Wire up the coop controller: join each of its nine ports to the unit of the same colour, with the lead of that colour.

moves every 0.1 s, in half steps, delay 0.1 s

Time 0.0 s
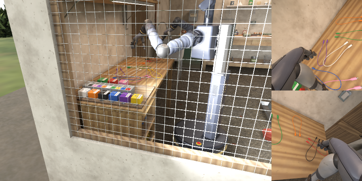C522 R578568761500600500426500567096t515488623i521606624m504606625r487607622l472604602e657548791 L505569659500600500574500433096t515512623i521394624m504394625r487393622l472396602e545561576

hold
Lm500502500
Li498500500m500519499r500511501l500502501
Li496500500m500544485r500542494l502524507
Li495500500m502554462r502563467l506554496
Lm502540457r503550448l507560468
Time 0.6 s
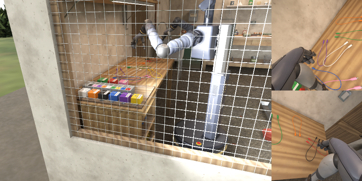C522 R578568761500600500426500567096t515488623i521606624m504606625r487607622l472604602e657548791 L505569659500600500574500433080t515512623i517394624m504440608r488439613l474425609e545561576

Li498500500m502517470l505537455
Ll501510465
Lm500501494l500500486
Lm500500495r500499495l500499494
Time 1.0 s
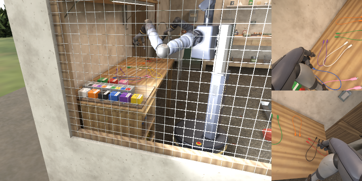C522 R578568761500600500426500567096t515488623i521606624m504606625r487607622l472604602e657548791 L505569659500600500574500433072t515512623i515395624m506457578r490461570l478462563e545561576

Rm500498500
Ri498500500m500481499r500489501l500498501 Lr500500498
Ri496500500m500456485r500458494l502476507 Lr500500499
Ri495500500m502445462r502437467l506446496
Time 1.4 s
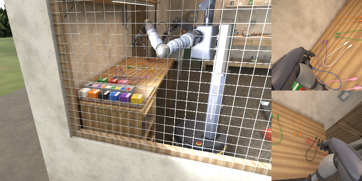C522 R578568761500600500426500567091t515488623i519605624m504583622r487589622l472597606e657548791 L505569659500600500574500433072t515512623i515394624m506457574r490460567l479461560e545561576

Rm502460457r503451448l507440468
Ri498500500m502484470l505463455
Rm501496487l501490465
Rm500499494l500500486
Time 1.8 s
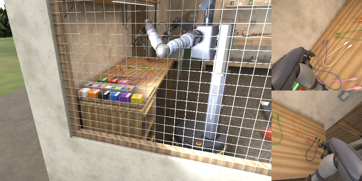C522 R578568761500600500426500567072t515488623i515605624m506544579r490540571l479538566e657548791 L505569659500600500574500433072t515512623i515394624m506457574r490460566l479461560e545561576

Rm500500496r500500495l500501494
Rm500500497
R499502496496500501500
R498506487489500502500
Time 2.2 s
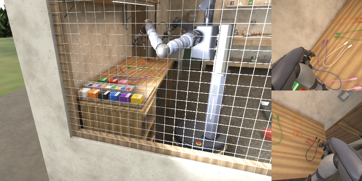C522 R578568760500600499426501567072t515488623i515606624m506543575r490540566l479539560e657548791 L505569659500600500574500433072t515512623i515394624m506457574r490460566l479461560e545561576

R497510480482500504500e508508503
R496514471475500506500e511512504
R497514463466500505500e508516501
R495512454457502506500e510522502
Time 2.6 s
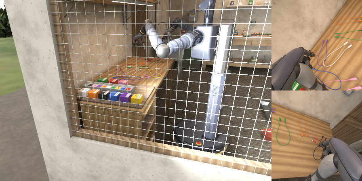C522 R577571753496598480425511566072t515488623i515606624m506543574r490540566l479539560e658551792 L505569659500600500574500433072t515512623i515394624m506457574r490460566l479461560e545561577

R496508445449504507500e518526504
R499504438442506507500e518530502
R499492434434508506500e519530500
R501480432427512503500e523532502
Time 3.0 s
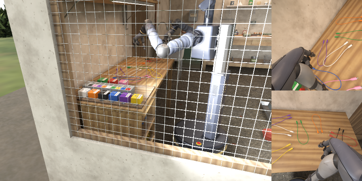C522 R576570738490580440427535559072t515488623i515606624m506543574r490540566l479539560e662557792 L505569659500600500574500433072t515512623i515394624m506457574r490460566l479461560e545560576

R502468435419516500500e525536501
R502452441410518497500e530538500
R502436452403520492500e532536499
R503422469398524489500e535538498
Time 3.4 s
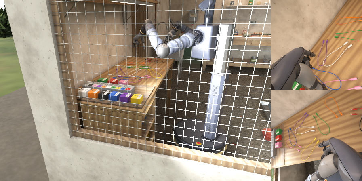C522 R576558724480527406435569533072t515488623i515606624m506543574r490540566l479539560e668564792 L505569659500600500574500433072t515512623i515394624m506457574r490460566l479461560e545561576

R501410492391526484500e538542495
R498404518385526477500e541540493
R494404545380526474500e543538492
R492412574377526470500e544538490
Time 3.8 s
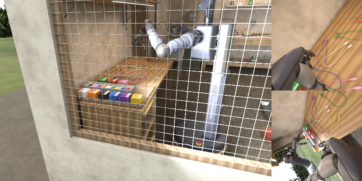C522 R575535728459453422450583476072t515488623i515606624m506543574r490540566l479539560e677572791 L505569659500600500574500433072t515512623i515394624m506457574r490460566l479461560e545560576

R490426592374522467500e542534490
R489444594376518466500
R488466587381512465500
R485490582383510466500
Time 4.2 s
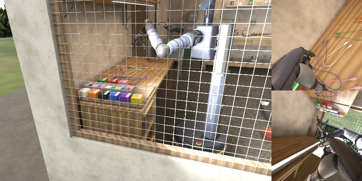C522 R571521750434425492460543419072t515488623i515606624m506543574r490540566l479539560e684578789 L505569659500600500574500433072t515512623i515394624m506457574r490460566l479461560e545560576

R484512579385508465500
R488530581389510466500
R491546578395512466500e513512494
R494564568400514464500
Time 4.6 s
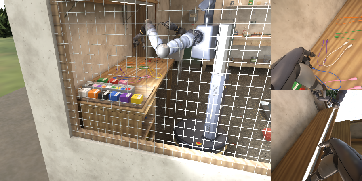C522 R568528770420464548457478412072t515488623i515606624m506543574r490540566l479539560e688581788 L505569659500600500574500433072t515512623i515394624m506457574r490460566l479461560e545561576

R497584554405514462500
R505600538411514457500e510508495
R513610522417514453500e510508495
R525614503422514451500e510504497
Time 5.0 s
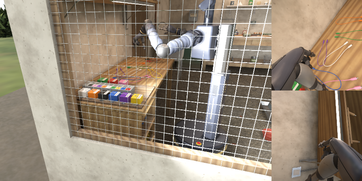C522 R569552780425529559436445446072t515488623i515606624m506543574r490540566l479539560e690582787 L505569659500600500574500433072t515512623i515394624m506457574r490460566l479461560e545560576

R534614489428514451500e510504497
R543606481430514451500e509502499
R545590487429518455500e506498500
R541568498426524465500e505502498
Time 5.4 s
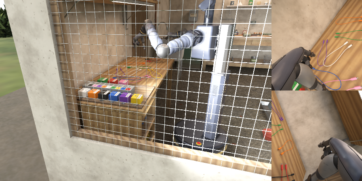C522 R579577776451580535413453484072t515488623i515606624m506543574r490540566l479539560e693583786 L505569659500600500574500433072t515512623i515394624m506457574r490460566l479461560e545561576

R535544508425530473500e503500499
R530528511432532477500
R526518511438532482500
R523512508446528485500
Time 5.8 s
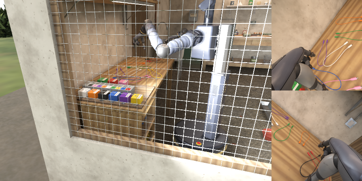C522 R587586776470595497408472527072t515488623i515606624m506543574r490540566l479539560e694583786 L505569659500600500574500433072t515512623i515394624m506457574r490460566l479461560e545561576

R519508505454524486500
R518506502462522486500
R515502501470518489500
R512500502475514493500
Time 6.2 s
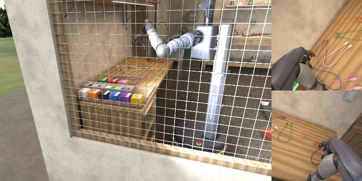C522 R591587776477593472412493547072t515488623i515606624m506543574r490540566l479539560e694583786 L505569659500600500574500433072t515512623i515394624m506457574r490460566l479461560e545560576

R508500501482510496500
R506502500489506496500
hold
hold
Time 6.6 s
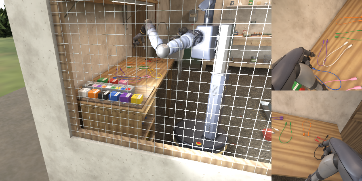C522 R592587775478591464415500552072t515488623i515606624m506543574r490540566l479539560e695583786 L505569659500600500574500433072t515512623i515394624m506457574r490460566l479461560e545560576

hold
L507506515504496495500t500492502i500508502
L514516533508494490500t500488501i500511501
L521524552512490485500t500488501i500512501
L527532567513486481500t500490498i500512494
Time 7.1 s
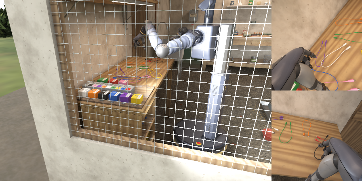C522 R592587775478591464415500552072t515488623i515606624m506543574r490540566l479539560e694583786 L507571662504600503576499435061t515505625i515402626m506457574r490460566l479461560e544561578

L528536574512486479500t500491493i500512487
L530538577512488479500t500488485i500512483
L530538575511490481500t501490484i501510488
L531538573509490480500t501489489i501510495
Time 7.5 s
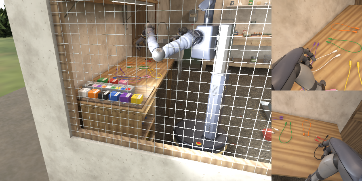C522 R592587776478591464415500552072t515488623i515606624m506543574r490540566l479539560e694583786 L514579681520597514582491443034t516488614i516422610m506457574r490460566l479461560e537574593

L532540571506488479500t501488495i501510499
L531542568504488478500i501505500
L525536556502486482500t501492500i501505500
L520528539503484486500t500498499i501506498m500500499r500500499l500500499
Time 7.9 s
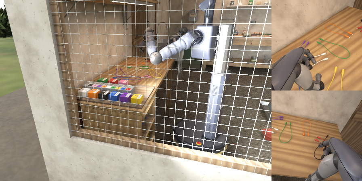C522 R592587776478591464415500552072t515488623i515606624m506543574r490540566l479539560e694583786 L522588696534592520584480450016t517475606i517431608m506457574r490460566l479461560e536582607

L515520524503486491500t500504500i500503500m500500501r500499500l501500500
L510512514501490496500t500499500m500500501r500499500
Lt500497499i500503499m500500501
Lt501485495i502513494m500500497r500500498l500500498
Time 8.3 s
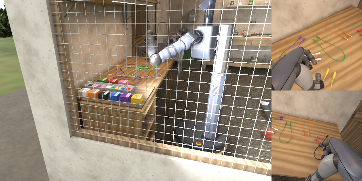C522 R592587775478591464415500552072t515488623i515606624m506543574r490540566l479539560e694583786 L525592701537590525587476457013t517474606i518435608m506457574r490459566l479461560e536585610

L500500500t500498499i500502499m500499500r500501500l499500500
Lt500502501i499495502l500500501
R500498500 Lt500506503m500500502r500500501l500500501
R500490500e496494499 L500492500e502496501
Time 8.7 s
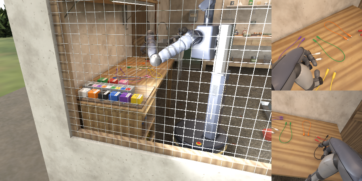C522 R592587776478591464415500552072t515488623i515606624m506543574r490540566l479539560e694583786 L525592702537590525587476457008t517470605i518437607m506456574r490460566l479461560e536585610

R500476500e496480499 L500476500e501480503
R500462500e498464499 L501460498e499464502
R501450498e497456503 L501450498e499456504
R501452498e497456501 L500452500e499456504
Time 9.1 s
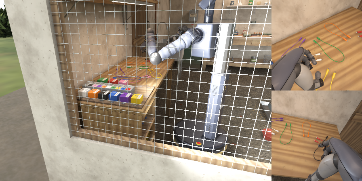C522 R592580776478591464415500552072t515488623i515606624m506543574r490540566l479539560e694576786 L524585701537590525587476457011t518472606i517435607m506457575r490460566l479461560e536578611

R500454500e497456501 L500454500e499456502
R500458500e500458500 L500458500e500458500
R500460500e500460500 L500462500e501460498
R502462501e500460500 L500462500e501460498
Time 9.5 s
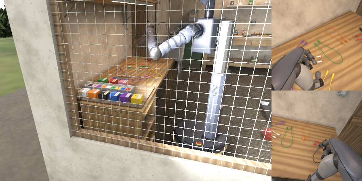C522 R592570775478591464415500552072t515488623i515606624m506543574r490540566l479539560e693567786 L524575702537590525587476457011t518472606i517435607m506457575r490460566l479461560e536569611

R500464500e503462499 L500464500e501462498
R500474500e505466498 L500474500e504466495
hold
hold
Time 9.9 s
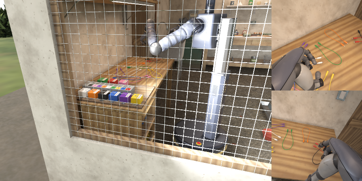C522 R592564776478591464415500552072t515488623i515606624m506543574r490540566l479539560e694560786 L524569702537590525587476457011t518472606i517435607m506457575r490460566l479461560e536562610

hold
hold
hold
B501500502
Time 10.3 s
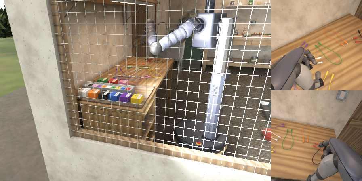C522 R592564776478591464415500552072t515488623i515606624m506543574r490540566l479539560e694560786 L524569702537590525587476457011t518472606i517435607m506457575r490460566l479461560e536562610

B504500511
B510500528
L496500499 B516501545
R492502499 L492502497 B521501557
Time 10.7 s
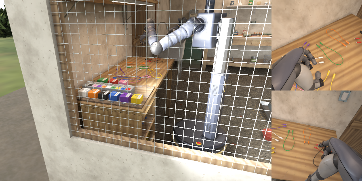C522 R585563774479591463412499547072t515488623i515606624m506543574r490540566l479539560e681560791 L521568696535590527590476462011t518472606i517435607m506457575r490460566l479461560e537562603

R491502497 L492504497501500498500 B523501561
B522501560
L503498499 B520501554
B515501542
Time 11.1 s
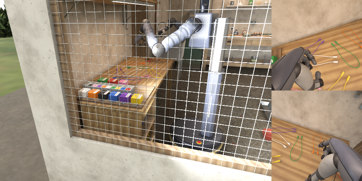C522 R555564764487591460405500530072t515488623i515606624m506543574r490540566l479539560e649561799 L507569676531589533595475479011t518472606i517435607m506457575r490460566l479461560e542562588

B509500525
R506498502 L504498501 B505500510
L505496504 B509500512
B519501527
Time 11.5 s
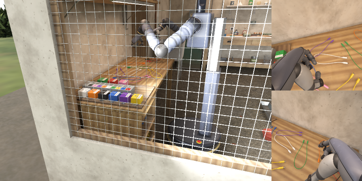C522 R546564759490591459403500524072t515488623i515606624m506543574r490540566l479539560e638560800 L504569668528589535596476486011t518472606i517435607m506457575r490460566l479461560e543562584

L496502501 B529501545
L487508495 B538502556
R487504495 B543503563
R495500496 B545503566
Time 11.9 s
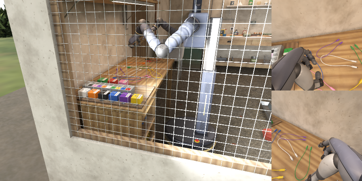C522 R521564749496591458400500509072t515488623i515606624m506543574r490540566l479539560e601561803 L493569652522590539597476500011t518472606i517435607m506457575r490460566l479461560e544562574

B543503563
B538502557
B531502546
R504498499500500500500 B522501531
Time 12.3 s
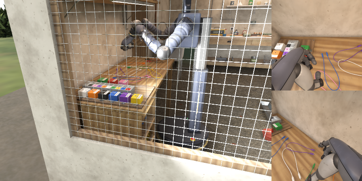C522 R490564730504591458400500490072t515488623i515606624m506543574r490540566l479539560e562560799 L481569630515589542595475518011t518472606i517435607m506457575r490460566l479461560e546562563

R506498502 L504498501 B511501515
L506496506
R511496506 L508494507
hold
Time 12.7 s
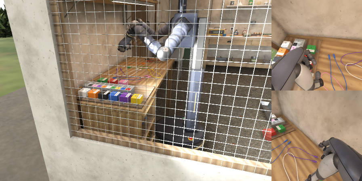C522 R484564725506591458401500486072t515488623i515606624m506543574r490540566l479539560e557560798 L478569625513589543594475522011t518472606i517435607m506457575r490460566l479461560e546562562

R498500499
hold
hold
hold
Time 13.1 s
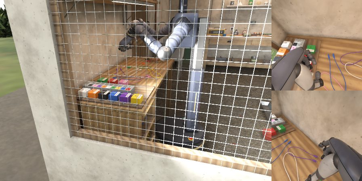C522 R484564725506591458401500486072t515488623i515606624m506543574r490540566l479539560e557560798 L479569625513589543594475522011t518472606i517435607m506457575r490460566l479461560e546562562

hold
hold
L493516508497498508500 B500500500
L485536518496494516500
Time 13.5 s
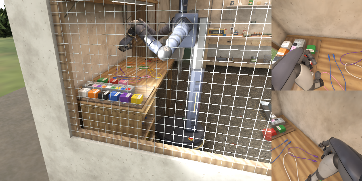C522 R484564725506591458401500486072t515488623i515606624m506543574r490540566l479539560e556560798 L479569625512590543595477523011t518472606i517435607m506457575r490460566l479461560e546563562

L476556530496490524500
L471570538495488530500
L468578542497484533500
L468580542501480532500
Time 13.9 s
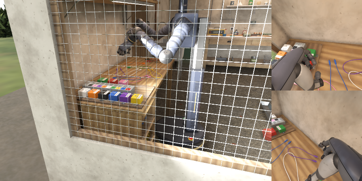C522 R484564725506591458401500486072t515488623i515606624m506543574r490540566l479539560e556560798 L472582632492591540595495530011t518472606i517435607m506457575r490460566l479461560e551573567

L469576540502474529500
L470570536504470523500
L472562530507468517500
L477552523508466513500
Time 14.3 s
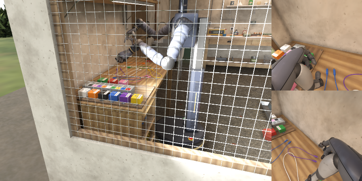C522 R484564725506591458401500486072t515488623i515606624m506543574r490540566l479539560e556560798 L464598640467587538587512549011t518472606i517435607m506457575r490460566l479461560e555586579

L481542517508464507500
L483534513506462502500e492530563
L486528510505462498500e486522561
L488522509506464496500e486518561
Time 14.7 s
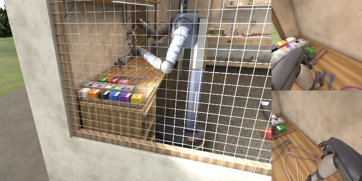C522 R484564725506591458401500486072t515488623i515606624m506543574r490540566l479539560e556560798 L460607644454583531569512571011t518472606i517435607m506457575r490460566l479461560e554593593

L490518505506464496500e485514560
L490516503506464494500e483508560
L491514501505464491500e479504558
L494514500503464491500e478500556
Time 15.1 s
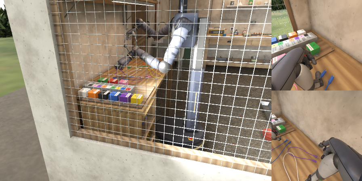C522 R484564725506591458401500486072t515488623i515606624m506543574r490540566l479539560e556560798 L457611644450584522548505588011t518472606i517435607m506457575r490460566l479461560e551595606

L494514500502464490500e476496555
L494516500502464490500e474492554
L494520500502464490500
L494522498502466490500
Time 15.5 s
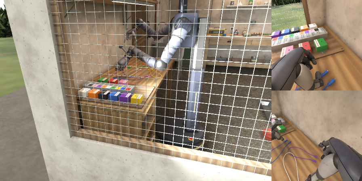C522 R484564725506591458401500486072t515488623i515606624m506543574r490540566l479539560e556560798 L456615644452587510522501598011t518472606i517435607m506457575r490460566l479461560e545594618

L496526499502470490500
L496530499499474491500
L496532501499486496500
L498532499501496498500
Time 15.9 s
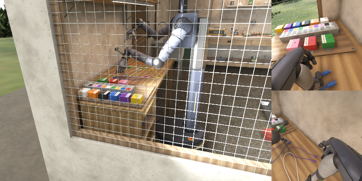C522 R484564725506591458401500486072t515488623i515606624m506543574r490540566l479539560e556560798 L455621643457590500501500600011t518472606i517435607m506457575r490460566l479461560e542592626

L501520498
L500506500500500500500
hold
hold
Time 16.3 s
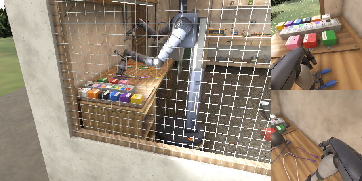C522 R484564725506591458401500486072t515488623i515606624m506543574r490540566l479539560e556560798 L455625643458591500500500600011t518472606i517435607m506457575r490460566l479461560e542592626

L490520503
L482540504
L483542500
L488534493
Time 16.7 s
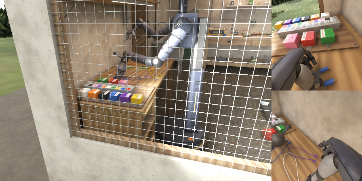C522 R484564725506591458401500486072t515488623i515606624m506543574r490540566l479539560e556560798 L452630644458591500500500600011t518472606i517435607m506457575r490460566l479461560e541591628

L493522485
L499512480
L501510479
L500510483
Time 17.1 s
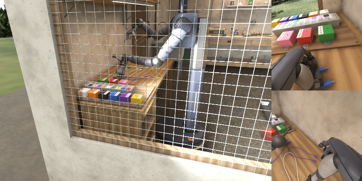C522 R484564725506591458401500486072t515488623i515606624m506543574r490540566l479539560e556560798 L451634640458591500500500600011t518472606i517435607m506457575r490460566l479461560e542592626

L498510493
L500508500
L502504501
hold
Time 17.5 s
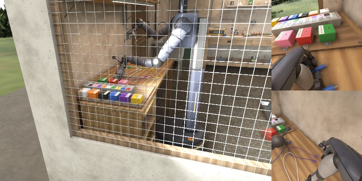C522 R484564725506591458401500486072t515488623i515606624m506543574r490540566l479539560e556560798 L451636639458591500500500600011t518471606i518435607m506457575r490460566l479461560e542592626

hold
hold
Lt499496501i500504501
hold
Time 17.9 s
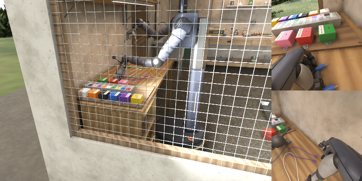C522 R484564725506591458401500486072t515488623i515606624m506543574r490540566l479539560e556560798 L451636639458591500500500600011t518471606i518435607m506457575r490460566l479461560e542592626

Lt500496500i501505500
Lt500497500i501505500
Li501505500
Lt499498500i500505500
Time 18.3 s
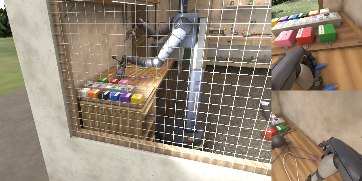C522 R484564725506591458401500486072t515488623i515606624m506543574r490540566l479539560e556560798 L451636639458591500500500600003t518467606i519441608m506457574r490460566l479461560e542592626

Lt499501499i500502499
Lt500492495i501508495m500500498r500500498l500500498
Lt501484491i503514490m500500497r500500497
Lt502481490i504516489m500500497l501500497
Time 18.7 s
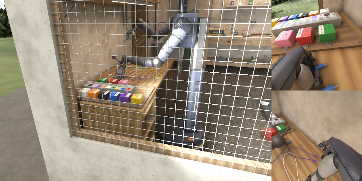C522 R484564725506591458401500486072t515488623i515606624m506543574r490540566l479539560e556560798 L451636639458591500500500600000t518466605i519444607m506457573r490460565l479461559e542592626

L502500501t502483491m500500497r500500497
L500492500t503483490i504517489m500500497r500500497l501499498e496498492
L500480500t502484490i503516489m500500497l501499498
L498464499t502488493i503513492m500500497r500500497l500500498
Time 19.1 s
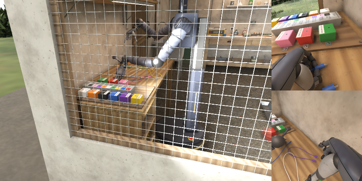C522 R484564725506591458401500486072t515488623i515606624m506543574r490540566l479539560e556560798 L451635639458591500500500600000t518465605i519444607m506457569r491460561l479460556e541592625

L501464498t501493496i502509495m500500497l500500498
L500480500t501494497i501507496m500500497r499500497l500500498
Lm500500497l500499498
L500500500r500499498l500499498
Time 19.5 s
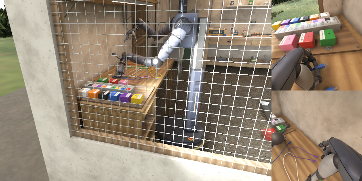C522 R484564725506591458401500486072t515488623i515606624m506543574r490540566l479539560e556560798 L451629639458591500500500600000t518465605i519444607m506457565r490460558l479460553e541591625

Lm500499498
L503492497
L508470495m500499499r499499499l500499499
L516444486498504499500
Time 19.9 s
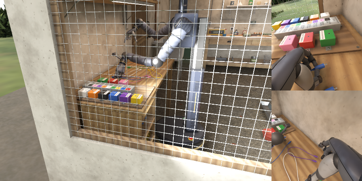C522 R484564725506591458401500486072t515488623i515606624m506543574r490540566l479539560e556560798 L451628638458591500500500600000t518465605i519444607m506456563r490459557l479459551e541592624

L522422474496512501500
L524412458494520500500t501492496i502509495r500498500e509502435
L520416439492526497500t501490494i502511493
L515426429489530496500t502487493i503513492
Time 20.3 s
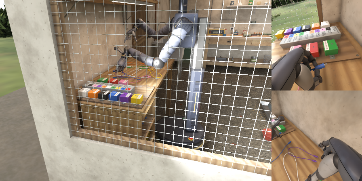C522 R484564725506591458401500486072t515488623i515606624m506543574r490540566l479539560e556560798 L455613633458591501509503600000t518465605i519444607m506455563r490458556l478458551e543593616

L511440421485530495500t501487493
L508452418481530493500t501489494i500511493r500500499
L506462419480530491500t501494497i502507496m500499499e512474413
L505470421477526487500e513470417
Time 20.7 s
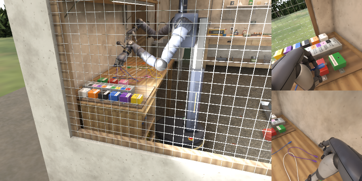C522 R484564725506591458401500486072t515488623i515606624m506543574r490540566l479539560e556560798 L458598614463593500534514593000t518465605i519444607m506455563r490457556l478458551e546588592

L506478424476524485500e513468428
L507484428476522483500e512470436
L507486434476520483500e512470443
L510490438475518480500e509468450
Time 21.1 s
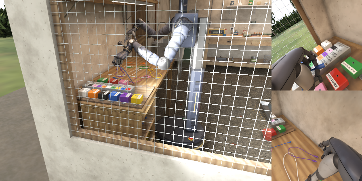C522 R484564725506591458401500486072t515488623i515606624m506543574r490540566l479539560e556560798 L460594597473596489553525581001t519465605i520444607m506454562r490457556l478458551e549582577

L510494442474516478500
L512496445475512476500
L513496447475510476500
L513498452477510475500
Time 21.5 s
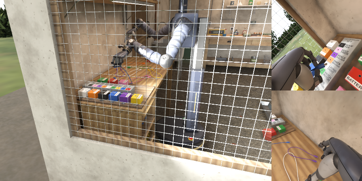C522 R484564725506591458401500486072t515488623i515606624m506543574r490540566l479539560e556560798 L463592583487595472566529569001t519465605i520444607m506454562r490457556l478458551e550575569

L514502454478510473500
L516506457476508472500
L516506457476506472500
L517508459479504471500
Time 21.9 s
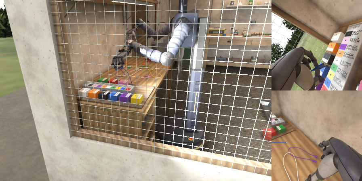C522 R484564725506591458401500486072t515488623i515606624m506543574r490540566l479539560e556560798 L467593573504590456576526559001t519465605i520444607m506454562r490457556l478458551e551571565

L518514462479502469500
L517518464479502469500
L517520466481502470500
L519528466482500468500
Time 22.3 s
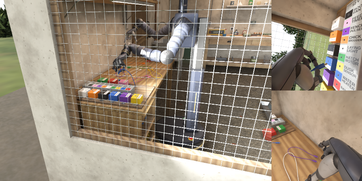C522 R484564725506591458401500486072t515488623i515606624m506543574r490540566l479539560e556560798 L472596564523578442583516554001t519465605i520444607m506454562r490457556l478458551e550568564

L519536466482498468500
L518544468485498471500
L514554473487498476500e495504507
L512556479492498482500
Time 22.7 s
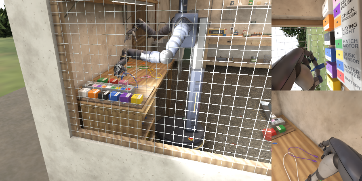C522 R484564725506591458401500486072t515488623i515606624m506543574r490540566l479539560e556560798 L476604556540563433584503554001t519465605i520444607m506454562r490457556l478458551e549569565

L507546486t501493497i500508495m500500501
L505532493
L503516499t501494497i501507496
hold
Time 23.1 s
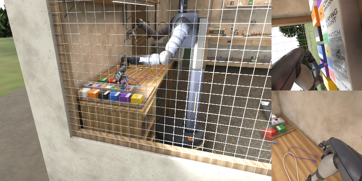C522 R484564725506591458401500486072t515488623i515606624m506543574r490540566l479539560e556560798 L478613553544559432584500554001t519465605i519444607m506454563r490457556l478458551e549571566

L500500500
hold
Lt501491496i501510495
hold
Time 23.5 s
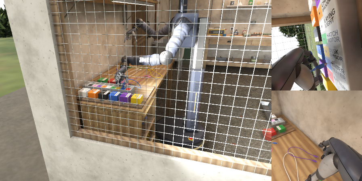C522 R484564725506591458401500486072t515488623i515606624m506543574r490540566l479539560e557560798 L478613553544559432584500554001t519465605i520444607m506454563r490457556l478458551e549571566

L501500496
L502502494
L501506496
L500508500
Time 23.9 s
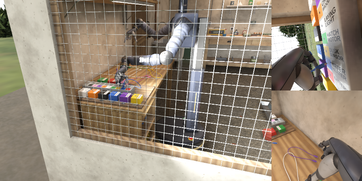C522 R484564725506591458401500486072t515488623i515606624m506543574r490540566l479539560e556560798 L478613552544559432584500554001t519465606i519444608m506454563r490457556l478458551e550571566

L499508502
L499504504
L497504508
L494504511t501489495i502511493
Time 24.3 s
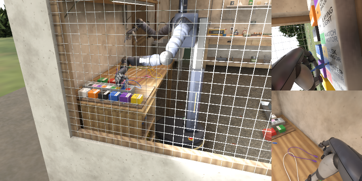C522 R484564725506591458401500486072t515488623i515606624m506543574r490540566l479539560e556560798 L478614553544559432584500554001t519465606i519444608m506454563r490457556l478458551e549571567

L493504512t501487494i502513492
L493504512t502484492i503515490
L497504509500500500500t502483490i504517488
Lt503481489i504519486
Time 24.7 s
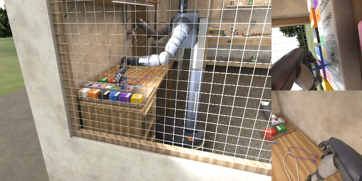C522 R484564725506591458401500486072t515488623i515606624m506543574r490540566l479539560e556560798 L477615555544559432584500555001t518465606i519444609m506454563r490457556l478458551e548572568

Lt503480488i505520485
hold
L499506502t504477485i506522482
L501510503i506523481
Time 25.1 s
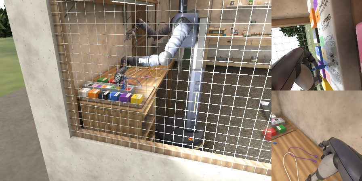C522 R484564725506591458401500486072t515488623i515606624m506543574r490540566l479539560e556560798 L477615555544559432584501555001t518465606i518444608m506454563r490457556l478458551e548572568

L502516505
L504524506
L505528504
L505528504
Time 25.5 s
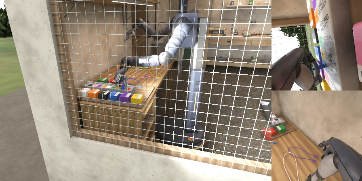C522 R485564725506591458401500486072t515488623i515606624m506543574r490540566l479539560e557560798 L477616555543559432584502555000t517464606i518443608m506454563r490457556l478458551e548573569

L509528505t504477484
hold
L509526505
hold
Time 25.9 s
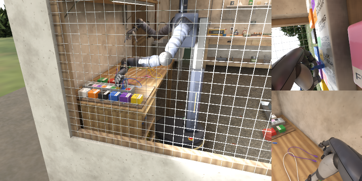C522 R485564726506591458401500486072t515488623i515606624m506543574r490540566l479539560e557560798 L477617555543559432583503555000t515463605i518442609m506454563r490457556l478458551e548573569

hold
L504512501
L500502500t505483489i505523484m500500499
L500496500t504486492i504519488
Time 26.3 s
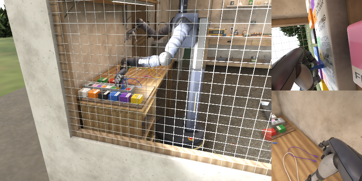C522 R484564725506591458401500486072t515488623i515606624m506543574r490540566l479539560e557560798 L477617555544559432584501555000t515463605i518442609m506454563r490457556l478458551e548573569

L500492500t503490495i503514492r500499499
Lt502493497i502511494
Lt502495497i502509495
Lt501495497i502507496
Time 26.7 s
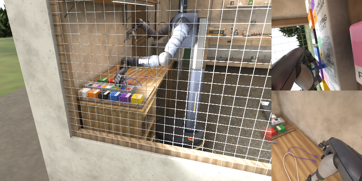C522 R484564725506591458401500486072t515488623i515606624m506543574r490540566l479539560e556560798 L477617555544559432584500555001t517464606i518443609m506454562r490456555l478458550e548573569

Lt500496498i501506497r500500501
Lt500497499i501505498
Lt500499499i500502499r500500499
Lt500501500i500499500r500500499
Lt500502500i499498500
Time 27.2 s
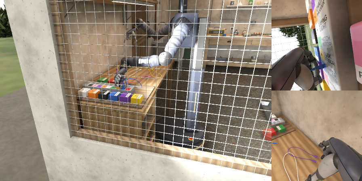C522 R484564725506591458401500486072t515488623i515606624m506543574r490540566l479539560e556560798 L477616555544559432584500555002t517465606i519442609m506454562r490456555l478458551e548573569

L502498501t500503500i500497499
Lt500505501i500496499
Lt500503500i499495499m500501505r500502504l500502504
Lm500501506r500501503l500501503
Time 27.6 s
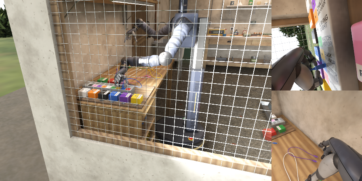C522 R484564725506591458401500486072t515488623i515606624m506543574r490540566l479539560e556560798 L477616555544559432584500555009t517470606i518437608m506455563r490457556l478459551e548573568

Li499499500m500502508r500502506l501502505
Lt500500501m500501507r500501503
L500498500m500500505l500500502
L499492504m500500503r500500502l500500502
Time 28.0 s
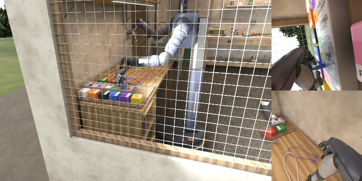C522 R484564725506591458401500486072t515488623i515606624m506543574r490540566l479539560e556560798 L477616555544559432584500555009t517470607i517436608m506457572r490459561l479461556e548573568

L496484505m500500502
L495472509
L491462514r500500502l500500502
L486454522
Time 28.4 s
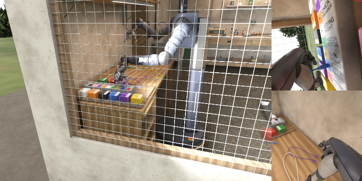C522 R484564725506591458401500486072t515488623i515606624m506543574r490540566l479539560e556560798 L475610557544559432584500555009t518470607i517436608m506457574r490459563l478461558e547571568

L481450529502502501500r500500502
L484454532506512506500l501500501e493484491
L489462530512522513500r500501501
L490464528518522519500
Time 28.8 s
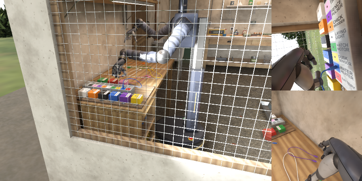C522 R484564725506591458401500486072t515488623i515606624m506543574r490540566l479539560e556560798 L472601564535564432588502547009t517470607i517436608m506457574r490459565l479461560e545568567

L486464533523516523500
L482468538525510524500
L481472540527508525500
L481476540528506523500
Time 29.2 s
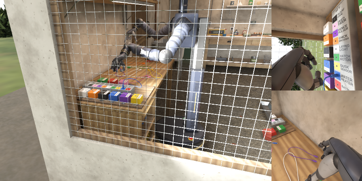C522 R484564725506591458401500486072t515488623i515606624m506543574r490540566l479539560e556560798 L467594573515581443591511539009t517470607i517436608m506457574r490460566l479461560e548568564

L486480539529506521500
L489488543530504522500
L490494545530502522500
L493502549532502518500
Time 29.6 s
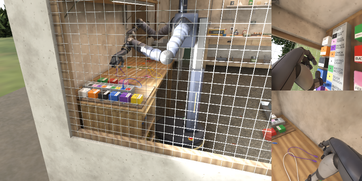C522 R484564725506591458401500486072t515488623i515606624m506543574r490540566l479539560e556560798 L464591583499593463590517540009t517470607i517436608m506457574r490460566l479461560e550570565

L494508551534500517500
L498516552534498517500e516522508
L503522556532498516500
L508528560534496512500
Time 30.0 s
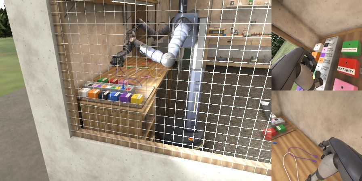C522 R484564725506591458401500486072t515488623i515606624m506543574r490540566l479539560e556560798 L463595596487598487588517545009t517470607i517436608m506457574r490460566l479461560e554575567

L508536565536494511500
L512546568535494510500
L515554569535494508500
L518562568536492507500
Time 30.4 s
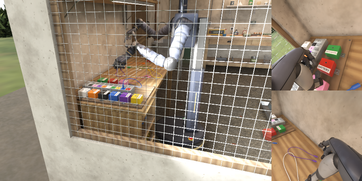C522 R484564725506591458401500486072t515488623i515606624m506543574r490540566l479539560e556560798 L465605612480597514584510553009t517470607i517436608m506457574r490460566l479461560e560585574

L517570564534490506500
L516570555528490504500e537534533
L512562543520494503500
L507550528512496502500
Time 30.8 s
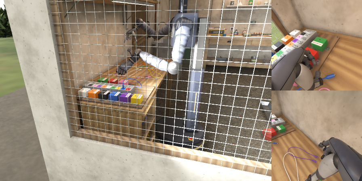C522 R484564725506591458401500486072t515488623i515606624m506543574r490540566l479539560e556560798 L468619624475591532581501559009t517470607i517436608m506457574r490460566l479461560e568593581

L503538516
L500520506
L500506500
L501500498
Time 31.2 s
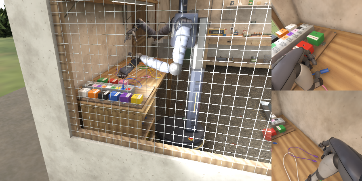C522 R484564725506591458401500486072t515488623i515606624m506543574r490540566l479539560e556560798 L469624627475590534580500560009t517470607i517436608m506457574r490460566l479461560e569595583

hold
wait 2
L494520506500510500500
L489540513500518500500
L492542516500514500500
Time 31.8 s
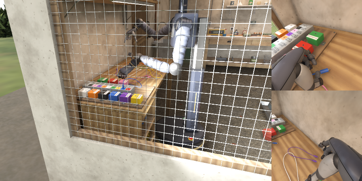C522 R484564725506591458401500486072t515488623i515606624m506543574r490540566l479539560e556560798 L468627628476591535583500556009t517470607i517436608m506457574r490460566l479461560e569594583

L499534515
L510524514
L518514515
L519508513
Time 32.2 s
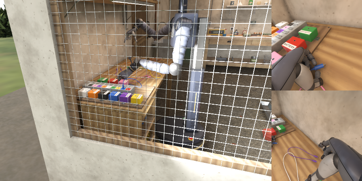C522 R484564725506591458401500486072t515488623i515606624m506543574r490540566l479539560e556560798 L468634631478591536585500553009t517470607i517436608m506457574r490460566l479461560e571596585

L514508507
L508508503
L502508501
hold
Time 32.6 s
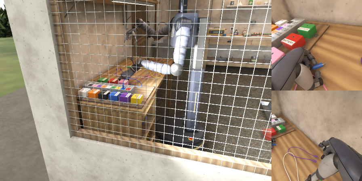C522 R484564725506591458401500486072t515488623i515606624m506543574r490540566l479539560e556560798 L471636632478590536585500553009t518470607i517436608m506457574r490460566l479461560e572596586

hold
Lt500495500i501506500
hold
Li501506500
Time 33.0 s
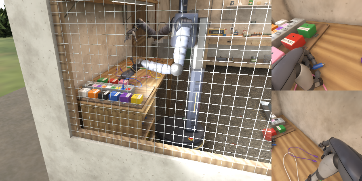C522 R484564725506591458401500486072t515488623i515606624m506543574r490540566l479539560e556560798 L471636632478590536585500553005t518468607i518439608m506457574r490460566l479461560e572596586

Li501506500
Lt500501499i500501499
Lt500494496i501509495m500500499r500500499l500500499
Lt501485491i503516490m500500497r500500497l500500497
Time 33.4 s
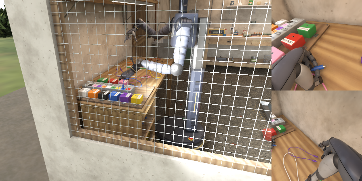C522 R484564725506591458401500486072t515488623i515606624m506543574r490540566l479539560e556560798 L471636632478590536585500553002t518467606i519443608m506457574r490460566l479461560e572597586

Lt502479488i504520487
L501498498m500500497r500500497l501500497
L501490498t502479487i504519487m500500497r500500497
L500478500t502480488i504518488m500500497l501499498e493494491
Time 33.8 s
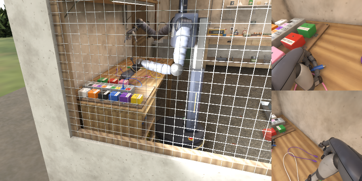C522 R484564725506591458401500486072t515488623i515606624m506543574r490540566l479539560e556560798 L471636632478591536585500553000t518466606i519445608m506457570r491460562l479461556e572596586

L500464500t501485491i503514491m500500497r499500497l500500498
L500466500t501489494i502511494m500500497l500500498
L499482502t501490495i502510495m500500497r500499497l500500498
Lm500500497l500499498
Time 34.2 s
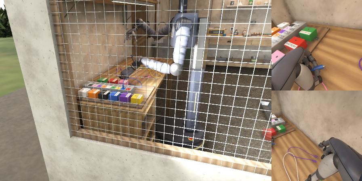C522 R484564725506591458401500486072t515488623i515606624m506543574r490540566l479539560e556560798 L471629632478591536585500553000t518466606i520445608m507457566r490460559l479460554e571595584

Lm500500497r500499498l500499498
L500500500
L502488494m500499499r499499499l500499499
L505466487
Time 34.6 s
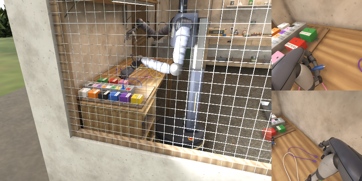C522 R484564725506591458401500486072t515488623i515606624m506543574r490540566l479539560e556560798 L471629632478591536585500553000t518466607i519445608m507456563r490459557l478459552e571595584

L508442477496500499500
L511422464492500497500r500498499
L514414454489500494500t501488494i502511494e479468458
L515416448484498492500e473462458
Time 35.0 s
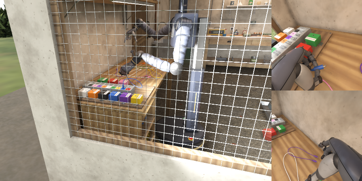C522 R484564725506591458401500486072t515488623i515606624m506543574r490540566l479539560e556560798 L473615626479592533585501553001t518466607i519445608m507456563r490457556l478458551e568590577

L514424439478498490500t502486492i503513492m500499500
L513432430473498486500t502484491i503515491
L510442425471498485500t502482489i504516489
L509454422469498485500t502480488i504518488
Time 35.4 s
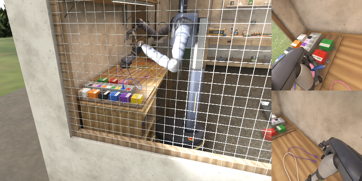C522 R484564725506591458401500486072t515488623i515606624m506543574r490540566l479539560e556560798 L476599611486598516584503554001t518466606i519445608m507455563r490457555l478458551e562581568

L505468421468496484500t502481488i504517488
L501478420468496484500t502485492i503513492m500500499l500499499
L499484421468496482500t501490495i502510495
L496490422468496482500
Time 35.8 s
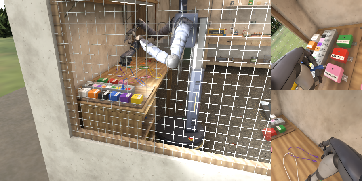C522 R484564725506591458401500486072t515488623i515606624m506543574r490540566l479539560e556560798 L478593592498600491583506555001t518466606i519445608m507455562r490457555l478458551e559573562

L492494423470496483500
L489498424471498481500i502510494e485466482
L486502422471498481500t501488494i502511493
L482504421471496481500t501489495i500510494l500501501
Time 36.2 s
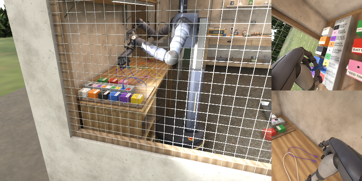C522 R484564725506591458401500486072t515488623i515606624m506543574r490540566l479539560e556560798 L476591574513594469583507555001t518466607i521445608m507455562r490457555l478457550e556566559

L479508422471498479500t502488493i500511493
L475512423472498477500t502486492i503512492m500500501
L470516423472498477500t502484491i503514491l501500500
L468522425472500477500t502482489i504516489
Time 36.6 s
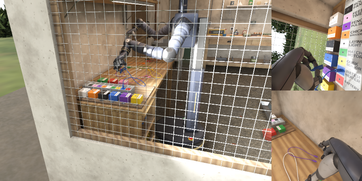C522 R484564725506591458401500486072t515488623i515606624m506543574r490540566l479539560e556560798 L472593556529582450583505556001t518466606i519445608m507455562r490457555l477458551e550563560

L467534426474502478500t502480488i504518488
L466548428474502478500t503479486i505519486
L471558440479502482500
L478564456485502488500
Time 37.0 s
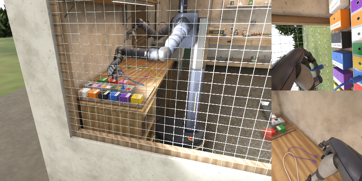C522 R484564725506591458401500486072t515488623i515606624m506543574r490540566l479539560e556560798 L465601539542564436583500555000t518465606i519445608m507455563r490457555l478458551e543564566

L487558472491502495500t502479487
L495546485496502499500
L498530495
L500514500t501483490i504516489m500500499
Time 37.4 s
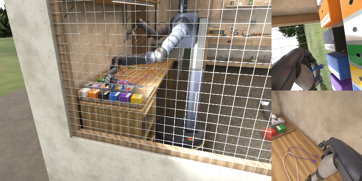C522 R484564725506591458401500486072t515488623i515606624m506543574r490540566l479539560e556560798 L463612533545558432584499555000t519465606i519445608m507455563r490457555l478458551e540567570

Lt501487493i503513492m500500498r500500499l500499499
Lt500491495i502510494m500500499
hold
L500502500t500490495r500500501l500501501
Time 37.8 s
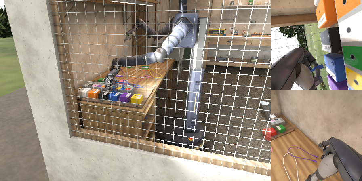C522 R484564725506591458401500486072t515488623i515606624m506543574r490540566l479539560e556560798 L463613533544559432584500554001t519466606i519445608m507455562r490457555l478457550e540567570

L498508499
L498510499
L498510499
L500508500
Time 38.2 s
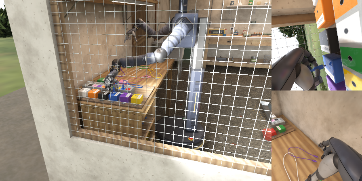C522 R484564725506591458401500486072t515488623i515606624m506543574r490540566l479539560e556560798 L462614533544559432584500554001t518466606i519445608m507455562r490457556l477458551e540567571

L499506502
L499506504
L497504508
L497506509t501488494i503512493m500500501l501500500
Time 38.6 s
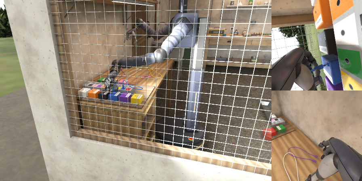C522 R484564725506591458401500486072t515488623i515606624m506543574r490540566l479539560e556560798 L462616533544559432584500554001t518466606i519445608m507455562r490457556l477458551e539568572

L497506509t501486492i503514491
L499506508t502484491i504516490
L500506506t502482490i504518488
Lt502480488i504519486
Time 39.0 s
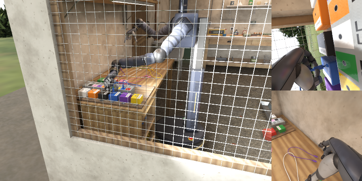C522 R484564725506591458401500486072t515488623i515606624m506543574r490540566l479539560e556560798 L462616534544559432584500555001t518465606i519444608m507455563r490457556l478458551e539568573

Lt502479487i505520485
hold
hold
hold
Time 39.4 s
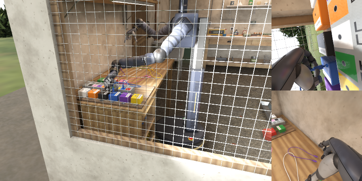C522 R484564725506591458401500486072t515488623i515606624m506543574r490540566l479539560e556560798 L462616535544559432584501555000t518465606i518444608m507455563r490457556l478458551e539568573

L502510505
L502516505t503477484i506523481
L504522506t503476484i506524481
L504524506i506524480
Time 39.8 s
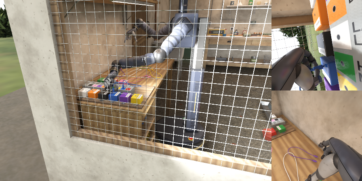C522 R484564725506591458401500486072t515488623i515606624m506543574r490540566l479539560e556560798 L462617535544559432584501555000t517465606i518444609m507455563r490457556l478458551e539568573

L504526506
L506528506
L509526505
L509526505
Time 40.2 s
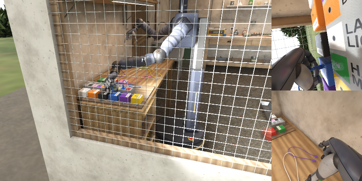C522 R485564726505591458401500486072t515488623i515606624m506543574r490540566l479539560e557560798 L462618535543559432584502555000t516463605i518442609m507455563r490457556l478458551e539569574

hold
hold
L503512503t506480487i506525482
L499502502t505484490i505522486
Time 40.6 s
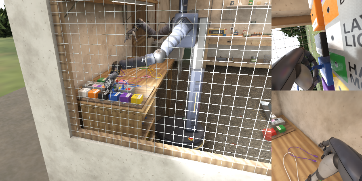C522 R485564726506591458401500486072t515488623i515606624m506543574r490540566l479539560e557560798 L462618535543559432584501555000t515462605i518442609m507455563r490457556l478458551e539569573

L499496502t504488493i504518489m500500499r500500499l500499499e498492495
L501492503t503492496i503513493
L501492503t502493496i502511494
Lt501495497i501509495
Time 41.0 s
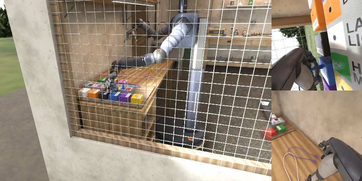C522 R484564725506591458401500486072t515488623i515606624m506543574r490540566l479539560e556560798 L462617535544559432584500554000t518464606i520442610m507455562r490457555l478457550e539568572

Lt500496497m500500501l501501501
Lt500496498i502507496r500500501
Lt500496498
Lt500498499i501504498
Lt500499499i500501499r500500499
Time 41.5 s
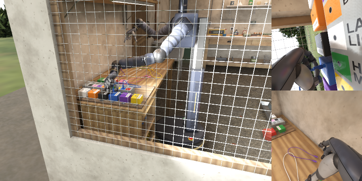C522 R484564725506591458401500486072t515488623i515606624m506543574r490540566l479539560e556560798 L462617535544559432584500554001t518465606i519442609m507455563r490457556l478458551e539568573

Lt500501500i499499500l500500499
Lt500502500i499498500
Lt500504501i499497499
Lt500506501i499494499m500500501r500500501l500500501
Lt500503500i499495499m500501505r500503503l500501503
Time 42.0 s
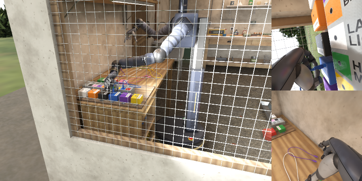C522 R484564725506591458401500486072t515488623i515606624m506543574r490540566l479539560e556560798 L462617535544559432584500554006t518468607i518439609m507455563r490457555l478458550e539568572

Li500497499m500501506r500501505l501502506
Li500500499m500500506r500502505l501501504
Lm500500506r500501506
L500498500m500501505l500500502
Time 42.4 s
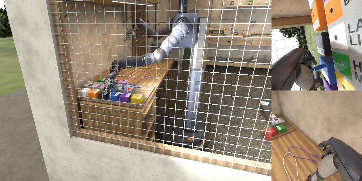C522 R484564725506591458401500486072t515488623i515606624m506543574r490540566l479539560e556560798 L462617535544559432584500554010t518470606i517435608m507456570r490459561l479460555e539568572

L499490502r500500504
L496480505
L494470511l500500502
L490462516
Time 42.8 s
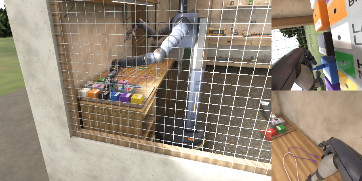C522 R484564725506591458401500486072t515488623i515606624m506543574r490540566l479539560e556560798 L461614536544559432584500554009t518470606i517435608m507457574r491460565l478460557e538567572

L485452524m500500501l501501502
L482446538500502500500
L488438557505508498500
L499436572512516496500
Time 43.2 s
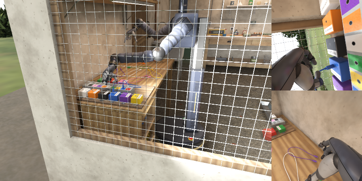C522 R484564725506591458401500486072t515488623i515606624m506543574r490540566l479539560e556560798 L458603543543559432585500553009t518470606i517435608m507457574r491460566l479461559e536564572

L511446576517522495500
L519462577519528494500e520492475
L523474578521530495500e521494476
L525482577522530493500e519498482
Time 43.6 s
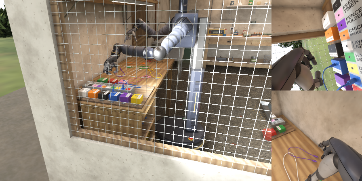C522 R484564725506591458401500486072t515488623i515606624m506543574r490540566l479539560e556560798 L459593558534566432592492538009t518470606i517435608m507457574r491460566l479461559e539563568

L526488575522528493500
L528494574524528494500
L530496575524530494500
L534500572522528493500
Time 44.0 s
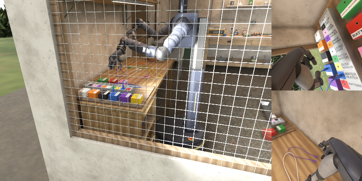C522 R484564725506591458401500486072t515488623i515606624m506543574r490540566l479539560e557560798 L465590577521576439598483511009t518470606i517435608m507457574r491460566l479461559e544564564

L534502570522528491500
L534504572524528492500
L535506572524528492500
L536508571524528492500
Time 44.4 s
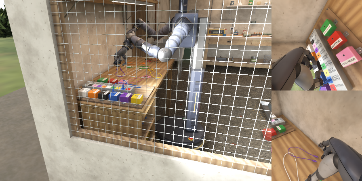C522 R484564725506591458401500486072t515488623i515606624m506543574r490540566l479539560e557560798 L473591594513585449596478486009t518470606i517435608m507457574r491460566l479461559e548566563

L537510569524526492500
L539512569524526492500
L541516570527526491500
L541518568527524491500e516512497
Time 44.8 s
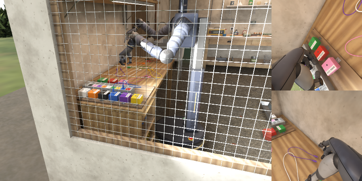C522 R484564725506591458401500486072t515488623i515606624m506543574r490540566l479539560e557560798 L481594610509592463590476462009t518470606i517435608m507457574r491460566l479461559e551569564

L541520568527524491500
L542522566527524491500
L544524567527522489500
L546526568527522489500
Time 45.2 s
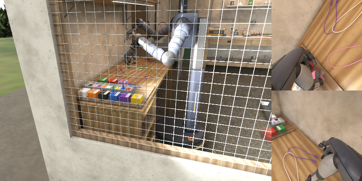C522 R484564725506591458401500486072t515488623i515606624m506543574r490540566l479539560e556560798 L490599625510597480579480442009t518470606i517435608m507457574r491460566l479461559e555573564

L548528568528520487500
L548532566528518487500
L549538565531518486500
L549544565531516486500
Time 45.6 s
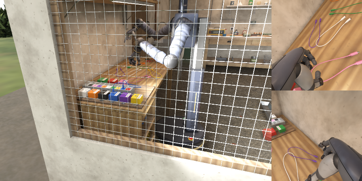C522 R484564725506591458401500486072t515488623i515606624m506543574r490540566l479539560e556560798 L501605641518598499567487427009t518470606i517435608m507457574r491460566l479461559e560579567

L549548565531514484500
L548552562530512483500
L541554551524508485500
L532550541519504490500
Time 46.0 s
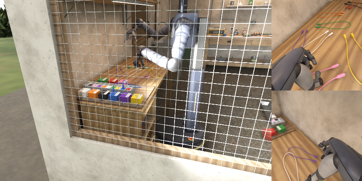C522 R484564725506591458401500486072t515488623i515606624m506543574r490540566l479539560e556560798 L512616656531593519558497419009t518470606i517435608m507457574r491460566l479461559e566586572

L520540528510502495500
L511530517
hold
L502504501
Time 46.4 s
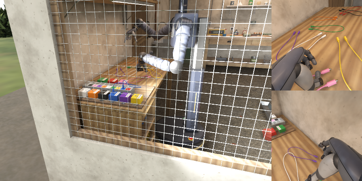C522 R484564725506591458401500486072t515488623i515606624m506543574r490540566l479539560e556560798 L517624662535591524557500418009t518470606i517435608m507457574r491460566l479461559e569589575

hold
hold
L509520505
L517540511
L515544512
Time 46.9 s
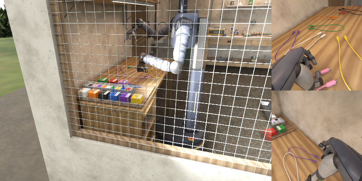C522 R484564725506591458401500486072t515488623i515606624m506543574r490540566l479539560e556560798 L518627662535591524557500418009t518470606i517435608m507457574r491460566l479461559e571590576

L508536513
L499524515
L490512516
L489506513
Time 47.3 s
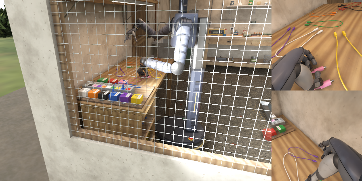C522 R484564725506591458401500486072t515488623i515606624m506543574r490540566l479539560e556560798 L519634665535591524557500418009t518470606i517435608m507457574r491460566l479461559e571592579

L495508509
L497508503
L499508502
hold
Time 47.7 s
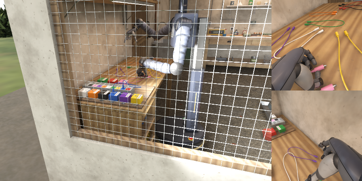C522 R484564725506591458401500486072t515488623i515606624m506543574r490540566l479539560e556560798 L517636667535591524557500418009t518470606i518436608m507457574r491460566l479461559e571593580

hold
hold
Lt500495500i501505500
hold
hold
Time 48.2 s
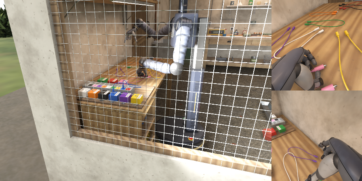C522 R484564725506591458401500486072t515488623i515606624m506543574r490540566l479539560e556560798 L517636667534591524557500418006t518468606i518438608m507457574r491460566l479461559e571593580

Li500505500
hold
Lt499500499i500502499
L501504498t501491495i502509495m500500497r499500498l500499498
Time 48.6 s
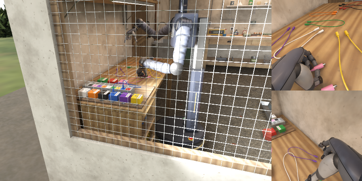C522 R484564725506591458401500486072t515488623i515606624m506543574r490540566l479539560e556560798 L517636667534591524557500418002t518466606i518442608m507457574r491460566l479461559e571593580

Lt502483490i504515490r500500497l500500497
L501498498t502482489i503516489m500500497r500500497
L501488498t502481489i504518489m500500497r500500497l501500498
L500476500t502483491i504517490m500500497r500500497l501499498
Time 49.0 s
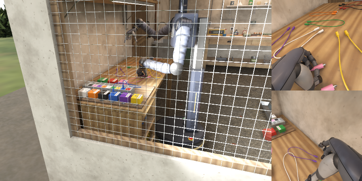C522 R484564725506591458401500486072t515488623i515606624m506543574r490540566l479539560e556560798 L518636667535591524557500418000t518464605i519443607m507457571r490460563l479461557e571593580

L500464500t501487494i502513493m500500497r500500497l501499498e498498499
L500468500t501491496i502509495m500500497r500500497l500500498
L500484500t501492496i501508495m500500497l500500498
L500496500m500500497r500499497l500500498
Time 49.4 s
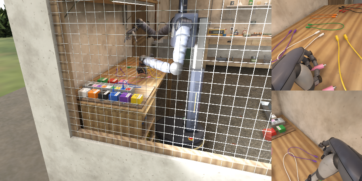C522 R484564725506591458401500486072t515488623i515606624m506543574r490540566l479539560e556560798 L517629667534591524557500418000t518465606i520443608m507457567r491460559l479460554e570593580

Lm500500497l500499498
hold
L495488496
L485466488497498503500m500499499r499499499l500499499
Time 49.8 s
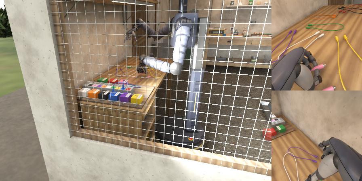C522 R484564725506591458401500486072t515488623i515606624m506543574r490540566l479539560e556560798 L517629667535591524557500418000t518465606i519443607m507457564r491459557l479459552e570592579

L471448475490496509500
L459436462483496517500
L450436456477494523500t502490495i502509495m500499500r500498500
L447446453474494525500
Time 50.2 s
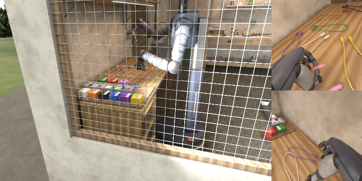C522 R484564725506591458401500486072t515488623i515606624m506543574r490540566l479539560e556560798 L510617660525596516560498420000t518465606i519443607m507456563r490458556l478458551e563587575

L447456451475494527500t502491496
L448462449475494527500t501492496
L450468450475494527500
L451472448476496530500
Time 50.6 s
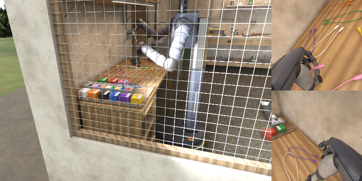C522 R484564725506591458401500486072t515488623i515606624m506543574r490540566l479539560e556560798 L497608648504600498564496424001t518465606i519443607m507455563r490457556l478458551e557582571

L454476445476496530500
L457478444476496530500
L457482442476496530500
L460484439476496530500
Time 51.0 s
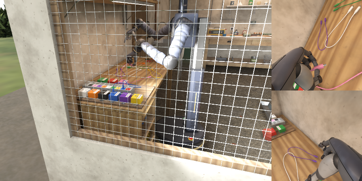C522 R484564725506591458401500486072t515488623i515606624m506543574r490540566l479539560e556560798 L486603636482596480568497426001t518465606i519443607m507455563r490457556l478458551e557577566

L462486435476498530500
L465488432476498530500
L468494429476498530500
L470500425475500527500
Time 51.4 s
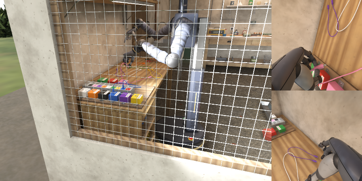C522 R484564725506591458401500486072t515488623i515606624m506543574r490540566l479539560e556560798 L477599620462585463569500428001t518465606i519443607m507455563r490457556l478458551e563573560

L471508421475500527500
L474520420475502529500
L479536429476502525500t502490495
L484548443481502518500
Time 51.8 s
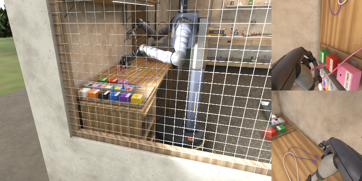C522 R484564725506591458401500486072t515488623i515606624m506543574r490540566l479539560e556560798 L470602603446567449569501427001t518465606i519443607m507455563r490457556l478458551e571569555

L490550462488502510500t502491496i501508496
L492544480
L496530492i501508495
L498514499
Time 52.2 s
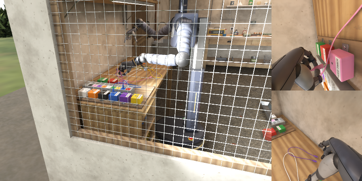C522 R484564725506591458401500486072t515488623i515606624m506543574r490540566l479539560e556560798 L467612595441559445568500427000t518465606i519443608m507455563r490457556l478458551e574572556

hold
hold
hold
L503504499
L503510499
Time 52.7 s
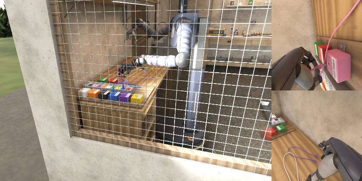C522 R484564725506591458401500486072t515488623i515606624m506543574r490540566l479539560e556560798 L467613595441559445568500427000t518465606i519443607m507455563r490457556l478458551e575572556

L503512499
L502510501
L502506501
L502504501
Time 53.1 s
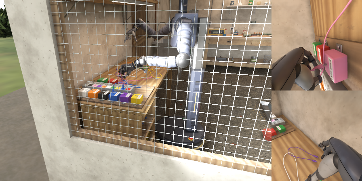C522 R484564725506591458401500486072t515488623i515606624m506543574r490540566l479539560e556560798 L468615595441559445568500427001t518465606i519443607m507455563r490457556l478458551e575573556

L503506503
L507506505i502509495
L509506505t502488494i502511493
L509508505t503486493i503513492
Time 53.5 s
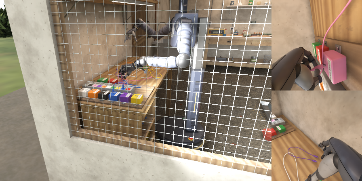C522 R484564725506591458401500486072t515488623i515606624m506543574r490540566l479539560e556560798 L468615596441559445568500427001t518464606i519443608m507455563r490457556l478458551e576574557

Lt502484491i503515490
Lt503483490i504517489
Lt503481488i504519487
hold
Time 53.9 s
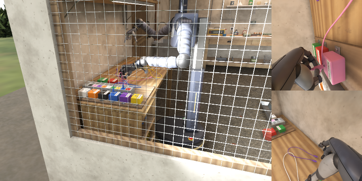C522 R484564725506591458401500486072t515488623i515606624m506543574r490540566l479539560e556560798 L469616596441559445568500427000t518464606i518443608m507455563r490457556l478458551e576574557

hold
hold
hold
L503510499t504479487i505521485
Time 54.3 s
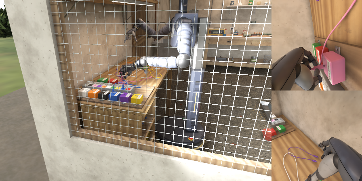C522 R484564725506591458401500486072t515488623i515606624m506543574r490540566l479539560e556560798 L469616596441559445568500427000t518464605i519443608m507455563r490457556l478458551e576574557

L503516497t504478485i505522483
L505524498
L505528498
L506530496t504477484i506524482
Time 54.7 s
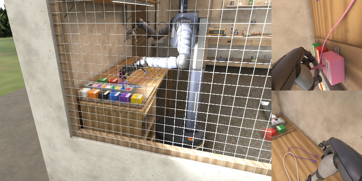C522 R485564726506591458401500486072t515488623i515606624m506543574r490540566l479539560e556560798 L469617596440558445568501427000t518464605i518442608m507455563r490457556l478458551e577575558

L506526496
L508522496
L508522495499500497500
hold
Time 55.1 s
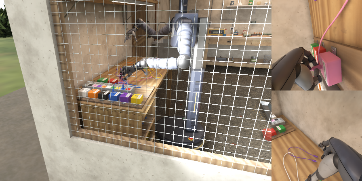C522 R485564726506591458401500486072t515488623i515606624m506543574r490540566l479539560e557560798 L469618596440558445568501427000t517463605i518442608m507455563r490457556l478458551e577576558

hold
L503510497t504478486i506523483r500500499
L500502500t503482489i505520487m500500499
L499496502t502486492i503516490
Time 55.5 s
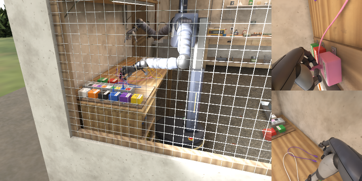C522 R484564725506591458401500486072t515488623i515606624m506543574r490540566l479539560e556560798 L469618596441559445568500427000t517463605i518442608m507455563r490457556l478458551e577575558

L500490500t501490495i502512493
Lt501493497i502509495
Lt501494497i502508496
Lt500494497
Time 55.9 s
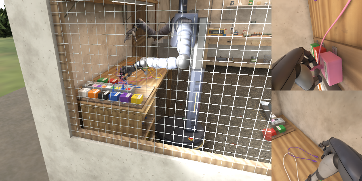C522 R484564725506591458401500486072t515488623i515606624m506543574r490540566l479539560e556560798 L469618596441559445568500427000t518464606i519443609m507455562r490457556l478458551e577575558

Lt500495498i501507497
hold
Lt499498498i500503497m500501503r500501502l500501501
Lt499502500i499498498m500502507r500501504l501502505
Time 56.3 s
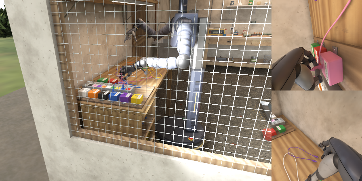C522 R484564725506591458401500486072t515488623i515606624m506543574r490540566l479539560e556560798 L469617596441559445568500427001t519465607i519443609m507455563r490457556l478459551e577575558

Lt499505500i499494499m500501507r500502508l501502507
Li499493500m500501508r500501505l500501506
Lt499504500m499500506
Lt500501500i500498500r500500502l500500502
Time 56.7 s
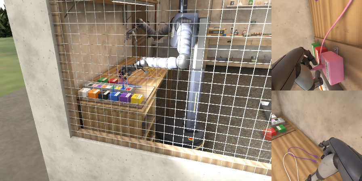C522 R484564725506591458401500486072t515488623i515606624m506543574r490540566l479539560e556560798 L469617596441559445568500427008t518470606i518436608m507457573r490459563l478461558e576575558

hold
Li500501500r500500502
hold
L502498501r500501501
L503492503
L505484504r500501501
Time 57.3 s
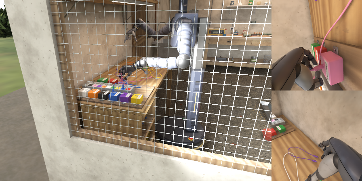C522 R484564725506591458401500486072t515488623i515606624m506543574r490540566l479539560e556560798 L469617596441559445568500427009t518470606i518436608m506457574r490459565l478461559e576574557

L506472506
L510462512
L518454519
L527448527503500499500
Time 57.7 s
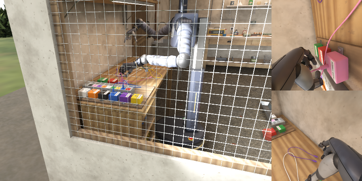C522 R484564725506591458401500486072t515488623i515606624m506543574r490540566l479539560e556560798 L471610598441559445568500427009t518470606i518436608m506457574r490460566l478461559e576572555

L530448541508498495500
L530454553517498489500
L521472561523498483500
L514490560528496480500
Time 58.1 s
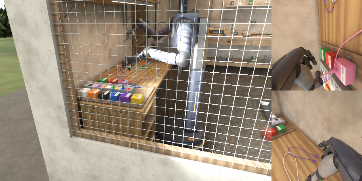C522 R484564725506591458401500486072t515488623i515606624m506543574r490540566l479539560e556560798 L478600608445567450569502427009t518470606i518436608m506457574r490460566l478461559e573572556

L511502559528498480500
L509508557528498480500
L510512555528498480500
L513516552527498478500
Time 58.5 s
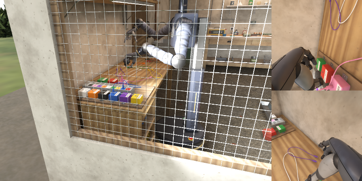C522 R484564725506591458401500486072t515488623i515606624m506543574r490540566l479539560e556560798 L480601622457583465571507430009t518470606i518436608m506457574r490460566l478461559e568577562

L516518549527500478500
L522520546527500478500
L527520542527498478500
L531520537525498477500
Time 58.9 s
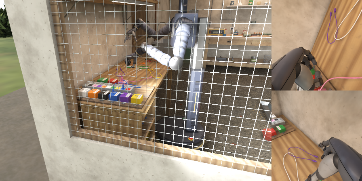C522 R484564725506591458401500486072t515488623i515606624m506543574r490540566l479539560e556560798 L485606633473595484573509432009t518470606i518436608m506457574r490460566l478461559e567581566

L538520535525500477500
L544518531526500475500
L550518527524500475500
L556520522524500475500
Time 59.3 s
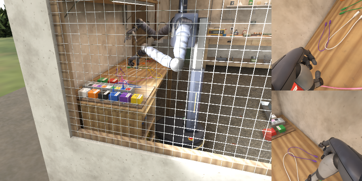C522 R484564725506591458401500486072t515488623i515606624m506543574r490540566l479539560e556560798 L495610641491600502575509434009t518470606i518436608m506457574r490460566l478461559e570583566

L563520519524500475500
L569520514522500474500
L574524512520500473500
L576528508520500473500
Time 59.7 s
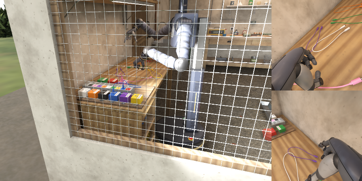C522 R484564725506591458401500486072t515488623i515606624m506543574r490540566l479539560e556560798 L510615646510598520576505436009t518470606i518436608m506457574r490460566l478461559e579581563

L566530507520500475500
L553532506516500480500
L537532505509500488500
L522528504504502495500
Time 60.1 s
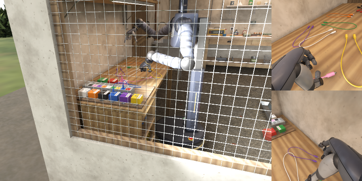C522 R484564725506591458401500486072t515488623i515606624m506543574r490540566l479539560e556560798 L524621648526591532577501436009t518470606i518436608m506457574r490460566l478461559e587580561

L511516504
hold
hold
L498500499
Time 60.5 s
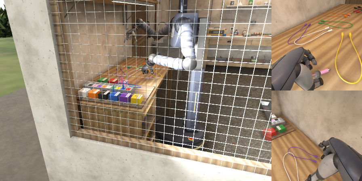C522 R484564725506591458401500486072t515488623i515606624m506543574r490540566l479539560e556560798 L526624649527591533576500435009t518470606i518436608m506457574r490460566l478461559e588580561

L499504502
L505520508500504500500
L510538512500506500500
L510542512500504500500
L509538510
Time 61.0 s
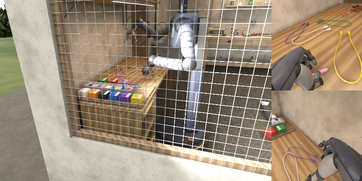C522 R484564725506591458401500486072t515488623i515606624m506543574r490540566l479539560e556560798 L528630650528591532575500433009t518470606i518436608m506457574r490460566l478461559e589582563

L507528505
L502518501
L498512499
L500508500
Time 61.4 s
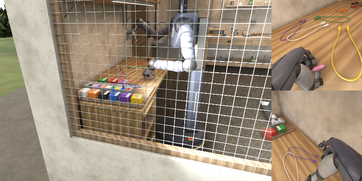C522 R484564725506591458401500486072t515488623i515606624m506543574r490540566l479539560e556560798 L529635651528591532574500433009t518470606i518436608m506457574r490460566l478461559e589584565

L500504500
hold
Lt499500500
hold
Lt499496500i500504500
Lt499495500i500505500
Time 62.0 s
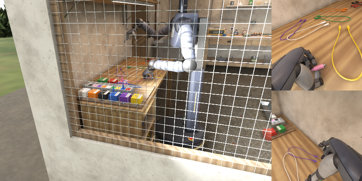C522 R484564725506591458401500486072t515488623i515606624m506543574r490540566l479539560e556560798 L528636651528591532574501433008t518470606i518436608m506457574r490460566l478461559e589584565

hold
Li501505500
Li501505500
Lt500502501i500501500
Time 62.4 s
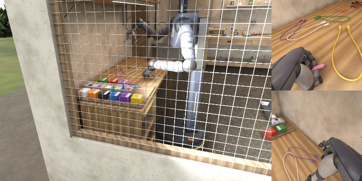C522 R484564725506591458401500486072t515488623i515606624m506543574r490540566l479539560e556560798 L528636651528591532574501433002t518466606i518441608m506457574r490460566l478461559e589584565

Lt501495497i501506496m500500499r500500499l500500499
Lt501487493i502513492m500500497r500500497l501500497
Lt502481489i504517488
L502492501t501484491i501515490m500500497r500500497l501499497
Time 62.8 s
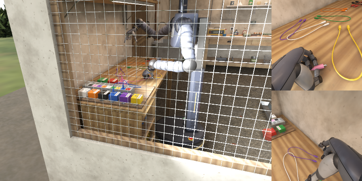C522 R484564725506591458401500486072t515488623i515606624m506543574r490540566l479539560e556560798 L528636651528591532574501433000t518465605i522443607m506457571r490460564l479461557e589584565

L500484500t502482489i500517489m501500497r500500497
L500470500t503487492i502513492m501500497r500500497l500500498
L500462500t502491495i501509495m500500497r500500497l500500498
L500474500t501495497i501506497m500500497r500500497l500500498
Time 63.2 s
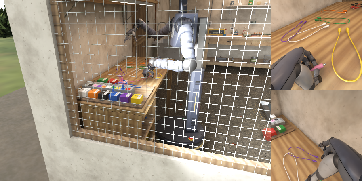C522 R484564725506591458401500486072t515488623i515606624m506543574r490540566l479539560e556560798 L529630651528591532574500433000t518464605i519443607m507457568r491460560l479460554e589582563

Lm500500497l500499498
Lt501494497m500500497r500499498l500499498
hold
L498496499t501491496i502509496m500499498r499499499l500499499
L490480492498500499500
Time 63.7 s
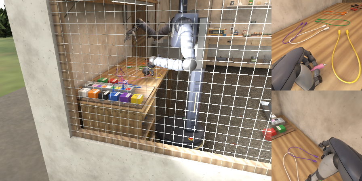C522 R484564725506591458401500486072t515488623i515606624m506543574r490540566l479539560e556560798 L529629651528591532574500433000t518465605i519443607m507457564r491459557l479459552e588582563

L479460482496498501500
L465444468489492502500m500499499r500499499
L451436459482488504500
L440438453476486506500
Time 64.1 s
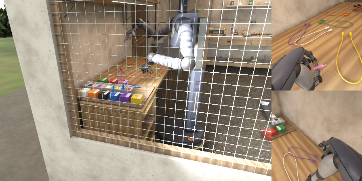C522 R484564725506591458401500486072t515488623i515606624m506543574r490540566l479539560e556560798 L523620646526593527577497436001t518465605i520444607m507455562r490459557l478458551e583578560

L436446449473484505500r500498499
L432452448473482505500
L431458445470482506500
L429462444470484506500
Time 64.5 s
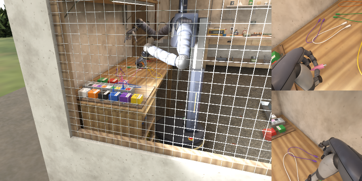C522 R484564725506591458401500486072t515488623i515606624m506543574r490540566l479539560e556560798 L508608634519598511585489448001t518465605i520444607m507455562r490457556l478458551e571575559

L426466446470484506500t501489495i500509495
L424470445470484506500t501490496i500508496
L424474445470484506500t501490495i501509495
L424476445470484506500t502490495
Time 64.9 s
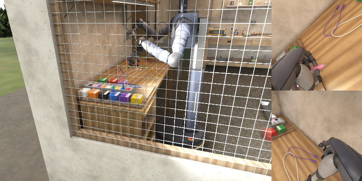C522 R484564725506591458401500486072t515488623i515606624m506543574r490540566l479539560e556560798 L491601621515598490591483462000t518465606i519443608m507455562r490457556l478458551e558572562

L424478445468486506500
L424480445468486506500t502488494i502511494
L422484444469486508500t502486492i503513492
L422486444469488508500t502484491i503515491
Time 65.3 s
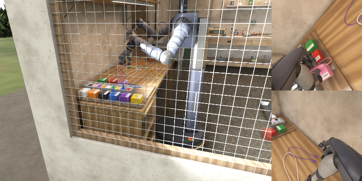C522 R484564725506591458401500486072t515488623i515606624m506543574r490540566l479539560e556560798 L474596608513594469595479478000t518464606i519443607m507455562r490457556l478458551e546569566

L423488442469490508500t502482489i504517489
L422492444469490510500t502480488i504518488
L420498444469490510500
L420502444469492510500
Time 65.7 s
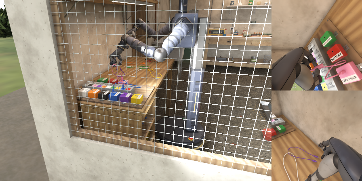C522 R484564725506591458401500486072t515488623i515606624m506543574r490540566l479539560e556560798 L456594594511585449598481491000t518464606i519443608m507455562r490457556l478458551e537565572

L420506445468492512500
L420514445469494514500
L422524446471496515500
L427540448471496515500
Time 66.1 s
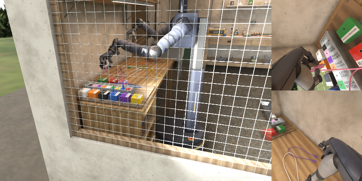C522 R484564725506591458401500486072t515488623i515606624m506543574r490540566l479539560e556560798 L439595581509572432599488501000t518464606i519443608m507455562r490457556l478458551e529563580

L433554455473496516500
L446560466480498514500
L462560476488500510500
L478552486
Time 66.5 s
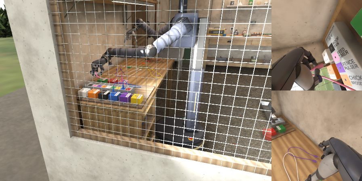C522 R484564725506591458401500486072t515488623i515606624m506543574r490540566l479539560e556560798 L425605571506560420600498506000t518464606i519443608m507455562r490457556l478458551e523563591

L490540492499502502500
L497524497t502482489i504517489
Lt502486492i503513492l500500499
Lt501491495i502509495m500499499r499499499l500499499
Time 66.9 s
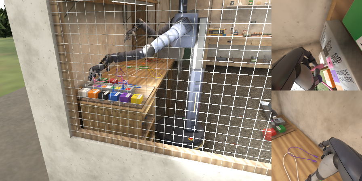C522 R484564725506591458401500486072t515488623i515606624m506543574r490540566l479539560e556560798 L423612570504559419600500505000t518464606i518443608m507455562r490457556l478458551e521564595

hold
L500502500m500500501
L500506500t501491495m500501501r500501500l500501500
L500512500
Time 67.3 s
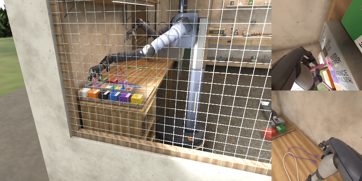C522 R484564725506591458401500486072t515488623i515606624m506543574r490540566l479539560e556560798 L423613570504559419600500505000t518464606i519443608m507454562r489456555l478457550e521564595

L500512500
L500510500
L500506500
L499506502
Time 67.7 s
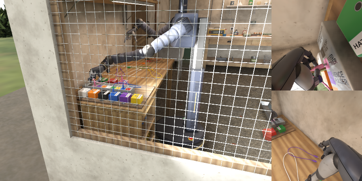C522 R484564725506591458401500486072t515488623i515606624m506543574r490540566l479539560e556560798 L423615569504559419600500505000t519464606i519443608m507455562r490457555l477458550e521564596

L500506506t501490495i501510494l501500501
L500506511t502488494i502512493r500500501
L502508511499502497500t502486492i503513492
L502508511t502484491i503515490
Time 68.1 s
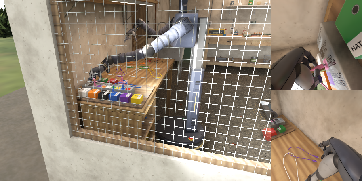C522 R484564725506591458401500486072t515488623i515606624m506543574r490540566l479539560e556560798 L423615571504559419600500505000t518464606i518443608m507455562r490457556l478458551e521565597

Lt503482489i504517488
L501508504t503480488i505519487
Li504520486
hold
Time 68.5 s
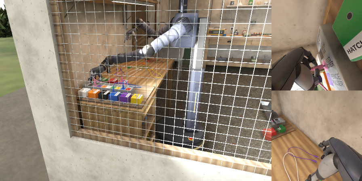C522 R484564725506591458401500486072t515488623i515606624m506543574r490540566l479539560e556560798 L422616572504559419600499504000t518464606i518443608m507455562r490457556l478458551e521565598

hold
hold
hold
L504512501t504479486i505521484
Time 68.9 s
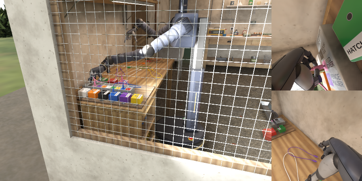C522 R484564725506591458401500486072t515488623i515606624m506543574r490540566l479539560e556560798 L422616572504559419600499504000t518464606i519443608m507455562r490457556l478458551e521565598

L504518499t504477484i505523482
L505524498
L507530498
L507532498
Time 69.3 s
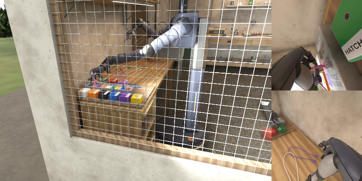C522 R485564726506591458401500486072t515488623i515606624m506543574r490540566l479539560e556560798 L423617572503559419600500504000t517463605i518442608m507455562r490457556l478458551e521565599

L507528498t504477484i506525481
L509524499
L511518500
hold
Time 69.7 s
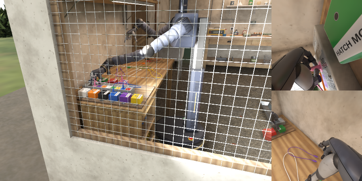C522 R484564725506591458401500486072t515488623i515606624m506543574r490540566l479539560e556560798 L423619572503559419600500504000t517463605i518442609m507455562r490457556l478458551e521566599

hold
L504508499t504479486i506525482
L500502500t503483489i505521486r500499499l500500499
L499496502t503486492i504518489m500499499
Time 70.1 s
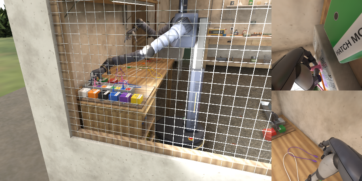C522 R484564725506591458401500486072t515488623i515606624m506543574r490540566l479539560e556560798 L423619572504559419600500504000t517463605i518442609m507455562r490457556l478458551e521566599

L500492500500500500500t502490495i503513492
L502492501t501492496i502511494
Lt501493497i502510495m500501501
Lt500494497i502509495
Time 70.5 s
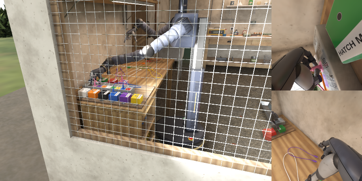C522 R484564725506591458401500486072t515488623i515606624m506543574r490540566l479539560e556560798 L423619572504559419600499505000t518464606i518442609m507454562r490456555l478458550e521566598

Lt500495498i501508496
Lt500496498i501506497
Lt500499499i500502499
Lt500501500i500499500
Lt500502500i500498500
Lt500503500i500497499
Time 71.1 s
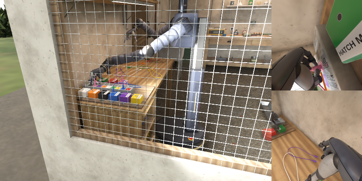C522 R484564725506591458401500486072t515488623i515606624m506543574r490540566l479539560e556560798 L423618572504559419600499505002t518465607i518441610m507455563r490456555l478458550e521565598

Lt500504500i500497499
Lt500504500i500495499m500501505r500502504l501502502
Li500497499m500502507r500504505l501502505
Lm500502507r500501505
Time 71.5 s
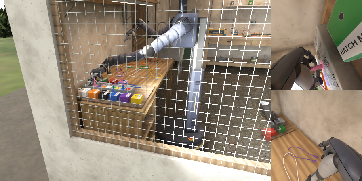C522 R484564725506591458401500486072t515488623i515606624m506543574r490540566l479539560e556560798 L423618572504559419600500505008t518469606i518436609m507456565r490458557l478460552e521565598

L500500500m500500506r500500503l501501506
Lm500499504r500500502
Lm500499503r500500502l500500504
L500498500r500500502l500500502
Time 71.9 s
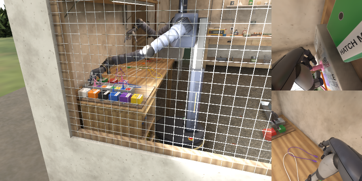C522 R484564725506591458401500486072t515488623i515606624m506543574r490540566l479539560e556560798 L423618572504559419600500505009t518470606i518435608m507457573r490459562l479461558e521565598

L499492502m499500502r500500502
L501484504r500500502
L500472511i500501500
L500462517r500501501
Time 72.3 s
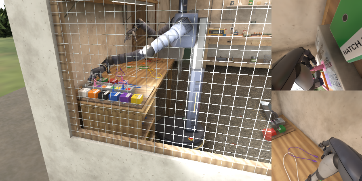C522 R484564725506591458401500486072t515488623i515606624m506543574r490540566l479539560e556560798 L423615573504559419600499504009t518470606i518435608m506457575r490459565l478461560e521565597

L499454527r500501501
L499448538e494484494
L507440556503504499500
L518438573508508496500
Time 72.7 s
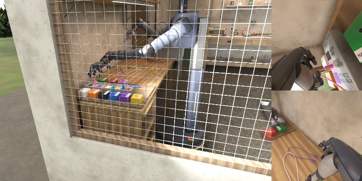C522 R484564725506591458401500486072t515488623i515606624m506543574r490540566l479539560e556560798 L423605580503559419600500504009t518470606i518436608m506457575r490460566l478461560e521563594

L529450585513514494500
L537464592515518493500
L541478593516518491500
L543490592519518490500
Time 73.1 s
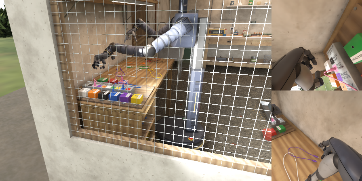C522 R484564725506591458401500486072t515488623i515606624m506543574r490540566l479539560e556560798 L429595599497567425600496492009t518470606i518436608m506457575r490460566l478461560e523565592

L545498593523518489500
L548504592524518487500e507514505
L550508592524516485500e505512508
L550510590526514486500
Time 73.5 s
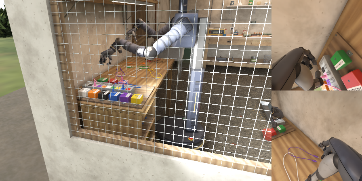C522 R484564725506591458401500486072t515488623i515606624m506543574r490540566l479539560e556560798 L439595620493578438597490477009t518470606i518436608m506457575r490460566l478461560e525568593

L551512589526514486500
L552516585526512486500
L555518584528510487500
L555518584528510487500
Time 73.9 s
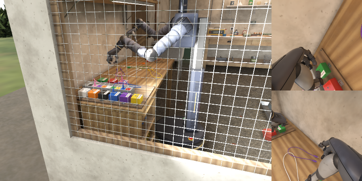C522 R484564725506591458401500486072t515488623i515606624m506543574r490540566l479539560e557560798 L451598640496589455593486465009t518470606i518436608m506457575r490460566l478461560e528574597

L555518582527510489500
L558518581527508489500
L560520581528506487500
L559520579530506487500
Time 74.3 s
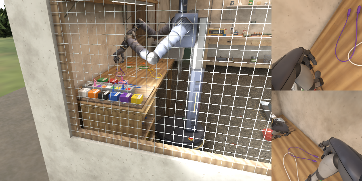C522 R484564725506591458401500486072t515488623i515606624m506543574r490540566l479539560e557560798 L464603659502597475589487455009t518470606i518436608m506457575r490460566l478461560e532581602

L559522577529506489500
L562524576529506489500
L562524576529506489500
L562524576529506489500e536532519
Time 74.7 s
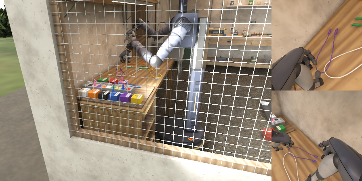C522 R484564725506591458401500486072t515488623i515606624m506543574r490540566l479539560e557560798 L478608677510599497585490449009t518470606i518436608m506457575r490460566l478461560e540589608

L562526576529506489500e538530514
L563530574529506491500e531520503
L565532573529506491500e531520503
L562534569527506489500e529518502
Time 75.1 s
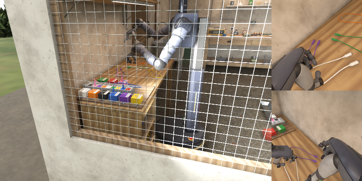C522 R484564725506591458401500486072t515488623i515606624m506543574r490540566l479539560e556560798 L492614695518597518582496443009t518470606i518436608m506457575r490460566l478461560e547594609

L552536561525506490500e522512499
L542536549520504492500e523512502
L530532534512502496500
L519526524
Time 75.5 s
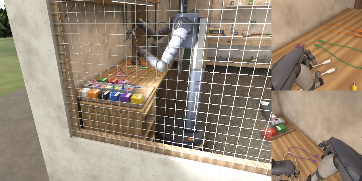C522 R484564725506591458401500486072t515488623i515606624m506543574r490540566l479539560e556560798 L503622708525591533580500440009t518470606i518436608m506457575r490460566l478461560e552597611

L509516512
hold
hold
hold
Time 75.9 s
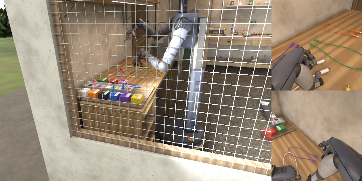C522 R484564725506591458401500486072t515488623i515606624m506543574r490540566l479539560e556560798 L505624710525591534580500440009t518470606i518436608m506457575r490460566l478461560e553598612

hold
L506518506
L512538515500502500500
L514542514
L513536505
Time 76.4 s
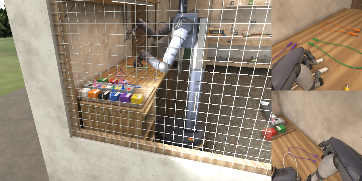C522 R484564725506591458401500486072t515488623i515606624m506543574r490540566l479539560e556560798 L507630712526591534579500439009t518470606i518436608m506457575r490460566l478461560e555599613

L511524498
L511512493
L509508493
L506508494
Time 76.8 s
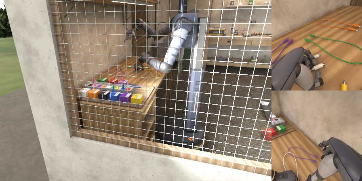C522 R484564725506591458401500486072t515488623i515606624m506543574r490540566l479539560e556560798 L509634712526591534579500439009t518470606i518436608m506457575r490460566l478461560e558600612

L503508497
L500508500
L500506500
Lt499500500
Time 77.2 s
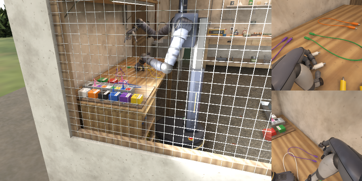C522 R484564725506591458401500486072t515488623i515606624m506543574r490540566l479539560e556560798 L510636711526591534579500439009t518470606i518436608m506457575r490460566l478461560e558600612

Li499500500
hold
hold
L500506500
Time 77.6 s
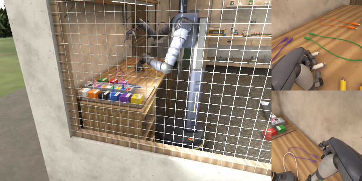C522 R484564725506591458401500486072t515488623i515606624m506543574r490540566l479539560e556560798 L510636711525591534579500439009t518470606i518436608m506457575r490460566l478461560e558600612

L500508500
Lt499500501
hold
hold
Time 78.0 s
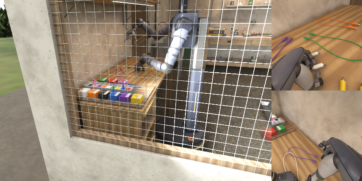C522 R484564725506591458401500486072t515488623i515606624m506543574r490540566l479539560e557560798 L510636711525591534579501439009t518470606i518436608m506457575r490460566l478461560e558600612

Lt499498501i500502500
Lt500495500i501505500
hold
Li500505500
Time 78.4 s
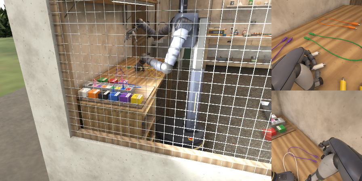C522 R484564725506591458401500486072t515488623i515606624m506543574r490540566l479539560e557560798 L510636711525591534579501439004t518467606i518439608m506457575r490460566l478461560e558600612

Li500505500
Lt499500501
Lt500497498i501505497m501500499r500500499l500500499
Lt501489494i503511493m501500497r500500497l501500498
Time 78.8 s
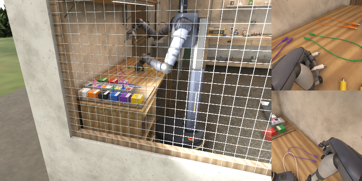C522 R484564725506591458401500486072t515488623i515606624m506543574r490540566l479539560e556560798 L509636712525591534579501439001t518466606i518442607m506457574r490460566l478461559e558600612

Lt502482489i504517489l501500497
L501498498m500500497r500500497
L501490498t501481489i501518489m500500497r500500497l501499497
L500474500m500500497r500500497
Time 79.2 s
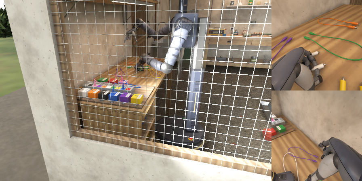C522 R484564725506591458401500486072t515488623i515606624m506543574r490540566l479539560e556560798 L510635711526591533579500439000t519464605i519443607m507457570r490460562l479461556e558600612

L500462500t501486492i503514492m500500497r500500497l500499498
L500470500t500490495i501510495m500500497r500499497l500500498
Lt500492496i501508496m500500497l500500498
Lm500500497r500499498l500499498
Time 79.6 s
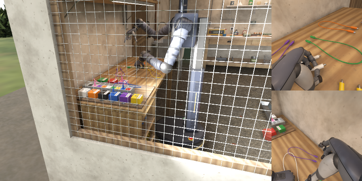C522 R484564725506591458401500486072t515488623i515606624m506543574r490540566l479539560e556560798 L510630711525591534579500439000t518465606i519443607m507457566r490459558l479460553e557599612

Lm500500497r500499498l500499498
L500498500
L495484490t501491495m500499498r499499499l500499499
L487466476497498501500
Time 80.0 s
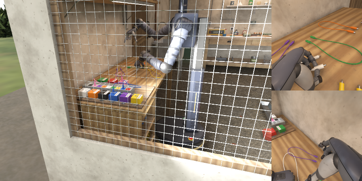C522 R484564725506591458401500486072t515488623i515606624m506543574r490540566l479539560e556560798 L509628710526591534579500439000t518465606i519443607m507456563r490458556l478459551e557599611

L476452455488496504500
L467442437480494508500
L462442429475494510500t501489494i502510494m500499500r500499500
L461448424473492509500t501487493i502512493
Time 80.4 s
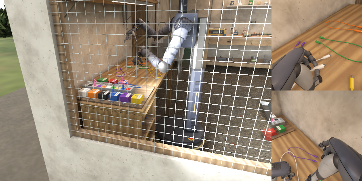C522 R484564725506591458401500486072t515488623i515606624m506543574r490540566l479539560e556560798 L502617698519596522582497443000t518465606i519443607m507455562r490458556l478458551e550595605

L460454422473490509500t502485491i503514491
L459460419473490511500t502483490i502516490
L460464417473490511500t503481488i500517489
L460466415473490509500t504480487i503518488
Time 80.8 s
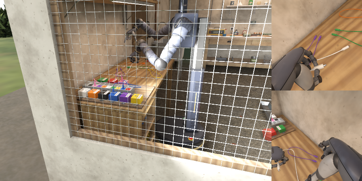C522 R484564725506591458401500486072t515488623i515606624m506543574r490540566l479539560e556560798 L493608679510599504587493450000t518464606i519444607m507455563r490457556l478458551e543589599

L460468415473488509500t503483490i503515491r500499499
L459472415473486509500t502486492i503512493
L461476414473484509500t501488494i502511494
L461478414473484509500t501491496i502508496e483466464
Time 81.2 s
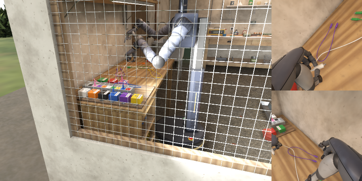C522 R484564725506591458401500486072t515488623i515606624m506543574r490540566l479539560e556560798 L484602659504599484592491462000t518464606i519444607m507455563r490457556l478458551e539583591

L462480412474484508500
L461482409474482508500t501491495
L462486410474480508500
L462488410474478508500
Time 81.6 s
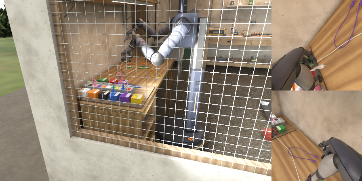C522 R484564725506591458401500486072t515488623i515606624m506543574r490540566l479539560e557560798 L475598639501594466597490477001t518465606i520444608m507455563r490457556l478458551e537576584

L462490410476478506500t502489494i501510494
L463494408476478506500i500509495
L466496407475476504500t502488493i501511493
L466498407475474504500t502485491i502513492
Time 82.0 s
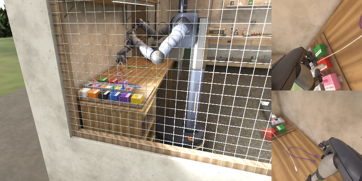C522 R484564725506591458401500486072t515488623i515606624m506543574r490540566l479539560e557560798 L467596617505586450600491496000t519465606i519444608m507455563r490457556l478458551e536571579

L466502405477474504500t501488493i502511494e495478483
L468506406478472503500t501486492i502512492e495480485
L469510408478472501500i503513492e491486495
L473514411479472499500e489490500
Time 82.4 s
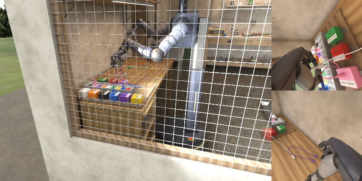C522 R484564725506591458401500486072t515488623i515606624m506543574r490540566l479539560e557560798 L460597596516577438598494518000t519465606i521444608m507455563r490456556l478458551e535567576

L473518411479472499500t502484490i501515490e487490506
L474524414479470499500t502482489i503516489
L475530416479470499500t502480488i504518488
L477536417482472498500
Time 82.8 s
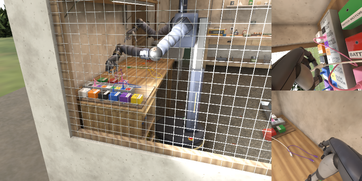C522 R484564725506591458401500486072t515488623i515606624m506543574r490540566l479539560e557560798 L455601576533566432591497541000t519464606i519444608m507455563r490456556l478458551e531566579

L479540429484476496500
L482542443488482498500i504518487
L486538461492490499500
L491532478
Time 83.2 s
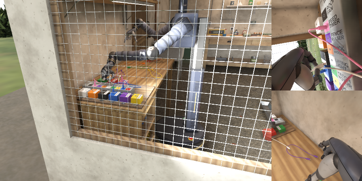C522 R484564725506591458401500486072t515488623i515606624m506543574r490540566l479539560e557560798 L452610563545559432584499555000t519464606i519444608m507455563r490456556l478458551e527566586

L495522490
Lt502484490i504516490
Lt501488493i502512493m500500499r500500499l500499499
Lt501492495i502508495
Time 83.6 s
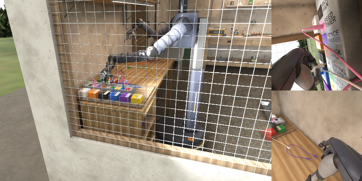C522 R484564725506591458401500486072t515488623i515606624m506543574r490540566l479539560e557560798 L451612562544559432584500554000t519464606i520444608m507455562r490457555l478458551e526566587

hold
Li498509494
hold
Li501508495m500500501r500500501l501501501
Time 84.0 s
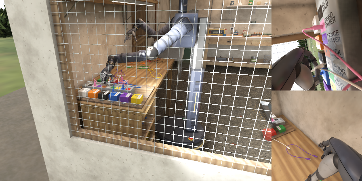C522 R484564725506591458401500486072t515488623i515606624m506543574r490540566l479539560e557560798 L451612562544559432584500554000t519465606i519444608m507455562r490457555l478457550e527566587

hold
hold
L503504499
L504510495503502499500
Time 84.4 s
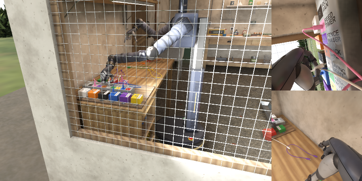C522 R484564725506591458401500486072t515488623i515606624m506543574r490540566l479539560e557560798 L451613562544559432584500554001t519465606i520444608m507455563r490457556l478458551e527566587

L502512494
L501510496
L500508500
L499506502
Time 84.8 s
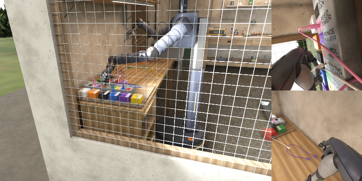C522 R484564725506591458401500486072t515488623i515606624m506543574r490540566l479539560e557560798 L452615561544559432585499553001t519465605i520444608m507455563r490457556l478458551e527567587

L497504508
L494504511t501489495i501510494
L493506514t502487493i502512492
L493506514t502485492i502514491
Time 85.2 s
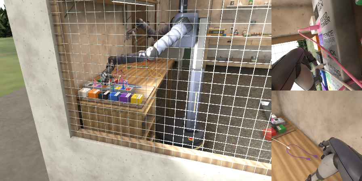C522 R484564725506591458401500486072t515488623i515606624m506543574r490540566l479539560e556560798 L451615562544559432584499554000t518464605i518443608m507455563r490457556l478458551e526567589

L496506511t503483491i504516490
Lt503481489i504517488
L498504506t503481488i504519487
hold
Lt504479486i505520485
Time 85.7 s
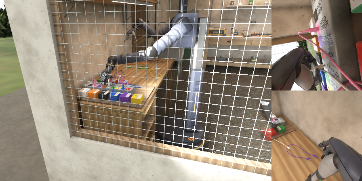C522 R484564725506591458401500486072t515488623i515606624m506543574r490540566l479539560e556560798 L450616563544559432584499554000t518464606i518443608m507455563r490457556l478458551e526567590

L500508506t504477484i505522483
L500514506
L502520507
L504526508501500498500
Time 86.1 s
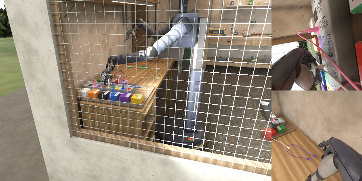C522 R485564725506591458401500486072t515488623i515606624m506543574r490540566l479539560e557560798 L450616563544559432584499554000t518464606i518443608m507455563r490457556l478458551e526567590

L504528506
L504530506
L507530505t504478485i506523482
L509526505
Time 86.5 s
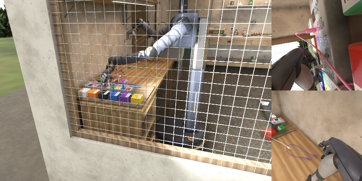C522 R485564726505591458401500486072t515488623i515606624m506543574r490540566l479539560e557560798 L450618564543559432584500554000t516463605i518442608m507455563r490457556l478458551e525568592

hold
hold
hold
L503514503t505481488i506523483
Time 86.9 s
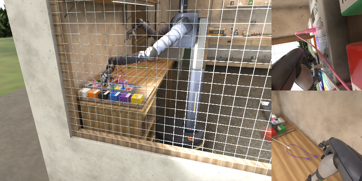C522 R485564726506591458401500486072t515488623i515606624m506543574r490540566l479539560e557560798 L451618564543559432584500554000t516462604i518441609m507455563r490457556l478458551e526568591

L499502502t504485491i504520487m500500499
L499496502t503489494i503516490r500500499l500499499
L499494502t502493496i502511493
L501494503t501495497i501509495
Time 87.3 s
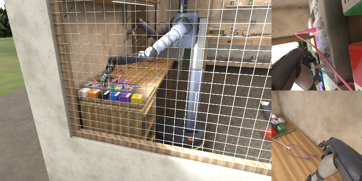C522 R484564725506591458401500486072t515488623i515606624m506543574r490540566l479539560e556560798 L450617564544559432584499554000t517463605i519442609m507455562r490457555l478458550e526568591

Lt501496498i501508496
Lt500497498i501507496m500500501l500501501
Li501506497
R502502501 Lt500498499i501504498
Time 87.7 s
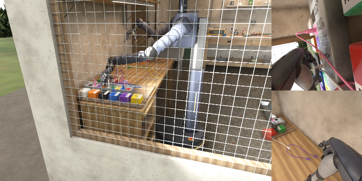C522 R484564725506591458401500486072t515488623i515606624m506543574r490540566l479539560e556560798 L450617564544559432584498554001t518464605i518442609m507455562r490457555l478458551e526568591

R504516499 Lt500499500i500501500m500500499l500499500
R508532501500498500500 Lt500501500i500499500m500500499l500499499
R510542502 Lt500502500i500498500
R511546500500498500500 L500496500t500504501i500497499
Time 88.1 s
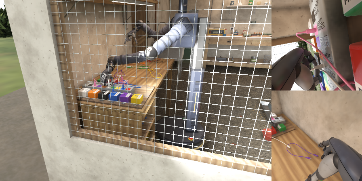C522 R485570725506591458401500485072t515488623i515606624m506543574r490540566l479539560e560562798 L450617564544559432584498554003t518465605i518440609m507455562r490457555l477457550e526567591

R509540499 L499492502t500505500i499496499
R506530500 L498484506t500503500i499496499m500501505r500503503l501502503
R503516499 L495472509t500502500m500501506r500502506l501503505
L491462512m500501506r500503506l501502506
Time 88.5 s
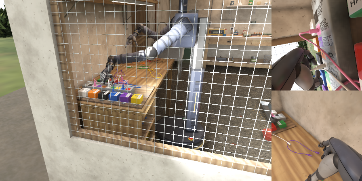C522 R487576725506591458401500485072t515488623i515606624m506543574r490540566l479539560e563564799 L450613565544559432584499554009t518469606i517435608m507456566r490459558l478459553e525566590

L486454521i500501500m500500506r500501506l501501503e485478501
L482448532502502501500i500501500m499500506r500500504l500500502
L490446535509506503500r500499503l500500502
L501448532519510505500m500500502r500500502
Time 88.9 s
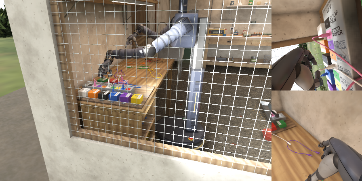C522 R486576725506591458401500485072t515488623i515606624m506543574r490540566l479539560e563565799 L447602571542561433586498552009t518470606i518436608m506456573r490460564l478460557e523563589

L513458524527512508500m500500502r500500502l500500502
L520472520531514507500m500500501
L522482514531514507500m500500501l501500501
L522486514531512509500l501501501
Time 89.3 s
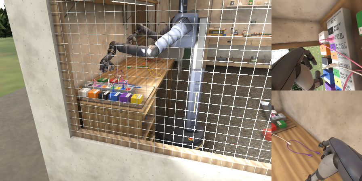C522 R487576725506591458401500485072t515488623i515606624m506543574r490540566l479539560e563565799 L450596576531577445591493541009t518470606i518436608m506456574r490460566l478460559e529563579

L524488515531512509500
L528490517531512507500
R502500501 L531492515533510508500
L532494518533508510500
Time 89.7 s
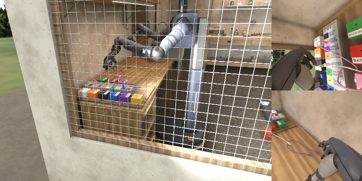C522 R487576725506591458401500485072t515488623i515606624m506543574r490540566l479539560e563565799 L456594581521590463595490531009t518470606i518436608m506457574r490460566l479461559e538565570

L533496520533508510500
L534496523533508510500e549504465
L539496527533506510500
L543496533532504512500
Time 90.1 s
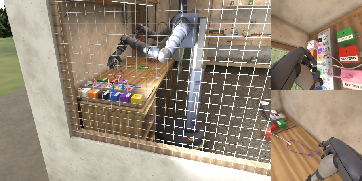C522 R487576725506591458401500485072t515488623i515606624m506543574r490540566l479539560e563564799 L463593587512598485597491523009t518470606i518436608m506457574r490460566l479461559e549566563

L548496539533502514500
L550494544531502513500
L549494547528500512500
L543496545524500511500
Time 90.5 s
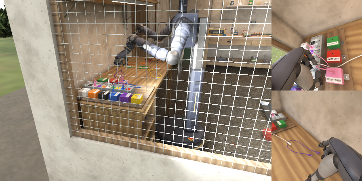C522 R487576725506591458401500485072t515488623i515606624m506543574r490540566l479539560e563564799 L473592597502600508598497520009t518470606i518436608m506457574r490460566l479461559e562569558

L535498538517500506500
L524498528509500503500
L512498515
L505500504503500499500
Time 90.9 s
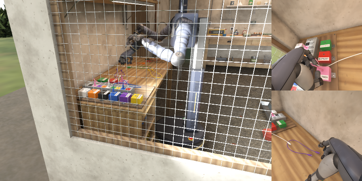C522 R487576725506591458401500485072t515488623i515606624m506543574r490540566l479539560e563564799 L479592604498599516598499520009t518470606i518436608m506457574r490460566l479461559e567571557

L500500500
L498500499500500500500
L500500500
B499500499
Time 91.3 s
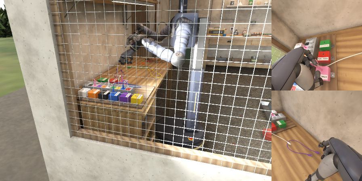C522 R487576725506591458401500485072t515488623i515606624m506543574r490540566l479539560e563564799 L479592604498599517598499520009t518470606i518436608m506457574r490460566l479461559e567571557

B490500493
B476500482
B465501472
L512492502 B464501470
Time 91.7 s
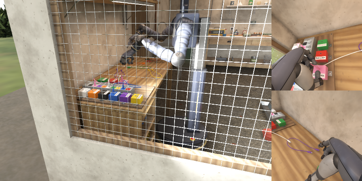C522 R497577730505591458401501489072t515488623i515606624m506543574r490540566l479539560e578564800 L484592609499599517599498515009t518470606i518436608m506457574r490460566l479461559e570571559

R509496503 L508494503 B473501479
R494502500 L496502499 B490500491
B509500493
B526500486
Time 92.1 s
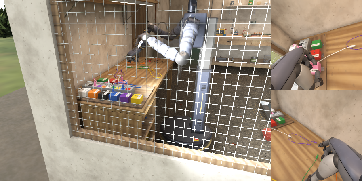C522 R508576735502591458400499494072t515488623i515606624m506543574r490540566l479539560e589564801 L489591615499599517599499511009t518470606i518436608m506457574r490460566l479461559e570571560

B540499475
R498502506 L495500507 B549499467
R502502507 B554498464
B553498465
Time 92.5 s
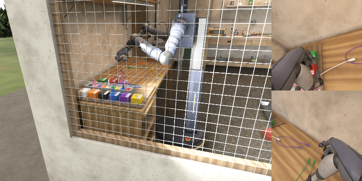C522 R492576749498591458400500503072t515488623i515606624m506543574r490540566l479539560e581564808 L462591632501599517600499502009t518470606i518436608m506457574r490460566l479461559e540571569

B547499469
B536499478
B522500485
R510494497 L510494495
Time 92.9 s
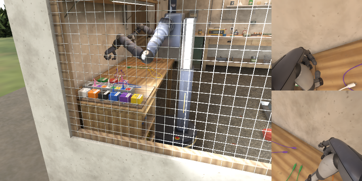C522 R481577762496591458401501511072t515488623i515606624m506543574r490540566l479539560e575564813 L442592647503599516600498494009t518470606i518436608m506457574r490460566l479461559e516571579

hold
hold
hold
L495504502
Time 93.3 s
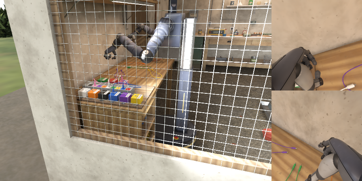C522 R483576761495591458401500511072t515488623i515606624m506543574r490540566l479539560e575564813 L444591646502599517600499494009t518470606i518436608m506457574r490460566l479461559e516571579

hold
R500500500
hold
hold
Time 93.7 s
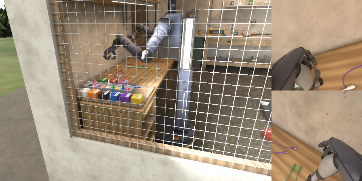C522 R482576762495591458401500511072t515488623i515606624m506543574r490540566l479539560e575564813 L443592647502599517600499494009t518470606i518436608m506457574r490460566l479461559e516571579

hold
L508514518501500496500t500502501i500499500
L519528535505500491500
L534548540515502495500
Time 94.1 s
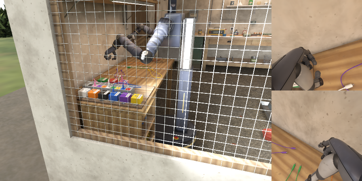C522 R482576762495591458401500511072t515488623i515606624m506543574r490540566l479539560e575564813 L445595650505598519600496494010t518471607i518435608m506456574r490460566l479461559e516573581

L545568535522506497500
L550582520526508503500
L547586506526506505500
L538580501520504503500
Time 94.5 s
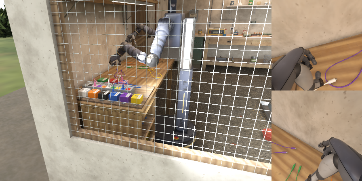C522 R482576762495591458401500511072t515488623i515606624m506543574r490540566l479539560e575564813 L456612656506593536599498489011t518472607i518435608m506456574r490460566l479461559e532579578

L525570501514504503500
L515554501508502503500
L508540501
L504522501
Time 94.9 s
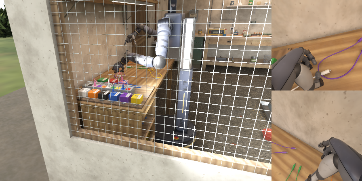C522 R482576762495591458401500511072t515488623i515606624m506543574r490540566l479539560e575564813 L459624657505591542599500487011t518472607i518435608m506456574r490460566l479461559e540581578

hold
hold
L501518509
L502536518
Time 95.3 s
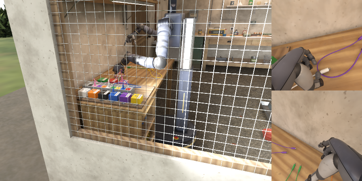C522 R482576762495591458401500511072t515488623i515606624m506543574r490540566l479539560e575564813 L460626657505591542599500487011t518472607i518435608m506456574r490460566l479461559e541583579

L501540520
L502536513
L502528507
L502520501
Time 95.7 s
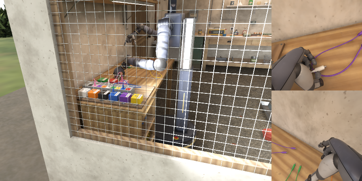C522 R482576762495591458401500511072t515488623i515606624m506543574r490540566l479539560e575564813 L460634660505591542599500487011t518472607i518435608m506456574r490460566l479461559e542587583

L501512498
L501510498
Lt499500500
L500508500501500498500
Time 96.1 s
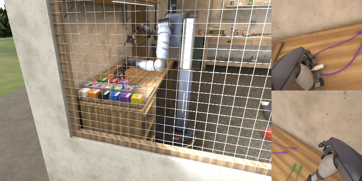C522 R482576762495591458401500511072t515488623i515606624m506543574r490540566l479539560e575564813 L460635660505591542599501487010t519471606i518435608m506456574r490460566l479461559e542587584

Lt498501501
hold
Li500505500
Lt499501501
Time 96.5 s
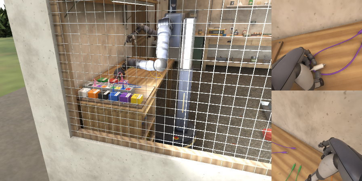C522 R482576762495591458401500511072t515488623i515606624m506543574r490540566l479539560e575564813 L460636661506590542599500487010t518471605i518436608m506456574r490460566l479461559e542587584

Li501505500
Li501506499
Li501505500
Li501505500
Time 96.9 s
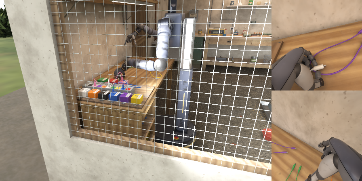C522 R482576762495591458401500511072t515488623i515606624m506543574r490540566l479539560e575564813 L460636661506590542599500487007t519472605i519443608m506456574r490460566l479461559e542587584

Lt499495500i500504498m500500499r500500499
Lt500487496i502510493m500500497r500500497l500499498
Lt501480492i503516488l501500497
Lt501479490i503518488m500500497r500500497l501500497
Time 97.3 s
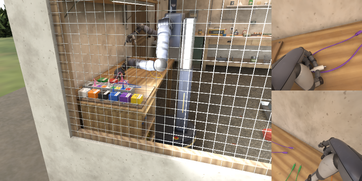C522 R482576762495591458401500511072t515488623i515606624m506543574r490540566l479539560e575564813 L460636661506590542599500487002t519467605i520445607m506456572r490460564l479461558e542587583

L498504499m500500497r500500497l501500498
L498498499t501480489i503519487m500500497r500500497l500500498
L498488499t501480488i504520486m500500497r500500497l500500498
L498472499t501479488m500500497r500500497l500500498
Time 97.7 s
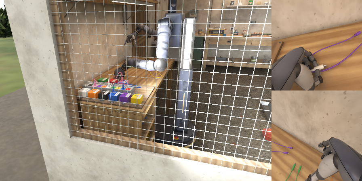C522 R482576762495591458401500511072t515488623i515606624m506543574r490540566l479539560e575564813 L460635660506591542599500487000t519466606i519445608m506456568r491460560l479461555e542587583

L500462500
L502474501t502479487m500500497r499499498l500499498
hold
hold
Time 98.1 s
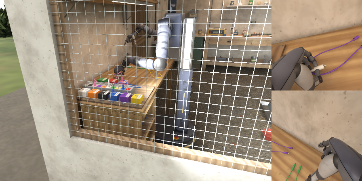C522 R482576762495591458401500511072t515488623i515606624m506543574r490540566l479539560e575564813 L460629661506591542599500487000t518466607i519445608m506456565r490459558l479460552e541586582

L498500499m500499498r500499499l500499499
hold
hold
L496478488498500499500r500499499l500499499
L491456473494498500500
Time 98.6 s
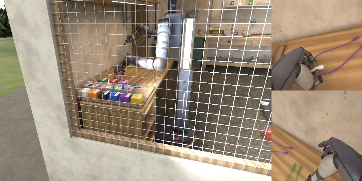C522 R482576762495591458401500511072t515488623i515606624m506543574r490540566l479539560e575564813 L460629660506591542599499487000t519466606i519445608m506455563r490459557l478459551e541584581

L481440457486496497500
L474430444477492494500
L467430437470490494500
L463438431467490492500
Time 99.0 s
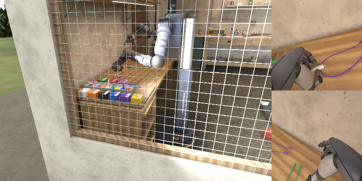C522 R482576762495591458401500511072t515488623i515606624m506543574r490540566l479539560e575564813 L455615649507595530600496492000t519466606i519445608m506455563r490458556l478458551e532576575

L461448431465490490500
L460456428465490492500
L460460428467490492500
L458464427467490492500
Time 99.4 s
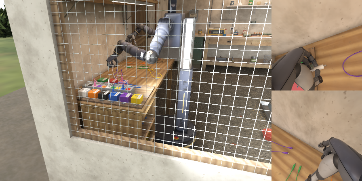C522 R482576762495591458401500511072t515488623i515606624m506543574r490540566l479539560e575564813 L447604633511599505599489502000t519466606i519445608m506455563r490458556l478458551e521568574

L457468425465490492500
L457472425464492493500
L456476422464494493500
L455480418464494493500
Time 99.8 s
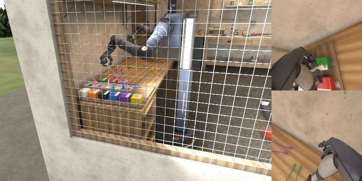C522 R482576762495591458401500511072t515488623i515606624m506543574r490540566l479539560e575564813 L438597615517596480598485512000t519466606i519445608m506455563r490458556l478458551e512562575

L454484415465494496500
L452488415465496496500
L453494413467498497500
L455500413467498499500
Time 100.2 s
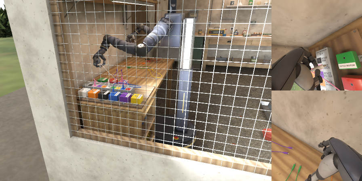C522 R482576762495591458401500511072t515488623i515606624m506543574r490540566l479539560e575564813 L427594595523587457597484520000t519466606i519445608m506455563r490458556l478458551e506559577

L455504412468500501500
L455510412470502502500
L457520412471502504500
L459530415473504505500
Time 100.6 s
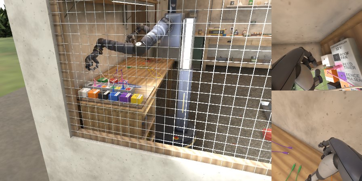C522 R482576762495591458401500511072t515488623i515606624m506543574r490540566l479539560e575564813 L418595574524574438597489524000t519466606i519445608m506455563r490458556l478458551e503558579

L460540417473504505500
L462550422475504506500
L469558440481504506500
L477558458487504506500
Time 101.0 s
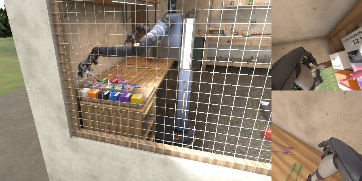C522 R482576762495591458401500511072t515488623i515606624m506543574r490540566l479539560e575564813 L409603556521562424597496524000t519466606i519445608m506455563r490458556l478458551e500560584

L486548474
L494538487499502504500
L498522495
hold
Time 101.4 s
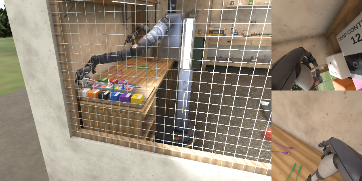C522 R482576762495591458401500511072t515488623i515606624m506543574r490540566l479539560e575564813 L406613550519559421597500523000t519466606i519445608m506455563r490458556l478458551e499563588

hold
hold
L499506502
L497512503499498502500
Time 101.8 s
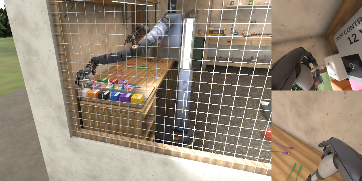C522 R482576762495591458401500511072t515488623i515606624m506543574r490540566l479539560e575564813 L406613550518559421597500523000t519466606i519445608m506455563r490458556l478458551e499563588

L497512503
L497508501
L500506500
L501506503
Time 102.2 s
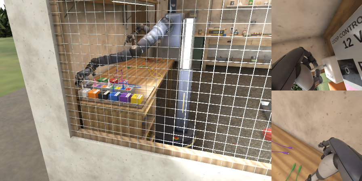C522 R482576762495591458401500511072t515488623i515606624m506543574r490540566l479539560e575564813 L406615551518559421597501523000t518466606i519445608m506455563r490458556l478458551e498564590

L501506504
L499508508
L500508511
L500508513
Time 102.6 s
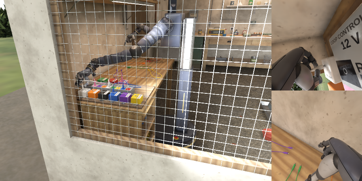C522 R482576762495591458401500511072t515488623i515606624m506543574r490540566l479539560e575564813 L406616551518559421597501524000t518466606i519445609m506455563r490458556l478458551e498564590

L500510511
Lt502480487i505521484r500499500
hold
hold
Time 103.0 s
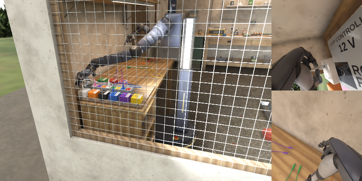C522 R482576762495591458401500511072t515488623i515606624m506543574r490540566l479539560e575564813 L405616552518559421597502524001t518466607i519445609m506455563r490457556l478458551e497565591

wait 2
L503510503t503478485i506523481
L505516504t503476484i506524480
L505524504
L505530504i506525479
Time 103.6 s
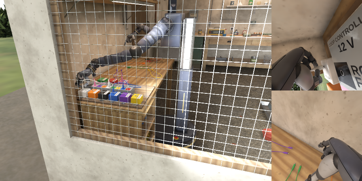C522 R482576762495591458401500511072t515488623i515606624m506543574r490540566l479539560e575564813 L406616552518559421597502523000t518465607i518445609m506455563r490457556l478458551e497565591

L505530504
L507532505
L509530505
L509528505
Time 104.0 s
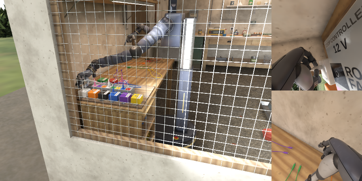C522 R482576762495591458401500511072t515488623i515606624m506543574r490540566l479539560e575564813 L406618552518559421597503524000t515464605i518443609m506455563r490457556l478458551e497566592

hold
hold
hold
L503516503t506482488i506524482r499500499
L497506501t505486491i505521486m500499499r499499499
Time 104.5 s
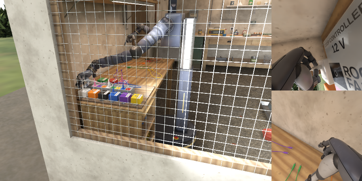C522 R482576762495591458401500511072t515488623i515606624m506543574r490540566l479539560e575564813 L406618553518559421597503524000t515463605i518442610m506455563r490457556l478458551e497566592

L497500501t504490494i503517490e497492497
L499496502t503493496i502512493
L501496503t502494497i502510494
Lt501495497i501509495
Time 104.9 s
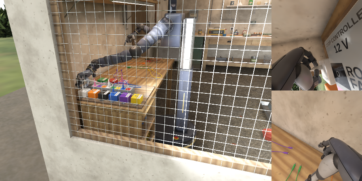C522 R482576761495591458401500511072t515488623i515606624m506543574r490540566l479539560e575565813 L406618552518559421597501523001t516465606i519444609m506454562r489456555l478458551e497565591

Lt501496498i501508496m500501501
Li501507496
Lt501497498i501505497
Lt500499499i500502499m500499500
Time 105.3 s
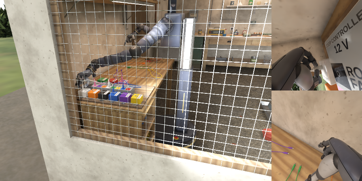C522 R482576762495591458401500511072t515488623i515606624m506543574r490540566l479539560e575564813 L406618553518559421597501523002t517465606i518443610m506455563r489456555l478458551e497564591

Lt500501500i500499500m500499499
L500498500t500502500i500498500
Lt500504500i500497499
Lt500505500i500496499
Lt500505500i499493499m500501505r500502504l500502504
Lt500501500i499496499m500502507l500501503
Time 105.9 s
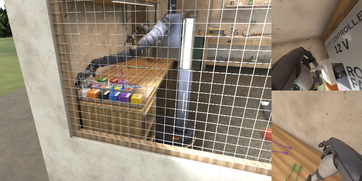C522 R482576762495591458401500511072t515488623i515606624m506543574r490540566l479539560e575564813 L406617553518559421597501523009t517470606i518439609m506454562r489457556l478458551e497564591

Lm500500507r500501505l501502506
Lm500500506r500500502l501500503
L502498501t501499500m500501505r501502504l500500503
L501492503m500501504r500501505l500500502
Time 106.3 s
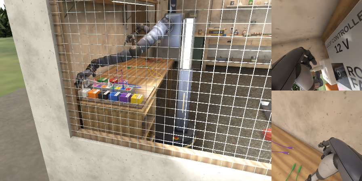C522 R482576762495591458401500511072t515488623i515606624m506543574r490540566l479539560e575564813 L406617553518559421597501523010t517471606i517436608m506456571r490458561l478460556e497564591

L498484506r500502503
L498472510r500500502l501500501
L496462516r500500501l501500501
L495454526
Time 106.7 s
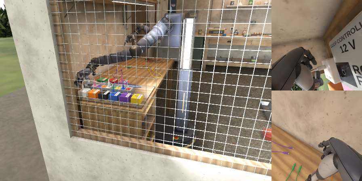C522 R482576762495591458401500511072t515488623i515606624m506543574r490540566l479539560e575564813 L405613554518559421597501523009t518470606i517436608m506457574r490460565l478460558e498563589

L493446538l500501501
L500440558504504499500
L511440576508510496500
L521450588513516494500
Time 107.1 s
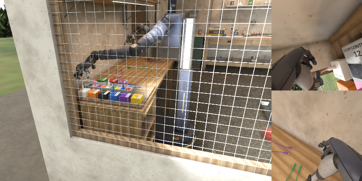C522 R482576762496591458401500511072t515488623i515606624m506543574r490540566l479539560e575564813 L405601565516561422598500521009t518470606i517436608m506456574r490460566l478461559e498561586

L530466594519520494500e515490476
L536480596522520491500e516494480
L539492597523518489500e510500489
L541502598523516489500e508506496
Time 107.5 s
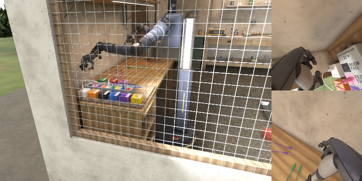C522 R482576762495591458401500511072t515488623i515606624m506543574r490540566l479539560e575565813 L411594586509570429600493506009t518470606i517436608m506456574r490460566l478461559e501560582

L541506598525514490500e506510502
L541510598527510491500
L540512595528508493500
L540516595528504493500
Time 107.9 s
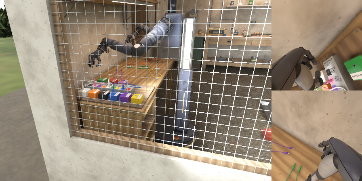C522 R482576762495591458401500511072t515488623i515606624m506543574r490540566l479539560e575564813 L420596608507582443599487494009t518470606i517436608m506456574r490460566l478461559e502563584

L540516595528502493500
L540516595527500495500
L541516593527498497500
L541516593529496498500
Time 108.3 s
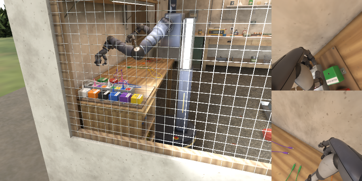C522 R482576762495591458401500511072t515488623i515606624m506543574r490540566l479539560e575564813 L429600630510592461598485490009t518470606i517436608m506456574r490460566l478461559e502570590

L539518593530494498500
L539520593530494500500e508534531
L539520593530492500500
L539520591531492503500
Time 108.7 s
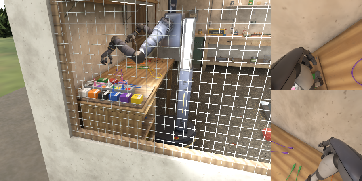C522 R482576762495591458401500511072t515488623i515606624m506543574r490540566l479539560e575564813 L438604651511598482599487491009t518470606i517436608m506456574r490460566l478461559e504578597

L539520591530492505500
L539522591530490505500
L539526593530488505500
L539528593530490505500
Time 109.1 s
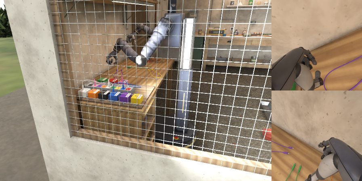C522 R482576762495591458401500511072t515488623i515606624m506543574r490540566l479539560e575564813 L447609673509599507600492496009t518470606i517436608m506456574r490460566l478461559e510588606

L539530591531490507500
L540532589531488507500e546540538
L539536586531488509500e550536537
L532538575527490508500
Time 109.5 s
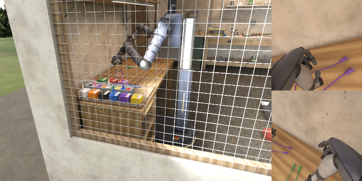C522 R482576762495591458401500511072t515488623i515606624m506543574r490540566l479539560e575564813 L455616694502595530600497503009t518470606i517436608m506456574r490460566l478461559e520596615

L527538561521492506500
L519534543511496504500
L510528525
L504516512
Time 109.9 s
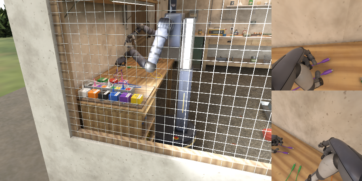C522 R482576762495591458401500511072t515488623i515606624m506543574r490540566l479539560e575564813 L460623706497591542600500507009t518470606i517436608m506456574r490460566l478461559e527601621

hold
hold
hold
hold
L499520508
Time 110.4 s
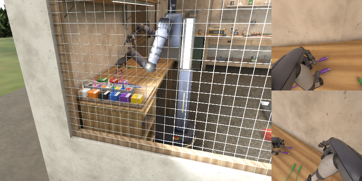C522 R482576762495591458401500511072t515488623i515606624m506543574r490540566l479539560e575564813 L460625707497591542600500507009t518470606i517436608m506456574r490460566l478461559e528601621

L500538517
L503542520
L505536515
L508524507
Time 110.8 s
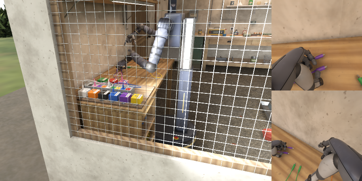C522 R482576762495591458401500511072t515488623i515606624m506543574r490540566l479539560e575564813 L461633711497591542600500507009t518470606i517436608m506456574r490460566l478461559e530602624

L508512501
L504508499
L500508500
L500508500
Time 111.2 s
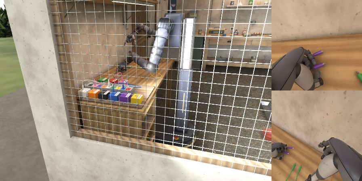C522 R482576762495591458401500511072t515488623i515606624m506543574r490540566l479539560e575564813 L462635711497591542600500507009t518470606i517435608m506456574r490460566l478461559e531602624

L500508500
hold
hold
hold
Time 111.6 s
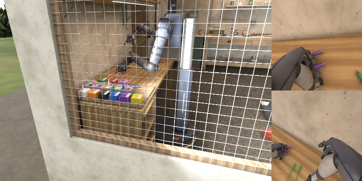C522 R482576762495591458401500511072t515488623i515606624m506543574r490540566l479539560e575564813 L462636711497591542600500507009t518470606i518436608m506456574r490460566l478461559e531602624

L501506498
L503510499t499501501
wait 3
Lt500496501i501505500
hold
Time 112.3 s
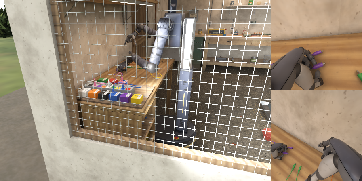C522 R482576762495591458401500511072t515488623i515606624m506543574r490540566l479539560e575564813 L462636711497591542600500507009t518470606i518436608m506456574r490460566l478461559e531602624

hold
Li500505500
Lt499498500
Li500502500
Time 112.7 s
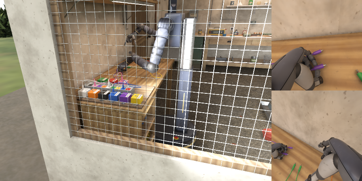C522 R482576762495591458401500511072t515488623i515606624m506543574r490540566l479539560e575564813 L462636711497591542600500507002t519466606i518441607m506456574r490460566l478461559e531602624

Lt500495497i501505497m500500499r500500499l501500499
Lt501487493i503512493m500500497r500500497l501500497
Lt502481489i504517489
L498506499t501482490m500500497r500500497l501500497
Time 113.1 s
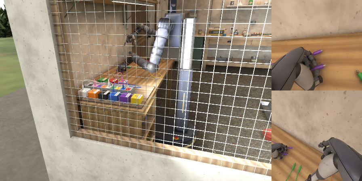C522 R482576762495591458401500511072t515488623i515606624m506543574r490540566l479539560e575564813 L462636711497591542600500507000t519465605i524443607m506456572r490460564l479461557e531602624

L498502499500500500500t502481489i499517489m500500497r500500497
L499494497m500500497l501499498e492498493
L499480497m500500497r500500497l500500498
L498464499t502485492i503514492m500500497l500500498
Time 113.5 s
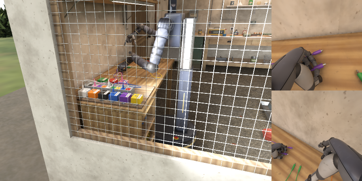C522 R482576762495591458401500511072t515488623i515606624m506543574r490540566l479539560e575565813 L462635711497591542600500507000t518464605i519444607m507456568r490460561l479460555e530602624

L500466500t501489495i502511495m500500497r500499497l500500498
Lt501492496i502508496m500500497r500499497l500499498
Lm500500497
L500500500m500499498r500499499l500499499
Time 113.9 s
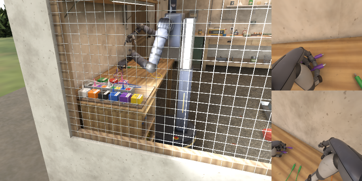C522 R482576762495591458401500511072t515488623i515606624m506543574r490540566l479539560e575565813 L462630711497591542600500507000t518465606i519443607m507456564r490460557l479460552e529602624

hold
hold
L498478487498502499500r499499499l500499499
L494456470496504499500
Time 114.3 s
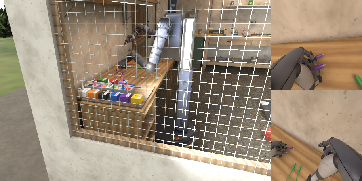C522 R482576762495591458401500511072t515488623i515606624m506543574r490540566l479539560e575565813 L462630711497591542600500507000t518465606i520443607m507455563r490459557l478459551e529602623

L487440448487508500500
L481434434477514498500
L475436423473518499500t501491495i500510494r500499500e439460450
L472442418468520499500t502488494i501511493
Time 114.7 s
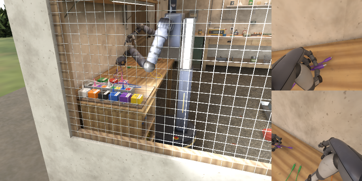C522 R482576762495591458401500511072t515488623i515606624m506543574r490540566l479539560e575564813 L459616698501595531600500499000t518465606i520443607m507455563r490458556l478458551e519596614

L470450413468520499500t502486492i503513492
L468458412468518501500t502484491i503514491
L469462410467516503500t502485492
L469466408466514505500t501490495i502510495m500499499r500499499
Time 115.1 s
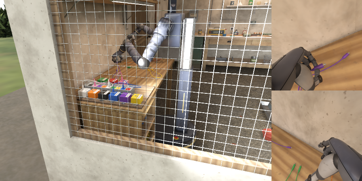C522 R482576762495591458401500511072t515488623i515606624m506543574r490540566l479539560e575564813 L452606678502600507599499485000t519464605i519444607m507455563r490457556l478458551e510586603

L470472406466510505500t501492496i501508496
L473476405468508506500
L473480403468504506500
L474484401468500507500e501454445
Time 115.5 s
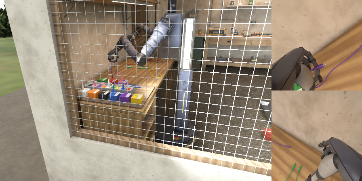C522 R482576762495591458401500511072t515488623i515606624m506543574r490540566l479539560e575564813 L445600656498598482597498478001t519465606i519443607m507454562r490457555l478458550e508576591

L476488402469496508500
L478490403472492507500
L479494399472486507500
L482496398473482505500
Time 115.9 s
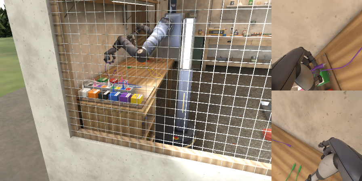C522 R482576762495591458401500511072t515488623i515606624m506543574r490540566l479539560e575565813 L440597633494591460598499483001t519465606i519443607m507454562r490457555l478458550e510567580

L483500400473478503500
L484502403475474504500
L486508403476472502500t501490495i502510494m500501501
L488510409477470500500i502509495
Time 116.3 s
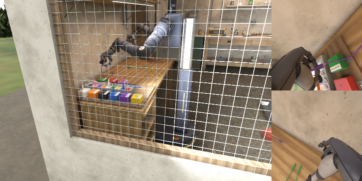C522 R482576762495591458401500511072t515488623i515606624m506543574r490540566l479539560e575565813 L436597610501582442600500501001t519465606i519444607m507454562r490457555l478458550e512563576

L491512414479468499500t501489494i502511493
L491514418481468500500t502487493i503513492
L492518423482468498500t502485491i503515490e489498507
L491522424483468494500t502483490i503516489
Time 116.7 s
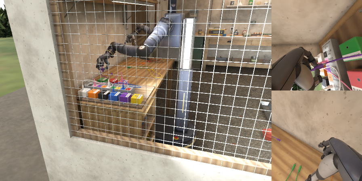C522 R482576762495591458401500511072t515488623i515606624m506543574r490540566l479539560e575565813 L435599593514573433598500522000t519465606i519444607m507455563r490457555l478458550e512563576

L492526427483468494500t502481489i504518488
L494530430484468492500t502483490i503516489
L494534440486472493500t502481489i503518488
L494536451489478496500
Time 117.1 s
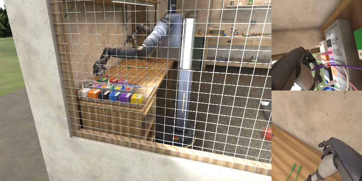C522 R482576762495591458401500511072t515488623i515606624m506543574r490540566l479539560e575565813 L434605574538562431588500548000t519464605i519444607m507455563r490457555l478458550e507565582

L496536464494488498500
L497532478t502480487i504519487
L500520489t501483490i503516490m500499499
Lt500488494i502512494
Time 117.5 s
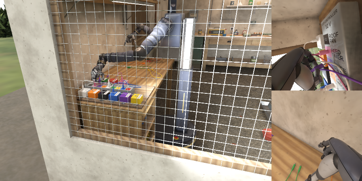C522 R482576762495591458401500511072t515488623i515606624m506543574r490540566l479539560e575565813 L433613568544559432584500555000t519464606i519444607m507455563r490457555l478458550e506567584

Lt500491495i502510495
L500500500
Lt501488494i502512493
Lt502485492i503515491m500500501
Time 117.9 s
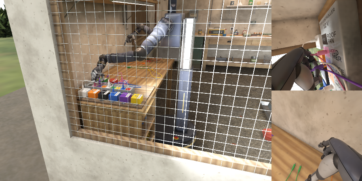C522 R482576762495591458401500511072t515488623i515606624m506543574r490540566l479539560e575565813 L433613567544559432584500555001t518465606i519444608m507454562r490457555l478458550e506567584

L501506498497498503500t501489495i502511494
L501512496496496505500t501490495i502510495
L501514496497496503500
L501512498t501489494i502511494
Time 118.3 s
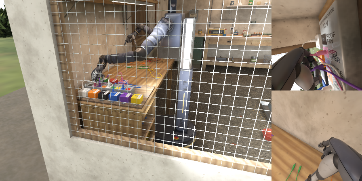C522 R482576762495591458401500511072t515488623i515606624m506543574r490540566l479539560e575565813 L434614567544559432583503556001t518465606i519444608m507454563r490457555l478458550e506568585

L500508500t502486493i503513492
L499506502t502484492i503515491
L498508506t503482490i504516489
L497508509t503481488i504518487
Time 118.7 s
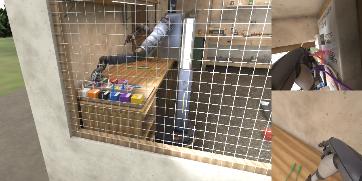C522 R482576762495591458401500511072t515488623i515606624m506543574r490540566l479539560e575564813 L434615567544559432582504557000t517464606i519444608m507454563r490457555l478458550e505569586

L495508513t503479487i504520486
L495510515
hold
hold
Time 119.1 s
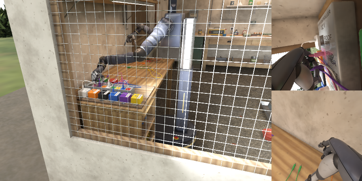C522 R482576761495591458401500511072t515488623i515606624m506543574r490540566l479539560e575565813 L433616568544558432582505557000t516464606i519443608m507454563r490457555l478458550e505569587

L500508511
hold
hold
L498510510
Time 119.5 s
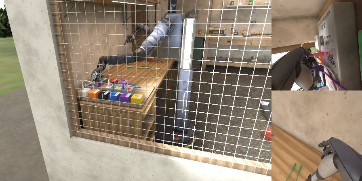C522 R482576761495591458401500511072t515488623i515606624m506543574r490540566l479539560e575565813 L433616568544558432582505557000t516464606i519443608m507454563r490457555l478458550e505569587

L498510512
L497512514
L497512514
hold
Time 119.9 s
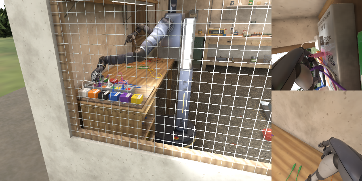C522 R482576762495591458401500511072t515488623i515606624m506543574r490540566l479539560e575565813 L433616569544558432582505557000t516464606i519443609m507454563r490457555l478458550e504570588

L500510513t505479486i505522484
hold
L500510511
Lt505477484i505523482
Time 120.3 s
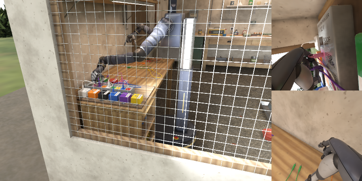C522 R482576761495591458401500511072t515488623i515606624m506543574r490540566l479539560e575565813 L433616569544558432582505557000t516464606i518443609m507454563r490457555l478458550e504570588

L501516509t506476483i506524481
L502522507i506525481
L503528510
L503534510
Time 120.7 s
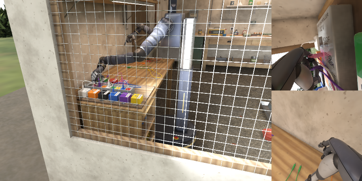C522 R482576762495591458401500511072t515488623i515606624m506543574r490540566l479539560e575564813 L433616569544559432582505557000t515463606i518443609m507454563r490457555l478458550e504570588

L503538510
L505536508
L507534509
L507532509
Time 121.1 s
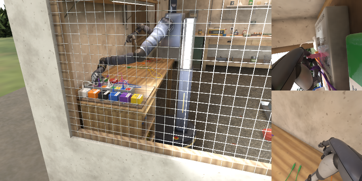C522 R483576762495591458401500511072t515488623i515606624m506543574r490540566l479539560e575564813 L433618569543559432582506557000t514462605i518442609m507454563r490457555l478458550e505571589

hold
hold
L502518505t507479486i506525482
L499506502t506483490i505522486m500500499
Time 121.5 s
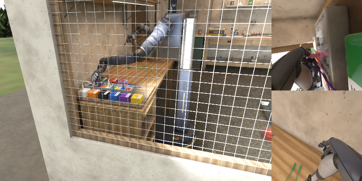C522 R482576762495591458401500511072t515488623i515606624m506543574r490540566l479539560e575565813 L433618569543559432582506557000t514462605i518442609m507454563r490457555l478458550e505571589

L497500501t506486493i504518489
L499496502t504490495i503514492
Lt503492496i502511494
Lt503493497i502510495
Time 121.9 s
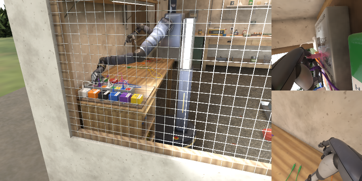C522 R482576762495591458401500511072t515488623i515606624m506543574r490540566l479539560e575565813 L432618569544559432582504557000t516464606i518443609m507454562r490457555l478458550e505570588

Lt503494497i502509495
Lt502494498i501508496m500500501
Lt501495498i501507496
Lt501497498i501504497m500501503r500501502l500501501
Lt501502500i500498498m500501506r500502506l501501503
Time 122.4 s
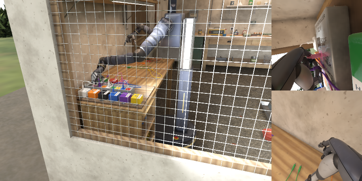C522 R482576762495591458401500511072t515488623i515606624m506543574r490540566l479539560e575564813 L432618569544559432582504557001t516465606i518442609m507455563r490457556l478458551e504570588

L501500503t501505500i499494499m500501509r500502509l501502507
Lt501506500i499494499m500500506r500502507l501501505
Li500495500m500499503r500501505
Lt500502500m500500502r500500502l500500502
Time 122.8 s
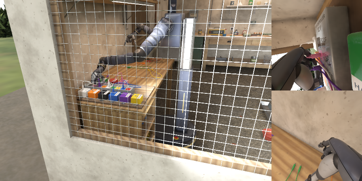C522 R482576762495591458401500511072t515488623i515606624m506543574r490540566l479539560e575565813 L433618570544559432582504557009t517470606i518436608m507455571r490460565l479460557e505570588

Li500499500
Lm500501503l500500502
Li499501500
L500498500i500501500
L497492501l500501501
L496484505
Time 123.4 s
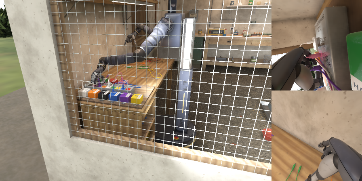C522 R482576762495591458401500511072t515488623i515606624m506543574r490540566l479539560e575565813 L433617570544558432582504556009t517471606i518436608m507456575r490460566l478460559e504570588

L495472509
L491462514
L486454522
L481448534502502501500
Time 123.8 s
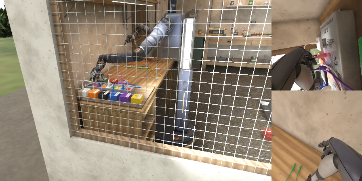C522 R482576762495591458401500511072t515488623i515606624m506543574r490540566l479539560e575564813 L431610572544558432582504556009t517471606i518436608m507456575r490460566l478461560e502568588

L483446547508510507500e491482495
L489446560514520514500
L497454567518522519500
L502466571520520522500
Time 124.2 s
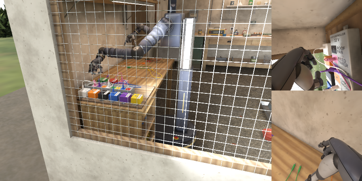C522 R482576762496591458401500511072t515488623i515606624m506543574r490540566l479539560e575564813 L427599584532566433588506548009t517471606i518436608m507456575r490460566l478461560e502566586

L503478573520520522500
L503484575520520520500
L504490576523520519500
L507496575523520519500
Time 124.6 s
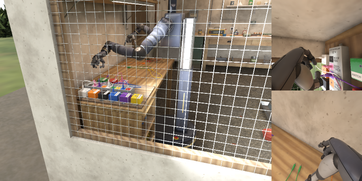C522 R482576762496591458401500511072t515488623i515606624m506543574r490540566l479539560e575564813 L427595601510580441592514535009t517471606i518436608m507456575r490460566l478461560e506568585

L508500573522522516500e515510495
L508504571522522514500e515508495
L507508569523524513500
L508512567524524509500
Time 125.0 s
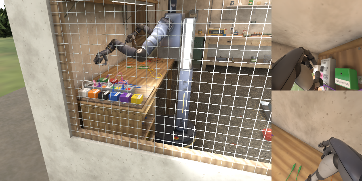C522 R482576762495591458401500511072t515488623i515606624m506543574r490540566l479539560e575564813 L428595617491589455595521523009t517471606i518436608m507456575r490460566l478461560e509570584

L507514562527524508500
L506516560526524503500
L505520557528524499500
L504522555529522498500
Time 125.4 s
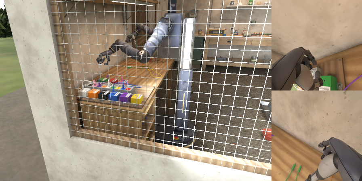C522 R482576762495591458401500511072t515488623i515606624m506543574r490540566l479539560e575564813 L429599632481595476597522509009t517471606i518436608m507456575r490460566l478461560e513573583

L504524548527522495500
L503526546528522493500
L504530542529520491500
L503532539529518489500
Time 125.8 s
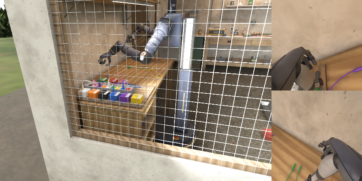C522 R482576762495591458401500511072t515488623i515606624m506543574r490540566l479539560e575564813 L430605644483599500599517497009t517471606i518436608m507456575r490460566l478461560e516575583

L501534539530516487500e503502499
L500536536529514485500
L499538532529512485500
L501542532529512485500
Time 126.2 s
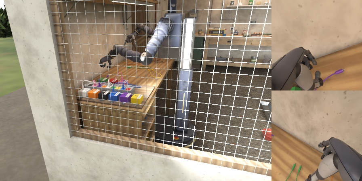C522 R482576762495591458401500511072t515488623i515606624m506543574r490540566l479539560e575564813 L430612653495597524599508488009t517471606i518436608m507456575r490460566l478461560e516576584

L501544528527510484500
L500540523522506487500
L500536517513504492500
L502532513
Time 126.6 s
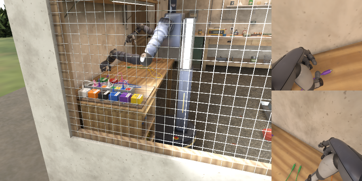C522 R482576762495591458401500511072t515488623i515606624m506543574r490540566l479539560e575564813 L431621660507591541598500482009t517471606i518436608m507456575r490460566l478461560e515578587

L502520507
L501506503
hold
hold
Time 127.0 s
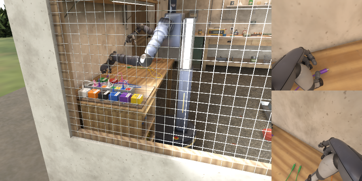C522 R482576762495591458401500511072t515488623i515606624m506543574r490540566l479539560e575564813 L431625661508591542598500482009t517471606i518436608m507456575r490460566l478461560e516580588

L501518504
L501538509
L502542511
L501536509
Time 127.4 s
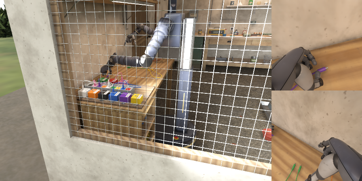C522 R482576762495591458401500511072t515488623i515606624m506543574r490540566l479539560e575564813 L431631663508590542598500482009t517471606i518436608m507456575r490460566l478461560e516582590

L502528505
L501518503
L500512500
L500510500
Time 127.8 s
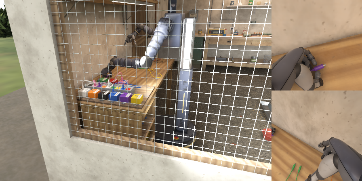C522 R482576762495591458401500511072t515488623i515606624m506543574r490540566l479539560e575564813 L431636663508591542598500482009t517471606i518436608m507456575r490460566l478461560e517584592

hold
hold
Lt500500501
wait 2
L500508500t500500501
L500510500
Lt499500501
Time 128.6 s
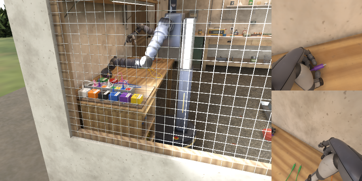C522 R482576762495591458401500511072t515488623i515606624m506543574r490540566l479539560e575564813 L431636663507591542598500482009t518470606i518436607m507456575r490460566l478461560e517584592

Li499499501
L500510500
Lt499500502
Lt499496501i500504501
Lt499495500
Li501505500
Li501505500
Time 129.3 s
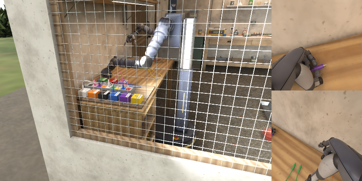C522 R482576762495591458401500511072t515488623i515606624m506543574r490540566l479539560e575564813 L431636664507590542598501482003t518466606i518439608m507456575r490460566l478461560e517584592

Li501505500
Lt500500499i500503499m500500499
Lt501492495i502509494m500500497r500500498l501499498
Lt502484491i503515490r500500497
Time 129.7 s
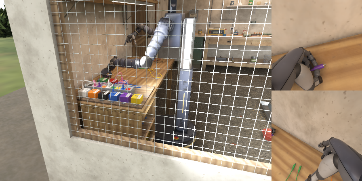C522 R482576762495591458401500511072t515488623i515606624m506543574r490540566l479539560e575564813 L431636664507591542598501482001t518465605i519443607m507456573r490459565l478461559e517584592

Lt502482490i503516489m500500497r500500497l501499497
L503498499t502481490i503518489m500500497r500500497
L503488499m500500497r500500497l500500498
L500472500t502483491i503517490m500500497r500500497l500500498
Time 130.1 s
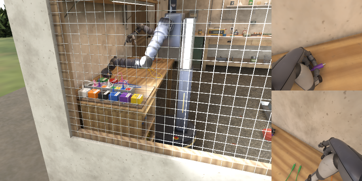C522 R482576762495591458401500511072t515488623i515606624m506543574r490540566l479539560e575564813 L431635664508591542598500482000t518464605i519443607m507456569r490459561l479460556e517583592

L500464500t501487494i502513493m500500497r500500497l500500498
L500474500t501492496i502509496m500500497l500499498
Li501508496m500500497r500499497l500499498
Lm500500497l500499498
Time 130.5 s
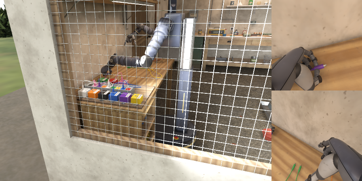C522 R482576762495591458401500511072t515488623i515606624m506543574r490540566l479539560e575564813 L431630663507591542598500482000t518465606i521443608m507456566r490459558l478459553e516582591

L500500500i499508495l500499498
Lm500499498r500499499l500499498
hold
hold
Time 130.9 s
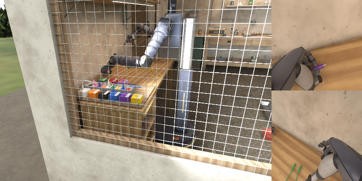C522 R482576762495591458401500511072t515488623i515606624m506543574r490540566l479539560e575564813 L431630663508591542598500482000t518465606i519443607m507455563r490458557l478458551e516582591

L503480499r499499499
L507456498499502497500
L515436505497504497500
L522424514498506495500
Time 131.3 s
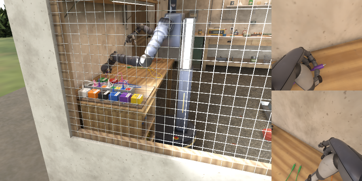C522 R482576762495591458401500511072t515488623i515606624m506543574r490540566l479539560e575564813 L433622664509591541598499480000t518465605i519443607m507455563r490457556l478458551e515580588

L530422522498508495500t501491495i502509495
L535426526499510496500t501489494i502511494
L540428529501512496500t502487492i503513492
L540430529504514499500t502485491i503514491
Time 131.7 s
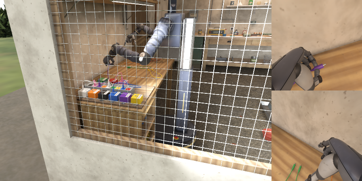C522 R482576762495591458401500511072t515488623i515606624m506543574r490540566l479539560e575564813 L441605669515591539596496474000t518465605i519444607m507455563r490457556l478458551e512575586

L538440524508516503500t502487492i503513492
L534450519509514503500t502488494i503512493
L525462513508512503500t501492496i502508496m500499499r500499499
L516474508506508502500
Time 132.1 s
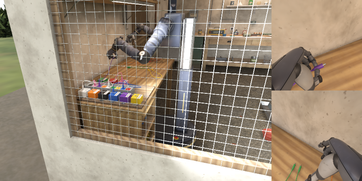C522 R482576762495591458401500511072t515488623i515606624m506543574r490540566l479539560e575564813 L449594674517589542593500464000t519465605i519444607m507455562r490457556l478458551e512573583

L509486505504504501500
Lm500500501
hold
hold
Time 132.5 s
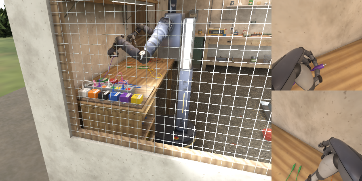C522 R482576762495591458401500511072t515488623i515606624m506543574r490540566l479539560e575564813 L450592674517588543593501462001t518465606i520443608m507454563r490457555l478458550e512572583

hold
B493500495
B479500484
B463501475
R515494499 L513492500 B454501472
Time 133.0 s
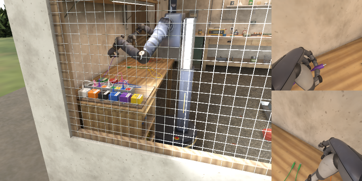C522 R489577764495591458401501515072t515488623i515606624m506543574r490540566l479539560e590564811 L453593678520588543591500458001t518465606i520443608m507454563r490457555l478458550e515572584

B454501472
R505496498 B462500476
B476500485
R484508503 L487508502 B491500497
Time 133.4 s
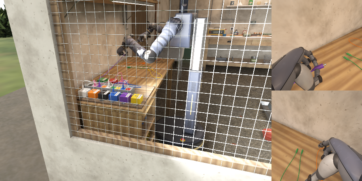C522 R517575765490591459403499523072t515488623i515606624m506543574r490540566l479539560e615564805 L474591682522589541587502451001t518465605i520443608m507454563r490457555l478458550e524572584

B496500512
B491499527
R503496497 B483499543
R510492491 L512494491 B477498556
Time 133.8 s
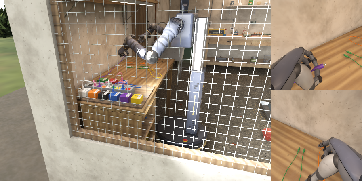C522 R512577759493590458402501518072t515488623i515606624m506543574r490540566l479539560e609564803 L474593674521588542590500456001t518465605i520443608m507454563r490457555l478458550e535572576

B474498565
L501500496 B473498568
R496502501 B474498565
B477498559
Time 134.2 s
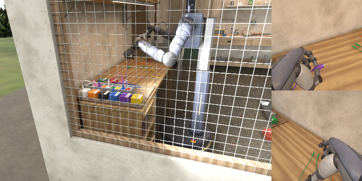C522 R510576734501591458400500498072t515488623i515606624m506543574r490540566l479539560e594565796 L489592643512588545596501474001t518465605i520443608m507454563r490457555l478458550e567572559

R501500503 B482499547
B488499531
R499500504 L497500503 B494499514
R495502507 L494502506
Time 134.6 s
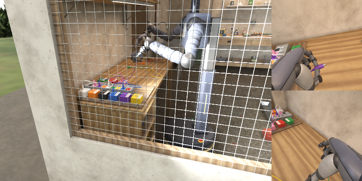C522 R510576717506591458401500486072t515488623i515606624m506543574r490540566l479539560e587565791 L501592625505588547599501486001t518465605i520443608m507454563r490457555l478458550e585572553

hold
R499502502
hold
hold
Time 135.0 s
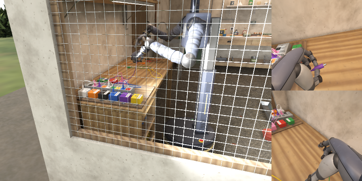C522 R510577719506591458401500486072t515488623i515606624m506543574r490540566l479539560e587564792 L500592626506588546599501486001t518465605i520443608m507454563r490457555l478458550e584572553

hold
hold
L483498483497506501500 B500500500
L467496462496512505500
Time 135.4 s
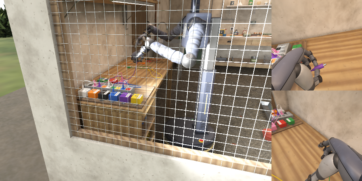C522 R510576719506591458401500486072t515488623i515606624m506543574r490540566l479539560e587564792 L500592626506589546599501485001t518465605i520443608m507454563r490457555l478458550e583572553

L448494443492520510500
L435492432488524515500t502490495i501510493
L433492427487524519500t502491496i501510494
L438494424484524520500t502489495i501511493
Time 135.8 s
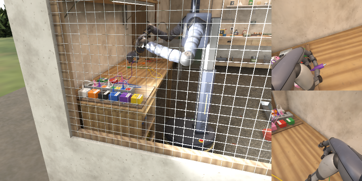C522 R510576718506591458401500486072t515488623i515606624m506543574r490540566l479539560e587564792 L488591612505592539595508470001t519465606i520443608m507454563r490457555l478458550e578567552

L449494424481520523500t502487493i501513491
L460496424478516526500t502484491i501515490
L468500423476514525500t503483489i502517488
L474502425476510525500t503481488i503518487
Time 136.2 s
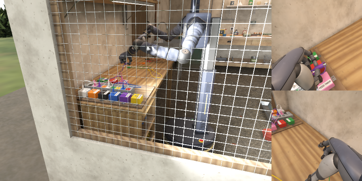C522 R510576718506591458401500486072t515488623i515606624m506543574r490540566l479539560e587564792 L477590595493596525587518455000t519464606i519444608m507454563r490457555l478458550e575564551

L482504427474506525500
L487508429472504524500t501485492i503514491m500500499
L493508431472504524500t501489495i502510494l500500499
L497510431470502523500t500493496i501508495
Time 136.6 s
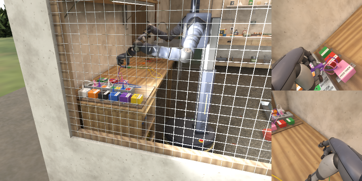C522 R510576718506591458401500486072t515488623i515606624m506543574r490540566l479539560e587564792 L472591578476597507581524446000t520464606i519444607m507454562r490457555l478458550e580562548

L500512434469500521500
L504512436470498519500l501500501
L506514436469498516500
L506518436469498516500
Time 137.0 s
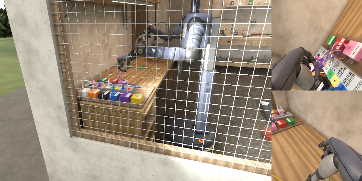C522 R510576718506591458401500486072t515488623i515606624m506543574r490540566l479539560e587564792 L472594562461591485577523441001t520465606i519444607m507454562r490456555l478458550e587560544

L508520437467496516500
L510522438466494513500
L512524438466494511500
L511528440467496509500
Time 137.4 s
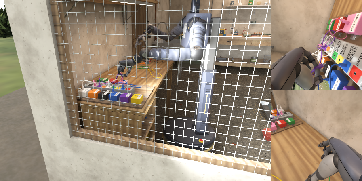C522 R510576718506591458401500486072t515488623i515606624m506543574r490540566l479539560e587564792 L473598547453580462577516438001t519465606i519444607m507454562r490456555l478458550e593559541

L511534440466494507500
L510538442466492507500
L509542450471494504500t501490496i502508495m500501501
L506544460476496502500t499489495i502510494
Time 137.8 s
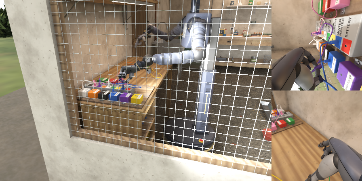C522 R510576718506591458401500486072t515488623i515606624m506543574r490540566l479539560e587564792 L475605534451565442579505439001t519465606i519444607m507454562r490456555l478458550e596563543

L502540471485496501500t499490496i502510495
L500532483496498501500
L501516492
L501506498
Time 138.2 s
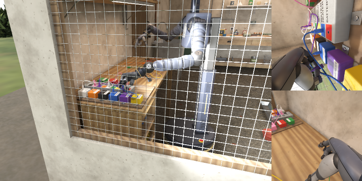C522 R510576718506591458401500486072t515488623i515606624m506543574r490540566l479539560e587564792 L476613528452559435580500440000t518465606i519444608m507455563r490456555l478458550e595567545

hold
hold
hold
hold
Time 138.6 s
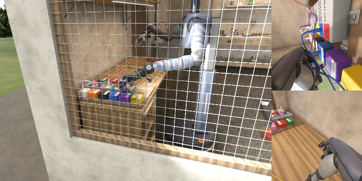C522 R510576718506591458401500486072t515488623i515606624m506543574r490540566l479539560e587564792 L476613528452559435580500440000t518465606i519444608m507455563r490456555l478458550e595567545

hold
L501504498
L501510498501498503500
L500512500
L500512500
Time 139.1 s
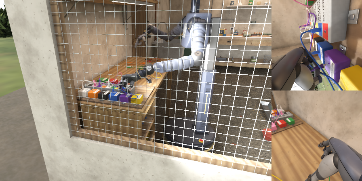C522 R510576718506591458401500486072t515488623i515606624m506543574r490540566l479539560e587564792 L476615528452559435581501441000t518465606i519444608m507455563r490456555l478458550e595569546

L501506498
L502506501t501489494i502511493
L505508504t502487493i503513492r500500501
L508508507t502485491i503515490
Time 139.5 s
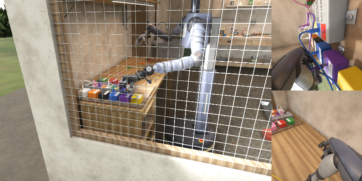C522 R510576719506591458401500486072t515488623i515606624m506543574r490540566l479539560e587564792 L476615528451559435581501441000t517465606i518444608m507455563r490456556l478458550e595569547

L512508509t503483490i504517489
L512510509t503481488i504519487
L508510507t504479487i505520485
Li505521485
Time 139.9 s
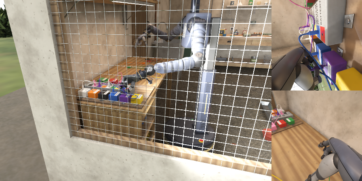C522 R510576719506591458401500486072t515488623i515606624m506543574r490540566l479539560e587564792 L477616529451558435581502441000t517464606i518443609m507455563r490456556l478458551e597570547

hold
Lt504479486
hold
hold
L504512501t504477484i505523482
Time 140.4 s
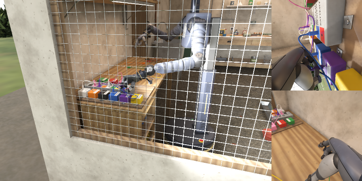C522 R510576719506591458401500486072t515488623i515606624m506543574r490540566l479539560e587564792 L477616529451558435581502441000t517464606i518443609m507455563r490456556l478458551e597570547

L506518502t505476483i506524481
L506526502t505475482i506525480
L506532502
L506536500
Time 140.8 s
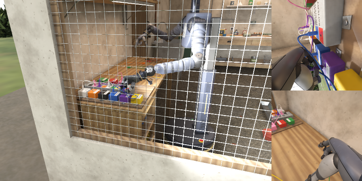C522 R510576719506591458401500486072t515488623i515606624m506543574r490540566l479539560e587564792 L477618530451558435581502441000t515463606i518443609m507455563r490456556l478458551e597571548

L506532500
L509532499
hold
hold
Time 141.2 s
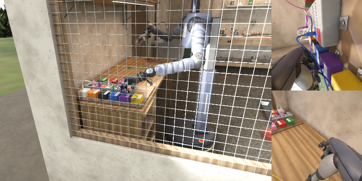C522 R510576719506591458401500486072t515488623i515606624m506543574r490540566l479539560e587564792 L478618530450558435580503441000t514463606i518442609m507455563r490456556l478458551e597572548

L503520499t506479486i505523483r500500499
L499508502t505483490i504519487m500499499
L497502501t505487493i503515490l500500499
L499498502t504490495i502512493
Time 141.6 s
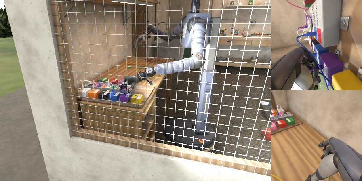C522 R510576718506591458401500486072t515488623i515606624m506543574r490540566l479539560e587565792 L477618529451559435581502441000t515464606i519443609m507455562r490457556l478458550e597571548

L500498500t504492496i502511494
L500498500t503493497i502509495l500500501
Lt503494498i502508496
Lt501495498i500507496m500501501r500500501
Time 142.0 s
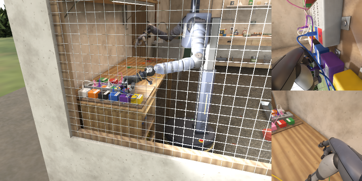C522 R510576718506591458401500486072t515488623i515606624m506543574r490540566l479539560e587564792 L477617530452559435581501441001t516465607i519443609m507454562r490457555l478458551e597571548

R499502502t500504501i500496501 Lt501496498i500505497m500501502r500501501l501501501
R491518512499508502500t500512501i500489501 Lt501498499i500502498m500501504r500501502l501502502
R481536523497516503500i500488501 Lt502503500i500497498m500502507r500502506l501501502
R473552533494526504500t500511499i500487495 Lt501505500i499493499m500501508r500502508l500501505
R468562542494534504500t500510494i500487487 L500498500t501505500i499493499m500501507
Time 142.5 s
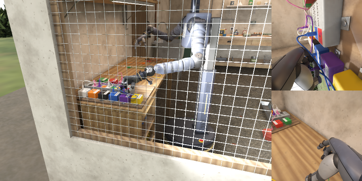C522 R507582722501590456400498494054t515499624i515593625m506543574r490540566l479539560e592567792 L477617530452559435581501441002t517466606i518441608m507457568r490459560l478460553e597571548

R471558538497536503500t500513486i500487483 L501492503t500504500m499499505r500501504
R476548532497536501500t501511484i501490488 L504484506t500502500m499500502r500500502l500500502
R478540526497538501500t501510488i501490495 L507472509
R479534522498538499500t501512494i501490499 L510462512m500500501l501500502
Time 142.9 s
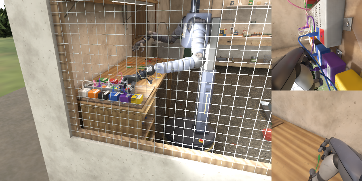C522 R500593730487588455402497522030t516515610i516576608m506543574r490540566l479539560e596573789 L478615531452559435581501441010t517471606i518435608m506457574r490460566l478460557e598570547

R480530520498536499500t501510498i501495500 L516454521i500501500
R481528518500536500500t501509500i501495500 L521448531501500498500
R483526517501538498500t500503499i501494498m500500499r500500499l500500499 L522440546508500496500l500501501e516482486
R486524514499538497500t499496500i500497500m500501500r500501500l501500500 L519436560514502490500e505474485
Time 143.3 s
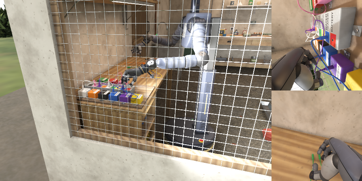C522 R495600734476588459412498548014t517527606i517567608m506543574r490540566l479539560e596580782 L482604536452560436581501441009t517471606i518436608m506457574r490459566l479460559e603566544

R486522514501536498500t500499500m500500501 L511442570523502485500e486470484
R484520514501536498500t501502501m500500501 L503454573528502482500
R483520511501538498500t501504500 L499464574528502480500
R484520509501538496500t501509497i502491496m500500498r500500498l500500499 L495470573528504480500
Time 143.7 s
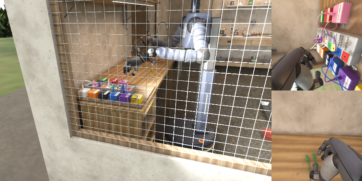C522 R492605738467588467429500571013t517527607i517565608m506543575r490541566l479539560e592586774 L484593552459575448580502440009t517471606i518436608m506457574r490459566l478461559e598561542

R487520508501536496500t500501500i500501500m500500499r500499500l499500500 L495476573528502480500
R486520510501536498500i500502501 L497480573528502480500
R486520510501536498500m500500501r500500501l500500501e476512461 L496484575528500480500
R487520508501536498500e471508462 L499486574529500479500
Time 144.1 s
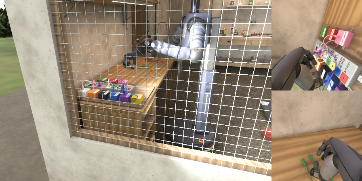C522 R488609740461589478452501588010t518529606i518565608m506543574r490540566l478539559e587590765 L484588569471589466579503439009t517471606i518436608m506457574r490459566l478461559e588563545

R487522508501538498500 L501488575529500479500
R487524508501538496500 L503490575526498480500
R488526509503536497500 L506492577526496480500
R488526509503534499500 L513494577527496478500
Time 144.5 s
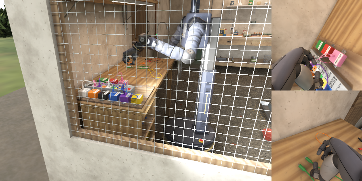C522 R485614743458590490479501598011t518528607i518565608m506543574r490540566l479539560e581592755 L485586587486598486581503441009t517471606i518436608m506457574r490459566l478461559e578566551

R489528507501532498500 L520494580527494478500
R490528505501526498500 L526496582528492480500
R494532504501516498500 L533498580526490482500
R496530505 L542500579526488482500
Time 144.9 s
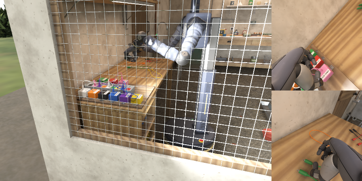C522 R483621744458591500500500600011t518528607i518565608m506543574r490540566l479539560e577592748 L490585605502600506584502446009t517471606i518436608m506457574r490459566l478461559e574570557

R499518504 L551500578525484484500
L556500575524484485500
L553500564521486489500
L546500551516488491500
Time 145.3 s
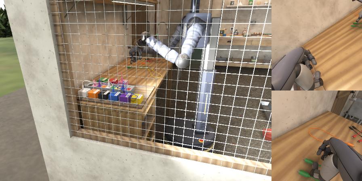C522 R482624745458591501502500600011t518528607i518565608m506543574r490540566l479539560e577593747 L502585623512596525590501456009t517471606i518436608m506457574r490459566l478461559e577577560

L536502536513490492500e519524513
L527502527510492495500
L514500514
hold
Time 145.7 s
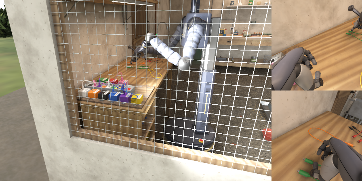C522 R482624745458591501502500600011t518528607i518565608m506543574r490540566l479539560e577593747 L509585631514593534593500462009t517471606i518436608m506457574r490459566l478461559e581580562

L500500500
hold
R498504499
R489520500
R483536500e489496494
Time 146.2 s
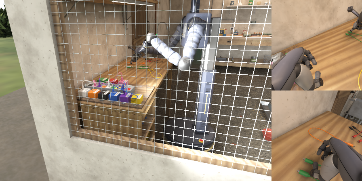C522 R482625745458591501502500600011t518528607i518565608m506543574r490540566l479539560e577593747 L509585631514593534593500462009t517471606i518436608m506457574r490459566l478461559e580580562

R482542502e489496494
R487536506e494498494
R495524513
R500512519
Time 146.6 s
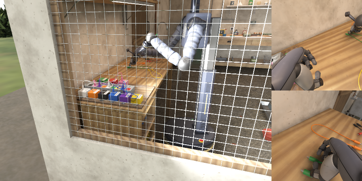C522 R479633746458591501502500600011t518528607i518565608m506543574r490540566l479539560e575592746 L509585631514593534593500462009t517471606i518436608m506457574r490459566l478461559e580580562

R502508518
R502512511
R500512506
R499512502t499500500
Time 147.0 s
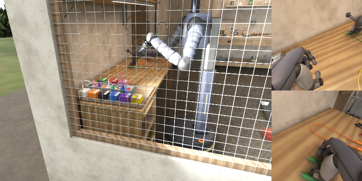C522 R479635749458591500502500600011t518528607i518565608m506543574r490540566l479539560e576592747 L509585631514593534593500462009t517471606i518436608m506457574r490459566l478461559e580580562

hold
Ri499500500
hold
hold
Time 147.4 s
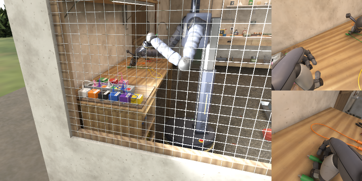C522 R479636749458591501502500600011t518529606i518565608m506543574r490540566l479539560e576592747 L509585631514593534593500462009t517471606i518436608m506457574r490459566l478461559e581580562

Rt500505500i501495500
hold
R502504501500502500500i501495500
Ri500495500
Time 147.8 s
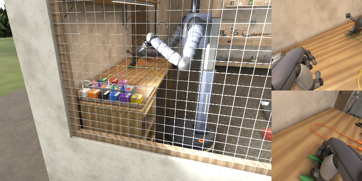C522 R479636749458591501502500600005t518532606i518561608m506543574r490540566l479539560e576592747 L509585631514593534593500462009t517471606i518436608m506457574r490459566l478461559e581580562

Ri500495500
Rt499502500i500495500
Rt500502499i501497499r500500499l500500499
Rt501510494i502491494m500500497r500500497l500500497
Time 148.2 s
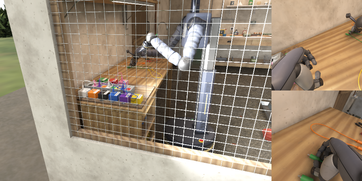C522 R479636749458591501502500600002t518533606i518557608m506543574r490540566l479539560e576592747 L509585631514593534593500462009t517471606i518436608m506457574r490459566l478461559e580580562

Rt502518490i504484489l501500497
Rt502518489i503483488m500500497r500500497
R501496498t502520489i504482488m500500497r500500497l501501497
R501488498m500500497
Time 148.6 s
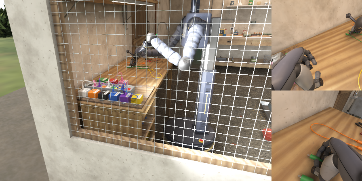C522 R479636749458591501502500600000t518535605i519556607m506543571r490540563l479539557e576592747 L509585631514593534593500462009t517471606i518436608m506457574r490459566l478461559e580580562

R500476500t502518490i503483489m500500497r500500497l500500498
R499464502t502513493i503486492m500500497r500500497l500500498
R500468500t501508496i502490495m500500497l500500498
R500484500i502491495m500500497r499501497l500501498
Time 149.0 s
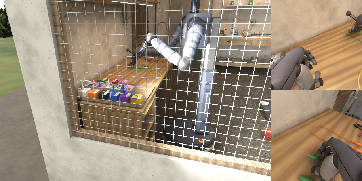C522 R479630749458591501502500600000t518536606i519556608m506544567r491540559l479540554e575592747 L509585631514593534593500462009t517471606i518436608m506457574r490459566l478461559e580580562

Rm500500497l500501498
hold
hold
R506480496500494500500m500501499r500501499l500501499
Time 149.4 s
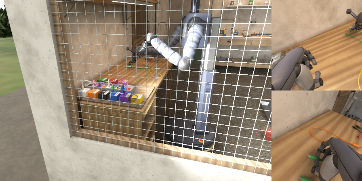C522 R479629749458591501502500600000t518535606i520556608m507544564r490541557l478541551e575592748 L509585631514593534593500462009t517471606i518436608m506457574r490459566l478461559e580580562

R512462491499486497500e508498524
R511452487497478497500e510494531
R508452484496470494500t502508496r500502499e510494531
R507454481496466494500e508492531
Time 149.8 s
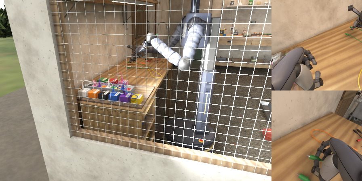C522 R481621747460591494490502599000t518535606i520556608m506545563r490542556l478542551e578591753 L509585631514593534593500462009t517471606i518436608m506457574r490459566l478461559e580580562

R506456479496464494500e506490530
R504458478498464495500e504490529
R504462478497466497500e502488529
R506464479497466497500e501488526
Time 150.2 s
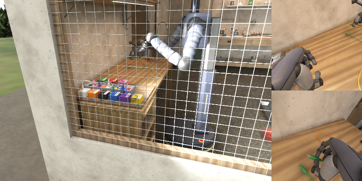C522 R482612742467593482463505593000t518535606i520556608m506545563r490543555l478542551e578588760 L509585631514593534593500462009t517471606i518436608m506457574r490459566l478461559e580580562

R506466479498464495500
R507468479499464496500
R507468479499464497500
R509470480499466497500
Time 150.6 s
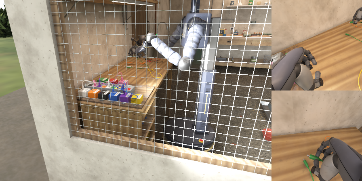C522 R484604736476593474440507580000t518535606i520556608m506545563r490543555l478542551e579586765 L509585631514593534593500462009t517471606i518436608m506457574r490459566l478461559e580580562

R512472479499466497500
R514474478499464497500
R516474478498464499500
R520476480498464499500
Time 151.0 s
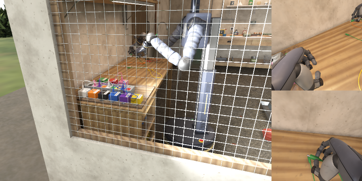C522 R487598731486594468421509560000t518535606i520556608m506545563r490543555l478542551e579583769 L509585631514593534593500462009t517471606i518436608m506457574r490459566l478461559e580580562

R524480481498466499500
R528482480498466499500
R533484480498464499500
R538486482497464501500e521486531
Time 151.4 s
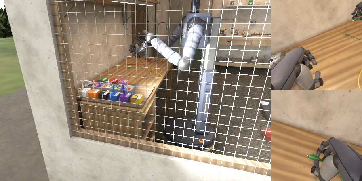C522 R493594727495593464408509537000t518535606i520556608m506545563r490543555l478542551e582581774 L509585631514593534593500462009t517471606i518436608m506457574r490459566l478461559e580580562

R545488482497464503500
R551492482497466503500t503510495i501490494
R557494482494466504500t502509496i500491495
R563496485494466506500i500491495
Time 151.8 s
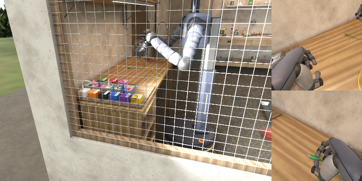C522 R504592722503593462401507511000t519535606i520556608m506545563r490543555l478542551e589579781 L509585631514593534593500462009t517471606i518436608m506457574r490459566l478461559e580580562

R567500486494466506500i501490494
R562502488494470506500t502512494i503488493
R555502490495476507500t502511494i503489493
R541502492496482505500t502509496i502491495
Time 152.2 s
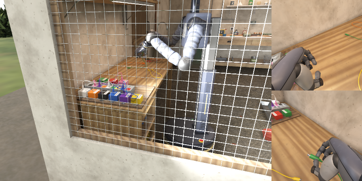C522 R518592719507591459401502487000t519535606i519556608m506545563r490543555l478542551e600577787 L509585631514593534593500462009t517471606i518436608m506457574r490459566l478461559e580580562

R528500493497490501500m500501500
R516498497500496500500t501509496
R504498499500498500500
R500500500
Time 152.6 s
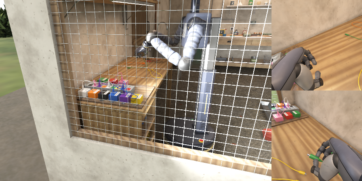C522 R524591718508591459402500480001t519535606i519556608m506545563r490543555l478542551e604576789 L509585631514593534593500462009t517471606i518436608m506457574r490459566l478461559e580580562

hold
hold
B500500498
B500500488
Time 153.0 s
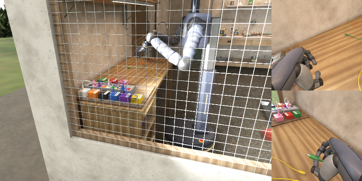C522 R524591718509591459402500480001t519535606i519556608m506545563r490543555l478542551e604576789 L509585631514593534593500462009t517471606i518436608m506457574r490459566l478461559e580580562

B500500472
B500500462
R501500504 B500500466
B500500481
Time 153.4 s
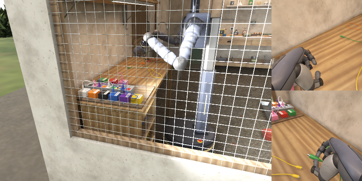C522 R529592729505591458401500489001t519535606i519556608m506545563r490543555l478542551e615576791 L506585643517593533589500453009t517471606i518436608m506457574r490459566l478461559e571580568

B506500490
B518500483
B533499468
B545498455
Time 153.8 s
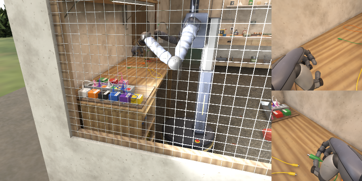C522 R526591735502591458400500495001t519535606i519556608m506545563r490543555l478542551e615576793 L499585651519593532586501448009t517471606i518436608m506457574r490459566l478461559e557580573

L488504510 B554498447
R495504507 L495502509 B558497444
B556497443
B551497449
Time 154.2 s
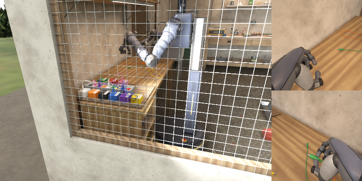C522 R514592759495591458401501512001t519535606i519556608m506545563r490543555l478542551e613576800 L472586681525593528575500434009t517471606i518436608m506457574r490459566l478461559e518580593

B542498459
B530499471
L504498495 B516499485
R505496493 B504500499
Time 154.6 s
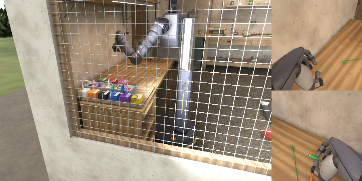C522 R509592774491591458402501522001t519535606i519556608m506545563r490543555l478542551e612576804 L460586700527593525569499427009t517471606i518436608m506457574r490459566l478461559e497580607

B499500511
B499500521
B500500530
L496502501 B500500539
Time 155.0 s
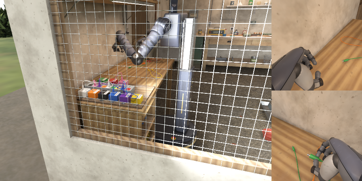C522 R505591768493591459401500516001t519535606i519556608m506545563r490543555l478542551e605576805 L461585691525593527573500432009t517471606i518436608m506457574r490459566l478461559e502580602

R496500499 B500500547
L501498496 B500500555
L502498494 B500500562
R501500498 B500500568
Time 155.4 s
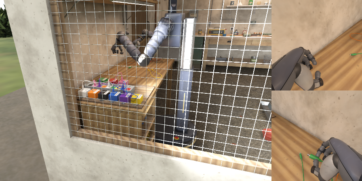C522 R492591753500591458400500500001t519535606i519556608m506545563r490543555l478542551e584576806 L461585670520593531583500444009t517471606i518436608m506457574r490459566l478461559e517580588

B500500572
B500500575
B500500578
B500500579
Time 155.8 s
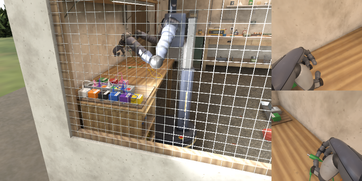C522 R480592732509591459402500480001t519535606i519556608m506545563r490543555l478542551e563576804 L466585645514593534593500462009t517471606i518436608m506457574r490459566l478461559e534580578

R501498498 B500500579
B500500577
B500500575
B500500570
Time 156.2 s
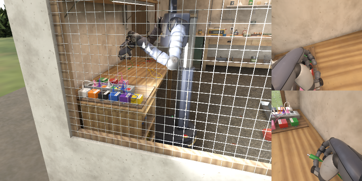C522 R471592701520591463411500454001t519535606i519556608m506545563r490543555l478542551e529576791 L481585613504593537599500488009t517471606i518436608m506457574r490459566l478461559e568580566

B500500565
B500500559
R501500503 B500500552
L499500502 B500500543
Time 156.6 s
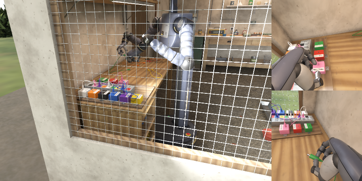C522 R470592679526591467421500439001t519535606i519556608m506545563r490543555l478542551e510576778 L496585595497593537600500507009t517471606i518436608m506457574r490459566l478461559e590580565

B500500534
B500500526
R499500502 L499500502 B500500516
R499500504
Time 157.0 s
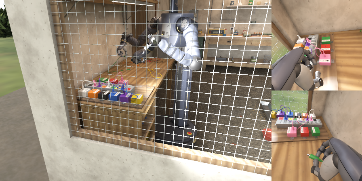C522 R471592669529591469426500432001t519535606i519556608m506545563r490543555l478542551e503576771 L503585587494593537599500515009t517471606i518436608m506457574r490459566l478461559e600580565

hold
Rt500508496
L499498502
hold
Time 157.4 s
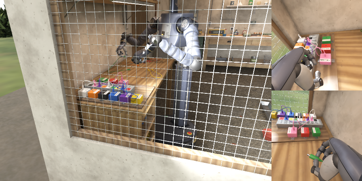C522 R470592670529591469426500432001t519535606i519556608m506545563r490543555l478542551e503576772 L503585588494593537599500515009t517471606i518436608m506457574r490459566l478461559e599580565

hold
hold
R481500487504498506500
R459498472510496512500
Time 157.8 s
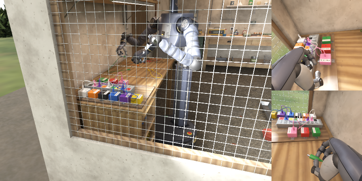C522 R469592669527592470427500432001t518535606i519556608m506545563r490543555l478542551e501576770 L503585588494593537599500515009t517471606i518436608m506457574r490459566l478461559e599580565

R439498457517494519500
R425498447521492525500t501509496i502490494
R427498444524490528500
R433498444524490528500t501512494i501488492
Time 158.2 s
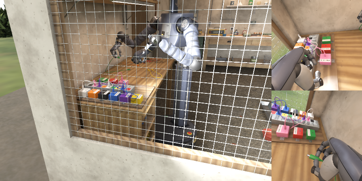C522 R453592659513598486431499427001t518535606i522556608m506545563r490543555l478542551e489576753 L503585588494593537599500515009t517471606i518436608m506457574r490459566l478461559e599580565

R443498445521490529500t502514492i500486490
R451500446519488530500t503516491i500484489
R458504446519488530500t504518490i502483488
R464508447521490531500t504520488i503482486
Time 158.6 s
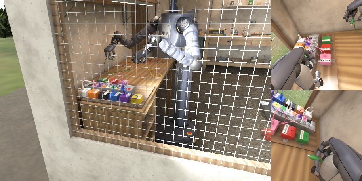C522 R441592647491600502438497421000t518535606i519556607m506545563r490543555l478542551e481573738 L503585588494593537599500515009t517471606i518436608m506457574r490459566l478461559e599580565

R470508449519490530500i504482487
R472510447519490530500
R476512449519490530500
R478514449519490530500
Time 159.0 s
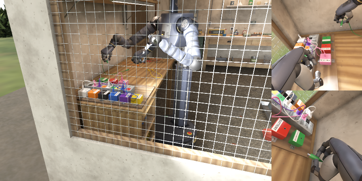C522 R433594636469594516446496416000t519536606i519556607m506545563r490543555l478542551e479570724 L503585588494593537599500515009t517471606i518436608m506457574r490459566l478461559e599580565

R480516450519488530500
R482518449517488530500
R484522450516490531500
R485528452518490532500
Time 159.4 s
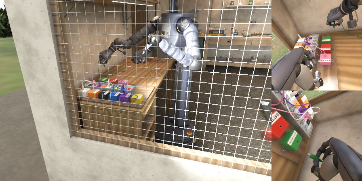C522 R428598626447581525453497412000t519536606i519556607m506545563r490543555l478542551e479569713 L503585588494593537599500515009t517471606i518436608m506457574r490459566l478461559e599580565

R487532453519488530500
R488538455517490530500
R488544462514492526500
R490546469511492521500
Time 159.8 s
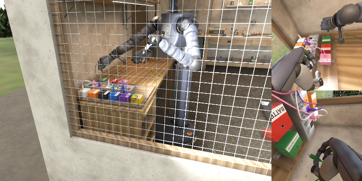C522 R424606616429563531460500408000t519536606i519556607m506545563r490543555l478542551e482570702 L503585588494593537599500515009t517471606i518436608m506457574r490459566l478461559e599580565

R495544479
R498536489501498503500
R497520497t502517490i504483488
Rt501513493i503487491m500500499
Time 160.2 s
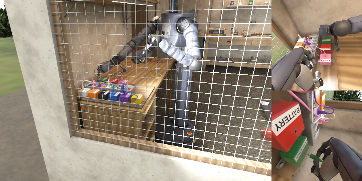C522 R423613613425559531462501407000t519535606i519556607m506545563r490543555l478542551e485572698 L503585588494593537599500515009t517471606i518436608m506457574r490459566l478461559e599580565

Rt501508496i502491494r500501499l500500499
Rt501508497i502491495
hold
Rr500499501l500500501
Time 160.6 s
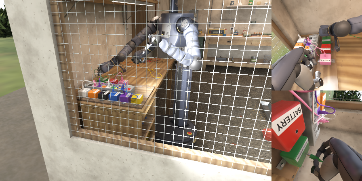C522 R423613613425559531462500407001t519535606i519556608m507545562r490544555l478542550e485572698 L503585588494593537599500515009t517471606i518436608m506457574r490459566l478461559e599580565

R502502501503498499500
R504506501
R504508501503498499500
R502510501
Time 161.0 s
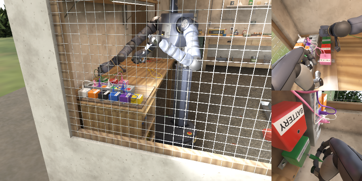C522 R424614613425559531464502407001t519535606i520556608m507545562r490543556l478542551e485572698 L503585588494593537599500515009t517471606i518436608m506457574r490459566l478461559e599580565

R500508500
R502504501
R506506500t501510495i501490494m500500501l501500500
R509508499t502512494i502488493
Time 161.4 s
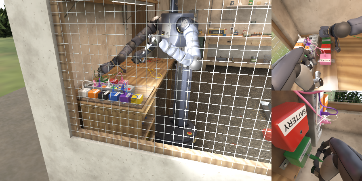C522 R424615613425559530464502407001t518535606i519556607m507545562r490543556l478542551e486572698 L503585588494593537599500515009t517471606i518436608m506457574r490459566l478461559e599580565

R511508498t502514492i502487491
R511508498t503516491i503485490
Rt504518490i504483488
Rt504520488i504481486
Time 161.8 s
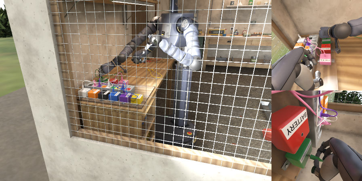C522 R425615612425559530464502407000t518535606i519556607m506545563r490543556l478542551e486573698 L503585588494593537599500515009t517471606i518436608m506457574r490459566l478461559e599580565

Rt504519489i504482487
R502506501
hold
R500508500t504521487i505480485
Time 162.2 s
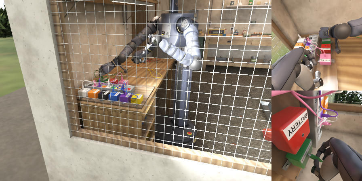C522 R426615612425559530464502407000t518535605i519556607m507545563r490543556l478542551e486573698 L503585588494593537599500515009t517471606i518436608m506457574r490459566l478461559e599580565

R500514500t504523486i505479484
R502518501
R502526501
R501532503
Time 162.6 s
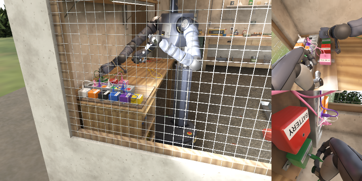C522 R425616612425559530464502407000t516536605i519556607m507545563r490543556l478542551e487573697 L504585588494593537599500515009t517471606i518436608m506457574r490459566l478461559e599580565

R505534504e504506501
R507534505t505522486e504506501
R502520505
R501502504t504518489i504483488
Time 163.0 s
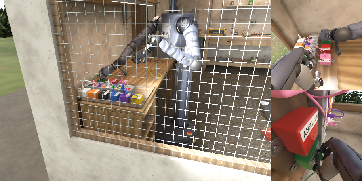C522 R426621613425559531464502407000t517541603i520551605m507546563r490543556l478542551e487574697 L503585588494593537599500515009t517471606i518436608m506457574r490459566l478461559e599580565

hold
Rt504519487i504481486
Rt505521485i505480484
R499504502i505479484
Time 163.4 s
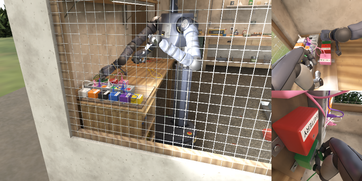C522 R426621613425559530464502407000t517541604i520551606m507546563r490543556l478542551e487574698 L503585588494593537599500515009t517471606i518436608m506457574r490459566l478461559e599580565

hold
Rt505522484i505479483
Rt505523484
R497504503t504519487i504482486
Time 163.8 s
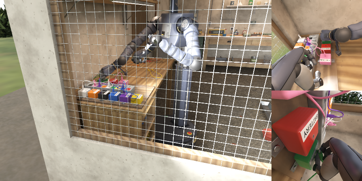C522 R426620613425559530464502407000t517541605i519550607m507545563r490543556l478542551e487574698 L503585588494593537599500515009t517471606i518436608m506457574r490459566l478461559e599580565

R494504500t503515491i503485490m500500499r499501499
R494500500t502511494i502489493
R496494501t502509496i501492495
Rt502507497i501493496
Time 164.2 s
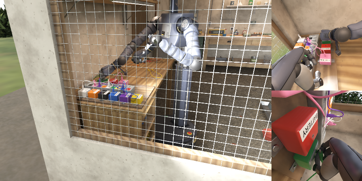C522 R425620613425559531464503407000t517541606i520550608m507545562r489544555l478542551e487574698 L503585588494593537599500515009t517471606i518436608m506457574r490459566l478461559e599580565

R498494499t501504498i500496497
Rt501502499i499498498m500499502r500499501l500499501
Rm500499504r500498503l501499502
Ri500498498m500499504r500498503l501499503
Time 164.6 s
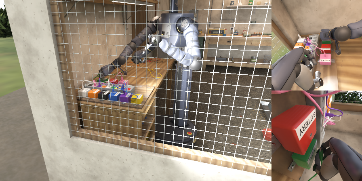C522 R425619613425559531464502407000t517541606i519551608m507545564r490543557l478541552e487573698 L503585588494593537599500515009t517471606i518436608m506457574r490459566l478461559e599580565

Rt501502499m500499503r500499503
Rm500500503
Rm500500502l501500501
Rt501498500i500501499m500500502r500500502l500500502
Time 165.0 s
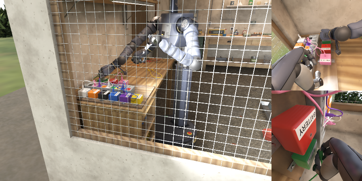C522 R425619613425559531464502407000t517541606i519552608m507544566r490542560l479541554e487573698 L503585588494593537599500515009t517471606i518436608m506457574r490459566l478461559e599580565

Rt501492502i499508499m500500505r500498503l501498503
Rt501489502i499511500r500498504l501498503
Ri499510499r500498504l500499504
Rt500496499i499506498m499500504r500500502
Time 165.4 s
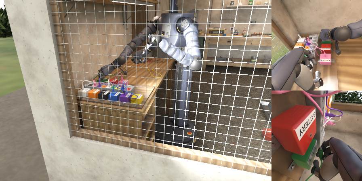C522 R425619613425559531464502407008t518531608i518564609m507544570r490540564l479539558e487573697 L503585588494593537599500515009t517471606i518436608m506457574r490459566l478461559e599580565

Rm499500504r500500502
Rm499500505r500501501
Ri500498497m500500505
Rm500500505
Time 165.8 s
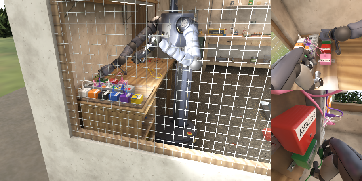C522 R425619613425559531464502407011t518530606i517569609m506543573r490540566l478539560e487573697 L503585588494593537599500515009t517471606i518436608m506457574r490459566l478461559e599580565

R502498501i501496496m500501505
R504492499i501495496
R507484498i501494496
R510470497i500496499m500501501
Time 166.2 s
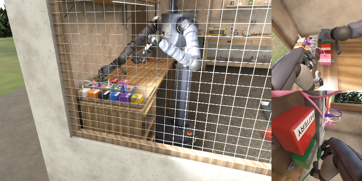C522 R426618613425559531464502407009t518530606i518565606m506544577r490540566l478539560e486573698 L503585588494593537599500515009t517471606i518436608m506457574r490459566l478461559e599580565

R515460495i500499501m500500498
R525454490i500500502
R533448491499502497500m500500498
R539442504495504490500
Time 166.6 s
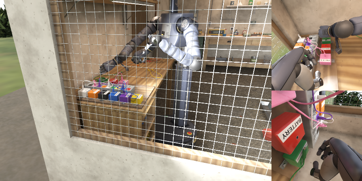C522 R431608611426560530463502407009t518530606i518564608m506544575r490540566l478539560e485572698 L503585588494593537599500515009t517471606i518436608m506457574r490459566l478461559e599580565

R537444520490506480500m500500499e483492524
R530456534486510474500e484494532
R526468541485510471500
R524478545486510469500
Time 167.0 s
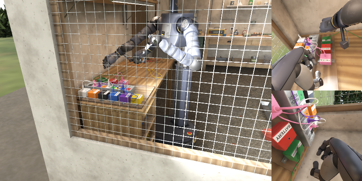C522 R439598617440575528459500409009t518530606i518564608m506544575r490540566l478539560e482571705 L503585588494593537599500515009t517471606i518436608m506457574r490459566l478461559e599580565

R523480547486512469500
R523482549486512469500
R521484552486512469500
R521488554486512469500
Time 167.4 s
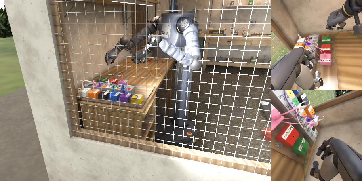C522 R445595628461589522451501413009t518530606i518564608m506544575r490540566l478539560e482574715 L503585588494593537599500515009t517471606i518436608m506457574r490459566l478461559e599580565

R521488554485512471500
R521488552485512471500
R523490553483512470500
R523490553482512472500
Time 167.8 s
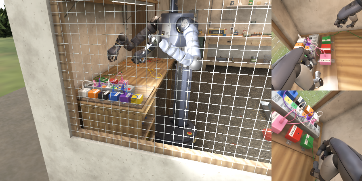C522 R451593639484598513444501417009t518530606i518564608m506544575r490540566l478539560e484577726 L503585588494593537599500515009t517471606i518436608m506457574r490459566l478461559e599580565

R523490555482512472500
R523488555480512472500
R525488554480512474500
R527488554479512475500
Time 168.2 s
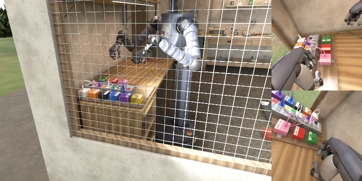C522 R457590651504600498437501423009t518530606i518564608m506544575r490540566l478539560e488580738 L503585588494593537599500515009t517471606i518436608m506457574r490459566l478461559e599580565

R527488554479512475500
R530486553479512475500
R532486552478512477500
R531486550480510480500
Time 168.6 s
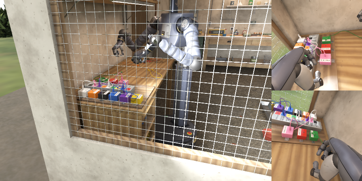C522 R464587662521596480430501429009t518530606i518564608m506544575r490540566l478539560e497583752 L503585588494593537599500515009t517471606i518436608m506457574r490459566l478461559e599580565

R529486544483508483500
R524488534487506489500
R519492524494504494500
R510496512497502497500
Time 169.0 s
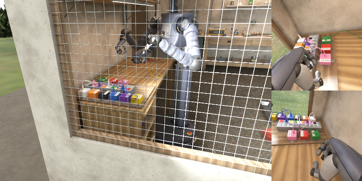C522 R470584670528591470426500432009t518530606i518564608m506544575r490540566l478539560e504584762 L503585588494593537599500515009t517471606i518436608m506457574r490459566l478461559e599580565

hold
hold
hold
B500500494
B500500480
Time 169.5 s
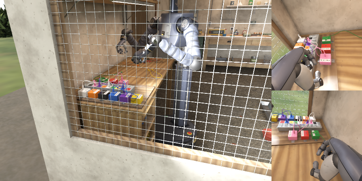C522 R470584670528591469426500433009t518530606i518564608m506544575r490540566l478539560e505584763 L503585588494593537599500515009t517471606i518436608m506457574r490459566l478461559e599580565

R499500502 L499500502 B500500462
R498502506 B500500448
L496498505 B500500441
B500500441
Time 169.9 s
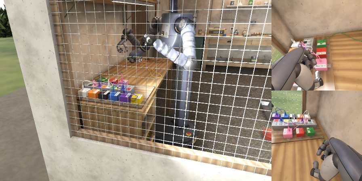C522 R470584685524591466418500442009t518530606i518564608m506544575r490540566l478539560e517584774 L492585599499593537600500503009t517471606i518436608m506457574r490459566l478461559e582580565

B500500447
B500500460
B500500479
R501498496 L503502497
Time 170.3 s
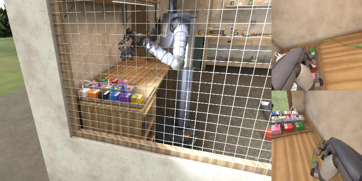C522 R471584703519591462411500455009t518530606i518564608m506544575r490540566l478539560e529584782 L480585614504593537599500488009t517471606i518436608m506457574r490459566l478461559e567580567

hold
L501500496
hold
hold
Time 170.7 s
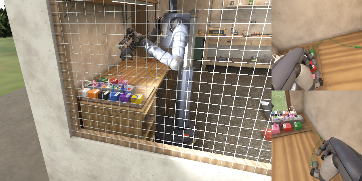C522 R471584702519591463411500455009t518530606i518564608m506544575r490540566l478539560e529584782 L481585614504593537599500488009t517471606i518436608m506457574r490459566l478461559e567580567

hold
L491504520498506499500t500501500i500499500
L482510544496512499500
L469514568495516496500
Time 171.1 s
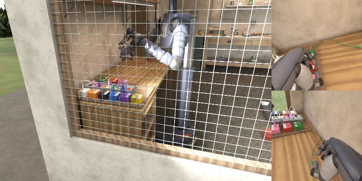C522 R471584702519591463411500455009t518530606i518564608m506544575r490540566l478539560e529584782 L480586617506593536599500485010t517471606i518435608m506457574r490459566l478461559e563581569

L461516584493520495500
L461518590493522495500
L464518589495520496500
L466522588497520497500
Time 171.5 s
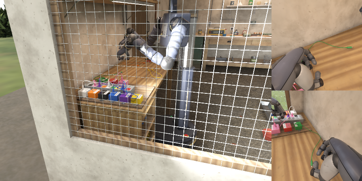C522 R471584702519591463411500455009t518530606i518564608m506544575r490540566l478539560e529584782 L472590635514594530595495470011t517471606i518435608m506457575r490459566l478461559e547582579

L466526588499520497500
L469530587501520498500
L471532585503518499500
L474538584504518499500
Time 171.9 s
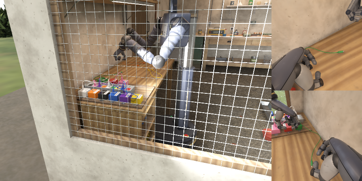C522 R471584702519591463411500455009t518530606i518564608m506544575r490540566l478539560e529584782 L465596654521594527589492456011t517471606i518435608m506457575r490459566l478461559e536583592

L476542583506518500500
L480546580508516501500e472496541
L481552576508516501500e476494538
L482558572510516502500
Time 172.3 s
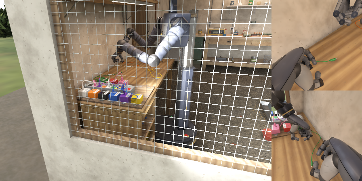C522 R471584702519591463411500455009t518530606i518564608m506544575r490540566l478539560e529584782 L460606672526593528582494444011t517471606i518435608m506457575r490459566l478461559e529582602

L486562569510514502500
L490562556508512503500
L493556542508510503500
L495544526
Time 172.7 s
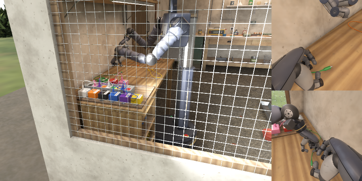C522 R471584702519591462411500455009t518530606i518564608m506544575r490540566l478539560e529584782 L457619686528591530576498435011t517471606i518435608m506457575r490459566l478461559e527583614

L497532514
L500516506
L499504502
L500500500
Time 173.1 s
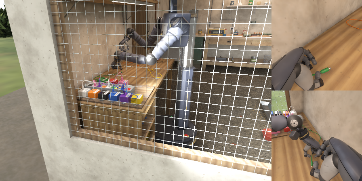C522 R471584702519591462411500455009t518530606i518564608m506544575r490540566l478539560e529584782 L456625690528591531575500434011t517471606i518435608m506457575r490459566l478461559e527584616

hold
L502502501
L506518506500498500500
L512536515500494500500
L512542515
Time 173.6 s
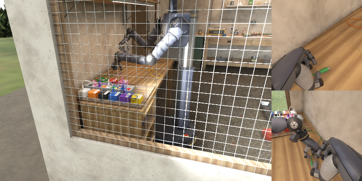C522 R471584702519591462411500455009t518530606i518564608m506544575r490540566l478539560e529584782 L458629691528591532576500435011t517471606i518435608m506457575r490459566l478461559e529586617

L509536512
L505528504
L502518501
L500512500
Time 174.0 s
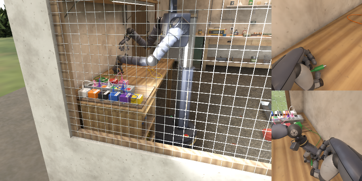C522 R471584702519591462411500455009t518530606i518564608m506544575r490540566l478539560e529584782 L459635693527591532577500436011t517471606i518435608m506457575r490459566l478461559e531587619

L500508500
L501506498
hold
hold
L500508500
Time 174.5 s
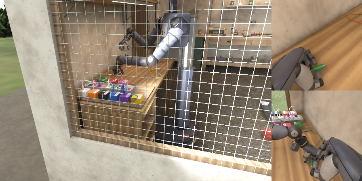C522 R471584702519591462411500455009t518530606i518564608m506544575r490540566l478539560e529584782 L459636693527591532577500436011t518471606i518435607m506457575r490459566l478461559e531587619

L500512500i499499501
Lt499501501i499499501
hold
Lt499501502
Li499498501
Lt499497501i500503501
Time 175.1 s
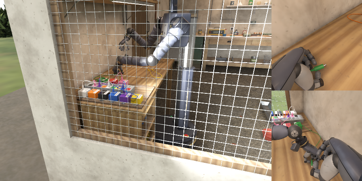C522 R471584702519591463411500455009t518530606i518564608m506544575r490540566l478539560e529584782 L459636693527591532577500436011t518472606i518435607m506457575r490459566l478461559e530587620

Lt499495501i500504501
Li500505500
Li500505500
Li500505500
Lt499498500i500505500
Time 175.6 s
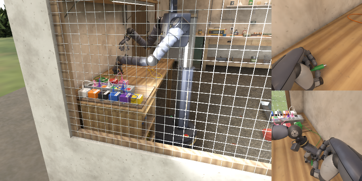C522 R471584702519591462411500455009t518530606i518564608m506544575r490540566l478539560e529584782 L458636693527591532577500436004t518468606i518440608m506457575r490459566l478461559e530587620

Lt499497500i500505500
Lt499499500i500500501
Lt500494497i501506497m500500498r500500499l501500499
Lt501486492i503513492m500500497r500500497l501500497
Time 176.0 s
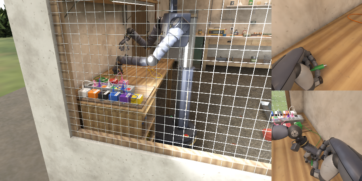C522 R471584702519591462411500455009t518530606i518564608m506544575r490540566l478539560e529584782 L458636693527591532577500436002t518467606i519443607m506457574r490459566l478461559e530587620

L503510497t502481489i504518488m500500497
L503500497m500500497r500500497l501500497
L503490497t502481489i504518489m500500497r500500497l501499497
L501474498m500500497
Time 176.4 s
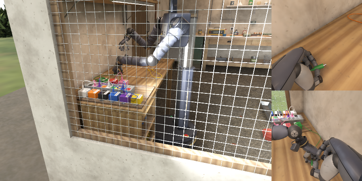C522 R471584702519591462411500455009t518530606i518564608m506544575r490540566l478539560e529584782 L459636693527591532577500436000t519465605i519444607m506457570r490460562l479461556e531587619

L500464500t501484492i503515491m500500497r500500497l500500498
L500474500t500489494i502511493m500500497l500500498
Lt500492496i502508495m500500497r500499497l500500498
Lm500500497l500499498
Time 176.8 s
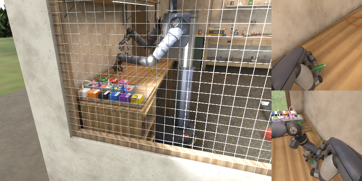C522 R471584702519591462411500455009t518530606i518564608m506544575r490540566l478539560e529584782 L459630693527591532577500436000t518465606i522444607m506457567r490460559l479460553e530587618

Lm500500497r500499498
hold
Lm500499499r499499499l500499499
L499492496
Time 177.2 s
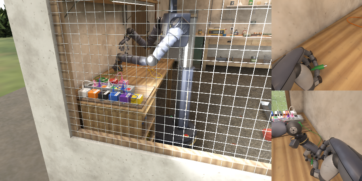C522 R471584702519591462411500455009t518530606i518564608m506544575r490540566l478539560e529584782 L459630693527591532577500436000t517465606i520444607m506456563r490459557l479459551e530587618

L495472483499502502500
L493450466498506506500t502491496i500508496r500499499
L497434444495512515500
L499430425490518522500t503490495i501509495
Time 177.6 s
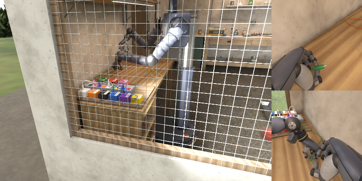C522 R471584702519591462411500455009t518530606i518564608m506544575r490540566l478539560e529584782 L458623687525592530575502433001t518465606i519444607m506456563r490458556l478459551e530585611

L503436414489522526500t502488493i502511494
L507444409489522526500t502486492i503513492
L508452407488522528500t502484491i503515491
L509458403490520528500t502482489i503516489
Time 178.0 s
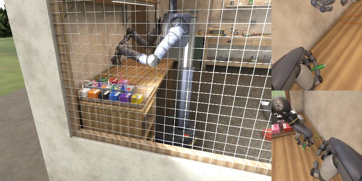C522 R471584702519591462411500455009t518530606i518564608m506544575r490540566l478539560e529584782 L458609667509598519562509422000t519465606i519444607m506456563r490457556l478459551e532581595

L511464400490518528500t502480488i504518488
L511470398489516530500
L510474397489514530500t502481488i504517488m500499499
L510478397489512530500t502483490i504515490
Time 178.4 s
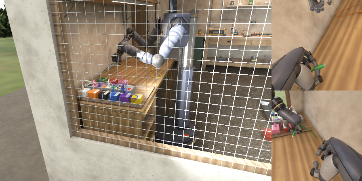C522 R471584702519591462411500455009t518530606i518564608m506544575r490540566l478539560e529584782 L459602645488599511548515414000t519465606i519444608m506456563r490457556l478459551e542578578

L508482396489508530500t501488493i502512493r500499499l500499500
L506486396487506529500t501492495i502508495m500500499
L506490396485502529500t501492496
L504494395485498529500
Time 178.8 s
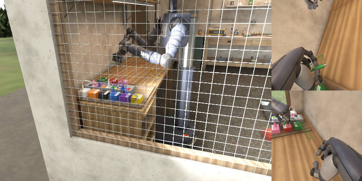C522 R471584702519591462411500455009t518530606i518564608m506544575r490540566l478539560e529584782 L460598621466594503539517410001t519465606i521444608m506455562r490457555l478458550e555574566

L499498396483494528500
L497500397482490527500
L495506396482486525500
L492512399480482525500
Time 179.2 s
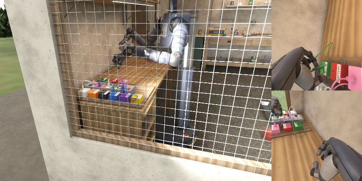C522 R471584702519591462411500455009t518530606i518564608m506544575r490540566l478539560e529584782 L459597598447584489541514410001t519465606i520444607m506455561r490457555l478458550e568570558

L490518403477480523500
L488524409475480521500t502489494i501510494m500500501
L489532413474478518500t502490495i501509495
L488538421475478516500t501488494i501511494
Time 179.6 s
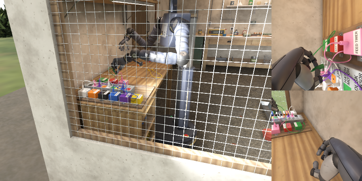C522 R471584702519591462411500455009t518530606i518564608m506544575r490540566l478539560e529584782 L456601576437570467552507415001t519465606i519444607m506455562r490457555l478458550e576570557

L489544436478482513500t501486492i502513492
L492546452484488509500t502483491i501515490
L496540469492494504500t503482489i501517488
L499530480t502485491i502513491
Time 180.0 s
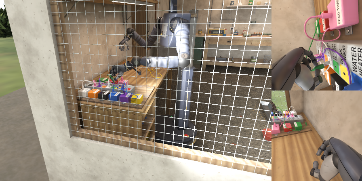C522 R471584702519591462411500455009t518530606i518564608m506544575r490540566l478539560e529584782 L454610562436559451561500421000t519465606i519444607m506455562r490457555l478458550e577574560

L499514491t501490495i502509495m500500499
L500504500t501492496i502508496
hold
L501500503500498500500i500508495m500500501
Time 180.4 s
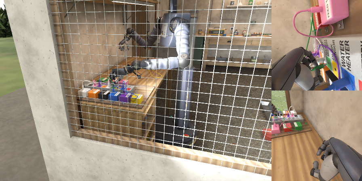C522 R471584702519591462411500455009t518530606i518564608m506544575r490540566l478539560e529584782 L454613560436559450561500421001t519465606i520444608m506455562r490457555l478458550e577574560

L500500500
hold
hold
hold
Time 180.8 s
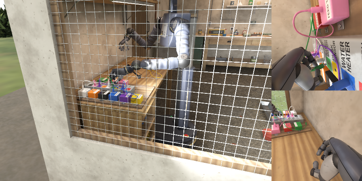C522 R471584702519591462411500455009t518530606i518564608m506544575r490540566l478539560e529584782 L454613560437559450562500422001t520465606i519444608m506455563r490457555l478458550e577575560

L500504500498502499500
L502508501
L500510500
L500510500
L502506501
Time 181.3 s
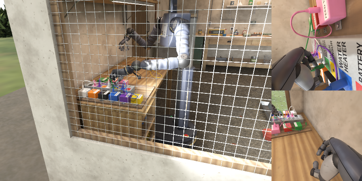C522 R471584702519591462411500455009t518530606i518564608m506544575r490540566l478539560e529584782 L454615560436559450561499421001t519465606i519444607m506455563r490457555l478458550e576575560

L504506501
L505506504t501490496i502509495
L509508505t501488494i502511493
L511508506t502486493i503513492
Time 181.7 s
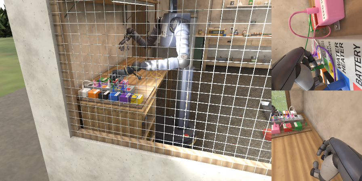C522 R471584702519591462411500455009t518530606i518564608m506544575r490540566l478539560e529584782 L454615561436558450561499421001t519465606i519444608m506455563r490457555l478458550e577575560

L511510504t501483491i501517489
Lt502481489i500519486
Lt503480488i504521485
hold
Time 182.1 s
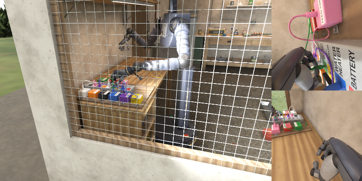C522 R471584702519591462411500455009t518530606i518564608m506544575r490540566l478539560e529584782 L456616562436558450561500421000t517464606i519443609m506455563r490457555l478458550e578575561

hold
L503510499t504477485i505523482
L503518497t505476484i506524481
L504526495
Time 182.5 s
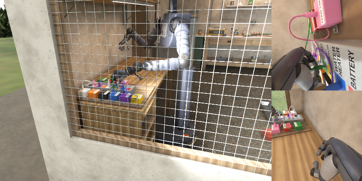C522 R471584702519591462411500455009t518530606i518564608m506544575r490540566l478539560e529584782 L456616562436558450561500421000t516464606i518443609m506455563r490457555l478458550e578576561

L506532496t505476484
L506534496
L506538496
L506536494
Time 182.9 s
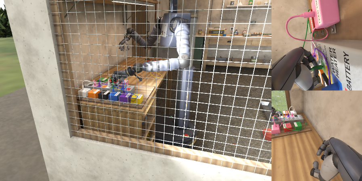C522 R472584703519591462411500455009t518530606i518564608m506544575r490540566l478539560e529584782 L456617562435557450561500421000t514463605i518443609m506455563r490457555l478458550e578576561

L509534493
hold
hold
hold
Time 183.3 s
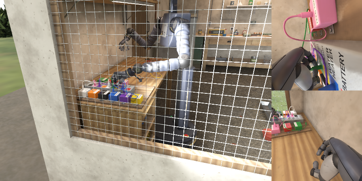C522 R471584703519591462411500455009t518530606i518564608m506544575r490540566l478539560e529584782 L456618562435557450561501421000t513463605i518443609m506455563r490457555l478458550e578576561

L503516497t507480488i505522485
L498506499t506484491i504519488m500500499
L498500499t506488494i503515491
L500496500t505491496i502512494
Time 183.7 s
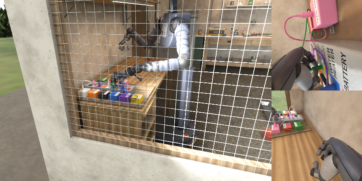C522 R471584702519591462411500455009t518530606i518564608m506544575r490540566l478539560e529584782 L456618562436559450561500421000t514464606i519443609m506455562r490457555l478458550e578576561

L500496500t504493497i502510495
Lt503495498i502508496
Lt502497499i501505497m500500501r500500501
Lt502498499i500504498m500501503r500501502l501501502
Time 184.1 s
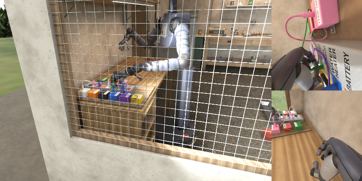C522 R471584702519591462411500455009t518530606i518564608m506544575r490540566l478539560e529584782 L456618562436559450561499421001t516465606i519443609m506455562r490457555l478458550e578576561

Lm500501504
Lt502499499i500502498m500501505r500500503
Lt501502500i499496499m500500506r500500504l501502505
Lt501504501i499493499m500499505r500502507l500501504
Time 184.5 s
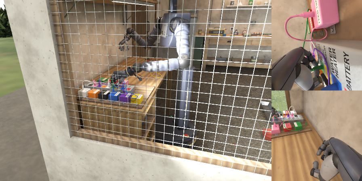C522 R471584702519591462411500455009t518530606i518564608m506544575r490540566l478539560e529584782 L456618562436559450561499421002t517466606i518442608m506456568r490457559l479459553e578576561

Lt500504500i499493499m500499504r500501504
L500500500t500503500m500500502r500500502l500500502
Li500499500m500500502r500500503
Lm500500502l500500502
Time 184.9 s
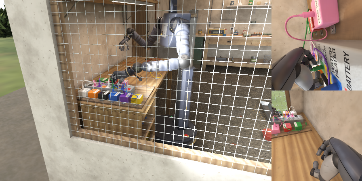C522 R471584702519591462411500455009t518530606i518564608m506544575r490540566l478539560e529584782 L456618562436559450561499421010t517470606i518435607m506456572r490459564l478460557e578576561

Lr500501503
Lm500501501r500501503l500500501
L500498500m500501501
L502492501l501501501
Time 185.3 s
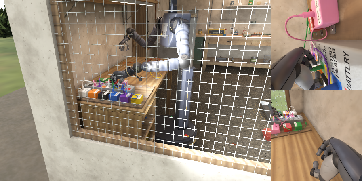C522 R471584702519591462411500455009t518530606i518564608m506544575r490540566l478539560e529584782 L456617562436559450561499421010t517471606i518436608m506456574r490460568l478460559e578576561

L505484504r499500500
L508472507
L513462511r500500499
L522454516r500500498
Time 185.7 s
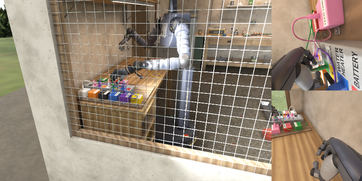C522 R471584702519591462411500455009t518530606i518564608m506544575r490540566l478539560e529584782 L457612563436558450561499421009t517471606i518436608m506457574r490460568l479461559e580575560

L527448525501500498500
L523438536508494496500
L513434545515488493500
L503448546523486489500e476522519
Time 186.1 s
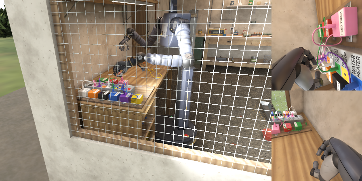C522 R471584702519591463411500455009t518530606i518564608m506544575r490540566l478539560e529584782 L463599571440563451565502424009t517471606i518436608m506457574r490460566l479461559e583575560

L497466537527486489500
L499478525528490493500
L506482513525496496500
L509486503520500499500
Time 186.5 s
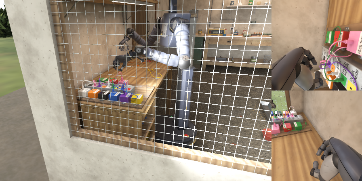C522 R471584702519591462411500455009t518530606i518564608m506544575r490540566l478539560e529584782 L463593577448576461571512430009t517471606i518436608m506457574r490460566l479461559e579577562

L508490501513502500500
L504496501506502500500
L502498501
hold
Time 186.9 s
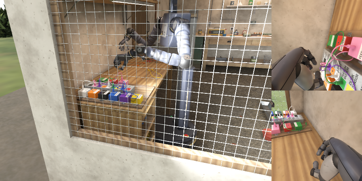C522 R471584702519591462411500455009t518530606i518564608m506544575r490540566l478539560e529584782 L464592577447578466570517430009t517471606i518436608m506457574r490460566l479461559e580576561

hold
L500500500 B499500501
B494500510
B483500527
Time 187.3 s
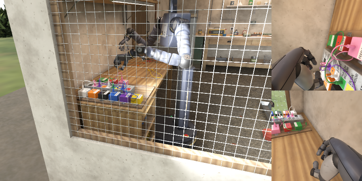C522 R471584701520591463411500454009t518530606i518564608m506544575r490540566l478539560e529584782 L466592576448578465571516431009t517471606i518436608m506457574r490460566l479461559e582576561

R504498499 L505498498 B473499546
R510494497 B466498558
L511494498 B464498560
L504498499500498500500 B466498553
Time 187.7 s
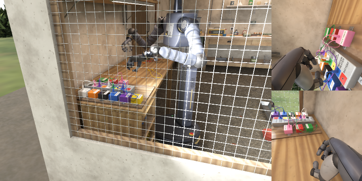C522 R484584686525591466420500440009t518530606i518564608m506544575r490540566l478539560e527584775 L499592561454578458581517443009t517471606i518436608m506457574r490460566l479461559e616575565

B473499542
L492502505 B484499525
R495504502 B495500510
R494504500 L490504498 B500500508
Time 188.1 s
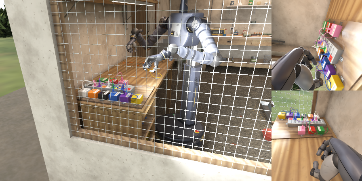C522 R492584679528591469425500433009t518530606i518564608m506544575r490540566l478539560e527584771 L518592557458578453586517451009t517471606i518436608m506457574r490460566l479461559e634576570

B500500518
L501500498 B498500531
B497500542
R507496498 B496500551
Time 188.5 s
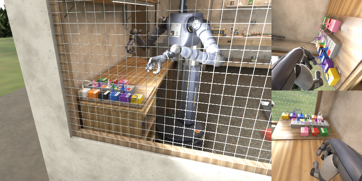C522 R493584669531591471431500427009t518530606i518564608m506544575r490540566l478539560e521584764 L529592549463578450590516459009t517471606i518436608m506457574r490460566l479461559e644576573

L503500499 B495500559
B495500565
B495499571
B495499575
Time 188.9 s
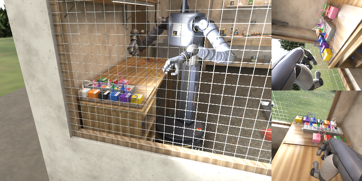C522 R502584648536591478447500415009t518530606i518564608m506544575r490540566l478539560e510584746 L560592537473578444596516477009t517471606i518436608m506457574r490460566l479461559e668576583

R503500499 L504500499 B494499577
B494499576
B494499575
L499498502 B495499573
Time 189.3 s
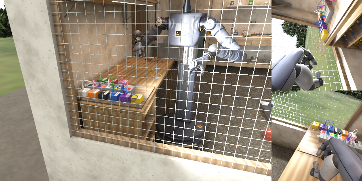C522 R517584625540591487468500405009t518530606i518564608m506544575r490540566l478539560e502584722 L600592532487578439599517500009t517471606i518436608m506457574r490460566l479461559e694576602

B495499569
B496499563
B496499555
L497500501 B497500546
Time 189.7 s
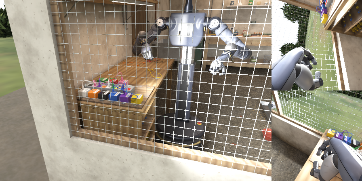C522 R534584609542591495488500401009t518530606i518564608m506544575r490540566l478539560e500584702 L634592534499578438597517520009t517471606i518436608m506457574r490460566l479461559e712575621

R497500501 B497500537
L496500501 B498500527
R497500501 B499500516
R497500503 L496500499500502500500
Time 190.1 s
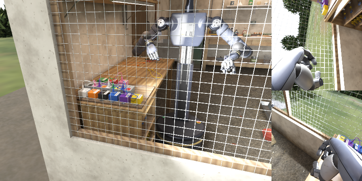C522 R542584604542591498496500400009t518530606i518564608m506544575r490540566l478539560e500584693 L648592537505578438595517528009t517471606i518436608m506457574r490460566l479461559e718576631

hold
hold
hold
hold
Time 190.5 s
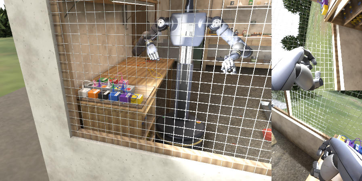C522 R542584604542591498496500400009t518530606i518564608m506544575r490540566l478539560e500584693 L647592537504578438595516527009t517471606i518436608m506457574r490460566l479461559e718576630

R481502500505504498500t500498500i500502500
R458504500508510496500
R436506500510520497500i499501500
R423506502511530498500
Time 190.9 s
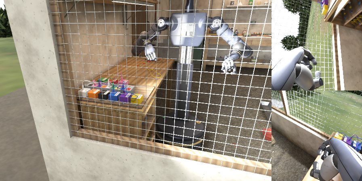C522 R533585604544590499488505401011t518529606i518565608m506544575r490540566l478539560e498582695 L647592537504578438595517527009t517471606i518436608m506457574r490460566l479461559e718576630

R414506503509534499500
R412506502506534500500
R412506502506534500500
R412506502506534500500
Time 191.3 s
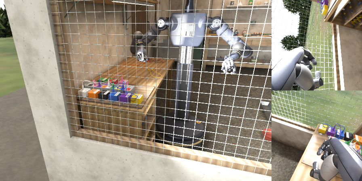C522 R514586604544590493463511408011t518528606i517565608m506544575r490540566l478539560e495579701 L647592537504578438595517527009t517471606i518436608m506457574r490460566l479461559e718576630

R412508502506536502500
R412510502505536504500
R413510505503536503500e499498508
R415510505503536503500e501500504
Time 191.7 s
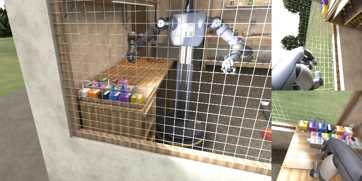C522 R494588604540590485439514422011t518528606i517565608m506544575r490540566l478539560e494577703 L647592537504578438595516527009t517471606i518436608m506457574r490460566l479461559e718576630

R417510506501534503500
R415510505501534503500
R417514506501536503500
R421514506501536503500
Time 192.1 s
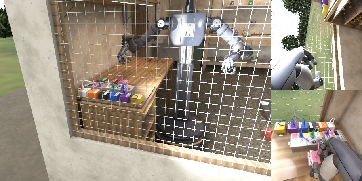C522 R475591605533591476421514441011t518528606i517565608m506544575r490540566l478539560e494577704 L647592537504578438595516527009t517471606i518436608m506457574r490460566l479461559e718576630

R423516506501536504500
R423516506499536504500
R425516507499536504500
R427518508499536504500
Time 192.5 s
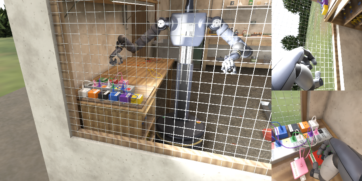C522 R458594606524592468407512465011t518528606i517565608m506544575r490540566l478539560e494577702 L647592537504578438595517527009t517471606i518436608m506457574r490460566l479461559e718576630

R430520506499534504500
R431522507499534504500
R431522509498536506500
R433522510500536506500
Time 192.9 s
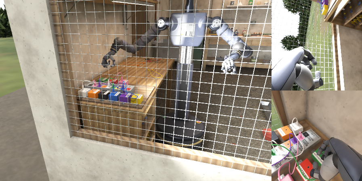C522 R442599608512592462401509490011t518528606i517565608m506544575r490540566l478539560e494579698 L647592537504578438595516527009t517471606i518436608m506457574r490460566l479461559e718576630

R433524508500536506500
R433528508498536506500
R435530508498536506500
R437532509500534506500
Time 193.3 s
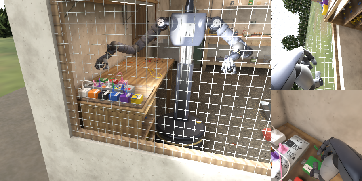C522 R426605610498591460402505518011t518528606i517565608m506544575r490540566l478539560e495579691 L647592537504578438595516527009t517471606i518436608m506457574r490460566l479461559e718576630

R437536509500534506500
R440538508499534508500
R447542506499532508500
R456542505500526506500
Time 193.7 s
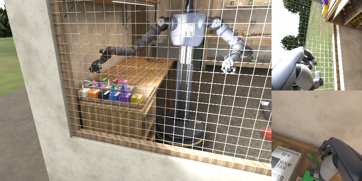C522 R412614612483591462409501542011t518528606i517565608m506544575r490540566l478539560e496578682 L647592537504578438595516527009t517471606i518436608m506457574r490460566l479461559e718576630

R467536503
R478528503499504502500
R489516502
hold
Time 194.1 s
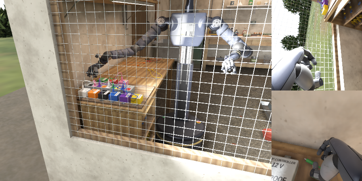C522 R407620612480590462412500547011t518528606i517565608m506544575r490540566l478539560e496576677 L647592537504578438595516527009t517471606i518436608m506457574r490460566l479461559e718576630

hold
hold
R498526495
R493550489500502500500
R492552487
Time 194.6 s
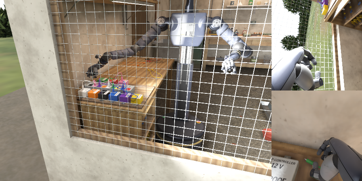C522 R406624612480590463412500547011t518528606i517565608m506544575r490540566l478539560e496576674 L647592537504578438595517527009t517471606i518436608m506457574r490460566l479461559e718576630

R493538489
R498526495
R500516500500500500500
R501512503
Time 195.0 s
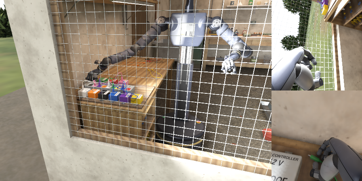C522 R405632610479590463412500548011t518528606i517565608m506544575r490540566l478539560e497574669 L647592537504578438595516527009t517471606i518436608m506457574r490460566l479461559e718576630

R500510500
hold
hold
Ri500501500
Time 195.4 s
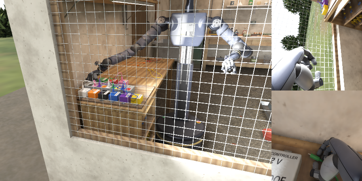C522 R405633610479590463412500548011t518529606i518565607m506544575r490540566l478539560e497573668 L647592537504578438595517527009t517471606i518436608m506457574r490460566l479461559e718576630

hold
Rt500504501i501496501
hold
Ri500495500
Rt499503500i500494500
hold
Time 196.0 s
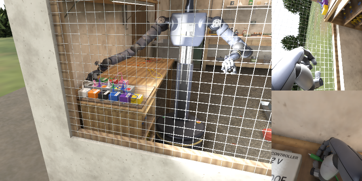C522 R405633610479590463412500548005t518532606i518561608m506544574r490540566l478539560e497573668 L647592537504578438595517527009t517471606i518436608m506457574r490460566l479461559e718576630

Ri501495500
Rt500501499i501496498
Rt501509494i502490493m500500497r500500498l501500498
Rt502517490i503484489r500500497
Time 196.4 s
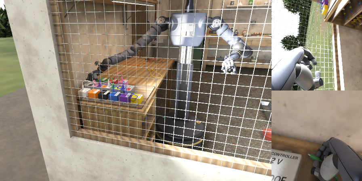C522 R405633610479590463412500548002t518533606i519557608m506544574r490540566l478539560e497573668 L647592537504578438595517527009t517471606i518436608m506457574r490460566l479461559e718576630

Rt502519489i504483488m500500497r500500497l501501497
Rt502517491i503483490m500500497r500500497
R500494500t503519490i504482489m500500497r500500497l501501498
R500484500i504481488m500500497r500500497l500500498
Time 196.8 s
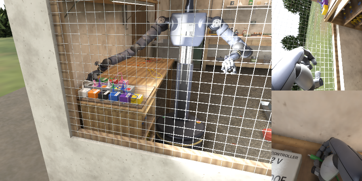C522 R405633610479591463412500548000t518535605i519556607m506544570r490540562l479540556e497574668 L647592537504578438595517527009t517471606i518436608m506457574r490460566l479461559e718576630

R499470502t502517490i503483488m500500497r500500497l500500498
R500462500t502513493i503487491m500500497l500500498
R500474500t501509496i502491494m500500497r500501497l500501498
Rt501508496i501491495m500500497l500501498
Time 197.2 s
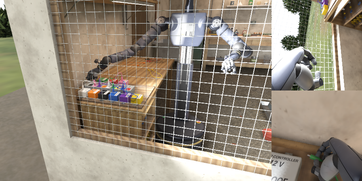C522 R405627610479590463412500548000t518535606i519556608m506544566r490540559l479540554e496574671 L647592537504578438595516527009t517471606i518436608m506457574r490460566l479461559e718576630

Rm500500497r500501498l500501498
Rm500501498r500501499
R500498500
R504486501507498498500e494494506
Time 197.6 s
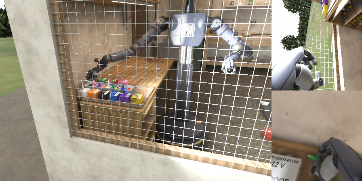C522 R405626610480591463412500548000t518535606i519556608m506544563r490542556l478541551e496574671 L647592537504578438595516527009t517471606i518436608m506457574r490460566l479461559e718576630

R508476501514494497500r499501499e490490503
R513472494521488495500
R515476488526484492500 L500500500
R516478486529484491500
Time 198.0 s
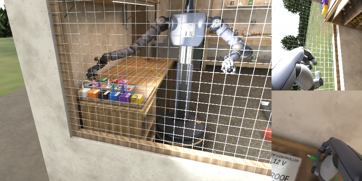C522 R408622609484595473409497542001t518535606i519556608m506545563r490542556l478541551e494571669 L647592537504578438595516527009t517471606i518436608m506457574r490460566l479461559e718576630

R516480486529482491500
R516484485529480491500
R516486485529480491500
R516486485527478491500
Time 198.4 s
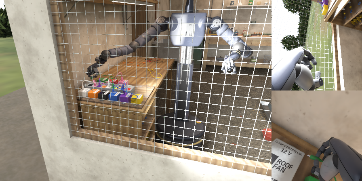C522 R411618607493600493404495528001t518535606i519556608m506545563r489542556l478541551e494565662 L647592537504578438595516527009t517471606i518436608m506457574r490460566l479461559e718576630

R516486486524476492500
R515486488524474494500
R514486490524474494500
R514486490521472495500
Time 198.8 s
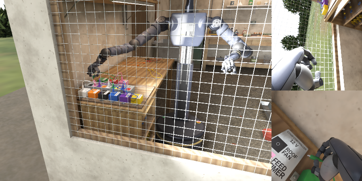C522 R415615605498599512400498508001t518535606i519556608m506545563r489542556l478541551e494561658 L647592537504578438595516527009t517471606i518436608m506457574r490460566l479461559e718576630

R514488490518470496500
R513488494518470498500
R512488496517470500500
R511488498515468499500
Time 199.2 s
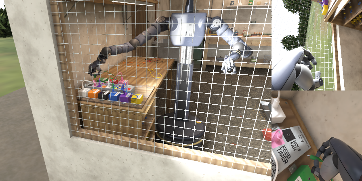C522 R418612603497597526401500485001t518535606i519556608m506545563r489542556l478541551e494562659 L647592537504578438595516527009t517471606i518436608m506457574r490460566l479461559e718576630

R511488500515468501500
R511488500513468505500
R512490502512468507500
R509490505511468506500
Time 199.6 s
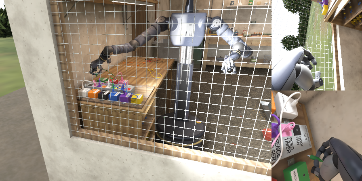C522 R420609603487593534408501461001t518535606i519556608m506545563r489542556l478541551e493566665 L647592537504578438595516527009t517471606i518436608m506457574r490460566l479461559e718576630

R509490505511468506500
R508490507512468509500
R508492507510468512500
R507492509509468512500
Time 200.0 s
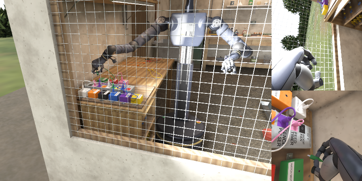C522 R421607605472588537420500440001t518535606i519556608m506545563r489542556l478541551e491569674 L647592537504578438595516527009t517471606i518436608m506457574r490460566l479461559e718576630

R507492509509468512500
R505494510510470514500e486496550
R506496513510470514500
R506498513510470514500
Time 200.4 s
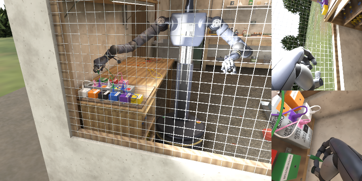C522 R422605607454582535437497422001t518535606i519556608m506545563r489542556l478541551e488568685 L647592537504578438595516527009t517471606i518436608m506457574r490460566l479461559e718576630

R504500512509470516500
R504502512508470518500
R506504513510472519500
R506508513510472519500
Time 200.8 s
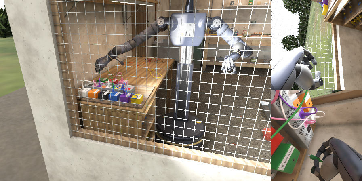C522 R422605609437572528457497410001t518535606i519556608m506545563r489542556l478541551e486567696 L647592537504578438595516527009t517471606i518436608m506457574r490460566l479461559e718576630

R504512512510472519500
R502516511509476516500
R504520508506480513500
R502526505504488508500
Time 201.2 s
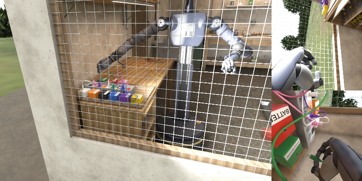C522 R423608611423561519476499403001t518535606i519556608m506545563r489542556l478541551e485565703 L647592537504578438595516527009t517471606i518436608m506457574r490460566l479461559e718576630

R502530505
R501520503
Rt502508496i502491494r500501500
hold
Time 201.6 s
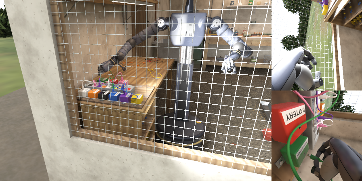C522 R423612612421559517479500402001t518535606i519556608m506545563r489542556l478541551e486566703 L647592537504578438595516527009t517471606i518436608m506457574r490460566l479461559e718576630

hold
hold
R502506501504498501500
R502510501506496500500
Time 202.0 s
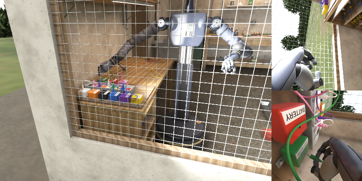C522 R423612612421559517479500402001t519535606i519556608m506545563r490543556l478541551e486566703 L647592537504578438595516527009t517471606i518436608m506457574r490460566l479461559e718576630

R500510500
R500508500
R503508499
R503506499
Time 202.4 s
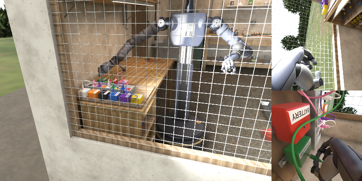C522 R423615612421559517481502402001t519535606i519556608m506545563r490543556l478541551e486567703 L647592537504578438595516527009t517471606i518436608m506457574r490460566l479461559e718576630

R506504500
R509504499
R511504500t501509496i502490493
R511504500t501511495i503488492
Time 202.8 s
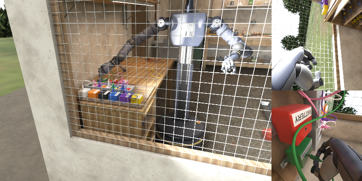C522 R424615612421559517481502402001t519535606i519556608m506545563r490543556l478541551e486567703 L647592537504578438595516527009t517471606i518436608m506457574r490460566l479461559e718576630

R506504500t501513493i503486490
R502504501t502516492i504484489
Rt502518490i504483487
Rt502520489i504481486
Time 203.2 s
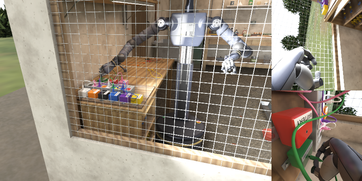C522 R426616611421559517481502402001t519535606i519556608m506545563r490543556l478541551e487568703 L647592537504578438595516527009t517471606i518436608m506457574r490460566l479461559e718576630

Rt502519488
hold
hold
R501506503t503521486i505479483
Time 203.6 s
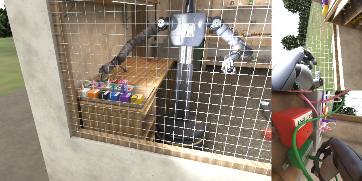C522 R426616611421559517481502402001t518535606i519556608m506545563r490543556l478541551e487568703 L647592537504578438595516527009t517471606i518436608m506457574r490460566l479461559e718576630

R501512503t503522485i505478482
R503518503t503523485
R503522503
R501526504
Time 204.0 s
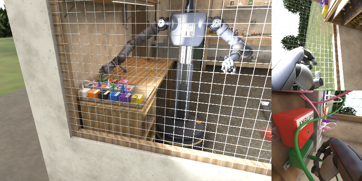C522 R426617611421558517481502402000t517535606i518557608m506545563r490543556l478541551e487569702 L648592537504578438595517527009t517471606i518436608m506457574r490460566l479461559e718576630

R501524504
R502522507
R504522508
hold
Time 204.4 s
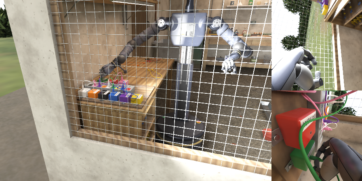C522 R426618611420558516481501402000t516536606i518557608m506545563r490543556l478541551e488569702 L648592537504578438595517527009t517471606i518436608m506457574r490460566l479461559e718576630

hold
hold
R499510502t504519487i505480485l500501499
R498500499t503515491i504483489m500501499r500501499
R498494499t503511494i503487492
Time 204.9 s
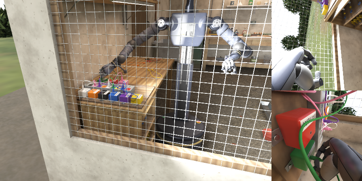C522 R426618611421559517480502402000t516535606i518557608m506545563r490543556l478542551e487569702 L647592537504578438595517527009t517471606i518436608m506457574r490460566l479461559e718576630

R498490499t502507495i502490494
R498488499t501503498i501495497
hold
Rm500499501
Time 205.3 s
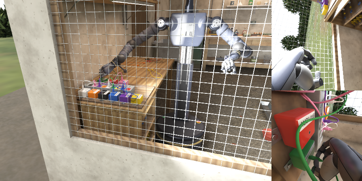C522 R426617611421559517481503402002t518534606i518556608m506546562r490544555l478542550e487569702 L647592537504578438595516527009t517471606i518436608m506457574r490460566l479461559e718576630

Rr500499500
Rt499502498i501497498
Rt499501499i500499499m500501500r500501500
Rt500499500i500501500m500501499r500501500
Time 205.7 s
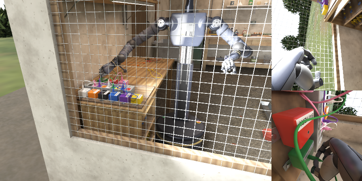C522 R425616611421559517481502402001t519534606i519556608m506545563r490543555l478542550e487568702 L647592537504578438595516527009t517471606i518436608m506457574r490460566l479461559e718576630

Rt500498500i500502500
Rt500496501i500503500
Rt500495501i499504500
Rt499496500i499506500m500499505r500499502l500500503
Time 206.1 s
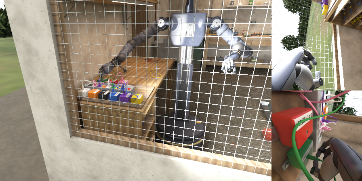C522 R425616611421559517481502402007t519531607i519559608m506546562r490544555l478542550e487568702 L647592537504578438595516527009t517471606i518436608m506457574r490460566l479461559e718576630

Rt499499500m500498507r500498503l500499504
Rm500500507r500498505l501497506
Rm500500506r500498507l501499503
Rt500501500m500499505r500500504l501498504
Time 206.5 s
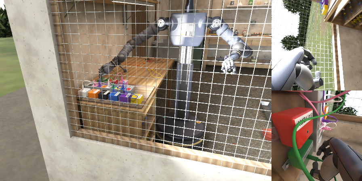C522 R425616611421559517481502402011t518529607i518564608m506545569r490542560l478540555e487568702 L647592537504578438595516527009t517471606i518436608m506457574r490460566l479461559e718576630

R503494499m500499504r500500503
R506484500r500500502l501499503
R511470500
R516462497m500500501r500499501
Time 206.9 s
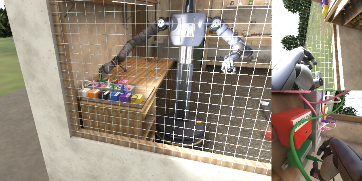C522 R426614611421559517481502402010t518530607i518565608m506544574r490541564l479539559e486567703 L647592537504578438595516527009t517471606i518436608m506457574r490460566l479461559e718576630

R525454494r500499501
R538446490
R554436486498502495500r500500501e487478500
R570432483496502488500e489480494
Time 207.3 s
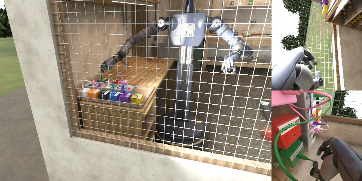C522 R433603609421559517481502402009t518530607i518565608m506543574r490540566l479539559e484563704 L647592537504578438595516527009t517471606i518436608m506457574r490460566l479461559e718576630

R581440481493504478500
R590454475489506471500
R595470473488506468500
R595480473489506466500
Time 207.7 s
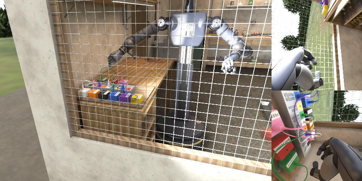C522 R452591605433573515478499403009t518530607i518565608m506543574r490540566l479539559e484564700 L647592537504578438595516527009t517471606i518436608m506457574r490460566l479461559e718575631

R594490475490504464500
R591496478490502464500
R588502481490502464500
R587504483490502462500
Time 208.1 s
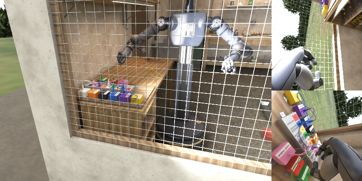C522 R474590599455589509475497403009t518530607i518565608m506543574r490540566l479539559e489571693 L647592537504578438595516527009t517471606i518436608m506457574r490460566l479461559e718575630

R585504484490500462500
R583504488490496464500
R581504493490494464500
R580504497490492464500
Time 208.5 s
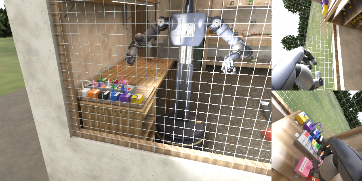C522 R494591596482598502475497403009t518530607i518565608m506543574r490540566l479539559e494577690 L647592537504578438595516527009t517471606i518436608m506457574r490460566l479461559e718575630

R576502502490490464500
R573500505491488467500
R562500505491488471500
R551500506494488476500
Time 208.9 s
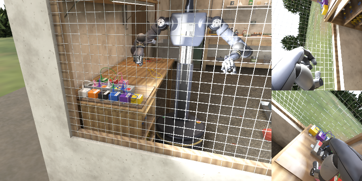C522 R512592596507600494482495402009t518530607i518565608m506543574r490540566l479539559e498582693 L647592537504578438595516527009t517471606i518436608m506457574r490460566l479461559e718575630

R541498504495490483500
R531498503497494490500
R516498502498498495500
R504500499
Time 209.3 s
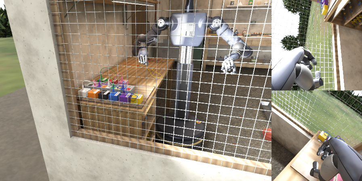C522 R520591596519598491487493401009t518530607i518565608m506543574r490540566l479539559e500584694 L647592537504578438595516527009t517471606i518436608m506457574r490460566l479461559e718575630

hold
hold
hold
B500500496
B500500489
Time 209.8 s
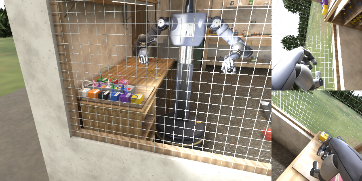C522 R520591597519598491487493401009t518530607i518565608m506543574r490540566l479539559e500584694 L647592537504578438595517527009t517471606i518436608m506457574r490460566l479461559e718575630

B500500481
B500500473
R497500503 L497500501 B500500466
B500500459
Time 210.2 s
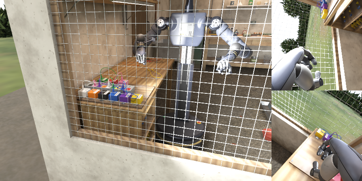C522 R512591604518598489479493402009t518530607i518565608m506543574r490540566l479539559e500584704 L634592535499578438597517520009t517471606i518436608m506457574r490460566l479461559e712575622

L497500501 B500500453
L498498499 B500500447
L498498499 B500500441
B500500435
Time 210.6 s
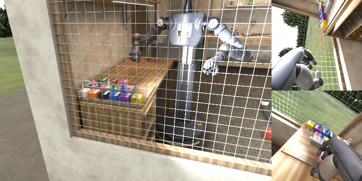C522 R499591622516598487464493407009t518530607i518565608m506543574r490540566l479539559e503584722 L608592534489578438599517504009t517471606i518436608m506457574r490460566l479461559e699576608

R499500502 L497500501 B500500431
B500500428
R499500502 B500500424
B500500421
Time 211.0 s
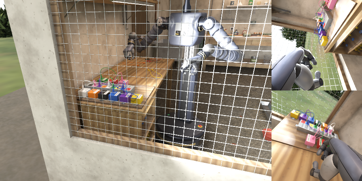C522 R485591650513598483444493417009t518530607i518565608m506543574r490540566l479539559e511584746 L571592540476578442597516482009t517471606i518436608m506457574r490460566l479461559e677576591

B500500420
B500500419
B500500418
B500500418
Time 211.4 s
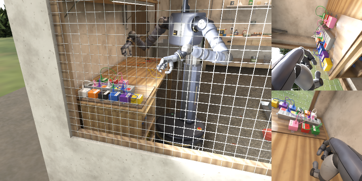C522 R478591679509598481428493431009t518530607i518565608m506543574r490540566l479539559e522584765 L538592553464578449591516461009t517471606i518436608m506457574r490460566l479461559e656576582

B500500419
B500500421
B500500423
B500500426
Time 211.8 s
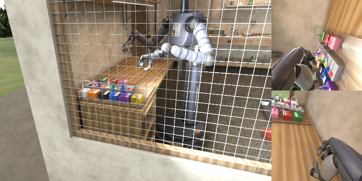C522 R478591718503598479412493454009t518530607i518565608m506543574r490540566l479539559e547584790 L502592579451578461577516438009t517471606i518436608m506457574r490460566l479461559e619576575

B500500430
B500500436
B500500441
B500500446
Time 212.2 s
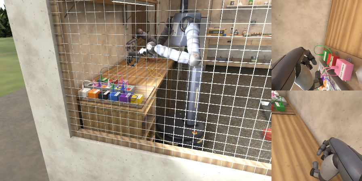C522 R485591745499598479404493473009t518530607i518565608m506543574r490540566l479539559e567584802 L480592605445578471563516424009t517471606i518436608m506457574r490460566l479461559e594576576

R501500498 B500500452
L501500498 B500500458
B500500465
B500500473
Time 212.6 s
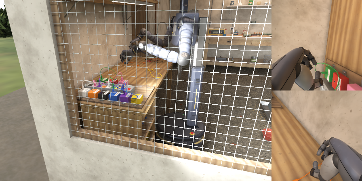C522 R492592762496598479401493486009t518530607i518565608m506543574r490540566l479539559e581584807 L469592623441578479552516416009t517471606i518436608m506457574r490460566l479461559e578576580

R499498497 L503500499 B500500481
L503500497 B500500488
R499500497 L501500496
hold
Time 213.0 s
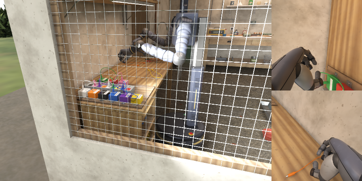C522 R495591766495598479401493490009t518530607i518565608m506543574r490540566l479539559e586584808 L467592629440578481548516414009t517471606i518436608m506457574r490460566l479461559e574575581

hold
hold
hold
L503498510506500496500t500501500i500499500
L505496521513498488500
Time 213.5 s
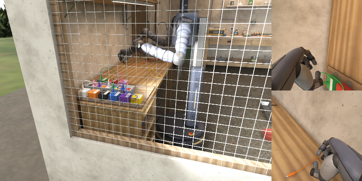C522 R495591766495598479401493489009t518530607i518565608m506543574r490540566l479539559e585584808 L467592629441578482549517414009t517471606i518436608m506457574r490460566l479461559e574576581

L504494531518498481500
L502492537521498476500
L500488540523496472500
L500488542522494470500
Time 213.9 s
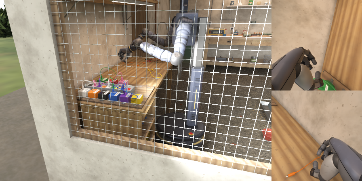C522 R495591766495598479401493489009t518530607i518565608m506543574r490540566l479539559e585584808 L468591636454588493553521418011t517472606i518435608m506457574r490460566l479461559e567576585

L500488547520494469500
L503488550520494469500
L502488552515492469500
L506490555513490469500
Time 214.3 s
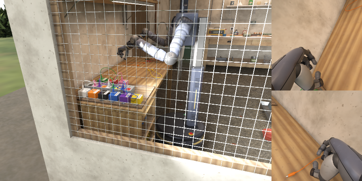C522 R495591766495598479401493489009t518530607i518565608m506543574r490540566l479539559e585584808 L469589647476597505562519424011t517472606i518435608m506457574r490460566l479461559e557577592

L509492557512486468500
L513494558510484467500
L519498560507484469500
L522502561505482470500
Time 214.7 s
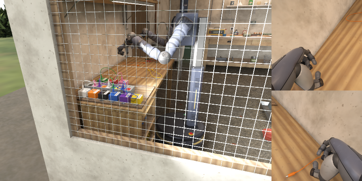C522 R495591766495598479401493489009t518530607i518565608m506543574r490540566l479539559e585584808 L473587660500599512573508432011t517472606i518435608m506457574r490460566l479461559e548577600

L529506561501478473500
L535510562500474477500
L544516561499470478500
L551520559500468483500
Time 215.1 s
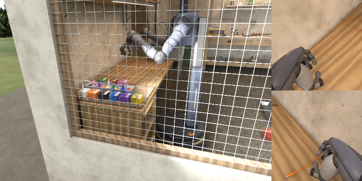C522 R495591766495598479401493489009t518530607i518565608m506543574r490540566l479539559e585584808 L480589674517597515584493447011t517472606i518435608m506457574r490460566l479461559e544580609

L559526555500466487500
L562530552499466491500
L566536547500464494500
L570540542503464499500e554548532
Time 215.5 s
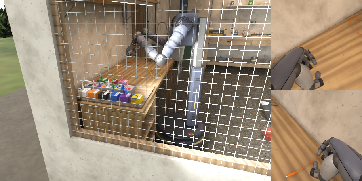C522 R495591766496598479401493489009t518530607i518565608m506543574r490540566l479539559e585584808 L493595686522596519594485470011t517472606i518435608m506457574r490460566l479461559e550588616

L573542539505464504500
L574544535506464506500
L576548532507466509500
L572552530509468510500
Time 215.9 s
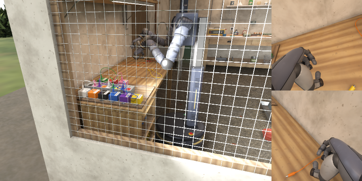C522 R495591766496598479401493489009t518530607i518565608m506543574r490540566l479539559e585584808 L509605695512595528599489497011t517472606i518435608m506457574r490460566l479461559e567598621

L571554528510468512500
L570554525512470513500
L560552522512474513500e592510497
L547548517510480512500
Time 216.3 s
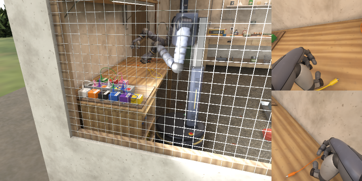C522 R495591766496598479401493489009t518530607i518565608m506543574r490540566l479539559e585584808 L524617701496593538598496519011t517472606i518435608m506457574r490460566l479461559e589603622

L531542513505488508500
L518534509503496503500
L507518505
hold
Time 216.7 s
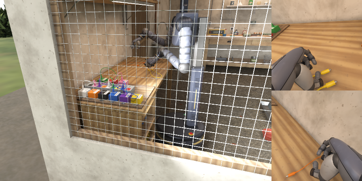C522 R495591766495598479401493489009t518530607i518565608m506543574r490540566l479539559e585584808 L530625704488591541596501527011t517472606i518435608m506457574r490460566l479461559e597603622

hold
hold
L498520510
L498538518
L494542517
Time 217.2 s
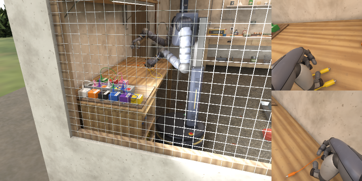C522 R495591766495598479401493489009t518530607i518565608m506543574r490540566l479539559e585584808 L530628706488591541596500527011t517472606i518435608m506457574r490460566l479461559e597603623

L490536511e492502505
L485524501
L482512496
L483512494
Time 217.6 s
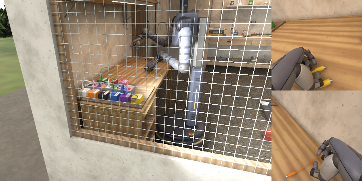C522 R495591766495598479401493489009t518530607i518565608m506543574r490540566l479539559e585584808 L527634707488590541596500527011t518472606i518435608m506457574r490460566l479461559e595604624

L489514496
L495514496
L499508497
L501508498
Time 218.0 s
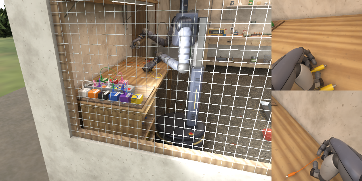C522 R495591766495598479401493489009t518530607i518565608m506543574r490540566l479539559e585584808 L525636707489590541596500526011t518471606i518435608m506457574r490460566l479461559e594604623

hold
Li499499500
Lt498501501
hold
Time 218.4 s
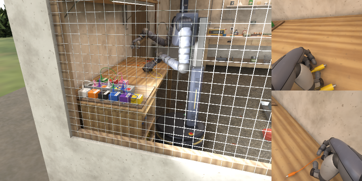C522 R495591766495598479401493489009t518530607i518565608m506543574r490540566l479539559e585584808 L525636707488590541596500527011t518471606i518435607m506457574r490460566l479461559e595604623

L499508497i499499501
L499510497
L499512497t498501502
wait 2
Lt499496501i500504501
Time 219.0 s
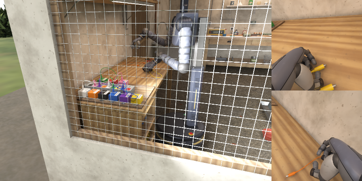C522 R495591766495598479401493489009t518530607i518565608m506543574r490540566l479539559e585584808 L525636707488590541596501527011t518471606i517435607m506457574r490460566l479461559e595604623

hold
Li500505500
Lt499497500i500505500
Li501505500
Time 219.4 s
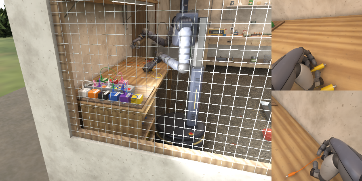C522 R495591766495598479401493489009t518530607i518565608m506543574r490540566l479539559e585584808 L525636707488590541596501527006t518469606i518439607m506457574r490460566l479461559e595604623

Lt499498501i500504501
L501512498t499497501i500504501
Lt499501501i500500501
Lt499494497i501506497m500500499r500499499l500500499
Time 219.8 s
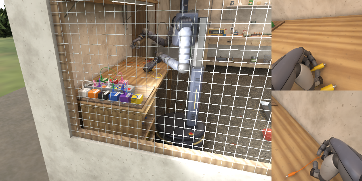C522 R495591766495598479401493489009t518530607i518565608m506543574r490540566l479539559e585584808 L525636707488590541596501527002t519467606i518442608m506457574r490460566l479461559e595604623

Lt501486493i503512492m500500497r500500497l500500497
Lt501480489i504517488
Li503516490m500500497r500500497l501499497
L501506498i504518490m500500497r500500497
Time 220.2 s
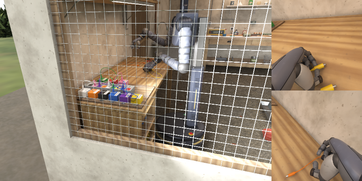C522 R495591766495598479401493489009t518530607i518565608m506543574r490540566l479539559e585584808 L525636707488590541596501527000t519465605i519443606m506457571r490460564l479461557e595604623

L501498498m500500497r500500497l501499498
L500486500i504518488m500500497r500500497l500500498
L500470500
L501466498t501484491i503515490m500500497r500499497l500500498
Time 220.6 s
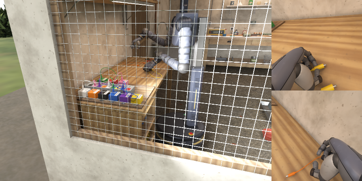C522 R495591766496598479401493489009t518530607i518565608m506543574r490540566l479539559e585584808 L525634707488591541596500527000t518465606i519444607m507456567r490460560l479460554e594604624

L501480498t501489494i502511493m500500497l500499498
Lt501492496i502508495m500500497r500499497l500499498
Lm500499498r500499498
Lm500499498l500499499
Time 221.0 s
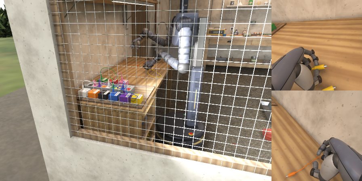C522 R495591766495598479401493489009t518530607i518565608m506543574r490540566l479539559e585584808 L525631707488591541596500527000t517465606i522444607m507456564r490459557l478459552e594604624

hold
Lr500498499
hold
L498490493e492498493
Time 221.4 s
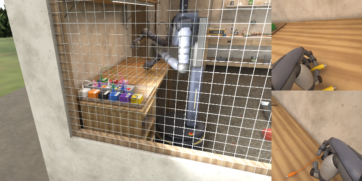C522 R495591766495598479401493489009t518530607i518565608m506543574r490540566l479539559e585584808 L525631707488591541596500527000t518465606i520444607m507455562r490458556l478458551e594604624

L495472479e486496484
L482456462497504497500e476492472
L465448443493510495500e457486459
L453450430491512495500e444480448
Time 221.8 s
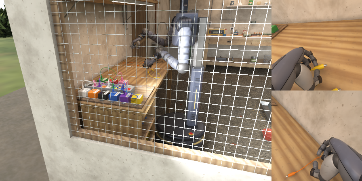C522 R495591766495598479401493489009t518530607i518565608m506543574r490540566l479539559e585584808 L522623700490591540597499525000t518465606i520444607m507455562r490457556l478458551e589602618

L444456425489512494500e441474445
L442464424488512493500e443468447
L441470423485510495500t503492496e446466449
L441474423485510495500
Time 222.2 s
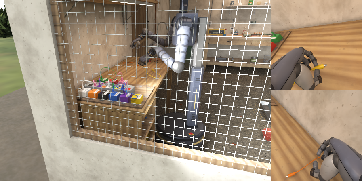C522 R495591766495598479401493489009t518530607i518565608m506543574r490540566l479539559e585584808 L511615684498595532599497516000t518465606i520444607m507455562r490457556l478458551e576595606

L441478423483508494500
L441482421481506493500
L445482418481504493500
L447482417479504493500
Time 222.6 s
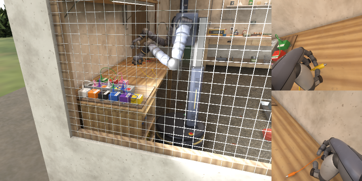C522 R495591766495598479401493489009t518530607i518565608m506543574r490540566l479539559e585584808 L498610666504598519599494511001t519465606i520444607m507455562r490457556l478458551e567587598

L450484416477502492500
L450484416475502493500
L454486415473500492500t502489495i501509495
L457486412471498492500t502487493i501511493
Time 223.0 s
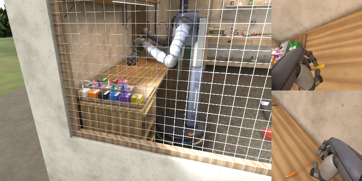C522 R495591766495598479401493489009t518530607i518565608m506543574r490540566l479539559e585584808 L487607646510599501599490510001t519465606i520444607m507455562r490457556l478458551e559579592

L462486412471496492500t502485492i501513492e471460479
L464486411469496491500t502483490i501515490
L469488408469496491500t502484491
L472490407469494493500
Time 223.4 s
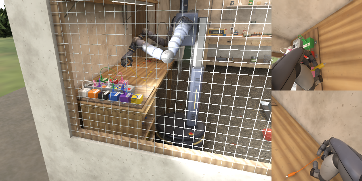C522 R495591766495598479401493489009t518530607i518565608m506543574r490540566l479539559e585584808 L479603626518596480598485516000t519464605i519444607m507455562r490457556l478458551e554571588

L474490408467492492500t502482489i503516489
L478492407467490492500i504517488
L481494406466488494500t503480488i504519488
L485496405468488495500
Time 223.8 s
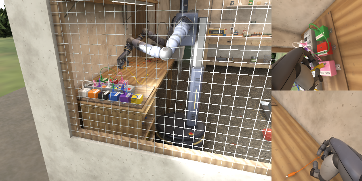C522 R495591766495598479401493489009t518530607i518565608m506543574r490540566l479539559e585584808 L473601604525587458595485526000t519464605i519444607m507455562r490457556l478458551e551566586

L488498404468488495500
L489500402467486497500
L490504403467484497500
L492514404469482497500
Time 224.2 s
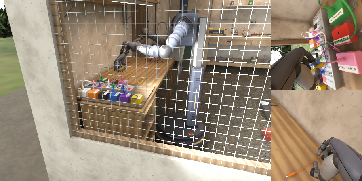C522 R495591766495598479401493489009t518530607i518565608m506543574r490540566l479539559e585584808 L471600582534574442591489539000t521464606i519444608m507455562r490457556l478458551e549563585

L492524406470482500500e490496505
L492532416476484502500e488500509
L493540431482488502500e488506515
L495542454489492502500
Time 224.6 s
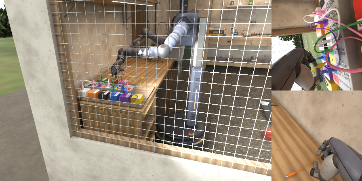C522 R495591766495598479401493489009t518530607i518565608m506543574r490540566l479539559e585584808 L470606561543561433585497553000t521464606i519444608m507455562r490457556l478458551e546563588

L496538475495498502500
L497528490
L499512497t500484491i503516490m500499500
Lt499487493i503513492m500499499r499499499l500500499
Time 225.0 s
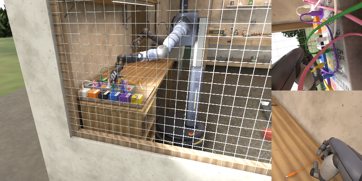C522 R495591766495598479401493489009t518530607i518565608m506543574r490540566l479539559e585584808 L469612556544559432584500554000t521464606i519444608m507455562r490457556l478458551e546565590

Lt498490495i502510494
L500502500
Lm500500501l501500500
hold
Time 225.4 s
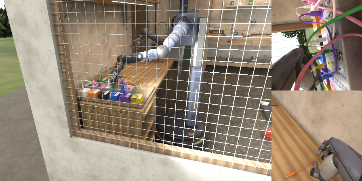C522 R495591766495598479401493489009t518530607i518565608m506543574r490540566l479539559e585584808 L469613556544559432584500554000t518465606i519444608m507454561r490456555l478458550e546565590

hold
L501506498
L501512498r500500501l500500501
L501512498
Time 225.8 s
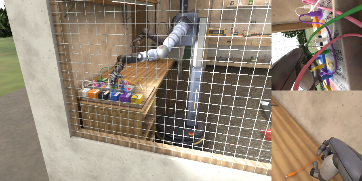C522 R495591766495598479401493489009t518530607i518565608m506543574r490540566l479539559e585584808 L469613556544559432584500554000t518465606i519444608m507454562r490456555l478458550e546565590

L501512498
L501510498
L499508502t501489494i502512493
L497506508t502486493i503514492
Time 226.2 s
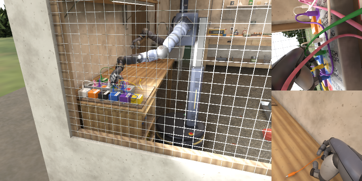C522 R495591766495598479401493489009t518530607i518565608m506543574r490540566l479539559e585584808 L469615556544559432584501554000t517465606i519444608m507454562r490456556l478458551e545566591

L496508511t502484492i502516490
L495508515t503483490i501518487
L495506513500500500500t504481488i504520486
L496506511t505479486i505521484
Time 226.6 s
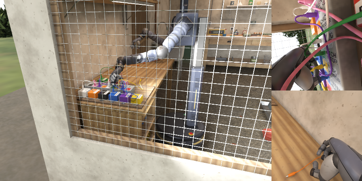C522 R495591766495598479401493489009t518530607i518565608m506543574r490540566l479539559e585584808 L468616557544559432584501555000t516464606i518444609m507454562r490456556l478458551e544566592

hold
L497506508
R499500502
hold
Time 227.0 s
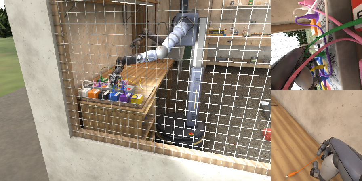C522 R495591766495598479401493489009t518530607i518565608m506543574r490540566l479539559e585584808 L468616557544559432583501555000t516464606i518443609m507454562r490456556l478458551e544566592

hold
hold
L497508508
R498500499
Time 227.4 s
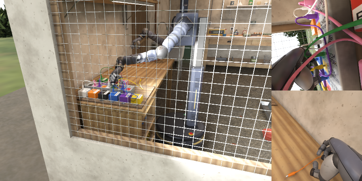C522 R495591766495598479401493489009t518530607i518565608m506543574r490540566l479539559e585584808 L468616558544559432583501555000t516464606i518443609m507454562r490456556l478458551e544566592

L497510509
L497510509
R498502499
hold
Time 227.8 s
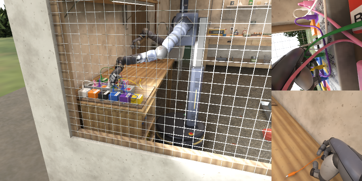C522 R495591766495598479401493489009t518530607i518565608m506543574r490540566l479539559e585584808 L468616558544559432583501555000t516464606i518443609m507454562r490456556l478458551e544566593

hold
hold
L499514508t505476484i506524481
L500520506t505475483i506525480
L502528507
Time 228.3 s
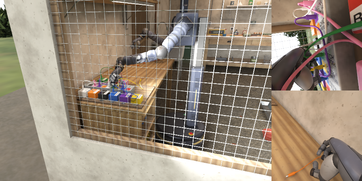C522 R495591766495598479401493489009t518530607i518565608m506543574r490540566l479539559e585584808 L468616558544559432583502555000t515464606i518443609m507454562r490456556l478458551e544567593

L502534507
L502536505
L504534506
L507534505
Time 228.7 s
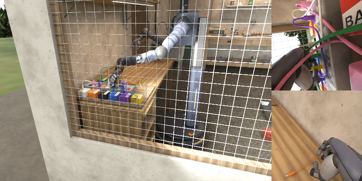C522 R495591767495598479401493490009t518530607i518565608m506543574r490540566l479539559e586584808 L468618558543559432583503555000t513462605i518442610m507454562r490456556l478458551e544568594

L507534505
L507532505
hold
hold
L501518503t508481488i506525482
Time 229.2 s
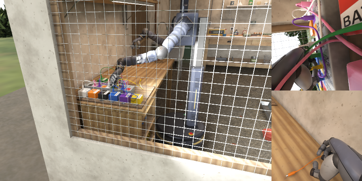C522 R495591766495598479401493489009t518530607i518565608m506543574r490540566l479539559e585584808 L468618559543559432583503555000t513462605i518441610m507454562r490456556l478458551e544568594

L499508502t507485491i505521486m500500499r500500499l500500499
L497502501t506489494i504517489
L499498502t505492496i503514492
L501498503t504493497i502512494l501500500
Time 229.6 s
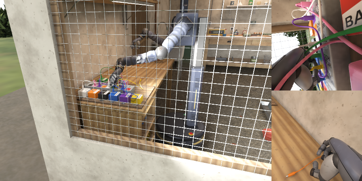C522 R495591766495598479401493489009t518530607i518565608m506543574r490540566l479539559e585584808 L468618558544559432584501555000t514463605i518442610m507454562r490456555l477458550e544567593

Lt503494497i502510494m500500501
Lt503494498i502509495
Lt503495498
Li502508495r500500501l500500501
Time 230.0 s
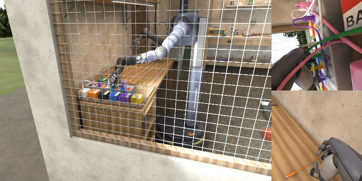C522 R495591766495598479401493489009t518530607i518565608m506543574r490540566l479539559e585584808 L468618558544559432584501555000t516464606i519442610m507454563r490456555l478458550e544567593

Lt502498499i501505497m500501503r500502502l501501502
Lt502503500i500498497m500501506r500501503l501502505
Lt501506500i499494498m500501509r500502508l501503506
Lt500506501i499494499m500500506r500501505l501502506
Lm500500505
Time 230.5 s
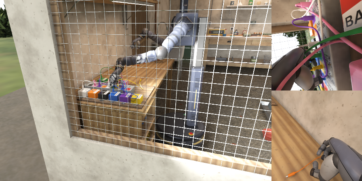C522 R495591766495598479401493489009t518530607i518565608m506543574r490540566l479539559e585584808 L468618559544559432584501555007t518469606i518437608m507456571r490459562l479461557e544567593

Lm500501503r500500502
Ll500500502
L498498499r500500502
L497492501r500500502
L498484506
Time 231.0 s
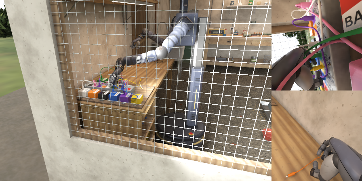C522 R495591766495598479401493489009t518530607i518565608m506543574r490540566l479539559e585584808 L468617559544559432584501555009t517470607i518436608m507457574r490459565l479461560e544567593

L495472509r500501501
L491462514
L486452522
L482448532
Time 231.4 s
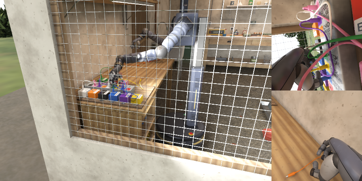C522 R495591766495598479401493489009t518530607i518565608m506543574r490540566l479539559e585584808 L466611561544559432584501555009t517470607i518436608m507457574r490460566l479461560e543565593

L486442544509506499500
L494440553520512499500e500478481
L502446554527514497500
L508454554531514496500
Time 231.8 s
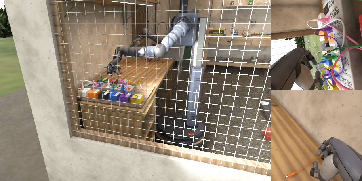C522 R495592766496598479401493489009t518530607i518565608m506543574r490540566l479539559e585584808 L463598572540565436587495549009t517470607i518436608m507457574r490460566l479461560e542561590

L511464553531516496500
L509470550530516498500
L512474549532514499500
L515476548533514497500
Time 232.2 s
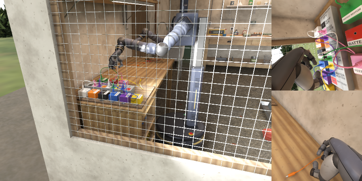C522 R495591766496598479401493489009t518530607i518565608m506543574r490540566l479539559e585584808 L465591584534578448592483535009t517470607i518436608m507457574r490460566l479461560e545560587

L516482549533516497500
L519486547532514499500
L522490546532514499500
L524494545532514499500
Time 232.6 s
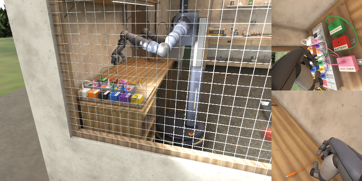C522 R495591766495598479401493489009t518530607i518565608m506543574r490540566l479539559e585584808 L469587595530589465595475519009t517470607i518436608m507457574r490460566l479461560e548560584

L527498544533514501500
L531502543533512503500e535508481
L534508540533512503500
L537514539533514503500
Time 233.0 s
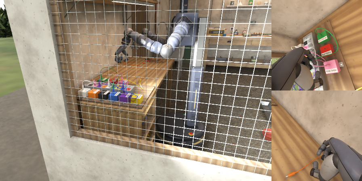C522 R495591766495598479401493489009t518530607i518565608m506543574r490540566l479539559e585584808 L475588606526595485597474503009t517470607i518436608m507457574r490460566l479461560e555563581

L541522538533514503500
L545530540534512506500
L548538537533512508500
L552544534531514507500
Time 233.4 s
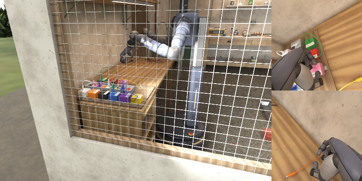C522 R495592766496598479401493489009t518530607i518565608m506543574r490540566l479539559e585584808 L485593615522597507597479487009t517470607i518436608m507457574r490460566l479461560e569567577

L554552532531514509500
L557562531531514509500
L556574529531514509500
L552582525526512510500
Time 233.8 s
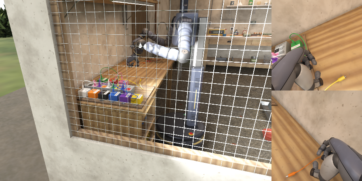C522 R495591766496598479401493489009t518530607i518565608m506543574r490540566l479539559e585584808 L496605623517595527596491472009t517470607i518436608m507457574r490460566l479461560e587573576

L541578521521508507500e560538528
L528568517513506505500e538534529
L516554510506504502500
L508540507
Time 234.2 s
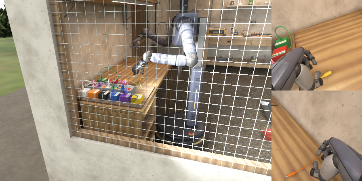C522 R495591766495598479401493489009t518530607i518565608m506543574r490540566l479539559e585584808 L504621628514591539594500466009t517470607i518436608m507457574r490460566l479461560e597579582

L503520503
L502506501
hold
hold
L502508505500492500500
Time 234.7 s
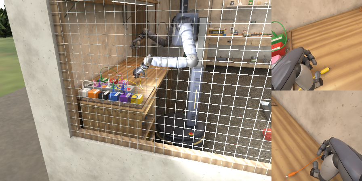C522 R495591766495598479401493489009t518530607i518565608m506543574r490540566l479539559e585584808 L505625629514591539594500466009t517470607i518436608m507457574r490460566l479461560e598580583

L507518509500482500500
L509522510500480500500
L509522510500482500500
L505528510500488500500
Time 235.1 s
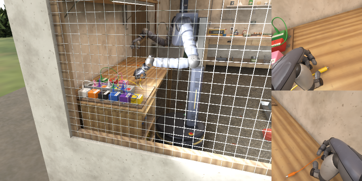C522 R495591766495598479401493489009t518530607i518565608m506543574r490540566l479539559e585584808 L506629630510591541597500477009t517470607i518436608m507457574r490460566l479461560e603583586

L502532511
L502528507
L499520502
L500512500
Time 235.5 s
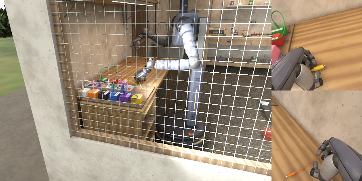C522 R495591766495598479401493489009t518530607i518565608m506543574r490540566l479539559e585584808 L507635632508591541598500481009t517470607i518436608m507457574r490460566l479461560e603585589

L500510500
hold
hold
hold
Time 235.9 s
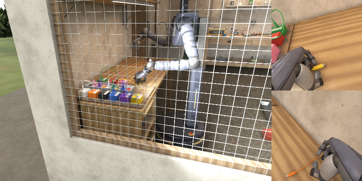C522 R495591766495598479401493489009t518530607i518565608m506543574r490540566l479539559e585584808 L507636632508591541598500481009t518470606i518436608m507457574r490460566l479461560e603586589

Lt500498500i500502500
Lt499495500i500505500
hold
Li500504501
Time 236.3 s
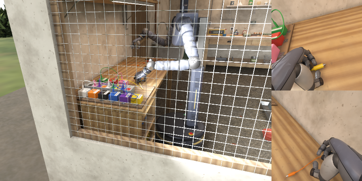C522 R495591766495598479401493489009t518530607i518565608m506543574r490540566l479539559e585584808 L506636632508591541598500481005t518468606i518439607m507457574r490460566l479461560e603586589

Li500504501
Li500504501
Lt500501500i500501499
Lt501493496i502508495m500500498r500500498l500499498
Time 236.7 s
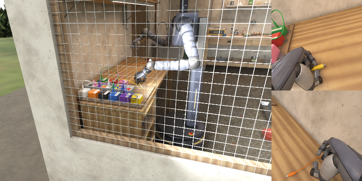C522 R495591766495598479401493489009t518530607i518565608m506543574r490540566l479539559e585584808 L506636632507591541598501481002t518466606i518442608m507457574r490460566l479461560e603586589

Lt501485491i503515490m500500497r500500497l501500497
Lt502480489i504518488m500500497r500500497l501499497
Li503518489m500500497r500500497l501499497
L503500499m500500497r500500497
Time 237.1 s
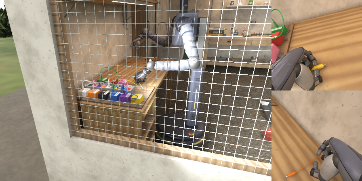C522 R495591766495598479401493489009t518530607i518565608m506543574r490540566l479539559e585584808 L506636632508591541598500481000t518464604i519444606m507457571r490460563l479460557e603586589

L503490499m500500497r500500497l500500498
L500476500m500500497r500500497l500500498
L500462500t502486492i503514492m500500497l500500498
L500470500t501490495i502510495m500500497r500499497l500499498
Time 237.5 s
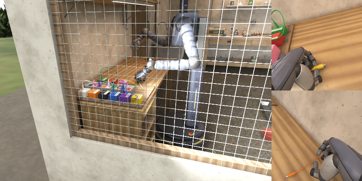C522 R495591766495598479401493489009t518530607i518565608m506543574r490540566l479539559e585584808 L507633632508591541598500481000t518464605i519444607m507457567r490460559l479460554e604584587

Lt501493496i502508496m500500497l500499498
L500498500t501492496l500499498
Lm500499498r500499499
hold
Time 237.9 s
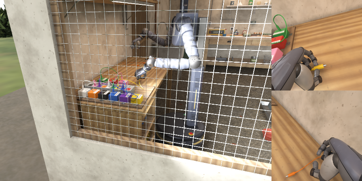C522 R495591766495598479401493489009t518530607i518565608m506543574r490540566l479539559e585584808 L507630632508591541598500481000t518465606i520444607m507457564r490459557l478459551e603584587

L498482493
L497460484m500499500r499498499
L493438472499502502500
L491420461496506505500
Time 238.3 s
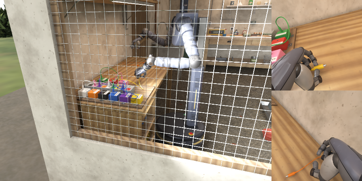C522 R495591766495598479401493489009t518530607i518565608m506543574r490540566l479539559e585584808 L506624630508591541598500480000t518465606i520444607m507455563r490457556l478459551e603580583

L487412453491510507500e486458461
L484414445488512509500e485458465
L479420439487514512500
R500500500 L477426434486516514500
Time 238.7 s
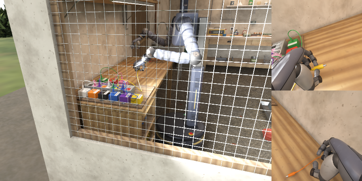C522 R495591766495598479401493489009t518530607i518565608m506543574r490540566l479539559e586584808 L503605618505594534596505473001t518465606i520444607m507455563r490457556l478459551e600571575

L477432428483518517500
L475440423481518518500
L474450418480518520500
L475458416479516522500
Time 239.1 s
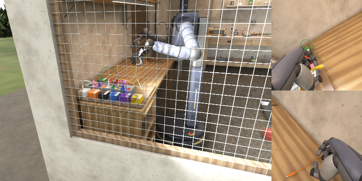C522 R495591766495598479401493489009t518530607i518565608m506543574r490540566l479539559e586584808 L497591601495598521590513459001t518465606i520444607m507455563r490457556l478459551e597563570

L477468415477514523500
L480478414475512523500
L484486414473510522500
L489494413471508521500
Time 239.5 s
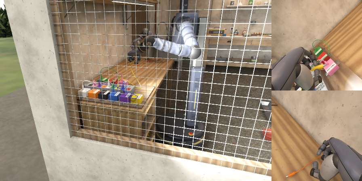C522 R495591766495598479401493489009t518530607i518565608m506543574r490540566l479539559e585584808 L492585582480598505582520447001t518465606i520444607m507455563r490457556l478459551e596562569

L493502414471504521500
L496508416469500521500
L500516417468498518500
L503522420469496516500
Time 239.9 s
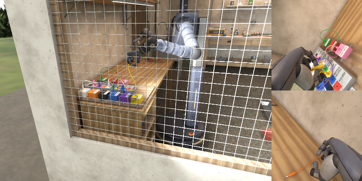C522 R495591766495598479401493489009t518530607i518565608m506543574r490540566l479539559e585584808 L489585562464592484578520440001t518465606i520444607m507455563r490457556l478459551e598565571

L505526421467492516500
L508532424466490513500
L513536430466490511500t503490495i501509495
L514542433467490509500t503489494i501510494
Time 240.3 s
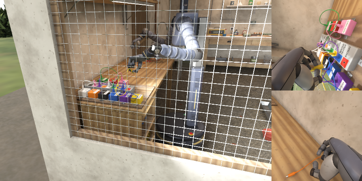C522 R495591766495598479401493489009t518530607i518565608m506543574r490540566l479539559e585584808 L491591544456581460579514441001t518465606i520444607m507455563r490457556l478459551e602570574

L514552433465490509500t502491495i500508495
L515560435466490507500
L513562445471490504500t502490495i499509494
L509560457475492504500t502488494i501511494
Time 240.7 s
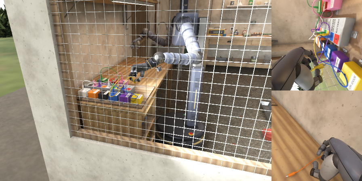C522 R495591766495598479401493489009t518530607i518565608m506543574r490540566l479539559e585584808 L494602528456565438583504444001t519465605i520444607m507455563r490457556l478459551e604575579

L505552470484494503500t502487493i502512493
L502540482t502489494i501510494l500499500
L501524492t501491496i500508496m500500499
Lt501492496i501507496
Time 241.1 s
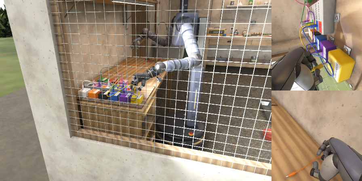C522 R495591766495598479401493489009t518530607i518565608m506543574r490540566l479539559e585584808 L495613522457558431585500447000t520465605i520444607m507455563r490457556l478458551e602578581

L500500500
hold
Lm500500501
hold
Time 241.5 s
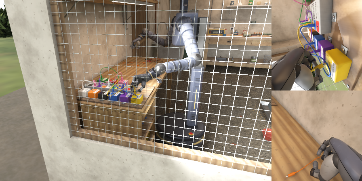C522 R495591766495598479401493489009t518530607i518565608m506543574r490540566l479539559e585584808 L495613522457559431585500447001t520465605i519444607m507455563r490457556l478458551e602578581

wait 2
L497498501
hold
L500500500
hold
L503502499
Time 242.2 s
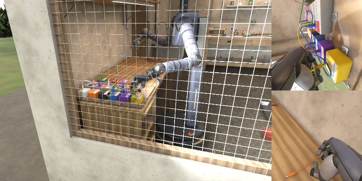C522 R495591766495598479401493489009t518530607i518565608m506543574r490540566l479539559e585584808 L494613522457559431585500447001t520465605i519444607m507455563r490457556l478458551e602578581

L503508497499504497500
L502514494498506495500
L501512496
L502512501499500497500t500490496i502509495
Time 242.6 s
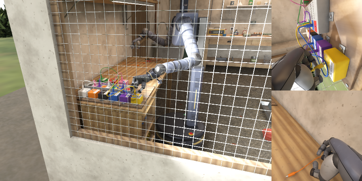C522 R495591766495598479401493489009t518530607i518565608m506543574r490540566l479539559e585584808 L495615521456559432583498445001t520465605i519443607m507455563r490457556l478458551e601577580

L500508500t500492496
L501508503t500489495i502511494
L506510506t501487493i502513492
L509510510t501485492i503514491
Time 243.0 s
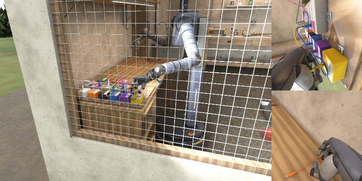C522 R495591766495598479401493489009t518530607i518565608m506543574r490540566l479539559e586584808 L494616521457558431584497445000t518464605i519443607m507455563r490457556l478458551e601577580

L509512510t502484491i504516489
L510512508t503482489i504519486
hold
hold
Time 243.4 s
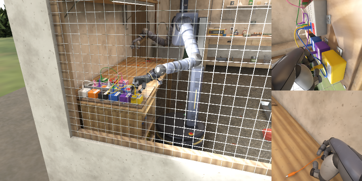C522 R495592766495598479401493489009t518530607i518565608m506543574r490540566l479539559e586584808 L495616523457558431584497445000t518464605i518443608m507455563r490457556l478458551e603578581

hold
hold
L505516504t503479487i505521484
L505522504t503479486i505522482
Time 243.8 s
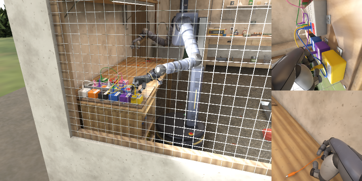C522 R495591766495598479401493489009t518530607i518565608m506543574r490540566l479539559e586584808 L495616523457558431584498445000t517464605i518443608m507455563r490457556l478458551e603578581

L507528505
L508532503t505479486
L510536502
L509532499t505477485i505524483
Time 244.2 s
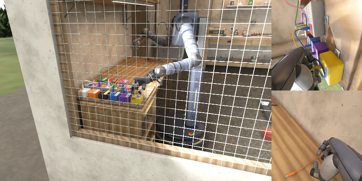C522 R495591766495598479401493489009t518530607i518565608m506543574r490540566l479539559e586584808 L495618523456557431584498445000t516464605i518443608m507455563r490457556l478458551e602579582

L511534500
L511532498
hold
L510530497
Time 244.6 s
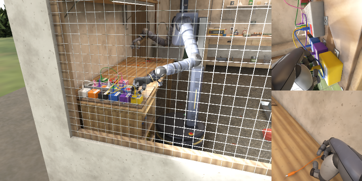C522 R495592767495598479401493490009t518530607i518565608m506543574r490540566l479539559e586584808 L496618523456557431584498445000t514463605i518442608m507455563r490457556l478458551e602579582

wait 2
L503518499t506480488i505522485m500500499
L497508501t506484491i504518488
L497500501t505488494i503514491r500500499l500500499
L497496501t504491496i502511494
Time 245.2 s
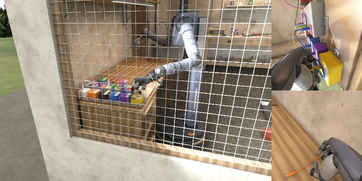C522 R495591766495598479401493489009t518530607i518565608m506543574r490540566l479539559e585584808 L496618523457558431584498445000t515463605i518443608m507455562r490457556l478458551e603579581

Lt503493497i502510495l501500500
R501500503 L499498502t502495498i501507497
Lt502497499i501505498m500500501r500500501l501501501
Lt502498499i501504498m500501503r500501503l501501502
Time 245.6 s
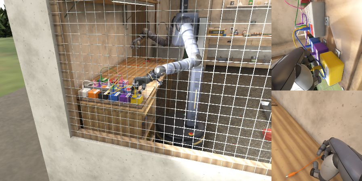C522 R495591766495598479401493489009t518530607i518565608m506543574r490540566l479539559e586584808 L495618524457559431584497445001t516465606i518443609m507455562r490457555l478458550e603578581

R498504499t500498500i500501500 Lm500501504r500501502
R491520501499494497500 Lt501499499i500501498m500501504r500500503l500500503
R482538502495484496500 Lt501502500i499496499m500500506r500500504l500501503
R476550502493476495500 Lt501505501i499493499m500500506r500503505l501502506
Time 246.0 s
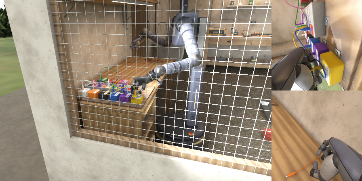C522 R494594766497598479401494486011t518528607i518565608m506543574r490540566l479539559e585584808 L495617524457559431584497445001t517466606i518442608m507456567r490458559l478459553e603578581

R475558499492470493500 L500498500m500500502r500502506l500501504
R480552497491466495500 L501492503t500503500m499500502
R489542494493466495500 L505484504m499500503r500500502l500500502
R501534492495468496500 L508474507m500500502r500500502
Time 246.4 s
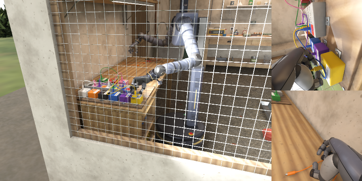C522 R489606766508596473407497463012t518528607i518566608m506543574r490540566l479539559e581583807 L495616524457559431584497445009t517471607i518436608m506456571r490460565l478460558e604578581

R508530490494466494500 L510462514m500500502r500500501
R513524488495466492500 L513452522t500499500
R517524487495466492500 L518448532
R522526487494466494500 L516440549504500499500m500500501
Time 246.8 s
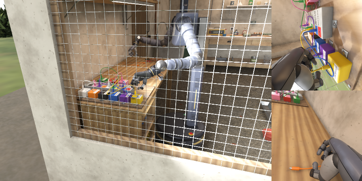C522 R492612763520594473419500441012t518528607i518566608m506543574r490540566l479539559e576583806 L498607528457559431584497445009t517470606i518436608m506457574r490460566l478460559e609577581

R524528485494468494500 L514432562511500498500
R522532487494472494500 L505434574519502494500
R517538489494478494500 L496444582526502492500
R511538493497486497500 L486454586531502490500
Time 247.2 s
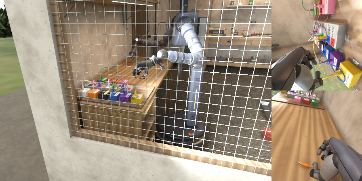C522 R497618760530592474435500424012t518528607i518566608m506543574r490540566l479539559e573583803 L500594543458567438583500444009t517470606i518436608m506457574r490460566l478460559e612575581

R506534496499494497500 L481460587532502488500
R503520499 L480468591532500488500
L479474592532500488500
L477476592532500488500
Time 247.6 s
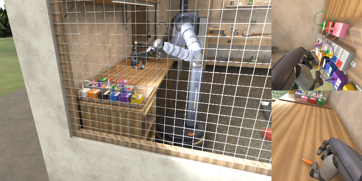C522 R498624759533591474439500421012t518528607i518566608m506543574r490540566l479539559e573584802 L497586563465583456583507445009t517470606i518436608m506457574r490460566l478460559e605572577

L475480593534500487500
L475486593533498484500
L476490591533498484500
L476492591533498486500
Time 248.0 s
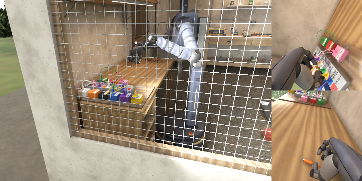C522 R498624759533591474439500421012t518528607i518566608m506543574r490540566l479539559e573584802 L492583585475594478585510448009t517470606i518436608m506457574r490460566l478460559e594569574

L477494592531498484500
L481496593531498484500
L484500592531496484500
L485504595531496484500
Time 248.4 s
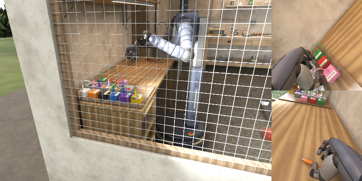C522 R498624759533591474439500421012t518528607i518566608m506543574r490540566l479539559e573584802 L488582606487599501587511452009t517470606i518436608m506457574r490460566l478460559e582569574

L489506594530496483500e453528530
L495510596530496483500e459534536
L503514597528496482500e467536537
L513518594526496482500
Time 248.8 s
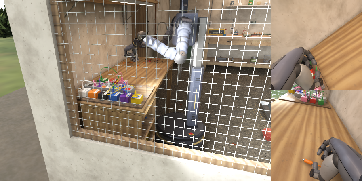C522 R498624759533591474439500421012t518528607i518566608m506543574r490540566l479539559e573585802 L486584628500597522590509458009t517470606i518436608m506457574r490460566l478460559e573575582

L521522588523496483500
L528522574517496487500
L531520560512498490500
L529516544507498492500
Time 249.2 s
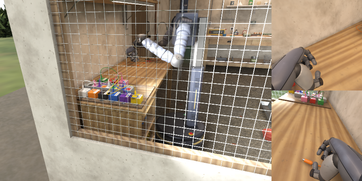C522 R498624759533591474439500421012t518528607i518566608m506543574r490540566l479539559e573585802 L492588647511592537592504461009t517470606i518436608m506457574r490460566l478460559e573582588

L521514529
L512508515501498498500
L503502503
hold
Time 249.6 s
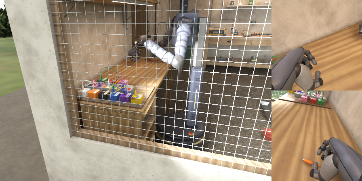C522 R498624759533591474439500421012t518528607i518566608m506543574r490540566l479539559e573585802 L496591653513591539593502463009t517470606i518436608m506457574r490460566l478460559e574584589

hold
hold
R508520495500502500500
R517540489
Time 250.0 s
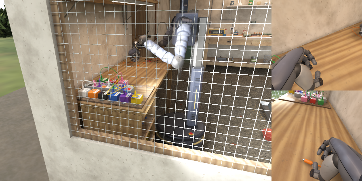C522 R498625759533591474438500421012t518528607i518566608m506543574r490540566l479539559e574585802 L496591652513591539593502463009t517470606i518436608m506457574r490460566l478460559e574583589

R517544487
R512538491
R506528496
R503518499
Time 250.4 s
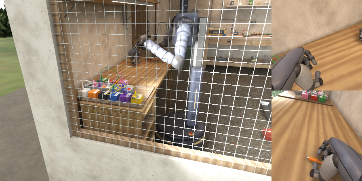C522 R502634757533591474438500422012t518528607i518566608m506543574r490540566l479539559e576588800 L496591652513591539593502463009t517470606i518436608m506457574r490460566l478460559e574583589

R500512500
R500510500
Rt499500500
hold
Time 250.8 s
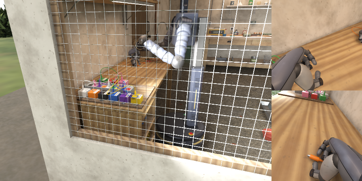C522 R502636757533591474438500422012t518528606i518565608m506543574r490540566l479539559e576588799 L496590652513591539593502463009t517470606i518436608m506457574r490460566l478460559e574583589

hold
Rt499504500i500496500
Rt499505500i500495500
hold
Ri500495500
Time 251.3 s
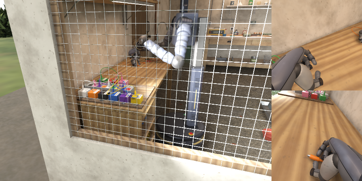C522 R502636757533591474438500422006t518532606i518561608m506543574r490540566l479539559e576588799 L496591652513591539593502463009t517470606i518436608m506457574r490460566l478460559e574583589

Rt499502500i500495500
Rt499502500
Rt499503500i500495500
Rt500502499i501497499
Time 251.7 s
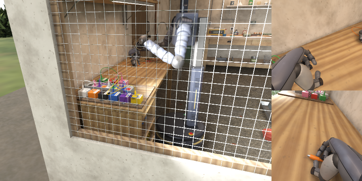C522 R501636757533591474438500422002t518533606i518557608m506543574r490540566l479539559e576588799 L496591652513591539593502463009t517470606i518436608m506457574r490460566l478460559e574583589

Rt501510495i502490494m500500497r500500497l500500498
Rt502518490i504484489
Rt502519489i504483488m500500497r500500497l501500497
R500494500t502520489i504482489m500500497r500500497
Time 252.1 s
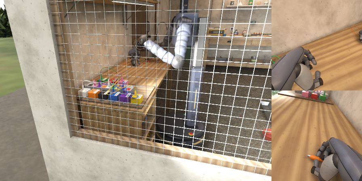C522 R502636757533591474438500422000t518535605i519556607m506544571r490540563l479539557e576588799 L496591652513591539593502463009t517470606i518436608m506457574r490460566l478460559e574583589

R500484500m500500497r500500497l501501497
R499470502t502518490i504483489m500500497r500500497
R501464503t501514492i503486491m500500497r500500497l500500498
R500474500t501509495i502490494m500500497l500500498
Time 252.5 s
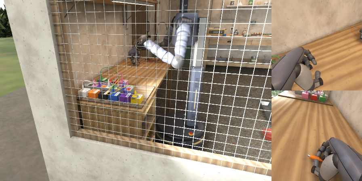C522 R502630757533591474438500422000t518535606i519556608m507544568r490540560l479540554e576587801 L496591652513591539593502463009t517470606i518436608m506457574r490460566l478460559e574583589

R501490498t501508496i502491495m500500497r500501497l500500498
Rm500500497l500501498
hold
hold
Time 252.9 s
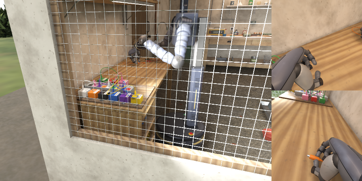C522 R502629757533591474438500422000t518535606i519556608m507544564r491541557l479540552e576587801 L496591652513591539593502463009t517470606i518436608m506457574r490460566l478460559e574583589

R494476506502502501500m500501499r499501499l500501499
R487450512504504501500
R479424522510506502500
R473408528516510502500
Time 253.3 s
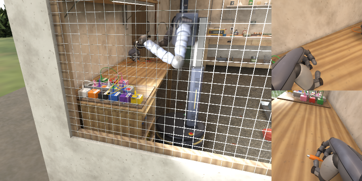C522 R499619760532592477436503423001t518535606i519556608m507545563r490542556l478541551e574584804 L496591652513591539593502463009t517470606i518436608m506457574r490460566l478460559e574583589

R469402531520514503500t501510495i501490494r500501500
R471406534523514502500
R473418533523514502500t501512494i502488493
R475432529520512503500t501511494i502489493r500501499
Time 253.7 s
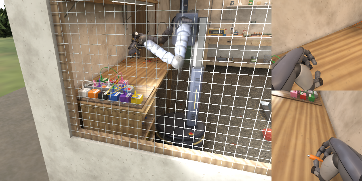C522 R492599767528595489428513432000t518535606i519556608m507545563r490543556l478541551e567575810 L496591652513591539593502463009t517470606i518436608m506457574r490460566l478460559e574583589

R482450521516510502500t501509496i502491495
R486464514511506500500t501509495
R493482508t503509495i496492495
R499494504502502501500
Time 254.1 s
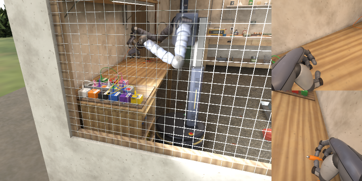C522 R489591771527596496424518437000t517535606i521556608m507545563r490543556l478541551e563570811 L496591652513591539593502463009t517470606i518436608m506457574r490460566l478460559e574583589

hold
R500500500
hold
hold
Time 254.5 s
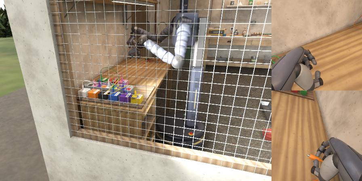C522 R489591771527596496424519438000t519535606i519556607m507545563r490543556l478541551e563570811 L496591652513591539593502463009t517470606i518436608m506457574r490460566l478460559e574583589

B500500505
B500500512
B500500521
B500500529
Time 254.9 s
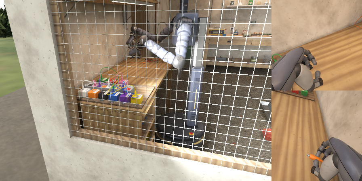C522 R487591767527596497426518435000t519535606i519556607m507545563r490543556l478541551e559570809 L497591649512591539594502466009t517470606i518436608m506457574r490460566l478460559e578583588

R499500496 L501500496 B500500537
R499500496500498500500 B500500543
B500500549
B500500555
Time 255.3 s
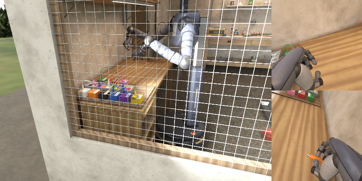C522 R479591750527596501436518426001t519535606i519556607m507545563r490543556l478541551e545570801 L505591633507591541598502478009t517470606i518436608m506457574r490460566l478460559e592583584

B500500561
B500500566
B500500570
L503500499 B500500573
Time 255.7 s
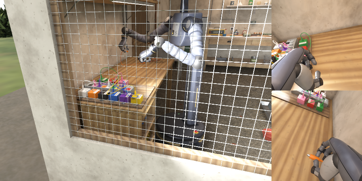C522 R471591721526596506452518414001t519535606i519556607m507545563r490543556l478541551e526570785 L520591613499591541600502498009t517470606i518436608m506457574r490460566l478460559e615583582

B500500577
B500500579
R501498498 B500500581
B500500582
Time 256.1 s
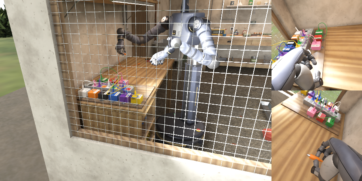C522 R469591686524596512474518405000t519535606i519556607m507545563r490543556l478541551e507570761 L543591592489591540597502522009t517470606i518436608m506457574r490460566l478460559e643583585

B500500582
B500500581
B500500580
B500500578
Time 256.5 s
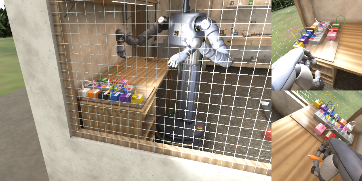C522 R477591650520596518498519402000t519535606i519556607m507545563r490543556l478541551e495570732 L571591578479591536589502546009t517470606i518436608m506457574r490460566l478460559e670583596

L500500500 B500500574
B500500571
R499500502 B500500567
B500500562
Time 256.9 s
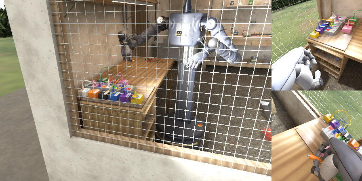C522 R490591621516596522520519404000t519535606i519556607m507545563r490543556l478541551e490570704 L599591571472591530577502564009t517470606i518436608m506457574r490460566l478460559e691583610

B500500555
R499500502 B500500549
B500500543
L497500501 B500500537
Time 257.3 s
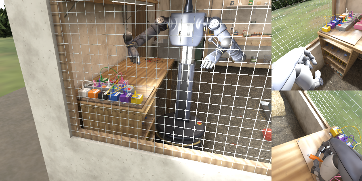C522 R504591602512596524535519408000t519535606i519556607m507545563r490543556l478541551e491570685 L619591570467591525566502575009t517470606i518436608m506457574r490460566l478460559e704583623

B500500529
R499500502 B500500522
B500500514
R497500503 L497498501 B500500506
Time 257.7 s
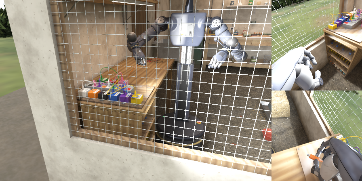C522 R511591595510596525541519411000t519535606i519556607m507545563r490543556l478541551e492570676 L628591570466591523560502580009t517470606i518436608m506457574r490460566l478460559e709583630

hold
hold
hold
hold
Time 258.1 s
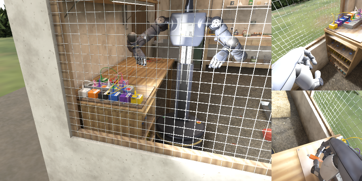C522 R511591595510596525541518411000t519535606i519556607m507545563r490543556l478541551e492570676 L627590571466591523560502580009t517470606i518436608m506457574r490460566l478460559e709583630

R483502494500502506500
R464504487501506515500
R446506478500510523500
R435508474495510530500
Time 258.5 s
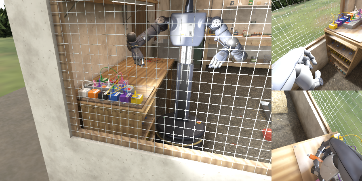C522 R503592592502597525535523409000t519535606i519556607m507545563r490543556l478541551e491568675 L627590571466591523560502580009t517470606i518436608m506457574r490460566l478460559e709583630

R429508472494510534500t502510495
R429508472492508533500t503512494i502489493
R429508472490508533500t502514493i502487492
R430506475488508534500t502516491i503486491
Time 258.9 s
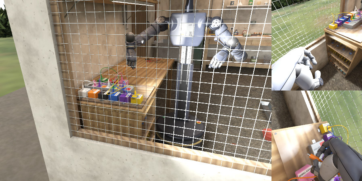C522 R486594586479596520523525406000t520535606i519556607m507545563r490543556l478541551e489565673 L627591571466591523560502580009t517470606i518436608m506457574r490460566l478460559e709583630

R432506476486506533500t502518489i504484489
R432508476486506533500t502520488i504482487
R432508476485506531500
R434508476483506530500
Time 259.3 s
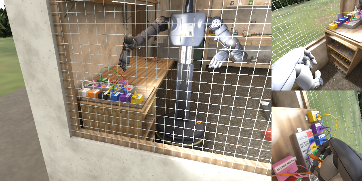C522 R470595580457590512512519403000t520536605i519556607m507545563r490543556l478541551e489564674 L627591571466591523560502580009t517470606i518436608m506457574r490460566l478460559e709583630

R433510478484508532500
R433510478484508532500
R434512476483506530500
R434518476485506531500
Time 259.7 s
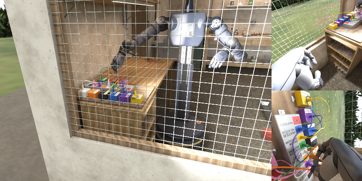C522 R455597575438578505503509400000t520536605i519556607m507545563r490543556l478541551e489566674 L627591571466591523560502580009t517470606i518436608m506457574r490460566l478460559e709583630

R432526476486508533500
R432536476488508532500
R444546480492504527500
R457550484495502519500
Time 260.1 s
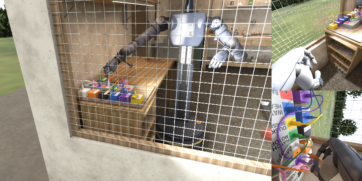C522 R439604569422562503497501400000t520536605i519556607m507545563r490543556l478541551e493569670 L627591571466591523560502580009t517470606i518436608m506457574r490460566l478460559e709583630

R474546490498502512500
R487536495
R496520499t501517490i504483488
Rt500513493i503487491m500501499l500501500
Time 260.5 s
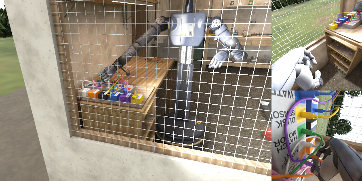C522 R435612568419558503496500400000t520536605i519556607m507545563r490543556l478541551e497571666 L627591571466591523560502580009t517470606i518436608m506457574r490460566l478460559e709583630

R500500500t500508496i502491494m500501498r500501499l500501499
Rt500508497i502491495m500500499
R500500500
R499508502503498499500m500500501r500500501l500500501
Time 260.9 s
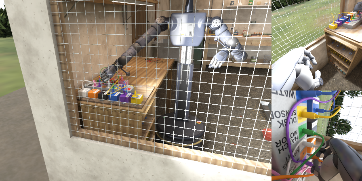C522 R435612568419558503496500400001t519535606i519556608m507545562r490544555l478542550e497571666 L627591571466591523560502580009t517470606i518436608m506457574r490460566l478460559e709583630

R499514502504496499500
R499512502504496499500t499510495i501490495
R499510502
R499508502
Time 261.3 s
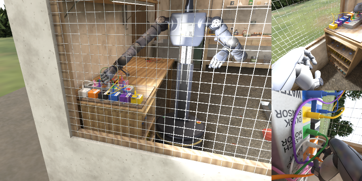C522 R435614568419559503498503400001t518535606i519556608m507545562r490544556l478543551e497571666 L627591571466591523560502580009t517470606i518436608m506457574r490460566l478460559e709583630

R502506501
R506504500
R513506500t502512494i503488493l501499500
R515508501t502514492i503486491
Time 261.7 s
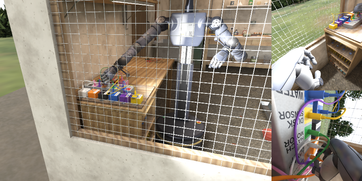C522 R436615568419558503499503400001t517535606i518556608m507545562r490544556l478542551e497571666 L627590571466591523560502580009t517470606i518436608m506457574r490460566l478460559e709583630

R513508500t503516491i504484490
R508508501t503518489i504482488
Rt503520488i504481487
Rt504521487i505480486
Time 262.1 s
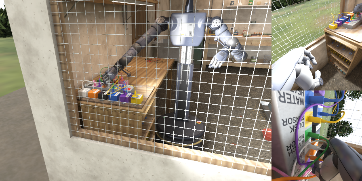C522 R438615568419558503498502400000t516535606i519556608m507545562r490544556l478542551e497572666 L627591571466591523560502580009t517470606i518436608m506457574r490460566l478460559e709583630

hold
Ri505479485
R504508501
R504506501
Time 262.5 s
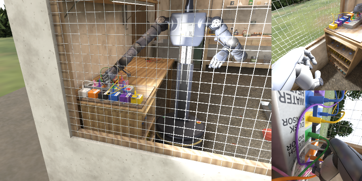C522 R438615568419558503498502400000t516536606i518556609m507545562r490544556l478542551e497572667 L627591571466591523560502580009t517470606i518436608m506457574r490460566l478460559e709583630

R504500501
R502494501
R499488502
R500486500497502501500t502517490i504483489r499500499
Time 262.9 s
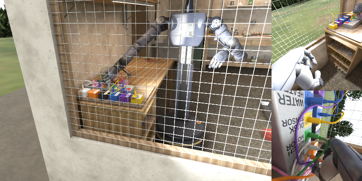C522 R438614568419559503499503400000t518535606i519556608m507545562r490544556l478542551e497572667 L627591571466591523560502580009t517470606i518436608m506457574r490460566l478460559e709583630

R497488497491506501500t502513493i503487492m500500499l500501499
R495494496487508500500t501511495i502489494
R497498497
R498500499497502501500m500500501
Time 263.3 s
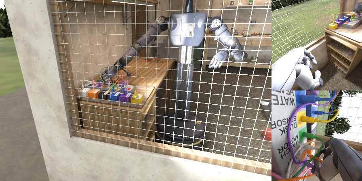C522 R437612568419559503494497400001t517535607i519556609m507545561r489544555l478543550e498573667 L627591571466591523560502580009t517470606i518436608m506457574r490460566l478460559e709583630

hold
R500498500
hold
hold
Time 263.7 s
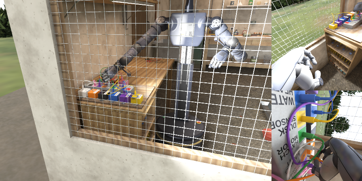C522 R437612568419558503494496400001t517535607i519556609m507545563r489544555l478543550e498573667 L627591571466591523560502580009t517470606i518436608m506457574r490460566l478460559e709583630

hold
R501498498
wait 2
R497508503
R494514506503498499500
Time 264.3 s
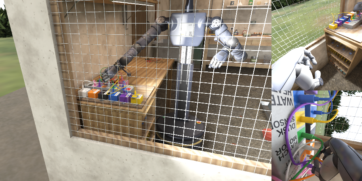C522 R437612567419558503494496400001t517535607i519556609m507545563r489544555l478543550e498573666 L627591571466591523560502580009t517470606i518436608m506457574r490460566l478460559e709583630

R496514505
R497510501
R500508500
R502504501
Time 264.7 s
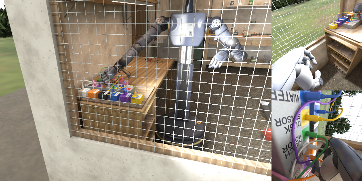C522 R436615568419559503495497400001t517535607i519556609m507545563r489544555l478543550e498573666 L627591571466591523560502580009t517470606i518436608m506457574r490460566l478460559e709583630

R506504502
R508504503
R508506503t502512494i503488493r500500501l500499501
R508508503t502514492i503486491
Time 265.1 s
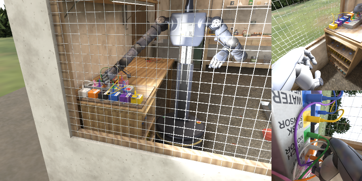C522 R437615568419559503495497400001t517535607i518556609m507545563r489544555l478543550e499573667 L627590571466591523560502580009t517470606i518436608m506457574r490460566l478460559e709583630

Rt503516490i504484489
Rt503518489i504482487l501500500
Rt503520488i505480486
Rt503522486i505479484
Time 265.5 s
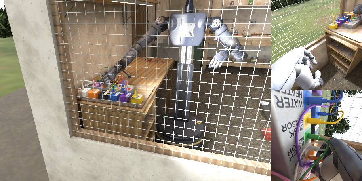C522 R438615568419559503495497400001t517535606i518556609m507545563r490543556l478542551e499574667 L627591571466591523560502580009t517470606i518436608m506457574r490460566l478460559e709583630

hold
R501508503t504525483i506476481
R501512503t504525482i506475480
R501518503
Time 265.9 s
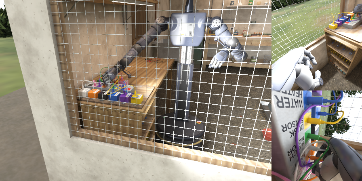C522 R438615568419559502495497400000t517536607i518556609m507545563r490544556l478542551e499574667 L627591571466591523560502580009t517470606i518436608m506457574r490460566l478460559e709583630

R501526503t505526482
R501530504
R500532506
R500536506
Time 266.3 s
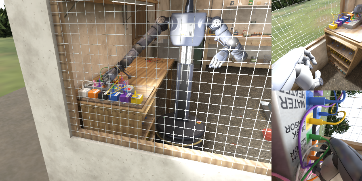C522 R438616568419558502495496400000t515536606i518557610m507545563r490544556l478542551e500574666 L628590571466591523560503580009t517470606i518436608m506457574r490460566l478460559e709583630

R500530506
R499528508
hold
R499528508
hold
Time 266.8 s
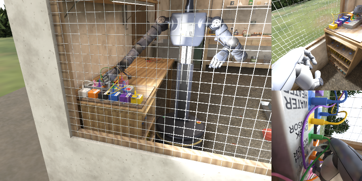C522 R438617568419559501495495400000t515537606i518557610m507545563r490544556l478542551e500575667 L628590571466591523560503580009t517470606i518436608m506457574r490460566l478460559e709583630

hold
R499512502t505524483i506475480
R497498497t505520487i505478484r500500499
R498490495t504516491i504482488m500500499
R499488497t503512494i503486492
R501488498t502510494i503488493
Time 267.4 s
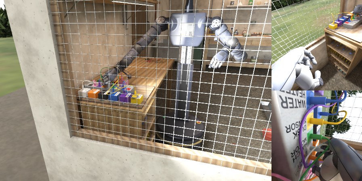C522 R438617568420559503495497400000t517535607i518556610m507545562r490543556l478542551e499574666 L627591571466591523560502580009t517470606i518436608m506457574r490460566l478460559e709584630

Rt501509495i502490494
R500490500499500502500t501508496i502491495m500500501
Rt500508496i501492495
Rt500507496i502493496
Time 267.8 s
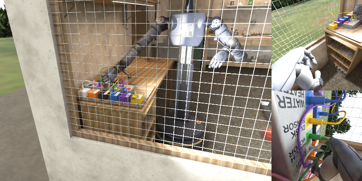C522 R438616568419559503495498400001t518534608i518555610m507545562r490543556l478542551e499574666 L627590570466591523560502580009t517470606i518436608m506457574r490460566l478460559e709583630

Ri501494496 Le507494498
Rm500499501r500499501l500500501 Le526474492
Rt499507497 Le541456487
Rm500499502r500499502l501499501 Le543448486
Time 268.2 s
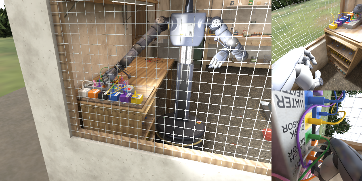C522 R438616568419558503495497400001t519534608i518555609m507545563r490543556l478542551e499574666 L627591570466591523560502580009t517470606i518436608m506457574r490460566l478460559e714578628

Rt499506497l501499501 Le541446485
Ri501495497 Le535450485
Rm500500501
Rl500500501 Le508488496
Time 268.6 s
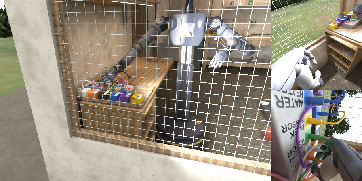C522 R438616568419558503495497400001t519534608i518555609m507544565r490542558l478541552e499574666 L627591570466591523560502580009t517470606i518436608m506457574r490460566l478460559e720570625

Rr500500501
Rm500500501
hold
Rt499505498i501496498
Rt499502499i500498499
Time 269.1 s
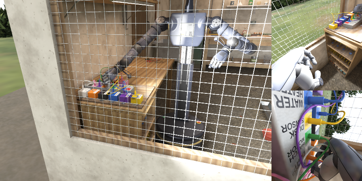C522 R438616568419558503495497400001t519534608i519555609m507544566r490542559l478541553e499574666 L627591570466591523560502580009t517470606i518436608m506457574r490460566l478460559e721568625

Rt500499500i500501500m500500499
Rt500498500i500502500
Rt500497500i500503500
Rt500495501i499504500
Rt499495500i499508499m500500504r500499503l501499502
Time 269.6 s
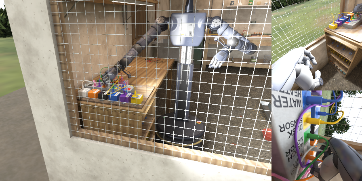C522 R438615568419558503495497400005t519531608i518558609m507544565r490542559l478541553e499574666 L627591571466591523560502580009t517470606i518436608m506457574r490460566l478460559e721568625

Rt499499499i499506499m500500506r500498503l501499504
Rt499501498i500503499m500500506r500498504
Rm500500505r500498503l500499504
Rt499501499r500500502
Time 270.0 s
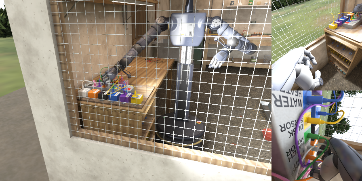C522 R438615568419558503495497400010t518529607i518564608m507544571r490540563l479540557e499574666 L627591571466591523560502580009t517470606i518436608m506457574r490460566l478460559e721568625

Rr500500502l500500502
Rm499500501
R503494499r500500502
R506484500m500500501
R511472500
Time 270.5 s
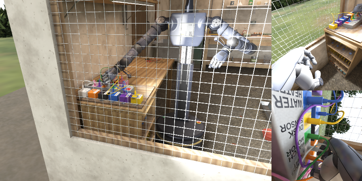C522 R438615568419558503495497400010t517530606i518564608m506544574r490540565l478539559e499574666 L627591571466591523560502580009t517470606i518436608m506457574r490460566l478460559e721568625

R515464501
R525454501e488490510
R536448500e487490512
R552438504496500492500
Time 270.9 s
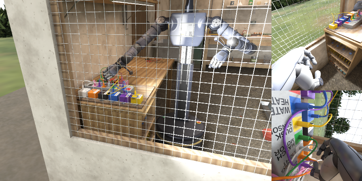C522 R443605568419558503495497400009t517530606i518564608m506544574r490540566l478539559e496572669 L627590571466591523560502580009t517470606i518436608m506457574r490460566l478460559e721568625

R564432510493498483500
R571436515492496476500
R570448519492494469500
R569460521491494465500
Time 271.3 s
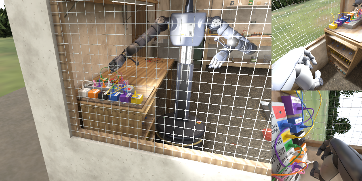C522 R458592570428569497497493400009t517530606i518564608m506544574r490540566l478539559e493571675 L627591571466591523560502580009t517470606i518436608m506457574r490460566l478460559e721568625

R567470522492496463500
R567480522494498464500
R566486524496498464500
R564488523497498463500
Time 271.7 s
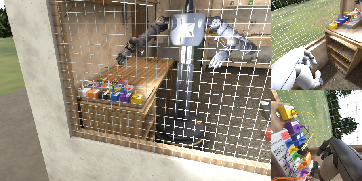C522 R473587574449585491497488401009t517530606i518564608m506544574r490540566l478539559e492572679 L627591571466591523560502580009t517470606i518436608m506457574r490460566l478460559e721568625

R564492523495500462500
R566498524496500464500
R568502524496500464500
R568504524497502463500
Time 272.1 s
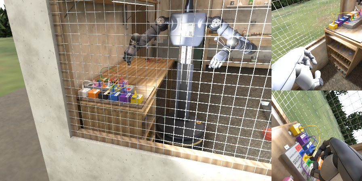C522 R489586580474596487494485401009t517530606i518564608m506544574r490540566l478539559e494575683 L627591571466591523560502580009t517470606i518436608m506457574r490460566l478460559e721568625

R568506524498502463500
R570508525498502463500
R570512525498500465500
R562512522499500468500
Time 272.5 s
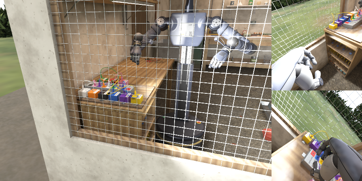C522 R505588585501599485489485402009t517530606i518564608m506544574r490540566l478539559e498581687 L627591571466591523560502580009t517470606i518436608m506457574r490460566l478460559e721568625

R553510519499500472500
R541508515500500481500
R532504512500500489500
R519500507500500494500
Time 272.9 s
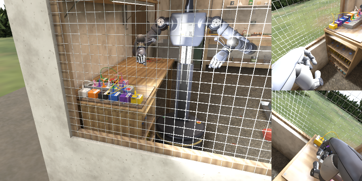C522 R517590589518597485486487402009t517530606i518564608m506544574r490540566l478539559e501584690 L627591571466591523560502580009t517470606i518436608m506457574r490460566l478460559e721568625

R506502502
hold
hold
hold
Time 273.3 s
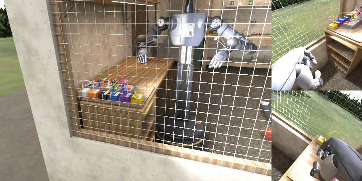C522 R519590590520597485486488402009t517530606i518564608m506544574r490540566l478539559e501585690 L627591571466591523560502580009t517470606i518436608m506457574r490460566l478460559e721568625

hold
hold
R499500502
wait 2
R500500500
B502500494
B506500483
B510500469
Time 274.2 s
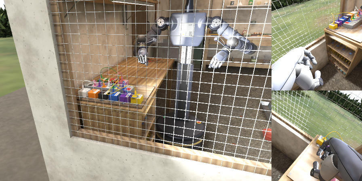C522 R517590590520597485485487402009t517530606i518564608m506544574r490540566l478539559e501585692 L626590570466591523561502579009t517470606i518436608m506457574r490460566l478460559e719568622

R494502498 L494500498 B514499456
L494500498 B518499445
R496502501 B521499438
B523499433
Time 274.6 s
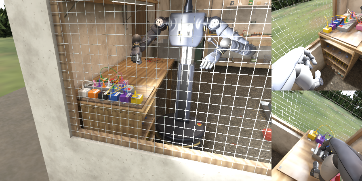C522 R500590599518597482471488405009t517530606i518564608m506544574r490540566l478539559e499585703 L605590563470591528572502570009t517470606i518436608m506457574r490460566l478460559e703568599

R499500502 L498500499 B524498427
L497500501 B525498425
B524498428
B523498432
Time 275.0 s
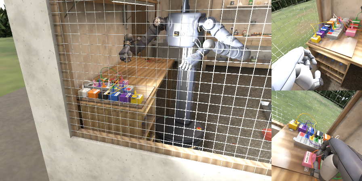C522 R476590618513597478450488414009t517530606i518564608m506544574r490540566l478539559e498585720 L570591559477591534585502552009t517470606i518436608m506457574r490460566l478460559e674568572

B521499437
B519499445
B515499455
L503500499 B511499465
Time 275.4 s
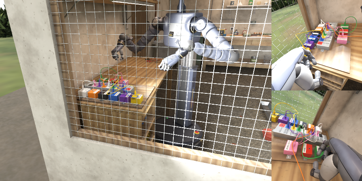C522 R460590637509597476435488425009t517530606i518564608m506544574r490540566l478539559e501585732 L542591562484591538594502535009t517470606i518436608m506457574r490460566l478460559e648568556

R503498499 B507500479
L506498500 B503500491
R505498498 B500500492
B497500482
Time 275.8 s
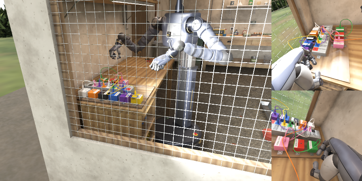C522 R456590643508597476431488428009t517530606i518564608m506544574r490540566l478539559e502585735 L534591563486591539595502530009t517470606i518436608m506457574r490460566l478460559e641568553

R499500502 B496500468
B495500456
L496498505 B494500446
R499500504 L497500503 B493500438
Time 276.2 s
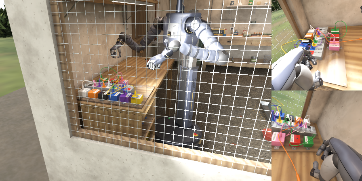C522 R455590659505597475424488436009t517530606i518564608m506544574r490540566l478539559e512585747 L524591572490591540598502520009t517470606i518436608m506457574r490460566l478460559e628568550

B492500431
B491500427
B491500425
B491500425
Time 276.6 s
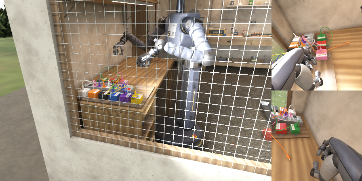C522 R459590691500597475412488453009t517530606i518564608m506544574r490540566l478539559e533585766 L507591592498591541600502499009t517470606i518436608m506457574r490460566l478460559e603568548

R502500501 B491500427
B492500431
B493500438
B494500447
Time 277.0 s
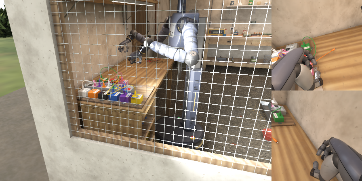C522 R469590723494597475404488474009t517530606i518564608m506544574r490540566l478539559e558585780 L495591615507591540597502477009t517470606i518436608m506457574r490460566l478460559e580568551

R499500497 B495500458
B496500471
B497500484
R498498495 L502500494
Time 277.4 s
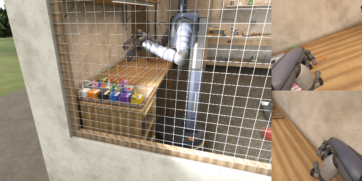C522 R477590738491597476402487485009t517530606i518564608m506544574r490540566l478539559e569585784 L490591629512591539594502466009t517470606i518436608m506457574r490460566l478460559e569568555

hold
hold
hold
hold
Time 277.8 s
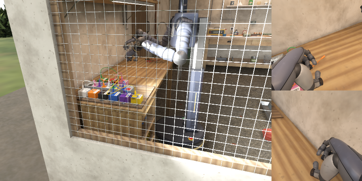C522 R477590738491597476402488485009t517530606i518564608m506544574r490540566l478539559e569585783 L491591628512591539594502466009t517470606i518436608m506457574r490460566l478460559e570568554

hold
L487512508502496501500t500502500i500499500
L470528517504494499500
L454540528504492499500
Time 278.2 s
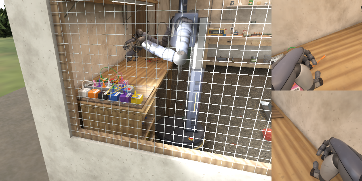C522 R477590738491597476402487485009t517530606i518564608m506544574r490540566l478539559e569585783 L489592629511591541595503468010t517471606i518435608m506457574r490460566l478460559e568571557

L441544538504492499500
L435538549503498499500
L437532552499504497500
L447532547494508498500
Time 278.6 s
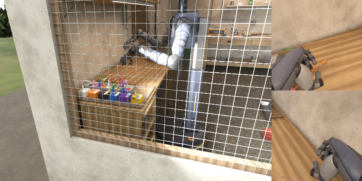C522 R477590738491597476402488485009t517530606i518564608m506544574r490540566l478539559e569585783 L476601639512589543595502470011t517472606i518435608m506457574r490460566l478460559e557579569

L463534538494508500500
L479532522496504501500
L493528508
L497518501
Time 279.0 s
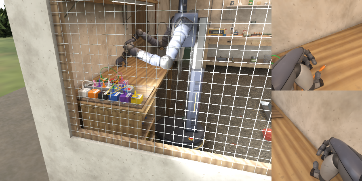C522 R477590738491597476402488485009t517530606i518564608m506544574r490540566l478539559e569585783 L469608645515591539594500466011t517472606i518435608m506457574r490460566l478460559e551581576

L500506500
hold
hold
L498484499500496500500
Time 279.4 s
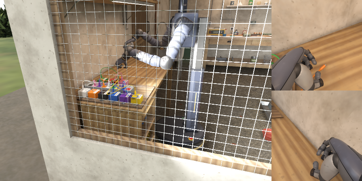C522 R477590738491597476402488485009t517530606i518564608m506544574r490540566l478539559e569585783 L469610645514591539594500466011t517472606i518435608m506457574r490460566l478460559e551581576

L494474498500490500500
L491488507501482503500
L488516515501476503500
R500500500 L485540518500472500500
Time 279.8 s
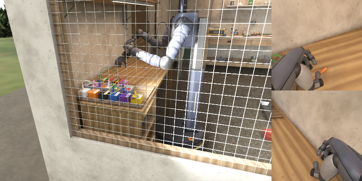C522 R477590738491597476402488485009t517530606i518564608m506544574r490540566l478539559e569585783 L466609647508591541598501478011t517472606i518435608m506457574r490460566l478460559e552583578

L481554512500470500500
L481560506500474500500
L483554500500480500500
L490544498500488500500
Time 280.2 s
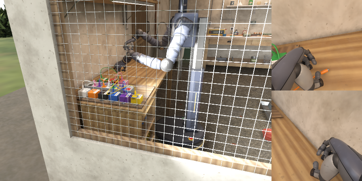C522 R477590738491597476402488485009t517530606i518564608m506544574r490540566l478539559e569585783 L462621649501591542600501497011t517472606i518435608m506457574r490460566l478460559e554589585

L494532498500494500500
L498516499
hold
L500500500
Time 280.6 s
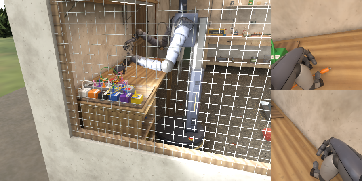C522 R477590738491597476402488485009t517530606i518564608m506544574r490540566l478539559e569585783 L461625648500591542600501500011t517472606i518435608m506457574r490460566l478460559e555590586

hold
L499502502
L500518511500498500500
L500536519
L500540517
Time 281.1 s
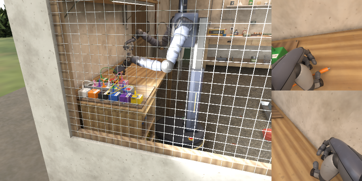C522 R477590738491597476402488485009t517530606i518564608m506544574r490540566l478539559e569585783 L461629650499591542600500501011t517472606i518435608m506457574r490460566l478460559e555591589

L500536513
L502528507
L502520501
L501512498
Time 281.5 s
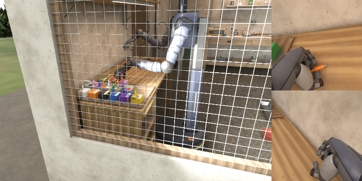C522 R477590738491597476402488485009t517530606i518564608m506544574r490540566l478539559e569585783 L461636652499591542600500501011t517472606i518435608m506457574r490460566l478460559e556593591

L500508500
hold
L500506500
hold
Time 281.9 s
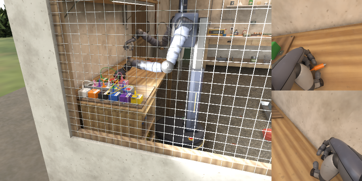C522 R477590738491597476402487485009t517530606i518564608m506544574r490540566l478539559e569585783 L461636652499591542600501501011t518472606i518435608m506457574r490460566l478460559e556593591

hold
L500510500
L500512500t499500501
L500512500
Lt499500502
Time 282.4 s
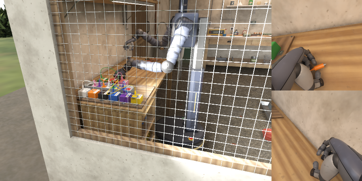C522 R478590738491597476402487485009t517530606i518564608m506544574r490540566l478539559e569585783 L461636652499590543600501501011t518471606i518435607m506457574r490460566l478460559e556593591

hold
Li499499501
Lt499496501i500503500
Li500505501
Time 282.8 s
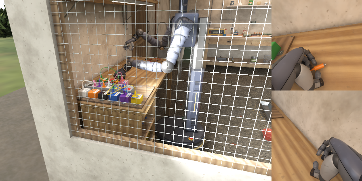C522 R478590738491597476402487485009t517530606i518564608m506544574r490540566l478539559e569585783 L461636652499590543600501501010t518471606i517435608m506457574r490460566l478460559e556593591

Lt500496500i501505500
Lt499497500i500505500
Li500505500
Lt499498500i500505500
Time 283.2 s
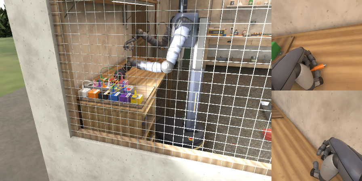C522 R477590738491597476402487485009t517530606i518564608m506544574r490540566l478539559e569585783 L461636652499590543600501501004t518468606i518440608m506457574r490460566l478460559e556593592

Lt499497501i500505501
Lt499501500i500501500
Lt500493497i501507496m500500498r500500498l501500499
Lt501485492i503514491m500500497r500500497l501500497
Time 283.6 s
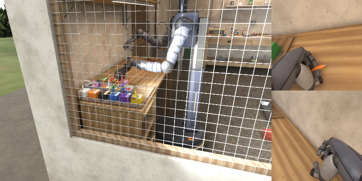C522 R477590738491597476402487485009t517530606i518564608m506544574r490540566l478539559e569585783 L461636652499590543600501501002t518467605i519443607m506457574r490460566l478460559e556593592

L503510499t502479489i504518488m500500497r500500497
L503502499m500500497r500500497l501500498
L503492499i504518488m500500497r500500497l501500498
L501474498m500500497l500500498
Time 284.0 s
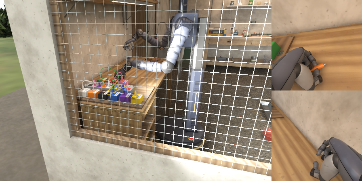C522 R477590738491597476402488485009t517530606i518564608m506544574r490540566l478539559e569585783 L461636652499591542600500501000t518464605i519444607m506457570r490460562l479460556e556593591

L500462500t501485491i503515490m500500497r500500497l500500498
L500474500t500489494i502512493m500500497l500500498
Lt500492496i501509495m500500497r500499497l500499498
Lm500500497r500499497l500499498
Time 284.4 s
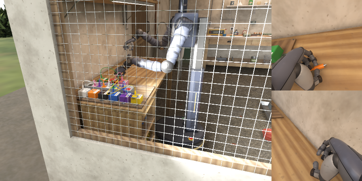C522 R477590738491597476402488485009t517530606i518564608m506544574r490540566l478539559e569585783 L461630652499591542600501501000t517465606i521444607m506456566r490460559l479460553e555592590

L500500500i500509495m500500497l500499498
hold
L501492496t502491495m500499499r500499499l500499499
L498474487498500499500
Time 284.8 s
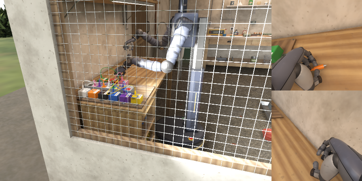C522 R477590738491597476402488485009t517530606i518564608m506544574r490540566l478539559e569585783 L461630652499591542600500501000t517465606i519444607m506456563r490459556l478459551e555592590

L496450477497500503500
L495426466491504507500m500499500r499498500
L494412457485508512500
L492412452479510516500
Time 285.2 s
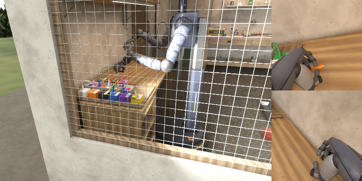C522 R477590738491597476402488485009t517530606i518564608m506544574r490540566l478539559e569585783 L460615644495593536600506498001t518465606i519444607m506455563r490457556l478458551e553587583

L489420447474510518500
L487434442470508519500
L484446439469506516500e489462460
L479458435469504514500e490462462
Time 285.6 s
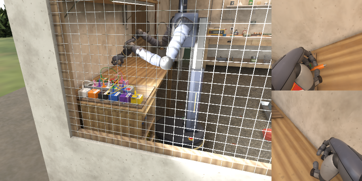C522 R477590738491597476402488485009t517530606i518564608m506544574r490540566l478539559e569585783 L456600631484597516598518489001t518465606i519444607m506455563r490457556l478458551e551580574

L475466427467502514500
L473474422466498511500
L470482419466496507500
L467490416464494504500
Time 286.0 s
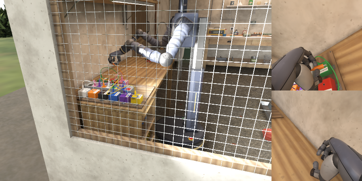C522 R477590738491597476402488485009t517530606i518564608m506544574r490540566l478539559e569585783 L450594613476597491596522484001t518465606i519444607m506455563r490457556l478458551e549573568

L466494411465492502500
L465500409464492500500t502490495i502510495
L465504409464492500500t502491495i501509495r500500499
L464508411467490499500t502488494i501511494
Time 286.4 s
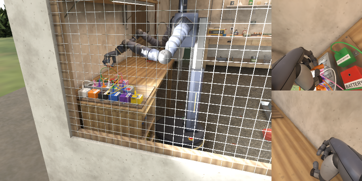C522 R477590738491597476402488485009t517530606i518564608m506544574r490540566l478539559e569585783 L442594592477590464597519484001t518465606i521444608m506455563r490457556l478458551e546568567

L462512410467490497500t502486492i501513492
L462514412466490494500t502484491i501515491
L462520412466490494500t503482489i500516489
L462526412468490495500t503480488i504518488
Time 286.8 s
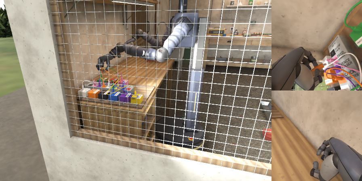C522 R477590738491597476402488485009t517530606i518564608m506544574r490540566l478539559e569585783 L434597571484579440599511488000t519465606i519444607m506455563r490457556l478458551e541565569

L464530412469490493500
L465538415469490491500
L466544424471490492500
L472546441479492494500
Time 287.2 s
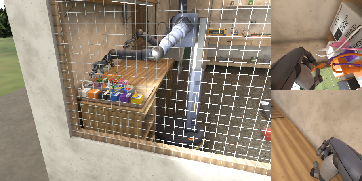C522 R477590738491597476402488485009t517530606i518564608m506544574r490540566l478539559e569585783 L427604551495564423600502495000t519464606i519444608m506455563r490457556l478458551e532564577

L481544459486496497500
L490540475
L495530485t501480488i504519487
L498516495500500500500t500484491i503516490m500500499
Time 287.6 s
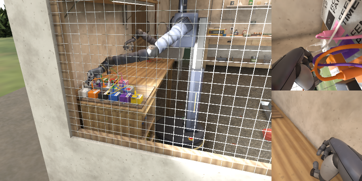C522 R477590738491597476402488485009t517530606i518564608m506544574r490540566l478539559e569585783 L424612544497559419600500497000t519464606i519444608m506455563r490457556l478458551e527563584

Lt500488494i502512493r500499499l500499499
Lt500491495i502510494
hold
Lt501490495l501501501
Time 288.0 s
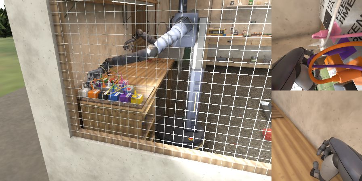C522 R477590738491597476402488485009t517530606i518564608m506544574r490540566l478539559e569585783 L424613544497559419600500497000t517465606i522444608m506455562r490456555l478457550e526563585

hold
L501502498499500502500
L496506499501496504500
L494512500500494506500
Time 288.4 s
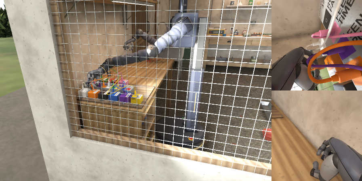C522 R477590738491597476402488485009t517530606i518564608m506544574r490540566l478539559e569585783 L423614544497559419600502498000t517465606i521444608m506455562r490456555l478458551e526563586

L494510500
L497508501
L500506500t502489494i500511494m500500501r500501501
L501506503
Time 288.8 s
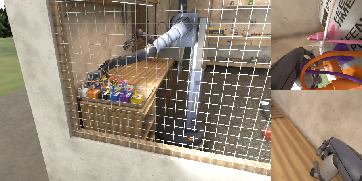C522 R477590738491597476402488485009t517530606i518564608m506544574r490540566l478539559e569585783 L422615544497558419600504499000t517465606i524444608m506455562r490457555l478458551e524562588

L505508508t502487493i497512493
L507504511t503489495i494508496
L507504511t504490495
L505504508t504489495i497510495
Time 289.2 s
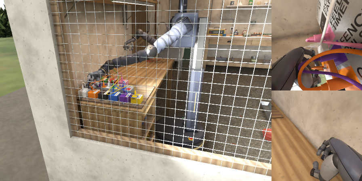C522 R477590738491597476402488485009t517530606i518564608m506544574r490540566l478539559e569585783 L424616546497558419600504499000t514465606i521445608m506455563r490457556l478458551e526564587

L502504505t505486493i500513492
Lt506484491i502515490
Lt506482489i503517488
Lt506480488i503519487
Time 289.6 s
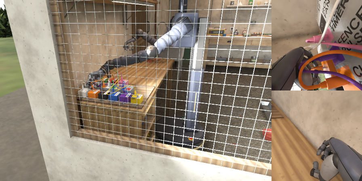C522 R477590738491597476402487485009t517530606i518564608m506544574r490540566l478539559e569585783 L424616546497558419600503499000t513464606i520445608m506455563r490457556l478458551e526564587

L500502500t507478486i504520485
L500496500
L500488500
L500484500t507480488i504518487r500499499
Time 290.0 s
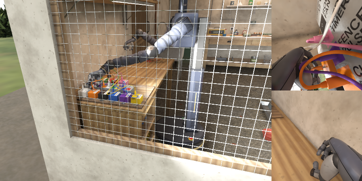C522 R477590738491597476402488485009t517530606i518564608m506544574r490540566l478539559e569585783 L424615547497559419600503499000t514464606i519445608m506455563r490457556l478458551e527565586

L497488497t506485492i503514491m500500499l500499499
L488496485t505489495i502511494
L482502481
hold
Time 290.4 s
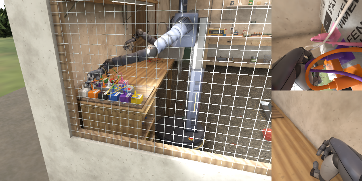C522 R477590738491597476402487485009t517530606i518564608m506544574r490540566l478539559e569585783 L422614544498558419600503499000t516465607i521445609m506455562r490456555l478457550e524562589

Ll500501501
L500500500
hold
hold
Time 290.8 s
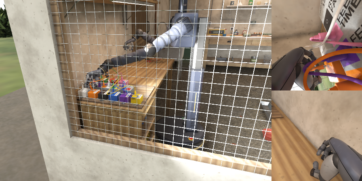C522 R477590738491597476402488485009t517530606i518564608m506544574r490540566l478539559e569585783 L422614544497558419600503499000t516465607i521445609m506455562r490456555l478458551e523561590

L500502500
L503506499
L504508499
L503508499
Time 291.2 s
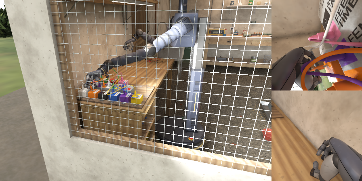C522 R477590738491597476402488485009t517530606i518564608m506544574r490540566l478539559e569585783 L422615544497558419600503499000t516465607i521445609m506455562r490456555l477458551e523562589

L500508500
L501506503
L504506508t503486493i500513492m500500501l501500500
L507508511t504484491i501515490
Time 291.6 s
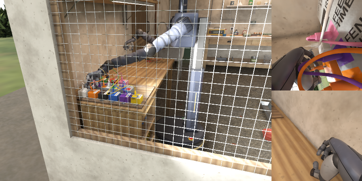C522 R477590738491597476402488485009t517530606i518564608m506544574r490540566l478539559e569585783 L422616544497558419600504499000t515465607i521445609m506455562r490456555l478458551e523562590

L510508514t504482490i501516489
L510508514t505480488i503518487
L505508510t505478486i504520485
Lt505478486i505522484
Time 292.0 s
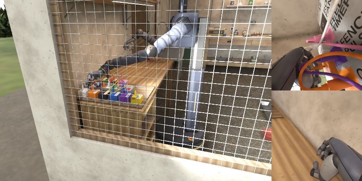C522 R477590738491597476402488485009t517530606i518564608m506544574r490540566l478539559e569585783 L423616546497558419600504499000t515464606i519444609m506455563r490456555l478458551e525564588

L502508505
hold
hold
hold
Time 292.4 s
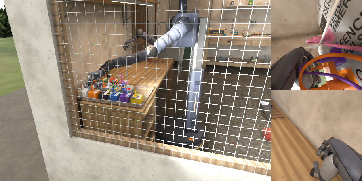C522 R477590738491597476402488485009t517530606i518564608m506544574r490540566l478539559e569585783 L423616546497558419600504499000t515464606i518444609m506455563r490456555l478458551e525564588

L505514504t506476483i506523481
L505520504t506475482i506525480
L506524502t506474482i506525479
L508530503
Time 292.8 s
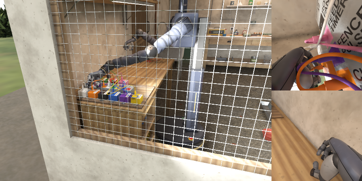C522 R478590738491597476402487485009t517530606i518564608m506544574r490540566l478539559e569585783 L423617546497558419600505499000t514464606i518444609m506455563r490456555l478458551e525564589

L508534503
L506532502
L508532501
L511530500
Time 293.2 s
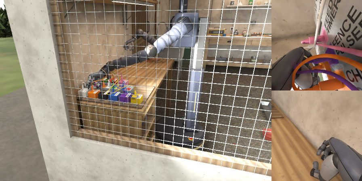C522 R478590738491597476402487485009t517530606i518564608m506544574r490540566l478539559e569585783 L424618547496558419600505499000t513462606i518442610m506455563r490456555l478458551e525565590

hold
L509528499501500496500
hold
hold
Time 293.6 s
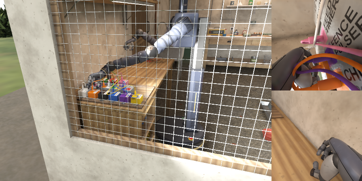C522 R478590738491597476402487485009t517530606i518564608m506544574r490540566l478539559e569585783 L424618547496558419600506499000t513462605i518442610m506455563r490456555l478458551e526565589

L504516499t508480487i506525482m500500499
L501506498t507484490i505521486
L501498498t506488494i504517490
L503496499t505491495i503514492
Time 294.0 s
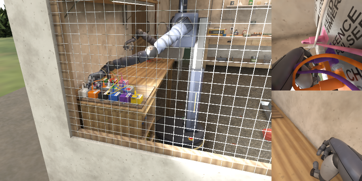C522 R477590738491597476402488485009t517530606i518564608m506544574r490540566l478539559e569585783 L424618547497559419600504499000t515463606i518442610m506455562r490456555l478458551e526565588

L503496499t504492496i503512494
Lt503493496i502511494
Lt503494497i501510495
Li499509495m500500501
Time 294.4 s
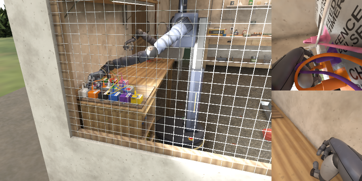C522 R477590738491597476402488485009t517530606i518564608m506544574r490540566l478539559e569585783 L424617547497559419600504499000t517464606i519443610m506455562r490456555l478458551e526565588

Lt501495498
R503500503t500499500i500501499 Lr500501501
R511496523495500496500 Lt501498498i501505496m500501503r500501502l500501501
R522490546489504494500 Lt501503500i500498497m500502507r500502505l501502505
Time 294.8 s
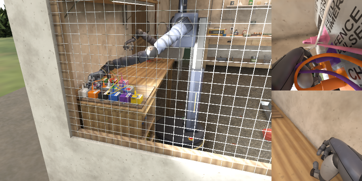C522 R478589740493597475402489485010t517529606i518565607m506544574r490540566l478539559e570584785 L424618547497559419600504499000t517464606i518443610m506455563r490457556l478459551e526565588

R534486572486510491500t500499500 Lt501506500i500494498m500500508r500501506l500501505
R544486590485514488500 L502496501t501506501i500494499m500500508r500501504l501501507
R553494596487520489500 L501490504t500504500i499495500e502494490
R558506591490526492500e581496517 L500484506t500501500i499496500r500500502l501501503
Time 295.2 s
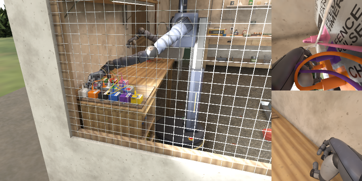C522 R487587758496594465400495497011t517528606i518565607m506544574r490540566l478539559e582580793 L424617547497558419600504499009t518470607i518436608m506456573r490459562l479461559e526565587

R562516586491530495500e589508500 L500472511r500500502
R566526583493532495500e592512487 L500462517r500500502
R567536580497534497500 L501454526r500500502
R568542576498534499500 L503446539502500501500i500501500
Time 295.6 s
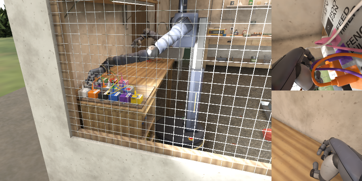C522 R501592776490592462402498521011t517528606i518565607m506544574r490540566l478539559e602582790 L424609550497558419600504499010t518470606i517434608m506456574r490459564l479461560e528564583

R570546572496534499500 L514440556510502502500r500501501
R570550570498534499500 L526436569518504504500i500502500r500501501
R569554568498534499500 L535448574526506505500
R568558565498534499500 L540462576534508506500
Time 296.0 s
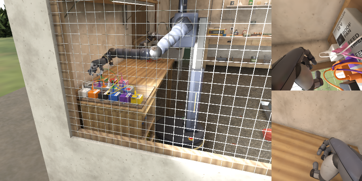C522 R516603792480591464411499546011t517528606i518565607m506544574r490540566l478539559e620586779 L429596565493568427600507496009t518470606i518435608m506456574r490460566l479461560e533564576

R565562562498534499500 L543476575537508505500
R560564558500532500500 L544484573537508503500
R549562547500528500500 L546490572537510503500
R538558537499522497500 L548494573538510501500e534510476
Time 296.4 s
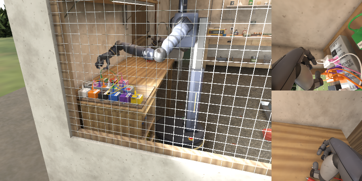C522 R529616805471590468425499566011t517528606i518565607m506544574r490540566l478539559e630589766 L439592583485585449599512491009t518470606i518436608m506456574r490460566l479461560e541567570

R525548524501512498500 L549498569539510499500e531508479
R514536514 L551498570539510499500e531512484
R506520506 L553498570537510497500e533514486
L556500567537510497500e534514487
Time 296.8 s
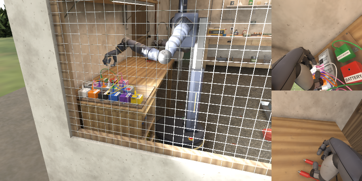C522 R532624809470591470428500570011t517528606i518565607m506544574r490540566l478539559e631590763 L450592599483595476598514487009t518470606i518436608m506456574r490460566l479461560e548570566

L560500564538510495500e534512487
L562498565537510492500e534512489
L564496564535510491500e534510489
L567494561534510489500
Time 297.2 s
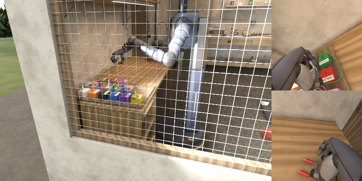C522 R533624809470591470428500570011t517528606i518565607m506544574r490540566l478539559e631590763 L464592615486599504598514484009t518470606i518436608m506456574r490460566l479461560e556572563

L564492553530510487500
L556490544525508490500
L544492531520506492500
L531494520513504494500
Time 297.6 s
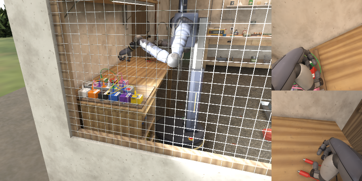C522 R533624809470591470428500569011t517528606i518565607m506544574r490540566l478539559e631590763 L477590625494597523597510480009t518470606i518436608m506456574r490460566l479461560e562574561

L517498511506502496500
L505500504
hold
hold
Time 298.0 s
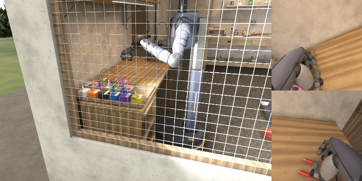C522 R532624809470591470428500569011t517528606i518565607m506544574r490540566l478539559e631590763 L479589627496597526597509480009t518470606i518436608m506456574r490460566l479461560e563574561

R494520494
R488540487
R484544490
R484536496
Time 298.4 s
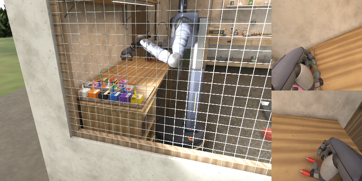C522 R530631807471591470428500569011t517528606i518565607m506544574r490540566l478539559e629592761 L479589627496597526597509480009t518470606i518436608m506456574r490460566l479461560e563574561

R486524503
R488512509
R492510510
R494510506
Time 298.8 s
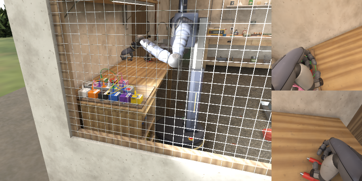C522 R527634808470591470428500569011t518528606i518565607m506544574r490540566l478539559e626593762 L479589627496597526597509480009t518470606i518436608m506456574r490460566l479461560e563574561

R497512503
R499508502
hold
hold
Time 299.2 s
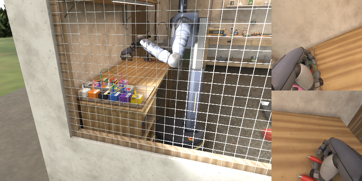C522 R527636808470591470428500570011t518529606i518565607m506544574r490540566l478539559e626593762 L479589627496597526597509480009t518470606i518436608m506456574r490460566l479461560e563574561

hold
Rt499504501i500496501
hold
Ri500495500
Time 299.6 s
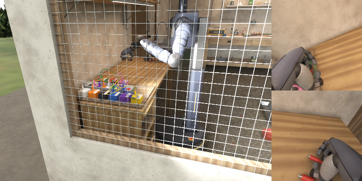C522 R527636808470591470428499570008t518531606i518563608m506544574r490540566l478539559e626593762 L479589627496597526597509480009t518470606i518436608m506456574r490460566l479461560e563574561

Rt500503500i501495500
Ri501495500
R499504502t500502500i501495500
Rt499498500i500499500
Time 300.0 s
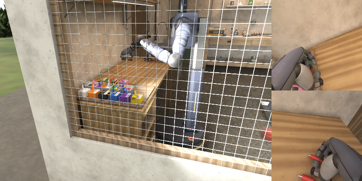C522 R527636809470591470428499570003t518533606i519557608m506544574r490540566l478539559e626593762 L479589627496597526597509480009t518470606i518436608m506456574r490460566l479461560e563574561

Rt500506497i501493496m500500498r500501499l501500499
Rt501515492i503487491m500500497r500500497l501500497
Rt502520488i504483487m500500497
Rt502519489i504484488m500500497r500500497l501500497
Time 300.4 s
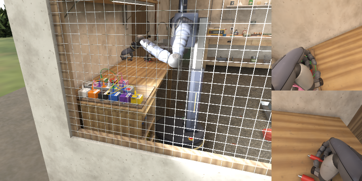C522 R527636809470591470428500570000t518535605i519556607m507544572r490540564l479539557e626593762 L479589627496597526597509480009t518470606i518436608m506456574r490460566l479461560e563574561

R500494500t502520489i504482488m500500497r500500497
R500484500m500500497r500500497l501500498
R499468502t501516491i503484490m500500497r500500497l500500498
R500462500t501511494i502488493m500500497r500500497l500500498
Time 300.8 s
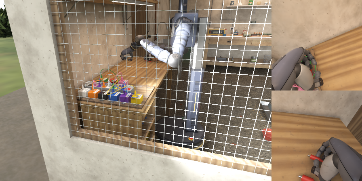C522 R527632809470591470428500570000t518535606i519556608m507544568r490540560l479539554e626593763 L479589627497597526597509480009t518470606i518436608m506456574r490460566l479461560e563574561

R500476500t501508496i502491495m500500497l500500498
R500492500m500500497r500501497l500501498
Rm500500497
hold
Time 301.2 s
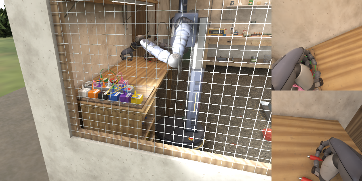C522 R527629809470591470428500570000t517535606i521556608m507544564r490540557l479540552e626592764 L479589627496597526597509480009t518470606i518436608m506456574r490460566l479461560e563574561

R501496498t502509495m500501499r499502499l500501499
R498476495500498500500
R491452490500494500500
R472434473502486501500
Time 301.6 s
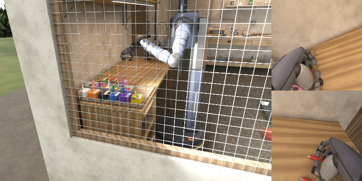C522 R526624807471591469427500568001t517535606i521556608m507545563r490542556l478541551e627591766 L479589627496597526597509480009t518470606i518436608m506456574r490460566l479461560e563574561

R452426455504478499500
R440432442505474498500
R434444436505474498500t503511494i500489494r500501500l500501500
R432452431505472498500t503513493i501487492
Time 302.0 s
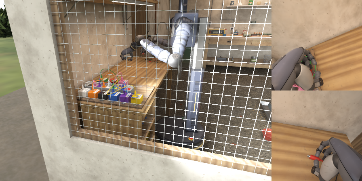C522 R514609795478592468416498554001t518535606i521556608m507545563r490542556l478542551e619590775 L479589627496597526597509480009t518470606i518436608m506456574r490460566l479461560e563574561

R430458428507472498500t503515491i501485490e429498538
R429462425507472498500t503517490i503484489
R431466422508472496500t502513493i503488493m500500499r500501499
R433468420508470496500t501510495i502491495l500500499
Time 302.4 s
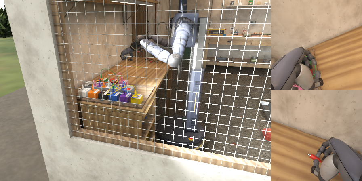C522 R499601779487595470406498534000t519535606i519555608m507545563r490543556l478542551e602588783 L479589627496597526597509480009t518470606i518436608m506456574r490460566l479461560e563574561

R434472419507470498500t501512494i502489494
R438476414506470500500t501514492i503487492
R441478411506468500500t502516491i502485490l501500500
R444480407506468502500t502518489i501483487
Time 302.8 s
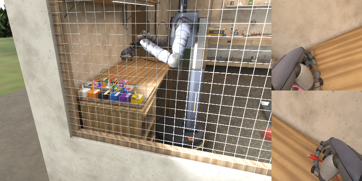C522 R485596760495596474401498511000t519535606i519555608m507545562r490544555l478542550e582586786 L479589627496597526597509480009t518470606i518436608m506456574r490460566l479461560e563574561

R449482405505468504500t503520488i504482487
R454486403506468506500
R460488400507468509500e432506458
R465490398509470512500
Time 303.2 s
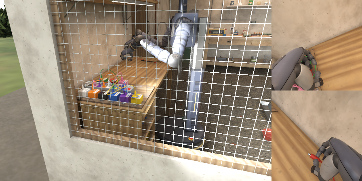C522 R475593739497598478401494486000t520535606i519556608m507545562r490544555l478542550e565586780 L479589627496597526597509480009t518470606i518436608m506456574r490460566l479461560e563574561

R471492398508472513500t502518489i504483488
R478494409508476513500t501513492i503487491m500501500
R483496424508480513500t500509495i502491494m500501499r500500499
R487496442505488510500t500508496i502491495
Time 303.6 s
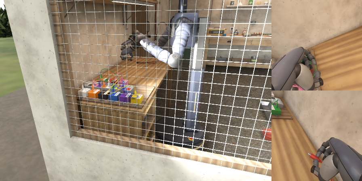C522 R469591719492598484407487467001t519535606i519556608m507546562r490544555l478542550e555587771 L479589627496597526597509480009t518470606i518436608m506456574r490460566l479461560e563574561

R489496460502494505500m500500501
R492496480r500500501
R498498495
hold
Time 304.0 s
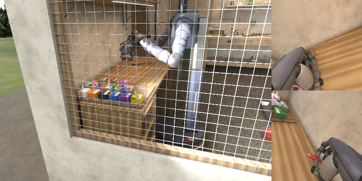C522 R467591714490598485408485464001t519535606i520556608m507546563r490543556l478542550e552587768 L479589627496597526597509480009t518470606i518436608m506456574r490460566l479461560e563574561

R502500501499500502500
hold
hold
hold
hold
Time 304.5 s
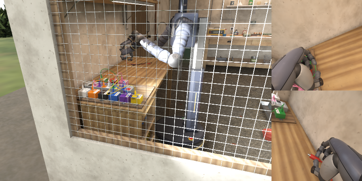C522 R468591714489598485408484464001t519535606i520556608m507546563r490543556l478542550e553587768 L479589627496597526597509480009t518470606i518436608m506456574r490460566l479461560e563574561

R501500503
hold
hold
R500500500
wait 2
B500500503
B500500513
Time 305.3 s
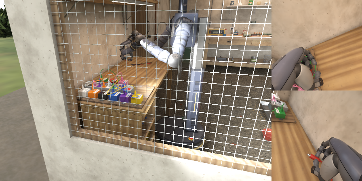C522 R468591714489598485408484464001t519535606i520556608m507546563r490543556l478542550e553587768 L479589627496597526597509480009t518470606i518436608m506456574r490460566l479461560e563574561

B500500529
L501500496 B500500544
R500498494 B500500555
B500500564
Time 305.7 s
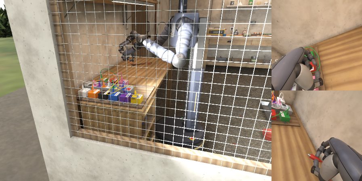C522 R465591700491598484412484455001t519535606i520556608m507546563r490543556l478542550e542587761 L485589614494597525599509489009t518470606i518436608m506456574r490460566l479461560e578574556

L501500498 B500500569
B500500571
R500500500 B500500569
L502500501 B500500565
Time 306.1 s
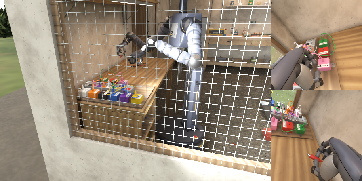C522 R463591668494598482423484438001t519535606i520556608m507546563r490543556l478542550e526587744 L501589589489597524599509511009t518470606i518436608m506456574r490460566l479461560e604574552

B500500557
B500500546
R501500503 B500500532
R501500504 L499500504 B500500518
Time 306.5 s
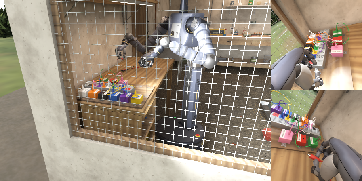C522 R467591645497598482435484426001t519535606i520556608m507546563r490543556l478542550e517587732 L517589573485596522596509527009t518470606i518436608m506456574r490460566l479461560e623574553

L497500503
R498500506 L497498503
hold
R500500500 L499500502
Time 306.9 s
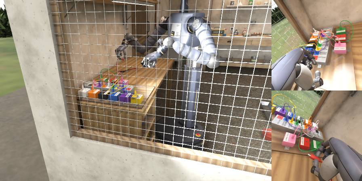C522 R467591643498598482436484425001t519535606i520556608m507546563r490543556l478542550e516587731 L519589571485597521595509528009t518470606i518436608m506456574r490460566l479461560e624574553

hold
hold
hold
R495502490502496507500
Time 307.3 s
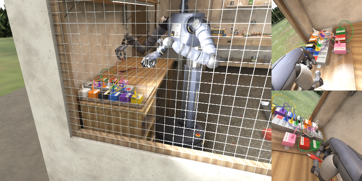C522 R467591643497598482436484425001t519535606i520556608m507546563r490543556l478542550e516587731 L519589571485597521595509528009t518470606i518436608m506456574r490460566l479461560e623574554

R492504476503490514500
R488504462506486519500
R485504454508484524500
R485506452509482527500
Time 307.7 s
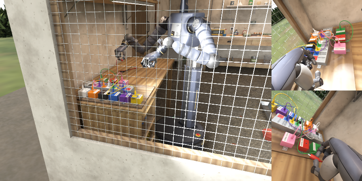C522 R465592638490598484443481420001t519535606i520556608m507546563r490543556l478542550e515586728 L519589572485597521595509528009t518470606i518436608m506456574r490460566l479461560e623574554

R485506454509482529500t501510495i501490493
R484506456509484529500
R481506457511486527500
R483506460513486528500t501508496i502491494
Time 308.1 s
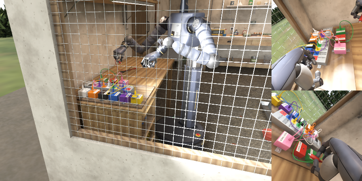C522 R460593627469594489460477411001t519535606i519556608m507546563r490543556l478542550e511584720 L519589572485597521595509528009t518470606i518436608m506456574r490460566l479461560e623574553

R482508462513486528500
R482508462513486528500
R481510463513488528500t501510495i502490494
R480512467513488528500t501509496i502491495
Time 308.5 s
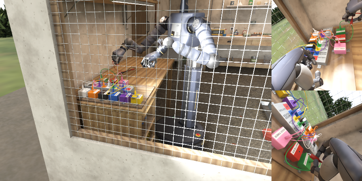C522 R455595618450587495474480406001t519535606i519555608m507546563r490543556l478542550e509581714 L519589571485597521595509528009t518470606i518436608m506456574r490460566l479461560e623574553

R480516467516488527500i502490494
R479518469518488528500i502491494
R480522472518488528500t500509496
R480528474516490527500
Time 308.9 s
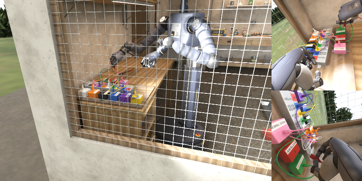C522 R450598611433574500487488402001t520535606i519555608m507546563r490543556l478542550e508579708 L519589571485597521595509528009t518470606i518436608m506456574r490460566l479461560e623574554

R482536474516490527500
R485542477515490524500
R487546483513492517500
R491544488507496509500
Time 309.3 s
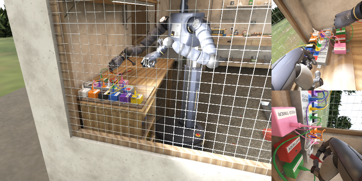C522 R445606606420561503495498400001t519535606i519555608m507546563r490543556l478542550e509580703 L519589571485597521595509528009t518470606i518436608m506456574r490460566l479461560e623574553

R496534494
R499520497
hold
hold
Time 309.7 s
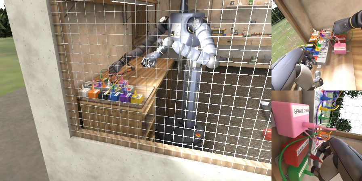C522 R444612604419558503496500400001t519535606i519555608m507546563r490543556l478542550e510580702 L519589571485597521595509528009t518470606i518436608m506456574r490460566l479461560e623574553

hold
hold
R499506502502498501500
R497512501504496499500
R497512501
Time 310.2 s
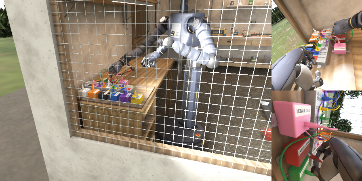C522 R444614605419558503498502400001t519535606i519555608m507546563r490543556l478542550e510580702 L519589571485597521595509528009t518470606i518436608m506456574r490460566l479461560e623574554

R500510500
R502508501
R502506501
R506504500
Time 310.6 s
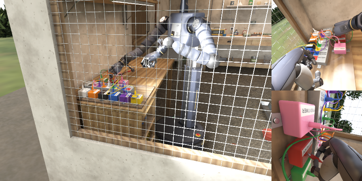C522 R444615605419558503498502400001t519535606i519556608m507546563r490543556l478542550e511580701 L519589571485597521595509528009t518470606i518436608m506456574r490460566l479461560e623574554

R513502500
R516504502t501511495i502489493
R516506504t502513493i503487491
Rt502515492i503485490
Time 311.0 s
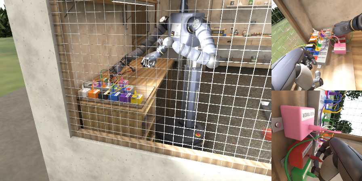C522 R447615605419558502498502400001t518535606i518556608m507546563r490543556l478542550e511582702 L519589571485597521595509528009t518470606i518436608m506456574r490460566l479461560e623574554

Rt503517491i504483488
Rt503519489i504481486
Rt504520488i505481485
Rt503520488
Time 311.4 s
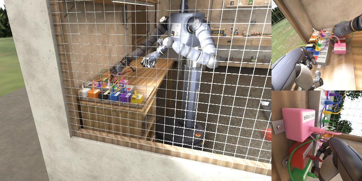C522 R447616604419558503498502400001t518535606i518556608m507546563r490543556l478542550e512582702 L519589571485597521595509528009t518470606i518436608m506456574r490460566l479461560e623574554

hold
R501504503t503522485i505478482
R499510502t504523484i506477481
R499516502
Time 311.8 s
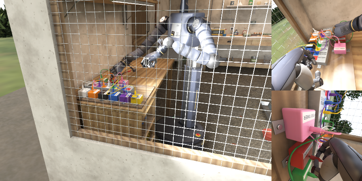C522 R447616604419558503498502400001t518535606i518556608m507546563r490543556l478542550e512582702 L519589571485597521595509528009t518470606i518436608m506456574r490460566l479461560e623574554

R499520504
R500526506
R499530508
R497528509
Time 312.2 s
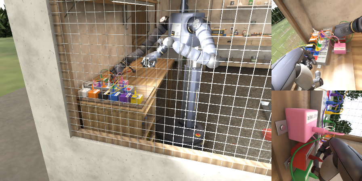C522 R447617604419558502498501400001t518535606i518556608m507546563r490543556l478542550e512582702 L519589572484597521595509528009t518470606i518436608m506456574r490460566l479461560e623574554

R496526511
Rt503523484i506477482
R496526511
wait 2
R495512507t503521486i505478483
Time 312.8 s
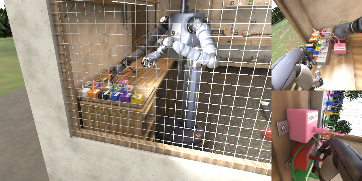C522 R447618604418558501499500400001t517536606i518557608m507546563r490543556l478542550e513583702 L519589572484597521595509528009t518470606i518436608m506456574r490460566l479461560e623574554

R496500501t503517489i504481487m500500499r500500499
R496494501t502513492i503485490
R496490501t501509495i502489493
Rt500507496i501491494
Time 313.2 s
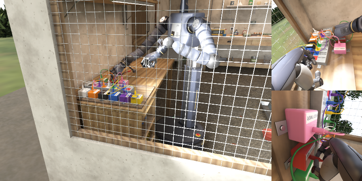C522 R447617604419559503498502400001t518535606i518556609m507546562r490543555l478542550e512582702 L518589571485597521595509528009t518470606i518436608m506456574r490460566l479461560e623574553

Rt500505497i502493496
R497492501t500504497i502494496m500500501
Rt499504498i501495497
Rt499503499i500496498
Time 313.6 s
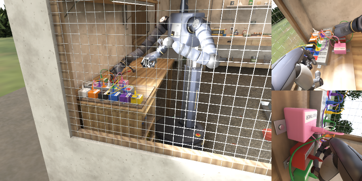C522 R446617604419559503498502400002t519535606i519556608m507546562r490543555l478542550e512582702 L518589571485597521595509528009t518470606i518436608m506456574r490460566l479461560e623574553

Rt500501500i500499500m500500499
Rt500499500i500501500m500500499
Rt500498500i500502500
Rt500496500i500503499
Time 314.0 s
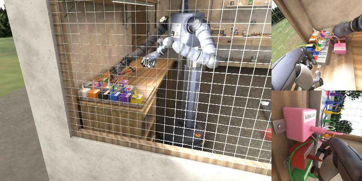C522 R446616604419558503498502400004t519533606i519558609m507546562r490543555l478542550e512582702 L519589571485597521595509528009t518470606i518436608m506456574r490460566l479461560e623574553

Rt500495501i500504500
Rt499497500i499506500m500499505r500498504l501498502
Ri499504500m500498507r500499503l501498505
Ri499502499m500499506r500498507l501497505
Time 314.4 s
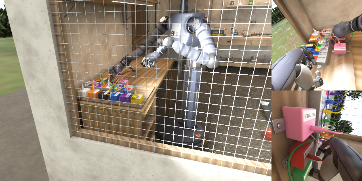C522 R446616604419559503498502400010t519529606i518564608m507544566r490542558l479540552e512582702 L519589571485597521595509528009t518470606i518436608m506456574r490460566l479461560e623574553

Rt499501500m500500506r500499503l500499505
R502500501m500500506r500497504
R504492499r500499503l500500503
R506484500r500499503
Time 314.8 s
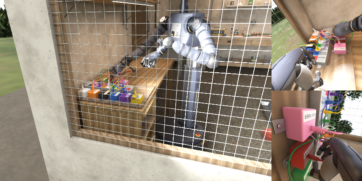C522 R447616604419559503498502400009t518530606i518564608m507544573r490539563l479539558e512582702 L519589571485597521595509528009t518470606i518436608m506456574r490460566l479461560e623574553

R511472500l500500502
R515462501r500501502
R526452499
R535448502499500497500
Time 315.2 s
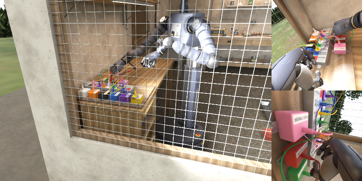C522 R450608604419559503498502400009t518530606i518564608m507544574r490540566l478539560e511581703 L519589571485597521595509528009t518470606i518436608m506456574r490460566l479461560e623574554

R530446524495500490500
R520446545491498478500
R506454560487498470500
R495464566487500466500
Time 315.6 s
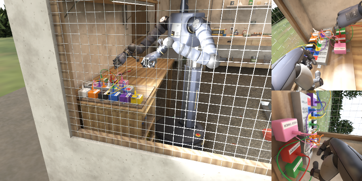C522 R456597612428569498499496400009t518530606i518564608m507544574r490540566l478539560e507580713 L519589571485597521595509528009t518470606i518436608m506456574r490460566l479461560e623574554

R490472569488504464500e479478565
R490476569490506464500e481478559
R490482569493508466500
R490486569495512466500
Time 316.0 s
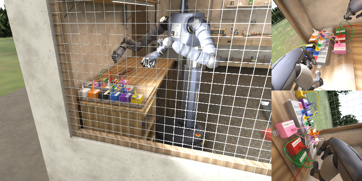C522 R454592627449586494493489401009t518530606i518564608m507544574r490540566l478539560e504576726 L519589571485597521595509528009t518470606i518436608m506456574r490460566l479461560e623574554

R490490564495516466500
R491496561497520467500
R494500557498522470500
R496504552497524473500
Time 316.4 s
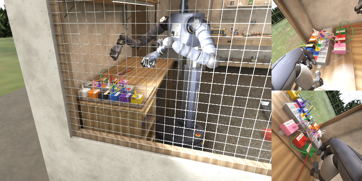C522 R454591641471596497476489403009t518530606i518564608m507544574r490540566l478539560e504574734 L519589572485597521595509528009t518470606i518436608m506456574r490460566l479461560e623574553

R500508547498528476500
R501510543499530478500
R503512539500532481500
R504516536500532483500
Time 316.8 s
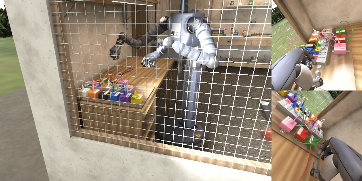C522 R454593651487599500454494412009t518530606i518564608m507544574r490540566l478539560e506575738 L519589572485597521595509528009t518470606i518436608m506456574r490460566l479461560e623574553

R506516530498534487500
R507518528498534489500
R510520525497534490500
R511522523497536490500
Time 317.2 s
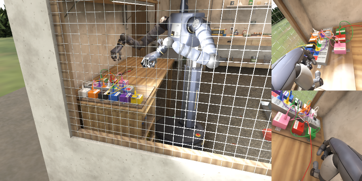C522 R456597657496600500432497427009t518530606i518564608m507544574r490540566l478539560e510578741 L519589571485597521595509528009t518470606i518436608m506456574r490460566l479461560e623574553

R510522519496536492500
R511522517498534493500
R514524516498534495500
R514524516495536496500
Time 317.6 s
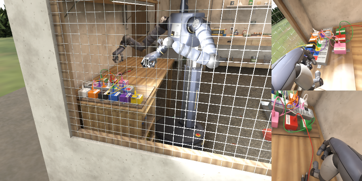C522 R459603661501600498415500448009t518530606i518564608m507544574r490540566l478539560e514583742 L519589571485597521595509528009t518470606i518436608m506456574r490460566l479461560e623574553

R514524514495536496500
R514526514495536496500
R513526511494536498500
R514526509494536500500
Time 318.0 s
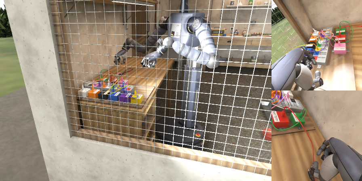C522 R462608664503600492404501474009t518530606i518564608m507544574r490540566l478539560e521588741 L519589572485597521595509528009t518470606i518436608m506456574r490460566l479461560e623574553

R514528509494536500500
R516530510494536500500
R516530510494536500500
R514530509494534500500
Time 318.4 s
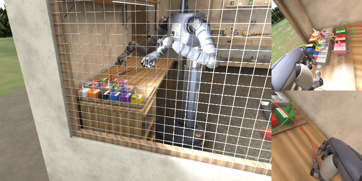C522 R465615666500599486400500501009t518530606i518564608m507544574r490540566l478539560e528593739 L519589572485597521595509528009t518470606i518436608m506456574r490460566l479461560e623574553

R512528507493530502500
R511526506495526502500
R508528507497516501500
R506526506
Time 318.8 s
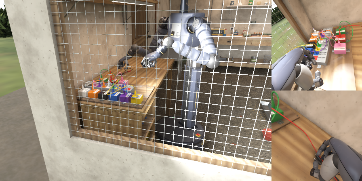C522 R467621667496598483402499520009t518530606i518564608m507544574r490540566l478539560e535597737 L519589571485597521595509528009t518470606i518436608m506456574r490460566l479461560e623574553

R503516503500502500500
R501506503
hold
hold
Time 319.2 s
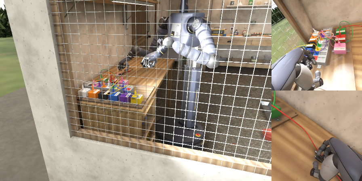C522 R468623668496598483402499521009t518530606i518564608m507544574r490540566l478539560e536598737 L519589571485597521595509528009t518470606i518436608m506456574r490460566l479461560e623574553

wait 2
Rt499491500i499508500
Rt497483504i497517504
Rt497482511i498521513
Rt498486512
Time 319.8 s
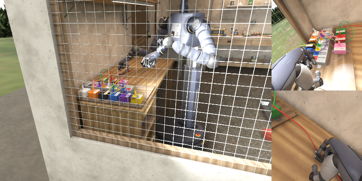C522 R468623668496598483402499521032t515515612i515581614m507544574r490540566l478539560e536598737 L519589571485597521595509528009t518470606i518436608m506456574r490460566l479461560e623574553

Rt498493508i500507507
Rt499497503
Rt500498501
Rt501499501
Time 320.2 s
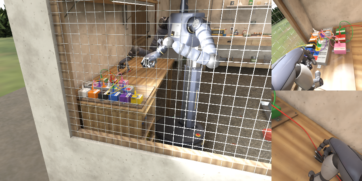C522 R468623668496598483402499521044t514507620i515588621m507544574r490540566l478539560e536598737 L519589571485597521595509528009t518470606i518436608m506456574r490460566l479461560e623574553

hold
hold
R500522500
R501544498
R501542498e509502505
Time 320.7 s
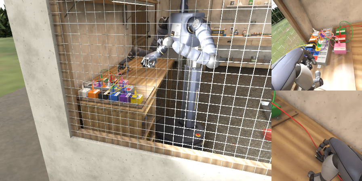C522 R468628668496598483402500521044t515507620i515588621m507544574r490540566l478539560e538598737 L519589571485597521595509528009t518470606i518436608m506456574r490460566l479461560e623574553

R500528500
R499518502
R502514501
R506508502
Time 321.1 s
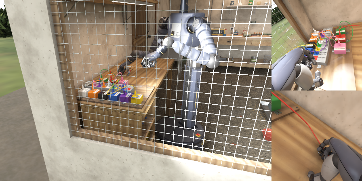C522 R468632668496598483402499521044t515507620i515588621m507544574r490540566l478539560e538598738 L519589572485597521595509528009t518470606i518436608m506456574r490460566l479461560e623574553

R514508503t499500500
R523508500t499498500
R534506495t498496500
R541506498t498495500
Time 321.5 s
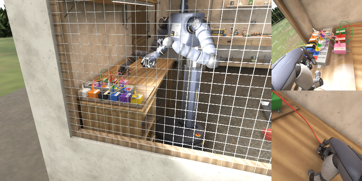C522 R472632668496598482402500521041t516510620i515588621m507544574r490540566l478539560e541599739 L519589572485597521595509528009t518470606i518436608m506456574r490460566l479461560e623574554

R544506503t499494500
R541506511
R536504517t498495500
R522494514t498495500
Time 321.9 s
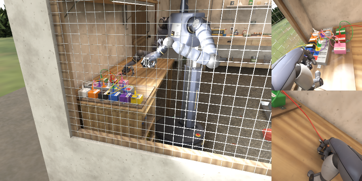C522 R480632669496598482402500521044t516506620i515588621m507544574r490540566l478539560e546600742 L519589571485597521595509528009t518470606i518436608m506456574r490460566l479461560e623574554

R509480505t497496500e495496509
R500454500t499500500
R500438500t501503501
R502458501
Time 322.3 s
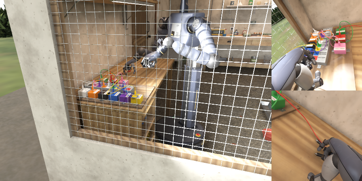C522 R481623670496598483402499521046t514504620i515588621m507544574r490540566l478539560e544599742 L519589571485597521595509528009t518470606i518436608m506456574r490460566l479461560e623574553

R500486500t501502500
hold
R500500500
hold
hold
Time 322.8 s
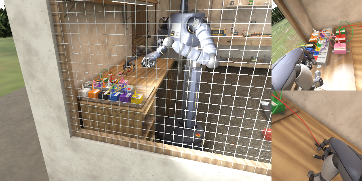C522 R481622670496598483402499521044t515507620i515588621m507544574r490540566l478539560e544599742 L519589571485597521595509528009t518470606i518436608m506456574r490460566l479461560e623574553

R501500498
R501500498
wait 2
R492482505497496501500t500505494i500491487
R480466514497490503500t501512486i501488486
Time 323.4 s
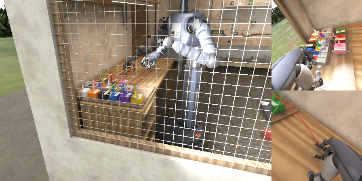C522 R481621670496598483402500521044t515507620i515587621m507544574r490540566l478539560e543599742 L519589571485597521595509528009t518470606i518436608m506456574r490460566l479461560e623574553

R459464526492482505500i501490489
R445474533487478508500t501509492i502491497
R459490538479480505500t501508498i501495500
R482508538475486499500t501509500i500495500
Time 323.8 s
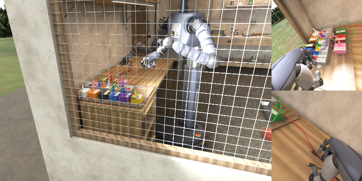C522 R472615675494596474400496507023t516520606i517572608m507544574r490540566l478539560e541593754 L519589571485597521595509528009t518470606i518436608m506456574r490460566l479461560e623574554

R505528534475492497500i500495500
R516542525480498497500t499496499i500498499r500500499e545486546
R514542514488500498500t500497499i501496499m500500497r500500497l501500497
R507534505t500501500i500498500m499500500r499500500l501500500
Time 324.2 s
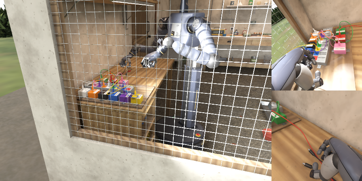C522 R473621681498591459400499503016t517524606i517567607m507544574r490540566l478539560e549590764 L519589572485597521595509528009t518470606i518436608m506456574r490460566l479461560e623574554

R502520501t501503501r500500501
R500506500t501504501m500500502
Rt500501499i500498499
Rt500502499i500500501
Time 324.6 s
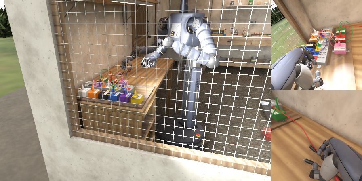C522 R474624681498591458400499503012t517527606i518565607m506544574r490540566l479539560e550590764 L519589571485597521595509528009t518470606i518436608m506456574r490460566l479461560e623574554

R501502498i500498499m500500499r500500499l500500499
R502520490i500501500m499500500r499500500l499500500
R500536483498502499500l500500501
R500540483m500500501r500500501l500500501
R500536487500500500500
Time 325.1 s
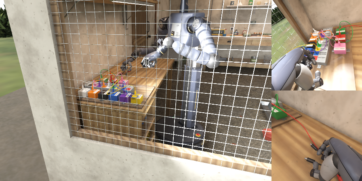C522 R474630679498590457400499503011t517529606i518565607m506544574r490540566l478539560e552593760 L519589572485597521595509528009t518470606i518436608m506456574r490460566l479461560e623574554

R502528494
R501518498
R502514501
R500510500
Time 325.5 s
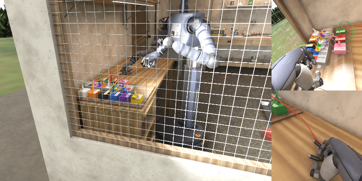C522 R474635678498590457400499503011t517529606i518566607m506544574r490540566l478539560e553594759 L519589572485597521595509528009t518470606i518436608m506456574r490460566l479461560e623574554

hold
Rt500499501
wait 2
R500506500t500499502
R500508500
R500510500
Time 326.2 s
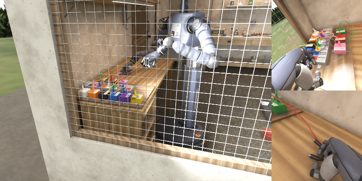C522 R474636678498590457400499503011t518529606i518566607m506544574r490540566l478539560e553594759 L519589572485597521595509528009t518470606i518436608m506456574r490460566l479461560e623574554

hold
Rt499499502
hold
Rt499503502i500496501
Rt499504501
R500510500i501495500
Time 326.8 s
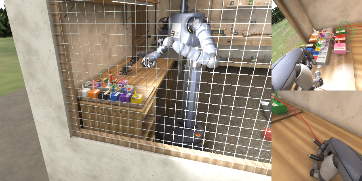C522 R474636678498590457400499503008t518530606i518563608m506544574r490540566l478539560e553594759 L519589572484597521595509528009t518470606i518436608m506456574r490460566l479461560e623574554

Rt500503500i501495500
Ri501495500
Rt499502500i500495500
Rt499503500i500495500
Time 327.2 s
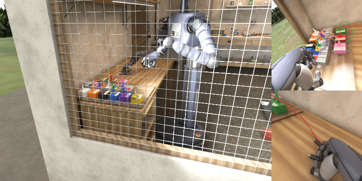C522 R474636678498590457400499503003t518533606i519558608m506544574r490540566l478539560e553594759 L519589572485597521595509528009t518470606i518436608m506456574r490460566l479461560e623574554

Rt499500500i499500500
Rt500507497i501494496m500500498r500500498l501500498
Rt501514492i503487491m500500497r500500497l501500497
Rt502519489i504482488m500500497r500500497
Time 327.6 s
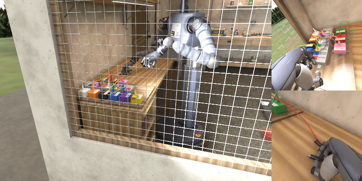C522 R474636677498590457400499503001t518534605i519557607m506544573r490540565l479539559e553594759 L519589571485597521595509528009t518470606i518436608m506456574r490460566l479461560e623574554

R501498503t502518490i504483489m500500497r500500497l501500497
R501488503t502519490i504482489m500500497r500500497
R500472500t502517491i504483490m500500497r500500497l500500498
R500462500t501513493i503487492m500500497r500500497l500500498
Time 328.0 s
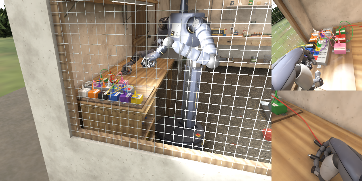C522 R474633678498590457400499503000t518535605i519556607m506544569r490540561l479539555e552594759 L518589572485597521595509528009t518470606i518436608m506456574r490460566l479461560e623574553

R500474500t501508496i502491495m500500497l500500498
Rm500500497r500501497l500501498
Rm500500497l500501498
Rt500508496m500500497
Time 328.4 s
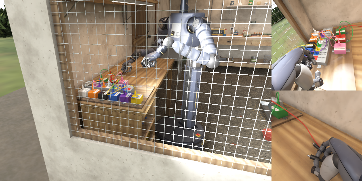C522 R474630678498590457400499503000t518535606i519556608m506544565r491541558l479540553e552594760 L519589571485597521595509528009t518470606i518436608m506456574r490460566l479461560e623574553

R499496502m500501498r499501498l500501499
R495476502502498501500
R488450504506496502500e468484512
R473428499512490507500t501508496r500502499l500501499e440478508
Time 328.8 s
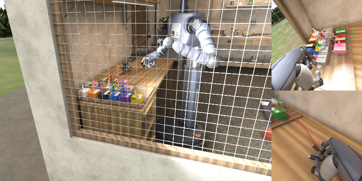C522 R473624678498591459400499502001t518535606i519556608m506545563r490542556l478541551e548592761 L519589571485597521595509528009t518470606i518436608m506456574r490460566l479461560e623574554

R458414491520484509500t501509495
R447412483524480511500
R440418476526478511500t501508496
R437428473527478514500
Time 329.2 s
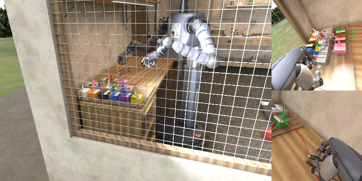C522 R462606675495597475401491487001t518535606i519556608m506545563r490543555l478542551e529586757 L519589572485597521595509528009t518470606i518436608m506456574r490460566l479461560e623574553

R440434472527478514500
R448446473523480513500
R458456476518484509500
R468468482512488507500
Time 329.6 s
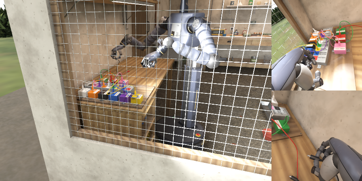C522 R450594670489599491405487470001t518535606i519556608m506545563r490543555l478542551e514580748 L519589571485597521595509528009t518470606i518436608m506456574r490460566l479461560e623574553

R478478490509492505500
R489490496
hold
hold
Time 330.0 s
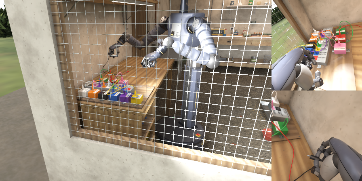C522 R446591669487599495407486466001t518535606i519556608m506545563r490543555l478542551e511578746 L519589571485597521595509528009t518470606i518436608m506456574r490460566l479461560e623574553

hold
B500500502
B500500509
B500500523
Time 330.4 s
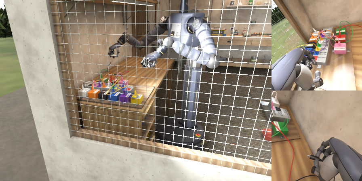C522 R446591668487599494407486466001t518535606i519556608m506545563r490543555l478542551e511578745 L519589571484597521595509529009t518470606i518436608m506456574r490460566l479461560e624574554

R501498496 L503500499 B500500538
B500500550
B500500559
L503500499 B500500566
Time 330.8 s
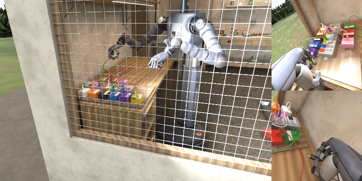C522 R449591644488599493413486453001t518535606i519556608m506545563r490543555l478542551e502578730 L536589559482597518590509543009t518470606i518436608m506456574r490460566l479461560e642574557

R501500498 B500500570
L502500501 B500500572
B500500571
B500500566
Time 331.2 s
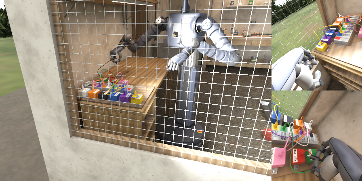C522 R460591610490599490425486435001t518535606i519556608m506545563r490543555l478542551e493578705 L564589546478597514579509561009t518470606i518436608m506456574r490460566l479461560e668574568

Rt502508496i501492495 B500500559
B500500549
R499500504 B500500537
L497500501 B500500524
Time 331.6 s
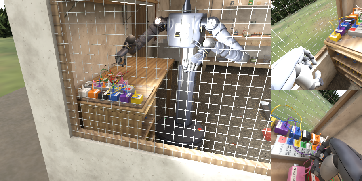C522 R473591588491599489436486424001t519535606i519556608m506545563r490543555l478542551e490578687 L585589541476596511568509573009t518470606i518436608m506456574r490460566l479461560e684574578

R497500503 B500500511
R497500503 L496498501
hold
hold
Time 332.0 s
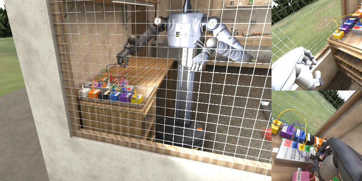C522 R474591586492599489438486423001t519535606i519556608m506545563r490543555l478542551e489578685 L587589540476597510567509574009t518470606i518436608m506456574r490460566l479461560e685574579

L500500500
hold
hold
hold
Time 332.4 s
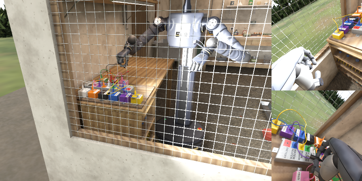C522 R474591586492599489438486423001t519535606i519556608m506545563r490543555l478542551e489578685 L586589540476597510567509574009t518470606i518436608m506456574r490460566l479461560e685574579

R480504491504500508500
R457510478507500515500
R437514469513498522500
R424514464520496528500t501510495i501491495
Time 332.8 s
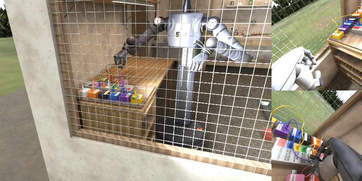C522 R465593582482598494440484422001t519535606i519556608m506545563r490543555l478542551e488576680 L586589540476597510567509574009t518470606i518436608m506456574r490460566l479461560e685574579

R418512468521496531500t502512494i502489493
R420510475521494531500t502514493i502487492
R421506482521490531500t502516491i503486491
R421504489521488531500t502517490i503484489
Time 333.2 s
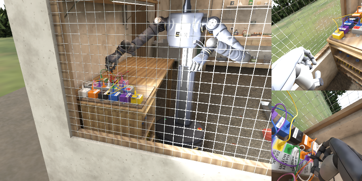C522 R447595577460591509448485416000t519535606i519556608m506545563r490543555l478542551e486570672 L586589540476597510567509574009t518470606i518436608m506456574r490460566l479461560e685574579

R421506495521488529500t502519488i503482487
R422508497521488529500
R423510500521488529500t503520488i504480487
R427514503522486527500
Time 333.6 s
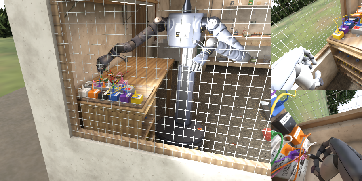C522 R428597576440578519458490410000t519536605i519556608m506545563r490543555l478542551e485566667 L586589540476597510567509574009t518470606i518436608m506456574r490460566l479461560e685574579

R428526506522486527500
R430538506521486525500
R443550505516488521500
R458558504512492515500
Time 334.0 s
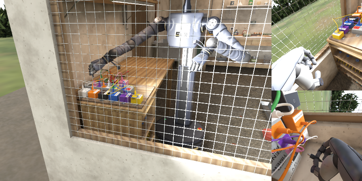C522 R413604578425562523469498405000t520535606i519555608m506545563r490543555l478542551e485564663 L586589540476597510567509574009t518470606i518436608m506456574r490460566l479461560e685574579

R478552503505496508500
R489538500501498503500
R498522499t501519489i504482487
R500506500500500500500t500514492i503486491m500501499
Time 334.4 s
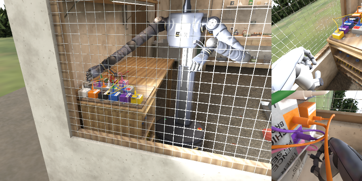C522 R409612578423559523471499404000t520535606i519555608m506545563r490543555l478542551e488565659 L586589540476597510567509574009t518470606i518436608m506456574r490460566l479461560e685574579

Rt500510495i502490494m500501498r500501499l500500499
Rt500509496m500500499
R500500500
R501506503503498499500m500500501r500499501l501500501
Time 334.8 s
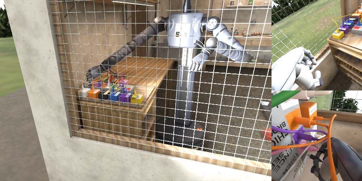C522 R409613578423559523471500404001t519535606i519556608m506545562r490544555l478542550e488565659 L586589540476597510567509574009t518470606i518436608m506456574r490460566l479461560e685574579

R501510503504496499500
R499512502
R500510500
R503508499501500498500
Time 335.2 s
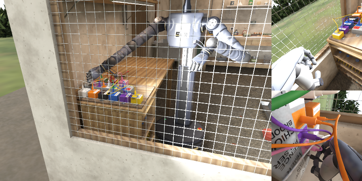C522 R409615578422559523472501404001t519535606i519556608m506545562r490543556l478542551e488566659 L586589540476597510567509574009t518470606i518436608m506456574r490460566l479461560e685574579

R504506501
R506506500
R506506500t501512494i503488493
R509506499t501514493i503486491
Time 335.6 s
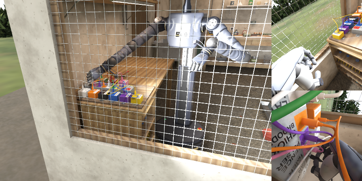C522 R410615578423559523472502404001t519535606i518556608m506545562r490543556l478542551e489566658 L586589540476597510567509574009t518470606i518436608m506456574r490460566l479461560e685574579

R511506500t502516491i504484489
Rt502518489i504482487
Rt503520488i505481485
R501506503t502521487i505480484
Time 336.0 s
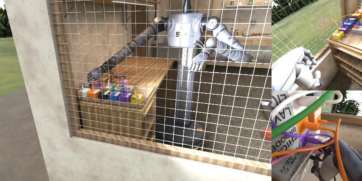C522 R412616577423559523472502404001t519535606i518556609m506545562r490543556l478542551e489566659 L586589540476597510567509574009t518470606i518436608m506456574r490460566l479461560e685574579

hold
hold
hold
hold
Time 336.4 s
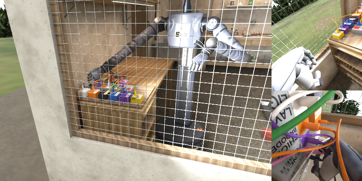C522 R411616577423559523472502404001t518535606i518556609m506545562r490543556l478542551e489566659 L586589540476597510567509574009t518470606i518436608m506456574r490460566l479461560e685574579

R502508505t503522485i505478482
R502514505t504524484i506477481
R502520507
R504526508i506476480
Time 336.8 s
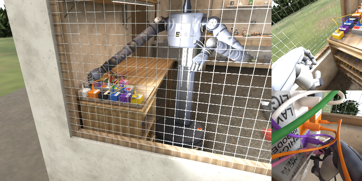C522 R412616577422559523472501404000t518536606i518557609m506545562r490543556l478542551e489567658 L587589540476597510567509574009t518470606i518436608m506456574r490460566l479461560e685574579

R501530509
R501528509t503525483i506475480
R502528511503500499500
R502528511
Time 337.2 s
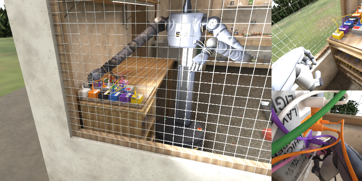C522 R412618577422559522473500404000t516537606i518558609m506545562r490543556l478542551e490567658 L587589540476596510567509574009t518470606i518436608m506456574r490460566l479461560e685574579

R502526511
hold
hold
R499514504t505522485i506475481
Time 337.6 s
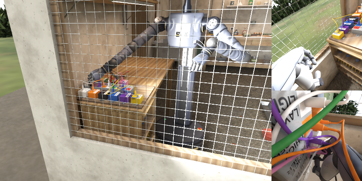C522 R412618577422559522473500404000t516537606i518558609m506545562r490543556l478542551e490567659 L587589540476597510567509574009t518470606i518436608m506456574r490460566l479461560e685574579

R499502497t504518488i505478485r499501499
R499496497t503514492i504482489m500500499l500500499
R498492499t503510494i503486492
R500492500t502507496i502489494
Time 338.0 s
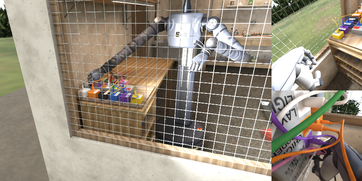C522 R412617577423559523472502404000t517536606i518557609m506546562r489544555l478542550e489567659 L586589540476597510567509574009t518470606i518436608m506456574r490460566l479461560e685574579

Rt501503498i502493496
Rm500500501r500499501l500500501
Rm500499502
Rt500505498l501499502
Rr500500501l501499501
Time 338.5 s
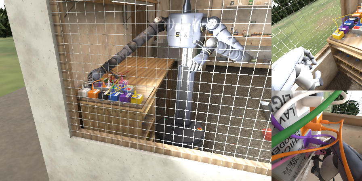C522 R411617577423559523472502404001t518535607i519557609m506545563r490543556l478541551e489567658 L586589540476597510567509574009t518470606i518436608m506456574r490460566l479461560e685574579

Rt500503498i500497497m500500503r500500502l501500501
Rt500498499i499503498m500499507r500498506l501499505
Rt499496500i498507499m500499508r501496506
Rt499495500i498507500m500499507r500498506l501498506
Ri499505500m500500505r500500504l500499504
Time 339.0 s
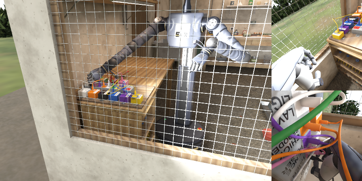C522 R412616577423559523473502404006t518532606i518561608m506543571r490540562l479540556e489567658 L586589540476597510567509574009t518470606i518436608m506456574r490460566l479461560e685574579

Rt500499500m500500502r500500502
Rr500500501
Rr500500501
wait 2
R502492501e492494504
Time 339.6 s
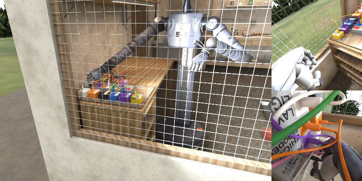C522 R412616577423559523472502404009t517530606i518565608m506543574r490540566l478539559e489567658 L586589540476597510567509574009t518470606i518436608m506456574r490460566l479461560e685574579

R504484499
R510472497
R517462495
R526452492
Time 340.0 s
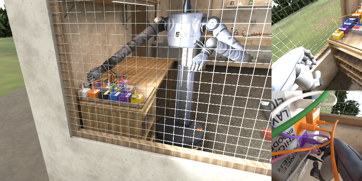C522 R413612576423559523473502404009t517530606i518565608m506543574r490540566l478539559e487565661 L586589540476597510567509574009t518470606i518436608m506456574r490460566l479461560e685574579

R537448492
R551442495495500490500
R559438500490498480500
R560446505489498473500
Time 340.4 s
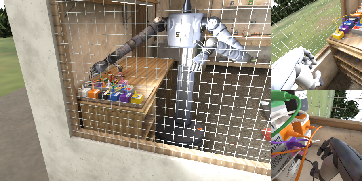C522 R423600575426564521473501404009t517530606i518565608m506543574r490540566l478539559e484564666 L586589540476597510567509574009t518470606i518436608m506456574r490460566l479461560e685574579

R559458508488498468500
R558468510487498466500
R557476512485498465500e487494529
R557482514485500465500
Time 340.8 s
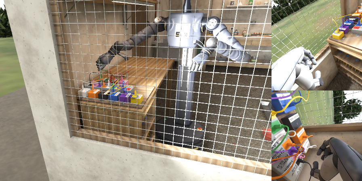C522 R437592577442581513475497403009t517530606i518565608m506543574r490540566l478539559e481563673 L586589540476597510567509574009t518470606i518436608m506456574r490460566l479461560e685574579

R558484515487500466500
R560488515487500466500
R560490517487500466500
R563492521487500466500
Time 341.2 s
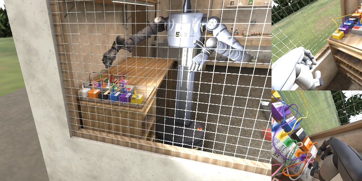C522 R451589580465594503474493404009t517530606i518565608m506543574r490540566l478539559e481565680 L586589540476597510567509574009t518470606i518436608m506456574r490460566l479461560e685574579

R566496524487500466500
R570500523487502466500
R574504525489504466500
R579506529490504464500
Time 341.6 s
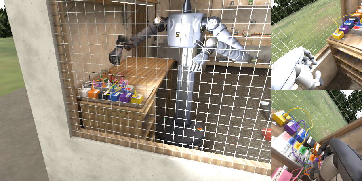C522 R467589584490599493471491405009t517530606i518565608m506543574r490540566l478539559e482568688 L586589540476597510567509574009t518470606i518436608m506456574r490460566l479461560e685574579

R580508531489504466500
R573510528489506471500
R563510525492506476500
R549508518493504483500
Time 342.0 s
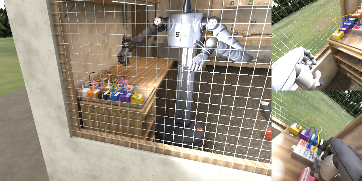C522 R484591590513598485465490407009t517530606i518565608m506543574r490540566l478539559e486573697 L586589540476597510567509574009t518470606i518436608m506456574r490460566l479461560e685574579

R535504510496502488500
R517502506
hold
hold
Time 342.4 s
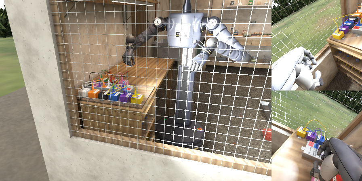C522 R491591592520596482463490408009t517530606i518565608m506543574r490540566l478539559e487574700 L586589540476597510567509574009t518470606i518436608m506456574r490460566l479461560e685574579

R500500500
hold
B500500495
B500500487
B500500477
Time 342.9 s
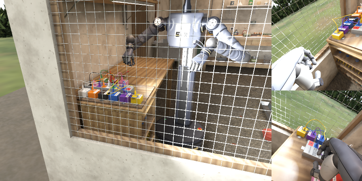C522 R490591594519596482462491408009t517530606i518565608m506543574r490540566l478539559e487574701 L584589540476597510568509573009t518470606i518436608m506456574r490460566l479461560e684574578

L497500501 B500500468
R497500503 B500500460
L497500501 B500500453
B500500446
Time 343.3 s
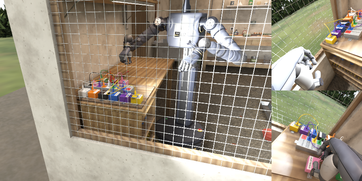C522 R481591609517596480451491413009t517530606i518565608m506543574r490540566l478539559e491574716 L568589544477597513576509564009t518470606i518436608m506456574r490460566l479461560e671574570

B500500439
R499500502 L499498502 B500500433
B500500428
B500500425
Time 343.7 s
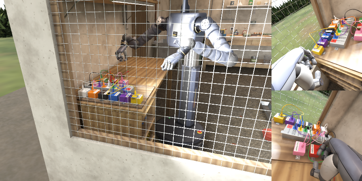C522 R470591636513596477435491425009t517530606i518565608m506543574r490540566l478539559e501574739 L542589555481597517587509548009t518470606i518436608m506456574r490460566l479461560e648574559

L499500502 B500500422
B500500421
B500500420
B500500420
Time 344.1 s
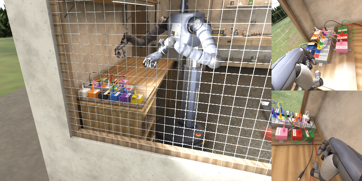C522 R464591667508596475420491440009t517530606i518565608m506543574r490540566l478539559e514574757 L518589572485597521596509528009t518470606i518436608m506456574r490460566l479461560e626574554

B500500421
B500500424
B500500428
B500500433
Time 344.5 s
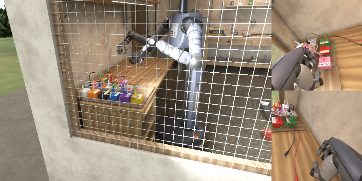C522 R467591705501596473407491464009t517530606i518565608m506543574r490540566l478539559e542574781 L493589600491597524600509502009t518470606i518436608m506456574r490460566l479461560e589574554

B500500439
L501500498 B500500445
B500500452
B500500459
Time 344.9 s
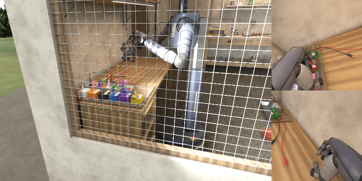C522 R474591729496596474402491480009t517530606i518565608m506543574r490540566l478539559e561574791 L482589621495597526598509485009t518470606i518436608m506456574r490460566l479461560e569574559

R501500498 L501500498 B500500468
B500500476
B500500485
R499500496 L501500496
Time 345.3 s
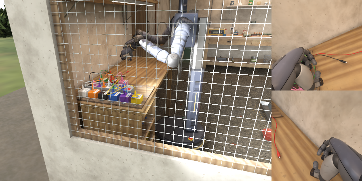C522 R478591740494596474401491488009t517530606i518565608m506543574r490540566l478539559e570574794 L478589631497597526597509477009t518470606i518436608m506456574r490460566l479461560e560574563

hold
hold
hold
hold
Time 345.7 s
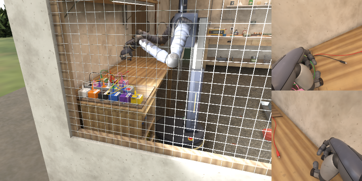C522 R478592739494596474401491488009t517530606i518565608m506543574r490540566l478539559e570575794 L478589630497597526597509477009t518470606i518436608m506456574r490460566l479461560e560574562

hold
L488514509500506500500t500501500i500499500
L474528518500514500500
L460540528502524501500
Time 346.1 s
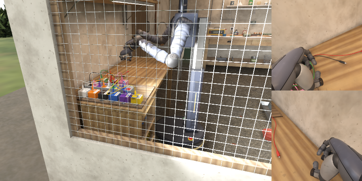C522 R478591739494596474401491488009t517530606i518565608m506543574r490540566l478539559e570575794 L475592632499597526596509472010t517471606i518435608m506456574r490460566l479461560e558575564

L454550534502530501500t500501500
L457550536502532501500
L464544536502532501500
L470538536501532498500
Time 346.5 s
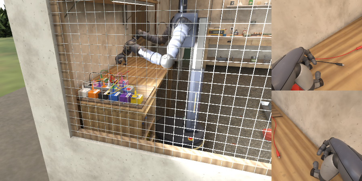C522 R478592739494596474401491488009t517530606i518565608m506543574r490540566l478539559e570575794 L466603640505596527586509450011t517472606i518435608m506456574r490460566l479461560e549577572

L477534534502532494500
L483530534501532492500
L487528536501532492500
L491528537501532492500
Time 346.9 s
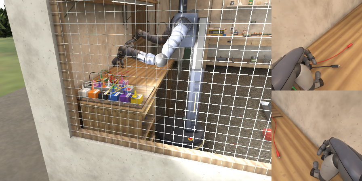C522 R478592739494596474401491488009t517530606i518565608m506543574r490540566l478539559e570575794 L463610648517595525571505430011t517472606i518435608m506456574r490460566l479461560e539577581

L493528536502530490500
L498530535502530488500
L500532536500530487500
L499536532502526490500
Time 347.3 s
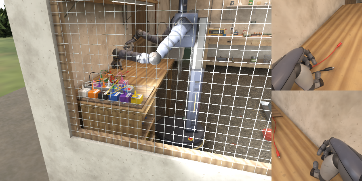C522 R478591739494596474401491488009t517530606i518565608m506543574r490540566l478539559e570575794 L462617656531593521553501415011t517472606i518435608m506456574r490460566l479461560e530576593

L501538526503520491500
L502536518502512494500
L500530511501506498500
L499518502
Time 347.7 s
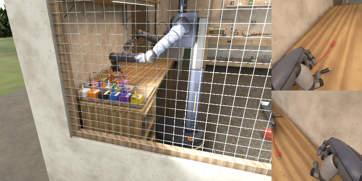C522 R478592739494596474401491488009t517530606i518565608m506543574r490540566l478539559e570575794 L463624660538591519544500410011t517472606i518435608m506456574r490460566l479461560e526575602

L500506500
hold
hold
L509518505
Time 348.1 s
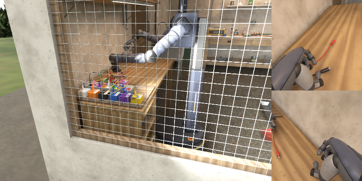C522 R478592739494596474401491488009t517530606i518565608m506543574r490540566l478539559e570575794 L463625660538591518544500410011t517472606i518435608m506456574r490460566l479461560e526575602

L516538508498502499500
L518542509
L512536507
L506528502
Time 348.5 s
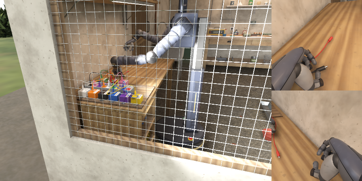C522 R478592739494596474401491488009t517530606i518565608m506543574r490540566l478539559e570575794 L466634662538591517543499410011t517472606i518435608m506456574r490460566l479461560e528578604

L500518500
L500512500
L500510500
hold
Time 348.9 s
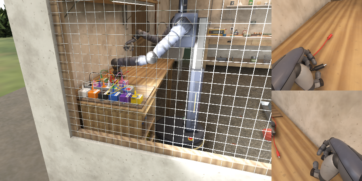C522 R478591739494596474401491488009t517530606i518565608m506543574r490540566l478539559e570574794 L466636662538591518543499410011t518472606i518435607m506456574r490460566l479461560e528578605

L501510498500500500500
Li499499501
Lt499500501
hold
L503512499t498500501i499498501
L501514498
hold
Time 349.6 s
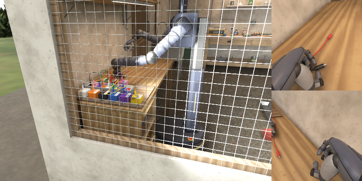C522 R478591739494596474401490488009t517530606i518565608m506543574r490540566l478539559e570574794 L466636662538591518543500410011t518471606i518435607m506456574r490460566l479461560e528578605

Li499498502
hold
Lt497501502
Lt498496501i500503501
Lt499495501i500504501
L503516499t499495500i500505500
L503516499i500505500
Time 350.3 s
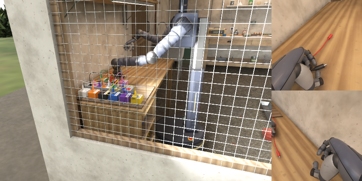C522 R478591739494596474401491488009t517530606i518565608m506543574r490540566l478539559e570575794 L466636662537591518543500410006t519468606i518438608m506456574r490460566l479461560e528578605

Li501505500
hold
Lt499498501i500504501
Lt499498499i500502499
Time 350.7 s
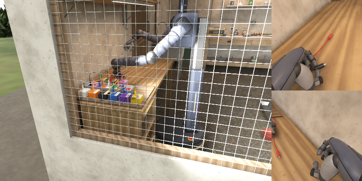C522 R478591739494596474401491488009t517530606i518565608m506543574r490540566l478539559e570575794 L466636662537591518543500410003t519467606i519442607m506456574r490460566l479461560e528578605

Lt500490495i502509495m500500498r500500498l500499498
Lt501483490i503515490m500500497r500500497l500500497
Lt501481490i503518490m500500497
L503502499m500500497r500500497l501500497
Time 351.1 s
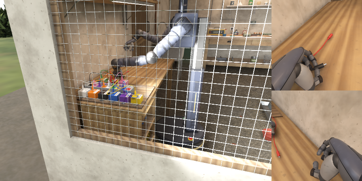C522 R478591739494596474401491488009t517530606i518565608m506543574r490540566l478539559e570575794 L466636662537591518543500410000t519465604i520444606m506456571r490460563l479461557e528578605

L503492497m500500497r500500497
L503478499t502481489i503517489m500500497l501499498
L502464501t502485492i503514491m500500497r500500497l500500498
L502474501t501489494i502510494m500500497l500500498
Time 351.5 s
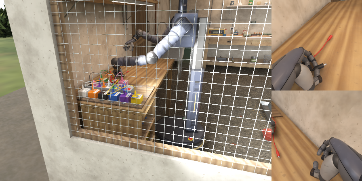C522 R478592739494596474401491488009t517530606i518565608m506543574r490540566l478539559e570575794 L466632662538591518543499410000t518464605i519444607m507456567r491460560l479460554e528578603

L501490498t501492496i502507496m500500497r500499497l500500498
Lm500500497l500499498
hold
Lm500499498r499499499l500499499
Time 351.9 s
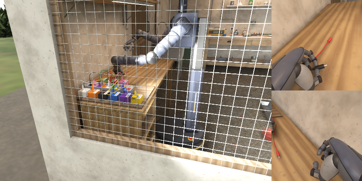C522 R478591739494596474401491488009t517530606i518565608m506543574r490540566l478539559e570574794 L466631662538591518543499410000t518465606i520444607m507456564r491459557l479460552e528578603

hold
L495486496
L490466486499500502500r500498499l500499499
L484442469500498506500
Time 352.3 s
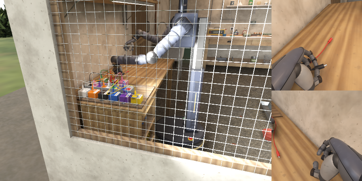C522 R478591739494596474401491488009t517530606i518565608m506543574r490540566l478539559e570574794 L465627661537591517543500410000t518465606i520444607m507455562r490458556l478459551e528577601

L480428450502496513500
L478424437501496520500
L480430427498496523500t502491495i500509495e516478433
L482436419497496525500t502492496i500508496
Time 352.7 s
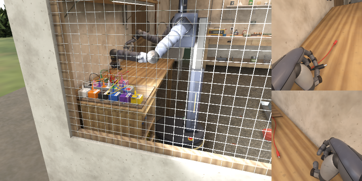C522 R478591739494596474401491488009t517530606i518565608m506543574r490540566l478539559e570575794 L460611647524595518546506411000t518465606i520444607m507455562r490457556l478458550e530573589

L484444415497496526500
L483452411494496530500
L484458409491496531500
L485466407489494530500
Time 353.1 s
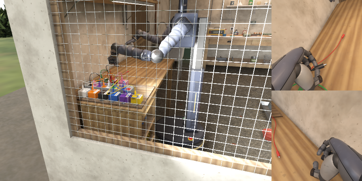C522 R478592739494596474401491488009t517530606i518565608m506543574r490540566l478539559e570575794 L455600628501599514546512412001t519465606i519444607m507455562r490457556l478458550e537569575

L485470405487494529500
L486474403487496529500
L484480403485496531500
L487486402483494530500
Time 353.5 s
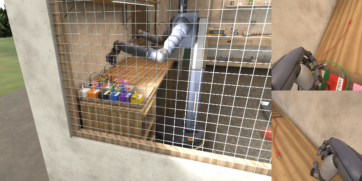C522 R478591739494596474401491488009t517530606i518565608m506543574r490540566l478539559e570575794 L451595606478597503547514413001t519465606i519444607m507455562r490457556l478458550e545566565

L487490402482494532500
L485496401480494531500
L485500401479494529500
L485504401479494529500
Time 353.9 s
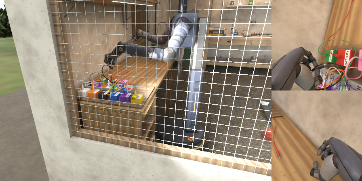C522 R478591739494596474401491488009t517530606i518565608m506543574r490540566l478539559e570575794 L447593583456589488548512413001t519465606i519444607m507455562r490457556l478458550e554564558

L486512403477494528500
L485518405475494527500
L486524403476492525500
L485534407477492523500t500491495i501509495
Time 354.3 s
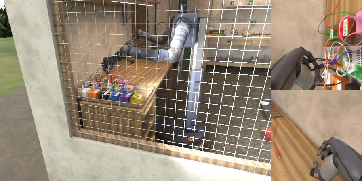C522 R478591739494596474401491488009t517530606i518565608m506543574r490540566l478539559e570575794 L443596561440575471550507414001t519465606i519444607m507455562r490457556l478458550e560564555

L485544412475492523500
L487552423476492519500
L489554441483492513500t501489494i502511494
L493550461489496507500t502487492i503512492
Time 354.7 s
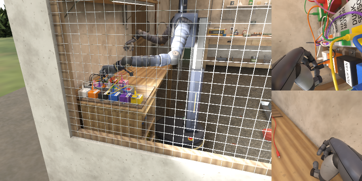C522 R478591739494596474401491488009t517530606i518565608m506543574r490540566l478539559e570575794 L439606544433560457554501416000t518465605i519444607m507455562r490457556l478458550e560570559

L495538479t502485491i503514491
L499524491t501489494i502510494
Lt500492496i501508496
L500500500
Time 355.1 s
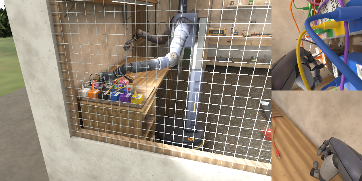C522 R478592739494596474401491488009t517530606i518565608m506543574r490540566l478539559e570575794 L439612540432559455555499416000t518465605i519444607m507455562r490457556l478458550e558572562

hold
L499500502
L499504502501498503500
L497510501
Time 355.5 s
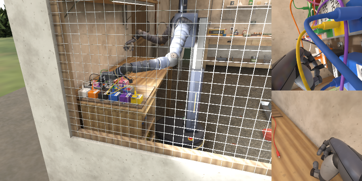C522 R478592739494596474401491488009t517530606i518565608m506543574r490540566l478539559e570575794 L439612541432558455555500417001t518465605i519444607m507455562r490457556l478458550e558573562

L497512501502498501500
L498508499
L500508500
L502506501
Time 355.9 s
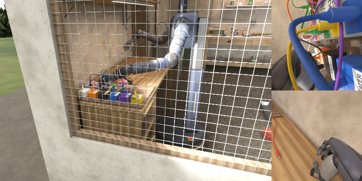C522 R478592739494596474401491488009t517530606i518565608m506543574r490540566l478539559e570575794 L438615541432558455556501417001t518465605i519444607m507455562r490457556l478458550e557574563

L504506501
L508506503
L509506503t501490495i502510494
L511508504t502488494i503512493
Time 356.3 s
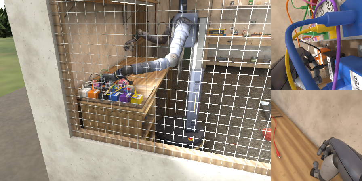C522 R478592739494596474401491488009t517530606i518565608m506543574r490540566l478539559e570575794 L439615541432558455556501417001t517465605i519443607m507455562r490457556l478458550e558574563

L509508503t502486492i503514491
Lt502484491i503516490
Lt503480489i504519488
Lt503479488i504520487
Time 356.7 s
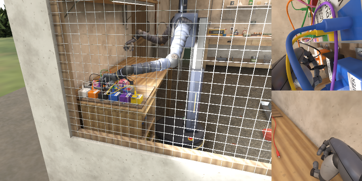C522 R478592739494596474401491488009t517530606i518565608m506543574r490540566l478539559e570575794 L440615542432558455556501417000t517464606i519443608m507455562r490457556l478458550e560574563

Li504520486
L503506499t504478486i505522484
L505510498t504476484i505524482
L507516498t504476483
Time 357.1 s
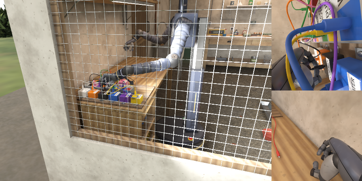C522 R478592739494596474401491488009t517530606i518565608m506543574r490540566l478539559e570575794 L440615542432558455556501417000t517463606i518443609m507455562r490457556l478458550e560574563

L507522498i506524481
L505528498
L505530498
L505530498
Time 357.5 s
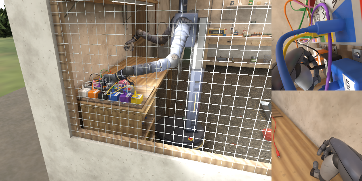C522 R478591739494596474401491488009t517530606i518565608m506543574r490540566l478539559e570575794 L440617542432557455556502417000t516463606i518442609m507455562r490457556l478458550e559575564

L508530496
L508528495
hold
hold
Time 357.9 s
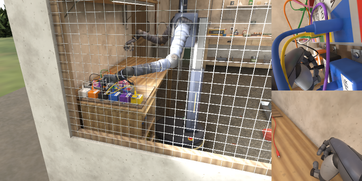C522 R478592740494596474401490488009t517530606i518565608m506543574r490540566l478539559e570575794 L440617542431557455556502417000t515463605i518442609m507455562r490457556l478458550e559576564

L505514498
L503502499t505480487i505523484e504490489
L503496499t504484490i504519487r500500499e505488487
L503492499t503488493i503515491m500499499
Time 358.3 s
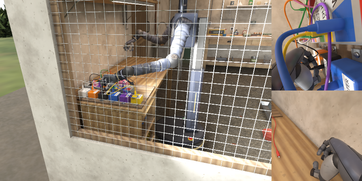C522 R478592739494596474401491488009t517530606i518565608m506543574r490540566l478539559e570575794 L440617542432559455556501417000t516463606i518442609m507455562r490457556l478458550e560574563

Lt502491495i502512493
Lt502493496i502511494
Lt502494497i502509495m500501501
Lt501494497i502508496
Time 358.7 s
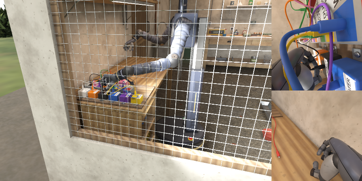C522 R478591739494596474401491488009t517530606i518565608m506543574r490540566l478539559e570574794 L441616542432558455556501417001t518464606i519442609m507454562r490457555l478458550e560574562

Lt500495497i501508496r500500501
L503496499t500497498i500505497m500501503r500501502l500501501
Lt500502499i500498498m500501506r500501503l501501503
Lt499506501i499494498m500501510r500503507l501503506
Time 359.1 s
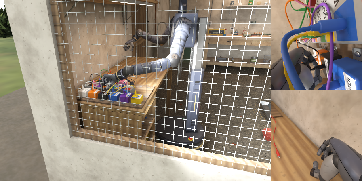C522 R478592739494596474401491488009t517530606i518565608m506543574r490540566l478539559e570574794 L441616541432558455556501417001t518465606i518442609m507456566r490458557l478459552e560574562

Li499494499m500500509r500502508l501502507
Lt500504500i499495500
Li500498500
Lr500500502l500500502
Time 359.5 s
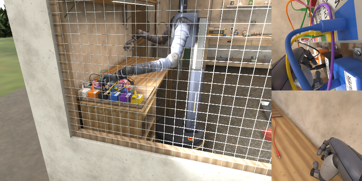C522 R478591739494596474401491488009t517530606i518565608m506543574r490540566l478539559e570574794 L441616541432558455556501417010t518470606i518435608m507456574r490460565l479461559e560574562

L500500500i500501500
L502492501
L505482504
L510472508
L514464509
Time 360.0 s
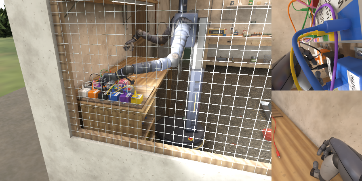C522 R478592739494596474401491488009t517530606i518565608m506543574r490540566l478539559e570574794 L442613542432558455556501417009t518470606i518436608m507456574r490460566l479461560e563572560

L522454514
L530448522
L533446538504500499500
L532446554510498497500
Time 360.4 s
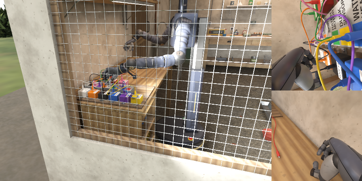C522 R478592739494596474401491488009t517530606i518565608m506543574r490540566l478539559e570574794 L447603546433559455556501417009t518470606i518436608m507456574r490460566l479461560e571566553

L530456570514496490500
L525468584519496488500
L522482591524494485500
L520492597525492484500
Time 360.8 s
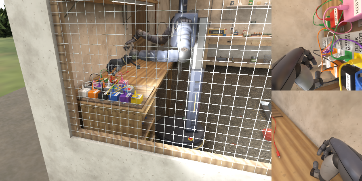C522 R478591739494596474401491488009t517530606i518565608m506543574r490540566l478539559e570574794 L453595563438568461558507419009t518470606i518436608m507456574r490460566l479461560e574564551

L515498599523492483500
L513504600523492483500
L513510600524492481500
L513512600524492481500
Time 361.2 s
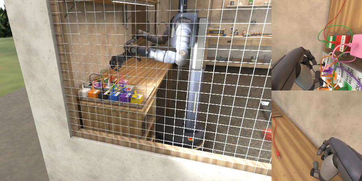C522 R478591739494596474401491488009t517530606i518565608m506543574r490540566l478539559e570574794 L458595585450582470565512425009t518470606i518436608m507456574r490460566l479461560e569571557

L511514600523492483500e468544548
L511516600521492482500e466544552
L511518600522492480500e466538552
L510518597522494480500e466536554
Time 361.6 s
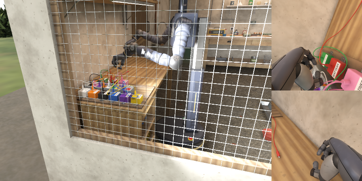C522 R478592739494596474401491488009t517530606i518565608m506543574r490540566l478539559e570574794 L461599607464592483571515432009t518470606i518436608m507456574r490460566l479461560e562580568

L510520597522494480500
L510522597522492480500
L510520597520492480500
L511522598520494480500
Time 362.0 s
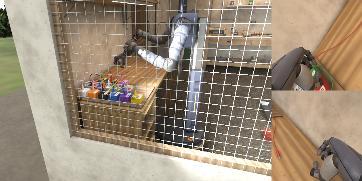C522 R478592739494596474401491488009t517530606i518565608m506543574r490540566l478539559e570575794 L463604630479598497577514438009t518470606i518436608m507456574r490460566l479461560e555587581

L511522598520494480500
L510524597521494478500
L510524595520494480500
L512524596520494480500
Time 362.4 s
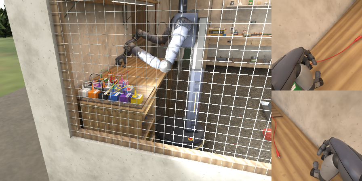C522 R478591739494596474401491488009t517530606i518565608m506543574r490540566l478539559e570575794 L466609652496599512582510444009t518470606i518436608m507456574r490460566l479461560e550592595

L512526596520496480500
L512528596519496482500
L512532596518494481500e493508555
L512534591518494481500e482496532
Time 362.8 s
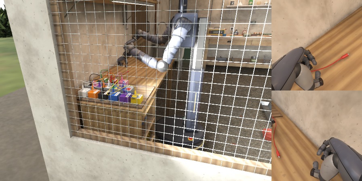C522 R478591739494596474401491488009t517530606i518565608m506543574r490540566l478539559e570575794 L470615674510596526585505448009t518470606i518436608m507456574r490460566l479461560e548595608

L510534578516496485500e477488511
L508536560511496487500e478486503
L506532543506498494500e482488498
L505526527e487492495
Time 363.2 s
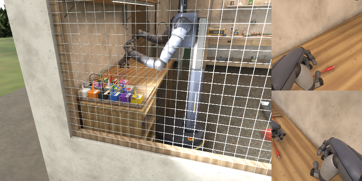C522 R478591739494596474401491488009t517530606i518565608m506543574r490540566l478539559e570574794 L472623691520591535587500451009t518470606i518436608m507456574r490460566l479461560e543592610

L504516512e495496496
hold
hold
hold
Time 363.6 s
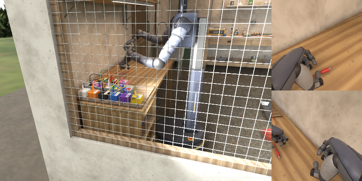C522 R478591739494596474401491488009t517530606i518565608m506543574r490540566l478539559e570574794 L473626693520591536587500451009t518470606i518436608m507456574r490460566l479461560e543592610

hold
L505520508
L511538517
L511542517
L507536511
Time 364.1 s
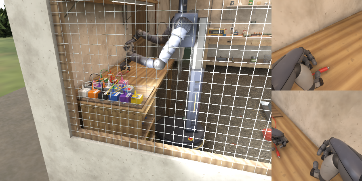C522 R478592739494596474401491488009t517530606i518565608m506543574r490540566l478539559e570574794 L474631695520591536587500451009t518470606i518436608m507456574r490460566l479461560e544593612

L504528506
L501518503
L500512500
L501510498
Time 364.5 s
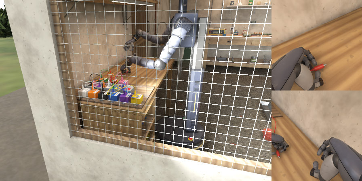C522 R478591739494596474401491488009t517530606i518565608m506543574r490540566l478539559e570574794 L475636697520591536587501451009t518470606i518436607m507456574r490460566l479461560e545594613

L501512498t499500501
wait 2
L501514498i500499501
L501516498
Lt498500502
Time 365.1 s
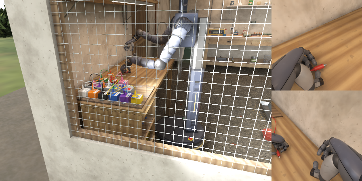C522 R478591739494596474401490488009t517530606i518565608m506543574r490540566l478539559e570574794 L475636697519591537587501451009t518470606i518436607m507456574r490460566l479461560e545594613

hold
Li499499501
L500516500499500497500
Lt497501502
Lt498496502i500503501
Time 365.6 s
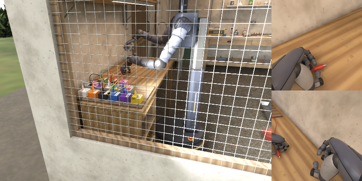C522 R479591739494596474401490488009t517530606i518565608m506543574r490540566l478539559e570574794 L475636697520591537587501451009t518470606i518436607m507456574r490460566l479461560e545594613

Lt499495501i500504501
L501518498i500505500
Lt499497500i501505500
Li501505500
Lt499498500i500502500
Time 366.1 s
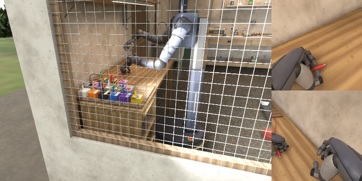C522 R478591739494596474401491488009t517530606i518565608m506543574r490540566l478539559e570574794 L474636697520591537587501451002t519466606i518441607m507456574r490460566l479461560e545594613

Lt500495497i501506497m500500499r500500499l500500499
Lt500487493i502512492m500500497r500500497l501500497
L503514497t501482490i503517489
L503506497m500500497r500500497l501499497
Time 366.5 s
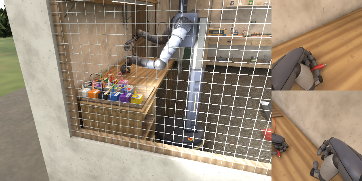C522 R478591739494596474401491488009t517530606i518565608m506543574r490540566l478539559e570574794 L474636697520591537587501451000t519465604i519443606m507456572r490460564l479461558e545594613

L503494497t501482490i503518490m500500497r500500497l501500497
L503478499m500500497r500500497l500500498
L500464500t502483490m500500497r500500497l500500498
L500474500t501487493i502513492m500500497r500500497l500500498
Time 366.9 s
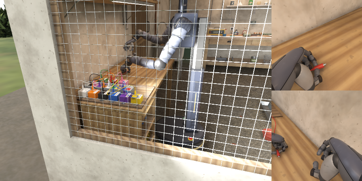C522 R478592739494596474401491488009t517530606i518565608m506543574r490540566l478539559e570574794 L475633697520591536587500451000t518464605i519443607m507456569r491460561l479461555e545593612

Lt500492496i501509495m500500497l500499498
Lm500500497r500499497l500499498
Lt501492496m500500497
L499496497i502508496r499499499l500499499
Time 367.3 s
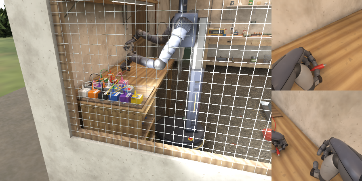C522 R478591739494596474401491488009t517530606i518565608m506543574r490540566l478539559e570574794 L475631697520591536587500451000t518465606i519444607m507456565r491460558l479460552e544593612

L498476489
L494454475501502503500m500499499r499498499l500499499
L490436458504508508500
L487424442507514511500
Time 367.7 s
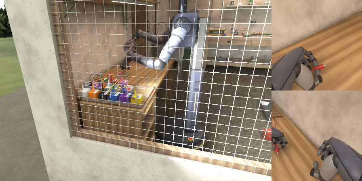C522 R478591739494596474401491488009t517530606i518565608m506543574r490540566l478539559e570574794 L474624693519591537587502450000t518465606i520443608m507455563r490458556l478459551e543591607

L484422433507518515500t501490495i501510495
L483426428506520519500t501488494i501511493
L484430422506520519500t502486492i501513491
L483434417505520521500t502487493i500513492
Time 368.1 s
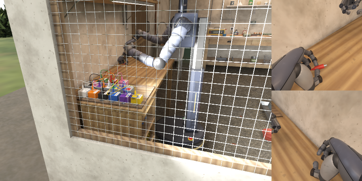C522 R478591739494596474401491488009t517530606i518565608m506543574r490540566l478539559e570574794 L470607678513591539578515439001t518465606i521444608m507455563r490458556l478459551e542586593

L484440415506520525500t502486492
L487446412504518525500t502484491i502515491
L488452409501516526500t503482489i503516489
L490458405501514528500t503480487i503518487
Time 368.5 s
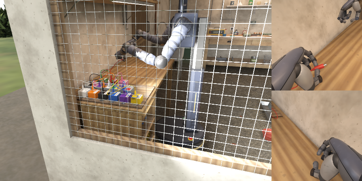C522 R478591739494596474401491488009t517530606i518565608m506543574r490540566l478539559e570574794 L466594659501592540564530430000t518465606i519444608m507455563r490458556l478459551e545580579

L495464402500512530500t503481488
L497468401497508531500t501485491i503515490r500499499
L500474400493504531500t501489494i502511493m500500499l500499499
L504482400489502530500t500492496i501508495
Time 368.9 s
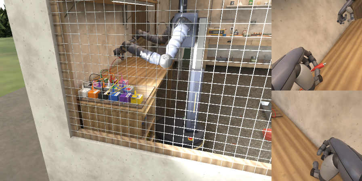C522 R478592739494596474401491488009t517530606i518565608m506543574r490540566l478539559e570574794 L464586637482590540550543425000t519464606i519444608m507455563r490457556l478458551e553576567

L509490399487498529500i501509494
L511496398485496531500i500509495l500500501
L515502399481492529500t501491495m500500501
L518508402478490526500
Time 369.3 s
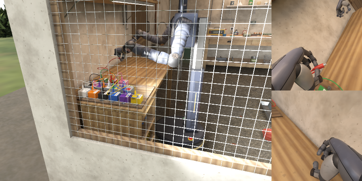C522 R478592739494596474401491488009t517530606i518565608m506543574r490540566l478539559e570574794 L465584614461587530541546421000t519465606i519444607m507455562r490457555l478458550e567572558

L520514409477488523500t501489494i502511493
L521518414475486523500t502486493i503513492
L522522416474486520500t502485491i503515490
L523526419470486517500t502483490i504516489
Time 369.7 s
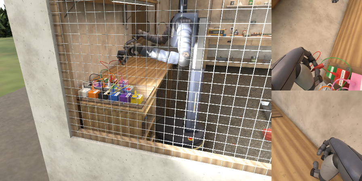C522 R478591739494596474401491488009t517530606i518565608m506543574r490540566l478539559e570574794 L469587593443582510541538417000t519464605i519444607m507455563r490457555l477458551e582570553

L523532423469486516500t502481489i504518488
L523536425469486514500
L524538428468486512500
L525542430467486509500
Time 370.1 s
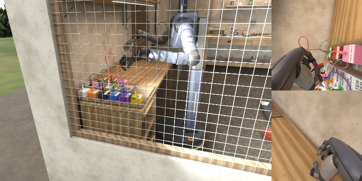C522 R478591739494596474401491488009t517530606i518565608m506543574r490540566l478539559e570574794 L474594575434573485546524415000t519464606i519444607m507455563r490457555l477458551e594570554

L524546432467486509500
L522550433468488507500t501484491i503516490
L519552443471490504500t501488494i503512493m500499499l501500499
L514550454476494502500t501491496i502510495
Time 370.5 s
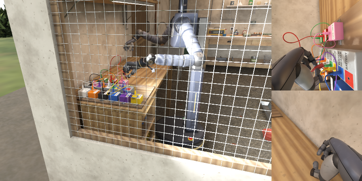C522 R478591739494596474401491488009t517530606i518565608m506543574r490540566l478539559e570574794 L479604559432562462553506415000t519464606i519444608m507455563r490457555l477458551e602572556

L510544467487496502500
L506534479m500501500
L503518491
hold
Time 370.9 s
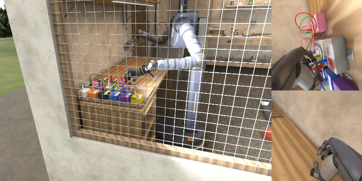C522 R478591739494596474401491488009t517530606i518565608m506543574r490540566l478539559e570574794 L481612552432558455555500417001t519465606i521444608m507455562r490457555l478458550e603573557

L500500500
hold
hold
L496506499504498501500
L494510500505496504500
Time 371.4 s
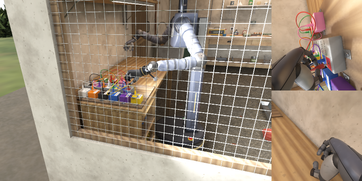C522 R478591739494596474401491488009t517530606i518565608m506543574r490540566l478539559e570574794 L480613552432559455556501417000t519465606i521444608m507455562r490457555l478458550e603573557

L496512501503496503500
L497510501
L502506501
L504506501
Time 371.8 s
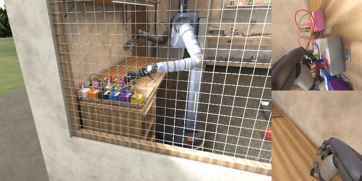C522 R478591739494596474401491488009t517530606i518565608m506543574r490540566l478539559e570574794 L480615552432558455557503418000t519465606i521444608m507455562r490457555l478458550e602574558

L508508503t502488493i500512492m500500501r500500501l500501501
L511508504t503486492i501514491
L516508504t503484491i501516489
L516508504t504482490i501518487
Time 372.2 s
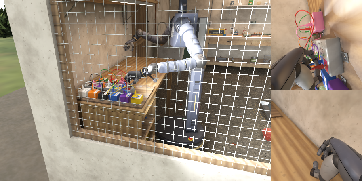C522 R478592739494596474401491488009t517530606i518565608m506543574r490540566l478539559e570574794 L481615553432558455557503418000t518464606i519444608m507455563r490457556l478459551e604574559

Lt505480488i504519486
Lt503479487i505520486
hold
hold
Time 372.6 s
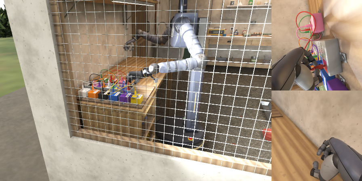C522 R478592739494596474401491488009t517530606i518565608m506543574r490540566l478539559e570574794 L482615553432558455557503418000t518464606i518443608m507455563r490457556l478459551e605574559

hold
hold
L504506501
Lt503478485i505523483
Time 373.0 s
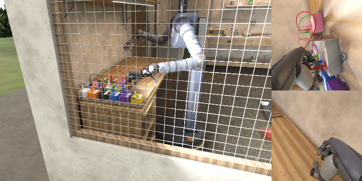C522 R478592739494596474401491488009t517530606i518565608m506543574r490540566l478539559e570574794 L482615553432558455557503418000t517464606i518443609m507455563r490457556l478459551e605574559

L506512500t504476483i506524481
L506518500e502508507
L506526500
L507530498
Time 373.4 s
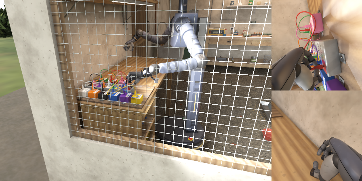C522 R478591739494596474401491488009t517530606i518565608m506543574r490540566l478539559e570574794 L482616553431557455557503418000t516463606i518443609m507455563r490457556l478459551e605576560

L507532498
L508530496
L508530496501500496500
L508530495
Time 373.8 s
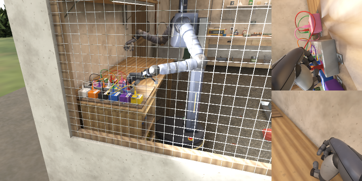C522 R479591740494596474401490488009t517530606i518565608m506543574r490540566l478539559e570574794 L482618553431556455557504418000t515463605i518442609m507455563r490457556l478459551e605576560

hold
hold
L508526496
L504516499t505480488i505523484m500500499r500500499l501499500
L502504501t505484491i504519488
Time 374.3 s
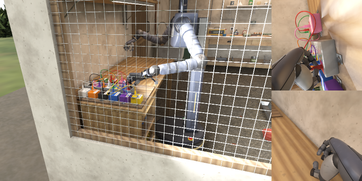C522 R478592740494596474401491488009t517530606i518565608m506543574r490540566l478539559e570575794 L482618553431557455557504418000t515463605i518442609m507455563r490457556l478459551e605576560

L502498501t504488494i503515491l500499499
L502494501t504491496i503512493
Lt503493496i502511494
Lt501494497i499510495l501501500
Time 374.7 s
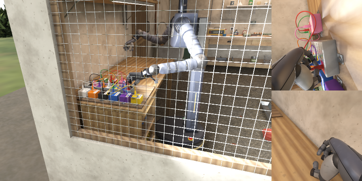C522 R478592739494596474401491488009t517530606i518565608m506543574r490540566l478539559e570575794 L482617553432558455557504418000t518464606i523442610m507455562r490457555l478457550e605575560

Li497509495
Lt501496498i500507496m500500501l501500501
Lt501497498i501506496r500500501l500500501
Lt501499499i501503497m500501503r500502502
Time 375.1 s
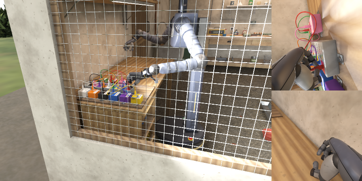C522 R478591739494596474401491488009t517530606i518565608m506543574r490540566l478539559e570574794 L483617553432558455557503418000t517464606i518443609m507455563r490457556l478458551e605575560

Lt501503500i500497498m500502507r500502506l501502505
Lt500505500i499494498m500501507r500503507l501503506
Lt500505500i499494499m500500506r500501507l501502507
hold
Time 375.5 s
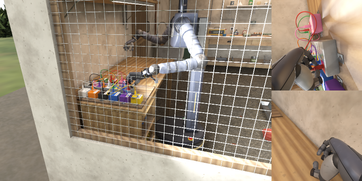C522 R478591739494596474401491488009t517530606i518565608m506543574r490540566l478539559e570574794 L483617553432558455557503418007t517469606i518437607m507457570r490460563l479461557e605575560

Lm499500504r500500502
Lr500500502l500500501
L500498500m500500502
L502492501r500500501
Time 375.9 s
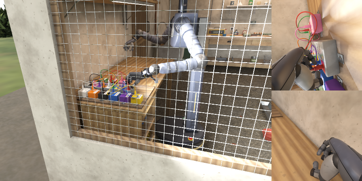C522 R478591739494596474401491488009t517530606i518565608m506543574r490540566l478539559e570574794 L483617553432558455557503418009t517470606i518435608m506457574r490460566l479461559e605575560

L505484504
L508472507
L514462509
L524456515
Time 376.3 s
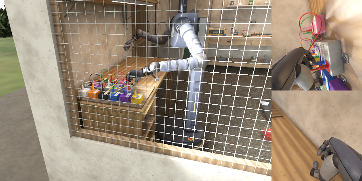C522 R478592739494596474401491488009t517530606i518565608m506543574r490540566l478539559e570574794 L484611554432558455557503418009t517470606i518435608m506457574r490460566l479461559e608574559

L529446519501500498500
L527430518504496489500
L521416512509494480500
L513410505511492474500
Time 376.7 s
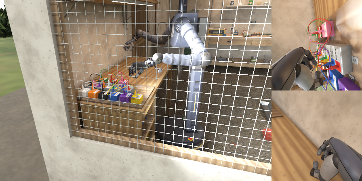C522 R478591739494596474401491488009t517530606i518565608m506543574r490540566l478539559e570574794 L491596558438565456559501419009t517470606i518436608m506457574r490460566l479461559e611570558

L510410502512492472500
L525412496513498477500e479464471
L546420491509506486500
L566444488504516501500
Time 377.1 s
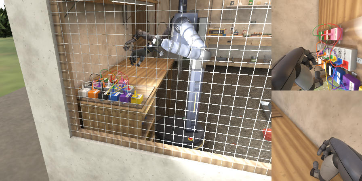C522 R478592739494596474401491488009t517530606i518565608m506543574r490540566l478539559e570574794 L497578558450577461560498420009t517470606i518435608m506457574r490460566l479461559e608563552

L577468487496524516500
L577486487494524523500
L568498488491524524500
L555504490493520521500
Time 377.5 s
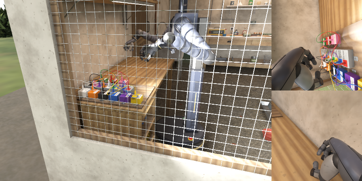C522 R478591739494596474401491488009t517530606i518565608m506543574r490540566l478539559e570574794 L513572555433567468545502411009t517470606i518435608m506457574r490460566l479461559e622571564

L543504492494516517500
L534502493495512513500
L525502494497508509500
L514500497
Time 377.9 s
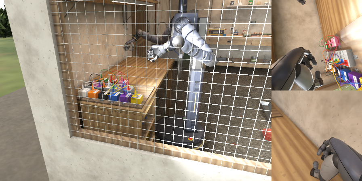C522 R478591739494596474401491488009t517530606i518565608m506543574r490540566l478539559e570574794 L520572554423558473535503407009t517470606i518435608m506457574r490460566l479461559e628576572

hold
hold
hold
hold
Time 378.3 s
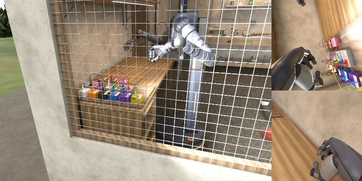C522 R478592739494596474401491488009t517530606i518565608m506543574r490540566l478539559e570574794 L521572554423558473535503406009t517470606i518435608m506457574r490460566l479461559e628576572

hold
hold
hold
hold
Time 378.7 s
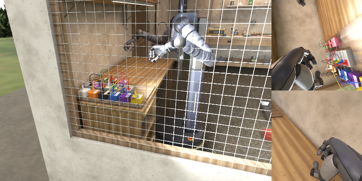C522 R478591739494596474401491488009t517530606i518565608m506543574r490540566l478539559e570574794 L521572554423558473535503406009t517470606i518435608m506457574r490460566l479461559e628576572

hold
hold
hold
hold
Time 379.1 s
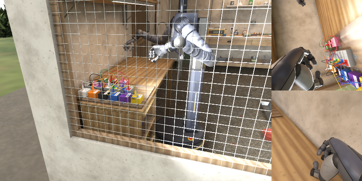C522 R478592739494596474401491488009t517530606i518565608m506543574r490540566l478539559e570574794 L521572554423558473535503406009t517470606i518435608m506457574r490460566l479461559e628576572

done
